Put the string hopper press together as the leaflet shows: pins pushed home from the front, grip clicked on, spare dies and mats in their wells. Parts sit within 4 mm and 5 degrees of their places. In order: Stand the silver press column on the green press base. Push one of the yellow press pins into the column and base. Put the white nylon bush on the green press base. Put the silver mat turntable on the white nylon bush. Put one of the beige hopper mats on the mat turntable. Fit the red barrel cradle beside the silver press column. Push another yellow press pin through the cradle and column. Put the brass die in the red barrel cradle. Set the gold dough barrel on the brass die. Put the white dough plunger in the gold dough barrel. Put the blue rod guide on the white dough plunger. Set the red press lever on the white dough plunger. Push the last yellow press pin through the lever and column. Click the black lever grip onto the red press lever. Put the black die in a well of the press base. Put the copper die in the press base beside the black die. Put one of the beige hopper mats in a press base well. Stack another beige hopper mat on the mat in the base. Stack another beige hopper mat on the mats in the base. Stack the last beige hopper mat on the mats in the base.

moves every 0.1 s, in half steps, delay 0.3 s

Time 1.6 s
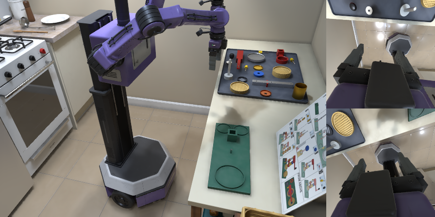C537 R556650539500600500461500408094e486580496 L572642637500600500461500408094e500558603

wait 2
R504500498500502498500
R512500494500504492500
R520502488500506486500
R530502485500510480500e499506476
R540500481503514474500e499508470
R553498477505516468500e497512462
R561494475507518462500e495512458
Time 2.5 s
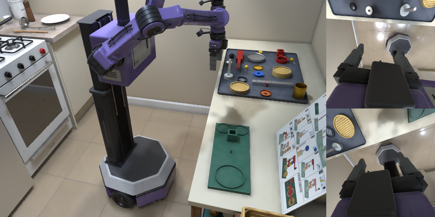C537 R558650538504600500459502409094e486580494 L572642637500600500461500408094e500558603

R569488477511520456500e493514452
R574478480517522450500e489514446
R578468484525522445500e487518440
R578454490533522441500e483522434
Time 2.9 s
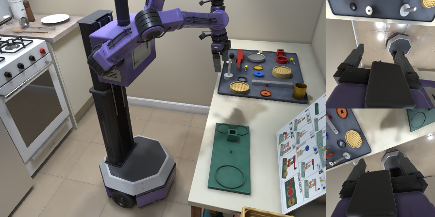C537 R567650535522598502452512413094e485582488 L572642637500600500461500408094e500559603

R576440498543520437500e480526430
R568424505551516435500e476530425
R556406513561510435500
R540392521569502437500
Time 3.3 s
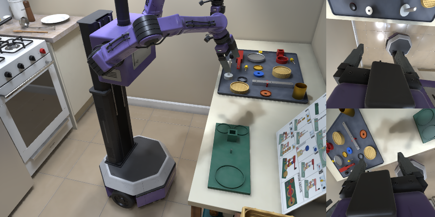C537 R579645532550586510449538423094e483585478 L572642637500600500461500408094e500558603

R521380526575494440500
R503376530579484446500e466546427
R481376532581474452500e465550433
R455382531579464460500e465552437
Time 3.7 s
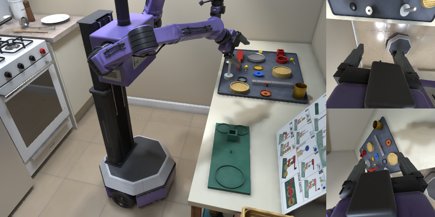C537 R588630534576558530465575445094e479590467 L572642637500600500461500408094e500558603

R429394528575452470500e461554439
R401410526566442479500e459558441
R378434519556432489500e455560443
R358460515544426499500e453560447
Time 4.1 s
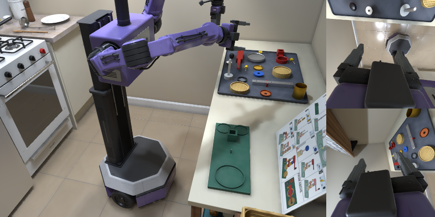C537 R585611539581518556493598480094e473598456 L572642637500600500461500408094e500559603

R342490507528422509500e449558451
R334524498512422516500e449556457
R330556486493424524500e445550461
R335586474477428532500e443548465
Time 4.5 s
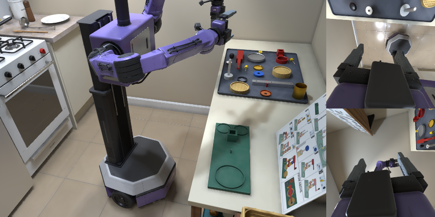C537 R566600542556492582500599510094e466607448 L572642637500600500461500408094e500558603

R341610459461436539500e441544469
R353632443447448545500e441544473
R368646427435460547500e440536477
R384654411427472546500e442534481
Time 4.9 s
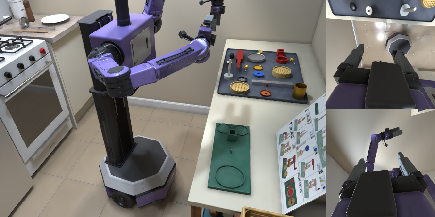C537 R540608540520499598484599505094e456615442 L572642637500600500461500408094e500559603

R398654398421482546500e446528485
R412650386417492544500e446524487
R425640376415502542500e448520489
R435626369415512538500e454518493
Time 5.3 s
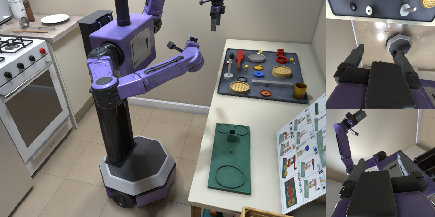C537 R519631529496533594463587468094e446620438 L572642637500600500461500408094e500558603

R445610367417518532500e452514493
R453594369423522526500e460510497
R461578373427524522500e462510495
R467562383436524519500e468508497
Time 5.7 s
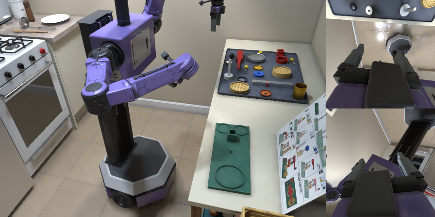C537 R507653509485569571446555436094e438624437 L572642637500600500461500408094e500558603

R472548393442522515500e472506497
R476536409450520511500e476502497
R482526426460516507500e482502498
R485518444470514505500e486502500
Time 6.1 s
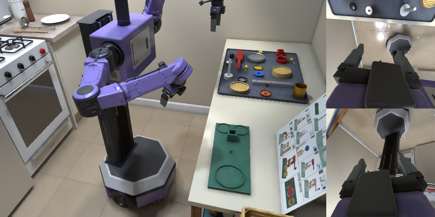C537 R501665490483589543432521430094e432625436 L572642637500600500461500408094e500559603

R491510462480510504500e490502498
R494506478488506502500e496500500
Re498500500
hold
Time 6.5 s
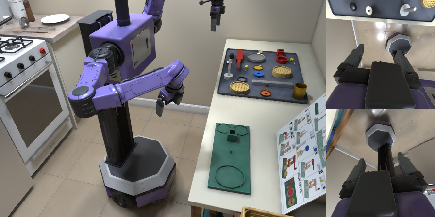C537 R498669478482595525425503434094e429625436 L572642637500600500461500408094e500559603

hold
R500500500500500500460 L478490486
R500500500500500500460 L457482471
R500498500500500500460 L433472455
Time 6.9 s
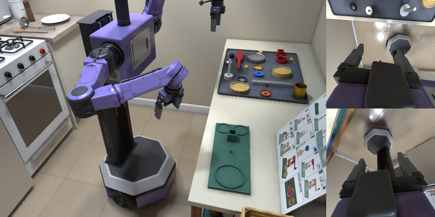C537 R498670476482596521424500435094e429625436 L572642637500600500461500408094e500559603

R498498500500500500487 L435472457
hold
R500500500 L480492488
hold
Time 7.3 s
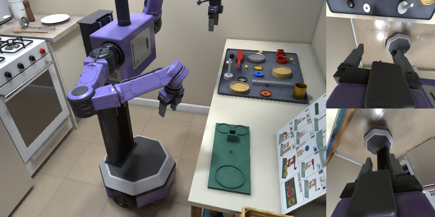C537 R498670476482596521424500435042e429625436 L565639632500600500461500408094e491558599

hold
hold
hold
hold
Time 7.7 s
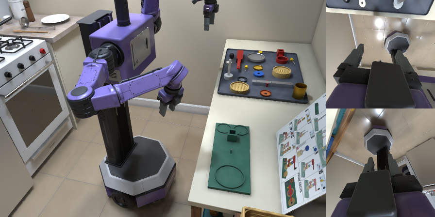C537 R498670476482596521424500435042e429625436 L561638630500600500461500408094e488558598

hold
hold
R506514478504504504500 L500528510
R515530450508508506500 L500560522e530502505
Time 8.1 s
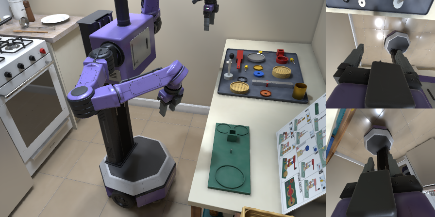C537 R498670476482596521424500435042e429625436 L561638630500600500461500408094e488558598

R524548418514514510500 L499596536e552504511
R530558401518518512500 L499616542e568506519
R530558405518518514500 L497628546e575510528
R524550418514516510500 L491634546e581514536
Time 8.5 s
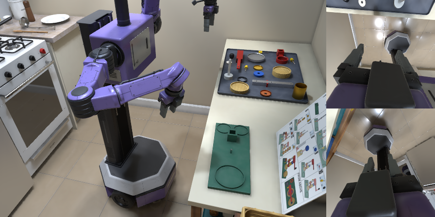C537 R499673470481595526421501438042e429626436 L561645632500600500461500408094e492558599

R515532446508510506500 L485636544e583518540
L477638540e585522548
L471638535e585528554
L463638529
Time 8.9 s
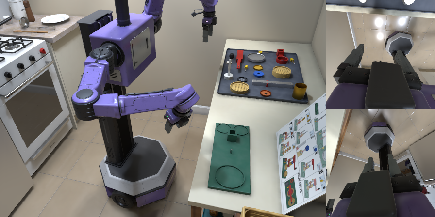C537 R503681457477591535417500445042e432629436 L561663638499600500461499408094e504560604

L459636525
L454636519
R500500500 L452634517
L450634515
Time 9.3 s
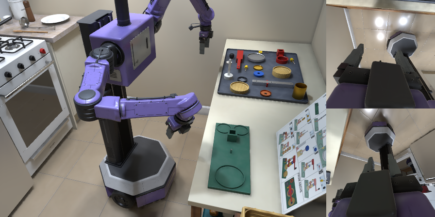C537 R504682455477590536416500446042e433629436 L556688644499600500461499408094e518564613

L450634515
L450634513
L450634511
L448634507
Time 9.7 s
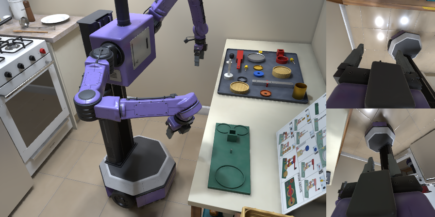C537 R504682455477590536416500446042e433629436 L549706647499600500461500408094e530574630

L448634503
L448634499e512640614
L448634495e502646600
L448632493e490648588
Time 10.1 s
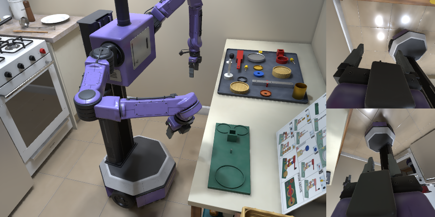C537 R504682455477590536416500446042e433629436 L541728648499600500461500408094e537592650

L448632491
L448630491
L448630489
L450630491
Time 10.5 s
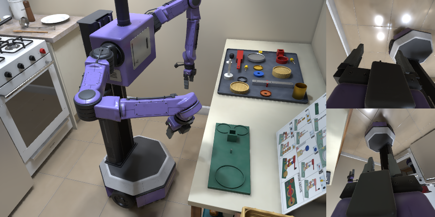C537 R504682455477590536416500446042e433629436 L533750647499600500460500408094e538616664

L450630489
L448630487
L446632483
L444632481
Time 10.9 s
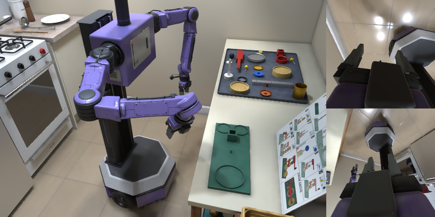C537 R504682455477590536416500446042e433629436 L525771645500600501461501408094e535638667

L442632481
L442630481
L448614483e441608457
L458594485
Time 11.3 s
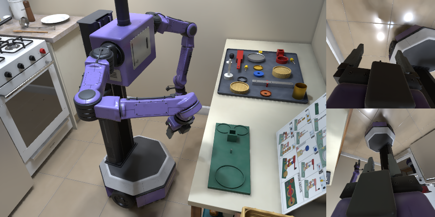C537 R504682455477590536416500446042e433629436 L517792643500600501461501408094e532659659

L472560491
hold
L494510498
hold
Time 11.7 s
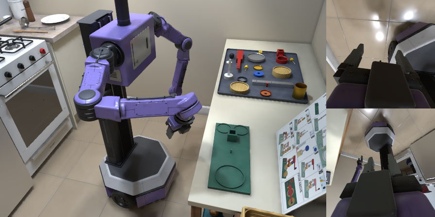C537 R504682455477590536416500446042e433629436 L509811641500600500461500408094e523674653

hold
hold
B500500502
B500500509
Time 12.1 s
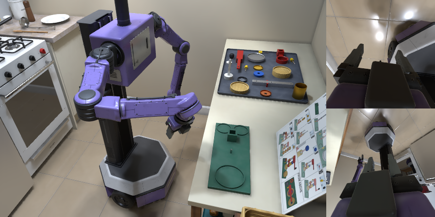C537 R504682455477590536416500446042e433629436 L508813641500600500461500408094e522676652

B500500520
R502500502 B500500531
L498502502 B500500541
B500500549
B500500558
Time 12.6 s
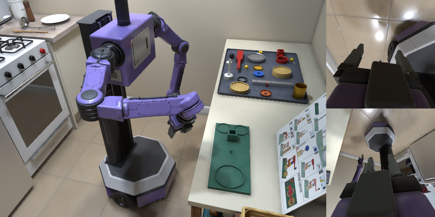C537 R508682458476590535418500443042e440629436 L506813643500600500464500407094e518676656

L500500500500498500500 B500500565
R502500502 B500500572
B500500576
B500500580
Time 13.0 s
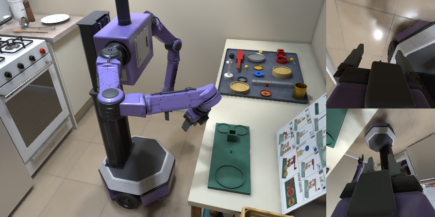C537 R525682470471590531427500431042e462629438 L494813652500600500479500402094e503676668

B500500582
L498500500 B500500583
B500500583
B500500581
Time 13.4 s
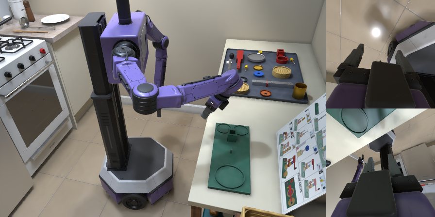C537 R546682492464590524444500417042e492629447 L475813663500600500502500400094e480676680

B500500578
B500500573
B500500568
B500500561
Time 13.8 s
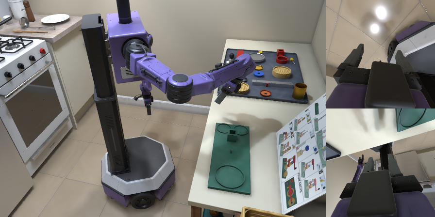C537 R562682519460590515466500406042e520629463 L452813669500600500526500403094e453676687

B500500553
R500498498 L502498500 B500500544
B500500534
B500500524
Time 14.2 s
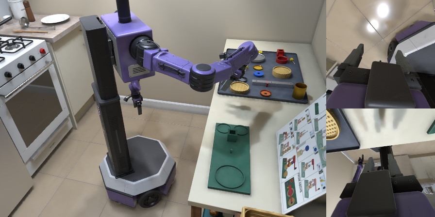C537 R570682544458590507484500401042e539629480 L434813669500600500544500410094e432676687

R500500498 B500500513
R500500496 L502500500500502500500 B502500504
B511500500
B524500499
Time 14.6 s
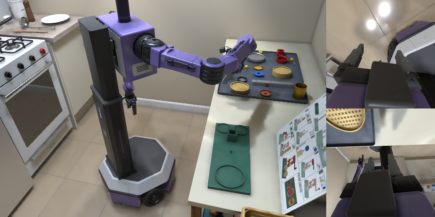C537 R572682556457590503494500400042e545629488 L425813669500600500552500415094e424676687

B537500500
B548500500
B557500500
B563500500
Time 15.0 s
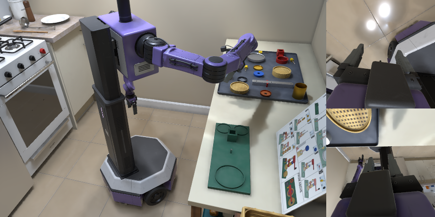C537 R577681559458591503494501400042e553629492 L430813672500600500551500414094e431676691

B566500500
B565500501
B561500501
B554500501
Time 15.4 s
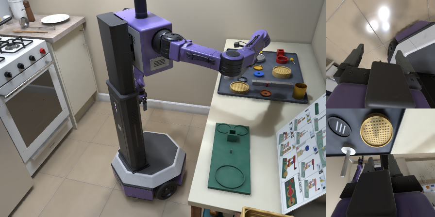C537 R598682572457590503494500400042e575629505 L451813684500600500551500414094e453676704

R496498498 B544500500
B532500500
B519500500
B508500498
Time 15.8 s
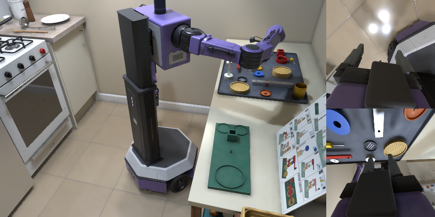C537 R621682586457590503494500400042e594629517 L474813698500600500551500414094e473676716

B501500492
B499500486
B499500488
hold
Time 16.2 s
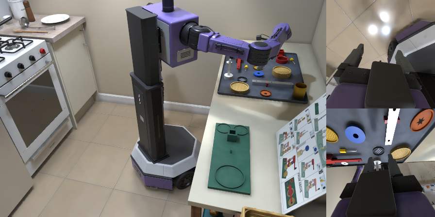C537 R625682588457590503494500400042e598629519 L478813701500600500551500414094e478676719

hold
hold
hold
hold
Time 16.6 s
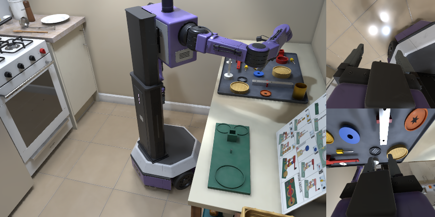C537 R625682584457590504491500400042e596629516 L481813701500600500549500413094e480676719

R522514488500504506500
R547530477502510512500
R579548464502516518500
R597560456504520522500
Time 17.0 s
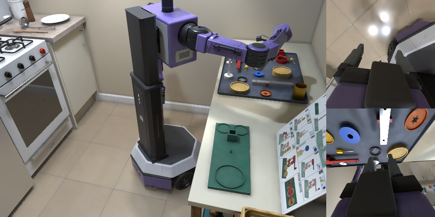C537 R625682584457590504491500400042e596629517 L481813701500600500549500413094e480676719

R595558456504520522500
R579550462504516518500
R551532475502510510500
hold
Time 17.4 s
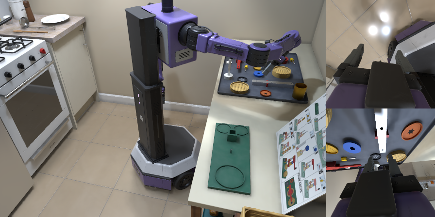C537 R638690578447584510482500402042e600632524 L480813701500600500549500413094e480676719

hold
hold
hold
hold
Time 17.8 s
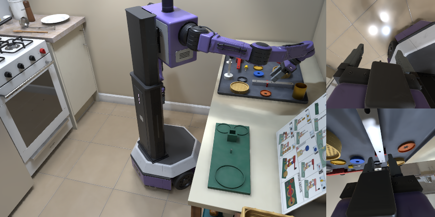C537 R645694575444582513477500403042e603633529 L480813701500600500549500413094e480676719

R502516502
R502530502500502498500e502522506
R502544502e498524506
R502544500
R500536498
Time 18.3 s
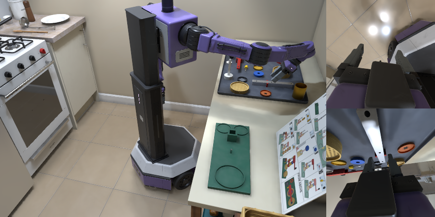C537 R645695575444582513477500403042e603634529 L480813701500600500549500413094e480676719

R500522500500500500500
R500512500
hold
R500502500
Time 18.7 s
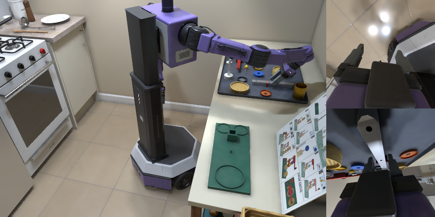C537 R645702575445582514476500403042e603637530 L480813701500600500549500413094e480676719

hold
R500500500500500500460
R500500500500500500460
R500500500500500500463
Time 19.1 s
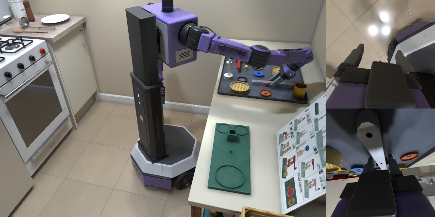C537 R645703575444582513477500403042e603638531 L480813701500600500549500413094e480676719

hold
R500496500
R500480500
R500458500
R500442500
R498438500
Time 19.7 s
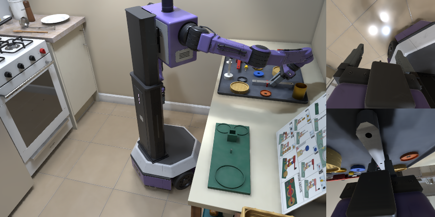C537 R645703575444582513477500403023e603637531 L480813701500600500549500413094e480676719

R500454500
hold
R500490500
hold
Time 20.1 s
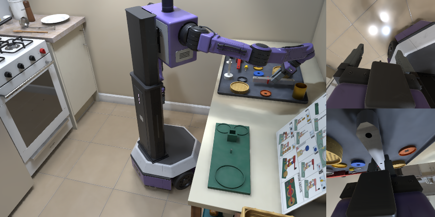C537 R645694575445582513477500403023e603634529 L480813701500600500549500413094e480676719

hold
hold
hold
R506480516498492488500
R509464534495484474500
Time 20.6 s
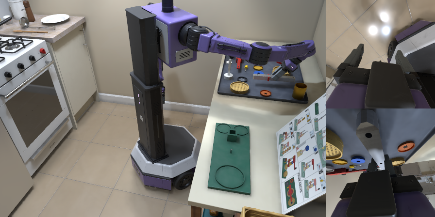C537 R645693575445582513477500403023e603633529 L480813701500600500549500413094e480676719

R513440558493474456500e498484494
R512426576493468444500e500480496
R512414590495464436500
R512408596499462432500
R512406598501462432500
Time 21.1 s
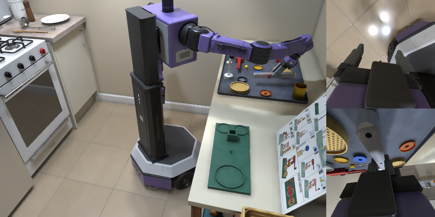C537 R647688581457590506486500401023e603631528 L481813701500600500549500413094e480676719

R512408596505462434500
R510420582507466444500
R509434564507472454500e506492508
R505456540507482470500
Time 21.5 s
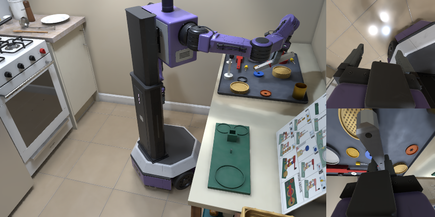C537 R649674595492600500507500400023e604626529 L480813701500600500549500413094e480676719

hold
R500490508
hold
hold
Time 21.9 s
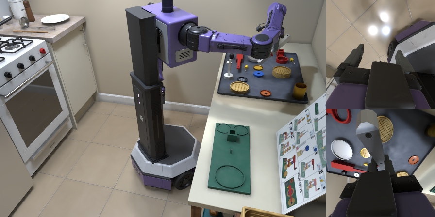C537 R650664605516599504521500402023e604625530 L481813701500600500549500413094e480676719

hold
B500500508
B500500519
B500500524
B500500516
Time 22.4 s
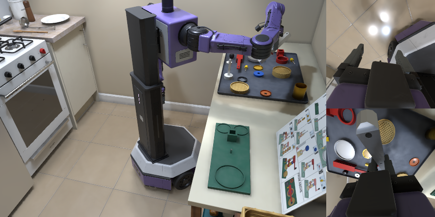C537 R650664607517598505522501403023e604625530 L480813701500600500550500413094e479676719

B494500505
B483500500
B470500499
B458500499
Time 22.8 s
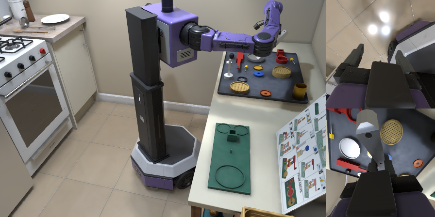C537 R650664615517598505527500404023e607625536 L475813700500600500554500416094e473676718

B447500500
B440500500
B436500501
B435500500
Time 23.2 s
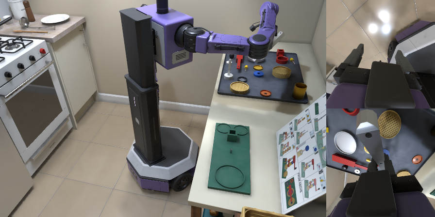C537 R639664607517598505527501404023e593625527 L464813693500600500553500415094e460676709

B436500501
B441500500
B448500501
B458500500
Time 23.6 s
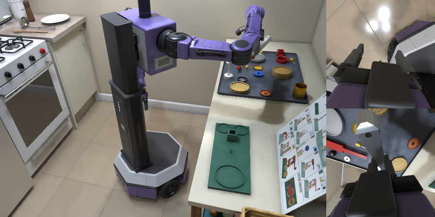C537 R613664591517598505527501404023e571625512 L438813676500600500554500416094e437676695

B470500500
B484500500
B495500498
B500500491
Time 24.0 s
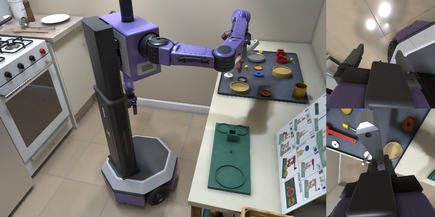C537 R598663581517598506527501404023e555625503 L424813667500600500554500416094e421676685

B501500481
R498496496 B501500469
B500500459
L502500500 B500500450
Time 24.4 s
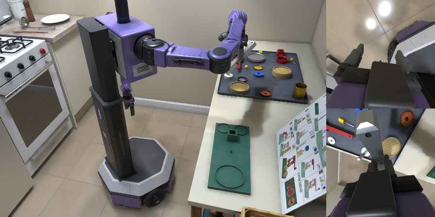C537 R597664578517598505525500403023e553625499 L423813666500600500552500415094e423676685

R500498498 L502500500 B500500443
R500498498 B500500435
B500500429
R498498496500502500500 B500500424
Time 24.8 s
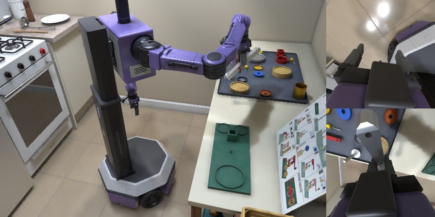C537 R596664558518598503513501401023e542625484 L436813667500600500541500409094e439676686

B500500420
B500500417
R498496500 L500500500 B500500416
B500500417
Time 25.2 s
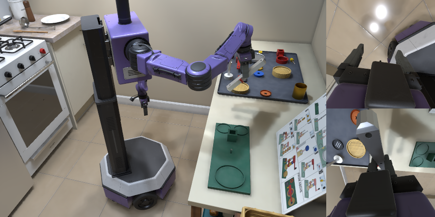C537 R590664525518598499492501400023e520625464 L456813666500600500521500402094e464676683

B500500418
B500500421
L500500500 B500500425
B500500432
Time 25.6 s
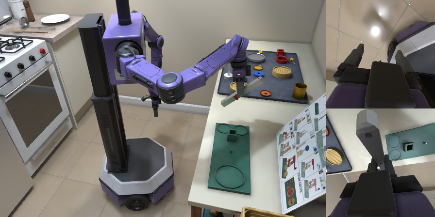C537 R575664490517598495468501405023e492625447 L479813659500600500497500400094e490676673

B500500438
B500500446
R500498502 B500500454
B500500464
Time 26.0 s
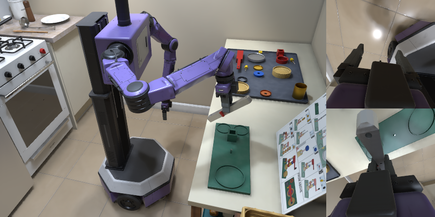C537 R552664460515598491447501415023e466625439 L498813647500600500474500403094e510676661

R502498504 L498500502 B500500474
B500500485
R504496504498498500500
hold
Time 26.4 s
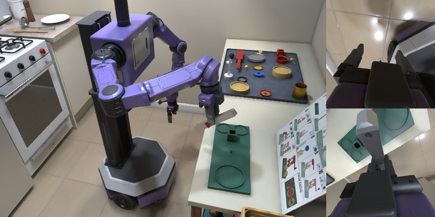C537 R540664449514598490438501422023e451625436 L506813640500600500464500407094e520676652

hold
R500498500500500500500
R498498500
hold
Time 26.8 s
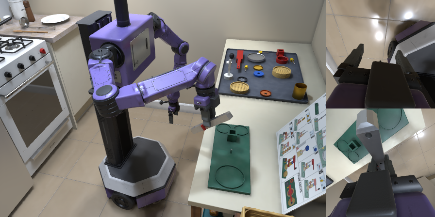C537 R538664448514598489437500422023e450625436 L507813639500600500462500407094e521676651

hold
R516498510492492490500
R534498523484484478500
R557496539475474463500
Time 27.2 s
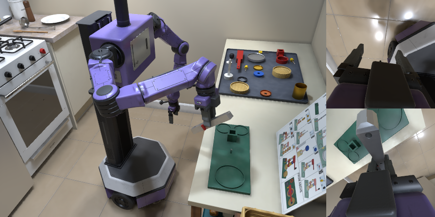C537 R539664448514598489437500422023e450625436 L507813639500600500463500407094e521676651

R575492550469468451500
R587488558467464443500e502532502
R593486560467462437500
R591486564471462435500
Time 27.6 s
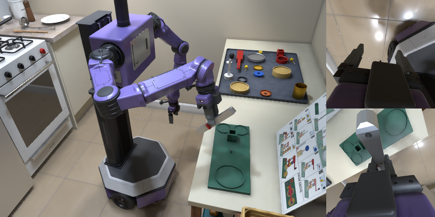C537 R546664452530593481446500416023e451627437 L507813640500600500463500407094e520676651

R585490564475462437500
R569500558481466444500
R549508547485472454500
R527508531491480470500
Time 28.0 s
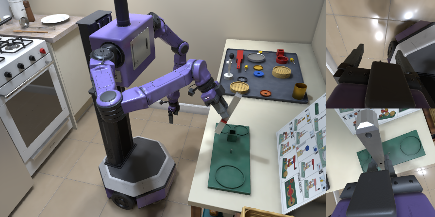C537 R560663461563574476464500407023e451632437 L507813640500600500463500407094e520676651

R512504516
hold
hold
hold
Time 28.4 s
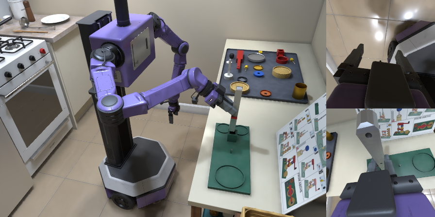C537 R567664467579558480476500403023e450636437 L507813639500600500463500407094e520676651

R500498500
R500500500500500498500
R500504498
R500510500
R500516498500500498500
R500520500
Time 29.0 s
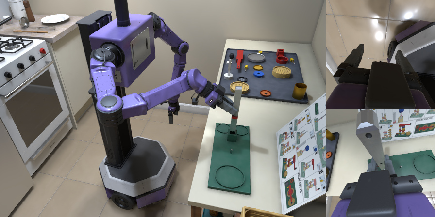C537 R567664467580557481477500403023e450636437 L507813639500600500463500407094e520676651

R500522500
R500518500e500514502
R500512500
R500506500
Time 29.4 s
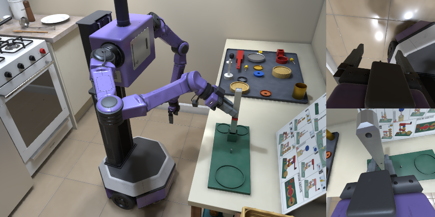C537 R567667467580557481477500403023e450637437 L507813639500600500463500407094e520676651

hold
hold
hold
hold
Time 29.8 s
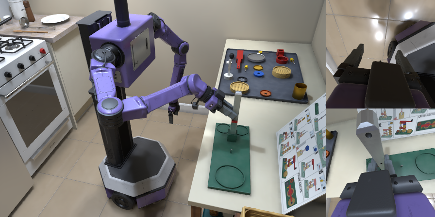C537 R567669467580557481477500403023e450639437 L507813639500600500463500407094e521676652

R500510502
R500522502
R500532502
R500534502
R500530500
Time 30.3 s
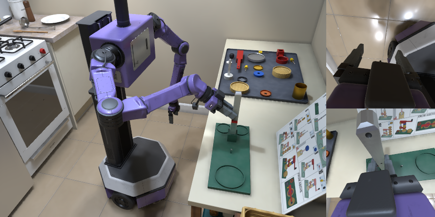C537 R567671467580557481477500403023e450639438 L507813640500600500463500407094e521676652

R500526500
R500518500
hold
hold
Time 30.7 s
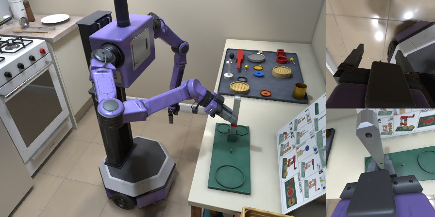C537 R567676467580557481477500403023e449641438 L507813639500600500463500407094e521676651

hold
R500500502500500500511
hold
hold
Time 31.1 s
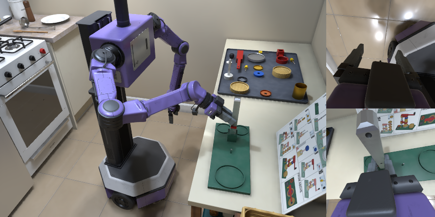C537 R567677467580557481477500403023e449641438 L507813640500600500463500407094e521676652

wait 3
R498498500
R484488504
R468478507
R456468509
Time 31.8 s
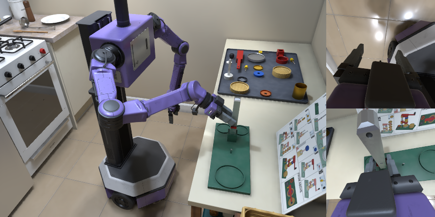C537 R567677467580557481477500403034e450641438 L507813640500600500463500407094e521676652

R454468509
R466476507
hold
hold
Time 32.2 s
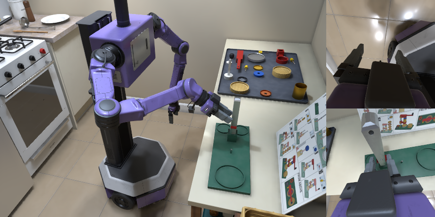C537 R562673468580557481477500403034e445639437 L507813640500600500463500407094e521676652

hold
hold
R478492486502500504540
R457482465502500510540
R433468435504498518540
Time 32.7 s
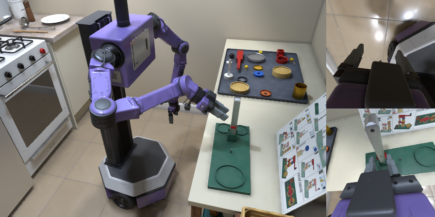C537 R559672469580557481477500403034e444638436 L507813640500600500463500407094e521676652

R424462408505496526500
R424458386507496534500
R431456374509496542500
R437454369511496548500e470472501
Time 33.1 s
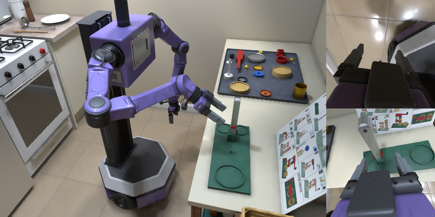C537 R553669463577562482477500403080e434633434 L507813640500600500463500407094e521676652

R439454369513494554500e500482500
R437452369515494560500e528486497
R433450371515492564500e552486497
R431448372515492566500
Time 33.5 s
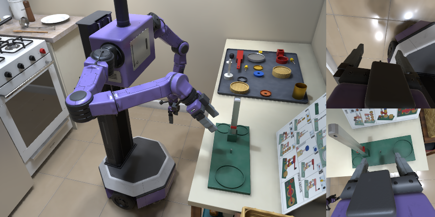C537 R542662443561578486479499402080e426627434 L507813640500600500463500407094e521676651

R431448372513492564500
R435448373509492558500
R439448375507494552500
R448454391505496540500
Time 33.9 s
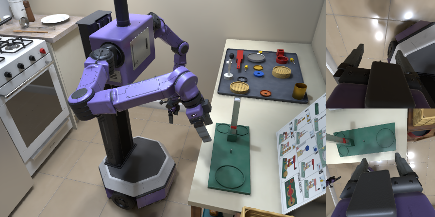C537 R531655422532595495482501402080e435625434 L507813640500600500463500407094e520676651

R460464413503498528500
R473476443500498518500
hold
hold
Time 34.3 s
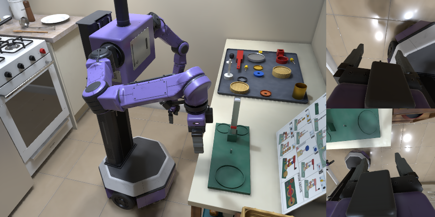C537 R522647403506600501486501401080e447618436 L507813639500600500463500407094e520676651

hold
hold
hold
B500500502
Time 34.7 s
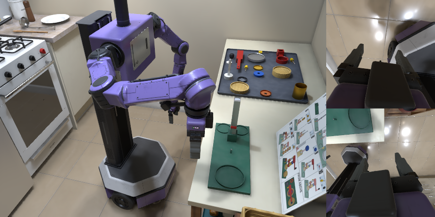C537 R520645398500600500486501401080e450617437 L507813639500600500463500407094e520676651

B500500507
B500500515
B500500524
R502500502 B500500533
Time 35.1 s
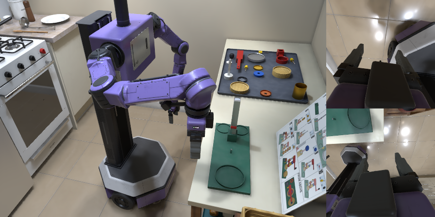C537 R521645398500600500487500401080e451617437 L506813640500600500463500407094e520676652

R504500502 B500500541
L498500502 B500500548
B500500554
R502500502 B500500560
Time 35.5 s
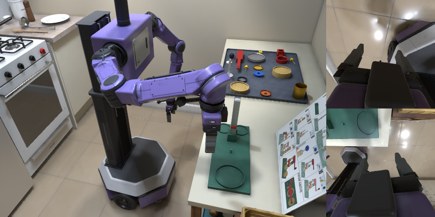C537 R536645407500600500496500400080e463617439 L500813646500600500472500404094e512676659

B500500566
B500500572
B500500576
R500498502 B500500580
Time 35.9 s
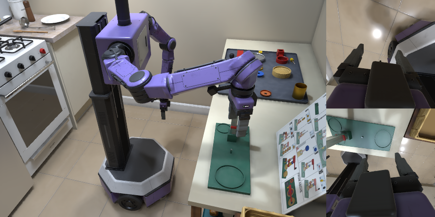C537 R566645429500600500516500401080e486617445 L483813656500600500491500400094e496676670

R500498502 B500500582
B500500585
B500500586
R500500502 B500500587
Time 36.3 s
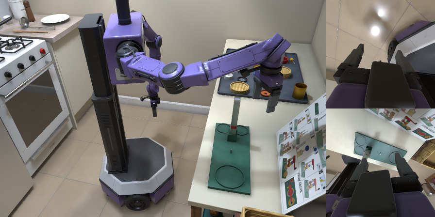C537 R596645463500600500538500408080e513617459 L462813665500600500514500401094e472676681

B500500586
B500500585
B500500583
B500500581
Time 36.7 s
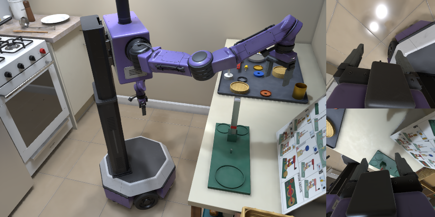C537 R616645500500600500558500418080e538617481 L441813667500600500536500407094e443676685

B500500577
B500500573
B500500567
R500500498 B500500562
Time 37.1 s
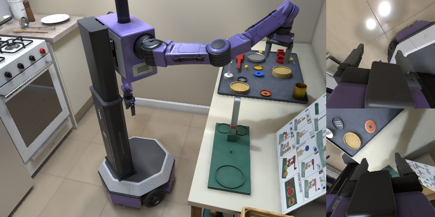C537 R627645544500600500575500434080e557617507 L418813665500600500557500418094e416676683

B500500555
R500500496 B500500549
B500500541
B500500533
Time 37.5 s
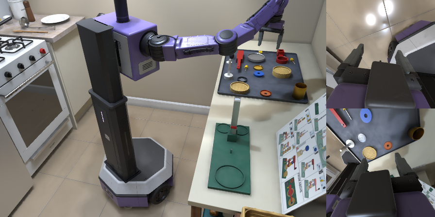C537 R629645579500600500586500449080e566617530 L401813660500600500571500429094e396676677

L502500500 B500500525
R500500496 B500500518
B500500509
R500500496 B504500502
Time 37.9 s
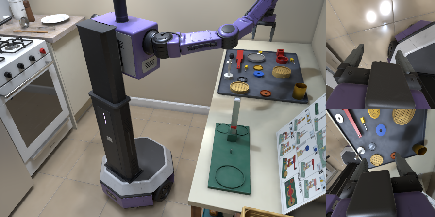C537 R627645598500600500591500458080e570617543 L392813656500600500578500437094e385676672

B513500499
R502500500 B526500500
B538500500
B549500500
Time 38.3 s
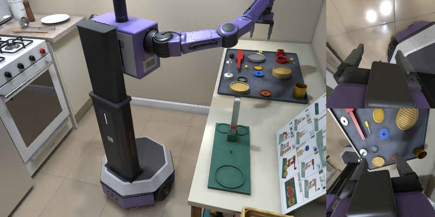C537 R627644602500600501591500459080e571617546 L392813656500600500579500438094e385676673

B558500499
B563500500
B565500500
B565500500
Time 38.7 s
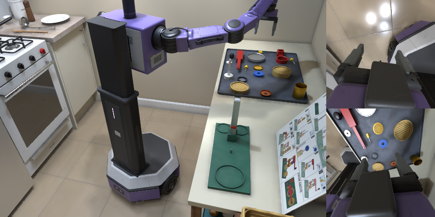C537 R639645617500600500591500459080e583617561 L404813672500600500579500438094e397676688

B562500499
B556500500
B547500500
B535500500
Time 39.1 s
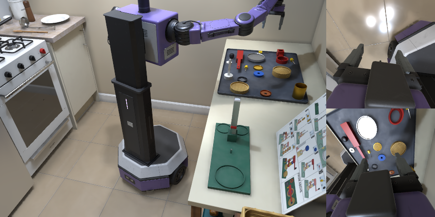C537 R656645639500600500591500459080e600617583 L421813693500600500579500438094e413676709

B522500500
B510500501
B502500511
B499500528
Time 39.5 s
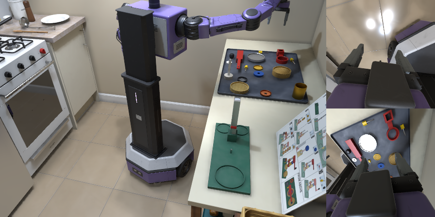C537 R666645651500600500591500459080e609617595 L430813705500600500579500438094e423676722

R498498504 B499500545
B500500549
B500500541
B500500523
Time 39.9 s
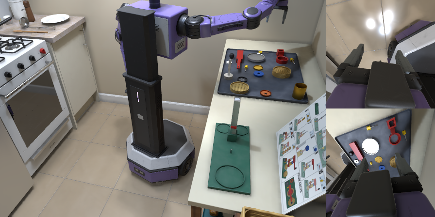C537 R664645664500600501594500466080e611617604 L425813702500600500583500444094e416676718

R502500494
R502500492
R502502496
Re500506498
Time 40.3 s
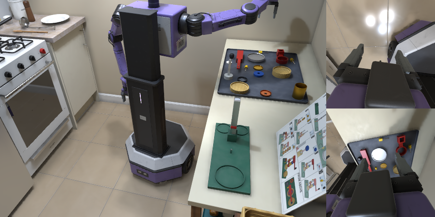C537 R659645679500600500596500473080e612617616 L418813698500600500587500451094e409676713

hold
hold
hold
hold
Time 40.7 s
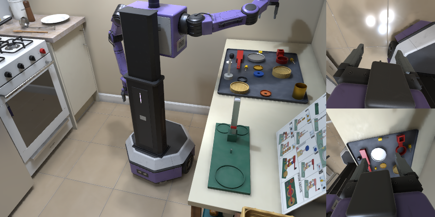C537 R660645679500600500596500473080e612617615 L419813698500600500587500450094e409676713

hold
R502528498
R506562498
R510604494
R512632494500502500500
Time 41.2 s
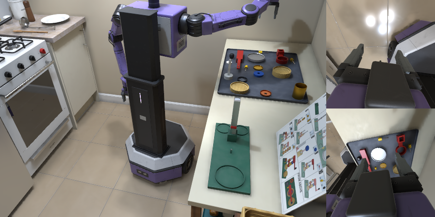C537 R660645678500600500596500473080e612617615 L419813698500600500587500450094e409676713

R514650492e503556476 Le500500500
R514656490500502500500e500556480
R514658490500502500500e498556488
R514654488e498548494
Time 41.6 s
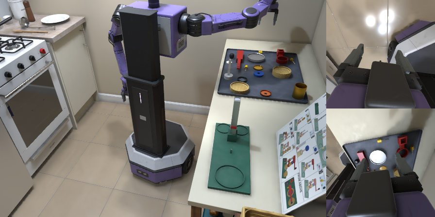C537 R661661678500600500596500473080e613624611 L419813698500600500587500450094e409676713

R512634490e496544498
R508608492
R504568496
hold
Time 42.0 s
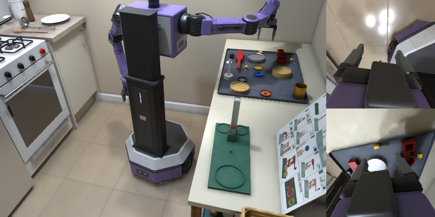C537 R664688676499600499596500472080e613632610 L419813698500600500587500450094e409676713

hold
hold
hold
R500516498
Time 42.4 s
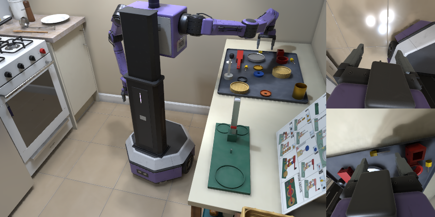C537 R664697676500600500596500472080e612635611 L419813698500600500587500450094e409676713

R500532498
R500544498
R500546500
R500536500
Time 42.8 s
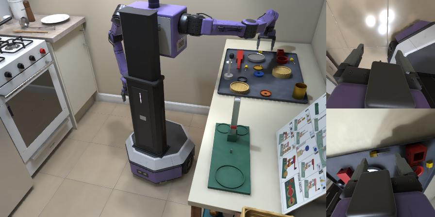C537 R664699675500600500596500471080e612636611 L419813698500600500587500450094e409676713

R500524500
R500512500502500498500
hold
hold
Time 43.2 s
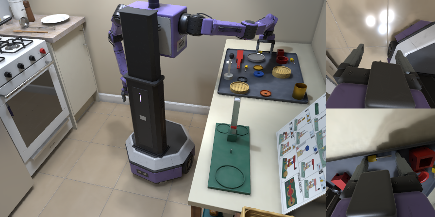C537 R664705675500600500596500472080e612637612 L419813698500600500587500450094e409676713

hold
hold
R500500500500502500460
R500498500500502500460
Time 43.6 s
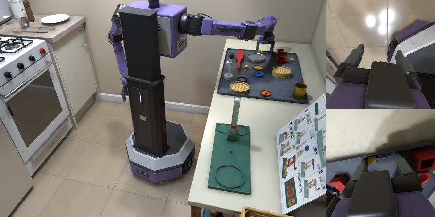C537 R664706675500600500596500472080e612638611 L419813698500600500587500450094e409676713

R500498500500500500460
R500498500500500500490
R500496500500500500490
R500480500500500500490
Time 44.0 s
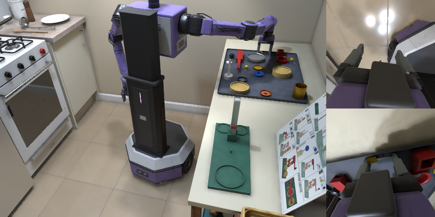C537 R664706675500600500596500471065e612638611 L419813698500600500587500450094e409676713

R500460500
R500446500
R500442500
R500458500
R500476500
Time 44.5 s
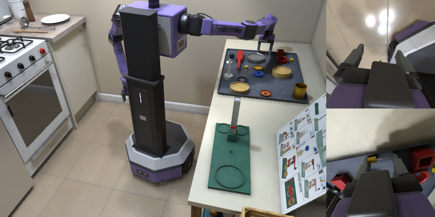C537 R664701676501600501596500471065e612636610 L419813698500600500587500450094e409676713

hold
hold
hold
R496484486500518500500e500500482
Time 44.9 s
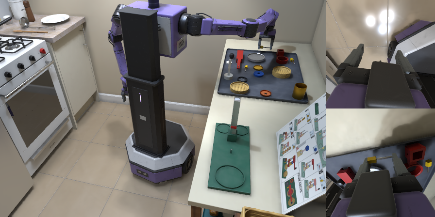C537 R664696675500600500596500471065e612634610 L419813698500600500587500450094e409676713

R497470472500538500500e501494466
R515468448500562500500
R535482435500574502500
R539512439500570502500
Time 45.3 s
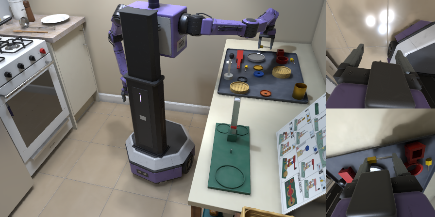C537 R664694674501600500593499464065e613634607 L419813698500600500587500450094e409676713

R533536455500556502500
R519538474500534500500
hold
hold
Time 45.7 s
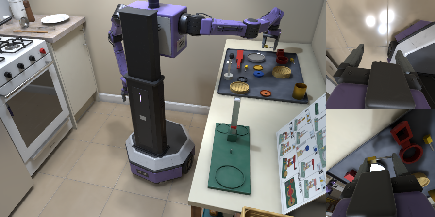C537 R669694665500600500574500433065e613633603 L419813698500600500587500450094e409676713

hold
hold
hold
R500516500
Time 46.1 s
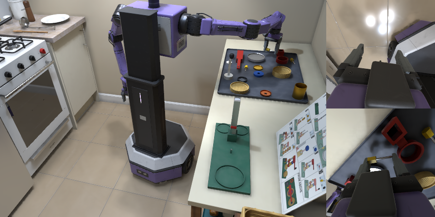C537 R670697663500600500569500427065e613633603 L419813698500600500587500450094e409676713

R500530500
R500540502498500500500
R502540500
R500534502
R500526500
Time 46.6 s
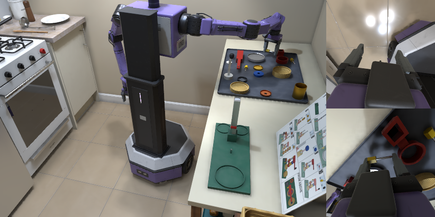C537 R670700663500600500569500427065e612634604 L419813698500600500587500450094e409676713

hold
hold
R500502500
R500500500500500500515
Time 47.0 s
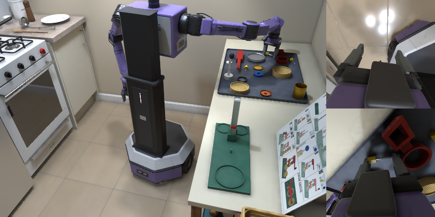C537 R670705664500600499569500427065e612635605 L419813698500600500587500450094e409676713

hold
hold
hold
hold
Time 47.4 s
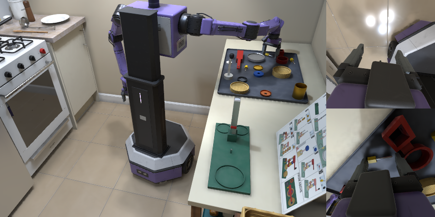C537 R670705663500600499569500427080e612636605 L419813698500600500587500450094e409676713

hold
R500498500
R500482500
R500464500e500494492
R498452500e500492488
R498450500
R498464500
R500480500500500500500
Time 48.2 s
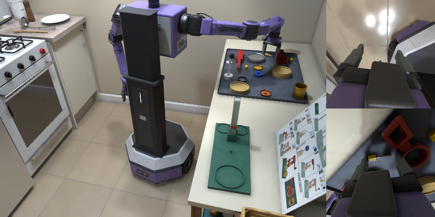C537 R670701663500600500569500427080e612635604 L419813698500600500587500450094e409676713

hold
hold
hold
R498496504502518496460
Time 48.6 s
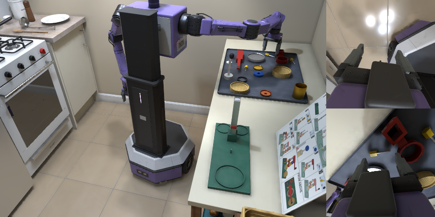C537 R670697664500600500569500427080e613634603 L419813698500600500587500450094e409676713

R498492510506538492460
R496490514508560486460
R496490518510576484500
R496492518508586480500
R496494516508590478500
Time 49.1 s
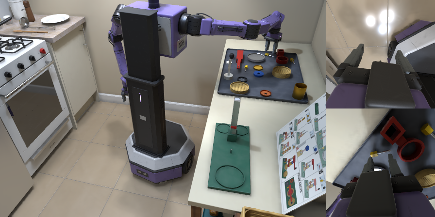C537 R670696665504600501556499417034e613633601 L419813698500600500587500450094e409676713

R494496514504592478500e500498496
R494494512503592476500e500502504
R494496510499592476500e502504520
R494498510497592476500e501504532
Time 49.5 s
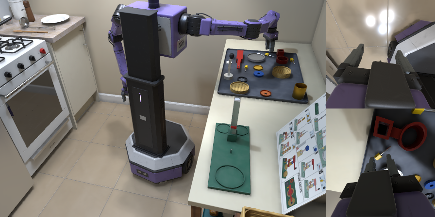C537 R669695667516599501511499401034e612631599 L419813698500600500587500450094e409676713

R494502510494592478500e503502548
R494504510492590480500e501506560
R494506508490578482500
R494506506490564486500
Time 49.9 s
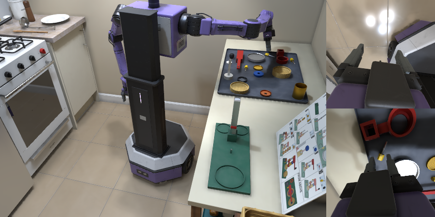C537 R668695669526596487456499410034e613632603 L419813698500600500587500450094e409676713

R494504502492542490500
hold
R498500500
R500500500500502500500
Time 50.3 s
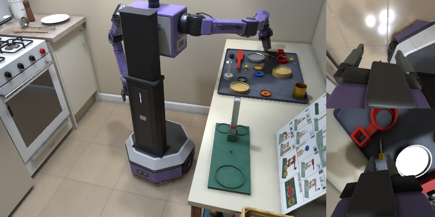C537 R667695670526593474430500429034e612633612 L419813698500600500587500450094e409676713

hold
R500500500
R500508500
R498524498502500502500
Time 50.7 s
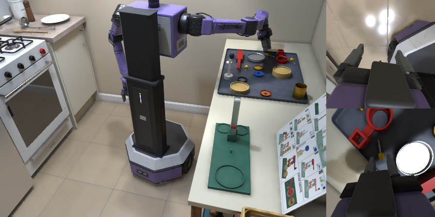C537 R667696670526593472427500431034e612633613 L419813698500600500587500450094e409676713

R498540498
R498548500
R500542500
R500530500
R500518500
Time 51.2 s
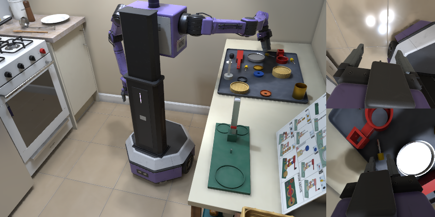C537 R667699670525593473427500432034e612634613 L419813698500600500587500450094e409676713

hold
hold
hold
R500500500500500500466
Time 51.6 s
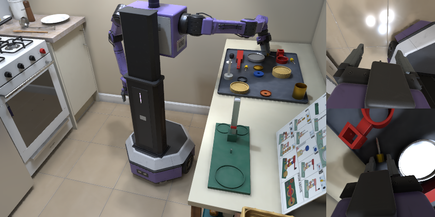C537 R667704670525593473427500432034e612635614 L419813698500600500587500450094e409676713

hold
hold
hold
R500496500
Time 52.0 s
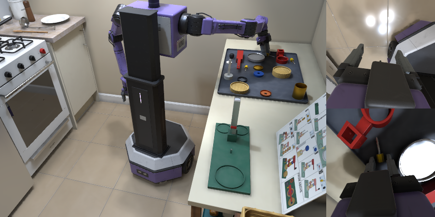C537 R667705670525593473427500431021e612635614 L419813698500600500587500450094e409676713

R500478500
R500458500
R500444500e502488488
R500442498
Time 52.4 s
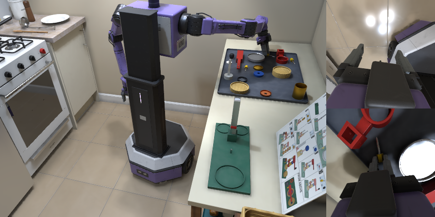C537 R667704670525593473427500431018e612635614 L419813698500600500587500450094e409676713

R500458500
R500476500
hold
hold
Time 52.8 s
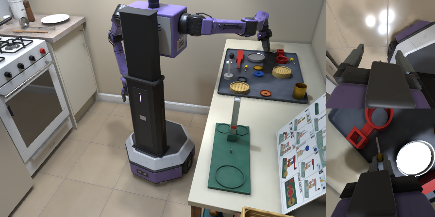C537 R667695670525593473427500431018e612633612 L419813698500600500587500450094e409676713

hold
R494478486500490500500
R489452470500480500500
R481418450500462500500
R477396435500448500500
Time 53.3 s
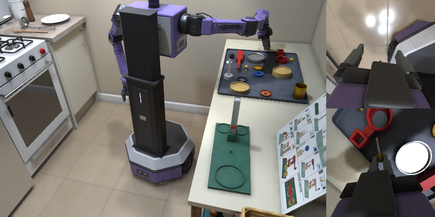C537 R667694670525593473428500431018e613632612 L419813698500600500587500450094e409676713

R474384425500440500500
R472382425500440500500
R473394435498452502500
R477414449498466502500
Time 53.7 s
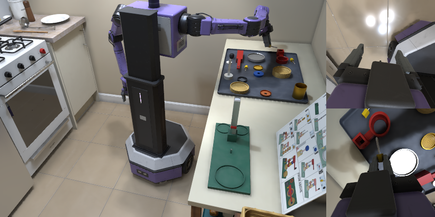C537 R664682662531593479443501418018e612627595 L419813698500600500587500450094e409676713

R485446468498480502500
R492472482
hold
R500496498
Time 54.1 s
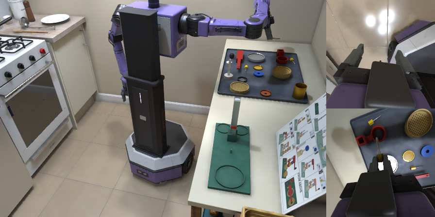C537 R660665652535593488467501406018e609624582 L419813698500600500587500450094e409676713

hold
hold
B500500498
B500500492
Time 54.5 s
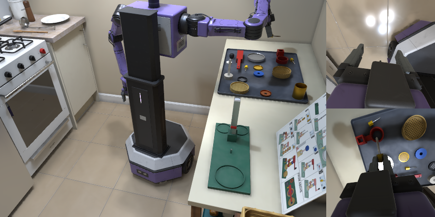C537 R660664651535593489469500405018e609624581 L419813698500600500587500450094e409676713

B500500482
B500500472
R500500496 B500500462
L502500500 B500500454
R500500496 B500500446
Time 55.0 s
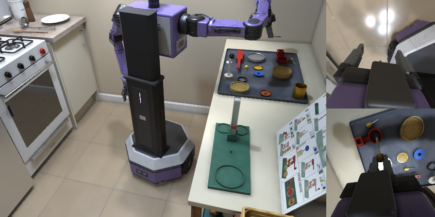C537 R661664645535593487466500406018e607624575 L421813700500600500585500448094e413676716

B500500439
B500500433
R500500498 B500500427
B500500423
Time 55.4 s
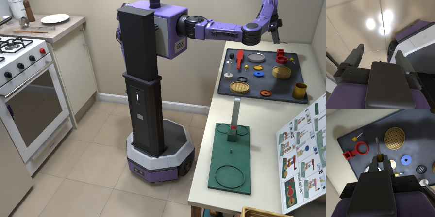C537 R662664619532593483453500412018e598624556 L433813707500600500577500436094e428676725

R500498498 B500500419
L500500500 B500500417
R498498498 B500500415
R498500498500502500500 B500500415
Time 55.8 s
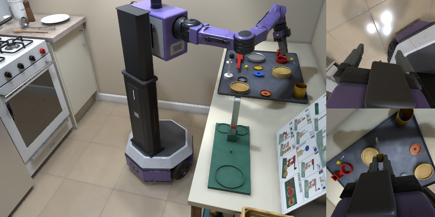C537 R657664579528593476435500424018e581624531 L452813715500600500562500421094e452676733

B500500416
B500500418
B500500421
B500500426
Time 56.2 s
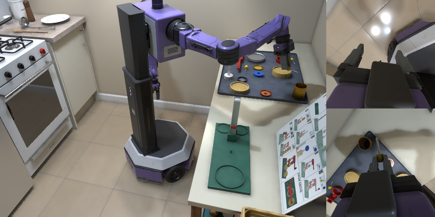C537 R642664537521593470418500443018e555624508 L476813718500600500540500409094e481676736

B500500431
R502498502 B500500437
B500500444
B500500453
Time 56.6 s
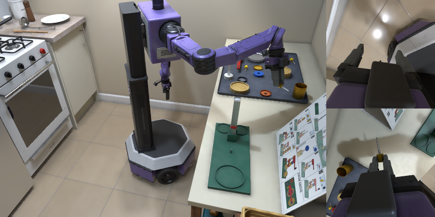C537 R619664502514593466407500463018e529624494 L498813716500600500519500402094e506676733

B500500461
R502500502 B500500470
B500500479
R502500504 B500500489
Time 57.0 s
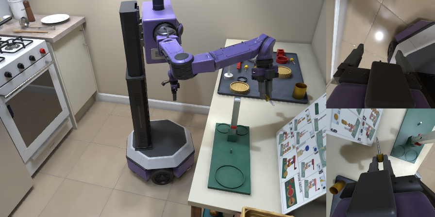C537 R599664482508593464403500478018e510624488 L512813712500600500504500400094e522676728

R502500504498498500500 L498500502
hold
hold
R500500500500500500500
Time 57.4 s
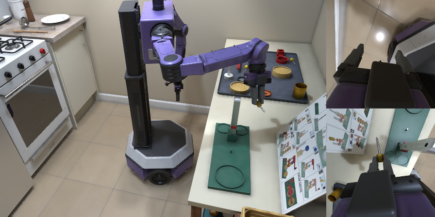C537 R591664476506593464401500483018e505624487 L517813710500600500498500400094e526676726

hold
hold
hold
R484514516500486500500
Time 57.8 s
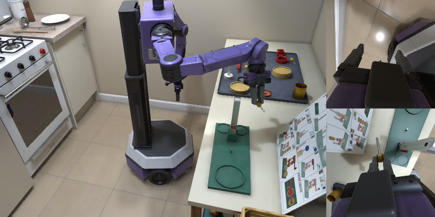C537 R591664476507593463402500482018e505624487 L517813710500600500498500400094e526676726

R465528531500470500500
R437546551500450500500
R415554562500434500500
R397564562502424500500
R387570556502418502500
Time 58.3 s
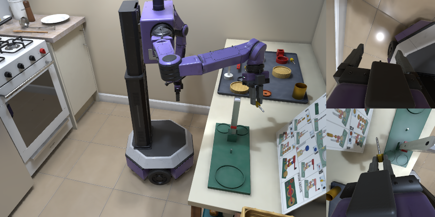C537 R589666479510593464404500473018e499625487 L517813710500600500498500400094e526676726

R379574537502416502500
R376574521502416502500
R374572495502418500500
R381570473502424498500
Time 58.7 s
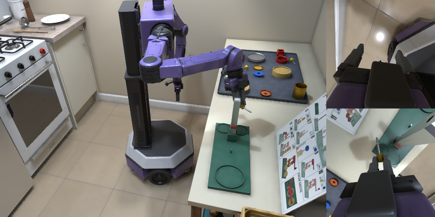C537 R573676488523593470422500437018e474626489 L517813710500600500498500400094e526676726

R397570444500434498500
R418568424500446500500
R448562419498462500500
R472550427
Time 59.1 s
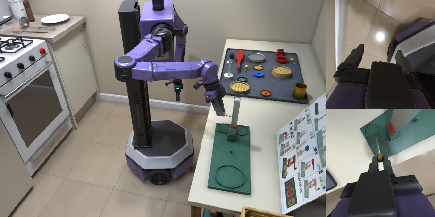C537 R553688487533593484456500410018e450630502 L517813710500600500498500400094e526676726

R489534452498490500500
hold
hold
hold
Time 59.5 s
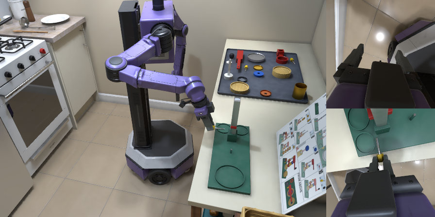C537 R545697475536593491475501403018e447633505 L517813710500600500498500400094e526676726

hold
R502500496
R506498494
R512498494
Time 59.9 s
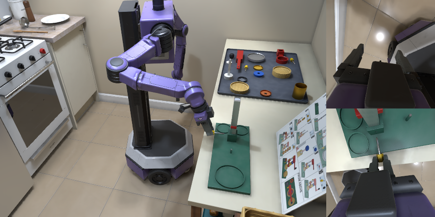C537 R545699473536593491476500403018e447633505 L517813710500600500498500400094e526676726

R516498494
R518500496
R520500494
R522500494
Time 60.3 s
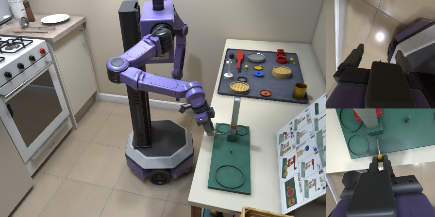C537 R546699472536593491476500403018e448633504 L517813710500600500498500400094e526676726

R522500494
hold
R508500498
hold
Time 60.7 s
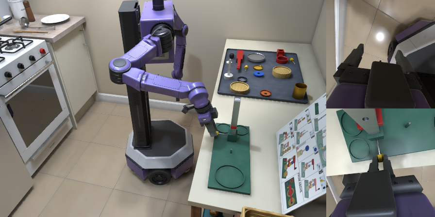C537 R550699471536593491476500403018e451633501 L517813710500600500498500400094e526676726

hold
R512500496
R524500495
R534500491
R538500491
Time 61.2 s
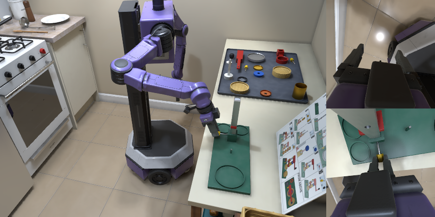C537 R551699471536593491476500403018e452633501 L517813710500600500498500400094e526676726

R534500491
R530498493500500500500
hold
hold
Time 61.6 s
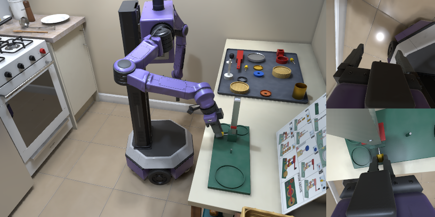C537 R556699470536593491476500403018e457633497 L517813710500600500498500400094e526676726

R504500500
hold
hold
R504500500500500500510
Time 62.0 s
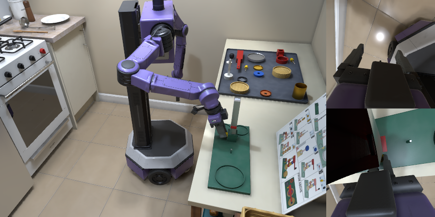C537 R559699469536593491476500403018e460632496 L517813710500600500498500400094e526676726

hold
hold
hold
hold
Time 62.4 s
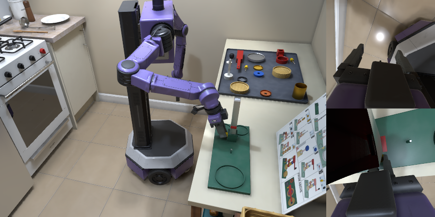C537 R559699469536593491476500403028e460632496 L517813710500600500498500400094e526676726

hold
R498498500
R494486500e490504506
R488472502e484506510
R484460504
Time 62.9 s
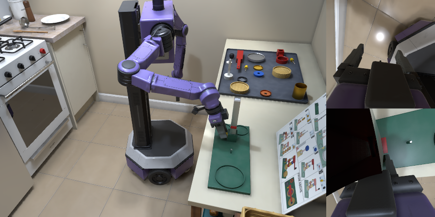C537 R559699469536593491476500403028e460632496 L517813710500600500498500400094e526676726

R484460506
R488470502
hold
hold
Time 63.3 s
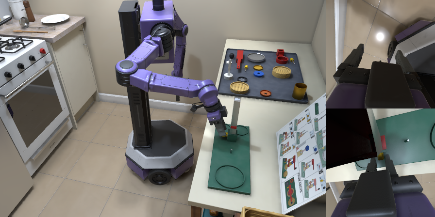C537 R557694469536593491476500403028e457633497 L517813710500600500498500400094e526676726

R500500500
hold
hold
R495488532500498500526
R493476564
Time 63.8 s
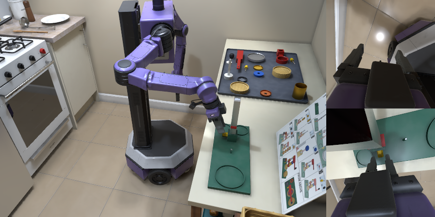C537 R556692469536593491476500403028e456633498 L517813710500600500498500400094e526676726

R506470606500496502500
R525470637502494504500
R553478651502492504500
R573486656502492504500
R587490654502492504500
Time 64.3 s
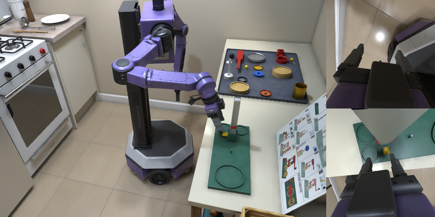C537 R556688480536593491477500403054e455631499 L517813710500600500498500400094e526676726

R591492652502492504500
R593488650502490504500
R595486650502490504500
R593482650502490504500
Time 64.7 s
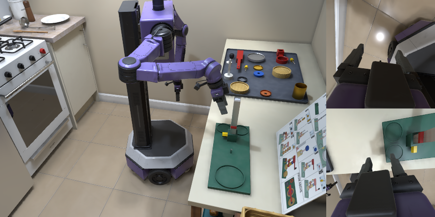C537 R567686504534594493481500402054e470627491 L517813710500600500498500400094e526676726

R589478652502492504500
R583474654502492504500
R579470656502490504500
R573468660500490504500
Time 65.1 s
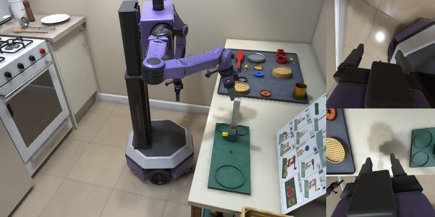C537 R582684527531595496486500401054e497626487 L517813710500600500498500400094e526676726

R565466661500490504500
R556466665500492504500e656472585
R548468667502492502500e640472595
R540472671502492502500e630472609
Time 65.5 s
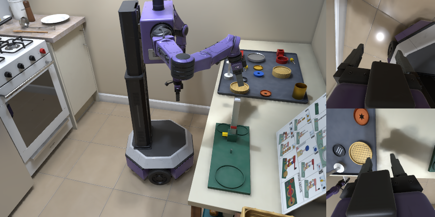C537 R595679552529596497491500400054e526623493 L517813710500600500498500400094e526676726

R534478673502492502500e617474619
R528488675502494502500e605482626
R520500674502494502500e593488636
R512514674e579494640
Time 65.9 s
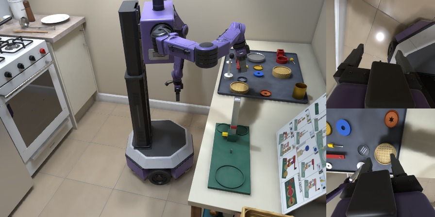C537 R603674579527596498495500400054e548618510 L517813710500600500498500400094e526676726

R506528672e567504645
R498544668e553514645
R490560664e541528647
R481576656e527538639
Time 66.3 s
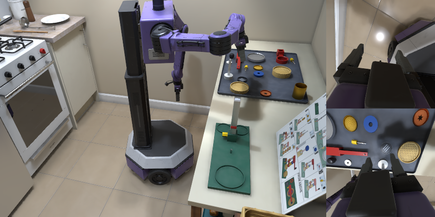C537 R606675610525597499498500400054e562616532 L517813710500600500498500400094e526676726

R475586643e517548634
R473582619e508548612
R476572594e498542586
R483548556e497528552
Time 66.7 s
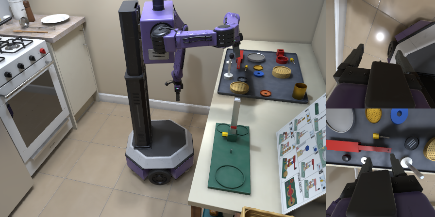C537 R604684632525597499498500400054e567621556 L517813710500600500498500400094e526676726

R491526528e497516524
Re500508508
hold
hold
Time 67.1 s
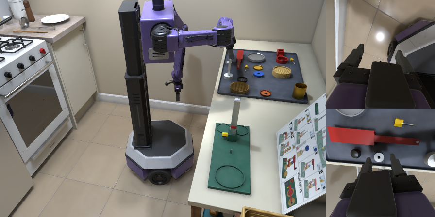C537 R601695647525597499498500400054e567626567 L517813710500600500498500400094e526676726

hold
R502516500500498498500
R504534500
R504548500
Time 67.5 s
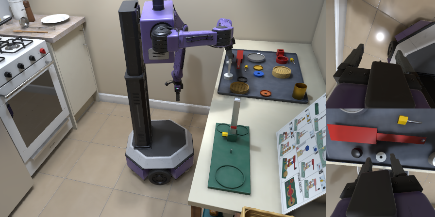C537 R601695647525597500498500400054e567627567 L517813710500600500498500400094e526676726

R504550500e498530508
R502538500
R500526498
hold
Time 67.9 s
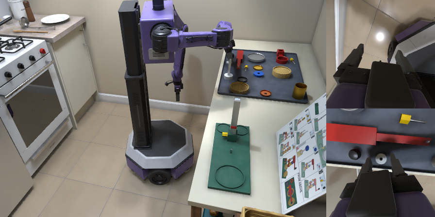C537 R601702647526597500499500400054e567630568 L517813710500600500498500400094e526676726

hold
R500502500
hold
R500500500500500500460
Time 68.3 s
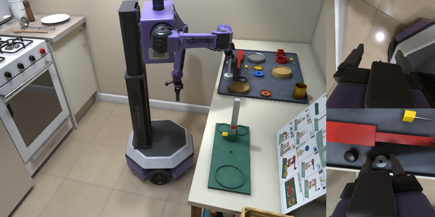C537 R601705647526596500499500400054e566632568 L517813710500600500498500400094e526676726

R500500500500500500460
R500498500500500500464
hold
R500488500
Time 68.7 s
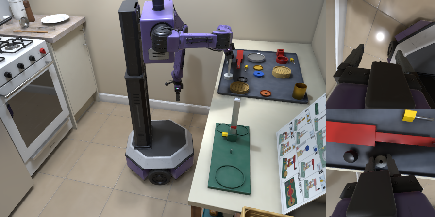C537 R601705647526597500499500400035e566632568 L517813710500600500498500400094e526676726

R498470500
R500452500
R498442500e502472492
R500450500
R500468500
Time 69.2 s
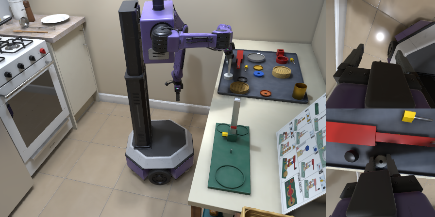C537 R601701647526596500499501400035e567629568 L517813710500600500498500400094e526676726

hold
hold
hold
hold
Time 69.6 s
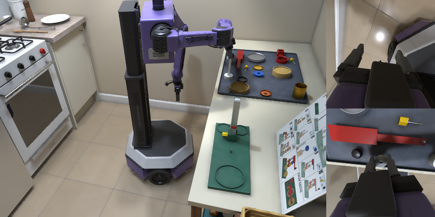C537 R601695647526596500499500400035e567627567 L517813710500600500498500400094e526676726

R503480474
R505460446e503478444
R510438408e502464410
R515430380e494458386
R521432358e485462370
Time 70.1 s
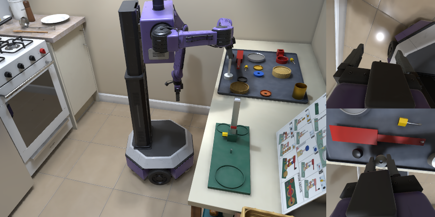C537 R601694646526596500499500400035e567625564 L517813710500600500498500400094e526676726

R523444346e473470361
R522462338e463486361
R518480332e451496361
R512496330e441510365
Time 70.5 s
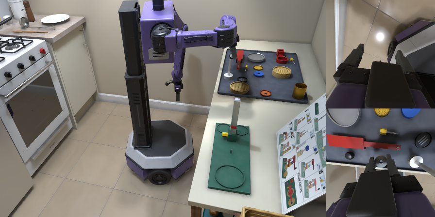C537 R604683627527596501499501400035e566619544 L517813710500600500498500400094e526676726

R502510330e429514368
R490520330e417524372
R478524331e403522376
R466526333e392522386
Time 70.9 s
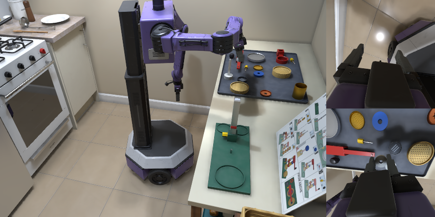C537 R607680602527596501499501400035e557620522 L517813710500600500498500400094e526676726

R456526335e380522393
R445526339
R437522341
R429518344
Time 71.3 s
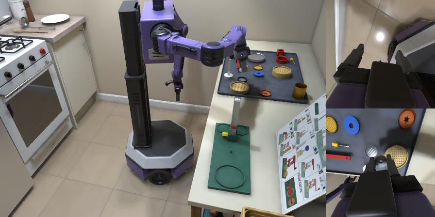C537 R604683575527596501499501400035e541623503 L517813710500600500498500400094e526676726

R423516346
R417512350
R413510350
R411506352
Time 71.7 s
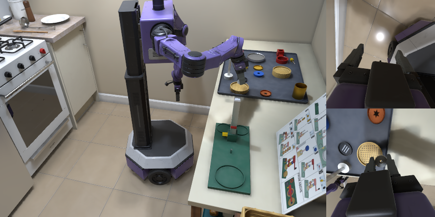C537 R594687550527596501499501400035e517625490 L517813710500600500498500400094e525676726

R409502354
R409500356
R407500356e353502529
R407498354498502502500e367504539
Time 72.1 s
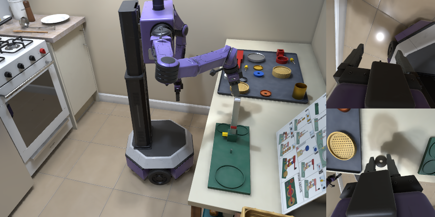C537 R579688524527596500499501400035e490627487 L517813710500600500498500400094e525676726

R407496352e381506543
R411494352e399508544
R415496350
R421498348
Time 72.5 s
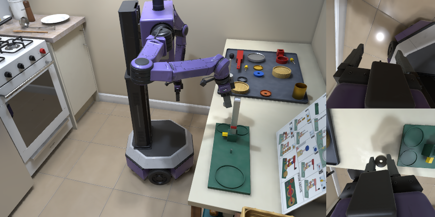C537 R567688504527596500499500400035e467628492 L517813710500600500498500400094e526676726

R433498345
R453504341
R481512340
R527524355
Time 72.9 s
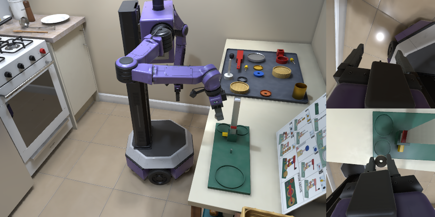C537 R553687480526596500499500400035e457629497 L517813710500600500498500400094e526676726

R567534375
R588536410
R585532440
R561520469
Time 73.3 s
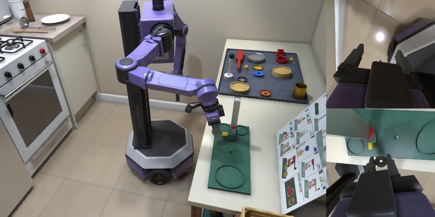C537 R551689456526596501499501400035e465630493 L517813710500600500498500400094e526676726

hold
hold
hold
hold
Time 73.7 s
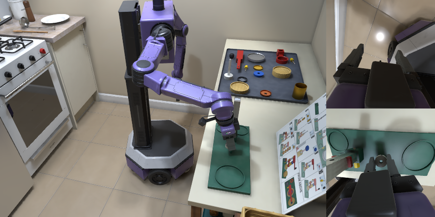C537 R563694446526597500499501400035e478629489 L517813710500600500498500400094e526676726

R502500500
hold
R500502500
R496508502
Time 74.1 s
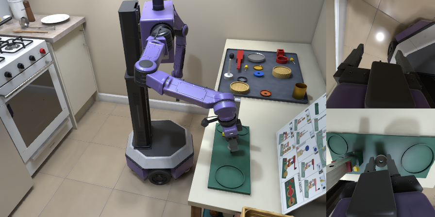C537 R564694446526596500498500400035e478629488 L517813710500600500498500400094e526676726

R496514502
R496518502
R498520502
R498524500
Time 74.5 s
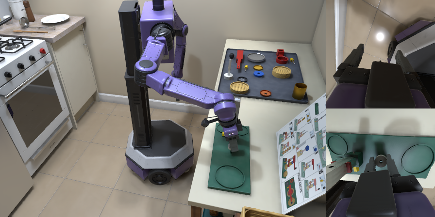C537 R564695446526596500498500400035e478629488 L517813710500600500498500400094e526676726

R498522500
R500514500
hold
hold
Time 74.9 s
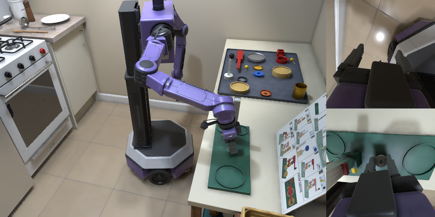C537 R564699446526596500498500400035e478630488 L517813710500600500498500400094e526676726

hold
R500506500
R500512500
R500516500
R500514500
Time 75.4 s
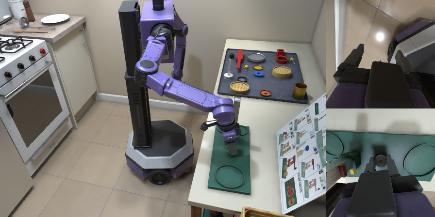C537 R564700446526596500498500400035e479630488 L517813710500600500498500400094e526676726

R500510500
R500506500500500502500
hold
hold
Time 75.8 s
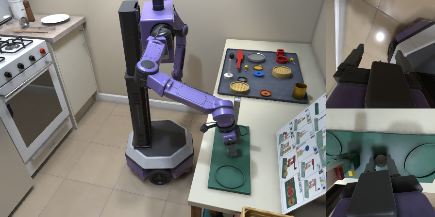C537 R564702446526596500498500400035e479630488 L517813710500600500498500400094e526676726

hold
R500500500500500500510
hold
hold
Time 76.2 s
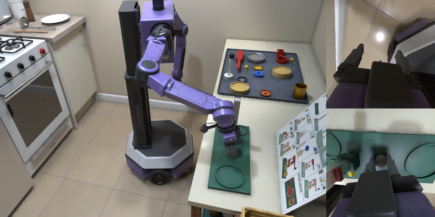C537 R564702446526597500498500400035e480630488 L517813710500600500498500400094e526676726

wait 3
R500492500
R500476500
R500462500
R500456500
R500462502
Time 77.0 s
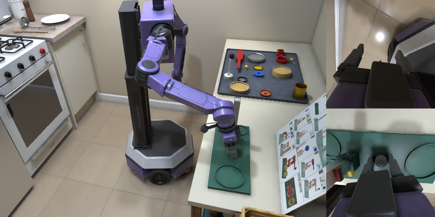C537 R564701446526597500499500400045e479630488 L517813710500600500498500400094e526676726

R500476502
hold
hold
hold
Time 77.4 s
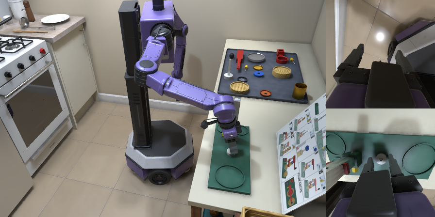C537 R564696446526597500498500400045e478629488 L517813710500600500498500400094e526676726

hold
R474486497500500500525
R448472501
R419460526500500502500e419510526
R409454562e401510538
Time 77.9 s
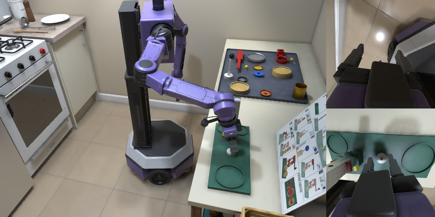C537 R564695446526597500499500400045e478629489 L517813710500600500498500400094e526676726

R420460602502500504500e397504546
R443466631502500506500e411494544
R477478650e441488533
R505488656502500506500e466484519
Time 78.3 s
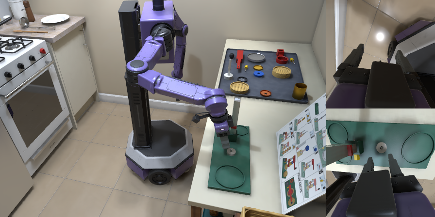C537 R552689451525597499498500400059e463631494 L517813710500600500498500400094e526676726

R531494655502500506500e498480500
R553500651502500506500e532482481
R573502644502498506500
R589504636502498506500
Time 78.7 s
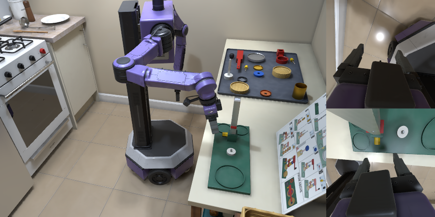C537 R548685474523597499498499400070e455629498 L517813710500600500498500400094e526676726

R601504624502498506500
R610502616502500506500
R616500611502500506500
R620496605
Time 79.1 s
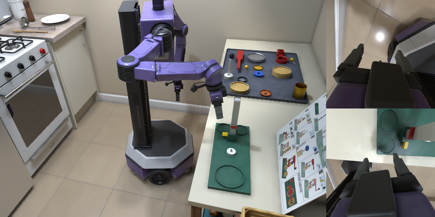C537 R559685496519598499499499400070e468626492 L517813710500600500498500400094e526676726

R622494605500500504500
R618490601500500504500
R602490588500500504500
R580492572
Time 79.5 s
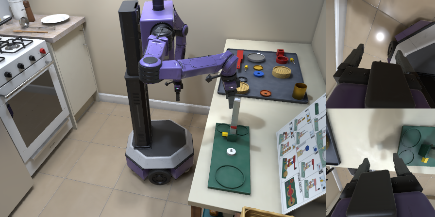C537 R578685513515599500498500400070e493626486 L517813710500600500498500400094e526676726

R549494545
R526496523
hold
hold
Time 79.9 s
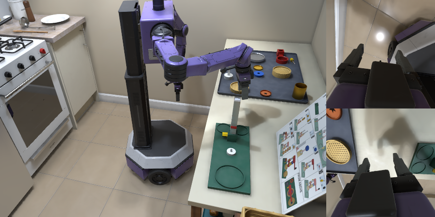C537 R594684528513599500498500400070e513626489 L517813710500600500498500400094e526676726

hold
B500500501
B500500510
B500500526
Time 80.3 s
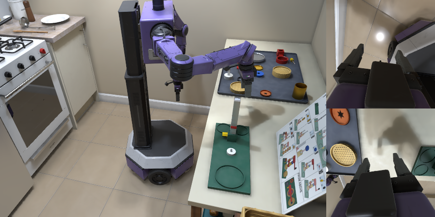C537 R595684529513599500498500400070e514625489 L517813710500600500498500400094e526676726

R500500502 L498500500 B500500545
R502500504 B500500558
R502500506 B500500565
L498500502 B500500565
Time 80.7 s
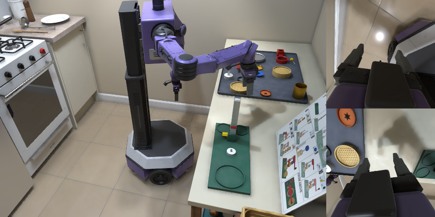C537 R603684539513599501507500400070e523625492 L509813713500600500507500400094e519676729

B500500559
B500500547
R500500498 L502500500 B500500530
R500500496 B502500511
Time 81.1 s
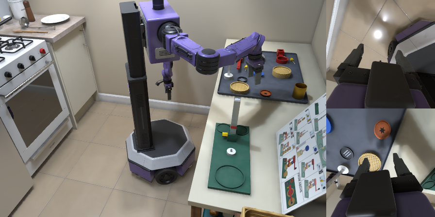C537 R615684561513599503523500403070e546625503 L493813717500600500523500403094e498676735

R498500494 L504500498 B512500500
B528500498
R504504500500500502500 L504500500 B541500499
R510506504 B546500500
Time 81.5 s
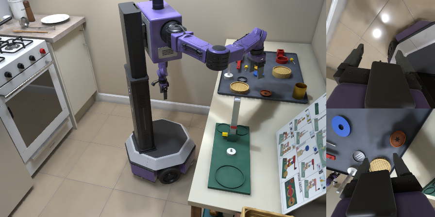C537 R619683568513599504528500404070e554625507 L490813718500600500528500404094e493676736

B541500500
B527500500
B510500497
B501500490
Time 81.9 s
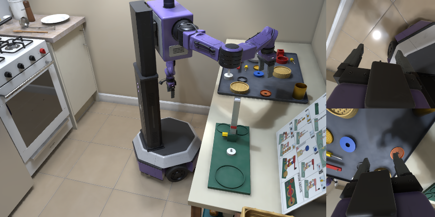C537 R637685574512599504528500404070e571625512 L507813723500600500528500404094e510676741

B499500483
B499500483
hold
hold
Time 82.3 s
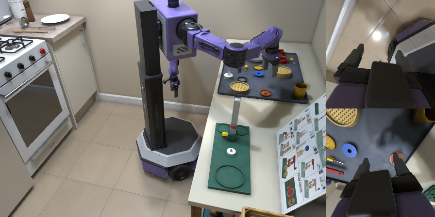C537 R636684571513599503526500403070e570625510 L512813723500600500526500403094e516676741

hold
hold
hold
hold
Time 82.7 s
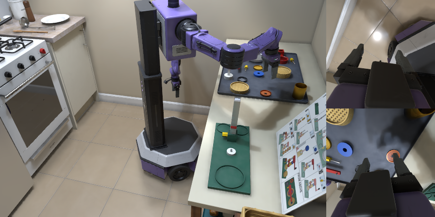C537 R636684568512599503524500403070e568625509 L513813723500600500524500403094e517676741

R503502528
R507504560500500502500
R512508600
R517510628498500504500
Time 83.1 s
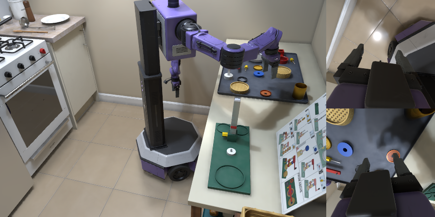C537 R636684569512599503524500403070e569625510 L513813723500600500524500403094e517676741

R517512646498500506500e600498590
R517512654498500508500e600502606
R513514658498500508500e594504616
R513514658498500508500e583504626
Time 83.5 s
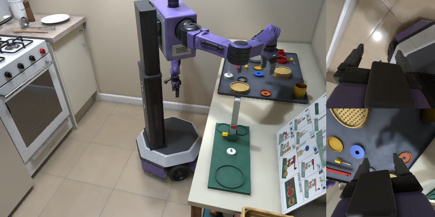C537 R639685587510599502524500403070e581625520 L513813723500600500524500403094e517676741

R513512658500500508500e575502632
R515512658500500506500e563504639
R517510658500500506500e551506647
R517510658500500506500e539506653
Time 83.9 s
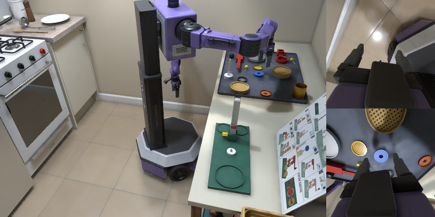C537 R641688612505600501524500403070e596625539 L513813723500600500524500403094e517676741

R517512656e527512661
R515518650500500504500e511516656
R511520630e499520638
R508522602
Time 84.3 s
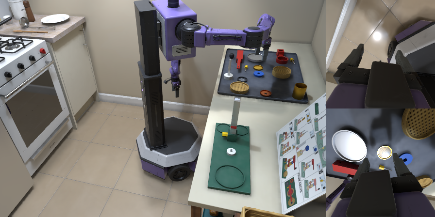C537 R644690640501600500524500403070e603626563 L513813723500600500524500403094e517676741

R505514564
R501508532
hold
hold
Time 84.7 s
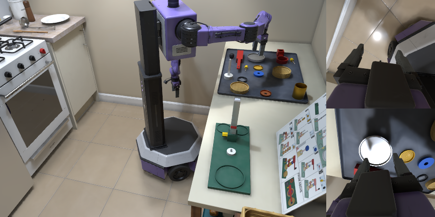C537 R645693655500600500524500403070e603629583 L513813723500600500524500403094e517676741

hold
R502518500
R502534502
R502546500
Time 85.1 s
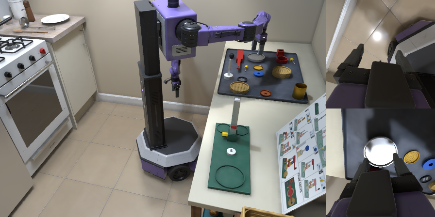C537 R645693656500600500524500403070e602629584 L513813723500600500524500403094e517676741

R500546500
R500536500
R500524500
R500512500
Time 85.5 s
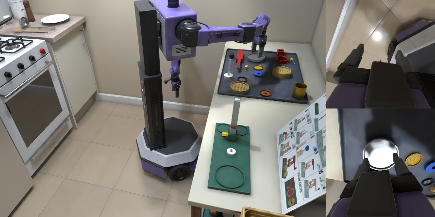C537 R645699656500600500524500403070e602631585 L513813723500600500524500403094e517676741

R500506500500500500511
hold
hold
hold
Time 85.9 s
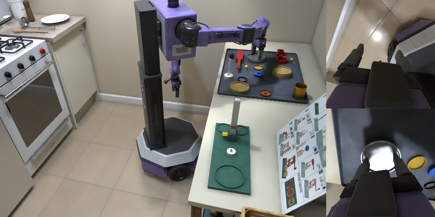C537 R645702656500600500524500403079e602633586 L513813723500600500524500403094e517676741

R500500500500500500507
R500498500
R500494500
R500476500e502496498
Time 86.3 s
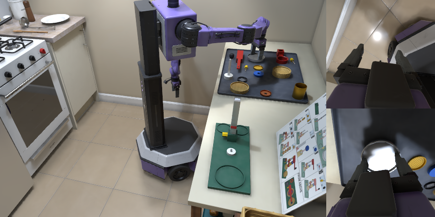C537 R645702656500600500524500403081e602633586 L513813723500600500524500403094e517676741

R500458500
R500444500
R500444500
R500458500
hold
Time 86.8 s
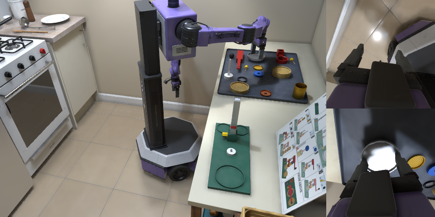C537 R645697656500600500524500403081e602631585 L513813723500600500524500403094e517676741

hold
hold
hold
R495490468
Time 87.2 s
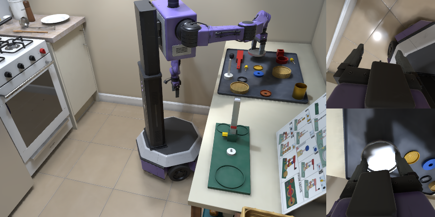C537 R645692656500600500524500403081e602628585 L513813723500600500524500403094e517676741

R489482436e510490426
R484472392e509484378
R479466362e499482352
R473464343e486480338
R470464337500500502500e470480335
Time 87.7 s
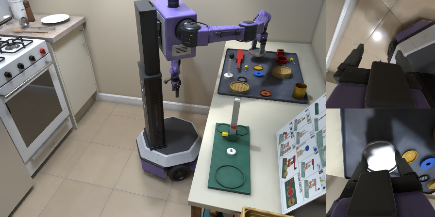C537 R645691651500600500524500403081e603627576 L513813723500600500524500403094e517676741

R466468335e457484343
R466470333e443486349
R464472333e431490356
R462474333e421492366
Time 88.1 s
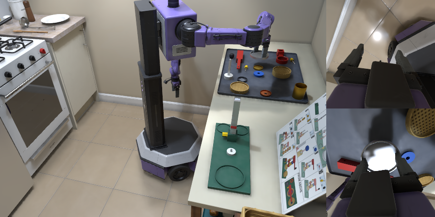C537 R641685627501600501524501403081e600624550 L513813723500600500524500403094e517676741

R462474333e409496372
R460476335498502502500e399498382
R460476333498504502500e390506390
R458478333498506502500
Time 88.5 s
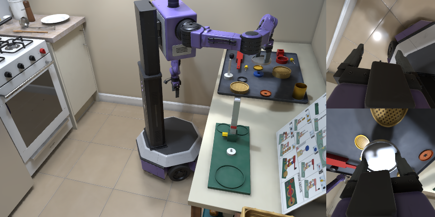C537 R635681598501600501524501403081e588623527 L513813723500600500524500403094e517676741

R458478333498508502500
R458478333498510502500
R458478335500510502500
R456480335500512502500
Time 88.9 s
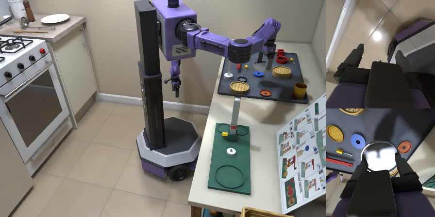C537 R629677575500600501522501403081e570623511 L513813723500600500524500403094e517676741

R458480333500512500500
R458480333498514500500
R458480333498514502500
R458482333498514502500
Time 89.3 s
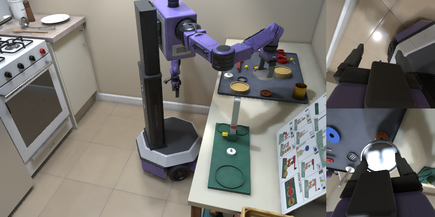C537 R623674549500600501517501401081e550625502 L513813723500600500524500403094e517676741

R458482333500514502500
R456482333500516500500
R456484333498516500500
R454486333498516500500
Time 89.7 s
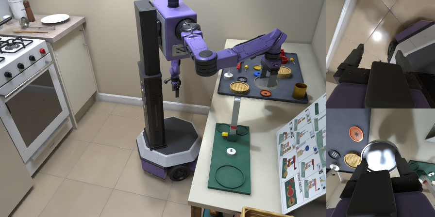C537 R616671523500600501510501400081e535628499 L513813723500600500524500403094e517676741

R454488333498516500500
R454490333498516500500
R452494333498516502500
R446498335498516502500
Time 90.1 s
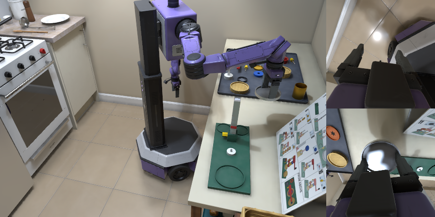C537 R610669497500600501501501400081e527630499 L513813723500600500524500403094e517676741

R442504337498518500500
R435510341498518500500
R423520348498518500500
R411534360498518500500
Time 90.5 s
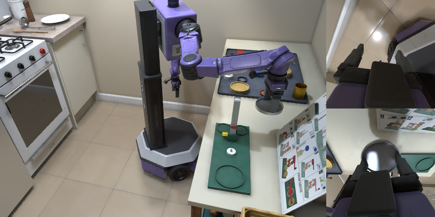C537 R602668471500600501493501400081e526631499 L513813723500600500524500403094e517676741

R394552388498518500500
R382570419498518500500e454532507
R375584465498516500500e418546516
R376590505498512500500e393554528
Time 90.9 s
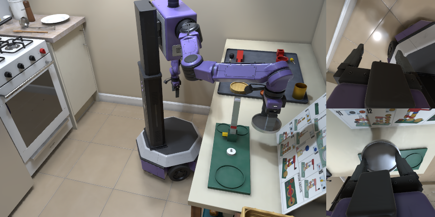C537 R591672447500600501483501401081e527632499 L513813723500600500524500403094e517676741

R395582532498508500500e393546532
R417564542500506500500e409538534
R449540533
hold
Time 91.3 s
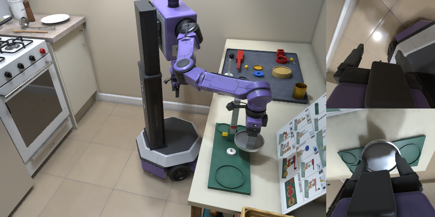C537 R571685441500600500475500403081e512639503 L513813723500600500524500403094e517676741

hold
hold
hold
hold
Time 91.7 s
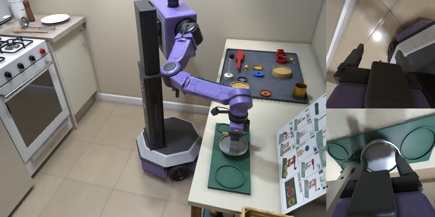C537 R563692446500600500473500404081e505642506 L513813723500600500524500403094e517676741

R496500502
R494502502500500502500
R494510502
R496516500
R498522500
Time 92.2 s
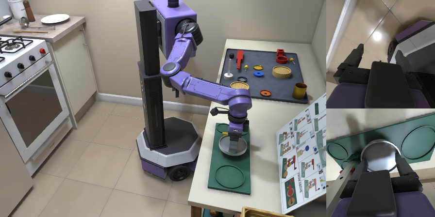C537 R563692446500600501473501404081e504642506 L513813723500600500524500403094e517676741

R498522500
R498516500
hold
hold
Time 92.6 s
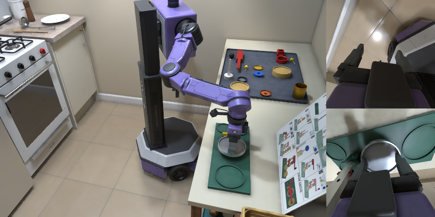C537 R562695446499600501473500404081e504643506 L513813723500600500524500403094e517676741

hold
R498500500500500500490
R498500500500500500490
hold
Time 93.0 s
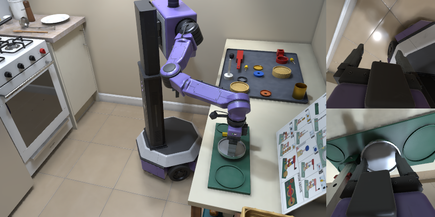C537 R562697446499600501473500404081e504644507 L513813723500600500524500403094e517676741

hold
hold
hold
R502496502500500500503
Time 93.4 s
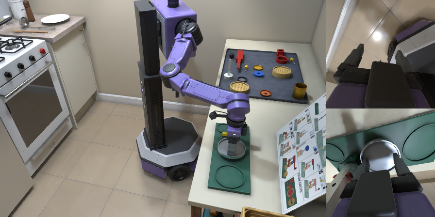C537 R562697446499600501473500404071e504644507 L513813723500600500524500403094e517676741

R502484502
R502468500
R500458500e500488496
R498458500
R500470500
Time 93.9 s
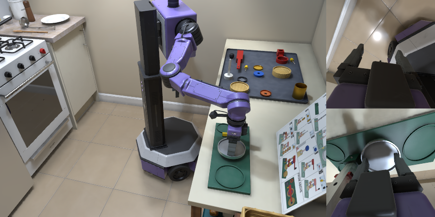C537 R562695446500600501473500404074e504643506 L513813723500600500524500403094e517676741

hold
R500494500
hold
hold
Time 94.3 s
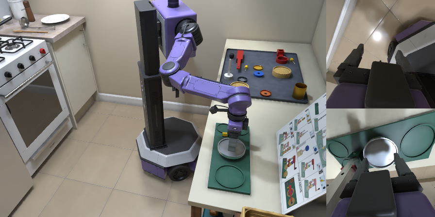C537 R562689446499600500473500404074e504641506 L513813723500600500524500403094e517676741

R518478488500500500488
R539454477
R571426472
R592410480
R612408510e587458474
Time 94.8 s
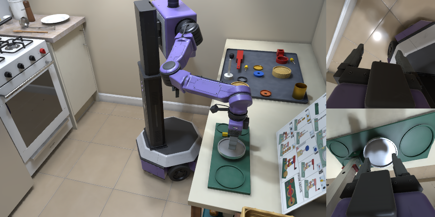C537 R565685444500600501473501404062e506639505 L513813723500600500524500403094e517676741

R619418547
R616438583
R610458608
R599476626
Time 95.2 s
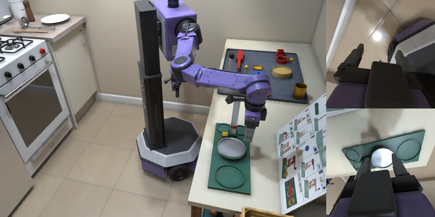C537 R580673445499600501473501404062e519632500 L513813723500600500524500403094e517676741

R593490636
R585500644
R581508648
R577514650
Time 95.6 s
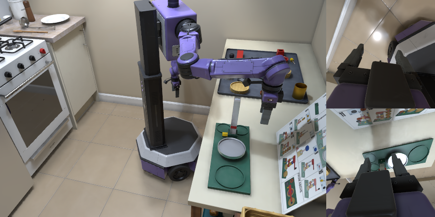C537 R598667466499600500473500404062e523628499 L513813723500600500524500403094e517676741

R575518650
R573522650
R573524650
R573526650
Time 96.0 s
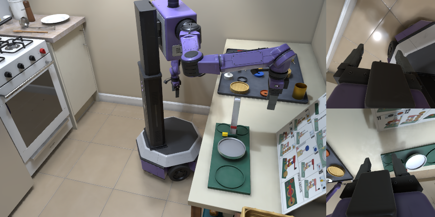C537 R609669486499600500473499404062e528626499 L513813723500600500524500403094e517676741

R573526650
R573526650
R573526650
R575524648
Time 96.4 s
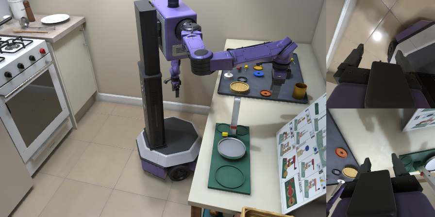C537 R621672509499600500473500404062e539625499 L513813723500600500524500403094e517676741

R577524648
R577524646500500498500
R579524646
R579522646
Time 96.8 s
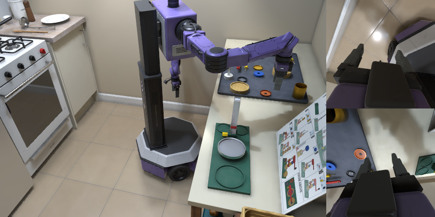C537 R633677533499600500473500404062e555625503 L513813723500600500524500403094e517676741

R579520646
R579520646
R579522646
R579524646e600506608
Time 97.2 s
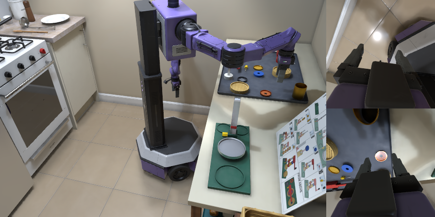C537 R645680556499600500473500404062e574625513 L513813723500600500524500403094e517676741

R577526648e591512622
R573532646e579518628
R569534642e569520634
R557534623e553518623
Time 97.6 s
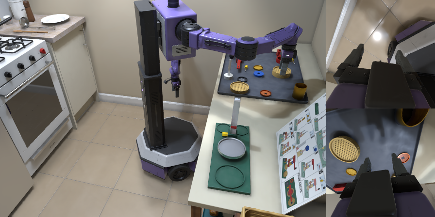C537 R657684579498600500473500404062e590625530 L513813723500600500524500403094e517676741

R544530599e536518603
R527520563
hold
R506502510
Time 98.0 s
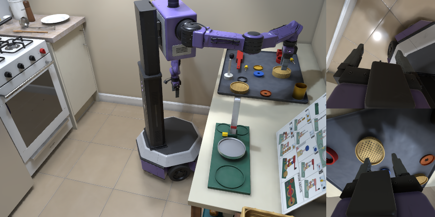C537 R667690600498600500473499404062e600628550 L513813723500600500524500403094e517676741

hold
R502500500
hold
R502508500
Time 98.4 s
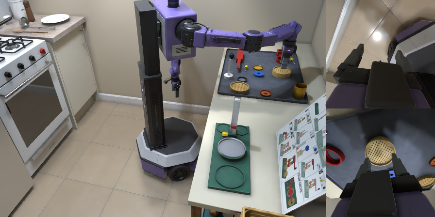C537 R669691604499600500473500404062e601629555 L513813723500600500524500403094e517676741

R502524500500502498500
R500540500
R500548500
R500544500
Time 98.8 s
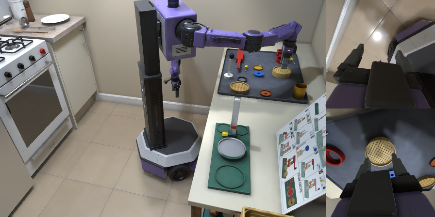C537 R669692604500600500473500404062e601630555 L513813723500600500524500403094e517676741

R500530500
R500518500
hold
R500502500500500500511
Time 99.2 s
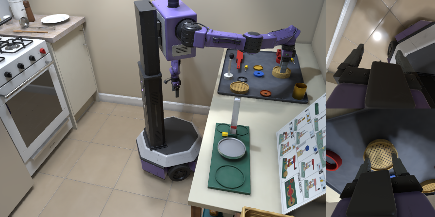C537 R669699604500600500472500404062e601632555 L513813723500600500524500403094e517676741

hold
R500500500
hold
R500498500500500500507
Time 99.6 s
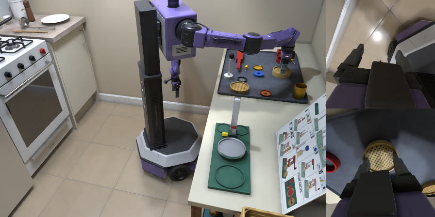C537 R669700604500600500472500404071e601632556 L513813723500600500524500403094e517676741

hold
R500486500
R500468500
R500452500e500482494
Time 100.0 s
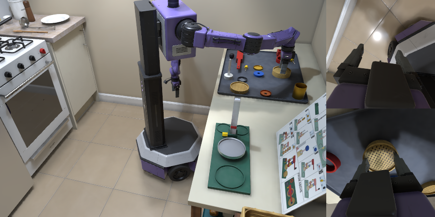C537 R669700604500600500472500404072e601632556 L513813723500600500524500403094e517676741

R500444500e500484494
R500452500
R500468500
hold
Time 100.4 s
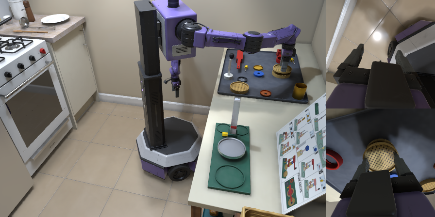C537 R669694604500600500472500404073e601630555 L513813723500600500524500403094e517676741

hold
hold
hold
R485494474
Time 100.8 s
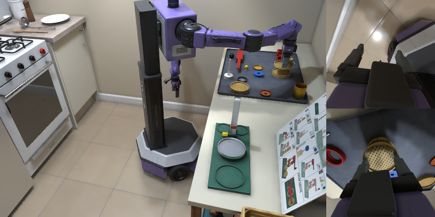C537 R669690604500600500472500404073e601629555 L513813723500600500524500403094e517676741

R467488443
R448478407
R433472381500500500500
R423470364e427486362
R419468358e413490364
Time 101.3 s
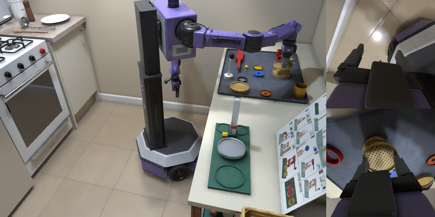C537 R665688597501600500472500404073e599627546 L513813723500600500524500403094e517676741

R417468356e405494378
R419468354e396494390
R419468352
R421468352
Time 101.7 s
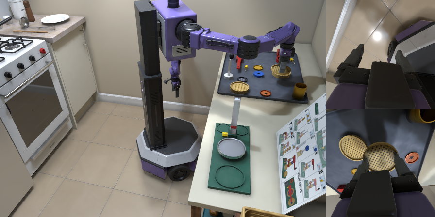C537 R652683573501600500472501404072e586625525 L513813723500600500524500403094e517676741

R421468352
R421470352
R423470350
R425470348
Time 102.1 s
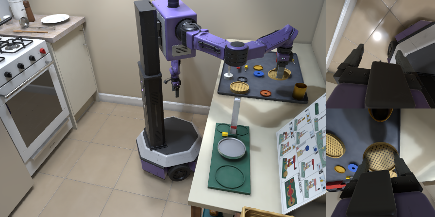C537 R641678553501600500472501404072e568624510 L513813723500600500524500403094e517676741

R427470348
R427472348
R427474348e400506480
R427476346
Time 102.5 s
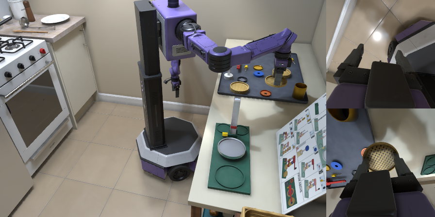C537 R629673529501600500472501404072e550625502 L513813723500600500524500403094e517676741

R429476344
R429478344
R429482346
R429484346
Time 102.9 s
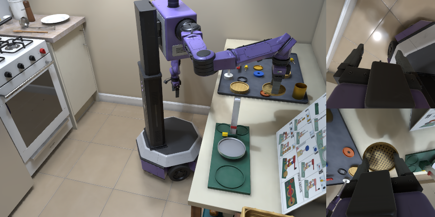C537 R618669505501600500472501404073e535627499 L513813723500600500524500403094e517676741

R427488346
R423492346
R419498348
R413506352
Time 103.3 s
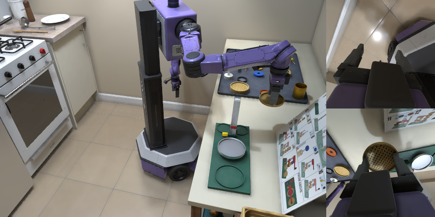C537 R607667481501600500472501404073e527628499 L513813723500600500524500403094e517676741

R405516360
R397530372
R386548392e468534507
R378568417
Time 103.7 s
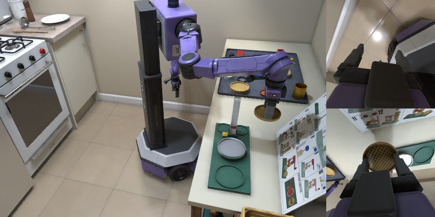C537 R592668455501600501472501404073e524630499 L513813723500600500524500403094e517676741

R377588455
R382598491
R404592518
R427576530e427542532
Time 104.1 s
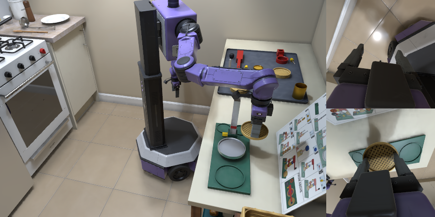C537 R576677443501600500472501404073e517635501 L513813723500600500524500403094e517676741

R457548525e453532525
R480526516
hold
hold
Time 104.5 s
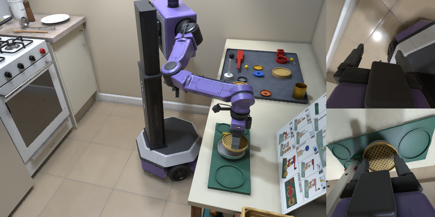C537 R563690446501600500472500404073e504642506 L513813723500600500524500403094e517676741

hold
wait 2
R500502498
R500506496
R500512496
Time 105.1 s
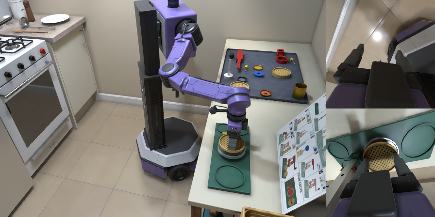C537 R562691447501600500472500404073e504643507 L513813723500600500524500403094e517676741

R500518498
R500522500
R500524500
R500518500
hold
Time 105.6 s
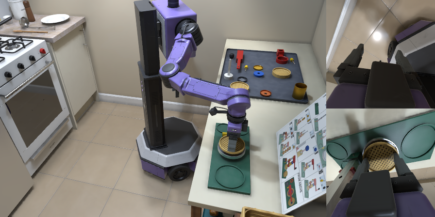C537 R562693446500600500472500404073e504644507 L513813723500600500524500403094e517676741

R500504500
hold
hold
hold
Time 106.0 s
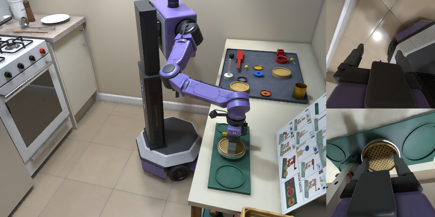C537 R562696446501600500472500404073e504645507 L513813723500600500524500403094e517676741

R500500500500500500490
R500500500500500500490
hold
hold
hold
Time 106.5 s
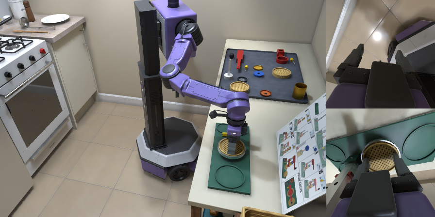C537 R562696446501600500472500404063e504645507 L513813723500600500524500403094e517676741

hold
R500490500
R500476500500500500503
R500462500
R500456500e502484494
R500462500e502488496
hold
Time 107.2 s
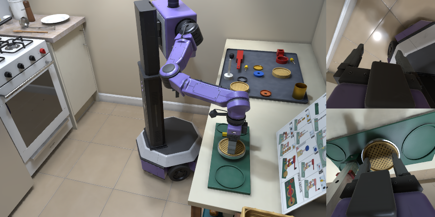C537 R562693446501600500472500404066e504643507 L513813723500600500524500403094e517676741

hold
hold
hold
R520480486500498500522
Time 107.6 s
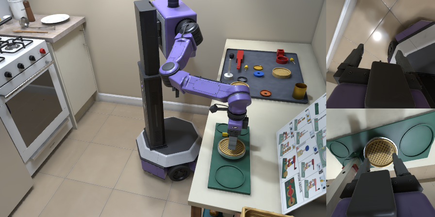C537 R562688446501600500472500404066e504642506 L513813723500600500524500403094e517676741

R545458475500494498500
R577430472500490496500
R600412484498486494500e583464470
R614408518498482490500
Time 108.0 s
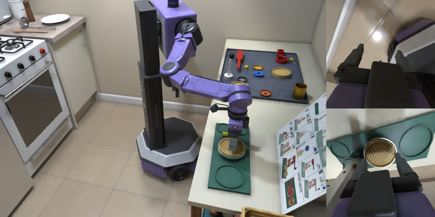C537 R564686445501600500473500404088e507640505 L513813723500600500524500403094e517676741

R617412555496478488500
R610428590496476486500
R602444616498476486500
R591462634498476486500
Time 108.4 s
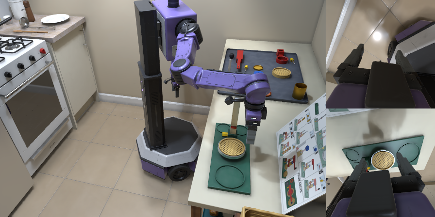C537 R581672445505600500482501402088e518635501 L513813723500600500524500403094e517676741

R585476644500474486500e494506502
R579488650500474488500e498510502
R575496656502474486500
R573504658502474486500
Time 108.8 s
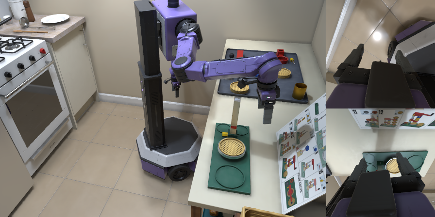C537 R597665464513599499495499400088e517634501 L513813723500600500524500403094e517676741

R571510658504476486500
R569514658504476486500
R569518658504474486500
R569522658504474486500
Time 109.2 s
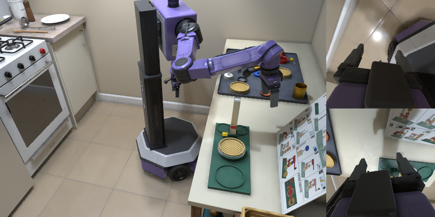C537 R608664489520598501509499400088e518635501 L513813723500600500524500403094e517676741

R569524658504474486500
R571526658504474486500
R571526656504474486500
R573528656506474486500
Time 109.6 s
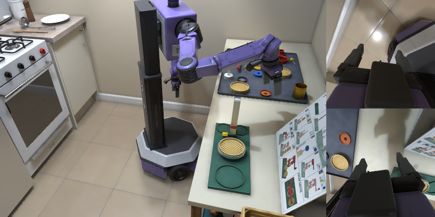C537 R619667513526596506522500403088e524634500 L513813723500600500524500403094e517676741

R573528654506474486500
R575528654506476486500
R575528654506476488500
R575528654506476488500
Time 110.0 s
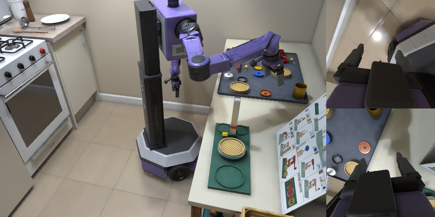C537 R632672541532594513537500407088e537631500 L513813723500600500524500403094e517676741

R577526654506476488500
R579524652508476486500
R579522652508476486500
R579522652508476488500
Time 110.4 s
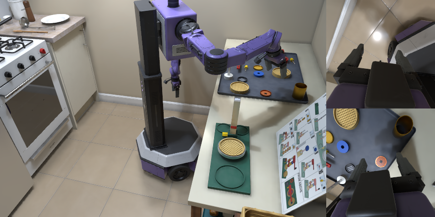C537 R644676565535592520549500413088e555625503 L513813723500600500524500403094e517676741

R579520652508478488500
R579520654508478488500
R579518654508480488500e604494602
R579518654508480490500e596502610
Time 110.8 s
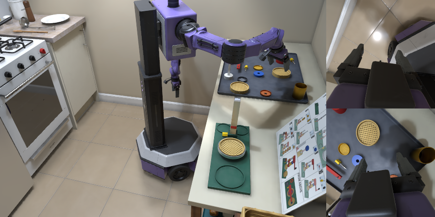C537 R655679586537589527558500419088e575620514 L513813723500600500524500403094e517676741

R579518652508482490500e589512620
R577520652506482490500e579520626
R575522652506484490500
R573524652506484492500
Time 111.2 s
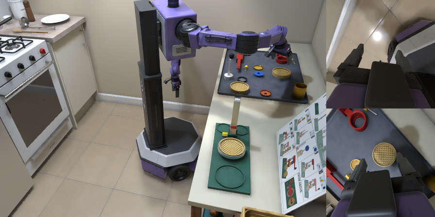C537 R669683613537586535568501427088e591619531 L513813723500600500524500403094e517676741

R569528648506486492500
R557528629506488494500
R546526603504492494500
R529518563
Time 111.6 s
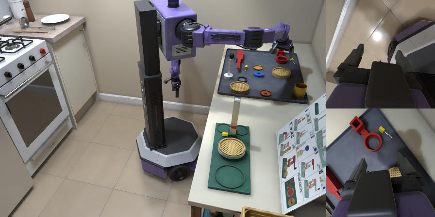C537 R679686634537584540573501432088e601623553 L513813723500600500524500403094e517676741

R517510530502498496500
hold
hold
hold
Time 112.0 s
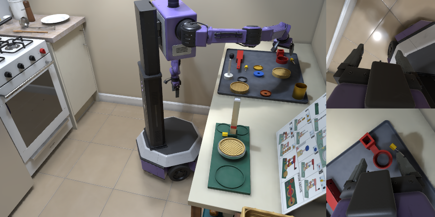C537 R685690647536583543576500435088e603628568 L513813723500600500524500403094e517676741

hold
R500500500
R500502500
R502514498
R504530498500502498500e498524502
R504546498e498532506
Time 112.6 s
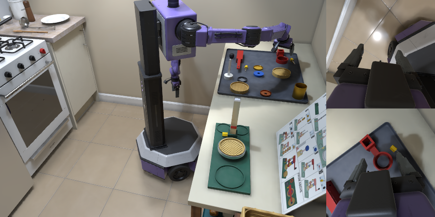C537 R685690647537582544576500435088e603628569 L513813723500600500524500403094e517676741

R502552500e500532512
R502552500
R500548500
R500538500
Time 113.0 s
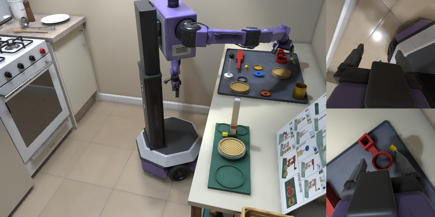C537 R686696647538582543576500435088e603632570 L513813723500600500524500403094e517676741

R500524500
hold
hold
hold
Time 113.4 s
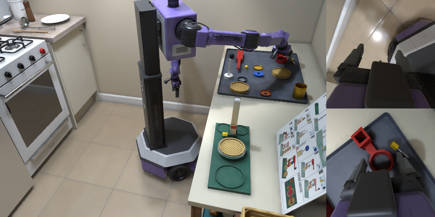C537 R686702647538582543576500434088e603635572 L513813723500600500524500403094e517676741

R500500500500500500460
R500500500500500500460
R500500500500500500460
R500500500500500500490
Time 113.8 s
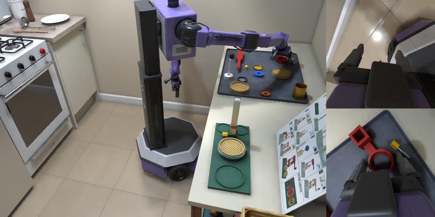C537 R686703647538582543575500434088e603636572 L513813723500600500524500403094e517676741

R500496500500500500490
R500474500500500500490
R500450500
R500428500
R498424498
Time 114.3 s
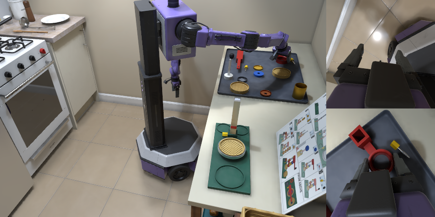C537 R686702647538582543576499434071e603635572 L513813723500600500524500403094e517676741

R498442498
hold
hold
hold
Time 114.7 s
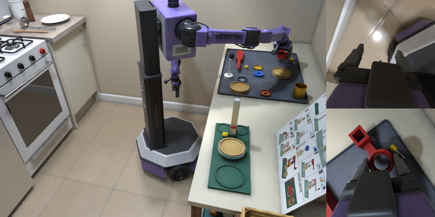C537 R686692647538582543575499434071e603629569 L513813723500600500524500403094e517676741

hold
hold
R500498500502500500500
R500498498
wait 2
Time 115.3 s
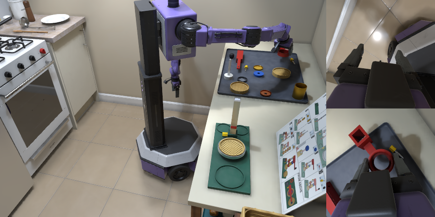C537 R686690647538582543576500434071e603628569 L513813723500600500524500403094e517676741

hold
R487490472e497498458
R471482437500498500500
R454470397
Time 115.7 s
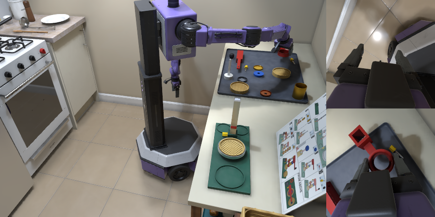C537 R686690647538582544576500434071e603628569 L513813723500600500524500403094e517676741

R441462369500496500500
R433460353502494502500
R427458346500494502500e431482344
R427458346500492502500
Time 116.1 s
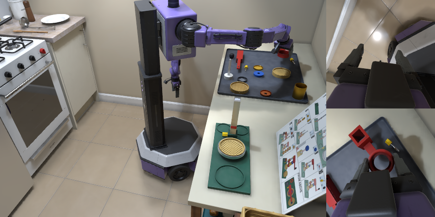C537 R681687634538581544576499435071e601625552 L513813723500600500524500403094e517676741

R427458344500492502500
R427458344500492502500
R427458344500492502500
R427458344
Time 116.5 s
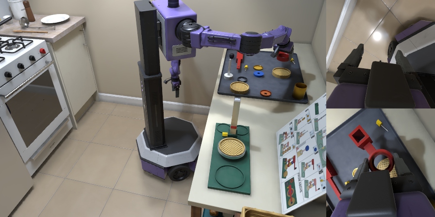C537 R669680610536582545578499438071e589622528 L513813723500600500524500403094e517676741

R429458344500494502500
R429458344502494502500
R433458351502494502500
R441464369
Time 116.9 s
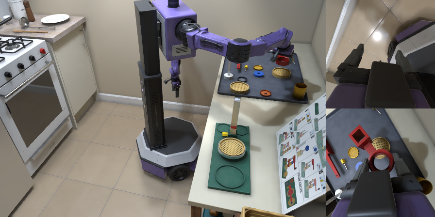C537 R658673585535582546581499441071e571622511 L513813723500600500524500403094e517676741

R450472395500498500500
R467482433
hold
hold
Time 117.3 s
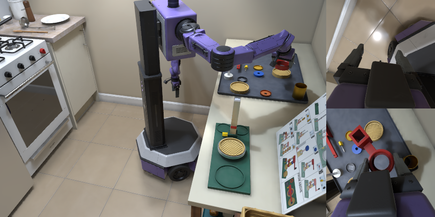C537 R649668563533582547582500443071e554626503 L513813723500600500524500403094e517676741

hold
hold
hold
B500500495
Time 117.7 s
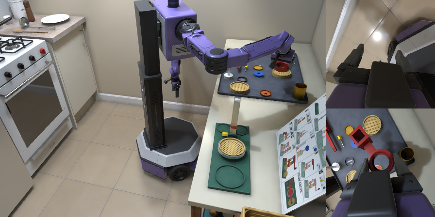C537 R647667559533582547582500443071e551626502 L513813723500600500524500403094e517676741

B500500482
R498498498 B500500463
B500500447
R496498494 L502498498 B500500438
B500500438
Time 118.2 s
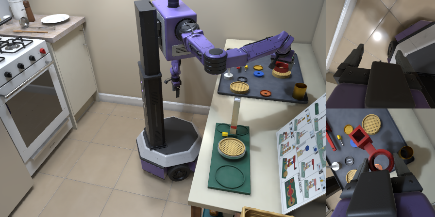C537 R643667552535582545579500439071e545626499 L518813722500600500520500402094e523676740

B500500445
R500498502 B500500459
B500500477
R502498504 L498502502
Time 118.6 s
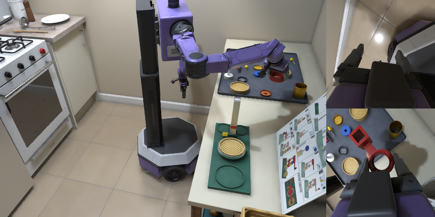C537 R629667530542582540569500427071e521627493 L533813718500600500504500400094e542676734

R504498504
hold
hold
hold
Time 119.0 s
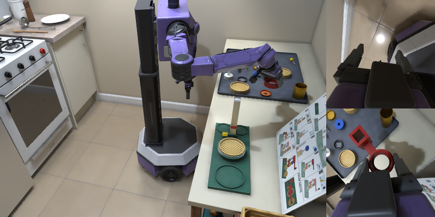C537 R623666522544582537564500423071e516626493 L538813716500600500498500400094e547676732

R496496496
R482484480
R465470455
R444450427500498500500
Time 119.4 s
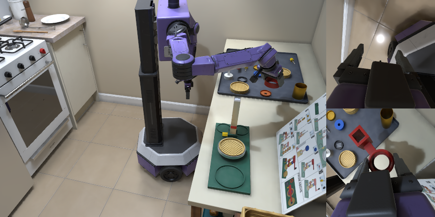C537 R624666523544582537564500423071e516626493 L538813716500600500498500400094e546676732

R428436406
R418426392500496500500
R414424388502496500500
R412424384500494500500
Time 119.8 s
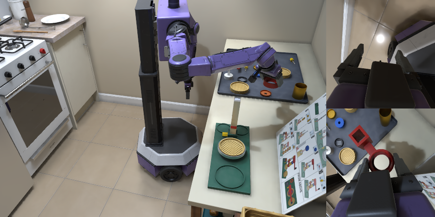C537 R618662515544582537565500424071e510628493 L538813716500600500498500400094e546676732

R413426382500494500500
R413430378500494502500
R411434378500494502500
R409440376500492500500
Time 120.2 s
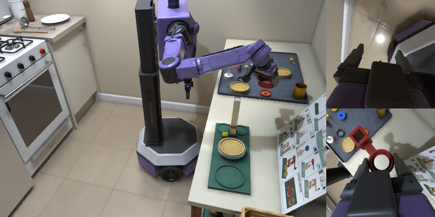C537 R605650498543582538566500425071e502630494 L538813716500600500498500400094e546676732

R405448378500492500500
R399460378
R395472380500494500500
R394496384
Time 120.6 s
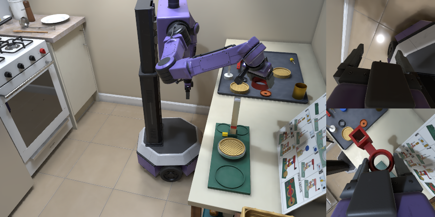C537 R591640478542582540569500428071e502630494 L538813716500600500498500400094e546676732

R398518390500496500500
R414538410
R435546433500498502500
R461536461
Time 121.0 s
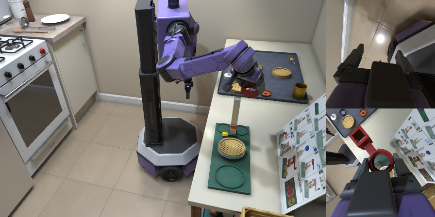C537 R572637457541581542572500430071e503627494 L538813716500600500498500400094e546676732

R480522482
hold
hold
hold
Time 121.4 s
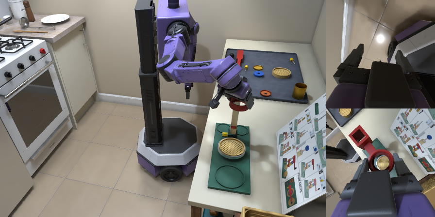C537 R564642449540582542572500431071e503627494 L538813716500600500498500400094e546676732

hold
hold
R500498502
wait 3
R500502500
R500506500498500498500
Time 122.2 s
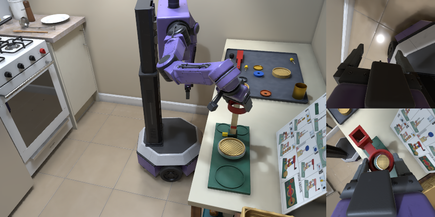C537 R564643448539582542572500431071e503627494 L538813716500600500498500400094e546676732

R500510500
R500516500
R500520500
R500522500
R500518500
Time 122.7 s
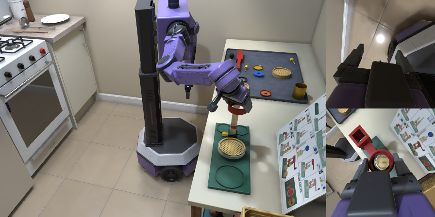C537 R564645448540582541572499431071e502628494 L538813716500600500498500400094e546676732

hold
hold
hold
hold
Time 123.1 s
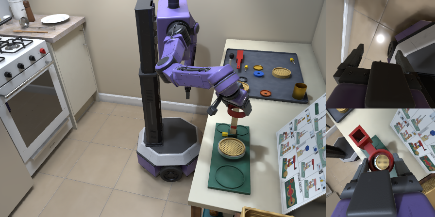C537 R564648448540582541572499431071e501630494 L538813716500600500498500400094e546676732

R500520502
R500542500
R498560500
R498568500
R498570500
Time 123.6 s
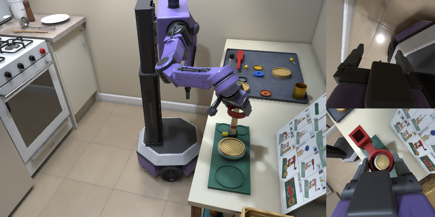C537 R564649448540582541572499431071e501631494 L538813716500600500498500400094e546676732

R500570500
R500570500
R500572500
R498572500
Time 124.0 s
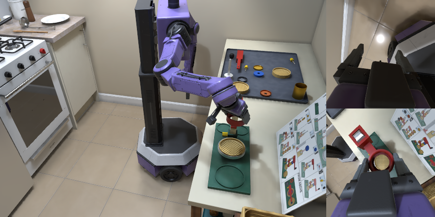C537 R564660448540582541572499431071e498634495 L538813716500600500498500400094e546676732

R498570500
R498558500
R498546500
hold
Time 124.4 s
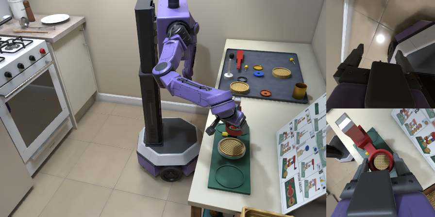C537 R564672448540582541572499431071e497637496 L538813716500600500498500400094e546676732

hold
R500502500
hold
hold
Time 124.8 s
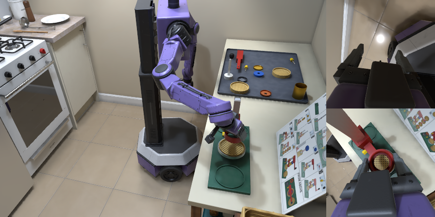C537 R564679448540582541572499431071e497639496 L538813716500600500498500400094e546676732

R500500502500500500510
R500500502500500500509
hold
hold
hold
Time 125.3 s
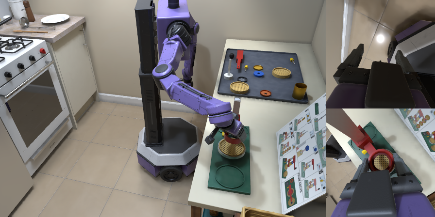C537 R564679448540582541572499431080e497639496 L538813716500600500498500400094e546676732

hold
R500498500
R500484500
R500468500
R500458500
R500458502
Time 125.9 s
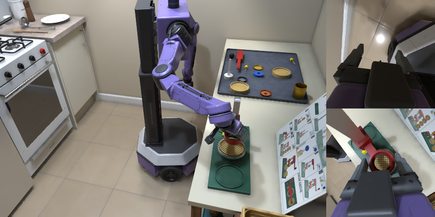C537 R564679448540582541572499431080e497639496 L538813716500600500498500400094e546676732

R500470502
R500482500
hold
hold
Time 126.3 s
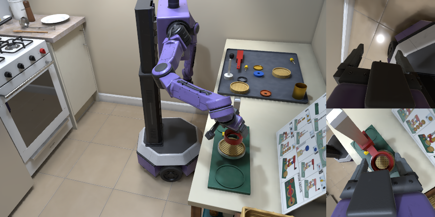C537 R564673448540582541572499431080e497637496 L538813716500600500498500400094e546676732

hold
R472492513500500500460
R441484531500500500460
R409478558500500500460
R394474586500498500487e383530559
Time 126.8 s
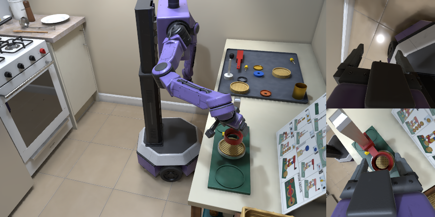C537 R563672448540582541572499431078e497637496 L538813716500600500498500400094e546676732

R405478618500494502500e380532571
R431486643500484502500
R469500661500468502500
R500510668500452502500
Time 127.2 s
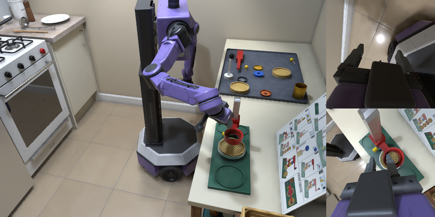C537 R551669457540582540572499431034e480642504 L538813716500600500498500400094e546676732

R528518669500442504500e478508522
R548522663500436504500e506508498
R563526657500432502500e528510481
R573526654498430502500e549506463
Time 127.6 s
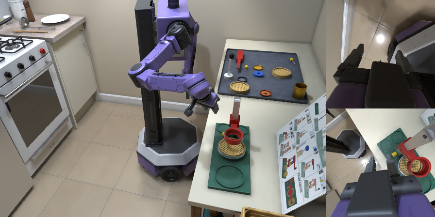C537 R546668482532583545583498444034e469645513 L538813716500600500498500400094e546676732

R579528648498430502500e567504451
R583528644498430500500
R587528640498428500500
R589528638496428500500
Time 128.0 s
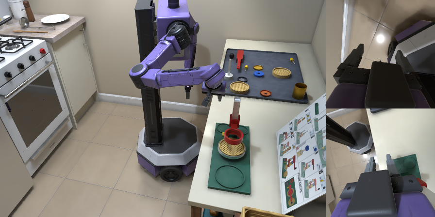C537 R555672506513584552597500477034e475646508 L538813716500600500498500400094e546676732

R591526636496426498500
R591526634496426498500
R593526632496426496500
R593526630494426496500
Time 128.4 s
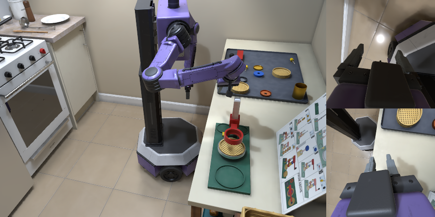C537 R569677528492585552599500516034e494642498 L538813716500600500498500400094e546676732

R593526628494424496500
R593526628494422494500
R593526630496420494500
R593524634498418494500e701444622
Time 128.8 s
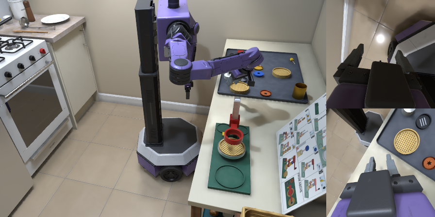C537 R585681551470587540581501559034e527622494 L538813716500600500498500400094e546676732

R591524638500416494500e683474642
R589522642500414494500e661498656
R585522646502410492500
R581520648502408492500
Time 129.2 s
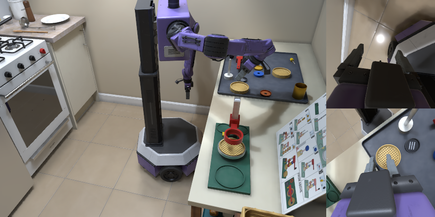C537 R600685571458588521548502588034e561609511 L538813716500600500498500400094e546676732

R575518646502406492500
R569516644502404492500
R561516639502404492500
R553516637502404492500
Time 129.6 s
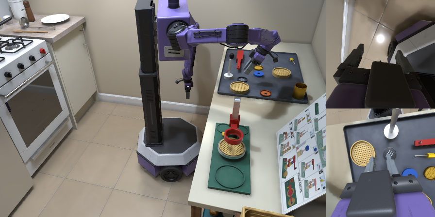C537 R612688590455589502507501600034e581611539 L538813716500600500498500400094e546676732

R543514631504404492500
R531516621504402494500e495548646
R518518604504402494500e488544614
R504522582504406494500
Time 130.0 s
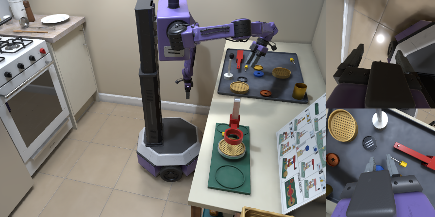C537 R622690612462590481456500590034e588618567 L538813716500600500498500400094e546676732

R495522552504416496500
R489522524504432496500
R490516506504456498500
hold
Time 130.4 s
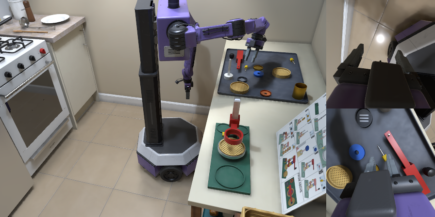C537 R625693628478592467417500556034e586624582 L538813716500600500498500400094e546676732

R498504498
hold
hold
hold
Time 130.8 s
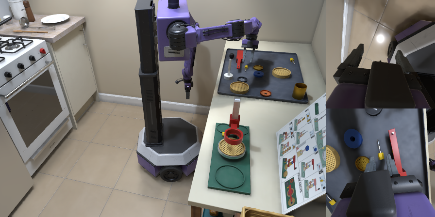C537 R623696629487593465406500534034e586624580 L538813716500600500498500400094e546676732

hold
hold
R500500498
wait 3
R500516500
R500532500
R500544500
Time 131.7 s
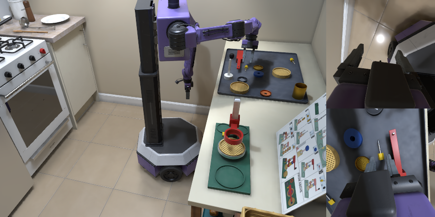C537 R623696629487593465406500534034e586624580 L538813716500600500498500400094e546676732

R500546500
R500536500
R500524500
hold
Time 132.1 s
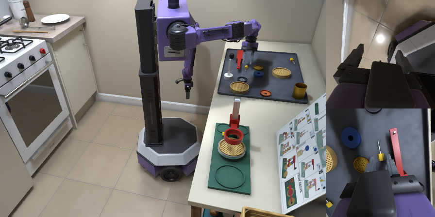C537 R623701629487593465406500534034e586627581 L538813716500600500498500400094e546676732

hold
hold
hold
R500500498500498500466
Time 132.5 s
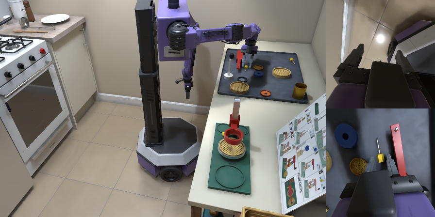C537 R623704629487593465406500534034e586629582 L538813716500600500498500400094e546676732

hold
hold
hold
R500488500
R500468500
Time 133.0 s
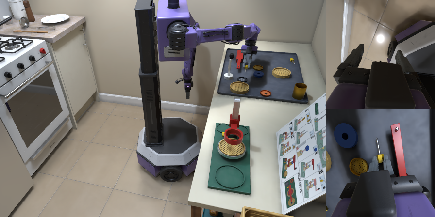C537 R623705629487593465406500533018e586629582 L538813716500600500498500400094e546676732

R500450500e502476492
R498442500e502472490
R498450500
R498468500
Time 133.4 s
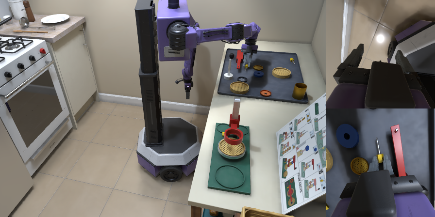C537 R623701629488593465406500533018e586627581 L538813716500600500498500400094e546676732

hold
hold
hold
hold
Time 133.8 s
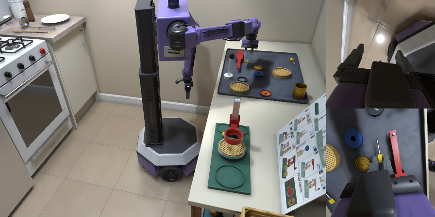C537 R623695629488593465406500533018e587623580 L538813716500600500498500400094e546676732

R497488472498520496500
R491478442496540494500
R482468404494564490500
R471466381492580490500
R459468373490592490500e489436374
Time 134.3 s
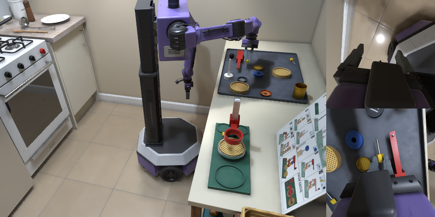C537 R623693626487593465409502541018e587621576 L538813716500600500498500400094e546676732

R451470373488598492500e479440374
R441472377486598494500
R435474379484598494500
R428474384484598496500
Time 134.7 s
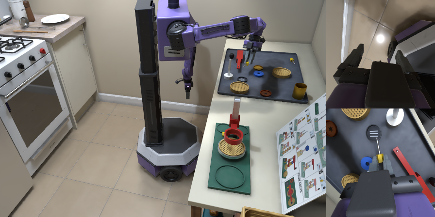C537 R618688607477593470436509576018e586611558 L538813716500600500498500400094e546676732

R424476388484600498500
R420476392484600500500e430456388
R418476392484600504500e422464390
R414474396484598506500e410470390
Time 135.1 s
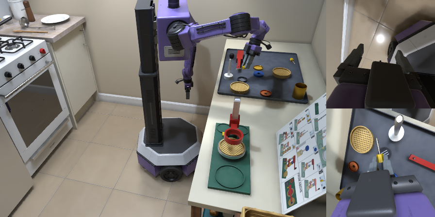C537 R606684587465591479491519598018e579602539 L538813716500600500498500400094e546676732

R414474398484598508500e400476394
R410474400484598510500e388486394
R410476402486598512500
R410476404488598514500
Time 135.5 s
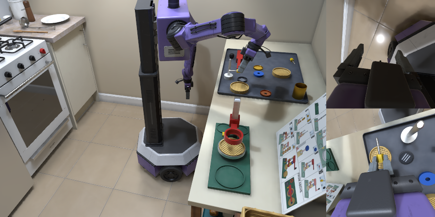C537 R594680572457590491536526590018e565596521 L538813716500600500498500400094e546676732

R414478408490594514500
R430482426492578514500
R447488447496558512500e397558444
R461492463496542510500e421566458
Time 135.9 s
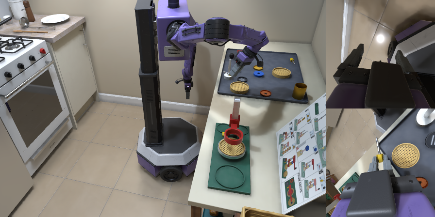C537 R581677556453587510575534557018e544598504 L538813716500600500498500400094e546676732

R469494469498534508500e427586462
R469492473498530510500e431630464
R469492473498530508500e434692479
R467494465498536508500e428704496
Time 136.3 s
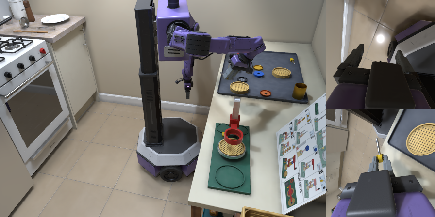C537 R573675549453585522586539532018e528608496 L538813716500600500498500400094e546676732

R465496455498544506500
R461498445498552508500
R453496435498562510500
R444492421500574514500e377528525
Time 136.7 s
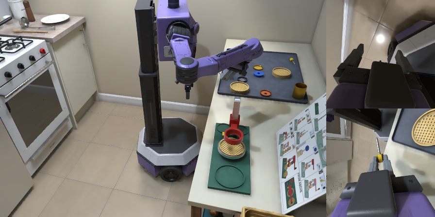C537 R569673544455584531589542515018e517638494 L538813716500600500498500400094e546676732

R438490407502584516500e363504531
R434490397504592518500e359482537
R436492391504596518500e369466541
R440494387506598518500e381462545
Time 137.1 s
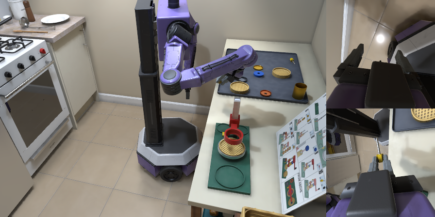C537 R561672533466581547586547482018e498646498 L538813716500600500498500400094e546676732

R449498383508598516500e399472548
R455502379510598512500
R461508375512596510500
R469512369514596508500
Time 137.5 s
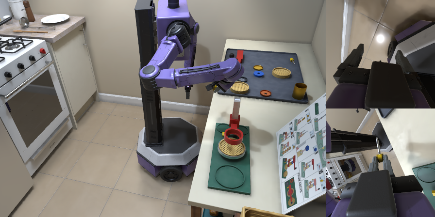C537 R552671516488577563561556444018e479642505 L538813716500600500498500400094e546676732

R475520363516596506500e473530531
R483524358516598504500e489542524
R489528362514592502500
R497526378512578500500
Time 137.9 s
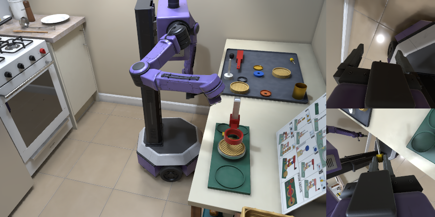C537 R546673493523571566517564425018e471643511 L538813716500600500498500400094e546676732

R500522406508558498500
R501514444504536498500
hold
hold
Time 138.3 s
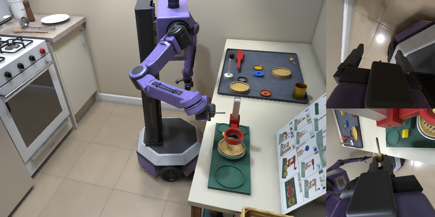C537 R545677476547567557489569429018e471649512 L538813716500600500498500400094e546676732

hold
hold
hold
R504500500
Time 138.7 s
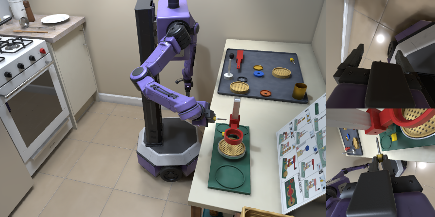C537 R545678472552566554484569430018e471650513 L538813716500600500498500400094e546676732

R508500500
R512500498
R516500496
R518500494
R520500494
R520500494e516504488
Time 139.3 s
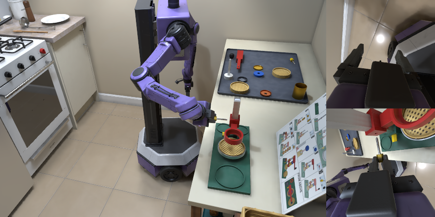C537 R547678472552566554484570430018e472650512 L538813716500600500498500400094e546676732

R520500496e514504490
R516500496e512504492
Re508502494
hold
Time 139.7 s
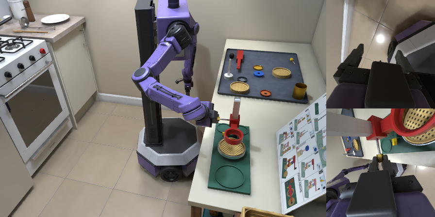C537 R550678471552566554484570430018e475650510 L538813716500600500498500400094e546676732

hold
hold
hold
hold
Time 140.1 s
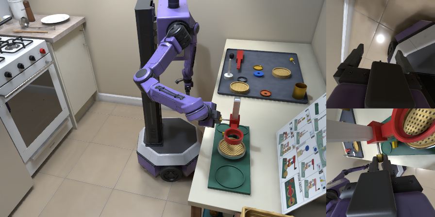C537 R551678471552567554484570430018e475650510 L538813716500600500498500400094e546676732

R500498502
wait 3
R512498498
R524498495
R534498493
R538498491500500500500
R534500493
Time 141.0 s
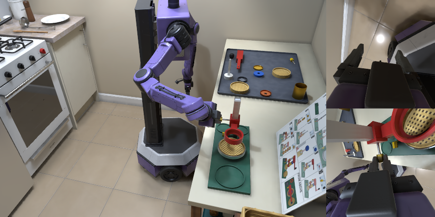C537 R552678471551567554483569430018e476650509 L538813716500600500498500400094e546676732

R530500495
R520500496
hold
hold
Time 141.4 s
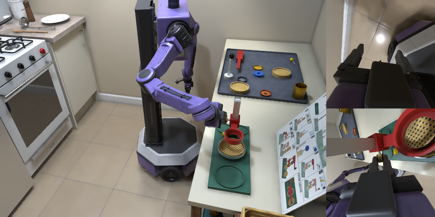C537 R558678469551567554483570430018e480649506 L538813716500600500498500400094e546676732

hold
R502500500500500500510
hold
hold
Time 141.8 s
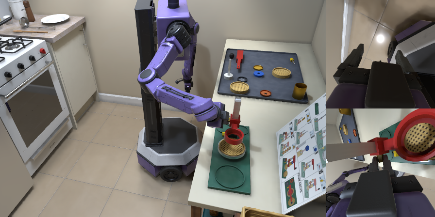C537 R559678469551567554483569430018e481649506 L538813716500600500498500400094e546676732

hold
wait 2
R496494496
R488484488e504496496
R480474480
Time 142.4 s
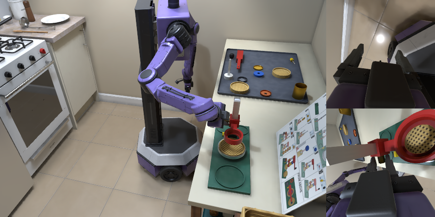C537 R559678469551567554483569430028e481649506 L538813716500600500498500400094e546676732

R479470476
R480474480
hold
hold
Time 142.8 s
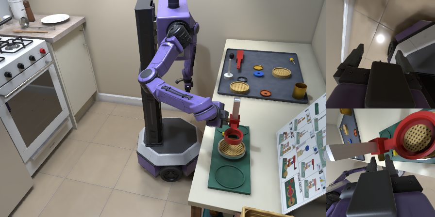C537 R557675467551567554483570430028e481648505 L538813716500600500498500400094e546676732

hold
hold
R486482520498498502488
R475464543496498504500
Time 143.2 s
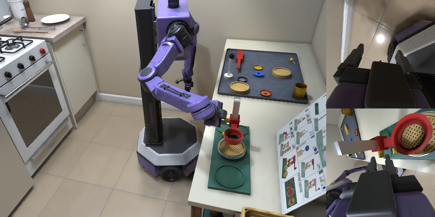C537 R556673465551567554483570430028e481646505 L538813716500600500498500400094e546676732

R476450582492498506500e439500541
R491450616490498510500e435504549
R517466638488498512500e447512545
R543484647488498514500e463514535
R565502645486496514500e486514518
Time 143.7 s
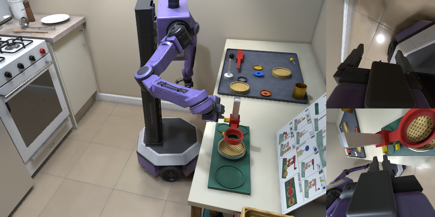C537 R553668473550569552482567428016e473646510 L538813716500600500498500400094e546676732

R577512642486496514500e504512502
R585520638486496514500e522506484
R591524636486496514500e537498469
R595526632484496514500e555486453
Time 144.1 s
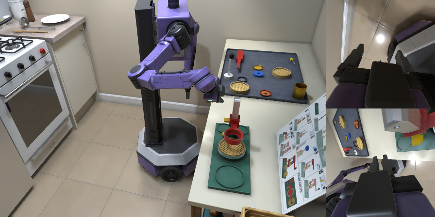C537 R561666498542578546478558422016e469648514 L538813716500600500498500400094e546676732

R597528630482496514500e573472440
R597528630482496514500e594458430
R595528630482496516500e618444425
R593526632482496516500
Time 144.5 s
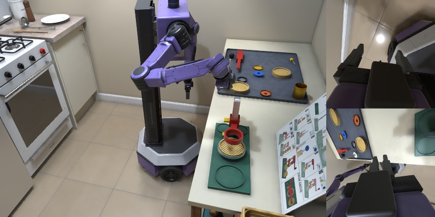C537 R573669516535584541475551417016e477647507 L538813716500600500498500400094e546676732

R591524632480496516500
R589522634480496516500
R589520636480498514500
R587520638480498514500
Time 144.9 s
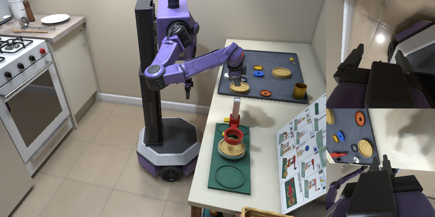C537 R588673536526591532473539412016e498636496 L538813716500600500498500400094e546676732

R585520640482498514500
R581520642482496514500
R579520644484496512500
R577522644484496510500e680444616
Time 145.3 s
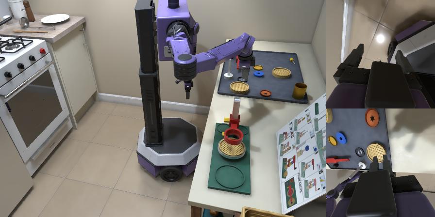C537 R604677560516596521471525407016e531621494 L538813716500600500498500400094e546676732

R577524646486498510500e663464632
R577528646486498510500e645480643
R577532646488498508500e627492653
R575538646490498508500e609508658
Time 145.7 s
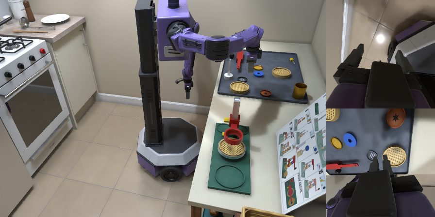C537 R616681582509599512472514405016e561610511 L538813716500600500498500400094e546676732

R575544644490498506500e590522664
R573550640492498506500e574536668
R571554634492498504500e556550667
R560552615494498502500e537552647
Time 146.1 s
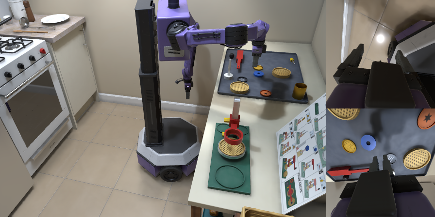C537 R627685601503600505472506404016e580610535 L538813716500600500498500400094e546676732

R546544591496500502500e521548622
R531530557498500500500e508532578
Re503518540
R508506512
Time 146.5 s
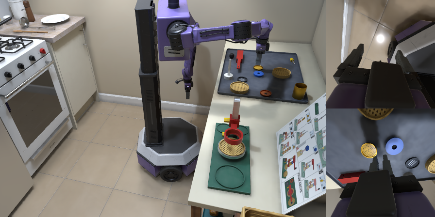C537 R638694621500600500473500404016e587618560 L538813716500600500498500400094e546676732

hold
R500500502
hold
R502508498
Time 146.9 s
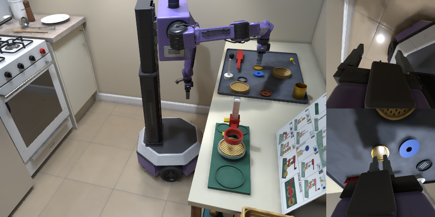C537 R640697626499600500473500404016e588620565 L538813716500600500498500400094e546676732

R504522498500500498500
R504536498
R504544498
R502538500
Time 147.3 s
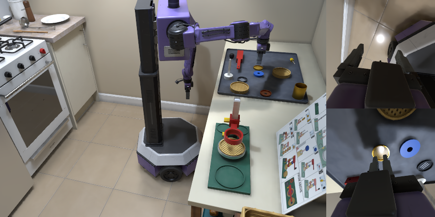C537 R641697627500600500473500404016e588621565 L538813716500600500498500400094e546676732

R502528500
R500516500
R500508500
R500502500500500500511
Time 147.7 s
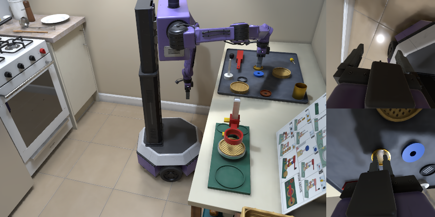C537 R641703626500600500473500404016e588624567 L538813716500600500498500400094e546676732

hold
hold
hold
R500498500500500500507
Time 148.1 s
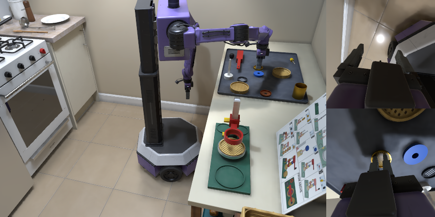C537 R641705626500600500473500404026e588624567 L538813716500600500498500400094e546676732

hold
R500486498
R500468498e498488488
R500450498
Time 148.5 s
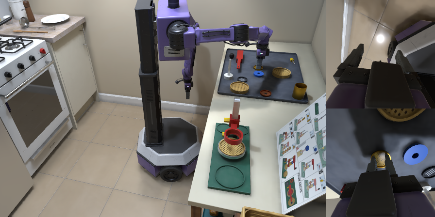C537 R641705626500600500473500404027e588624567 L538813716500600500498500400094e546676732

R498444500
R498450500
hold
R500486500
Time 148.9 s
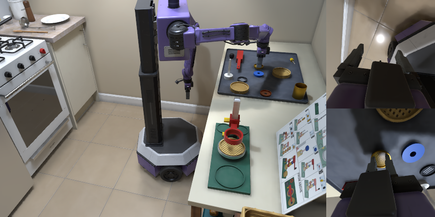C537 R641700626500600500473500404027e588621565 L538813716500600500498500400094e546676732

hold
hold
hold
R491484474
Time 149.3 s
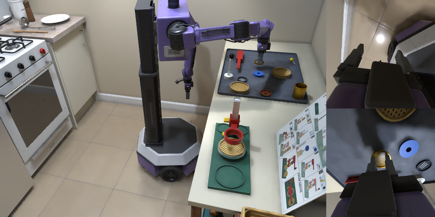C537 R641695626500600500473500404027e588619565 L538813716500600500498500400094e546676732

R483466446e491470434
R474448405e484456398
R465438379e471454371
R457438359e457454359
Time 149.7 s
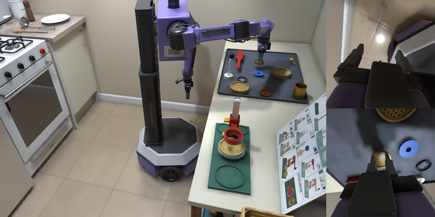C537 R641694625500600500473500404027e587617561 L538813716500600500498500400094e546676732

R453442351e443462355
R449452347
R447460343500500502500
R445470343e411492370
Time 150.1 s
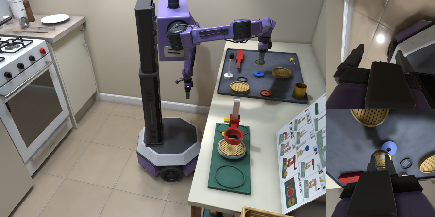C537 R636685606501600500473501404027e582610540 L538813716500600500498500400094e546676732

R445476341e401502376
R445482339500500500500e392514384
R447486339e388522396
R445490339e382530405
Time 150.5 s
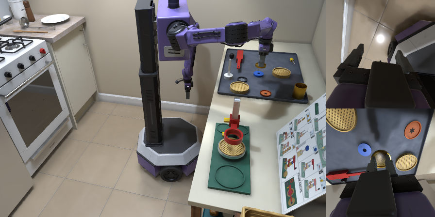C537 R628679582501600501473501404027e569608519 L538813716500600500498500400094e546676732

R447492339500500502500e384538419
R449490339
R452490337502500502500
R452488337
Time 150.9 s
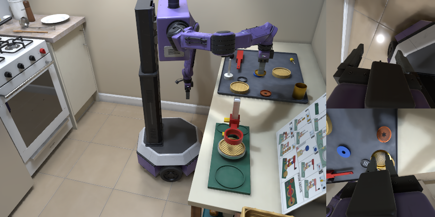C537 R619677556502600501473502404027e550612503 L538813716500600500498500400094e546676732

R454486337
R456484337
R456480337
R456476337
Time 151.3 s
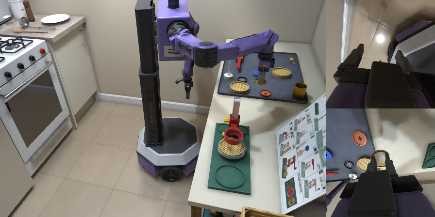C537 R612675531502600503473503404027e532619495 L538813716500600500498500400094e546676732

R456472337500500500500
R454470337
R453468339
R449466339
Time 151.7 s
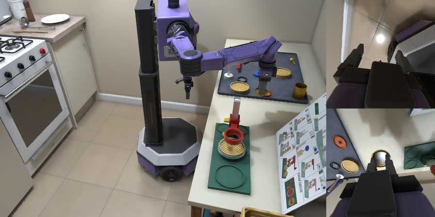C537 R604671502502600503473503404027e521625493 L538813716500600500498500400094e546676732

R445466341
R435468345
R427472350
R411484360500500500500
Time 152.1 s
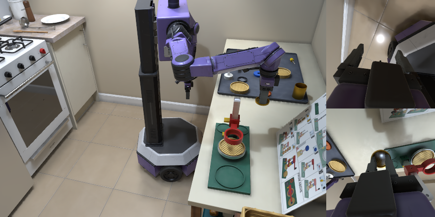C537 R598667480502600503473504404027e516628493 L538813716500600500498500400094e546676732

R397500372
R380526399
R372548429
R383558463e422554516
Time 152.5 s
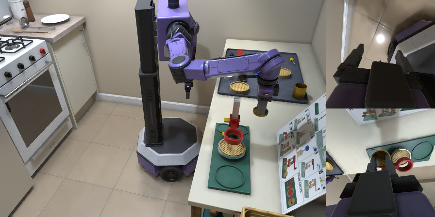C537 R585663454502600504473504404027e513630493 L538813716500600500498500400094e546676732

R404556486
R440538497
R470520501
hold
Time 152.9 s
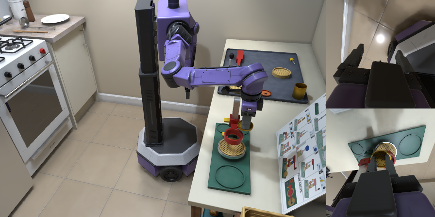C537 R568670446503600504473504404027e502638495 L538813716500600500498500400094e546676732

R496502500
R498500500
hold
hold
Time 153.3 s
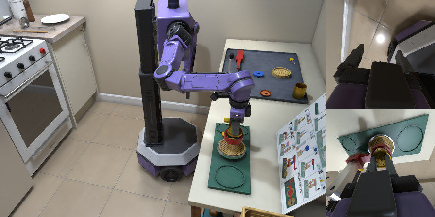C537 R563673446502600503473504404027e499640496 L538813716500600500498500400094e546676732

R498502500
R498506502
R498512502
R498518502
R500522502
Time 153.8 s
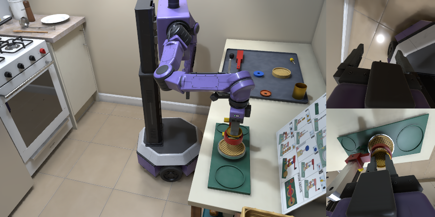C537 R562674446502600503473504404027e499640496 L538813716500600500498500400094e546676732

R500522502
R500516500
R500508500
hold
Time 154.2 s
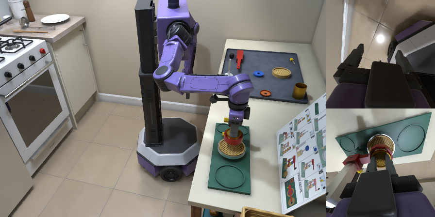C537 R562677446502600503473504404027e498641496 L538813716500600500498500400094e546676732

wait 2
R500506500
R500512502
R500516502
R500514500
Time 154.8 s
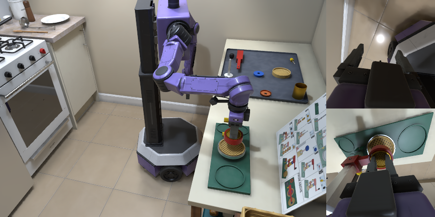C537 R562678446502600503473504404027e498641496 L538813716500600500498500400094e546676732

R500510500
hold
hold
hold
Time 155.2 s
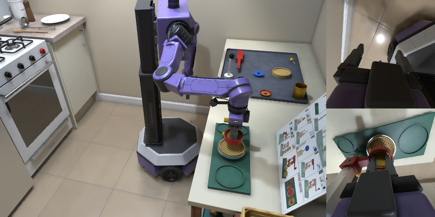C537 R562681446502600503473504404027e498642497 L538813716500600500498500400094e546676732

R500498500500500502490
R500498500500500502490
hold
hold
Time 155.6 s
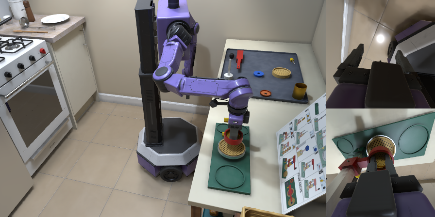C537 R562681446502600503473504404025e498642497 L538813716500600500498500400094e546676732

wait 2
R500498500
R500484500
R500470500
R500460502
R500458502
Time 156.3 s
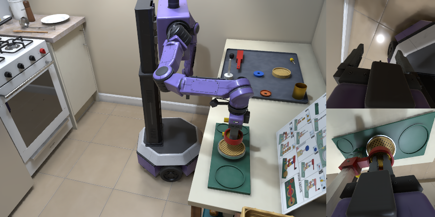C537 R562680446501600503473504404017e498641496 L538813716500600500498500400094e546676732

R500470502
R500482500
hold
hold
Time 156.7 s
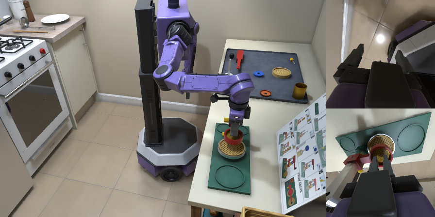C537 R562674446501600503473503404017e498639496 L538813716500600500498500400094e546676732

hold
R524490485498500498540
R553480473498500496540
R590466484498500494540
R616460511496502492518
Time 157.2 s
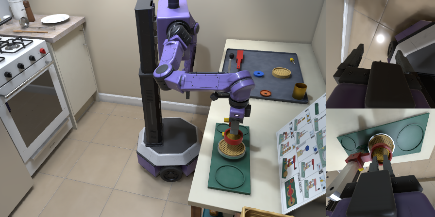C537 R562673446501600503473504404017e499639496 L538813716500600500498500400094e546676732

R627462551494502492500
R624468587494500490500
R616478613494500490500
R609486624496500488500
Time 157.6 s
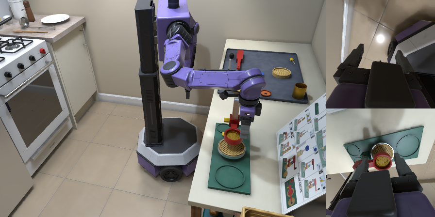C537 R578668446505600502473503404076e510632493 L538813716500600500498500400094e546676732

R607494628496500490500
R607500630498500490500
R607504632498500490500
R607506630498500490500
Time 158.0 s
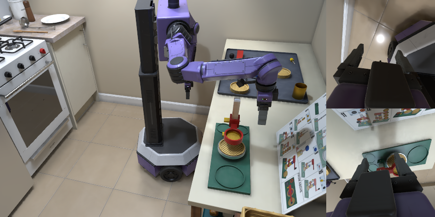C537 R594665461509600499473501404076e514629493 L538813716500600500498500400094e546676732

R609510628498500490500
R611512626496500490500
R615516625496500490500
R615518623496500490500
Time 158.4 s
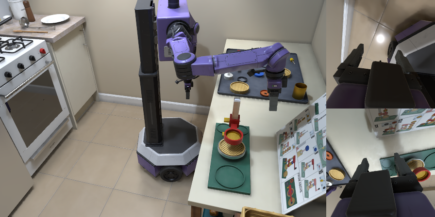C537 R611666481514599497473501404076e523623493 L538813716500600500498500400094e546676732

R617520621498500490500
R617522619498500492500
R620526617498500492500
R618530617498500492500
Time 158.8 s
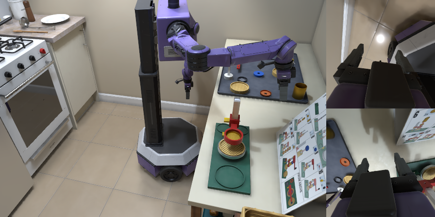C537 R632668503519598494472500404076e538616497 L538813716500600500498500400094e546676732

R617536619498500492500
R613540618498498492500
R609546618
R602550614e600524602
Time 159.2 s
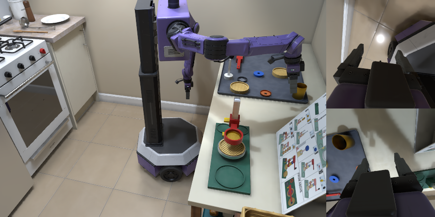C537 R648672519521597493472500404076e557611507 L538813716500600500498500400094e546676732

R586550600500500496500
R564546579
R539532551
R519516526
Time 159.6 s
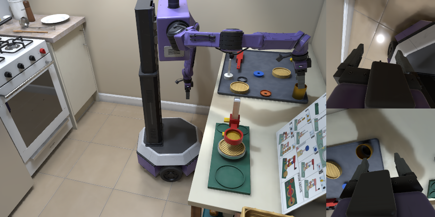C537 R665679537523597493472499404076e573613523 L538813716500600500498500400094e546676732

hold
hold
hold
R500518502
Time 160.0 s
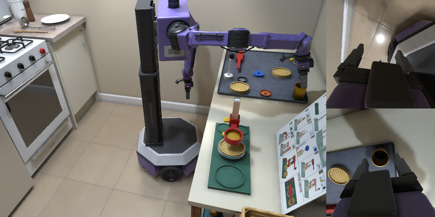C537 R671684545524597493472500404076e578616530 L538813716500600500498500400094e546676732

R500534502500498498500
R500548502
R500550502
R500538500
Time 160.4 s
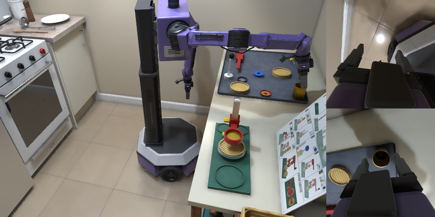C537 R672686545525597493472500404076e578616530 L538813716500600500498500400094e546676732

R500524500
R500512500
hold
hold
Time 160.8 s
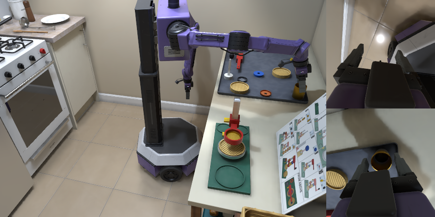C537 R672693545525597493473500404076e579619530 L538813716500600500498500400094e546676732

hold
R500500500500500500460
R500500500500500500460
R500500500500500500460
R500500500500500500490
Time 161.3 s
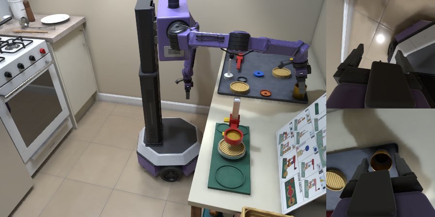C537 R672694545525596493473500404074e579619530 L538813716500600500498500400094e546676732

R500488500500500500490
R498468500500500500490e498490494
R500450500e494480494
R498438500e496476494
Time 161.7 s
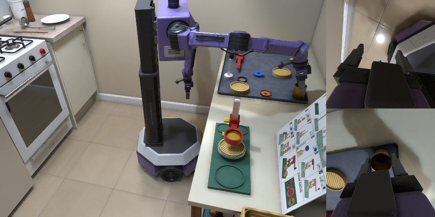C537 R672694545525596493473500404057e579619530 L538813716500600500498500400094e546676732

R498446500e494482494
R500462502
hold
R500492500
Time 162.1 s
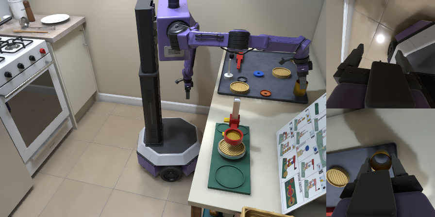C537 R672686545525596493473500404057e578616529 L538813716500600500498500400094e546676732

hold
hold
hold
R480486480
R459474457
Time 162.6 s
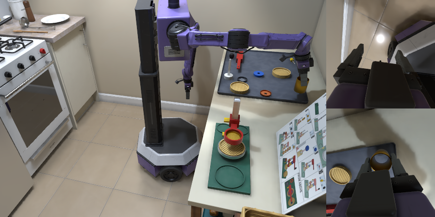C537 R672684545525597493473500404057e578616529 L538813716500600500498500400094e546676732

R432462425
R412456402
R398456388e396486396
R392460384
R389464382
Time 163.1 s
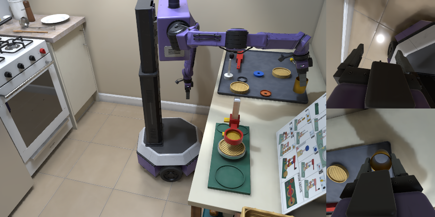C537 R665680538526596493473500404057e569612519 L538813716500600500498500400094e546676732

R388466384502502500500
R386468384
R384470383
R384470383
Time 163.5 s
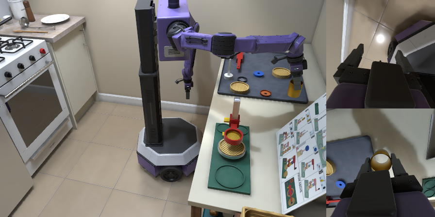C537 R647673517526596493473500404057e551612503 L538813716500600500498500400094e546676732

R384470383
R386470384502500502500
R389470382
R391468380
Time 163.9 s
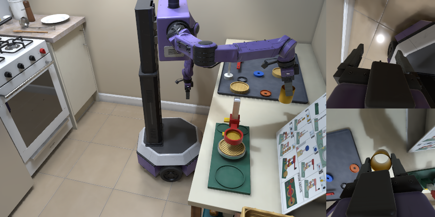C537 R629668499527596494472501404057e531618495 L538813716500600500498500400094e546676732

R391466378
R393466376500500500500
R395466374e446538505
R395468374e456526505
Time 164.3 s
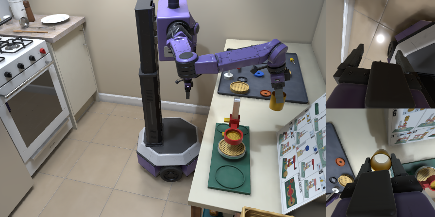C537 R612663480526596495473502404057e516628493 L538813716500600500498500400094e546676732

R395470374
R389474376500500500500
R382482385502500500500
R370500411
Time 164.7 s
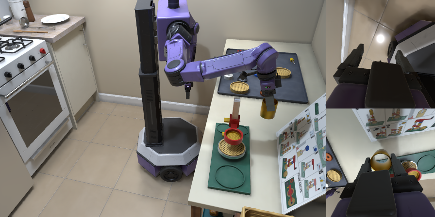C537 R597659463527596495473503404057e508634493 L538813716500600500498500400094e546676732

R365518441
R376530477
R402532504
R438522513e457538523
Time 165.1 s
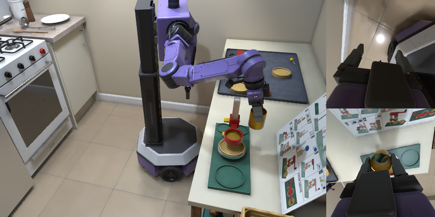C537 R579657445527596496473504404057e502639495 L538813716500600500498500400094e546676732

R468512511
hold
hold
hold
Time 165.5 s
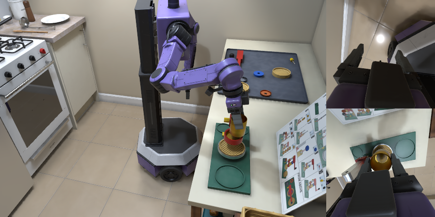C537 R564662445527596495473503404057e494645499 L538813716500600500498500400094e546676732

hold
hold
R498498502
R498502502
R498508502
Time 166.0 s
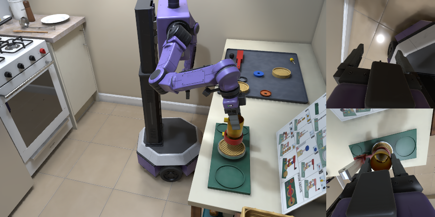C537 R563662445527596496473503404057e493646499 L538813716500600500498500400094e546676732

R498516502
R500522502
R500524502
R500518502
hold
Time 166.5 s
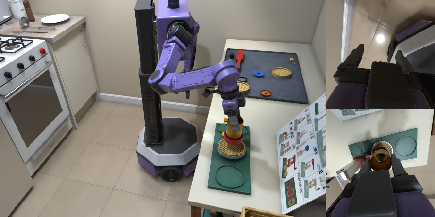C537 R563665445527596496473503404057e493647500 L538813716500600500498500400094e546676732

hold
hold
hold
R500500502500500500510
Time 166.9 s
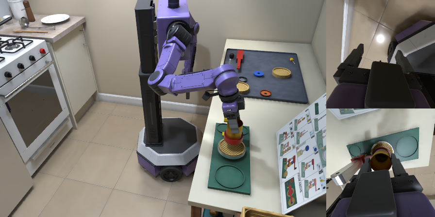C537 R563667445527596496473503404057e492648500 L538813716500600500498500400094e546676732

R500500502500500500509
hold
hold
hold
hold
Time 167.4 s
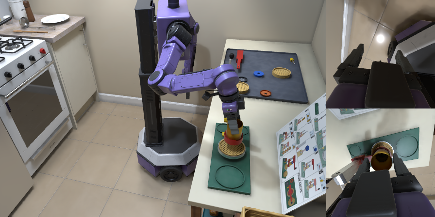C537 R563667446527596496473503404066e492648500 L538813716500600500498500400094e546676732

R500490500
R500472500
R500456500
R500448500
R500456500
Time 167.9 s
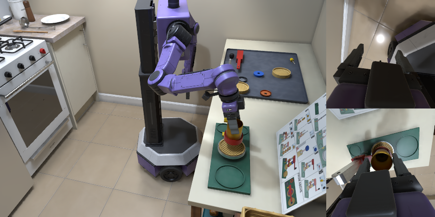C537 R563666446527596496473503404066e492647500 L538813716500600500498500400094e546676732

R500472500
hold
hold
hold
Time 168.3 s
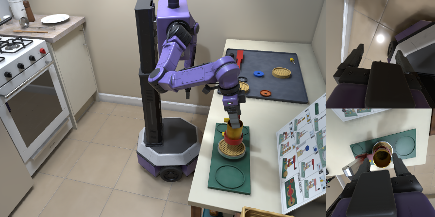C537 R563659446527596496473503404066e493644499 L538813716500600500498500400094e546676732

hold
R502468500500500500465
R506434504e516472488
R515402530e520460484
R525392563e512452486
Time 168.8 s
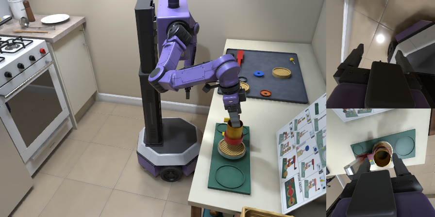C537 R563659446527596496473503404065e493643498 L538813716500600500498500400094e546676732

R536408603500494500500e500458492
R543434633500488500500e490468498
R549466651500476500500e492482500
R551490661500464500500e492496502
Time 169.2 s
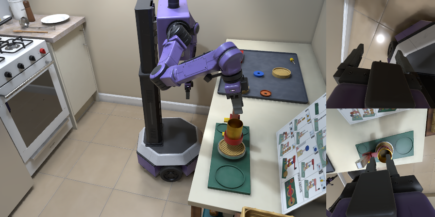C537 R566644451527596496473503404031e495637496 L538813716500600500498500400094e546676732

R550510665500452502500e500500500
R550520667502444502500e508506498
R550528667502438502500
R548532667502434500500
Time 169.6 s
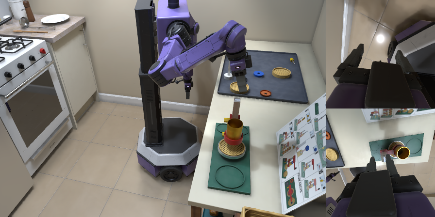C537 R573638474528596498485502401031e494635496 L538813716500600500498500400094e546676732

R546534665500432500500
R542536667500430500500
R538534667500430500500
R536534669500430500500
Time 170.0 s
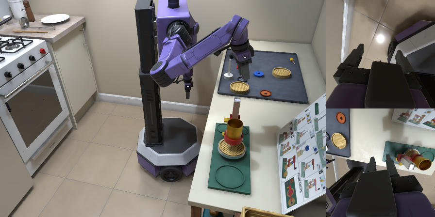C537 R582643503525596507523501403031e498635495 L538813716500600500498500400094e546676732

R532532669502432500500
R528532671502434500500
R522532671502438498500
R516532670500442498500
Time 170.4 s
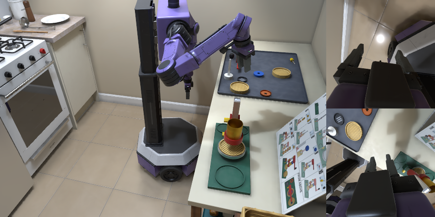C537 R588648529520597515557501418031e506631493 L538813716500600500498500400094e546676732

R512534668500448498500
R508538668502452498500
R504544668502456498500
R500548666502458498500e627446541
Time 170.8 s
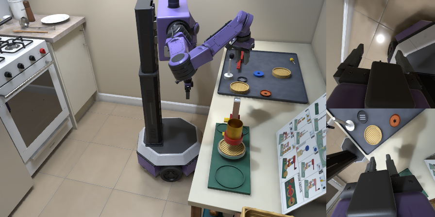C537 R591652552515597520578501437031e521622493 L538813716500600500498500400094e546676732

R494556662502462498500
R489560656502466498500
R487558634502474498500
R486550606502480498500
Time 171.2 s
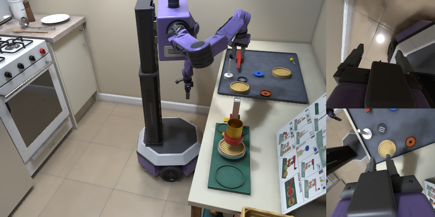C537 R592660581510597523592500460031e541612499 L538813716500600500498500400094e546676732

R491534566
R493518534
hold
hold
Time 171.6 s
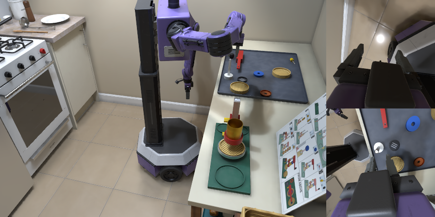C537 R590668599507597523596500471031e557608508 L538813716500600500498500400094e546676732

R500502502502500500500
hold
hold
R500518500
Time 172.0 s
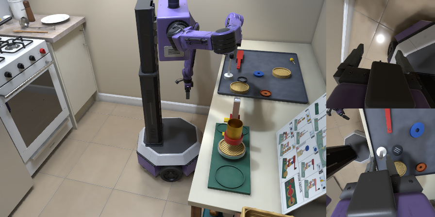C537 R590669601507597524596500472031e558608509 L538813716500600500498500400094e546676732

R500538500
R500552500e510528500
R500554500502498500500
R500542500
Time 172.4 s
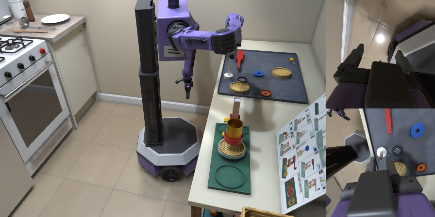C537 R590671601507597525596500472031e559609509 L538813716500600500498500400094e546676732

R498528500
R498514500500500500500
hold
hold
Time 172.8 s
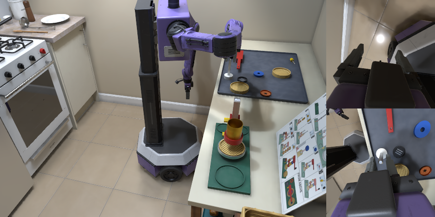C537 R590679601507596526596500473031e560613509 L538813716500600500498500400094e546676732

hold
R500498500500500500469
hold
hold
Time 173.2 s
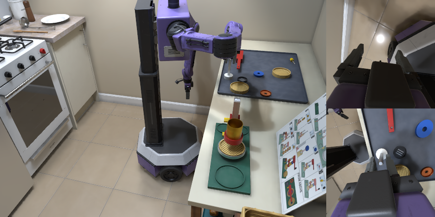C537 R590680602507596525596500473031e560613509 L538813716500600500498500400094e546676732

hold
R500496500
R500480500
R500460500
R500444500
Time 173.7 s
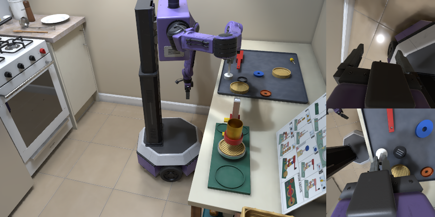C537 R590680602507596525596500473013e560613509 L538813716500600500498500400094e546676732

R500442500
R500456500
hold
hold
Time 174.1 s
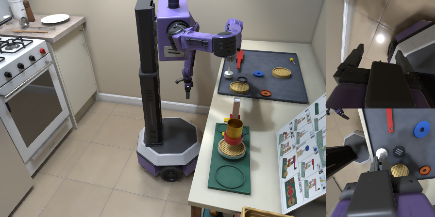C537 R590674602507596525596500473013e559610509 L538813716500600500498500400094e546676732

hold
hold
R505486470
R509470436500502500500
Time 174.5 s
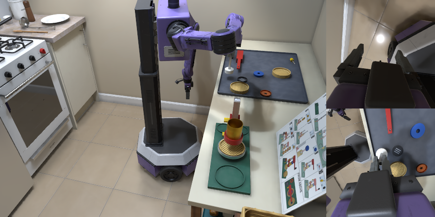C537 R590670602507596525596500473013e558609509 L538813716500600500498500400094e546676732

R514454394500506500500e411524440
R515444366500514500500e389532436
R513442348500520500500e377542439
R512442338500528502500e375548449
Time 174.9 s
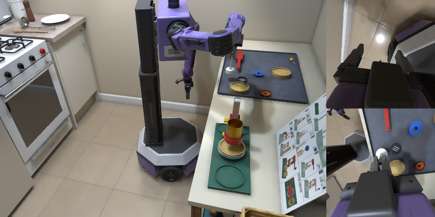C537 R591666594507596526596500472013e551610504 L538813716500600500498500400094e546676732

R508448334500534502500
R504452332500538502500
R502456330500542502500
R500460328500544502500
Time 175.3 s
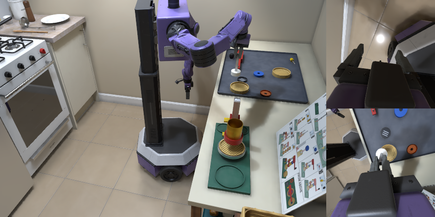C537 R593657569510596525591501459013e532617495 L538813716500600500498500400094e546676732

R498462328500548502500
R498464328500550502500
R498464326500552502500
R498462326500552502500
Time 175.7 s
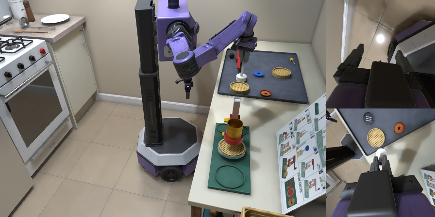C537 R594650539516596522577502437013e516626493 L538813716500600500498500400094e546676732

R496460326500554502500
R496458326500554502500
R496458326498554502500
R496456326498554500500
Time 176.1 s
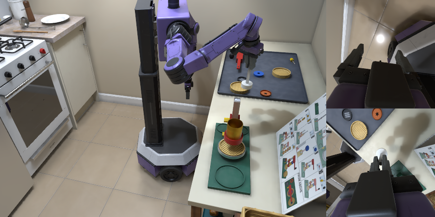C537 R593645515520596519560503420013e509631493 L538813716500600500498500400094e546676732

R494454328500556500500
R490452330500556500500
R480450330500558500500
R470452333500558500500
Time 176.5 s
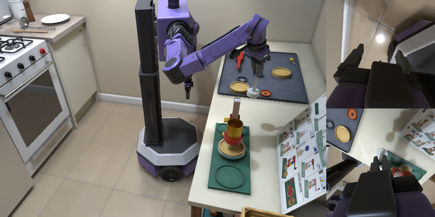C537 R593638488524596513534504406013e510629493 L538813716500600500498500400094e546676732

R447458339500560500500
R423468352500558500500
R393492380498552500500
R372514413498544500500e442530503
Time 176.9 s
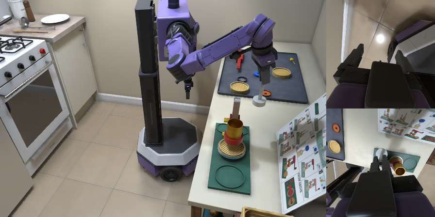C537 R589630462526596506504505400013e514625493 L538813716500600500498500400094e546676732

R373528447500534500500e420538508
R391532472500524500500e416530512
R428522488
hold
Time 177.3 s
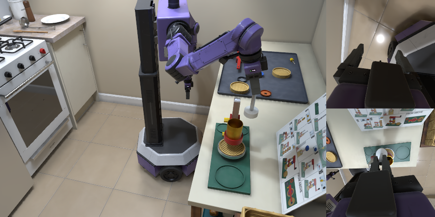C537 R571631445528596499478505403013e508628493 L538813716500600500498500400094e546676732

hold
hold
hold
R498500500
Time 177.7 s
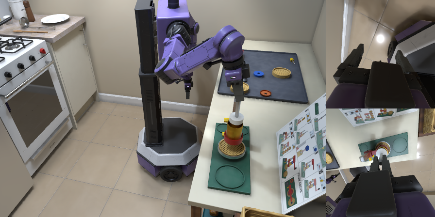C537 R562634444527596497473505404013e501631494 L538813716500600500498500400094e546676732

hold
R496502500
R496506500
R496512502e488500502
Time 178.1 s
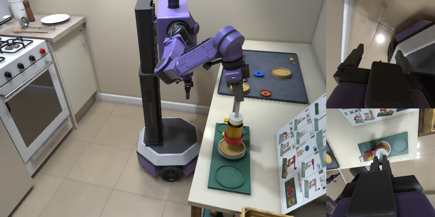C537 R562634444527596497473505404013e501631494 L538813716500600500498500400094e546676732

R498518502e484502504
R500522502
R500520502
hold
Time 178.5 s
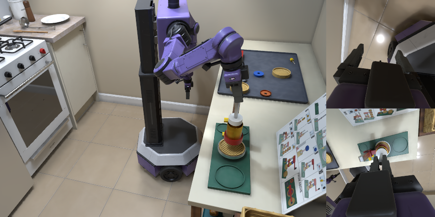C537 R562636444527596497472505404013e499631495 L538813716500600500498500400094e546676732

hold
hold
hold
R500518502
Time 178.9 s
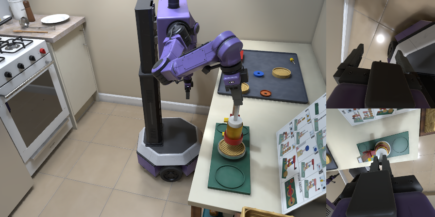C537 R562638444528596497473505404013e498632495 L538813716500600500498500400094e546676732

R500538502
R500554502
R500560502
R500562502
R500560502
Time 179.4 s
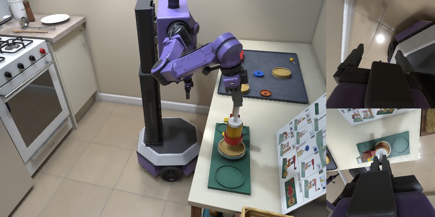C537 R562642444527596497473505404013e496634496 L538813716500600500498500400094e546676732

R500550502
R500536502
R500522502
hold
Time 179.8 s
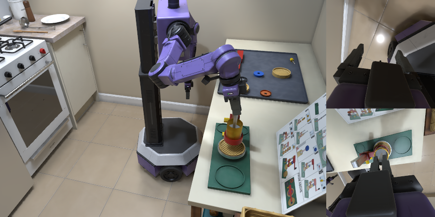C537 R562652444527596497473505404013e493638497 L538813716500600500498500400094e546676732

hold
hold
hold
R500498500500500502512
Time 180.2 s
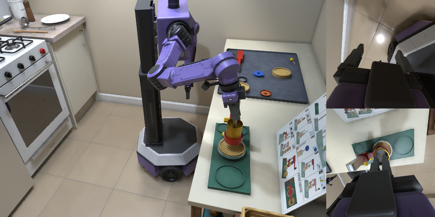C537 R562655445527596497473505404013e492640498 L538813716500600500498500400094e546676732

hold
hold
hold
hold
hold
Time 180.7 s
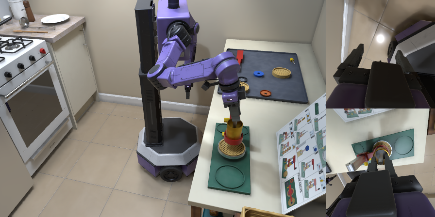C537 R562655445527596497473505404025e493639498 L538813716500600500498500400094e546676732

R496492502
R492474502
R488460502
R486450502
R488458502
hold
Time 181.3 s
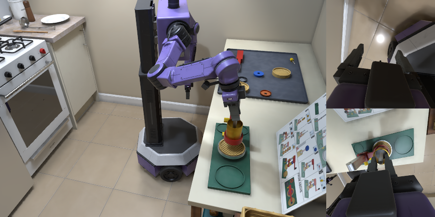C537 R561653445527596497472505404025e493638497 L538813716500600500498500400094e546676732

R498488500
R500496500
hold
hold
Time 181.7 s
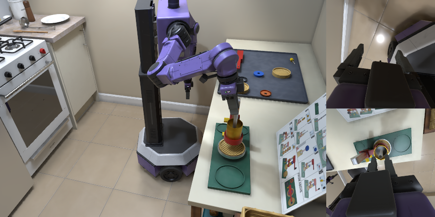C537 R560647445527596497472505404025e493636497 L538813716500600500498500400094e546676732

R512474512500500500540
R525450531498500500540
R547440567498500500537
R564448603
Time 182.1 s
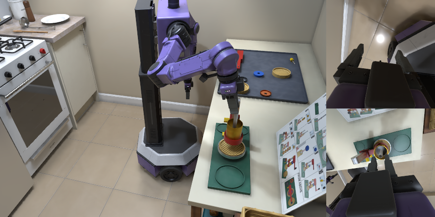C537 R560646445527596497472505404039e493636497 L538813716500600500498500400094e546676732

R575468630e504488498
R581490644e510492496
R581512648
R581526650500500500500
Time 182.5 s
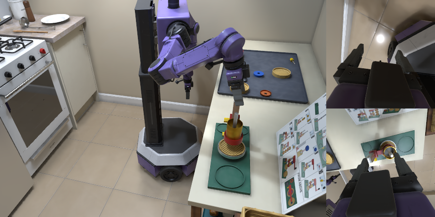C537 R569638458527596496472503404076e494632496 L538813716500600500498500400094e546676732

R581538650
R579544650
R579552648500498500500
R577556646
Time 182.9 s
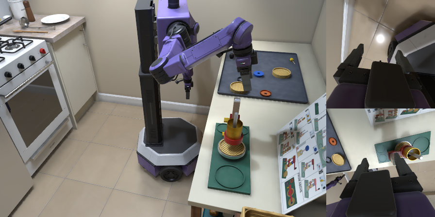C537 R582640481526596495472502404076e496631495 L538813716500600500498500400094e546676732

R575560646
R573562646
R573564646500500500500
R571564646
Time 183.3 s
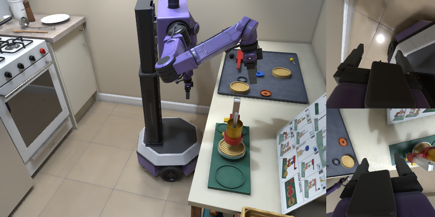C537 R594649504526596494472502404076e504628493 L538813716500600500498500400094e546676732

R569564648
R567566647500498500500
R565564649
R563564649
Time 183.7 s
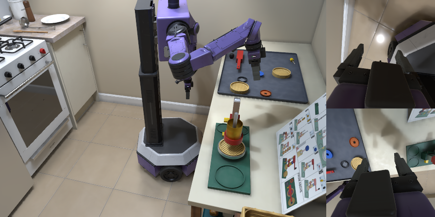C537 R605659527525597494472501404076e519624493 L538813716500600500498500400094e546676732

R561564651
R561564651500500498500
R559564651e640498575
R559564651e636504589
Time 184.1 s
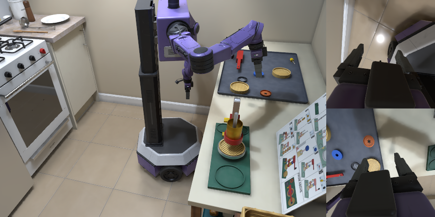C537 R615669550524597494473501404076e540621497 L538813716500600500498500400094e546676732

R557566651e626514597
R557568651e620518613
R555572649e607526618
R553572643500498498500e593530622
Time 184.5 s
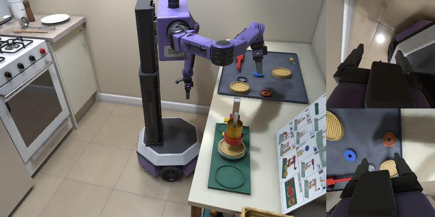C537 R625679574524597493472500404076e562620510 L538813716500600500498500400094e546676732

R545566623e574532614
R536556599e554528595
R523536563500500498500e531518561
R513518532e513512530
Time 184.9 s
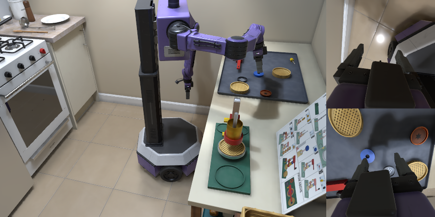C537 R633690597524597493473500404076e578624529 L538813716500600500498500400094e546676732

hold
hold
hold
hold
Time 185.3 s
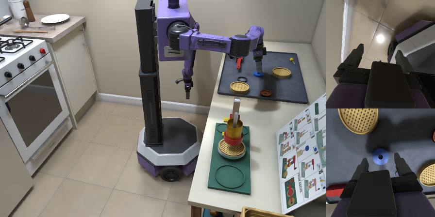C537 R636695605524597493472500404076e582627537 L538813716500600500498500400094e546676732

hold
hold
R502500498
hold
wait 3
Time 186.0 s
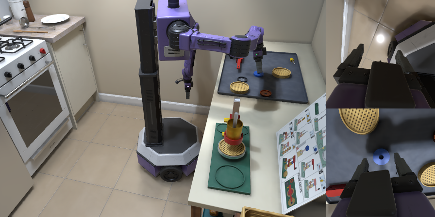C537 R636695604525597493473500404076e582627536 L538813716500600500498500400094e546676732

R500516498
R502532498
R502544500
R502544500
R500536500
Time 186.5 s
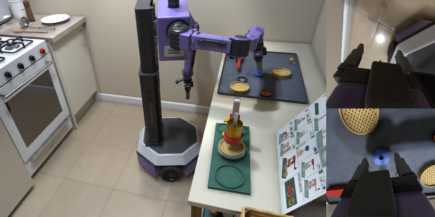C537 R636697604525597493472500404076e582628537 L538813716500600500498500400094e546676732

R498522500
R500512500
hold
R500502500
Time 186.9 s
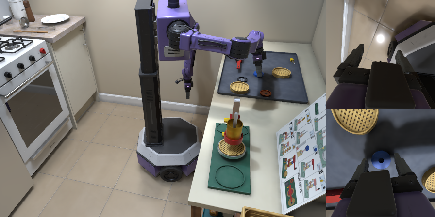C537 R637702604525597493472500404076e582630538 L538813716500600500498500400094e546676732

hold
R498500500502500500460
R500500500502500500460
R500500500500500500460
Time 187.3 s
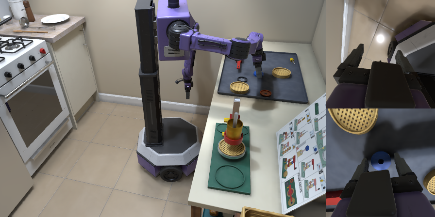C537 R637703604525597493473500404076e582630538 L538813716500600500498500400094e546676732

hold
hold
R500498500500500500460
R500496500500500500490
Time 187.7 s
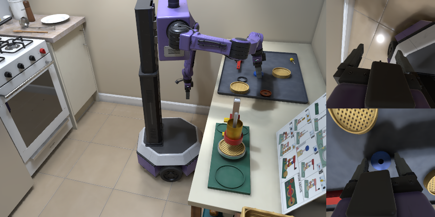C537 R636703604525597493473500404057e582630538 L538813716500600500498500400094e546676732

R500478500500500500490e498494494
R500460500500500500490e496488490
R500444500
R500442500
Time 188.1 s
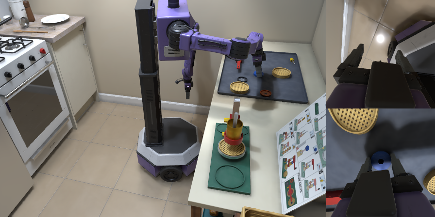C537 R636703604525597493473500404057e582630538 L538813716500600500498500400094e546676732

R498458500
R500476500
hold
hold
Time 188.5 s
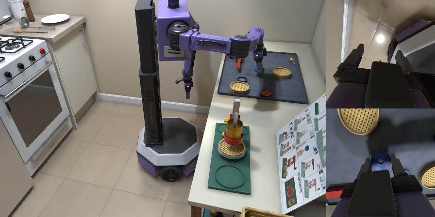C537 R636694604525597493473500404057e582626536 L538813716500600500498500400094e546676732

hold
hold
R487488472
R473478441e469490439
R456460405e446482405
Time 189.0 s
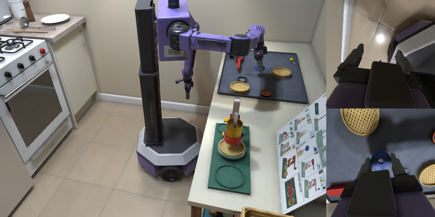C537 R636693604525597493473500404057e582626536 L538813716500600500498500400094e546676732

R445448381e428480390
R439438367e407476378
R435434361500500502500e393480382
R433436359
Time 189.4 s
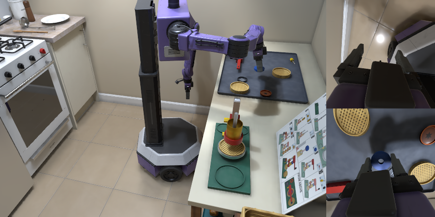C537 R631688593525597493473501404057e575624524 L538813716500600500498500400094e546676732

R433436357500500502500
R433438357
R431440356
R431444356
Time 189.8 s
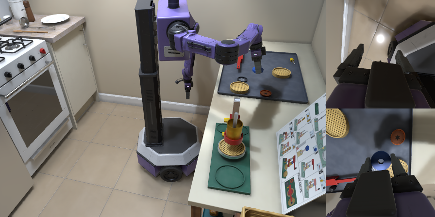C537 R620677568525597494473501404057e558621506 L538813716500600500498500400094e546676732

R431446354502500502500
R433448353
R433448353502502500500
R433448353
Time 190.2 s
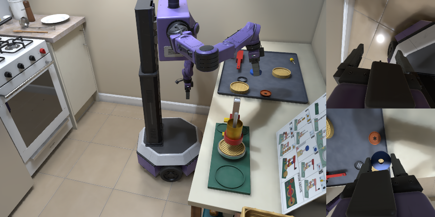C537 R611669548525597494473502404057e534621495 L538813716500600500498500400094e546676732

R433446353e380530499
R433444353
R433440355500500502500
R435436355
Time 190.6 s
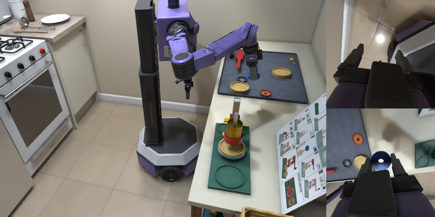C537 R599659522526596496473503404057e512627493 L538813716500600500498500400094e546676732

R435434355
R437432355502500500500
R435432357
R435436355
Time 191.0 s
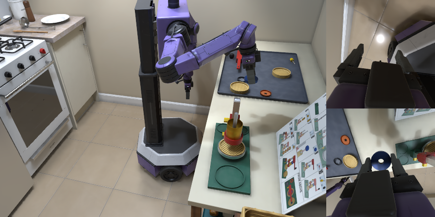C537 R590651502526597496473503404057e499630494 L538813716500600500498500400094e546676732

R433442355
R431456350
R429472350
R427500352
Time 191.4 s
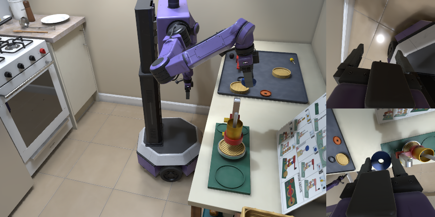C537 R579640476526597497473505404057e496631495 L538813716500600500498500400094e546676732

R427524358
R437540381
R450544409
R467534443
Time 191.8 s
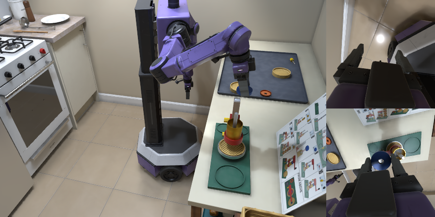C537 R569639456526596498473505404057e496631495 L538813716500600500498500400094e546676732

hold
R494506490500500500500
hold
hold
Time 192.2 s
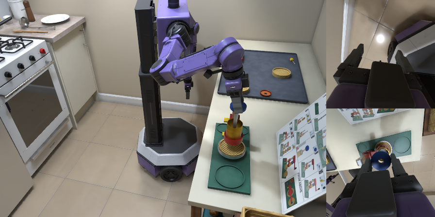C537 R563644444526597497473505404057e496633496 L538813716500600500498500400094e546676732

hold
R498504500
R498508502
R498514502
R500518502
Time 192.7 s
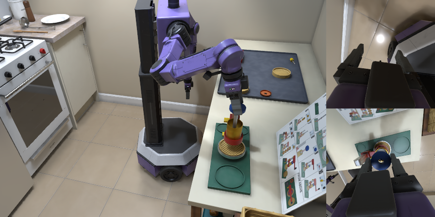C537 R563645444526597497473505404057e496633496 L538813716500600500498500400094e546676732

R500522502
R500522502
R500518500
R500510500
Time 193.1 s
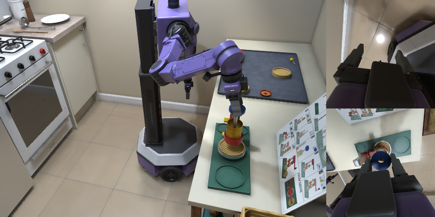C537 R562647444526597497473505404057e495634496 L538813716500600500498500400094e546676732

hold
hold
hold
hold
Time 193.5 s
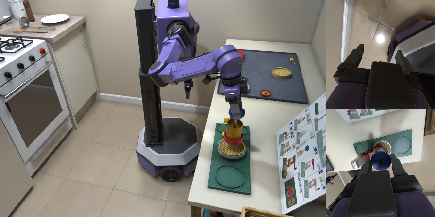C537 R563649444526597497473505404057e494635496 L538813716500600500498500400094e546676732

hold
R498498502
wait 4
R500520500
R500540502e492522506
R500556502e488530510
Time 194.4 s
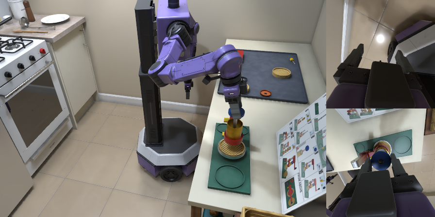C537 R562649444526597497473505404057e494635496 L538813716500600500498500400094e546676732

R500560504
R500550502
R500538502
R500522502
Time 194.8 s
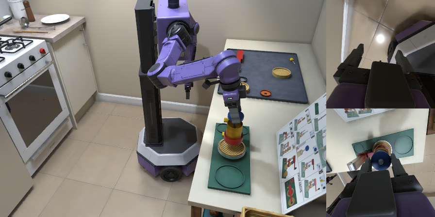C537 R562657445526597498473505404057e492639498 L538813716500600500498500400094e546676732

hold
hold
hold
hold
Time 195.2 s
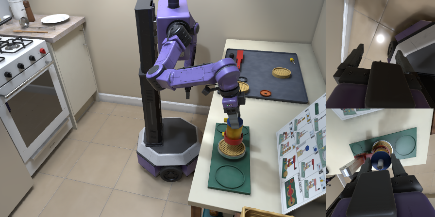C537 R562662445526597497473505404057e491641499 L538813716500600500498500400094e546676732

R500500500500500500510
hold
hold
hold
hold
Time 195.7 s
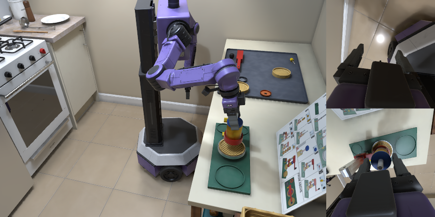C537 R562662445526597497473505404067e491641499 L538813716500600500498500400094e546676732

hold
R500492500
R500476500
R500462500
R500456502
R500462502
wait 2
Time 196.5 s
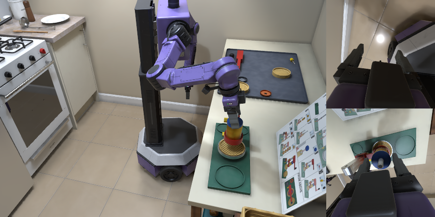C537 R562657445526596497473505404067e492639498 L538813716500600500498500400094e546676732

hold
hold
R526482495500496502477
R556464495500490502500
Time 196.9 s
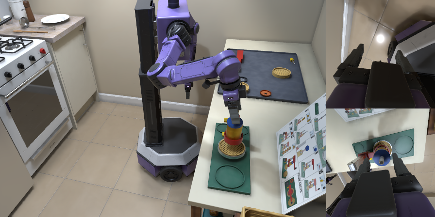C537 R562654445526597497473505404067e492638497 L538813716500600500498500400094e546676732

R592454520500480504500
R611460554500472504500
R606480598500464506500
R587500632500462506500
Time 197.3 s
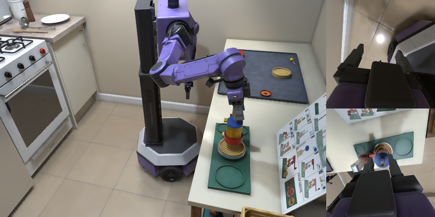C537 R569650445525597499477505403044e498634495 L538813716500600500498500400094e546676732

R567520653498460506500
R548532663500462506500
R538538669500462506500
R530542671500462506500
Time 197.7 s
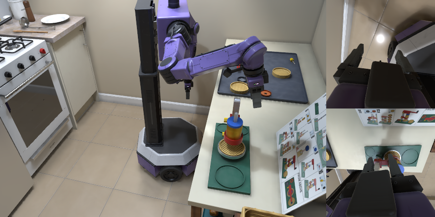C537 R584649462522598503497504400044e504630494 L538813716500600500498500400094e546676732

R526542673500462506500
R524542673500462506500
R522540673500462506500
R522540673500462506500
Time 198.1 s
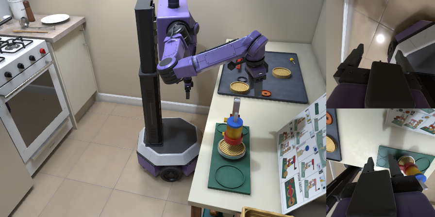C537 R590655489517598505517502401044e503631494 L538813716500600500498500400094e546676732

R520538672500462506500
R520538672500462504500
R520536672498462504500
R522534673498462504500
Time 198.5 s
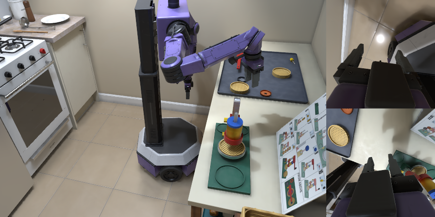C537 R594661516513599507537502407044e509628493 L538813716500600500498500400094e546676732

R524532673498462504500
R526532671498462504500
R526530671496462504500
R528530671496462504500
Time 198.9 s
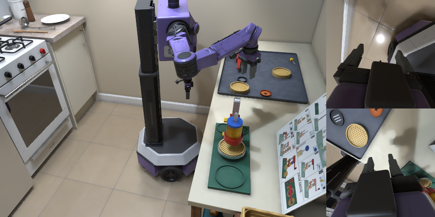C537 R598666543508599507555502417044e524623493 L538813716500600500498500400094e546676732

R530530673496462502500
R530530673498464502500e650468593
R532530671498466502500e642484605
R532530671498466500500
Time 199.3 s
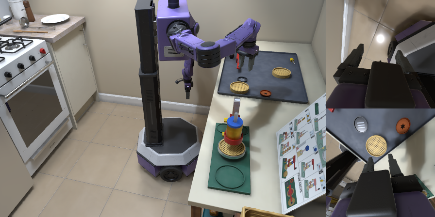C537 R602671570504600506571501430044e548615501 L538813716500600500498500400094e546676732

R534532671498468500500
R534534671498468500500e609506644
R534536671498470500500e595518652
R532538671498472500500e579524658
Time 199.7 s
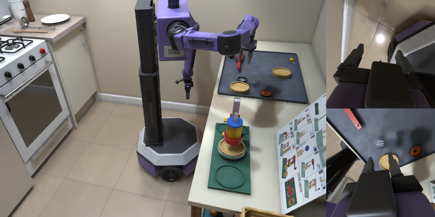C537 R608676596501600504583501444044e570612519 L538813716500600500498500400094e546676732

R532542671498474500500e562530663
R532542669498476498500e546534669
R530544669498476498500e528542669
R528546663500478498500e512550666
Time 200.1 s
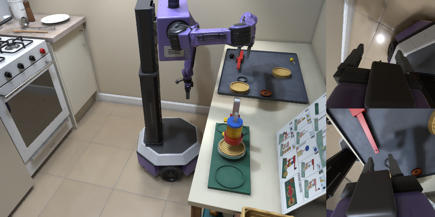C537 R614683626499600501591501459044e584615545 L538813716500600500498500400094e546676732

R523542641500482498500
R518534612500488498500
R512522572
hold
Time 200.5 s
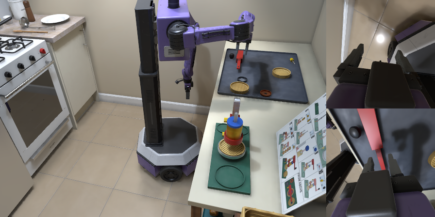C537 R617689648499600500595501469044e588622571 L538813716500600500498500400094e546676732

hold
hold
hold
hold
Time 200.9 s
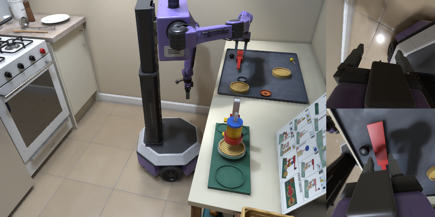C537 R619692658499600500596501472044e586624582 L538813716500600500498500400094e546676732

hold
hold
R502500498
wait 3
R500518500500498500500
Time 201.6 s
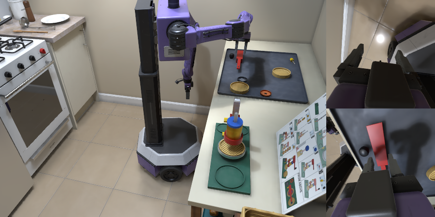C537 R619692658500600500596500472044e586624582 L538813716500600500498500400094e546676732

R500536500
R498550500e498532502
R500550502
R500540500
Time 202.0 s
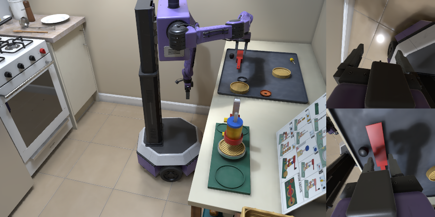C537 R619695657500600500596500472044e586625582 L538813716500600500498500400094e546676732

R500526500
R498514500502500498500
hold
hold
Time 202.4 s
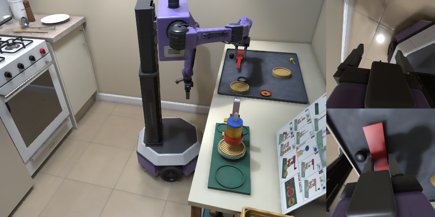C537 R619701657499600500596500473044e586630583 L538813716500600500498500400094e546676732

R500500500500500500500
hold
R500500500500500500460
R500500500500500500460
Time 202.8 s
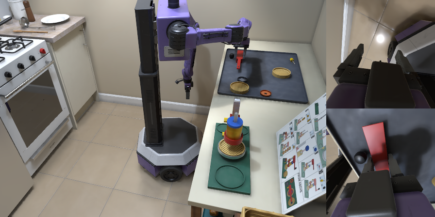C537 R619702658500600501596500473044e586630582 L538813716500600500498500400094e546676732

R500500500500500500462
hold
R500496500
R500478500
R500458500
R500442498
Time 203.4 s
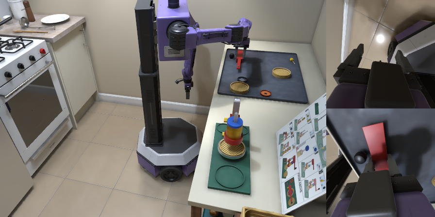C537 R619702658500600500596500473039e586630582 L538813716500600500498500400094e546676732

R500440498e502472494
R500454500
R500474500
hold
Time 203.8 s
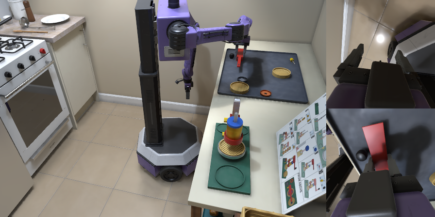C537 R619696658500600500596500473039e586626581 L538813716500600500498500400094e546676732

hold
hold
R499482472
R497466442
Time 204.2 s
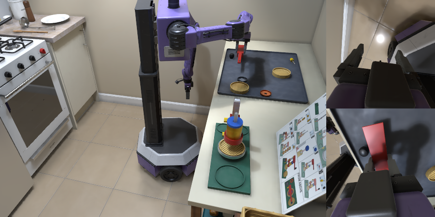C537 R619692658500600500596500473039e586625581 L538813716500600500498500400094e546676732

R496446404e510462396
R491434376e505456374
R485428360e493454356
R479426352e481454354
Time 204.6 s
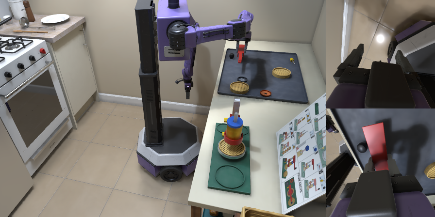C537 R619688651501600501596499473039e587621573 L538813716500600500498500400094e546676732

R473430347e467458351
R467434345498498502500e455464355
R463440345e441470355
R461444343e429476360
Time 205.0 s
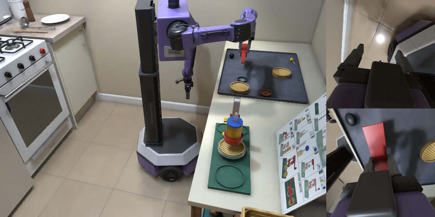C537 R617677628501600501596499473039e586614550 L538813716500600500498500400094e546676732

R461448343e419486366
R459452343
R459454343
R459456341500498502500
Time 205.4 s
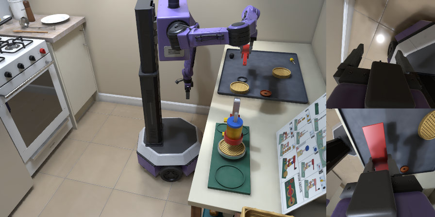C537 R610667601501600501596499474039e575611527 L538813716500600500498500400094e546676732

R459458341e380516397
R459460341
R459460339
R461460339
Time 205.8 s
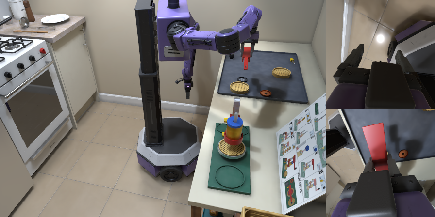C537 R605661579501600501597499474039e558611508 L538813716500600500498500400094e546676732

R461458341
R461458341
R461458341
R461458341500498500500
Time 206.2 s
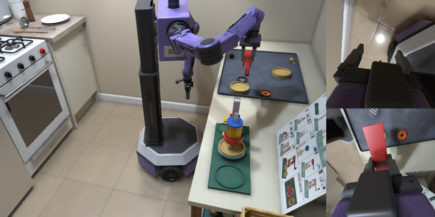C537 R599655553501600502597500474039e538615497 L538813716500600500498500400094e546676732

R461458341
R459456341
R457456343
R455456345
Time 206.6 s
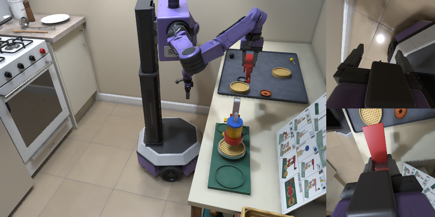C537 R593649529501600502597499475039e522622493 L538813716500600500498500400094e546676732

R457460351
R457464357
R455466359498498500500
R449468355
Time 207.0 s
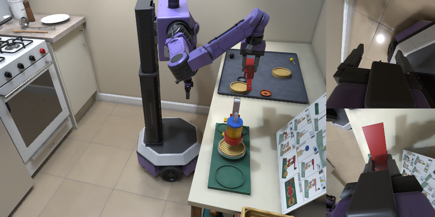C537 R586641501501600502597499475039e513627493 L538813716500600500498500400094e546676732

R443472351
R439480347e468466507
R433496349e472474505
R429512352e474484505
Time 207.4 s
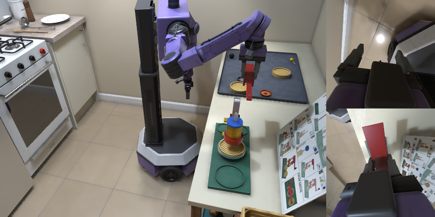C537 R578637478501600502597499476039e506623493 L538813716500600500498500400094e546676732

R433528373498500500500e480496504
R442538399
R459536433
R477524463
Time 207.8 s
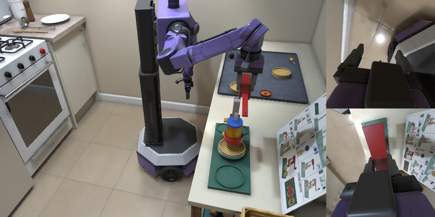C537 R569638458501600502597499476039e502620494 L538813716500600500498500400094e546676732

hold
hold
R498498500
hold
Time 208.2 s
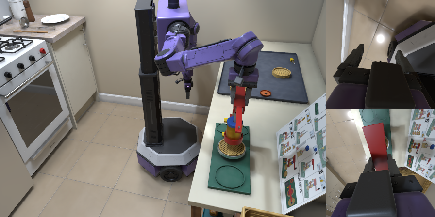C537 R564643450501600502597499476039e501621494 L538813716500600500498500400094e546676732

hold
hold
hold
R498496502
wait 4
R498500502500498500500
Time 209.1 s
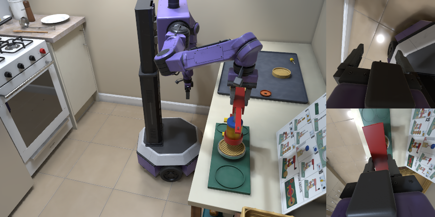C537 R564643450501600501597499476039e501621494 L538813716500600500498500400094e546676732

R496502502
R496508502
R498514502
R498520502
R500522502
hold
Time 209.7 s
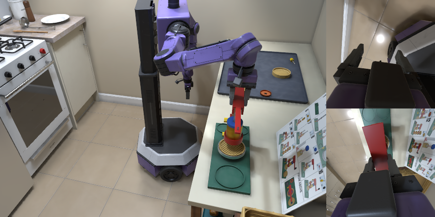C537 R563644450501600501597499477039e500622494 L538813716500600500498500400094e546676732

hold
hold
hold
R500510502
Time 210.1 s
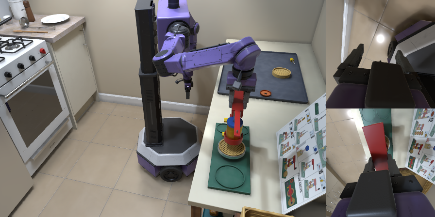C537 R563647450501600502597499477039e499623494 L538813716500600500498500400094e546676732

R500520502
R498524500
R500522500
R500514500
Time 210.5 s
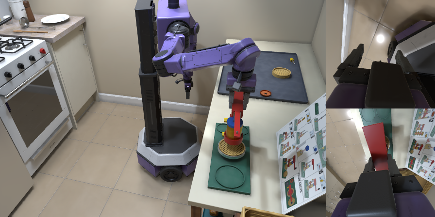C537 R563649450501600501597499477039e498623495 L538813716500600500498500400094e546676732

R500506502
hold
hold
hold
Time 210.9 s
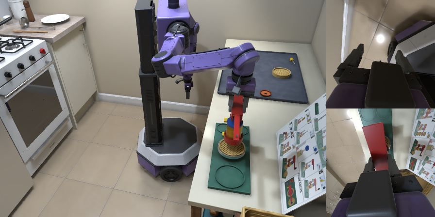C537 R563652450501600502597499477039e498624495 L538813716500600500498500400094e546676732

R500500500500500500510
hold
hold
hold
hold
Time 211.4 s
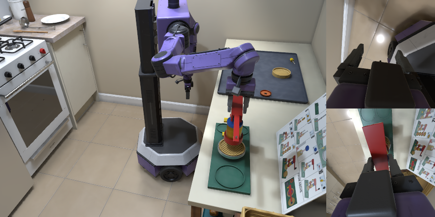C537 R563652450501600502597499477049e497624495 L538813716500600500498500400094e546676732

hold
R500490502
R500476502
R500464500
R500456500
R500462500
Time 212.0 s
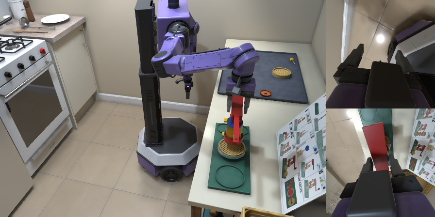C537 R563651450501600501597499477049e498623495 L538813716500600500498500400094e546676732

hold
hold
hold
hold
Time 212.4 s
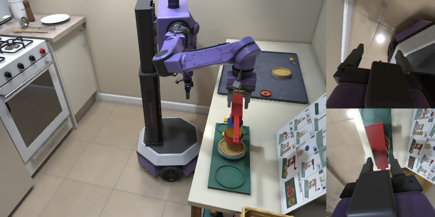C537 R563645450501600502597499477049e500622494 L538813716500600500498500400094e546676732

R470488499500496500485
R438480501500492500500e450480515
R396480506500484500500e411470530
R372494515500474500500e389472544
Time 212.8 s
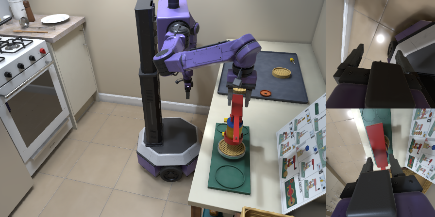C537 R563644450501600502597499478033e499622494 L538813716500600500498500400094e546676732

R375526541500464500500
R398560572500456500500
R446584601502452502500
R489590622502450502500
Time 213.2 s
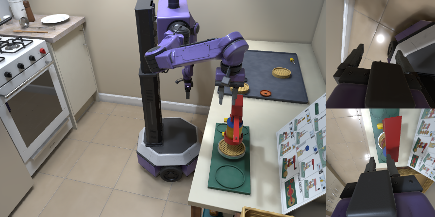C537 R547642451501600501599499486034e484619500 L538813716500600500498500400094e546676732

R529582633502450502500
R553570635502452500500
R555556621502456500500
R546542601502464500500
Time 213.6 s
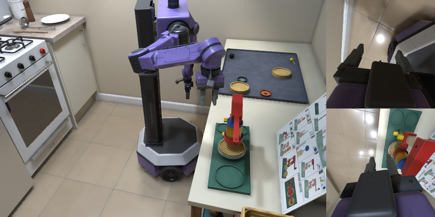C537 R539654466500600501599500512034e470627508 L538813716500600500498500400094e546676732

R529528567502476500500
R515514536
hold
hold
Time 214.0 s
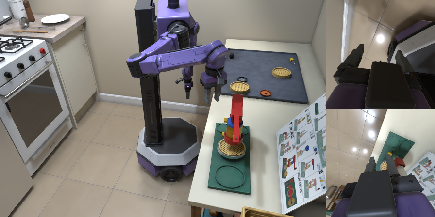C537 R546663485499600501594500534034e470632509 L538813716500600500498500400094e546676732

hold
hold
R500496500 L500496500
R500482500e502490500 L500482500e500482500
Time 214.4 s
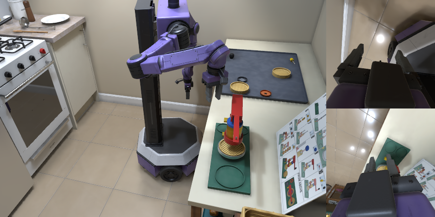C537 R548664488499600501593500538034e470632509 L538813716500600500498500400094e546676732

R500464500e502470500 L500464500e500464500
R502444500e502452500 L500446500e500446502
R500434500e500440498 L500434500e502436506
R500434500e500438500 L500434500e504434506
R500440500e500440500 L500440500e502440502
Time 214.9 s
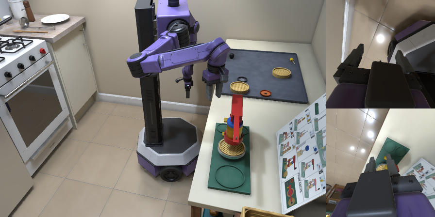C537 R548660488499600501593500538034e470628508 L538808716500600500498500400094e546671732

R500454500e498450502 L500454500e496452492
R500472500
hold
L500496500
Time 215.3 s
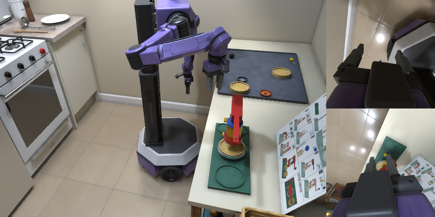C537 R548650488499600501593500538034e471619508 L538798716500600500498500400094e547662733

hold
hold
hold
hold
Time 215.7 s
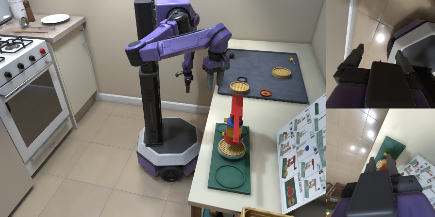C537 R548648488499600501593500538034e470617508 L538797716500600500498500400094e546660732

B500500504
B500500512
B500500521
R502498502 L498500500 B500500529
B500500536
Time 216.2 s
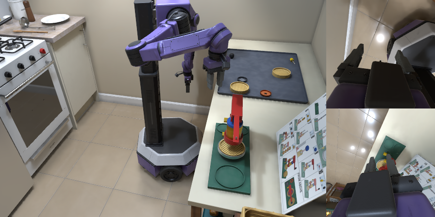C537 R550648489499600501592500539034e472617508 L536797717500600500500500400094e545660733

B500500544
R502500500 B500500551
R502500502500498500500 B500500558
B500500563
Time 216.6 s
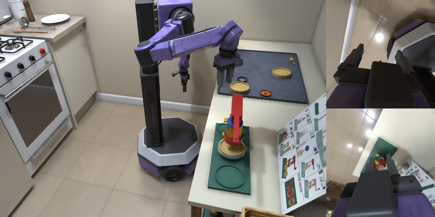C537 R566648495499600501587500549034e484617506 L525797720500600500511500401094e534660737

R502500502 B500500569
L498500502 B500500573
B500500578
B500500581
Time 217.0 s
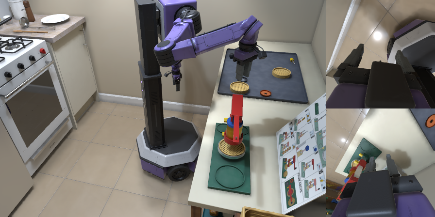C537 R586648508499600501577500563034e506617505 L510797723500600500527500404094e514660741

B500500584
B500500585
B500500586
B500500587
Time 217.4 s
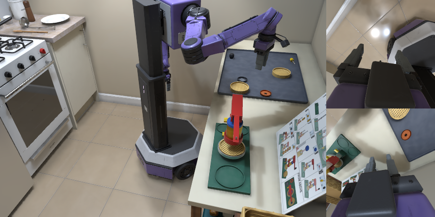C537 R615648535499600501558500582034e535617510 L484797723500600500552500414094e487660742

B500500587
B500500585
B500500583
B500500580
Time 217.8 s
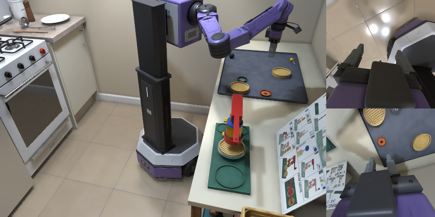C537 R634648567499600500536500593034e563617523 L461797716500600500571500430094e458660735

B500500576
B500500571
B500500566
B499500561
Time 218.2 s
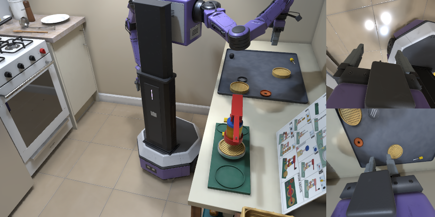C537 R643648596499600500516500599034e585617541 L443797707500600500584500446094e434660723

L502500500 B499500555
B500500548
R500500498 B501500541
B500500533
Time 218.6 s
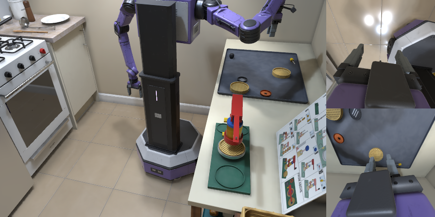C537 R647648622499600500498500600034e600617558 L430797695500600500593500462094e418660709

B500500525
B500500517
R500498496 L500500502 B500500509
hold
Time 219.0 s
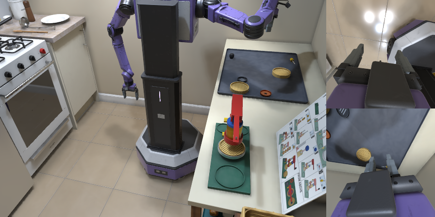C537 R646648638499600500488500599034e606617568 L423797688500600500596500472094e410660701

hold
R500500498
hold
hold
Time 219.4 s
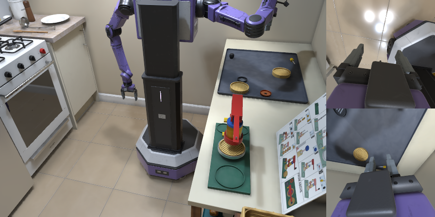C537 R646648640499600500486500599034e607617570 L422797687500600500596500473094e409660699

hold
R516514502500516500500
R536530505500534500500
R560552507500556500500
R576568508500572498500
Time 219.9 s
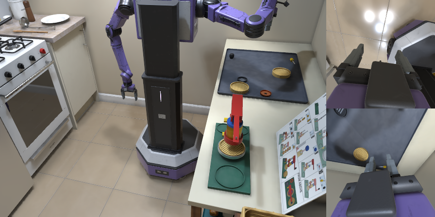C537 R646648639499600500486500599034e607617570 L422797687500600500596500473094e409660700

R586578510500582498500
R592584512500586498500
R596586512500588498500
R598590512500588496500e541506543
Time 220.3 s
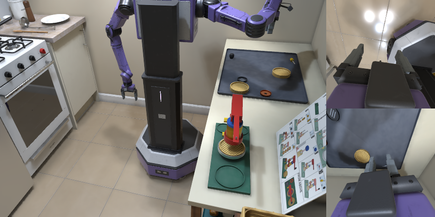C537 R657658641498600500522500598034e610618573 L423797687500600500596500473094e409660700

R602590512498588496500e545506551
R604590512498588496500
R606586514500588496500
R608586514500588496500
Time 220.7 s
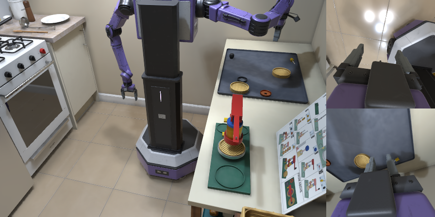C537 R670670643498600500560501580034e617619580 L423797687500600500596500473094e409660700

R606584514500588496500
R600580514500584496500
R582568512500574496500
R562556511500560496500
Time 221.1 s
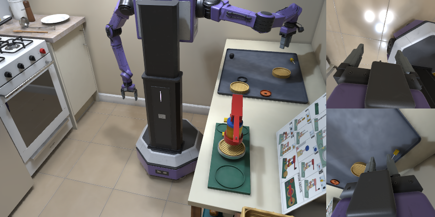C537 R688686645498600500592501538034e626617592 L423797687500600500596500473094e409660700

R538534507500540496500
hold
hold
R504502500
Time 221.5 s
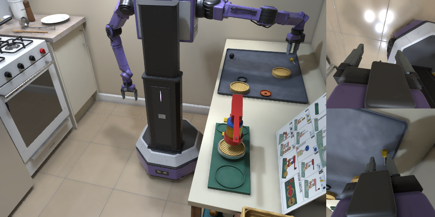C537 R699696647499600500600501503034e632615605 L423797687500600500596500473094e409660700

hold
hold
hold
R500516500
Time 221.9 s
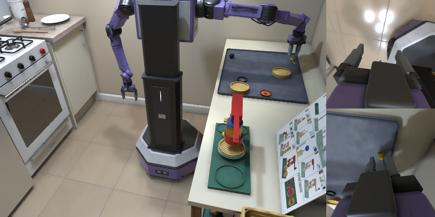C537 R700697647500600500600500500034e632614607 L422797687500600500596500473094e409660700

R500530502
R500544502498500500500
R500546500
R500536500
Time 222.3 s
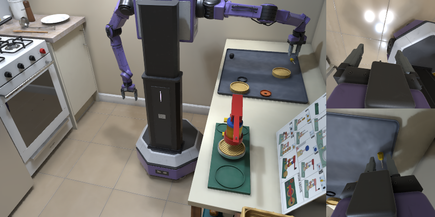C537 R701698647500600500600500500034e633614608 L422797687500600500596500473094e409660700

R500522498
R500510500
hold
hold
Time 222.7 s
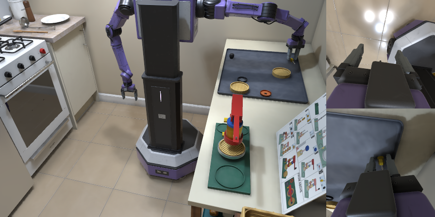C537 R701705648500600499600500500034e634614612 L423797687500600500596500473094e409660700

hold
R500500498500500500466
hold
hold
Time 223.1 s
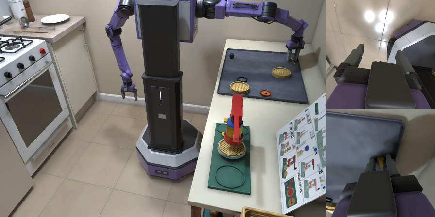C537 R701705648500600500600500499034e634614612 L423797687500600500596500473094e409660700

hold
R500496502
R498480502
R498460502
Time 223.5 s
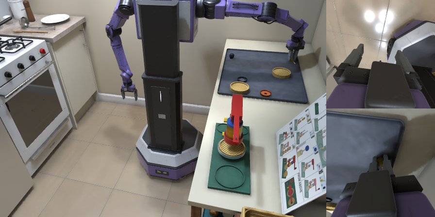C537 R701706647500600500600500499018e634614612 L423797687500600500596500473094e409660700

R498446500
R500442498
R500458500
R500476500
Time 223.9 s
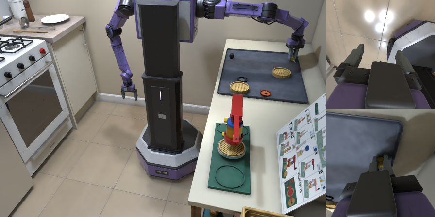C537 R700701648500600500600500500018e633614609 L423797687500600500596500473094e409660700

hold
hold
hold
R482484496500482500500
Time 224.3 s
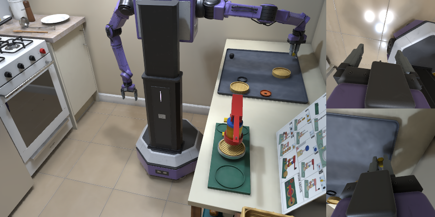C537 R700696648500600500600500500018e632615606 L423797687500600500596500473094e409660700

R462466491500462500500
R442448485500438500500
R432438479500422498500
R430434476500412498500
R430434478500406500500
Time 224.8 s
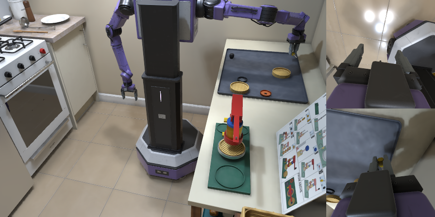C537 R697693647500600500599500511018e630616599 L423797687500600500596500473094e409660700

R432436479500404500500
R434438481500404500500
R436440481500404500500e459522453
R436442481500404500500
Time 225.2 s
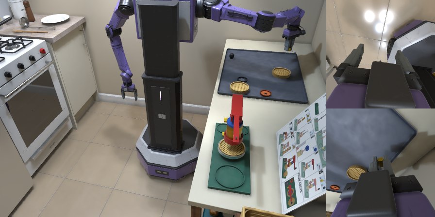C537 R686683644502600500583498555018e622619587 L422797687500600500596500473094e409660700

R438442483500404502500
R438444483502404502500
R440444485502404502500
R438444483502404502500
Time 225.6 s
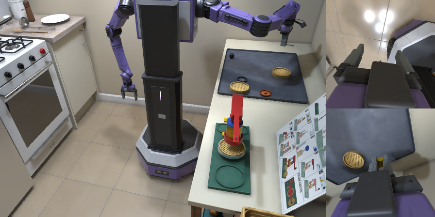C537 R675672640502600502539497592018e615623579 L422797687500600500596500473094e409660700

R438444483502404502500
R438444483500404502500e472506477
R436444483500404502500e474508481
R436442483500404504500
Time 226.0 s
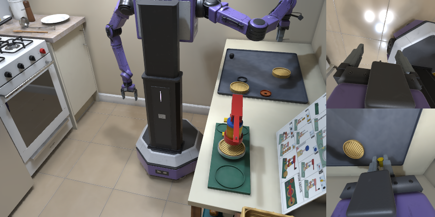C537 R667664638501600504494496600018e610624574 L423797687500600500596500473094e409660700

R432440483502404504500
R430438480502408504500
R432442481502418504500
R440450483500434504500
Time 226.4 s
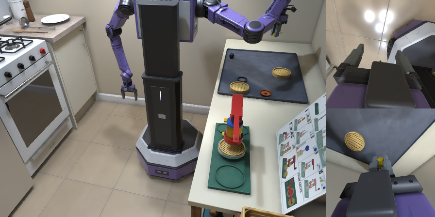C537 R657655635499600504445496583018e606625571 L423797687500600500596500473094e410660699

R458466489500456504500
hold
hold
hold
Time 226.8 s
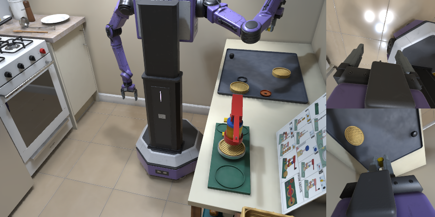C537 R647646632497600504415495553018e602622567 L422797687500600500596500473094e410660699

hold
hold
hold
R500500502
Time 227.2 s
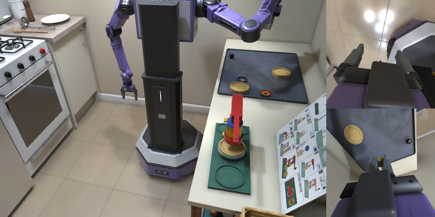C537 R645644631495600503412494547018e602621567 L423797687500600500596500473094e410660699

hold
R500500502
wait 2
B500500499
B500500493
B500500485
B500500476
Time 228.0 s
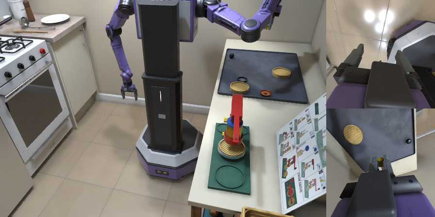C537 R645644632495600503412494547018e602621567 L423797687500600500596500473094e410660700

R500500498 B500500469
B500500461
R500500498 L502500502 B500500454
B500500447
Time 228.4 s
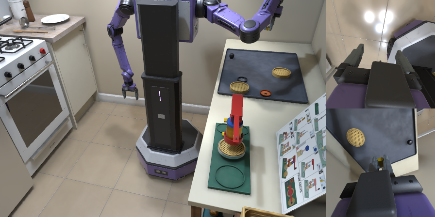C537 R645644625495600504414494551018e598621561 L426797691500600500595500468094e414660705

R500500498 B500500440
B500500435
B500500430
B500500426
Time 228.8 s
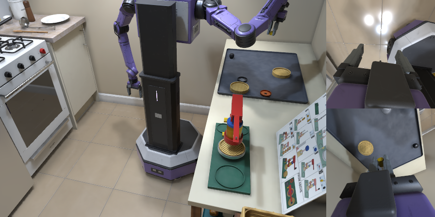C537 R643644604496600504422494563018e587621547 L435797701500600500590500456094e427660717

B500500421
R498498498 B500500418
B500500416
B500500414
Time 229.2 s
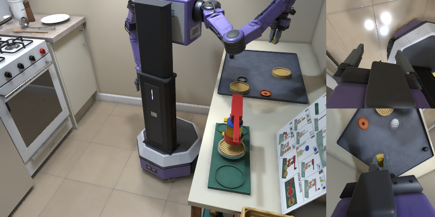C537 R634644570497600505439494579018e568621530 L455797714500600500577500436094e448660730

R500500500 L500500500 B500500413
R500500500 B500500413
B500500414
B500500415
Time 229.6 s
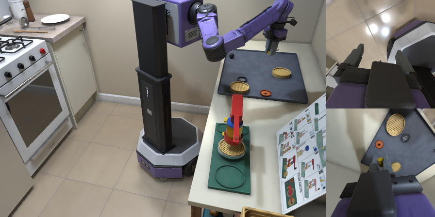C537 R618644542498600506458494591018e541621516 L474797721500600500561500421094e475660739

B500500417
B500500420
B500500424
B500500428
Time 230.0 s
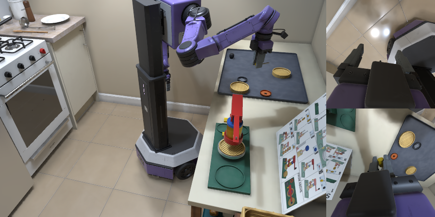C537 R593644515499600506482494598015e513621509 L498797724500600500539500408094e503660742

B500500433
B500500439
B500500446
R502500502 B500500452
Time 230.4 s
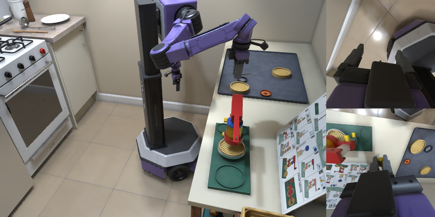C537 R564644496501600506506494600016e487621509 L522797722500600500516500401094e527660738

B500500459
B500500467
R502500500 L498500502 B500500475
B500500482
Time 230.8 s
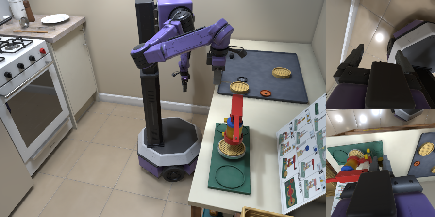C537 R546644489502600506519494598016e470621512 L534797718500600500503500400094e543660733

R504500500 B500500490
hold
hold
hold
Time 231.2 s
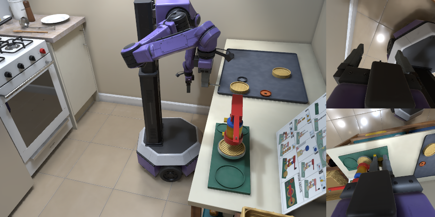C537 R536644486502600506526494596016e464621513 L540797715500600500496500400094e549660730

hold
hold
R508510484e508500492
R517522466500498500500e514502486
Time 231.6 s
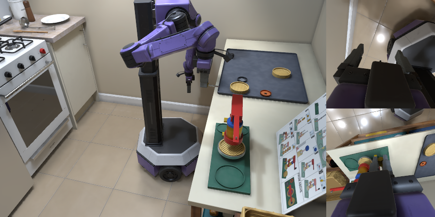C537 R537644486502600506526494596016e464621513 L540797715500600500496500400094e549660731

R529538447
R535546433498496500500
R535544435
R529536445
R519522464
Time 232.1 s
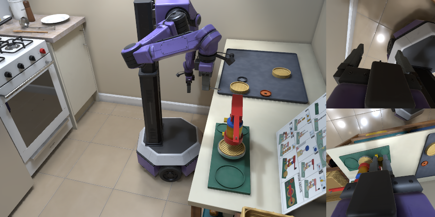C537 R540649479502600506525493597016e468622510 L540797715500600500496500400094e549660731

R508512482
hold
hold
hold
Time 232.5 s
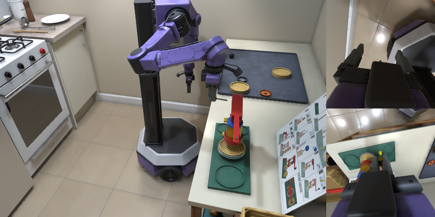C537 R544654472502600506524494597016e473625507 L540797715500600500496500400094e549660731

hold
hold
hold
R498500498
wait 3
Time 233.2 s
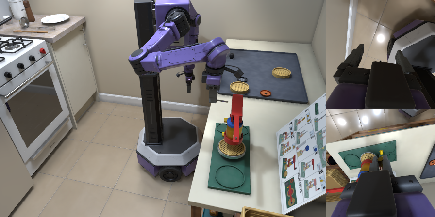C537 R544654472502600505524495597016e473626507 L540797715500600500496500400094e549660731

hold
R504498500502498500500
R508498500
R514498498
R516500496
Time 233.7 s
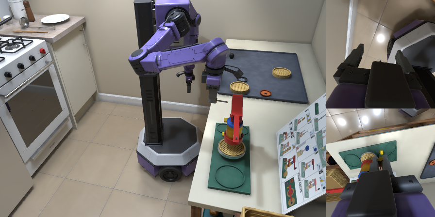C537 R544654471502600505524494597016e473626507 L540797715500600500496500400094e549660731

R520500496
R522498496
R522498494
R522498494
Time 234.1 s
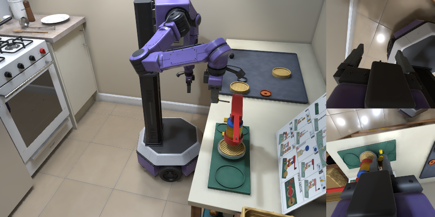C537 R546654471502600506523494597016e475625505 L540797715500600500496500400094e549660731

R516500496498500498500
hold
hold
hold
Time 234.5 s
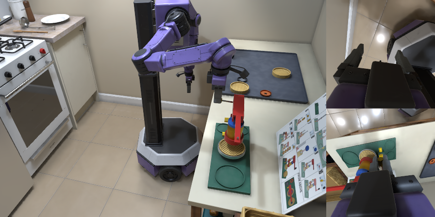C537 R549654471501600506523494597016e478624504 L540797715500600500496500400094e549660731

R510500496500500498500
hold
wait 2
R500500500
R488502504
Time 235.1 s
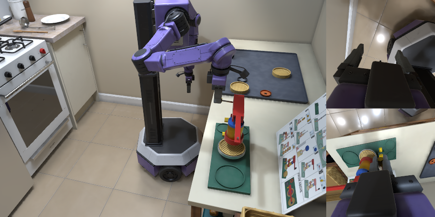C537 R549654470501600506522494597016e478624504 L540797715500600500496500400094e549660731

R476502507
R468500509
R470498507 L500500500
R480498504
hold
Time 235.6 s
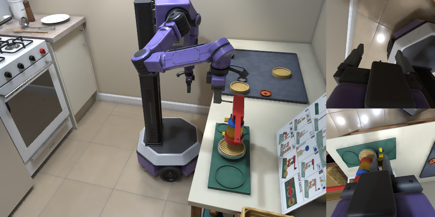C537 R547654471502600506522494597016e475626506 L540797715500600500496500400094e549660731

hold
hold
hold
R508500498500502500500
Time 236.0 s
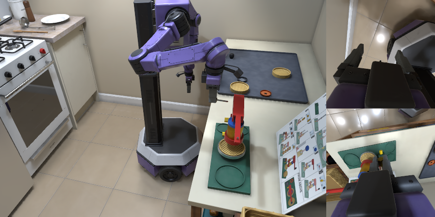C537 R544654472502600506523494597016e473626507 L540797715500600500496500400094e549660731

R518500496498502498500
R524500495
R526500495
R524500495
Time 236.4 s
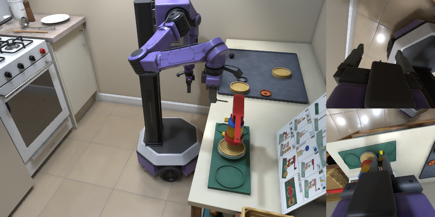C537 R544654471502600506523494597016e474626506 L540797715500600500496500400094e549660731

R522500494
R522500494
R522500494
R522500494 L500500500
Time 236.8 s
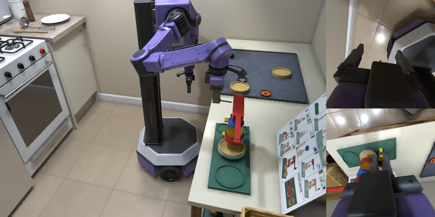C537 R548654471503600505523494597016e477625505 L540797715500600500496500400094e549660731

hold
hold
R522500496 L502500500
hold
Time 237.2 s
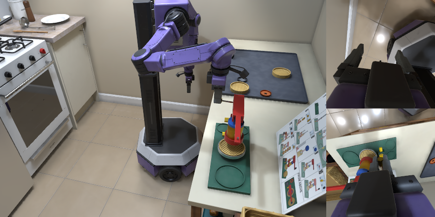C537 R549654470502600506523494597016e478624503 L540797715500600500496500400094e549660730

hold
R520502496
R518502496
hold
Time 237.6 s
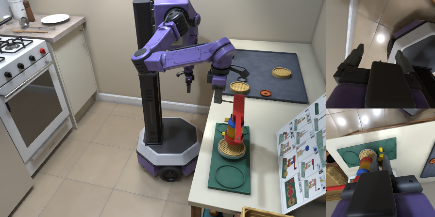C537 R549654470501600505523494597016e478624503 L540797715500600500496500400094e549660731

R512502498
R502502500
R492502504
R482502506
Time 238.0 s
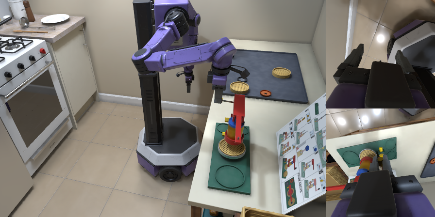C537 R549654470501600505523495597016e478624503 L539797715500600500496500400094e549660731

R478500508
R478500506 L502500500
R484498504
R492500500 L502500498
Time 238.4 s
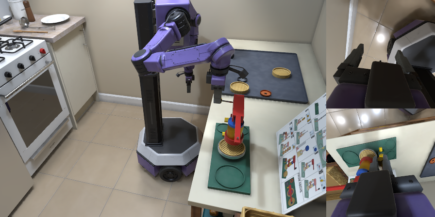C537 R548654471503600505523495597016e476626506 L540797715500600500496500400094e549660731

hold
hold
R504496498502500498500
R508492498504500498500
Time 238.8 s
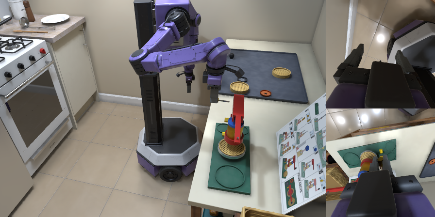C537 R545654471503600505523494597016e474626507 L540797715500600500496500400094e549660730

R510492498
R508494498 L498500500
hold
R502498500 L498500502
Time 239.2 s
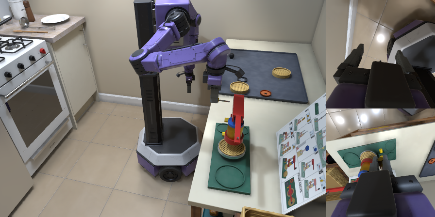C537 R546653471504600506523493597016e475625506 L540797715500600500496500400094e549660730

hold
hold
R506500500502500498500
R510500498502500496500
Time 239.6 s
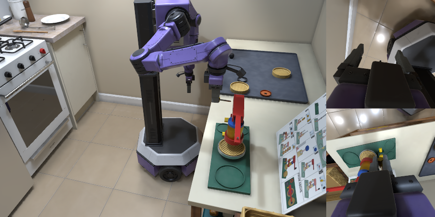C537 R547653471504600507523492597016e475625505 L540797715500600500496500400094e549660730

R516500496
R520500496500500496500
R522498496
R522498496
R522498494500502498500
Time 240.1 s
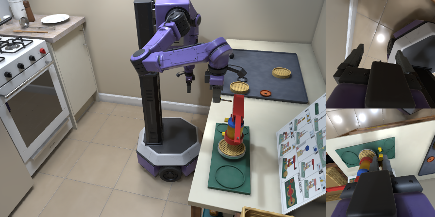C537 R548653470506600508523491597016e476625505 L540797715500600500496500400094e549660731

R522500494
hold
hold
R510500498
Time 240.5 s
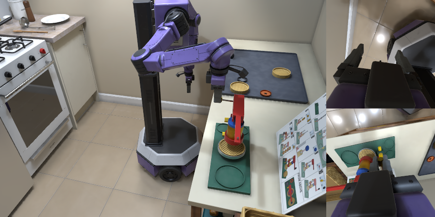C537 R549653470504600508523491597016e478624503 L540797715500600500496500400094e549660730

R498500502
R486500504e480520518
R478500508
R478500508
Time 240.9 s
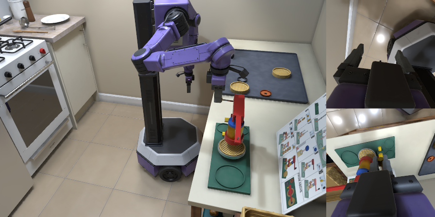C537 R549653470504600508523491597016e477624504 L540797715500600500496500400094e549660730

R480498504 L500500500
hold
R494500498 L502500498
hold
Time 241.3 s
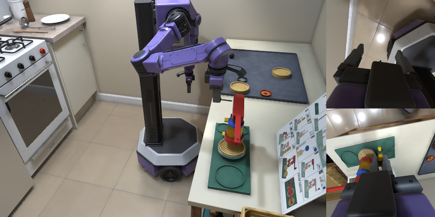C537 R547653471507600507523491597016e475627506 L540797715500600500496500400094e549660731

hold
R504502500
R508504498502500498500
R510506498 L498500500
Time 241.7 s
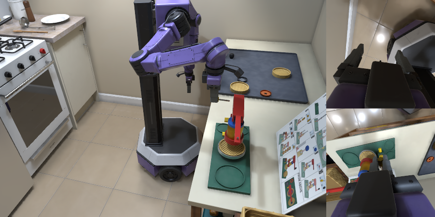C537 R545653471506599508524491597016e474627507 L540797715500600500496500400094e549660730

hold
hold
R502498502
hold
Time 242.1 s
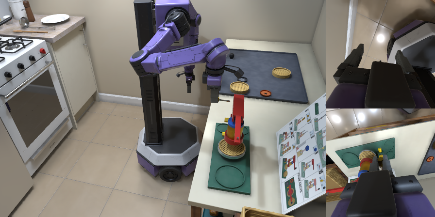C537 R546654471507599509524490597016e475627506 L540797715500600500496500400094e549660730

hold
R506500498
R512498498
R518498496
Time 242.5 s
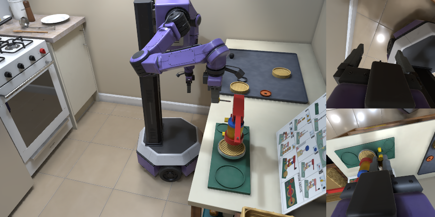C537 R547653471507599509524490597016e475627506 L540797715500600500496500400094e549660730

R522498496500502498500
R522500494
R522500494
R522500492
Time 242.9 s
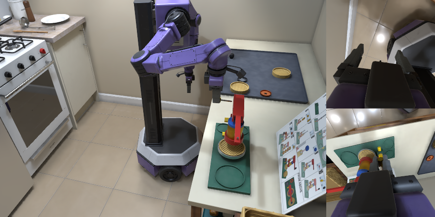C537 R549653470507599509524490597016e476627505 L540797715500600500496500400094e549660730

L502498500
hold
R522502494 L502500500
hold
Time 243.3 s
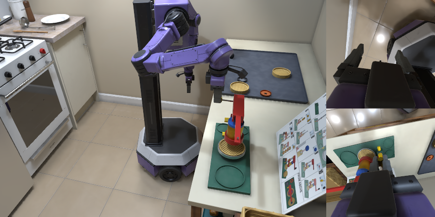C537 R549653470506599509524489597016e478626504 L540797715500600500496500400094e549660730

hold
R518502494
hold
R510502498
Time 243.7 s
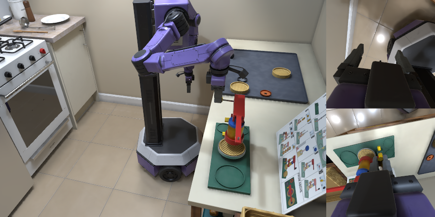C537 R549653470507599509524490596016e478626504 L540797715500600500496500400094e549660731

R498502500
R488502504
R480502506
R478500506500500498500 L502500500
R478498504 L502500500
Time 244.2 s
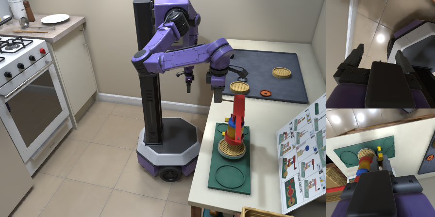C537 R549653470507599509524490596016e477626505 L540797715500600500496500400094e549660731

R486498502
R492500500
hold
R500500500
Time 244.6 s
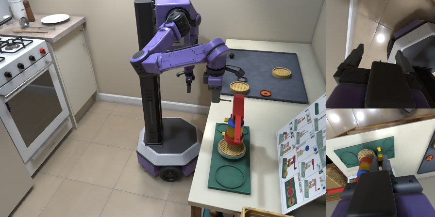C537 R546653471508599509524489597016e474627507 L540797715500600500496500400094e549660731

hold
R502500502
R504500502
hold
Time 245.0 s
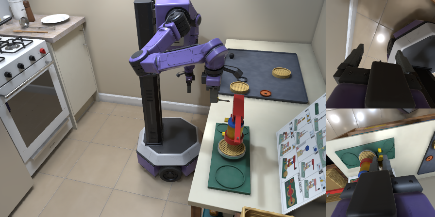C537 R545653471508599509524489596016e474627507 L540797715500600500496500400094e549660731

hold
R502500502 L498500500
hold
R502500500
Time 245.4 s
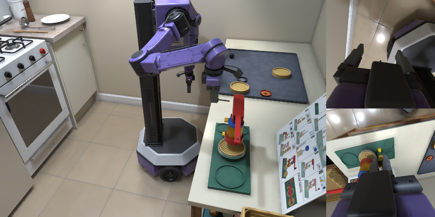C537 R546653471508599509524489596016e474627507 L540797715500600500496500400094e549660730

hold
R502498498
R504498496500500498500
R506496494502500496500
R506498494
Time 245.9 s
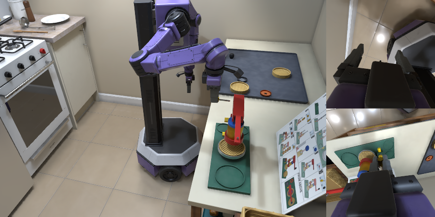C537 R546653471508599509524489596016e474627507 L540797715500600500496500400094e549660731

hold
hold
hold
hold
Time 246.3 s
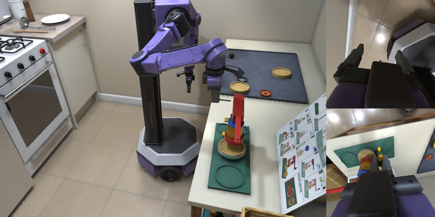C537 R547653470509599510524488596016e475627506 L540797715500600500496500400094e549660731

hold
hold
R498500500
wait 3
R504500498500502500500
R510502498
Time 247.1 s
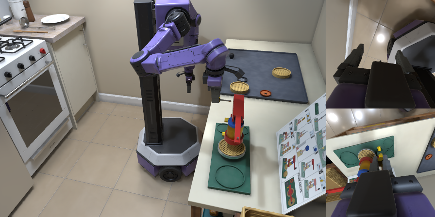C537 R547653470510599510524488596016e475627506 L540797715500600500496500400094e549660731

R516502496500502498500
R520502496
R522500494
R522500494
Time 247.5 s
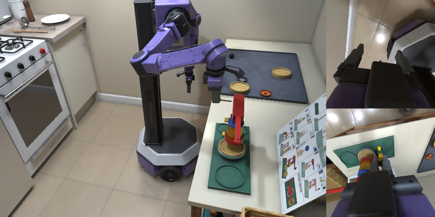C537 R548653470510599510525488596016e476627506 L540797715500600500496500400094e549660731

R522500494
R520500494498502498500 L502500500
hold
R520500494 L502500500
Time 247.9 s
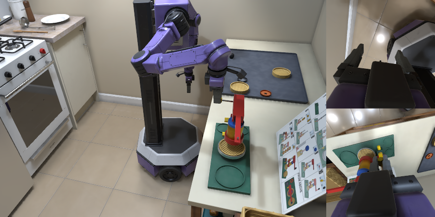C537 R549653470509599510525488596016e477627504 L540797715500600500496500400094e549660730

hold
hold
hold
R518502496
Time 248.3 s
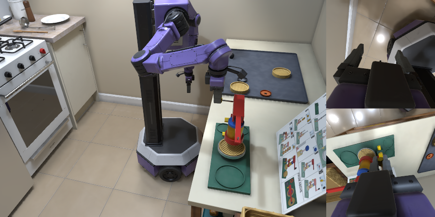C537 R549653470509599510525488596016e477626504 L540797715500600500496500400094e549660731

R514502496
R502502500
R492502504
R484502506
R478500508
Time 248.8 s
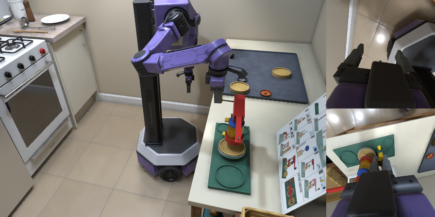C537 R549653470509599510525488596016e477626505 L540797715500600500496500400094e549660731

R476498505 L502500500
hold
R490500500 L502500498
hold
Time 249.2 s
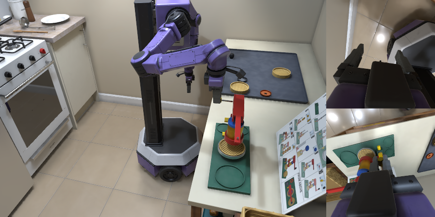C537 R547653470510599509525488596016e474628507 L540797715500600500496500400094e549660731

hold
R500500500
L498500502
R502500502
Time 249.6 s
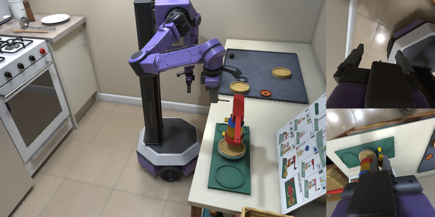C537 R545653470510599509525488596016e473628508 L540797715500600500496500400094e549660730

R504500502
hold
R504500500
hold
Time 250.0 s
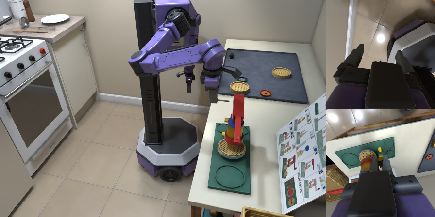C537 R545653470510599509525488596016e473628508 L540797715500600500496500400094e549660731

hold
hold
R506500502498498500500
R510500504
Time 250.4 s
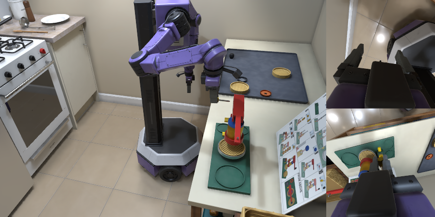C537 R546653471510599509525488596016e473628507 L540797715500600500496500400094e549660731

R510500506
hold
hold
hold
hold
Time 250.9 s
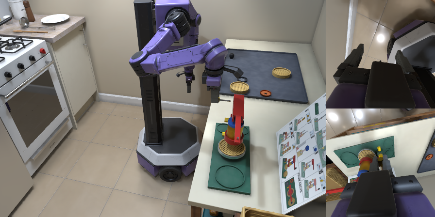C537 R547653471510599509524489596016e474628507 L540797715500600500496500400094e549660731

hold
hold
hold
R498500498
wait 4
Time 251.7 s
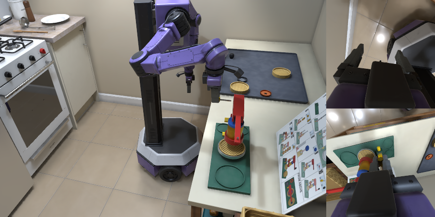C537 R547654471510599509524489596016e474628507 L540797715500600500496500400094e549660731

R506500500498500498500
R512500498
R518500498
R522500496
R522500494
R522500494
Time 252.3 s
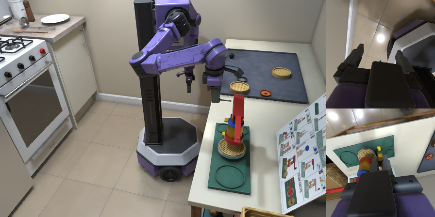C537 R548654471511599508524489596016e475629507 L540797715500600500496500400094e549660731

hold
hold
hold
R502502500
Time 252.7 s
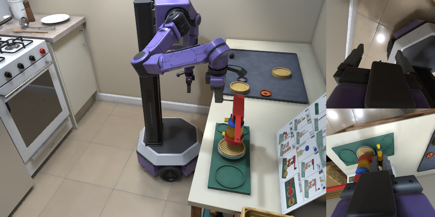C537 R551653470511599508524490596016e477628505 L540797715500600500496500400094e549660731

hold
hold
R514502496
R526502495
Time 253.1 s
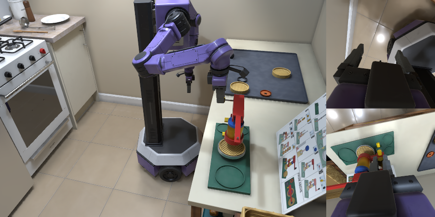C537 R552653470512599508524490596016e477628505 L540797715500600500496500400094e549660731

R538502491e532500483
R542502491
R540502491
R536502493
R524502495
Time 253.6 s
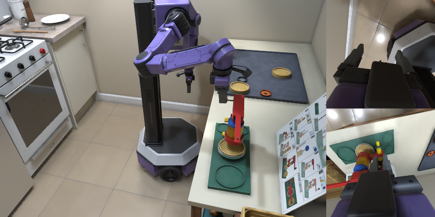C537 R556653469511599508524489596016e481627502 L540797715500600500496500400094e549660730

hold
hold
hold
R512502498500500496512
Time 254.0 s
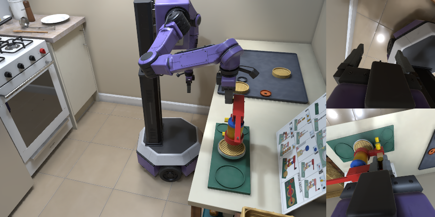C537 R560653468510599508524490596016e485626500 L540797715500600500496500400094e549660730

hold
hold
hold
L500500500
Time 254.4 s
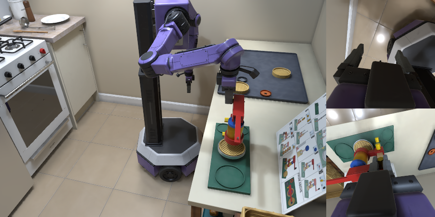C537 R560653468510599508524490597028e485626500 L540797715500600500496500400094e549660730

hold
R508498498
R506484496
R504470496
R504460496
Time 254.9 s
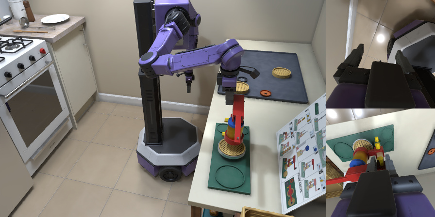C537 R560653468511599508524489597028e485627501 L540797715500600500496500400094e549660730

R502458496
R502468496 L502500500
R500482498
hold
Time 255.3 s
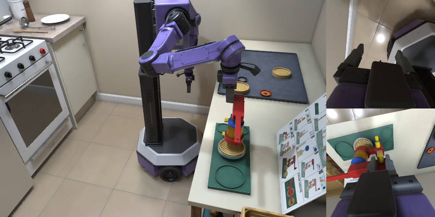C537 R560648467511599508524489597028e485624500 L540797715500600500496500400094e549660730

hold
hold
hold
R503486530500500500521
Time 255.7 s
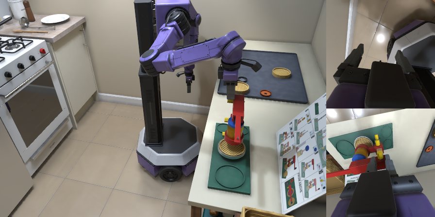C537 R560646467512599508524489596028e486623500 L540797715500600500496500400094e549660730

R511476564
R520470608
R529474639500502502500
R539490659500508504500
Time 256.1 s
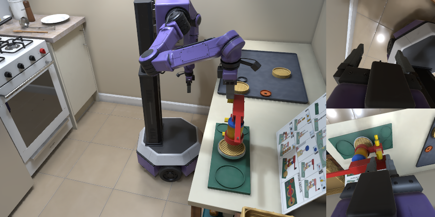C537 R561644472512599508524489596049e484623500 L540797715500600500496500400094e549660730

R548508665502516506500
R552528665504526508500
R554542663506536510500
R555552661506544512500
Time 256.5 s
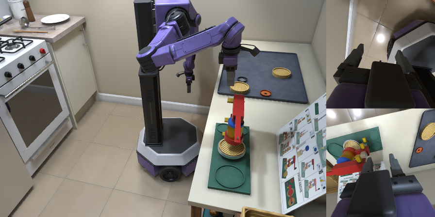C537 R566642493511599507528491596049e483619500 L540797715500600500496500400094e549660730

R555558661506550512500
R555560661508554514500
R553562659510558514500
R551560661512562514500
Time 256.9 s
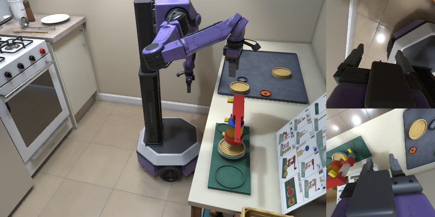C537 R575649519506600507548491587049e493614496 L540797715500600500496500400094e549660730

R548560663514566514500
R548556665516568514500
R546552669516570512500
R542548671518572510500
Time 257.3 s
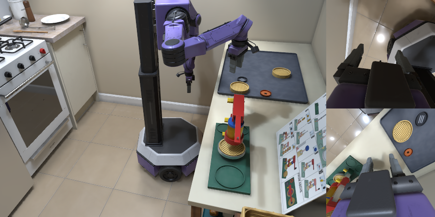C537 R583659544501599511574492566049e513609492 L540797715500600500496500400094e549660730

R540546673520574508500e641494541
R536542675522572508500e635504549
R536540675522572506500 L498500500
R534536677522570504500
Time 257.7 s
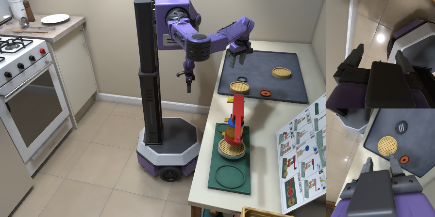C537 R590667570500598519594494533049e536607496 L540797715500600500496500400094e549660730

R532536677522570500500e624512585
R530536679522566498500e620514597
R528536679522564496500e610524608
R526538677522562496500e603526622
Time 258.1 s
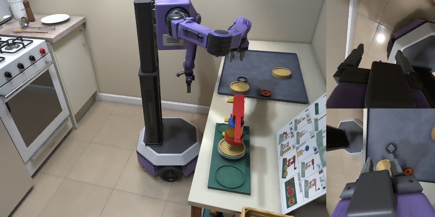C537 R597674601507595529599496489049e558608507 L540797715500600500496500400094e549660730

R526540675520558494500e595530638 L500500500
R528544673520554494500e583536650
R528548673518552492500e567548653
R530552669516548492500e551554661
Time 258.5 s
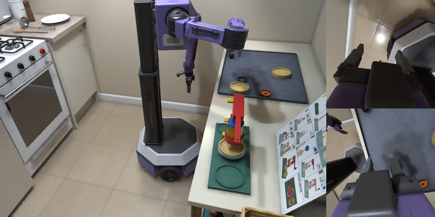C537 R601680628519592534590497457049e575611526 L540797715500600500496500400094e549660731

R530554663514544492500e533558659
R529550641512534492500
R524542613510526494500
R516528570506516494500
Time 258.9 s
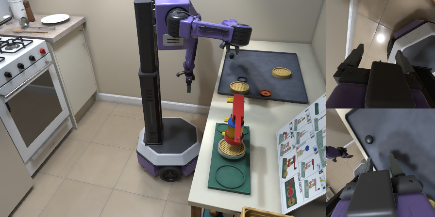C537 R605687651529589535578499437049e585619551 L540797715500600500496500400094e549660730

R509516536
R504506512
hold
hold
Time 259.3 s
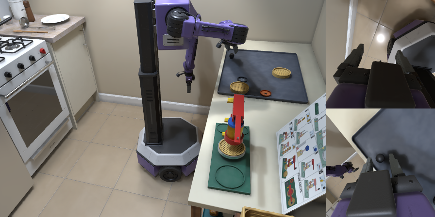C537 R608693665536587534570499429049e585624565 L540797715500600500496500400094e549660731

hold
hold
hold
R502500498
hold
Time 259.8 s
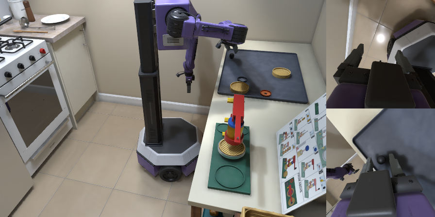C537 R608693666536586535570499429049e585624566 L540797715500600500496500400094e549660731

hold
R502500500
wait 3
R498516502500500502500
R498532504502502502500
R498544504e494528510
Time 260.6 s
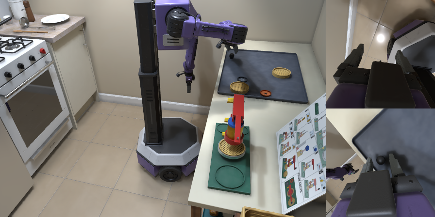C537 R609693666536586535570499429049e585624566 L540797715500600500496500400094e549660731

R498546504e492530506
R500536502e494524504
R498524500e496516502
hold
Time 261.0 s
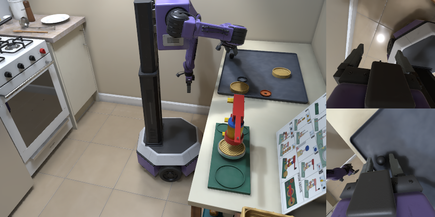C537 R609699666536587535569500428049e584627567 L540797715500600500496500400094e549660731

hold
hold
R500500500500500500460
R500500500500500500460
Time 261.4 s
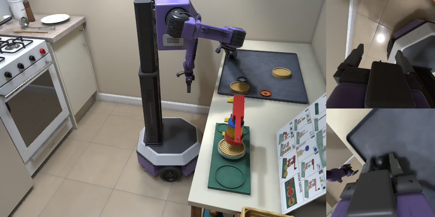C537 R609702666536587535569500428049e584629567 L540797715500600500496500400094e549660731

R500500500500500500460
R500500500500500500490
R500496500500500500490
R500480500500500500490
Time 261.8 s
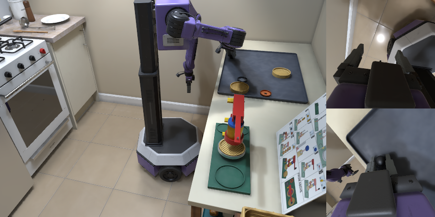C537 R609702666536587535569500428029e584629567 L540797715500600500496500400094e549660731

R500460500
R500446500
R500442500e506472492
R500458500
hold
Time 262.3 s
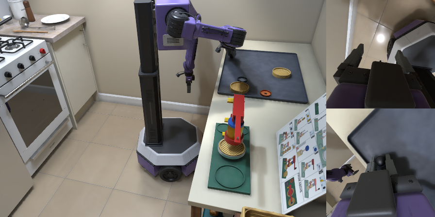C537 R609697667536586535569500428029e585626567 L540797715500600500496500400094e549660731

R500492498
hold
hold
hold
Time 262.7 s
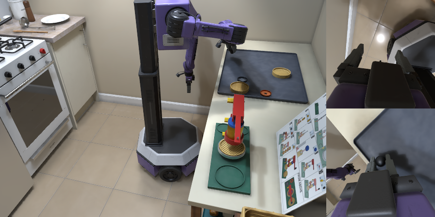C537 R609692667536587535569500428029e585624566 L540797715500600500496500400094e549660730

R501492470
R503484436
R504474392e494478392
R505466362e485468368
R505462344e469466347
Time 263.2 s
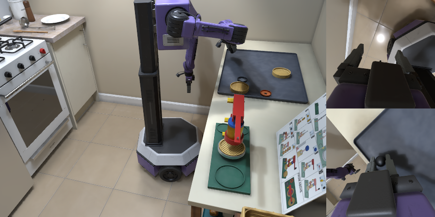C537 R609691665536587535569500428029e585623562 L540797715500600500496500400094e549660730

R504456338e453462343
R502456336498500502500e437464345
R502452336
R500452336
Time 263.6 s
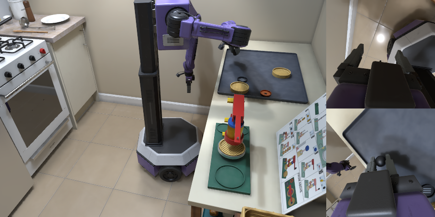C537 R610685640536586535569500428029e582618540 L540797715500600500496500400094e549660730

R498450336e389462362
R496450338e377470373
R494448338e362482385
R492448338
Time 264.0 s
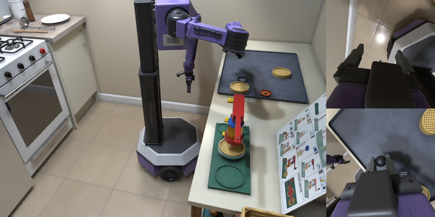C537 R610679618536586535569500428029e568611517 L540797715500600500496500400094e549660731

R488448338
R486448338
R484448338
R482448338
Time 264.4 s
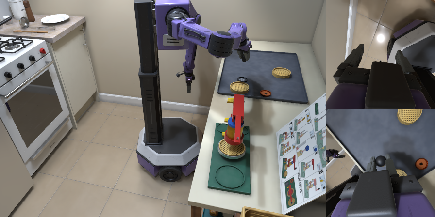C537 R609671592536587535569500428029e545609499 L540797715500600500496500400094e549660730

R480448338
R476448337500502500500
R473450339500506502500
R472450337500516502500
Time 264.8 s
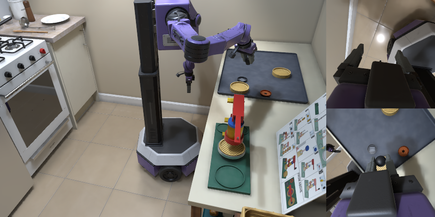C537 R606661563536587535569500428029e520609492 L540797715500600500496500400094e549660730

R472450337500526502500e406516514
R470452335500536502500e412510516
R468452333500544502500
R464454333500552502500
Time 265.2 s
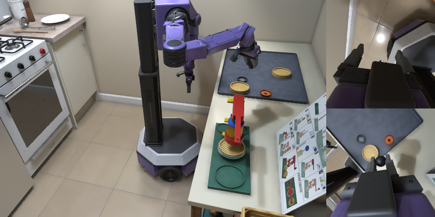C537 R602653538538587533564500423029e502613493 L540797715500600500496500400094e549660730

R462452331500558502500
R458456331500562504500
R456458329500566504500
R454460331500570504500
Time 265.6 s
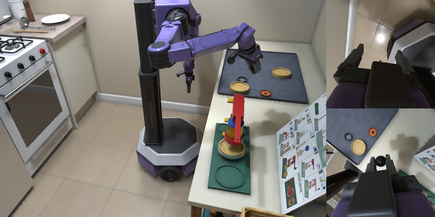C537 R598647515544587524546501411029e490614496 L540797715500600500496500400094e549660731

R452462331500574502500
R448464331500578502500
R444468329500580502500
R440472329500580502500
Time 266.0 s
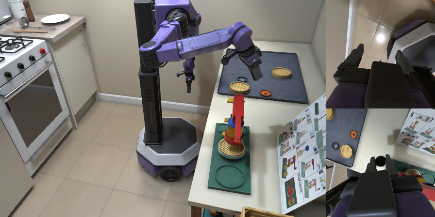C537 R591640489548587508512502401029e484614498 L540797715500600500496500400094e549660731

R436478331500580502500
R432484332500578502500
R428492334500578502500
R422502336500574502500
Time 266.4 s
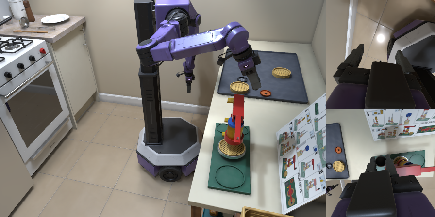C537 R582635462546588488470503405029e483611499 L540797715500600500496500400094e549660731

R419510338500570500500
R415522346498562500500
R415530354498556500500
R423536378498544500500
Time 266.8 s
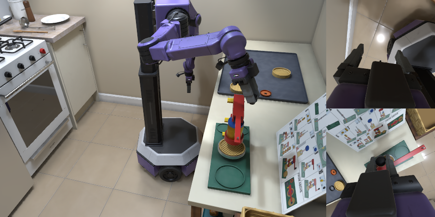C537 R571634436537589472434504425029e486609498 L540797715500600500496500400094e549660731

R436534403498532500500
R459524439498520500500
R477512467
hold
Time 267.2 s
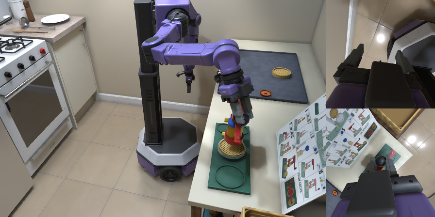C537 R557639412527589462415504448029e490609496 L540797715500600500496500400094e549660731

hold
hold
hold
hold
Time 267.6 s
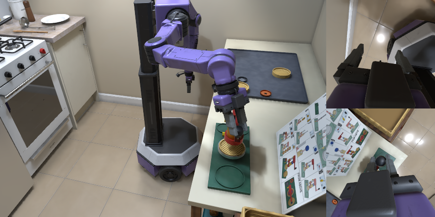C537 R554641408525588461412504452029e491609496 L540797715500600500496500400094e549660731

hold
hold
R498498502
hold
hold
R500500500
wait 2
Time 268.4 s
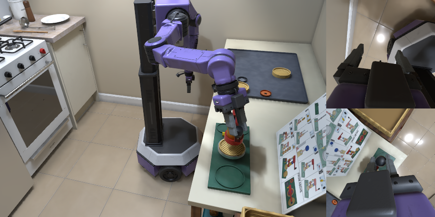C537 R554641408525588460412503452029e491609496 L540797715500600500496500400094e549660731

R506502500500500502500
R510502500
R510502500498500502500
hold
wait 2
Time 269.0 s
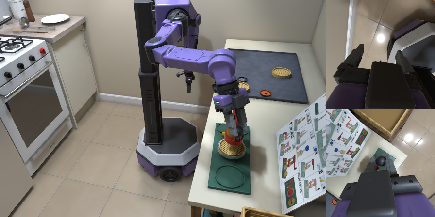C537 R555641408525589461412503452029e492609495 L540797715500600500496500400094e549660731

hold
hold
R498508502
R498516504
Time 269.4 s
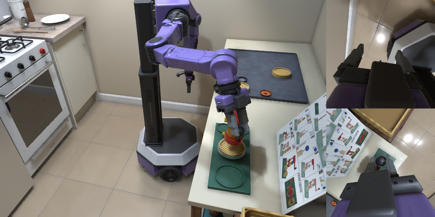C537 R556641408524588460412502452029e492609495 L540797715500600500496500400094e549660731

R498526504
R500528504
R500530502502500500500
R500530502
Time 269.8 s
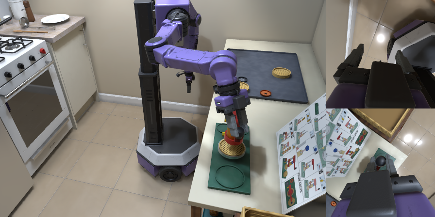C537 R555643408524588460412502452029e491609496 L540797715500600500496500400094e549660731

R500532500
R500532502
R500530502
hold
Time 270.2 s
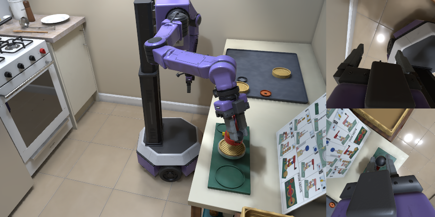C537 R555647409525588460412503452029e491609496 L540797715500600500496500400094e549660731

hold
R504522500
R504512500
R504502500
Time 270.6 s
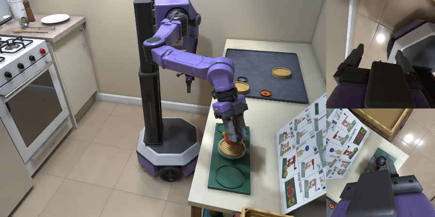C537 R555648409525588459412503453029e490609496 L540797715500600500496500400094e549660731

R504490500
R504482498
R502474498
R500468498500500500500
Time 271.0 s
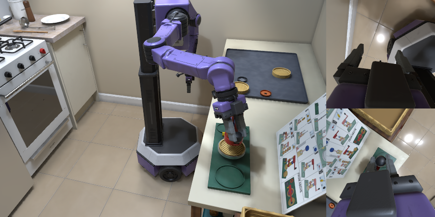C537 R555647409525588460412503452029e490609496 L540797715500600500496500400094e549660731

R498472500
R496482498
hold
L502500498
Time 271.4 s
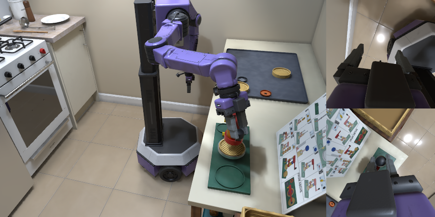C537 R556643409524588460413501451030e491609496 L540797715500600500496500400094e549660731

hold
hold
R494502498504502498500
R490508500506504498500
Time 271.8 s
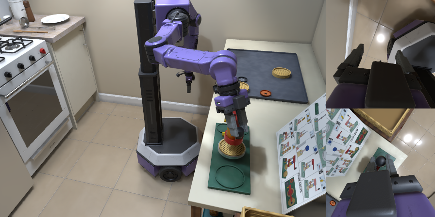C537 R555643409524588460413502451029e491609496 L540797715500600500496500400094e549660731

R490512500508504498500
R492514500508502498500
R494514500508502498500 L498500500
R498514500508500498500
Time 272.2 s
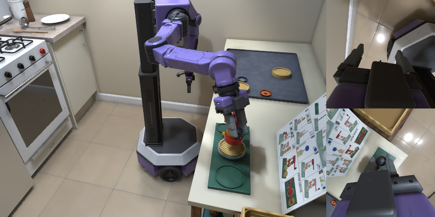C537 R555644409524589462412503452029e491609496 L540797715500600500496500400094e549660731

hold
hold
hold
R500500500
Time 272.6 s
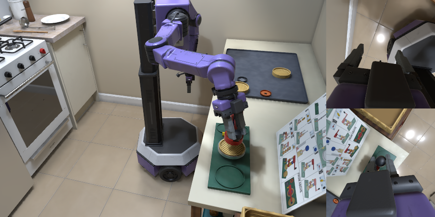C537 R554646409525590465412506453029e492609496 L540797715500600500496500400094e549660731

hold
hold
R500500500500500500510
hold
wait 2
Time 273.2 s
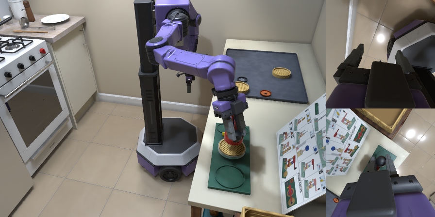C537 R554646409525590465412506453040e492609495 L540797715500600500496500400094e549660731

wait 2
R500492500
R500476500
R500462500
R500456500
R500464500
R500478500
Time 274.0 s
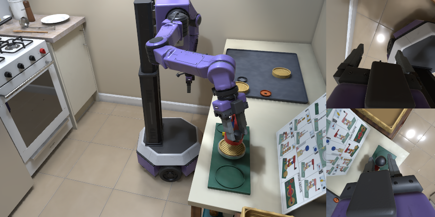C537 R554644409525590465412506453039e493609495 L540797715500600500496500400094e549660731

hold
R500496500
hold
hold
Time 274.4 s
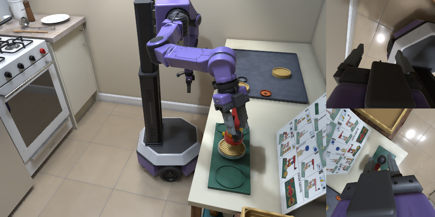C537 R554639409525590465412506453039e494608495 L540797715500600500496500400094e549660731

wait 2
R503480526502496500537
R509462556502492500500e472504507
R520448598502486502500e454504513
R529448631504480504500 L500500502
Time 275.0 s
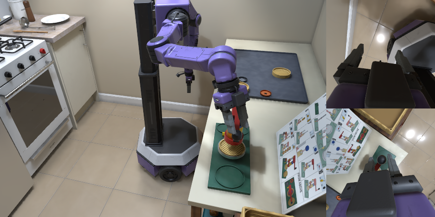C537 R554638409525590465412506453039e493608495 L540797715500600500496500400094e549660731

R543462653504474506500
R550478663506470506500
R558496665506468506500
R562508665506468506500
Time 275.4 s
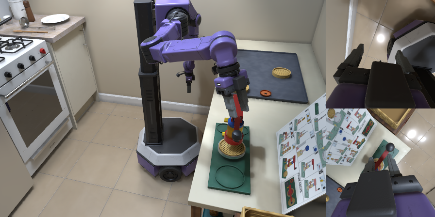C537 R558631427527591469417505445063e486608498 L540797715500600500496500400094e549660730

R566520665506466508500
R568526664506466508500
R570534664506466508500
R571538662506466508500
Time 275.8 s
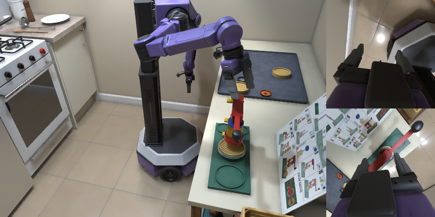C537 R568630453528592475427504432076e481608500 L540797715500600500496500400094e549660730

R569544662506466508500
R567546659504466506500
R565552659504468506500
R561556659504470506500
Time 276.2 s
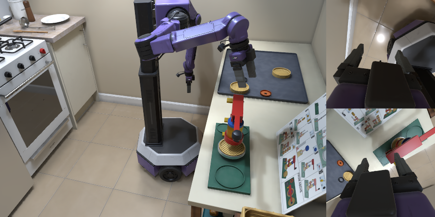C537 R579636478528594482441502420076e483606499 L540797715500600500496500400094e549660730

R557560659504472506500
R553564659502474506500
R549568657502476504500
R547570655502478504500
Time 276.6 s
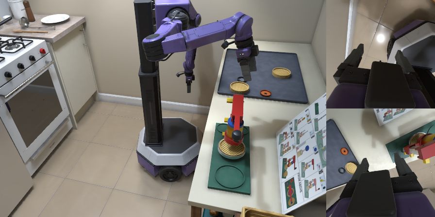C537 R589644503527595487455501411076e493606495 L540797715500600500496500400094e549660730

R541574653502480504500
R539576653502482504500
R535580653500486502500
R533584653500490502500
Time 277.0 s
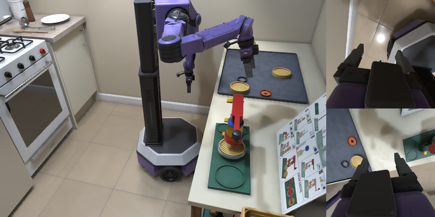C537 R597655527526596491466500406076e509607492 L540797715500600500496500400094e549660730

R529586651
R529588649e643548543
R527588649502498498500e639554559
R525590647e632560573
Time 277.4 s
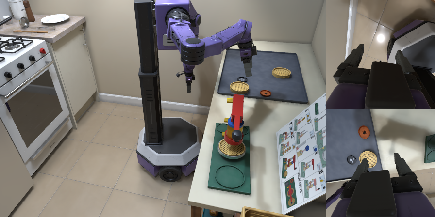C537 R602668551524597492472499404076e531612494 L540797715500600500496500400094e549660730

R525592647e626560587
R523590643e614560594
R521578624e594552592
R518564600e568546579
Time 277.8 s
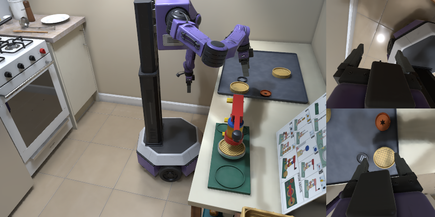C537 R606683574524597493472500404076e553620505 L540797715500600500496500400094e549660730

R513540564
hold
hold
hold
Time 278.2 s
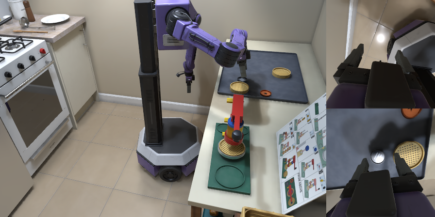C537 R609694592525597493472500404076e566628518 L540797715500600500496500400094e549660731

hold
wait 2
R500518498
R500534496
R500548496498500502500
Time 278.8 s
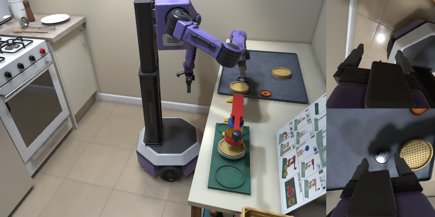C537 R610695593525597493473500404076e567629519 L540797715500600500496500400094e549660730

R502550498
R500540498
R500526500
hold
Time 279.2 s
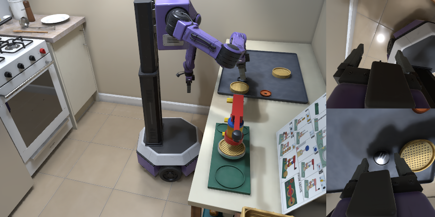C537 R610701593525597493472500404076e567631520 L540797715500600500496500400094e549660730

hold
hold
hold
R500500500500500500460
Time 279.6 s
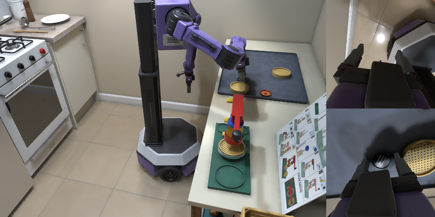C537 R610704593524597492472499404076e567632521 L540797715500600500496500400094e549660730

R500500500500500500460
R500500500500500500460
R500500500500500500490
R500490500500500500490
R500470500500500500490e498492492
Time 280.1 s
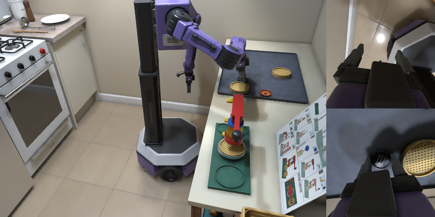C537 R610704593524597492472499404056e567632521 L540797715500600500496500400094e549660730

R500450500e498486490
R500442500
R500448498
R500468498500500500500
R500484500
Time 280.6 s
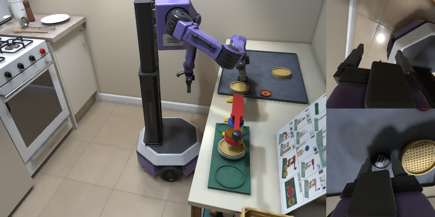C537 R610699593525597493473500404056e567630520 L540797715500600500496500400094e549660731

hold
hold
hold
R495478476500508500500
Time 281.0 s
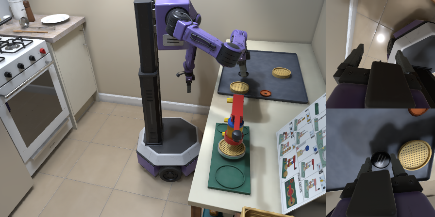C537 R610694592524597493473500404056e567628519 L540797715500600500496500400094e549660730

R487460448500518500500
R476450405500532500500e443464433
R463454373500544500500e418462418
R453468351500552500500e394466412
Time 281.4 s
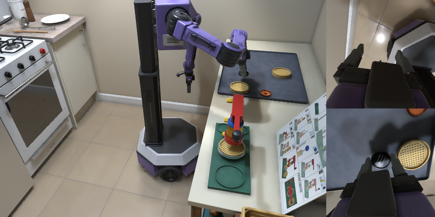C537 R609692590524597492470500405056e566626517 L540797715500600500496500400094e549660730

R447482341498556500500
R441496339498558500500
R438504337498560502500
R435510339500560502500
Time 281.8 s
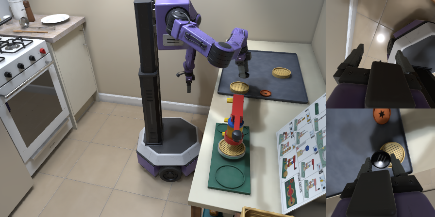C537 R602686565522597486444500417056e551621503 L540797715500600500496500400094e549660730

R433512339500560502500
R431512338500558500500
R427510340498556500500
R425508342498554500500
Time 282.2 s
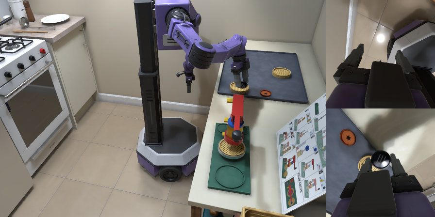C537 R594687543516597480423500437056e529615494 L540797715500600500496500400094e549660730

R425506344498550502500e376462507
R423508346500542502500e388462516
R421510348500530500500e393464524
R419522354498518500500e403468526
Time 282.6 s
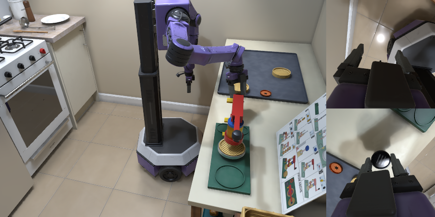C537 R581689515509597476406500465056e507609492 L540797715500600500496500400094e549660730

R421534364e417476526
R428542388e442482521
R442544415e466486513
R463532449e482492508
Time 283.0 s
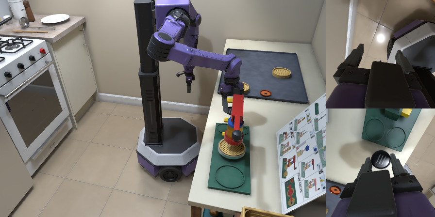C537 R570692495506597475403500475056e491604496 L540797715500600500496500400094e549660731

R481518476
hold
R498500498
hold
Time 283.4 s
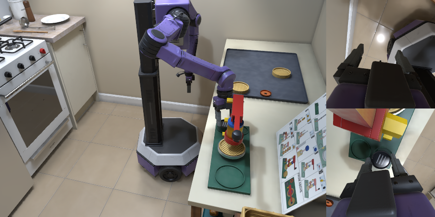C537 R563698484506597475403500476056e487602498 L540797715500600500496500400094e549660730

hold
R500504502
R498508502502500500500
R498512502
R500514500
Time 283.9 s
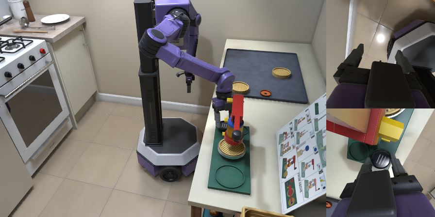C537 R562698484506597475403500476056e487602498 L540797715500600500496500400094e549660731

R500514500
R500514500
hold
hold
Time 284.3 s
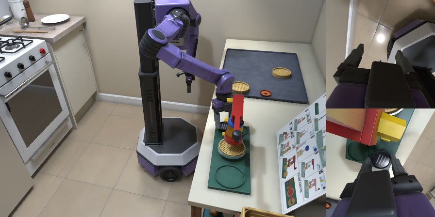C537 R562700484506597476403500476056e488602497 L540797715500600500496500400094e549660731

hold
hold
R500500502500500500510
R500500502500500500508
hold
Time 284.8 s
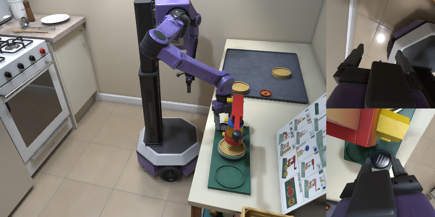C537 R562701484506597476403500476056e488603497 L540797715500600500496500400094e549660731

R500500500
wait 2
R500492500
R500476500
R500462500
R500456500
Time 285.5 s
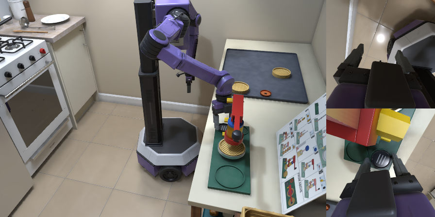C537 R562701484506597476403500476064e488603497 L540797715500600500496500400094e549660731

R500464500
R500476500
hold
hold
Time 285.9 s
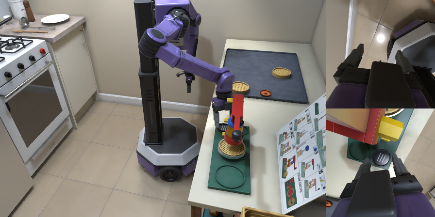C537 R562696484506597475403500476064e485602498 L540797715500600500496500400094e549660731

hold
hold
R518490518500498500512
R539480541
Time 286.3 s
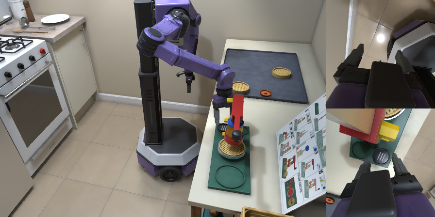C537 R562694484506597476403500476064e485601499 L540797715500600500496500400094e549660731

R569474569500494500500
R588478590500492500500
R602490602500490500500
R610500610500488500500
R612508612500488500500
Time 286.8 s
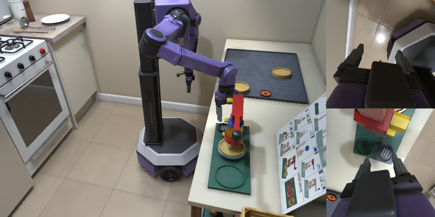C537 R569691490507597476403500474064e491603496 L540797715500600500496500400094e549660731

R612510612500486498500
R612508612500484498500
R612502614500484498500
R612496612500484500500
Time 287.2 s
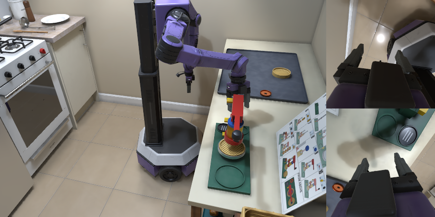C537 R588691509508597476406500467076e511610492 L540797715500600500496500400094e549660731

R614492612500486500500
R614494610500486500500
R614496610500488498500e629530557
R610506608500488498500e625532569
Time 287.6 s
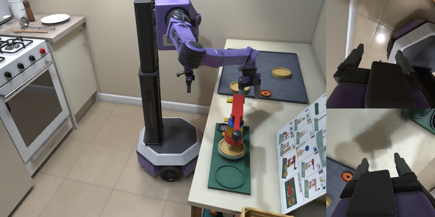C537 R603691525510597477408500460076e533616495 L540797715500600500496500400094e549660731

R604516606500490498500e614534576
R586526592500492498500
R566526573
R541520547
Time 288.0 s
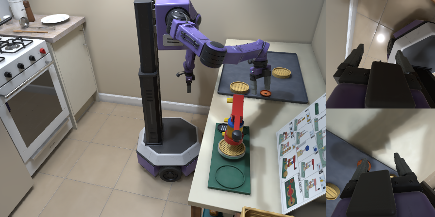C537 R621691542511597477411499454076e554620505 L540797715500600500496500400094e549660731

hold
hold
hold
hold
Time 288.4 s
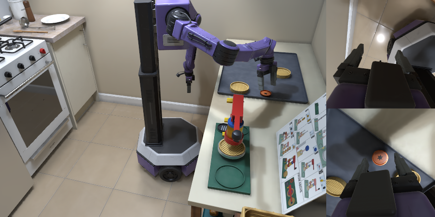C537 R632695554512597477412500452076e563623513 L540797715500600500496500400094e549660730

R498516496500498500500
R496532494
R494546494
R496548496
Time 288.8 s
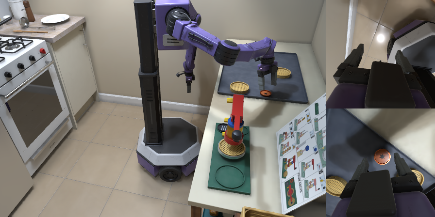C537 R632695554513597477412500452076e563623513 L540797715500600500496500400094e549660730

R498538500e498518504
R500524500e496516502
hold
hold
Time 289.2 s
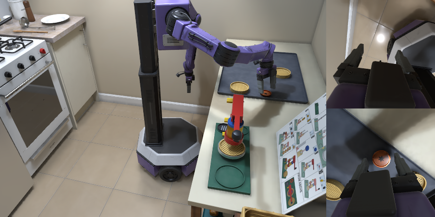C537 R632702553512597477413500451076e563626514 L540797715500600500496500400094e549660730

hold
hold
R500500500500500500460
R500500500500500500460
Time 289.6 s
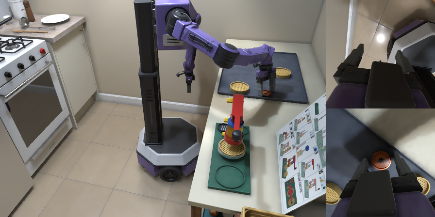C537 R632704553513597478413500451076e563627514 L540797715500600500496500400094e549660730

R500500500500500500460
R500500500500500500490
R500496500500500500490
R500480500500500500490
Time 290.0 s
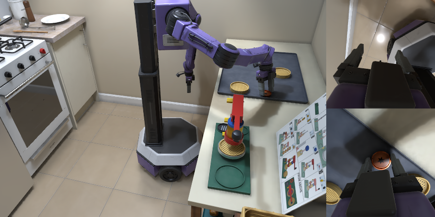C537 R632704553513597478413500451056e563627514 L540797715500600500496500400094e549660730

R500460500
R500444500
R498442502
R498458500
R500476500
hold
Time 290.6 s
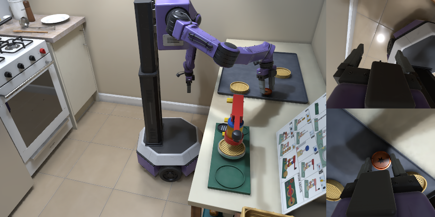C537 R632698553513597478413500451056e563624513 L540797715500600500496500400094e549660730

hold
hold
hold
R482488478500504500500
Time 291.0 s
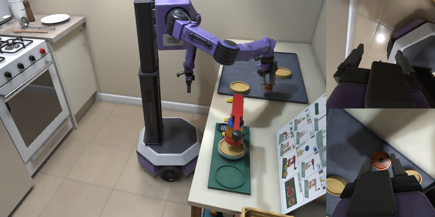C537 R632694553513597478413500451056e563622513 L540797715500600500496500400094e549660730

R463478451500508500500e457490461
R440476415500516500500e427484440
R422482388500522500500e405482432
R413494372500526500500e391478432
R407502366500528500500e383476437
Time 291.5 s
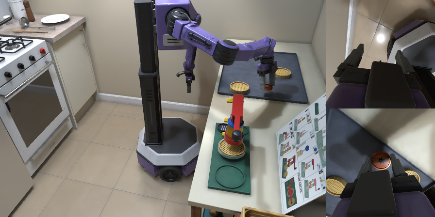C537 R627692548512597477411500454056e557621508 L540797715500600500496500400094e549660731

R403506366500530502500
R401508366500530502500
R401504366500532502500
R401502364500532502500
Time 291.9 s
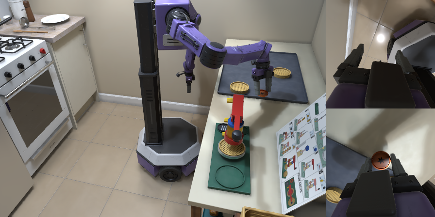C537 R615691530510597476406501466056e539617497 L540797715500600500496500400094e549660731

R403498364500532500500
R407498364500532500500
R411506364498530500500
R417518370498526500500
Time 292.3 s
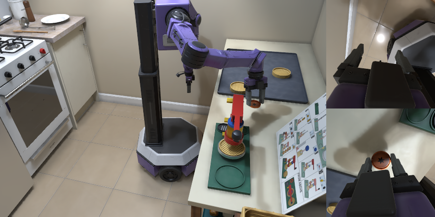C537 R600692508505597475402500482056e521612493 L540797715500600500496500400094e549660731

R430532390498518502500e448482505
R446538417e466486505
R465530449e486492502
R483516474500502500500e492494502
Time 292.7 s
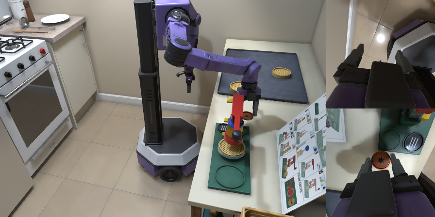C537 R586693487501597474400500498056e507609492 L540797715500600500496500400094e549660731

hold
R498500498
hold
hold
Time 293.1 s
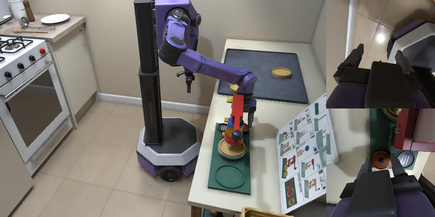C537 R580698479500597474400500501056e505608493 L540797715500600500496500400094e549660730

R500502502
R498506504
R498508504498500500500
R498512502
R500512502
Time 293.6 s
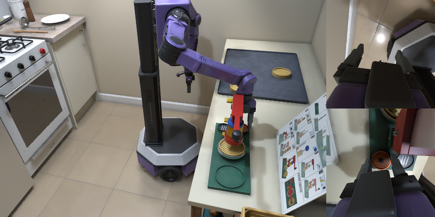C537 R580698479500597474400500501056e505608493 L540797715500600500496500400094e549660730

R500514500
hold
hold
hold
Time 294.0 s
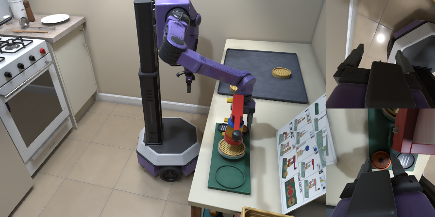C537 R580700479500596474400500501056e506608493 L540797715500600500496500400094e549660730

R500500502
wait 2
R500500500500500500510
R500500500500500500508
hold
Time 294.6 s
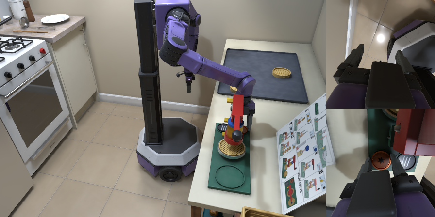C537 R580701479500596474400500501056e506608493 L540797715500600500496500400094e549660730

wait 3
R500490500
R500476500
R500462500
R500456500
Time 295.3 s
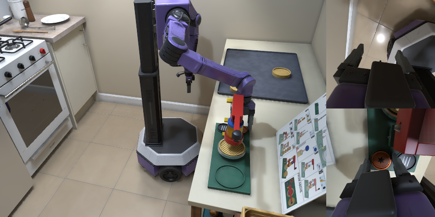C537 R580701479500596474400500501064e506608493 L540797715500600500496500400094e549660730

R500462500
R500476500
hold
hold
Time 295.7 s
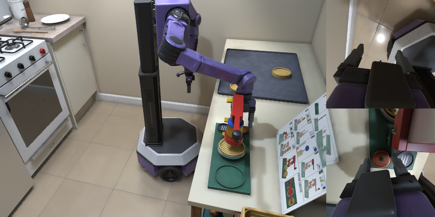C537 R580696479500596474400500501064e504607493 L540797715500600500496500400094e549660730

hold
R517494528500496500460
R537490559498490500460
R562484595496482500472
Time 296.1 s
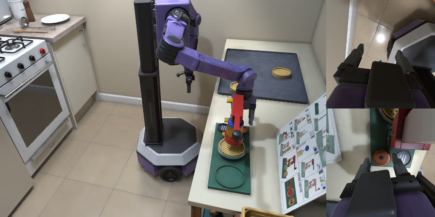C537 R580694479500596474400500501064e503607493 L540797715500600500496500400094e549660730

R581484620494476500500
R593486634492470500500
R601490640490464500500
R603494642490458498500
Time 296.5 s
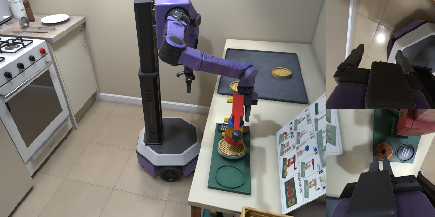C537 R586692488501596473400500495015e510609492 L540797715500600500496500400094e549660730

R605496642490456498500e622538523
R605496642490454496500
R607494642490452496500
R609492642490452494500
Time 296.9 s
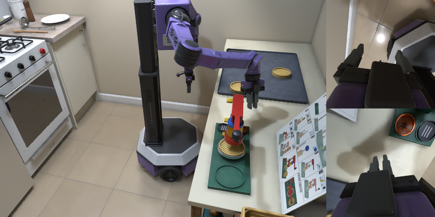C537 R604691513509594468404499473015e528614494 L540797715500600500496500400094e549660730

R609490642490452494500
R609488640490454492500e614528572
R609488640490456492500e608526580
R609488640492458492500e602526590
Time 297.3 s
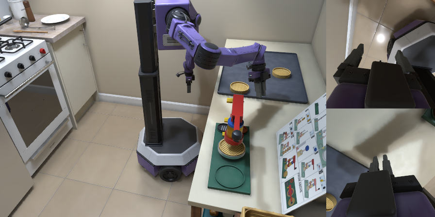C537 R619690532518592466412499452015e548619502 L540797715500600500496500400094e549660730

R611488640494458492500e598516598
R611492640494462492500e590514606
R611498640494464492500e582518616
R607508640496468492500e573520626
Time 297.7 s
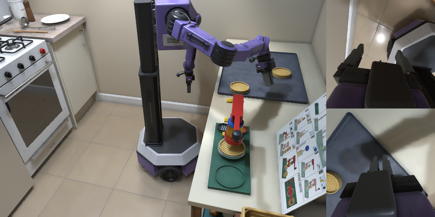C537 R636688555529590467426499432015e565623515 L540797715500600500496500400094e549660731

R603516636496472492500e563520633
R587522618498476494500e547516621
R568524595498482494500e534514605
R541518559e519508566
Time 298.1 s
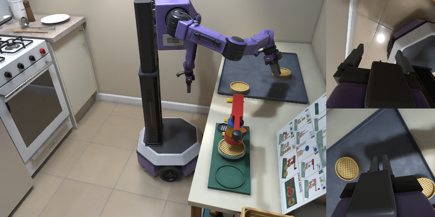C537 R654688577538588471440499420015e578626535 L540797715500600500496500400094e549660730

R521510528e507506534
hold
hold
hold
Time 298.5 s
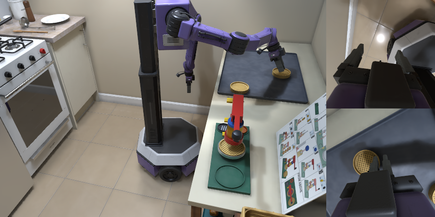C537 R664692592542587473448499415015e582628549 L540797715500600500496500400094e549660731

hold
R500500500
R500502500
R498516500
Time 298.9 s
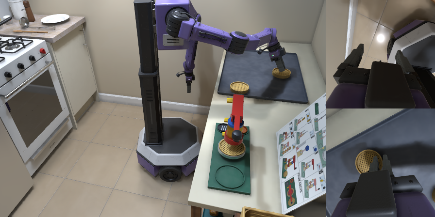C537 R665692592543586474448500414015e582628549 L540797715500600500496500400094e549660730

R498532500
R498542500502500502500
R498544500
R500534498
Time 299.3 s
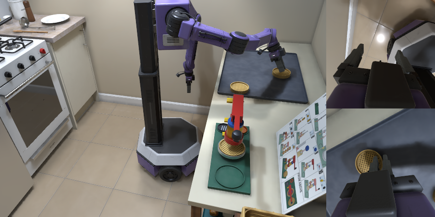C537 R665694592543586474448500414015e582629550 L540797715500600500496500400094e549660730

R500524498
hold
hold
hold
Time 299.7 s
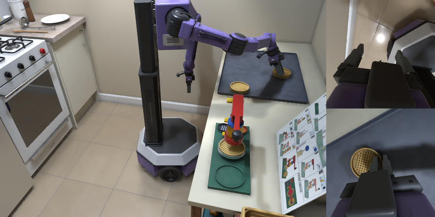C537 R665700592542587474448500414015e582631551 L540797715500600500496500400094e549660730

hold
R500500500500500500485
hold
hold
hold
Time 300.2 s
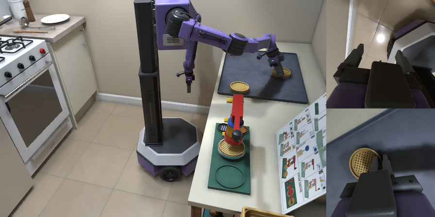C537 R664700592542587475448500414013e582631551 L540797715500600500496500400094e549660730

R500488500
R500470500e500494490
R500450500e500486484
R500442500
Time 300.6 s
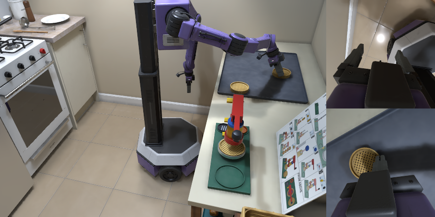C537 R665700592542587475448500414002e582631551 L540797715500600500496500400094e549660730

R500448500
hold
R500484500
hold
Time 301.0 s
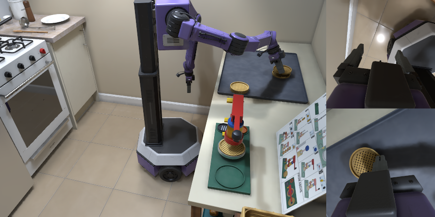C537 R664693592542587475448500414002e582628549 L540797715500600500496500400094e549660731

hold
hold
R479490476
R457478449
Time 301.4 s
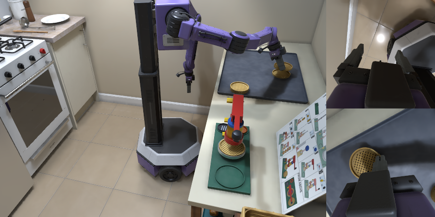C537 R665690592542587475448500414002e582627549 L540797715500600500496500400094e549660731

R432462413e461484383
R418450386500500500500e441480363
R415442370e427472358
R415436362500502502500e415464364
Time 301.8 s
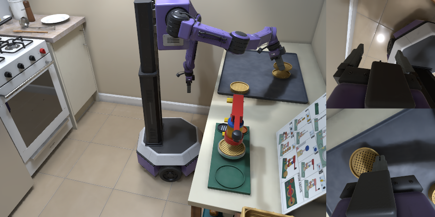C537 R661688588543587475449500414002e580626539 L540797715500600500496500400094e549660731

R417432360498504502500e407460376
R419430358500506502500e396458386
R419428358498508502500e388462398
R419428358500508502500
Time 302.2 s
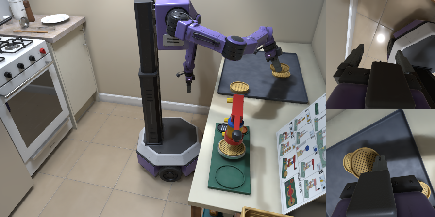C537 R648679568543587475449501414002e567621517 L540797715500600500496500400094e549660731

R419426358500510502500
R419426358500510500500
R417426360500510500500
R415426362498510500500
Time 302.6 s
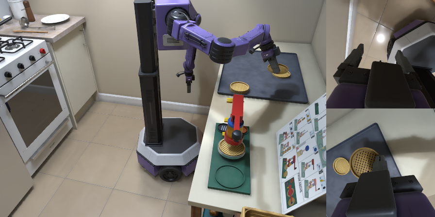C537 R635668546542587473446501416002e549615501 L540797715500600500496500400094e549660730

R413428362498510502500
R409430364500510502500
R407432364500512502500
R401434366500512500500
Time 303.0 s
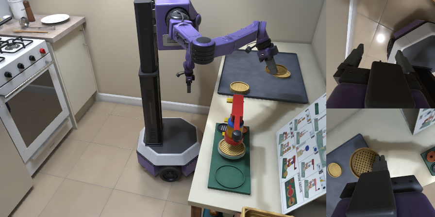C537 R622656524541586471442501419002e527610493 L540797715500600500496500400094e549660730

R397436368500512500500e366492513
R393438370500512500500e372494521 Le498498496
R389444372500512500500e381496531
R385448371498512500500
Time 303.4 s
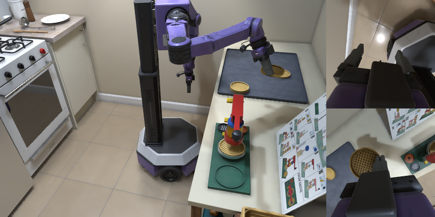C537 R608646503539587469437500422002e505608493 L540797715500600500496500400094e549660730

R381454373498512502500
R377458375498514500500
R373468377500514500500
R371476379500514500500
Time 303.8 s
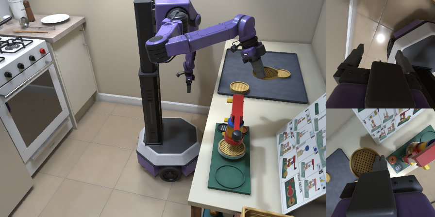C537 R590637482538586466432501426002e486608498 L540797715500600500496500400094e549660730

R366486383500514500500
R366494383500514502500
R364506385500514502500
R366516387500514500500e463536533
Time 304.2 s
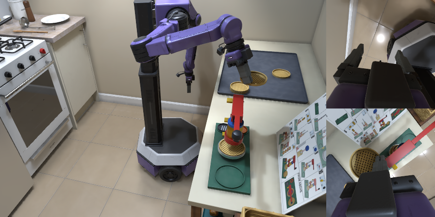C537 R568632461535586463427501432002e473611505 L540797715500600500496500400094e549660731

R368532387498514500500
R372544389498514500500
R378564389498516500500
R388580392498516500500
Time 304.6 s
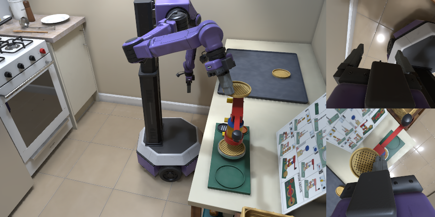C537 R549633445532586462423501437002e466616510 L540797715500600500496500400094e549660730

R408602396498514500500e510542500
R430620400498514502500e522544490
R462636411498512502500e534546483
R494648422498512502500e545542477 L500500500
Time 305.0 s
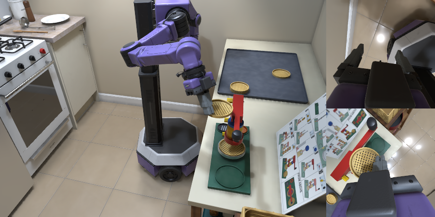C537 R530643427530586459418501443002e465622512 L540797715500600500496500400094e549660730

R529652441e553536471
R557650455498508500500e559532469
R581644472e565528465
R596632482498504500500e571522466
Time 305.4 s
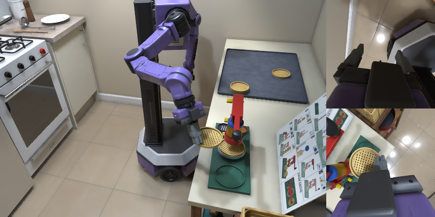C537 R524665413526586457414501449002e472629509 L540797715500600500496500400094e549660730

R594610492e567514467
R582584496e559510475
R554550499
R530524501
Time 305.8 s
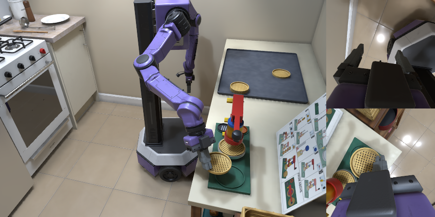C537 R536688408525586456413501451001e482632504 L540797715500600500496500400094e549660730

hold
hold
hold
hold
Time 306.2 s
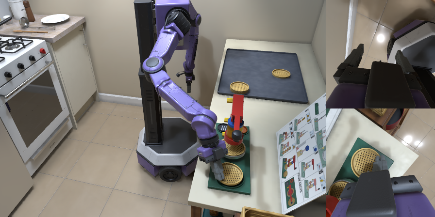C537 R545696408525586456413500451001e487633502 L540797715500600500496500400094e549660731

hold
R502500502498500498500
R502504504498500496500
R500508504498500496500
R500512504498500496500
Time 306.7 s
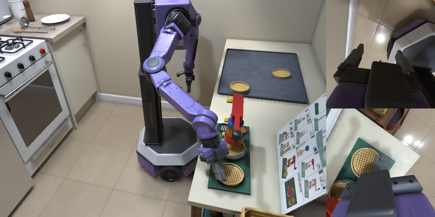C537 R545696408525586456413501451001e487633502 L540797715500600500496500400094e549660731

hold
R500506502
hold
hold
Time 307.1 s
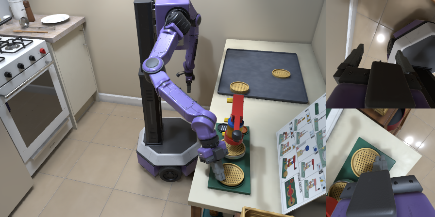C537 R545698408527585455413502451001e486634503 L540797715500600500496500400094e549660731

hold
R500500500500500500511
hold
hold
hold
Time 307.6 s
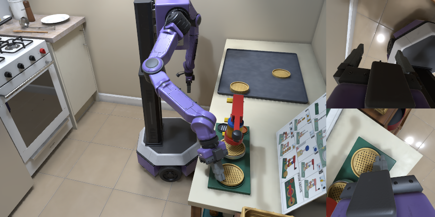C537 R545698409527585455413502451002e486634503 L540797715500600500496500400094e549660731

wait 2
R500490500
R500476500
R500462500
R500458502
R500462502
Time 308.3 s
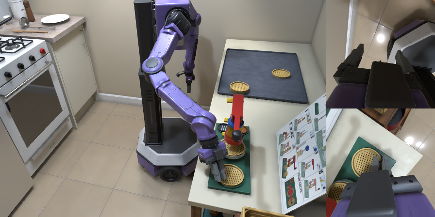C537 R545697408527585455413502451012e486634503 L540797715500600500496500400094e549660731

R500476500
hold
hold
hold
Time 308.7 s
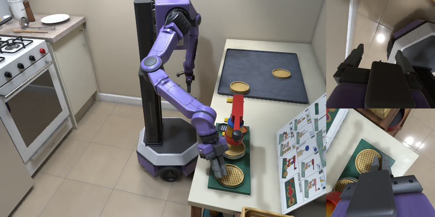C537 R545692409527585455413502451012e484632503 L540797715500600500496500400094e549660731

hold
R488474516500500500503e478504514
R475446533500498500500e453502525
R463408555500496500500e429496540
R458382571500494500500e421486546
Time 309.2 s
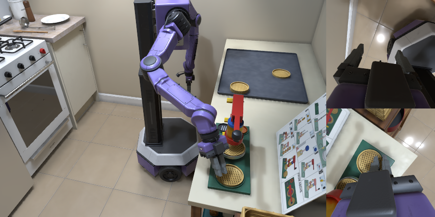C537 R545691409527585455413502451012e484632503 L540797715500600500496500400094e549660731

R466364583500494500500e423478546
R480360594500492500500e433474543
R500360600502492502500e443464535
R520366606502490502500e457462525
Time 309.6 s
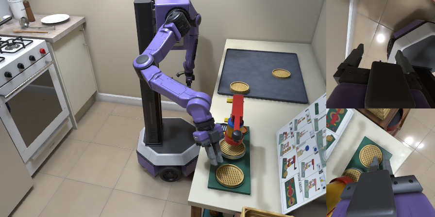C537 R539674419529585455414502449015e472631509 L540797715500600500496500400094e549660730

R542376613502488502500e472458513
R559388619502486502500e486460502
R577404624502486502500
R591422626502486502500
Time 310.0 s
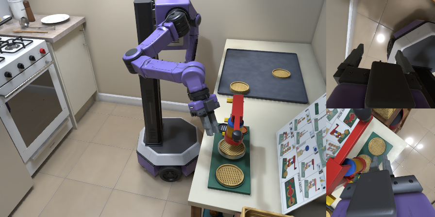C537 R540655433530585456416502446015e464625514 L540797715500600500496500400094e549660730

R603440628502484502500
R611458630502484500500
R617476631502484500500
R619492633502484500500
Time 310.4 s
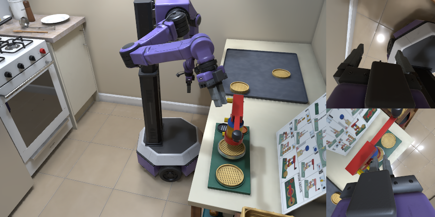C537 R552639452532585458420501440015e465618512 L540797715500600500496500400094e549660730

R621508631502484502500
R621520631502484502500
R619532629502484500500
R615540629502484500500
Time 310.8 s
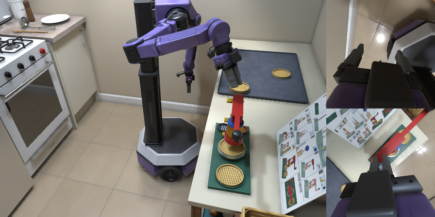C537 R570635472535585461425501434015e473612505 L540797715500600500496500400094e549660730

R611548628502484500500
R609554628500486500500
R607560628500486500500
R605564626500488500500
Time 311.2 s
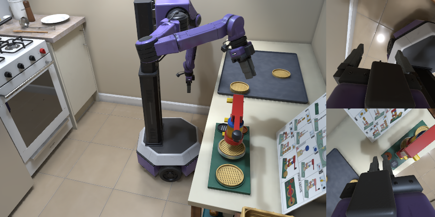C537 R589640492537586465431500428015e490608496 L540797715500600500496500400094e549660730

R603568626500488500500
R601572626502488500500
R599574626502488500500
R597576628500488500500
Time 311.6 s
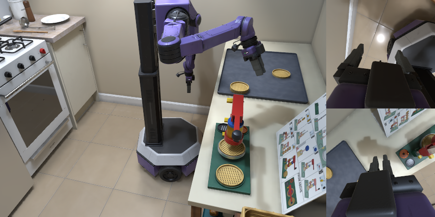C537 R608651515539586468437500423015e513608492 L540797715500600500496500400094e549660730

R595576628500488500500
R595576628500490500500
R593576628500490498500e636534571
R593574628500490498500e628540583
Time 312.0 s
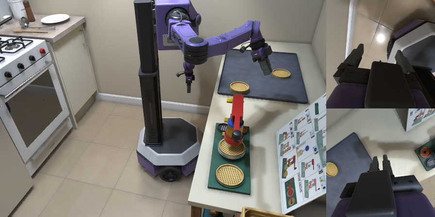C537 R623663535540587470442499419015e538612496 L540797715500600500496500400094e549660730

R593576628e620544595
R593574630500492498500e612544606
R591574630e602542616
R591570632500494498500e591544628
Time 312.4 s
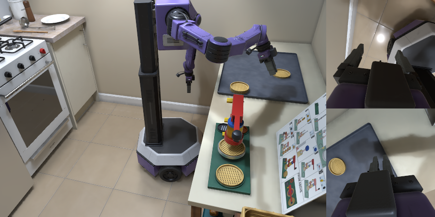C537 R636673552541587472445499416015e559617509 L540797715500600500496500400094e549660731

R591568630e581538638
R589564628e569538648
R580554612e551530637
R564540589e533524617
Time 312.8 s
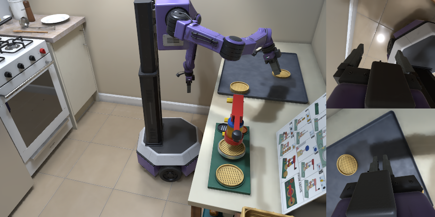C537 R653686575542587473448499415015e575624528 L540797715500600500496500400094e549660731

R541524555
R521512526
hold
hold
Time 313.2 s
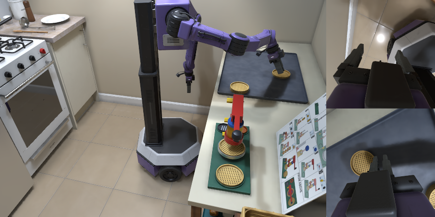C537 R663694590542587473448499415015e582628549 L540797715500600500496500400094e549660730

hold
hold
hold
hold
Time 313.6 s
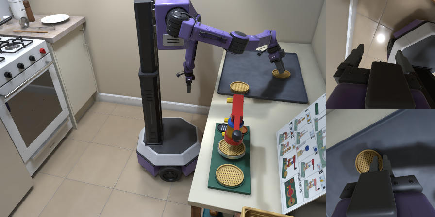C537 R665695592543586474448500414015e582629550 L540797715500600500496500400094e549660730

R502498498
hold
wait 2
R498514500502498500500
R496530500
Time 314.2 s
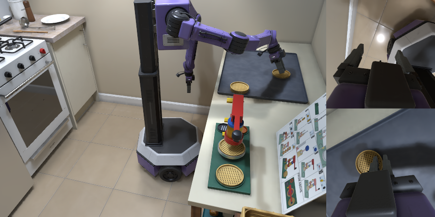C537 R665695592543586474448500414015e582628550 L540797715500600500496500400094e549660730

R494544500
R496544500
R498534500
R500522500
hold
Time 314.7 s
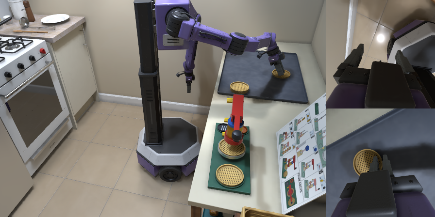C537 R665700592543587475449500414015e582630551 L540797715500600500496500400094e549660730

hold
hold
R500500500500500500485
hold
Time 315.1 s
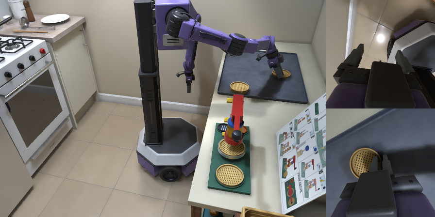C537 R665703592543587475449500414015e582631552 L540797715500600500496500400094e549660730

hold
hold
R500498500
R500480498e500498492
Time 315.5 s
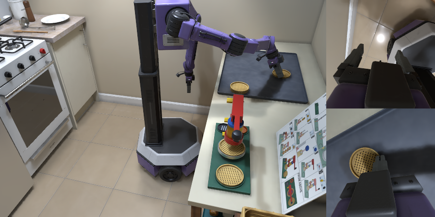C537 R665703592543587475449500414002e582631552 L540797715500600500496500400094e549660730

R500460498e500490486
R500444498
R498442500
R500458500
hold
R500492500
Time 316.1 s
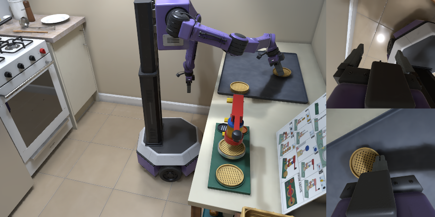C537 R665697592543587475449500414002e582629549 L540797715500600500496500400094e549660730

hold
R500498500
hold
R488496488
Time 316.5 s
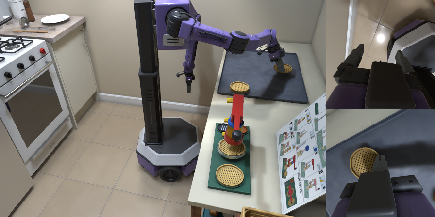C537 R665693592543587475449500414002e582628549 L540797715500600500496500400094e549660730

R469490463500502500500
R443480431e472490407
R422470400502506502500e455482377
R409460380500506502500e437478363
R403450368500508502500e423472362
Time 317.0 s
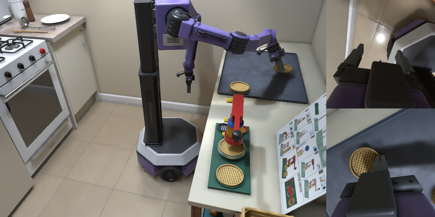C537 R662692590543586474449500414002e581627542 L540797715500600500496500400094e549660730

R405444366500508502500e411464368
R407440364500510502500e401462378
R409436362500510502500e392458390
R411434362500510502500e382460399
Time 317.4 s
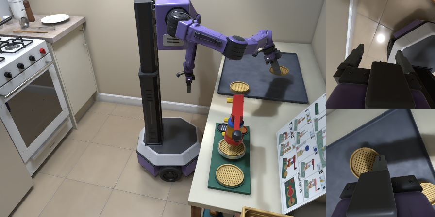C537 R648686571543587474446501416002e570623520 L540797715500600500496500400094e549660730

R413430362500510502500e374462411
R413430364500510502500
R413426364498510500500
R411426364498510500500
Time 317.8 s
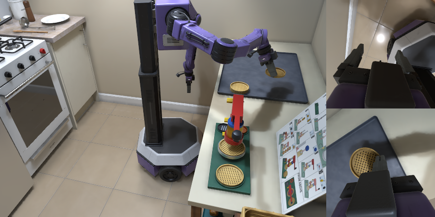C537 R633674547541587472442501418002e552616503 L540797715500600500496500400094e549660731

R411426366500510502500
R411426366500510502500
R409428368500510502500
R407428368500510500500
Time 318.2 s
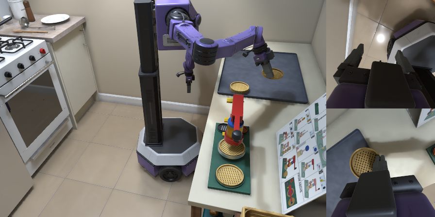C537 R621664528540586470439501421002e529611494 L540797715500600500496500400094e549660731

R405430368500510500500e358490513
R401432370500510500500e365492523
R397434370500512500500e375496531
R395438370500512500500e385504534
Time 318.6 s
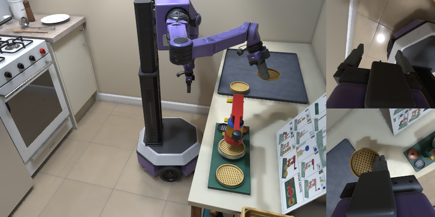C537 R606653507538587468435501424002e505609493 L540797715500600500496500400094e549660731

R391442372498512500500e395508538
R389446374498512502500
R385452373500512502500
R381458375500512500500
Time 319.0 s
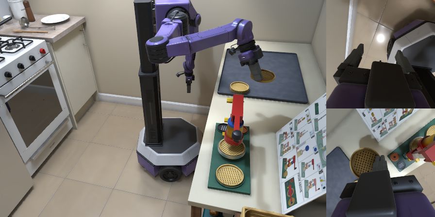C537 R590642487537587466431501428002e486609498 L540797715500600500496500400094e549660730

R377466377500512500500
R375474379500512500500
R373484381500512500500
R371494381498512500500
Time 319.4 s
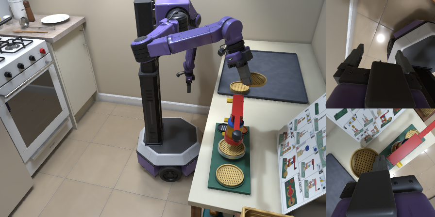C537 R570634465534587464426501433002e473611504 L540797715500600500496500400094e549660730

R371508381498512500500e473530525
R370524383498512500500e480534522
R376542385500512500500e490534514
R384562387500512502500e496536510
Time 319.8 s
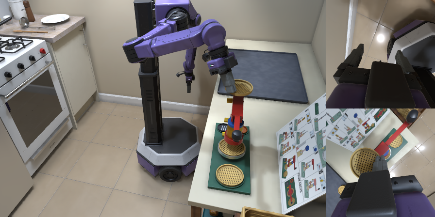C537 R552632448532587462422501437002e467615510 L540797715500600500496500400094e549660730

R400584392500512502500e506542504
R420608398498512502500
R450628409498512500500
R482644420498512500500
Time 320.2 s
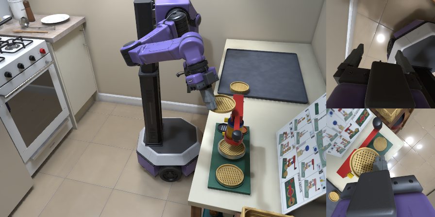C537 R533639430530587461419502442002e466620512 L540797715500600500496500400094e549660731

R515650434498510500500e545540477
R547652449498508502500e555536471
R573646462e563532469
R593640472498504502500e573524464
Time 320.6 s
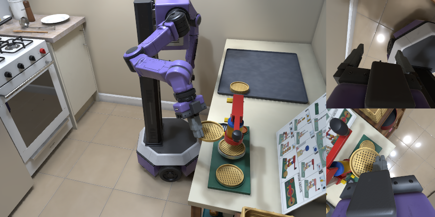C537 R525662414527587459415502448002e470627509 L540797715500600500496500400094e549660731

R594622480e573518466
R586598488498502500500
R566566493
R540536497
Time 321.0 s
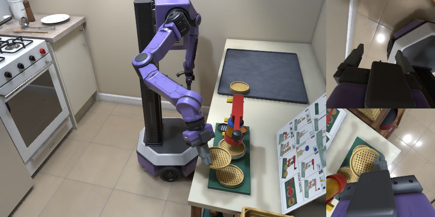C537 R536683409525587458413501450002e481631504 L540797715500600500496500400094e549660730

hold
hold
hold
hold
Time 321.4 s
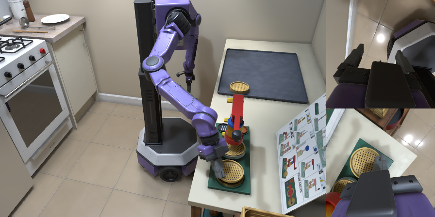C537 R546694408525587457413501451002e488632501 L540797715500600500496500400094e549660731

hold
hold
R500500504
hold
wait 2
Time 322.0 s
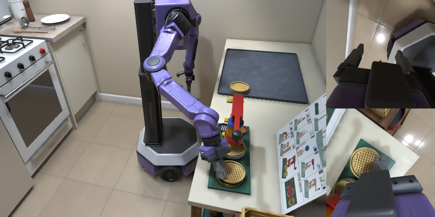C537 R546694408525587457413501451002e488632501 L540797715500600500496500400094e549660731

hold
R498502502500502498500
R496506502
R496510502
R498512502500500498500
R500516500
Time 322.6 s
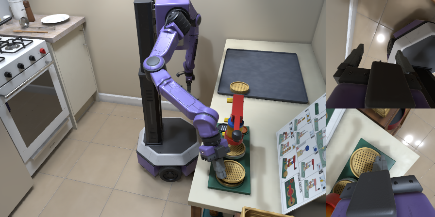C537 R546694408525587457413501451002e487632501 L540797715500600500496500400094e549660731

R500516500
R500512500
hold
hold
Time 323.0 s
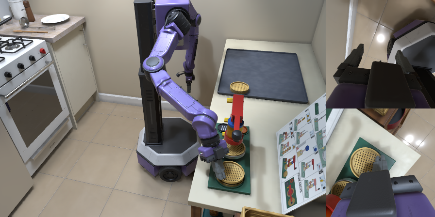C537 R545697408526587457413502451002e487633501 L540797715500600500496500400094e549660731

hold
R500500500500500500510
hold
hold
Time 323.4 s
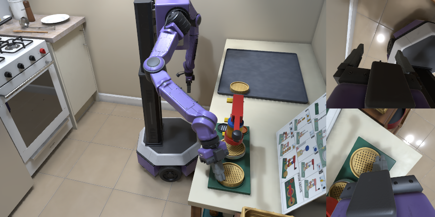C537 R545698408526586457413502451002e487633501 L540797715500600500496500400094e549660731

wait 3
R500498500
R500484500
R500470500
R500458502
R500458502e492496502
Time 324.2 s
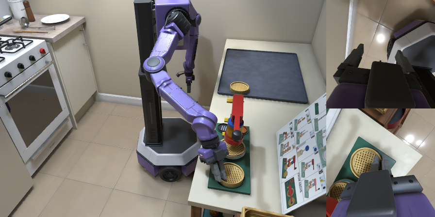C537 R545697408526587457413502451012e487633501 L540797715500600500496500400094e549660731

R502468502
hold
R500494500
hold
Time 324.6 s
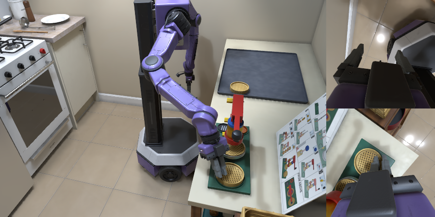C537 R545691408526586457413502451012e486631502 L540797715500600500496500400094e549660731

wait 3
R498500500
hold
hold
R490478522500496500503
R479452546502492500500
R470418573502488502500
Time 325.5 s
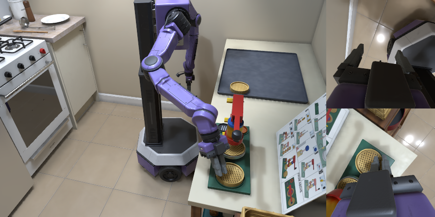C537 R545690408526587457413502451012e486632502 L540797715500600500496500400094e549660730

R468392593502484502500e415490550
R474376605502478502500e417482552
R486370612504474504500e429480548
R499370616506468504500e443468537
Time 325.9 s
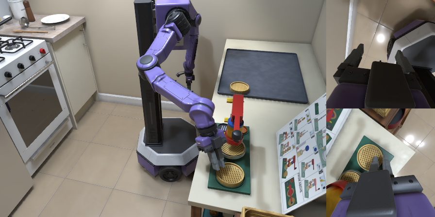C537 R541680418528587459415502447015e475630507 L540797715500600500496500400094e549660730

R513372618506464506500e457464527
R529378623506460506500e468458517
R545384627506458506500e482458506
R561400633506454508500e492458496
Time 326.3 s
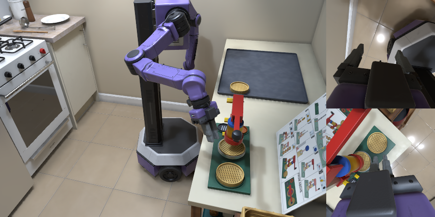C537 R540660435532588465425502434015e465627514 L540797715500600500496500400094e549660730

R575414638506452508500e506458484
R589436642506450508500e519464474
R597456642506448508500
R605480644504448508500
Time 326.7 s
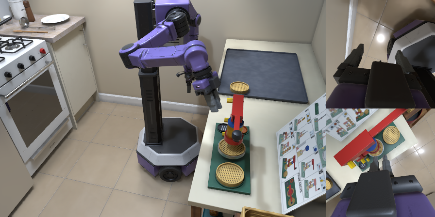C537 R547644453536589473439501421015e463620514 L540797715500600500496500400094e549660731

R607500644504452508500
R607520642504456508500
R605536642504458506500
R601550640502462506500
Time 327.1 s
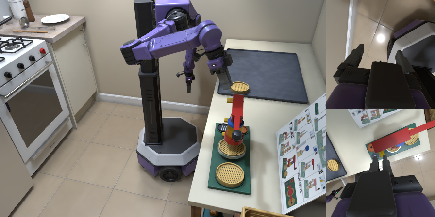C537 R564638478537592486466500406015e468615509 L540797715500600500496500400094e549660731

R597560638502466504500
R591568638502472504500
R585574638502476504500
R579580638500484502500
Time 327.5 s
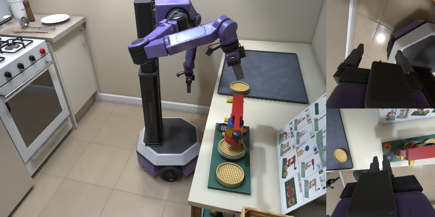C537 R578643497536593494484499401015e479612501 L540797715500600500496500400094e549660731

R573584638500490500500
R565588639
R557590641
R547590645
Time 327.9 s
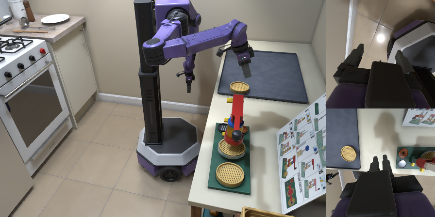C537 R592655518534594498496499400015e496610494 L540797715500600500496500400094e549660731

R537590647
R525592649
R515590650
R501590650
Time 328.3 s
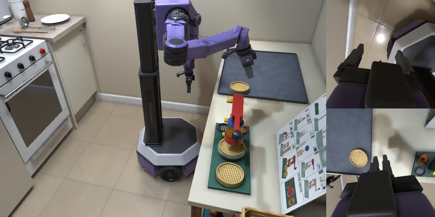C537 R601669540534594498497499400015e518610492 L540797715500600500496500400094e549660731

R491584648
R483572630
R480558606e593536552
R485536568
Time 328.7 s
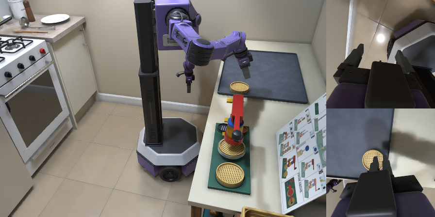C537 R603683563534594498497499400015e541614498 L540797715500600500496500400094e549660731

hold
hold
hold
hold
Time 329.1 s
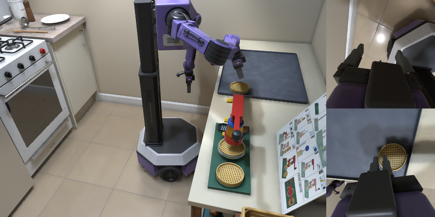C537 R601692579534594498497499400015e553619505 L540797715500600500496500400094e549660731

hold
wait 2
R502502500
hold
hold
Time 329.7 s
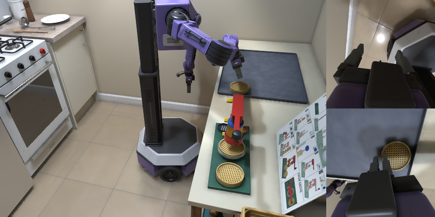C537 R601692580534594499497500400015e554619505 L540797715500600500496500400094e549660731

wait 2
R494514500500498500500
R492528500
R492542500
R494544500
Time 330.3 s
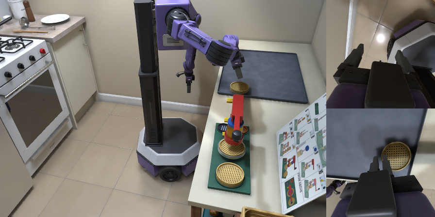C537 R601693580534594499498500400015e554619505 L540797715500600500496500400094e549660731

R496536500
R498522500
R500512500
hold
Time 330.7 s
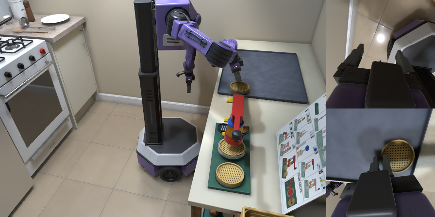C537 R600699580534594499498500400015e554621506 L540797715500600500496500400094e549660731

hold
hold
R500500500502500502485
hold
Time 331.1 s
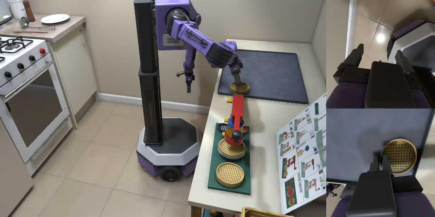C537 R600701580534594499498500400015e554622506 L540797715500600500496500400094e549660731

hold
R500500500500500500500
R500496500
R500478500
R500458500
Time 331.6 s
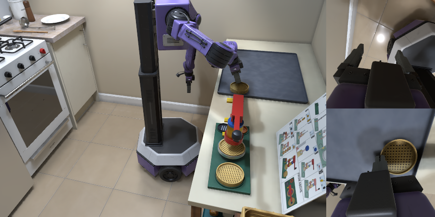C537 R600701580534594500498500400003e554622506 L540797715500600500496500400094e549660731

R500444500e490482490
R498444500
R500458500
hold
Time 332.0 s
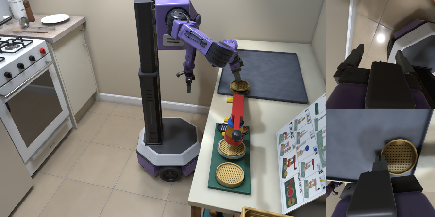C537 R600696580534594500498500400002e554620505 L540797715500600500496500400094e549660731

hold
hold
hold
R509486472
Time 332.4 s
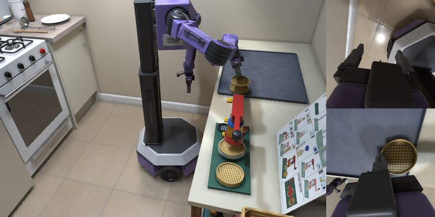C537 R600691580534594500498500400002e553618504 L540797715500600500496500400094e549660730

R519472440
R528452401
R531438375
R525424361
R517416356
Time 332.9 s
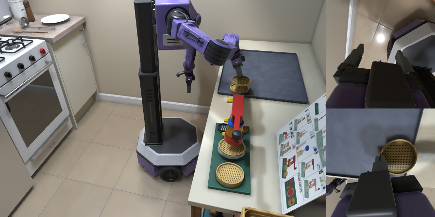C537 R601688575534594500498500400002e547615500 L540797715500600500496500400094e549660730

R503408358
R489402360
R475398365
R461396369
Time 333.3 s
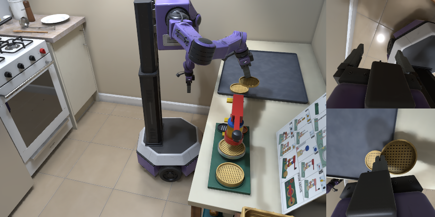C537 R605677553534594500499501400002e527610493 L540797715500600500496500400094e549660730

R447396375e380504507
R435398379e386506516
R425402380e390508522
R417406382500500502500
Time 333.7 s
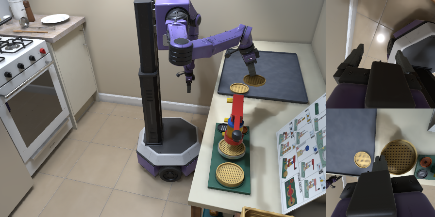C537 R601660532534594500498501400002e506610493 L540797715500600500496500400094e549660730

R409412382
R402420384
R397430382
R391442380
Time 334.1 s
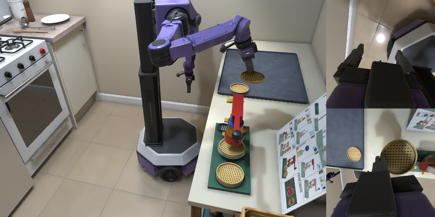C537 R588643511534594500499501400002e489612497 L540797715500600500496500400094e549660731

R387456378
R383470377
R383488375
R383506375e463526531
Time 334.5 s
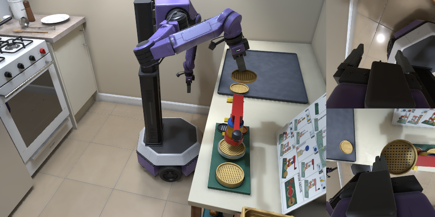C537 R573634494534594501499501400002e476615503 L540797715500600500496500400094e549660731

R387528376
R391550376
R401572380500500504500
R410590384
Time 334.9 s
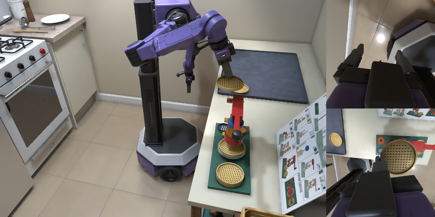C537 R555632475534594501499501400002e469619509 L540797715500600500496500400094e549660731

R428610388e518558502
R446624395e532566497
R470636401
R496644410
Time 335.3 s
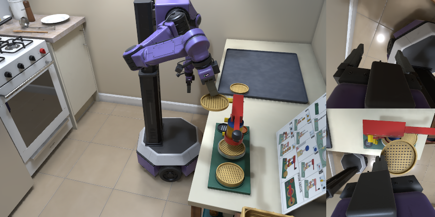C537 R538645454534594502499502400002e468626511 L540797715500600500496500400094e549660731

R526646419e567546475
R552642427e577538470
R579630436e587526464
R597616446e593512460
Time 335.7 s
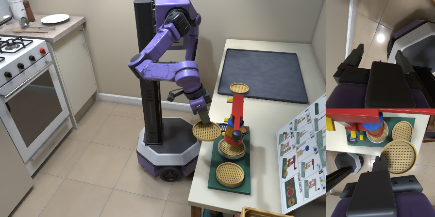C537 R535664441534594502499503400002e476635508 L540797715500600500496500400094e549660730

R599592458e587500464
R585566468e575494470
R556536479
R528516487 L500500500
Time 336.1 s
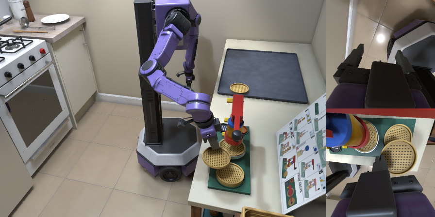C537 R547685431534594503499503400002e490638502 L540797715500600500496500400094e549660731

hold
R504498498
R502498500
hold
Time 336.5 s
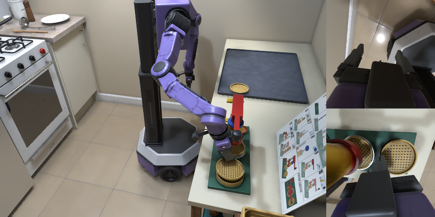C537 R556692428533594501499502400002e497637500 L540797715500600500496500400094e549660731

R500502500
R498506502500500498500
R498510502
R498514502
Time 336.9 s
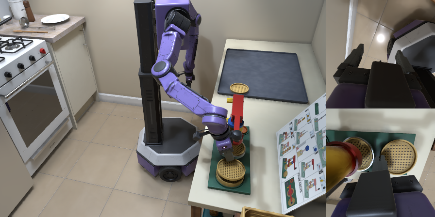C537 R557692428533594501499501400002e497637500 L540797715500600500496500400094e549660731

R500516502
R500518502
R500516500
hold
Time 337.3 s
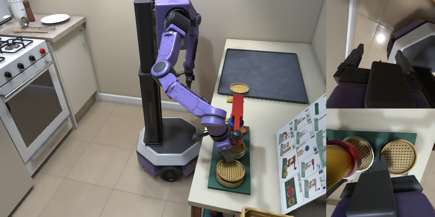C537 R556694428534594501499502400002e496638500 L540797715500600500496500400094e549660731

hold
hold
hold
hold
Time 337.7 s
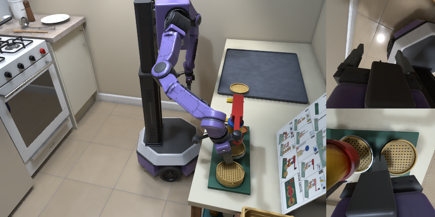C537 R556696428534594501499502400002e497638500 L540797715500600500496500400094e549660731

hold
R500498502
hold
hold
hold
R500500500500500500510
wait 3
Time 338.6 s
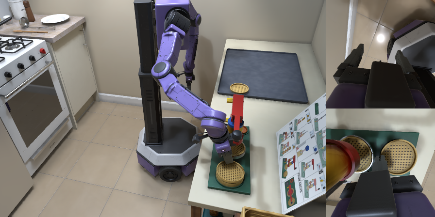C537 R556696428534594501499502400013e496638500 L540797715500600500496500400094e549660731

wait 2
R500498500
R500484500
R500470500
R500458500
R500458500
R500468502e498498500
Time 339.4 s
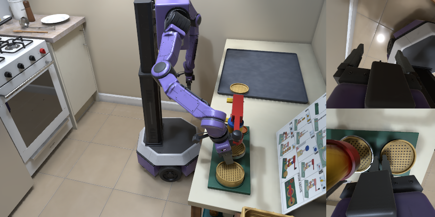C537 R556694428534594501499502400012e496637500 L540797715500600500496500400094e549660731

Re500502502
hold
hold
hold
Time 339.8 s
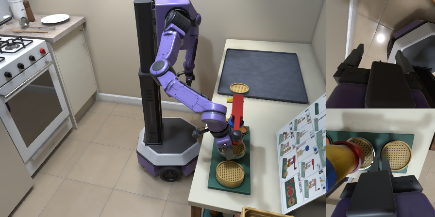C537 R556688428534594501499501400012e495636500 L540797715500600500496500400094e549660731

R470488507500500500503
R442472519
R411444536
R403416552e409508544
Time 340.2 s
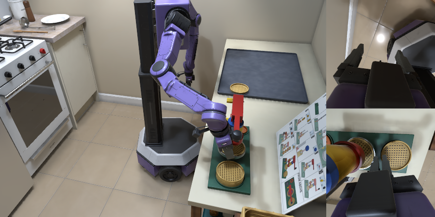C537 R556688428534594501499501400015e495637500 L540797715500600500496500400094e549660730

R417388568e409498546
R440370581e417482540
R474364591e429466530
R502364600e442454521
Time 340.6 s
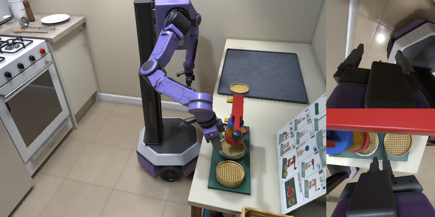C537 R542677435535594500499501400015e481638507 L540797715500600500496500400094e549660730

R528372607e454448513
R548380613502500500500e468446503
R567396619
R581412626
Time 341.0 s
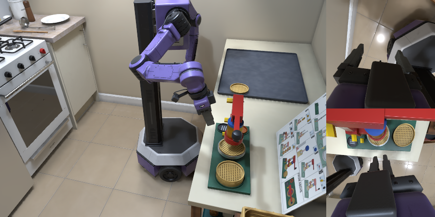C537 R541653452534594499498500400015e471632511 L540797715500600500496500400094e549660731

R593432630
R601450632
R607472634e533468469
R611492634e545476463
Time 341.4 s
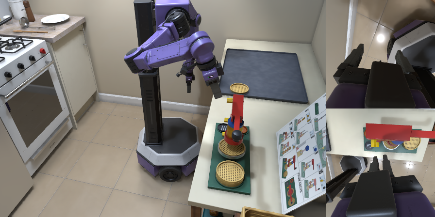C537 R551640469534594499498500400015e468624510 L540797715500600500496500400094e549660731

R611514634
R609530634
R605546632
R601558632500498498500
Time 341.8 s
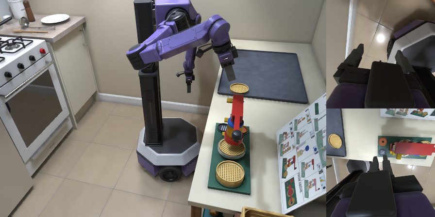C537 R568637489534594499498500400015e474619505 L540797715500600500496500400094e549660731

R595570630
R589580630
R581588628500500498500
R573594628
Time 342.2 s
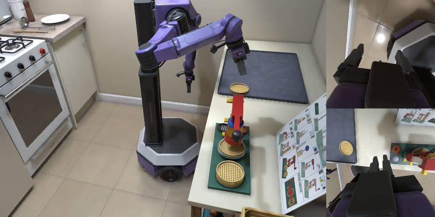C537 R584646510534594499498500400015e486615498 L540797715500600500496500400094e549660731

R565600629
R557602631
R547604633
R537604637
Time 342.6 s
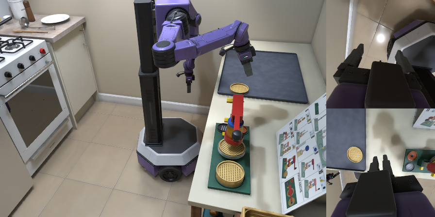C537 R597660529534594499498499400015e503612493 L540797715500600500496500400094e549660731

R525604639
R513602642
R499596646
R485588644
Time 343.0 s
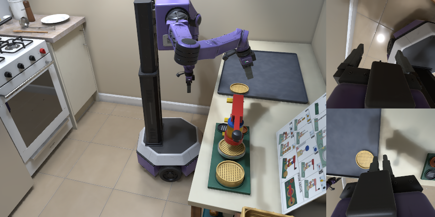C537 R604676550534594499498499400015e526610493 L540797715500600500496500400094e549660731

R477572628e617530557
R474554603e591530554
R481534568e555526537
Re528512519
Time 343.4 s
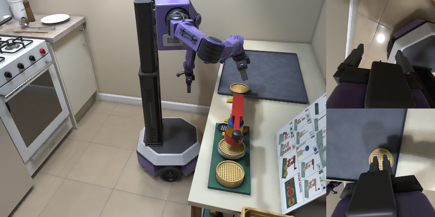C537 R603691572534594499498499400015e549613501 L540797715500600500496500400094e549660731

hold
hold
hold
hold
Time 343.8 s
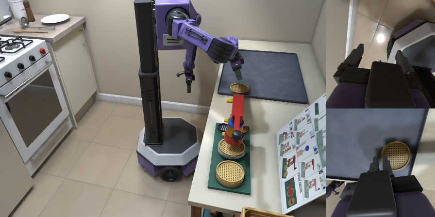C537 R600695580534594499498500400015e555616506 L540797715500600500496500400094e549660730

R496516500
R494530500500498502500
R494544500
R496544500
R498536500
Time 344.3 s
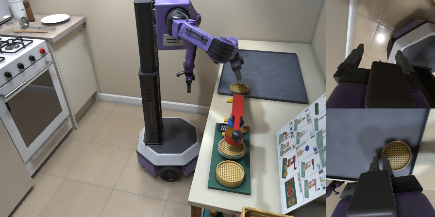C537 R600697580534594499498500400015e556617506 L540797715500600500496500400094e549660730

R500524500
hold
hold
hold
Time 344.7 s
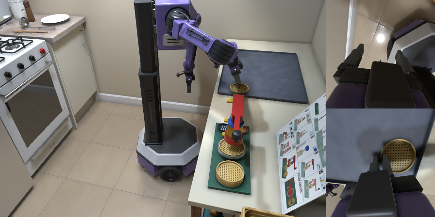C537 R600703580534594499499500400015e557619507 L540797715500600500496500400094e549660730

hold
R500500500500500500485
hold
hold
hold
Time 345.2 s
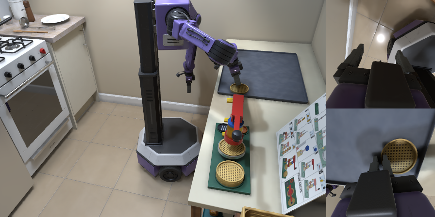C537 R600704580533594500499500400010e557619507 L540797715500600500496500400094e549660730

R500488500
R500468500
R500450500
R498442500e488478488
R498450500e488484488
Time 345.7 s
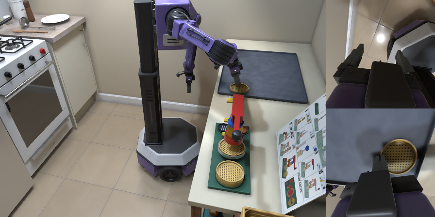C537 R600703580534594500499500400003e557619507 L540797715500600500496500400094e549660730

R500468500
hold
hold
hold
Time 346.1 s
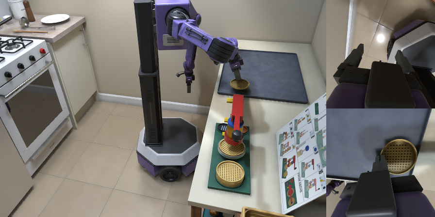C537 R599694580534594500499500400003e555616505 L540797715500600500496500400094e549660731

hold
R511482472
R523464442
R532440407
R533422381
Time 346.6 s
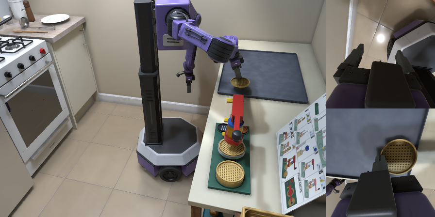C537 R600693580533594500499500400003e555615505 L540797715500600500496500400094e549660731

R527410367
R515402360
R503400358
R491398358
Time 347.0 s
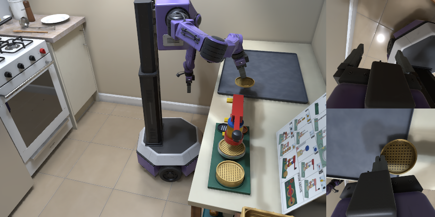C537 R604684566534594500499500400003e539610497 L540797715500600500496500400094e549660731

R477398359
R467398361e378512495
R457400363
R447402363
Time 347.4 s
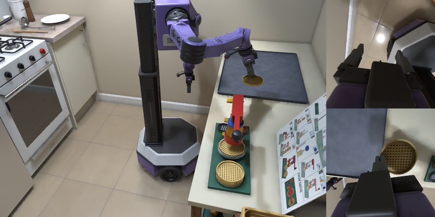C537 R604666541534594500499500400003e518610492 L540797715500600500496500400094e549660731

R439406365
R429410366500500502500
R421414368
R413420368
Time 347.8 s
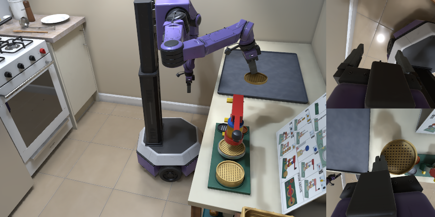C537 R598652522534594500499500400003e500613494 L540797715500600500496500400094e549660730

R405428370
R397438372
R389450372500502502500
R383462373
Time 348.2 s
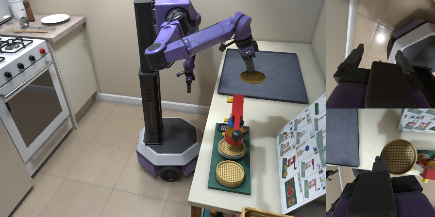C537 R584637499534594501499501400002e488617498 L540797715500600500496500400094e549660730

R379480373
R377496377500500502500
R375518379
R377536381
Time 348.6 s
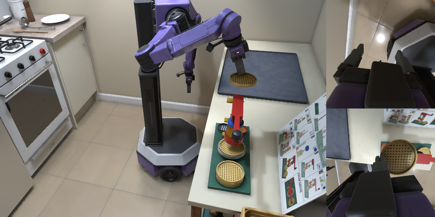C537 R569631481534594501499501400002e478619502 L540797715500600500496500400094e549660730

R382560383e484542522
R392580388e496554518
R408602394e510558510
R426622398e522562506
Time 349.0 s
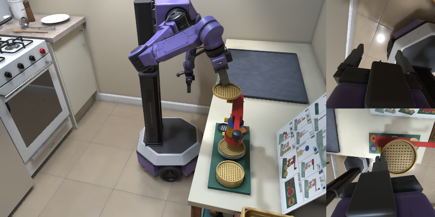C537 R549633462534594501499502400002e473623507 L540797715500600500496500400094e549660730

R454636407500502504500e538562499
R482646414e552560493
R518650424e564554487
R549648433e572544484
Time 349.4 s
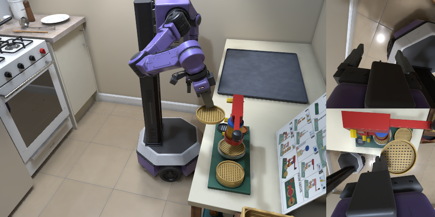C537 R535649445534594502499502400002e475633508 L540797715500600500496500400094e549660730

R583636446e581530476
R603620456e583514472
R605592466e577502474
R591566476
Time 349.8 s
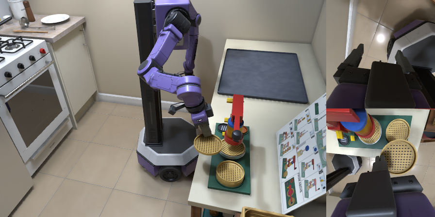C537 R538673433533594503499504400002e486640505 L540797715500600500496500400094e549660730

R560536485
hold
hold
R502500498
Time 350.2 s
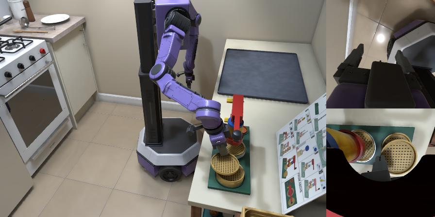C537 R554688429533594503499503400002e497640501 L540797715500600500496500400094e549660730

R502500498498500500500
hold
hold
hold
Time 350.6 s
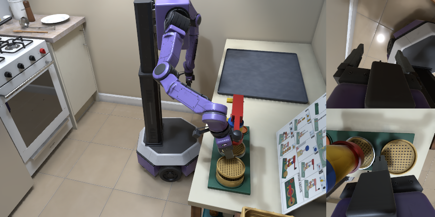C537 R556689428533594502499502400002e498640501 L540797715500600500496500400094e549660730

R500504502
R500512502
R500516502
R500518500
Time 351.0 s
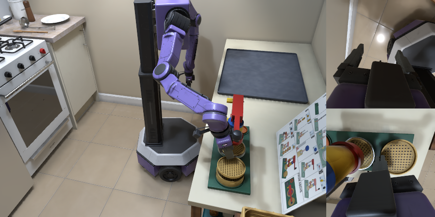C537 R556689428533594501499502400002e498640501 L540797715500600500496500400094e549660730

R500516500e498494496
R500516500e496490496
R500512500
hold
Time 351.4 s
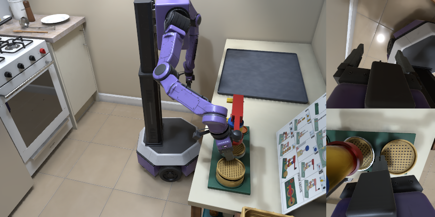C537 R557692428533594501499502400002e498640501 L540797715500600500496500400094e549660730

hold
hold
hold
R498500500502500500510
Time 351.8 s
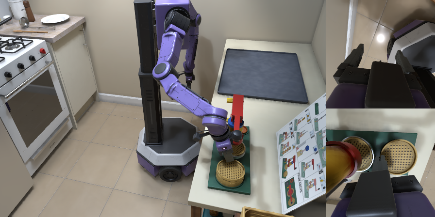C537 R557694428533594501499501400002e498639501 L540797715500600500496500400094e549660730

hold
hold
hold
hold
hold
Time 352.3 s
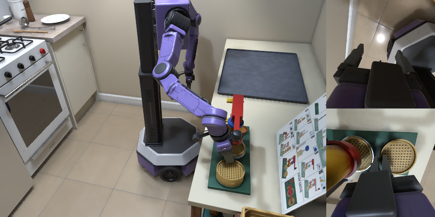C537 R556694428533594502499502400012e498639500 L540797715500600500496500400094e549660730

R500486500
R500464500
R484448500
R460444497
R436446501500500500540e462500511
R422444510500500500540e452508519
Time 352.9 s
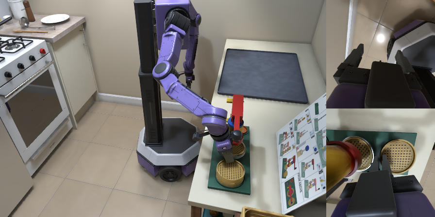C537 R556691428533594502499502400012e497638500 L540797715500600500496500400094e549660730

R415444524500500500540
R413446534500500502540
R413454536500500502540
R417464530500500502530e445508533
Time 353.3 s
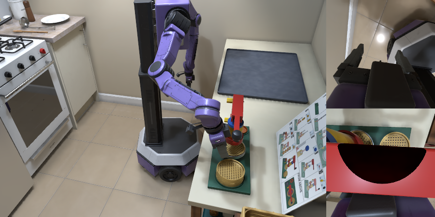C537 R547682428533594501499502400053e490638503 L540797715500600500496500400094e549660731

R434476521
R460488511
hold
hold
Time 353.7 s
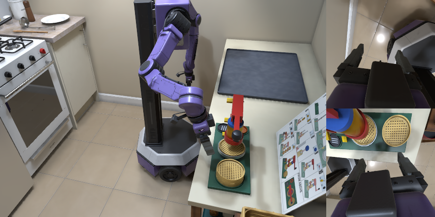C537 R532674434533595500498501400094e480639508 L540797715500600500496500400094e549660730

R498500502
hold
hold
hold
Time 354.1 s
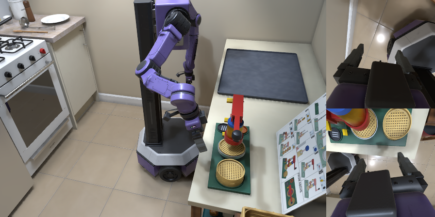C537 R530673434532595501498502400094e479639509 L540797715500600500496500400094e549660730

hold
hold
hold
hold
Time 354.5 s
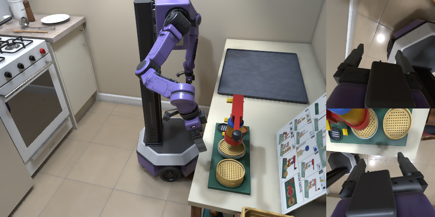C537 R530673435532595501498502400094e479639509 L540797715500600500496500400094e549660730

hold
hold
hold
hold
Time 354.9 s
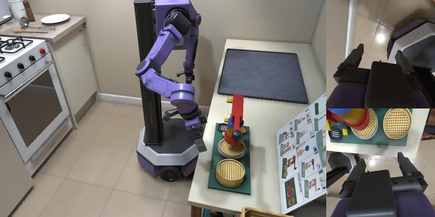C537 R530673435532595501498502400094e479639509 L540797715500600500496500400094e549660730

done
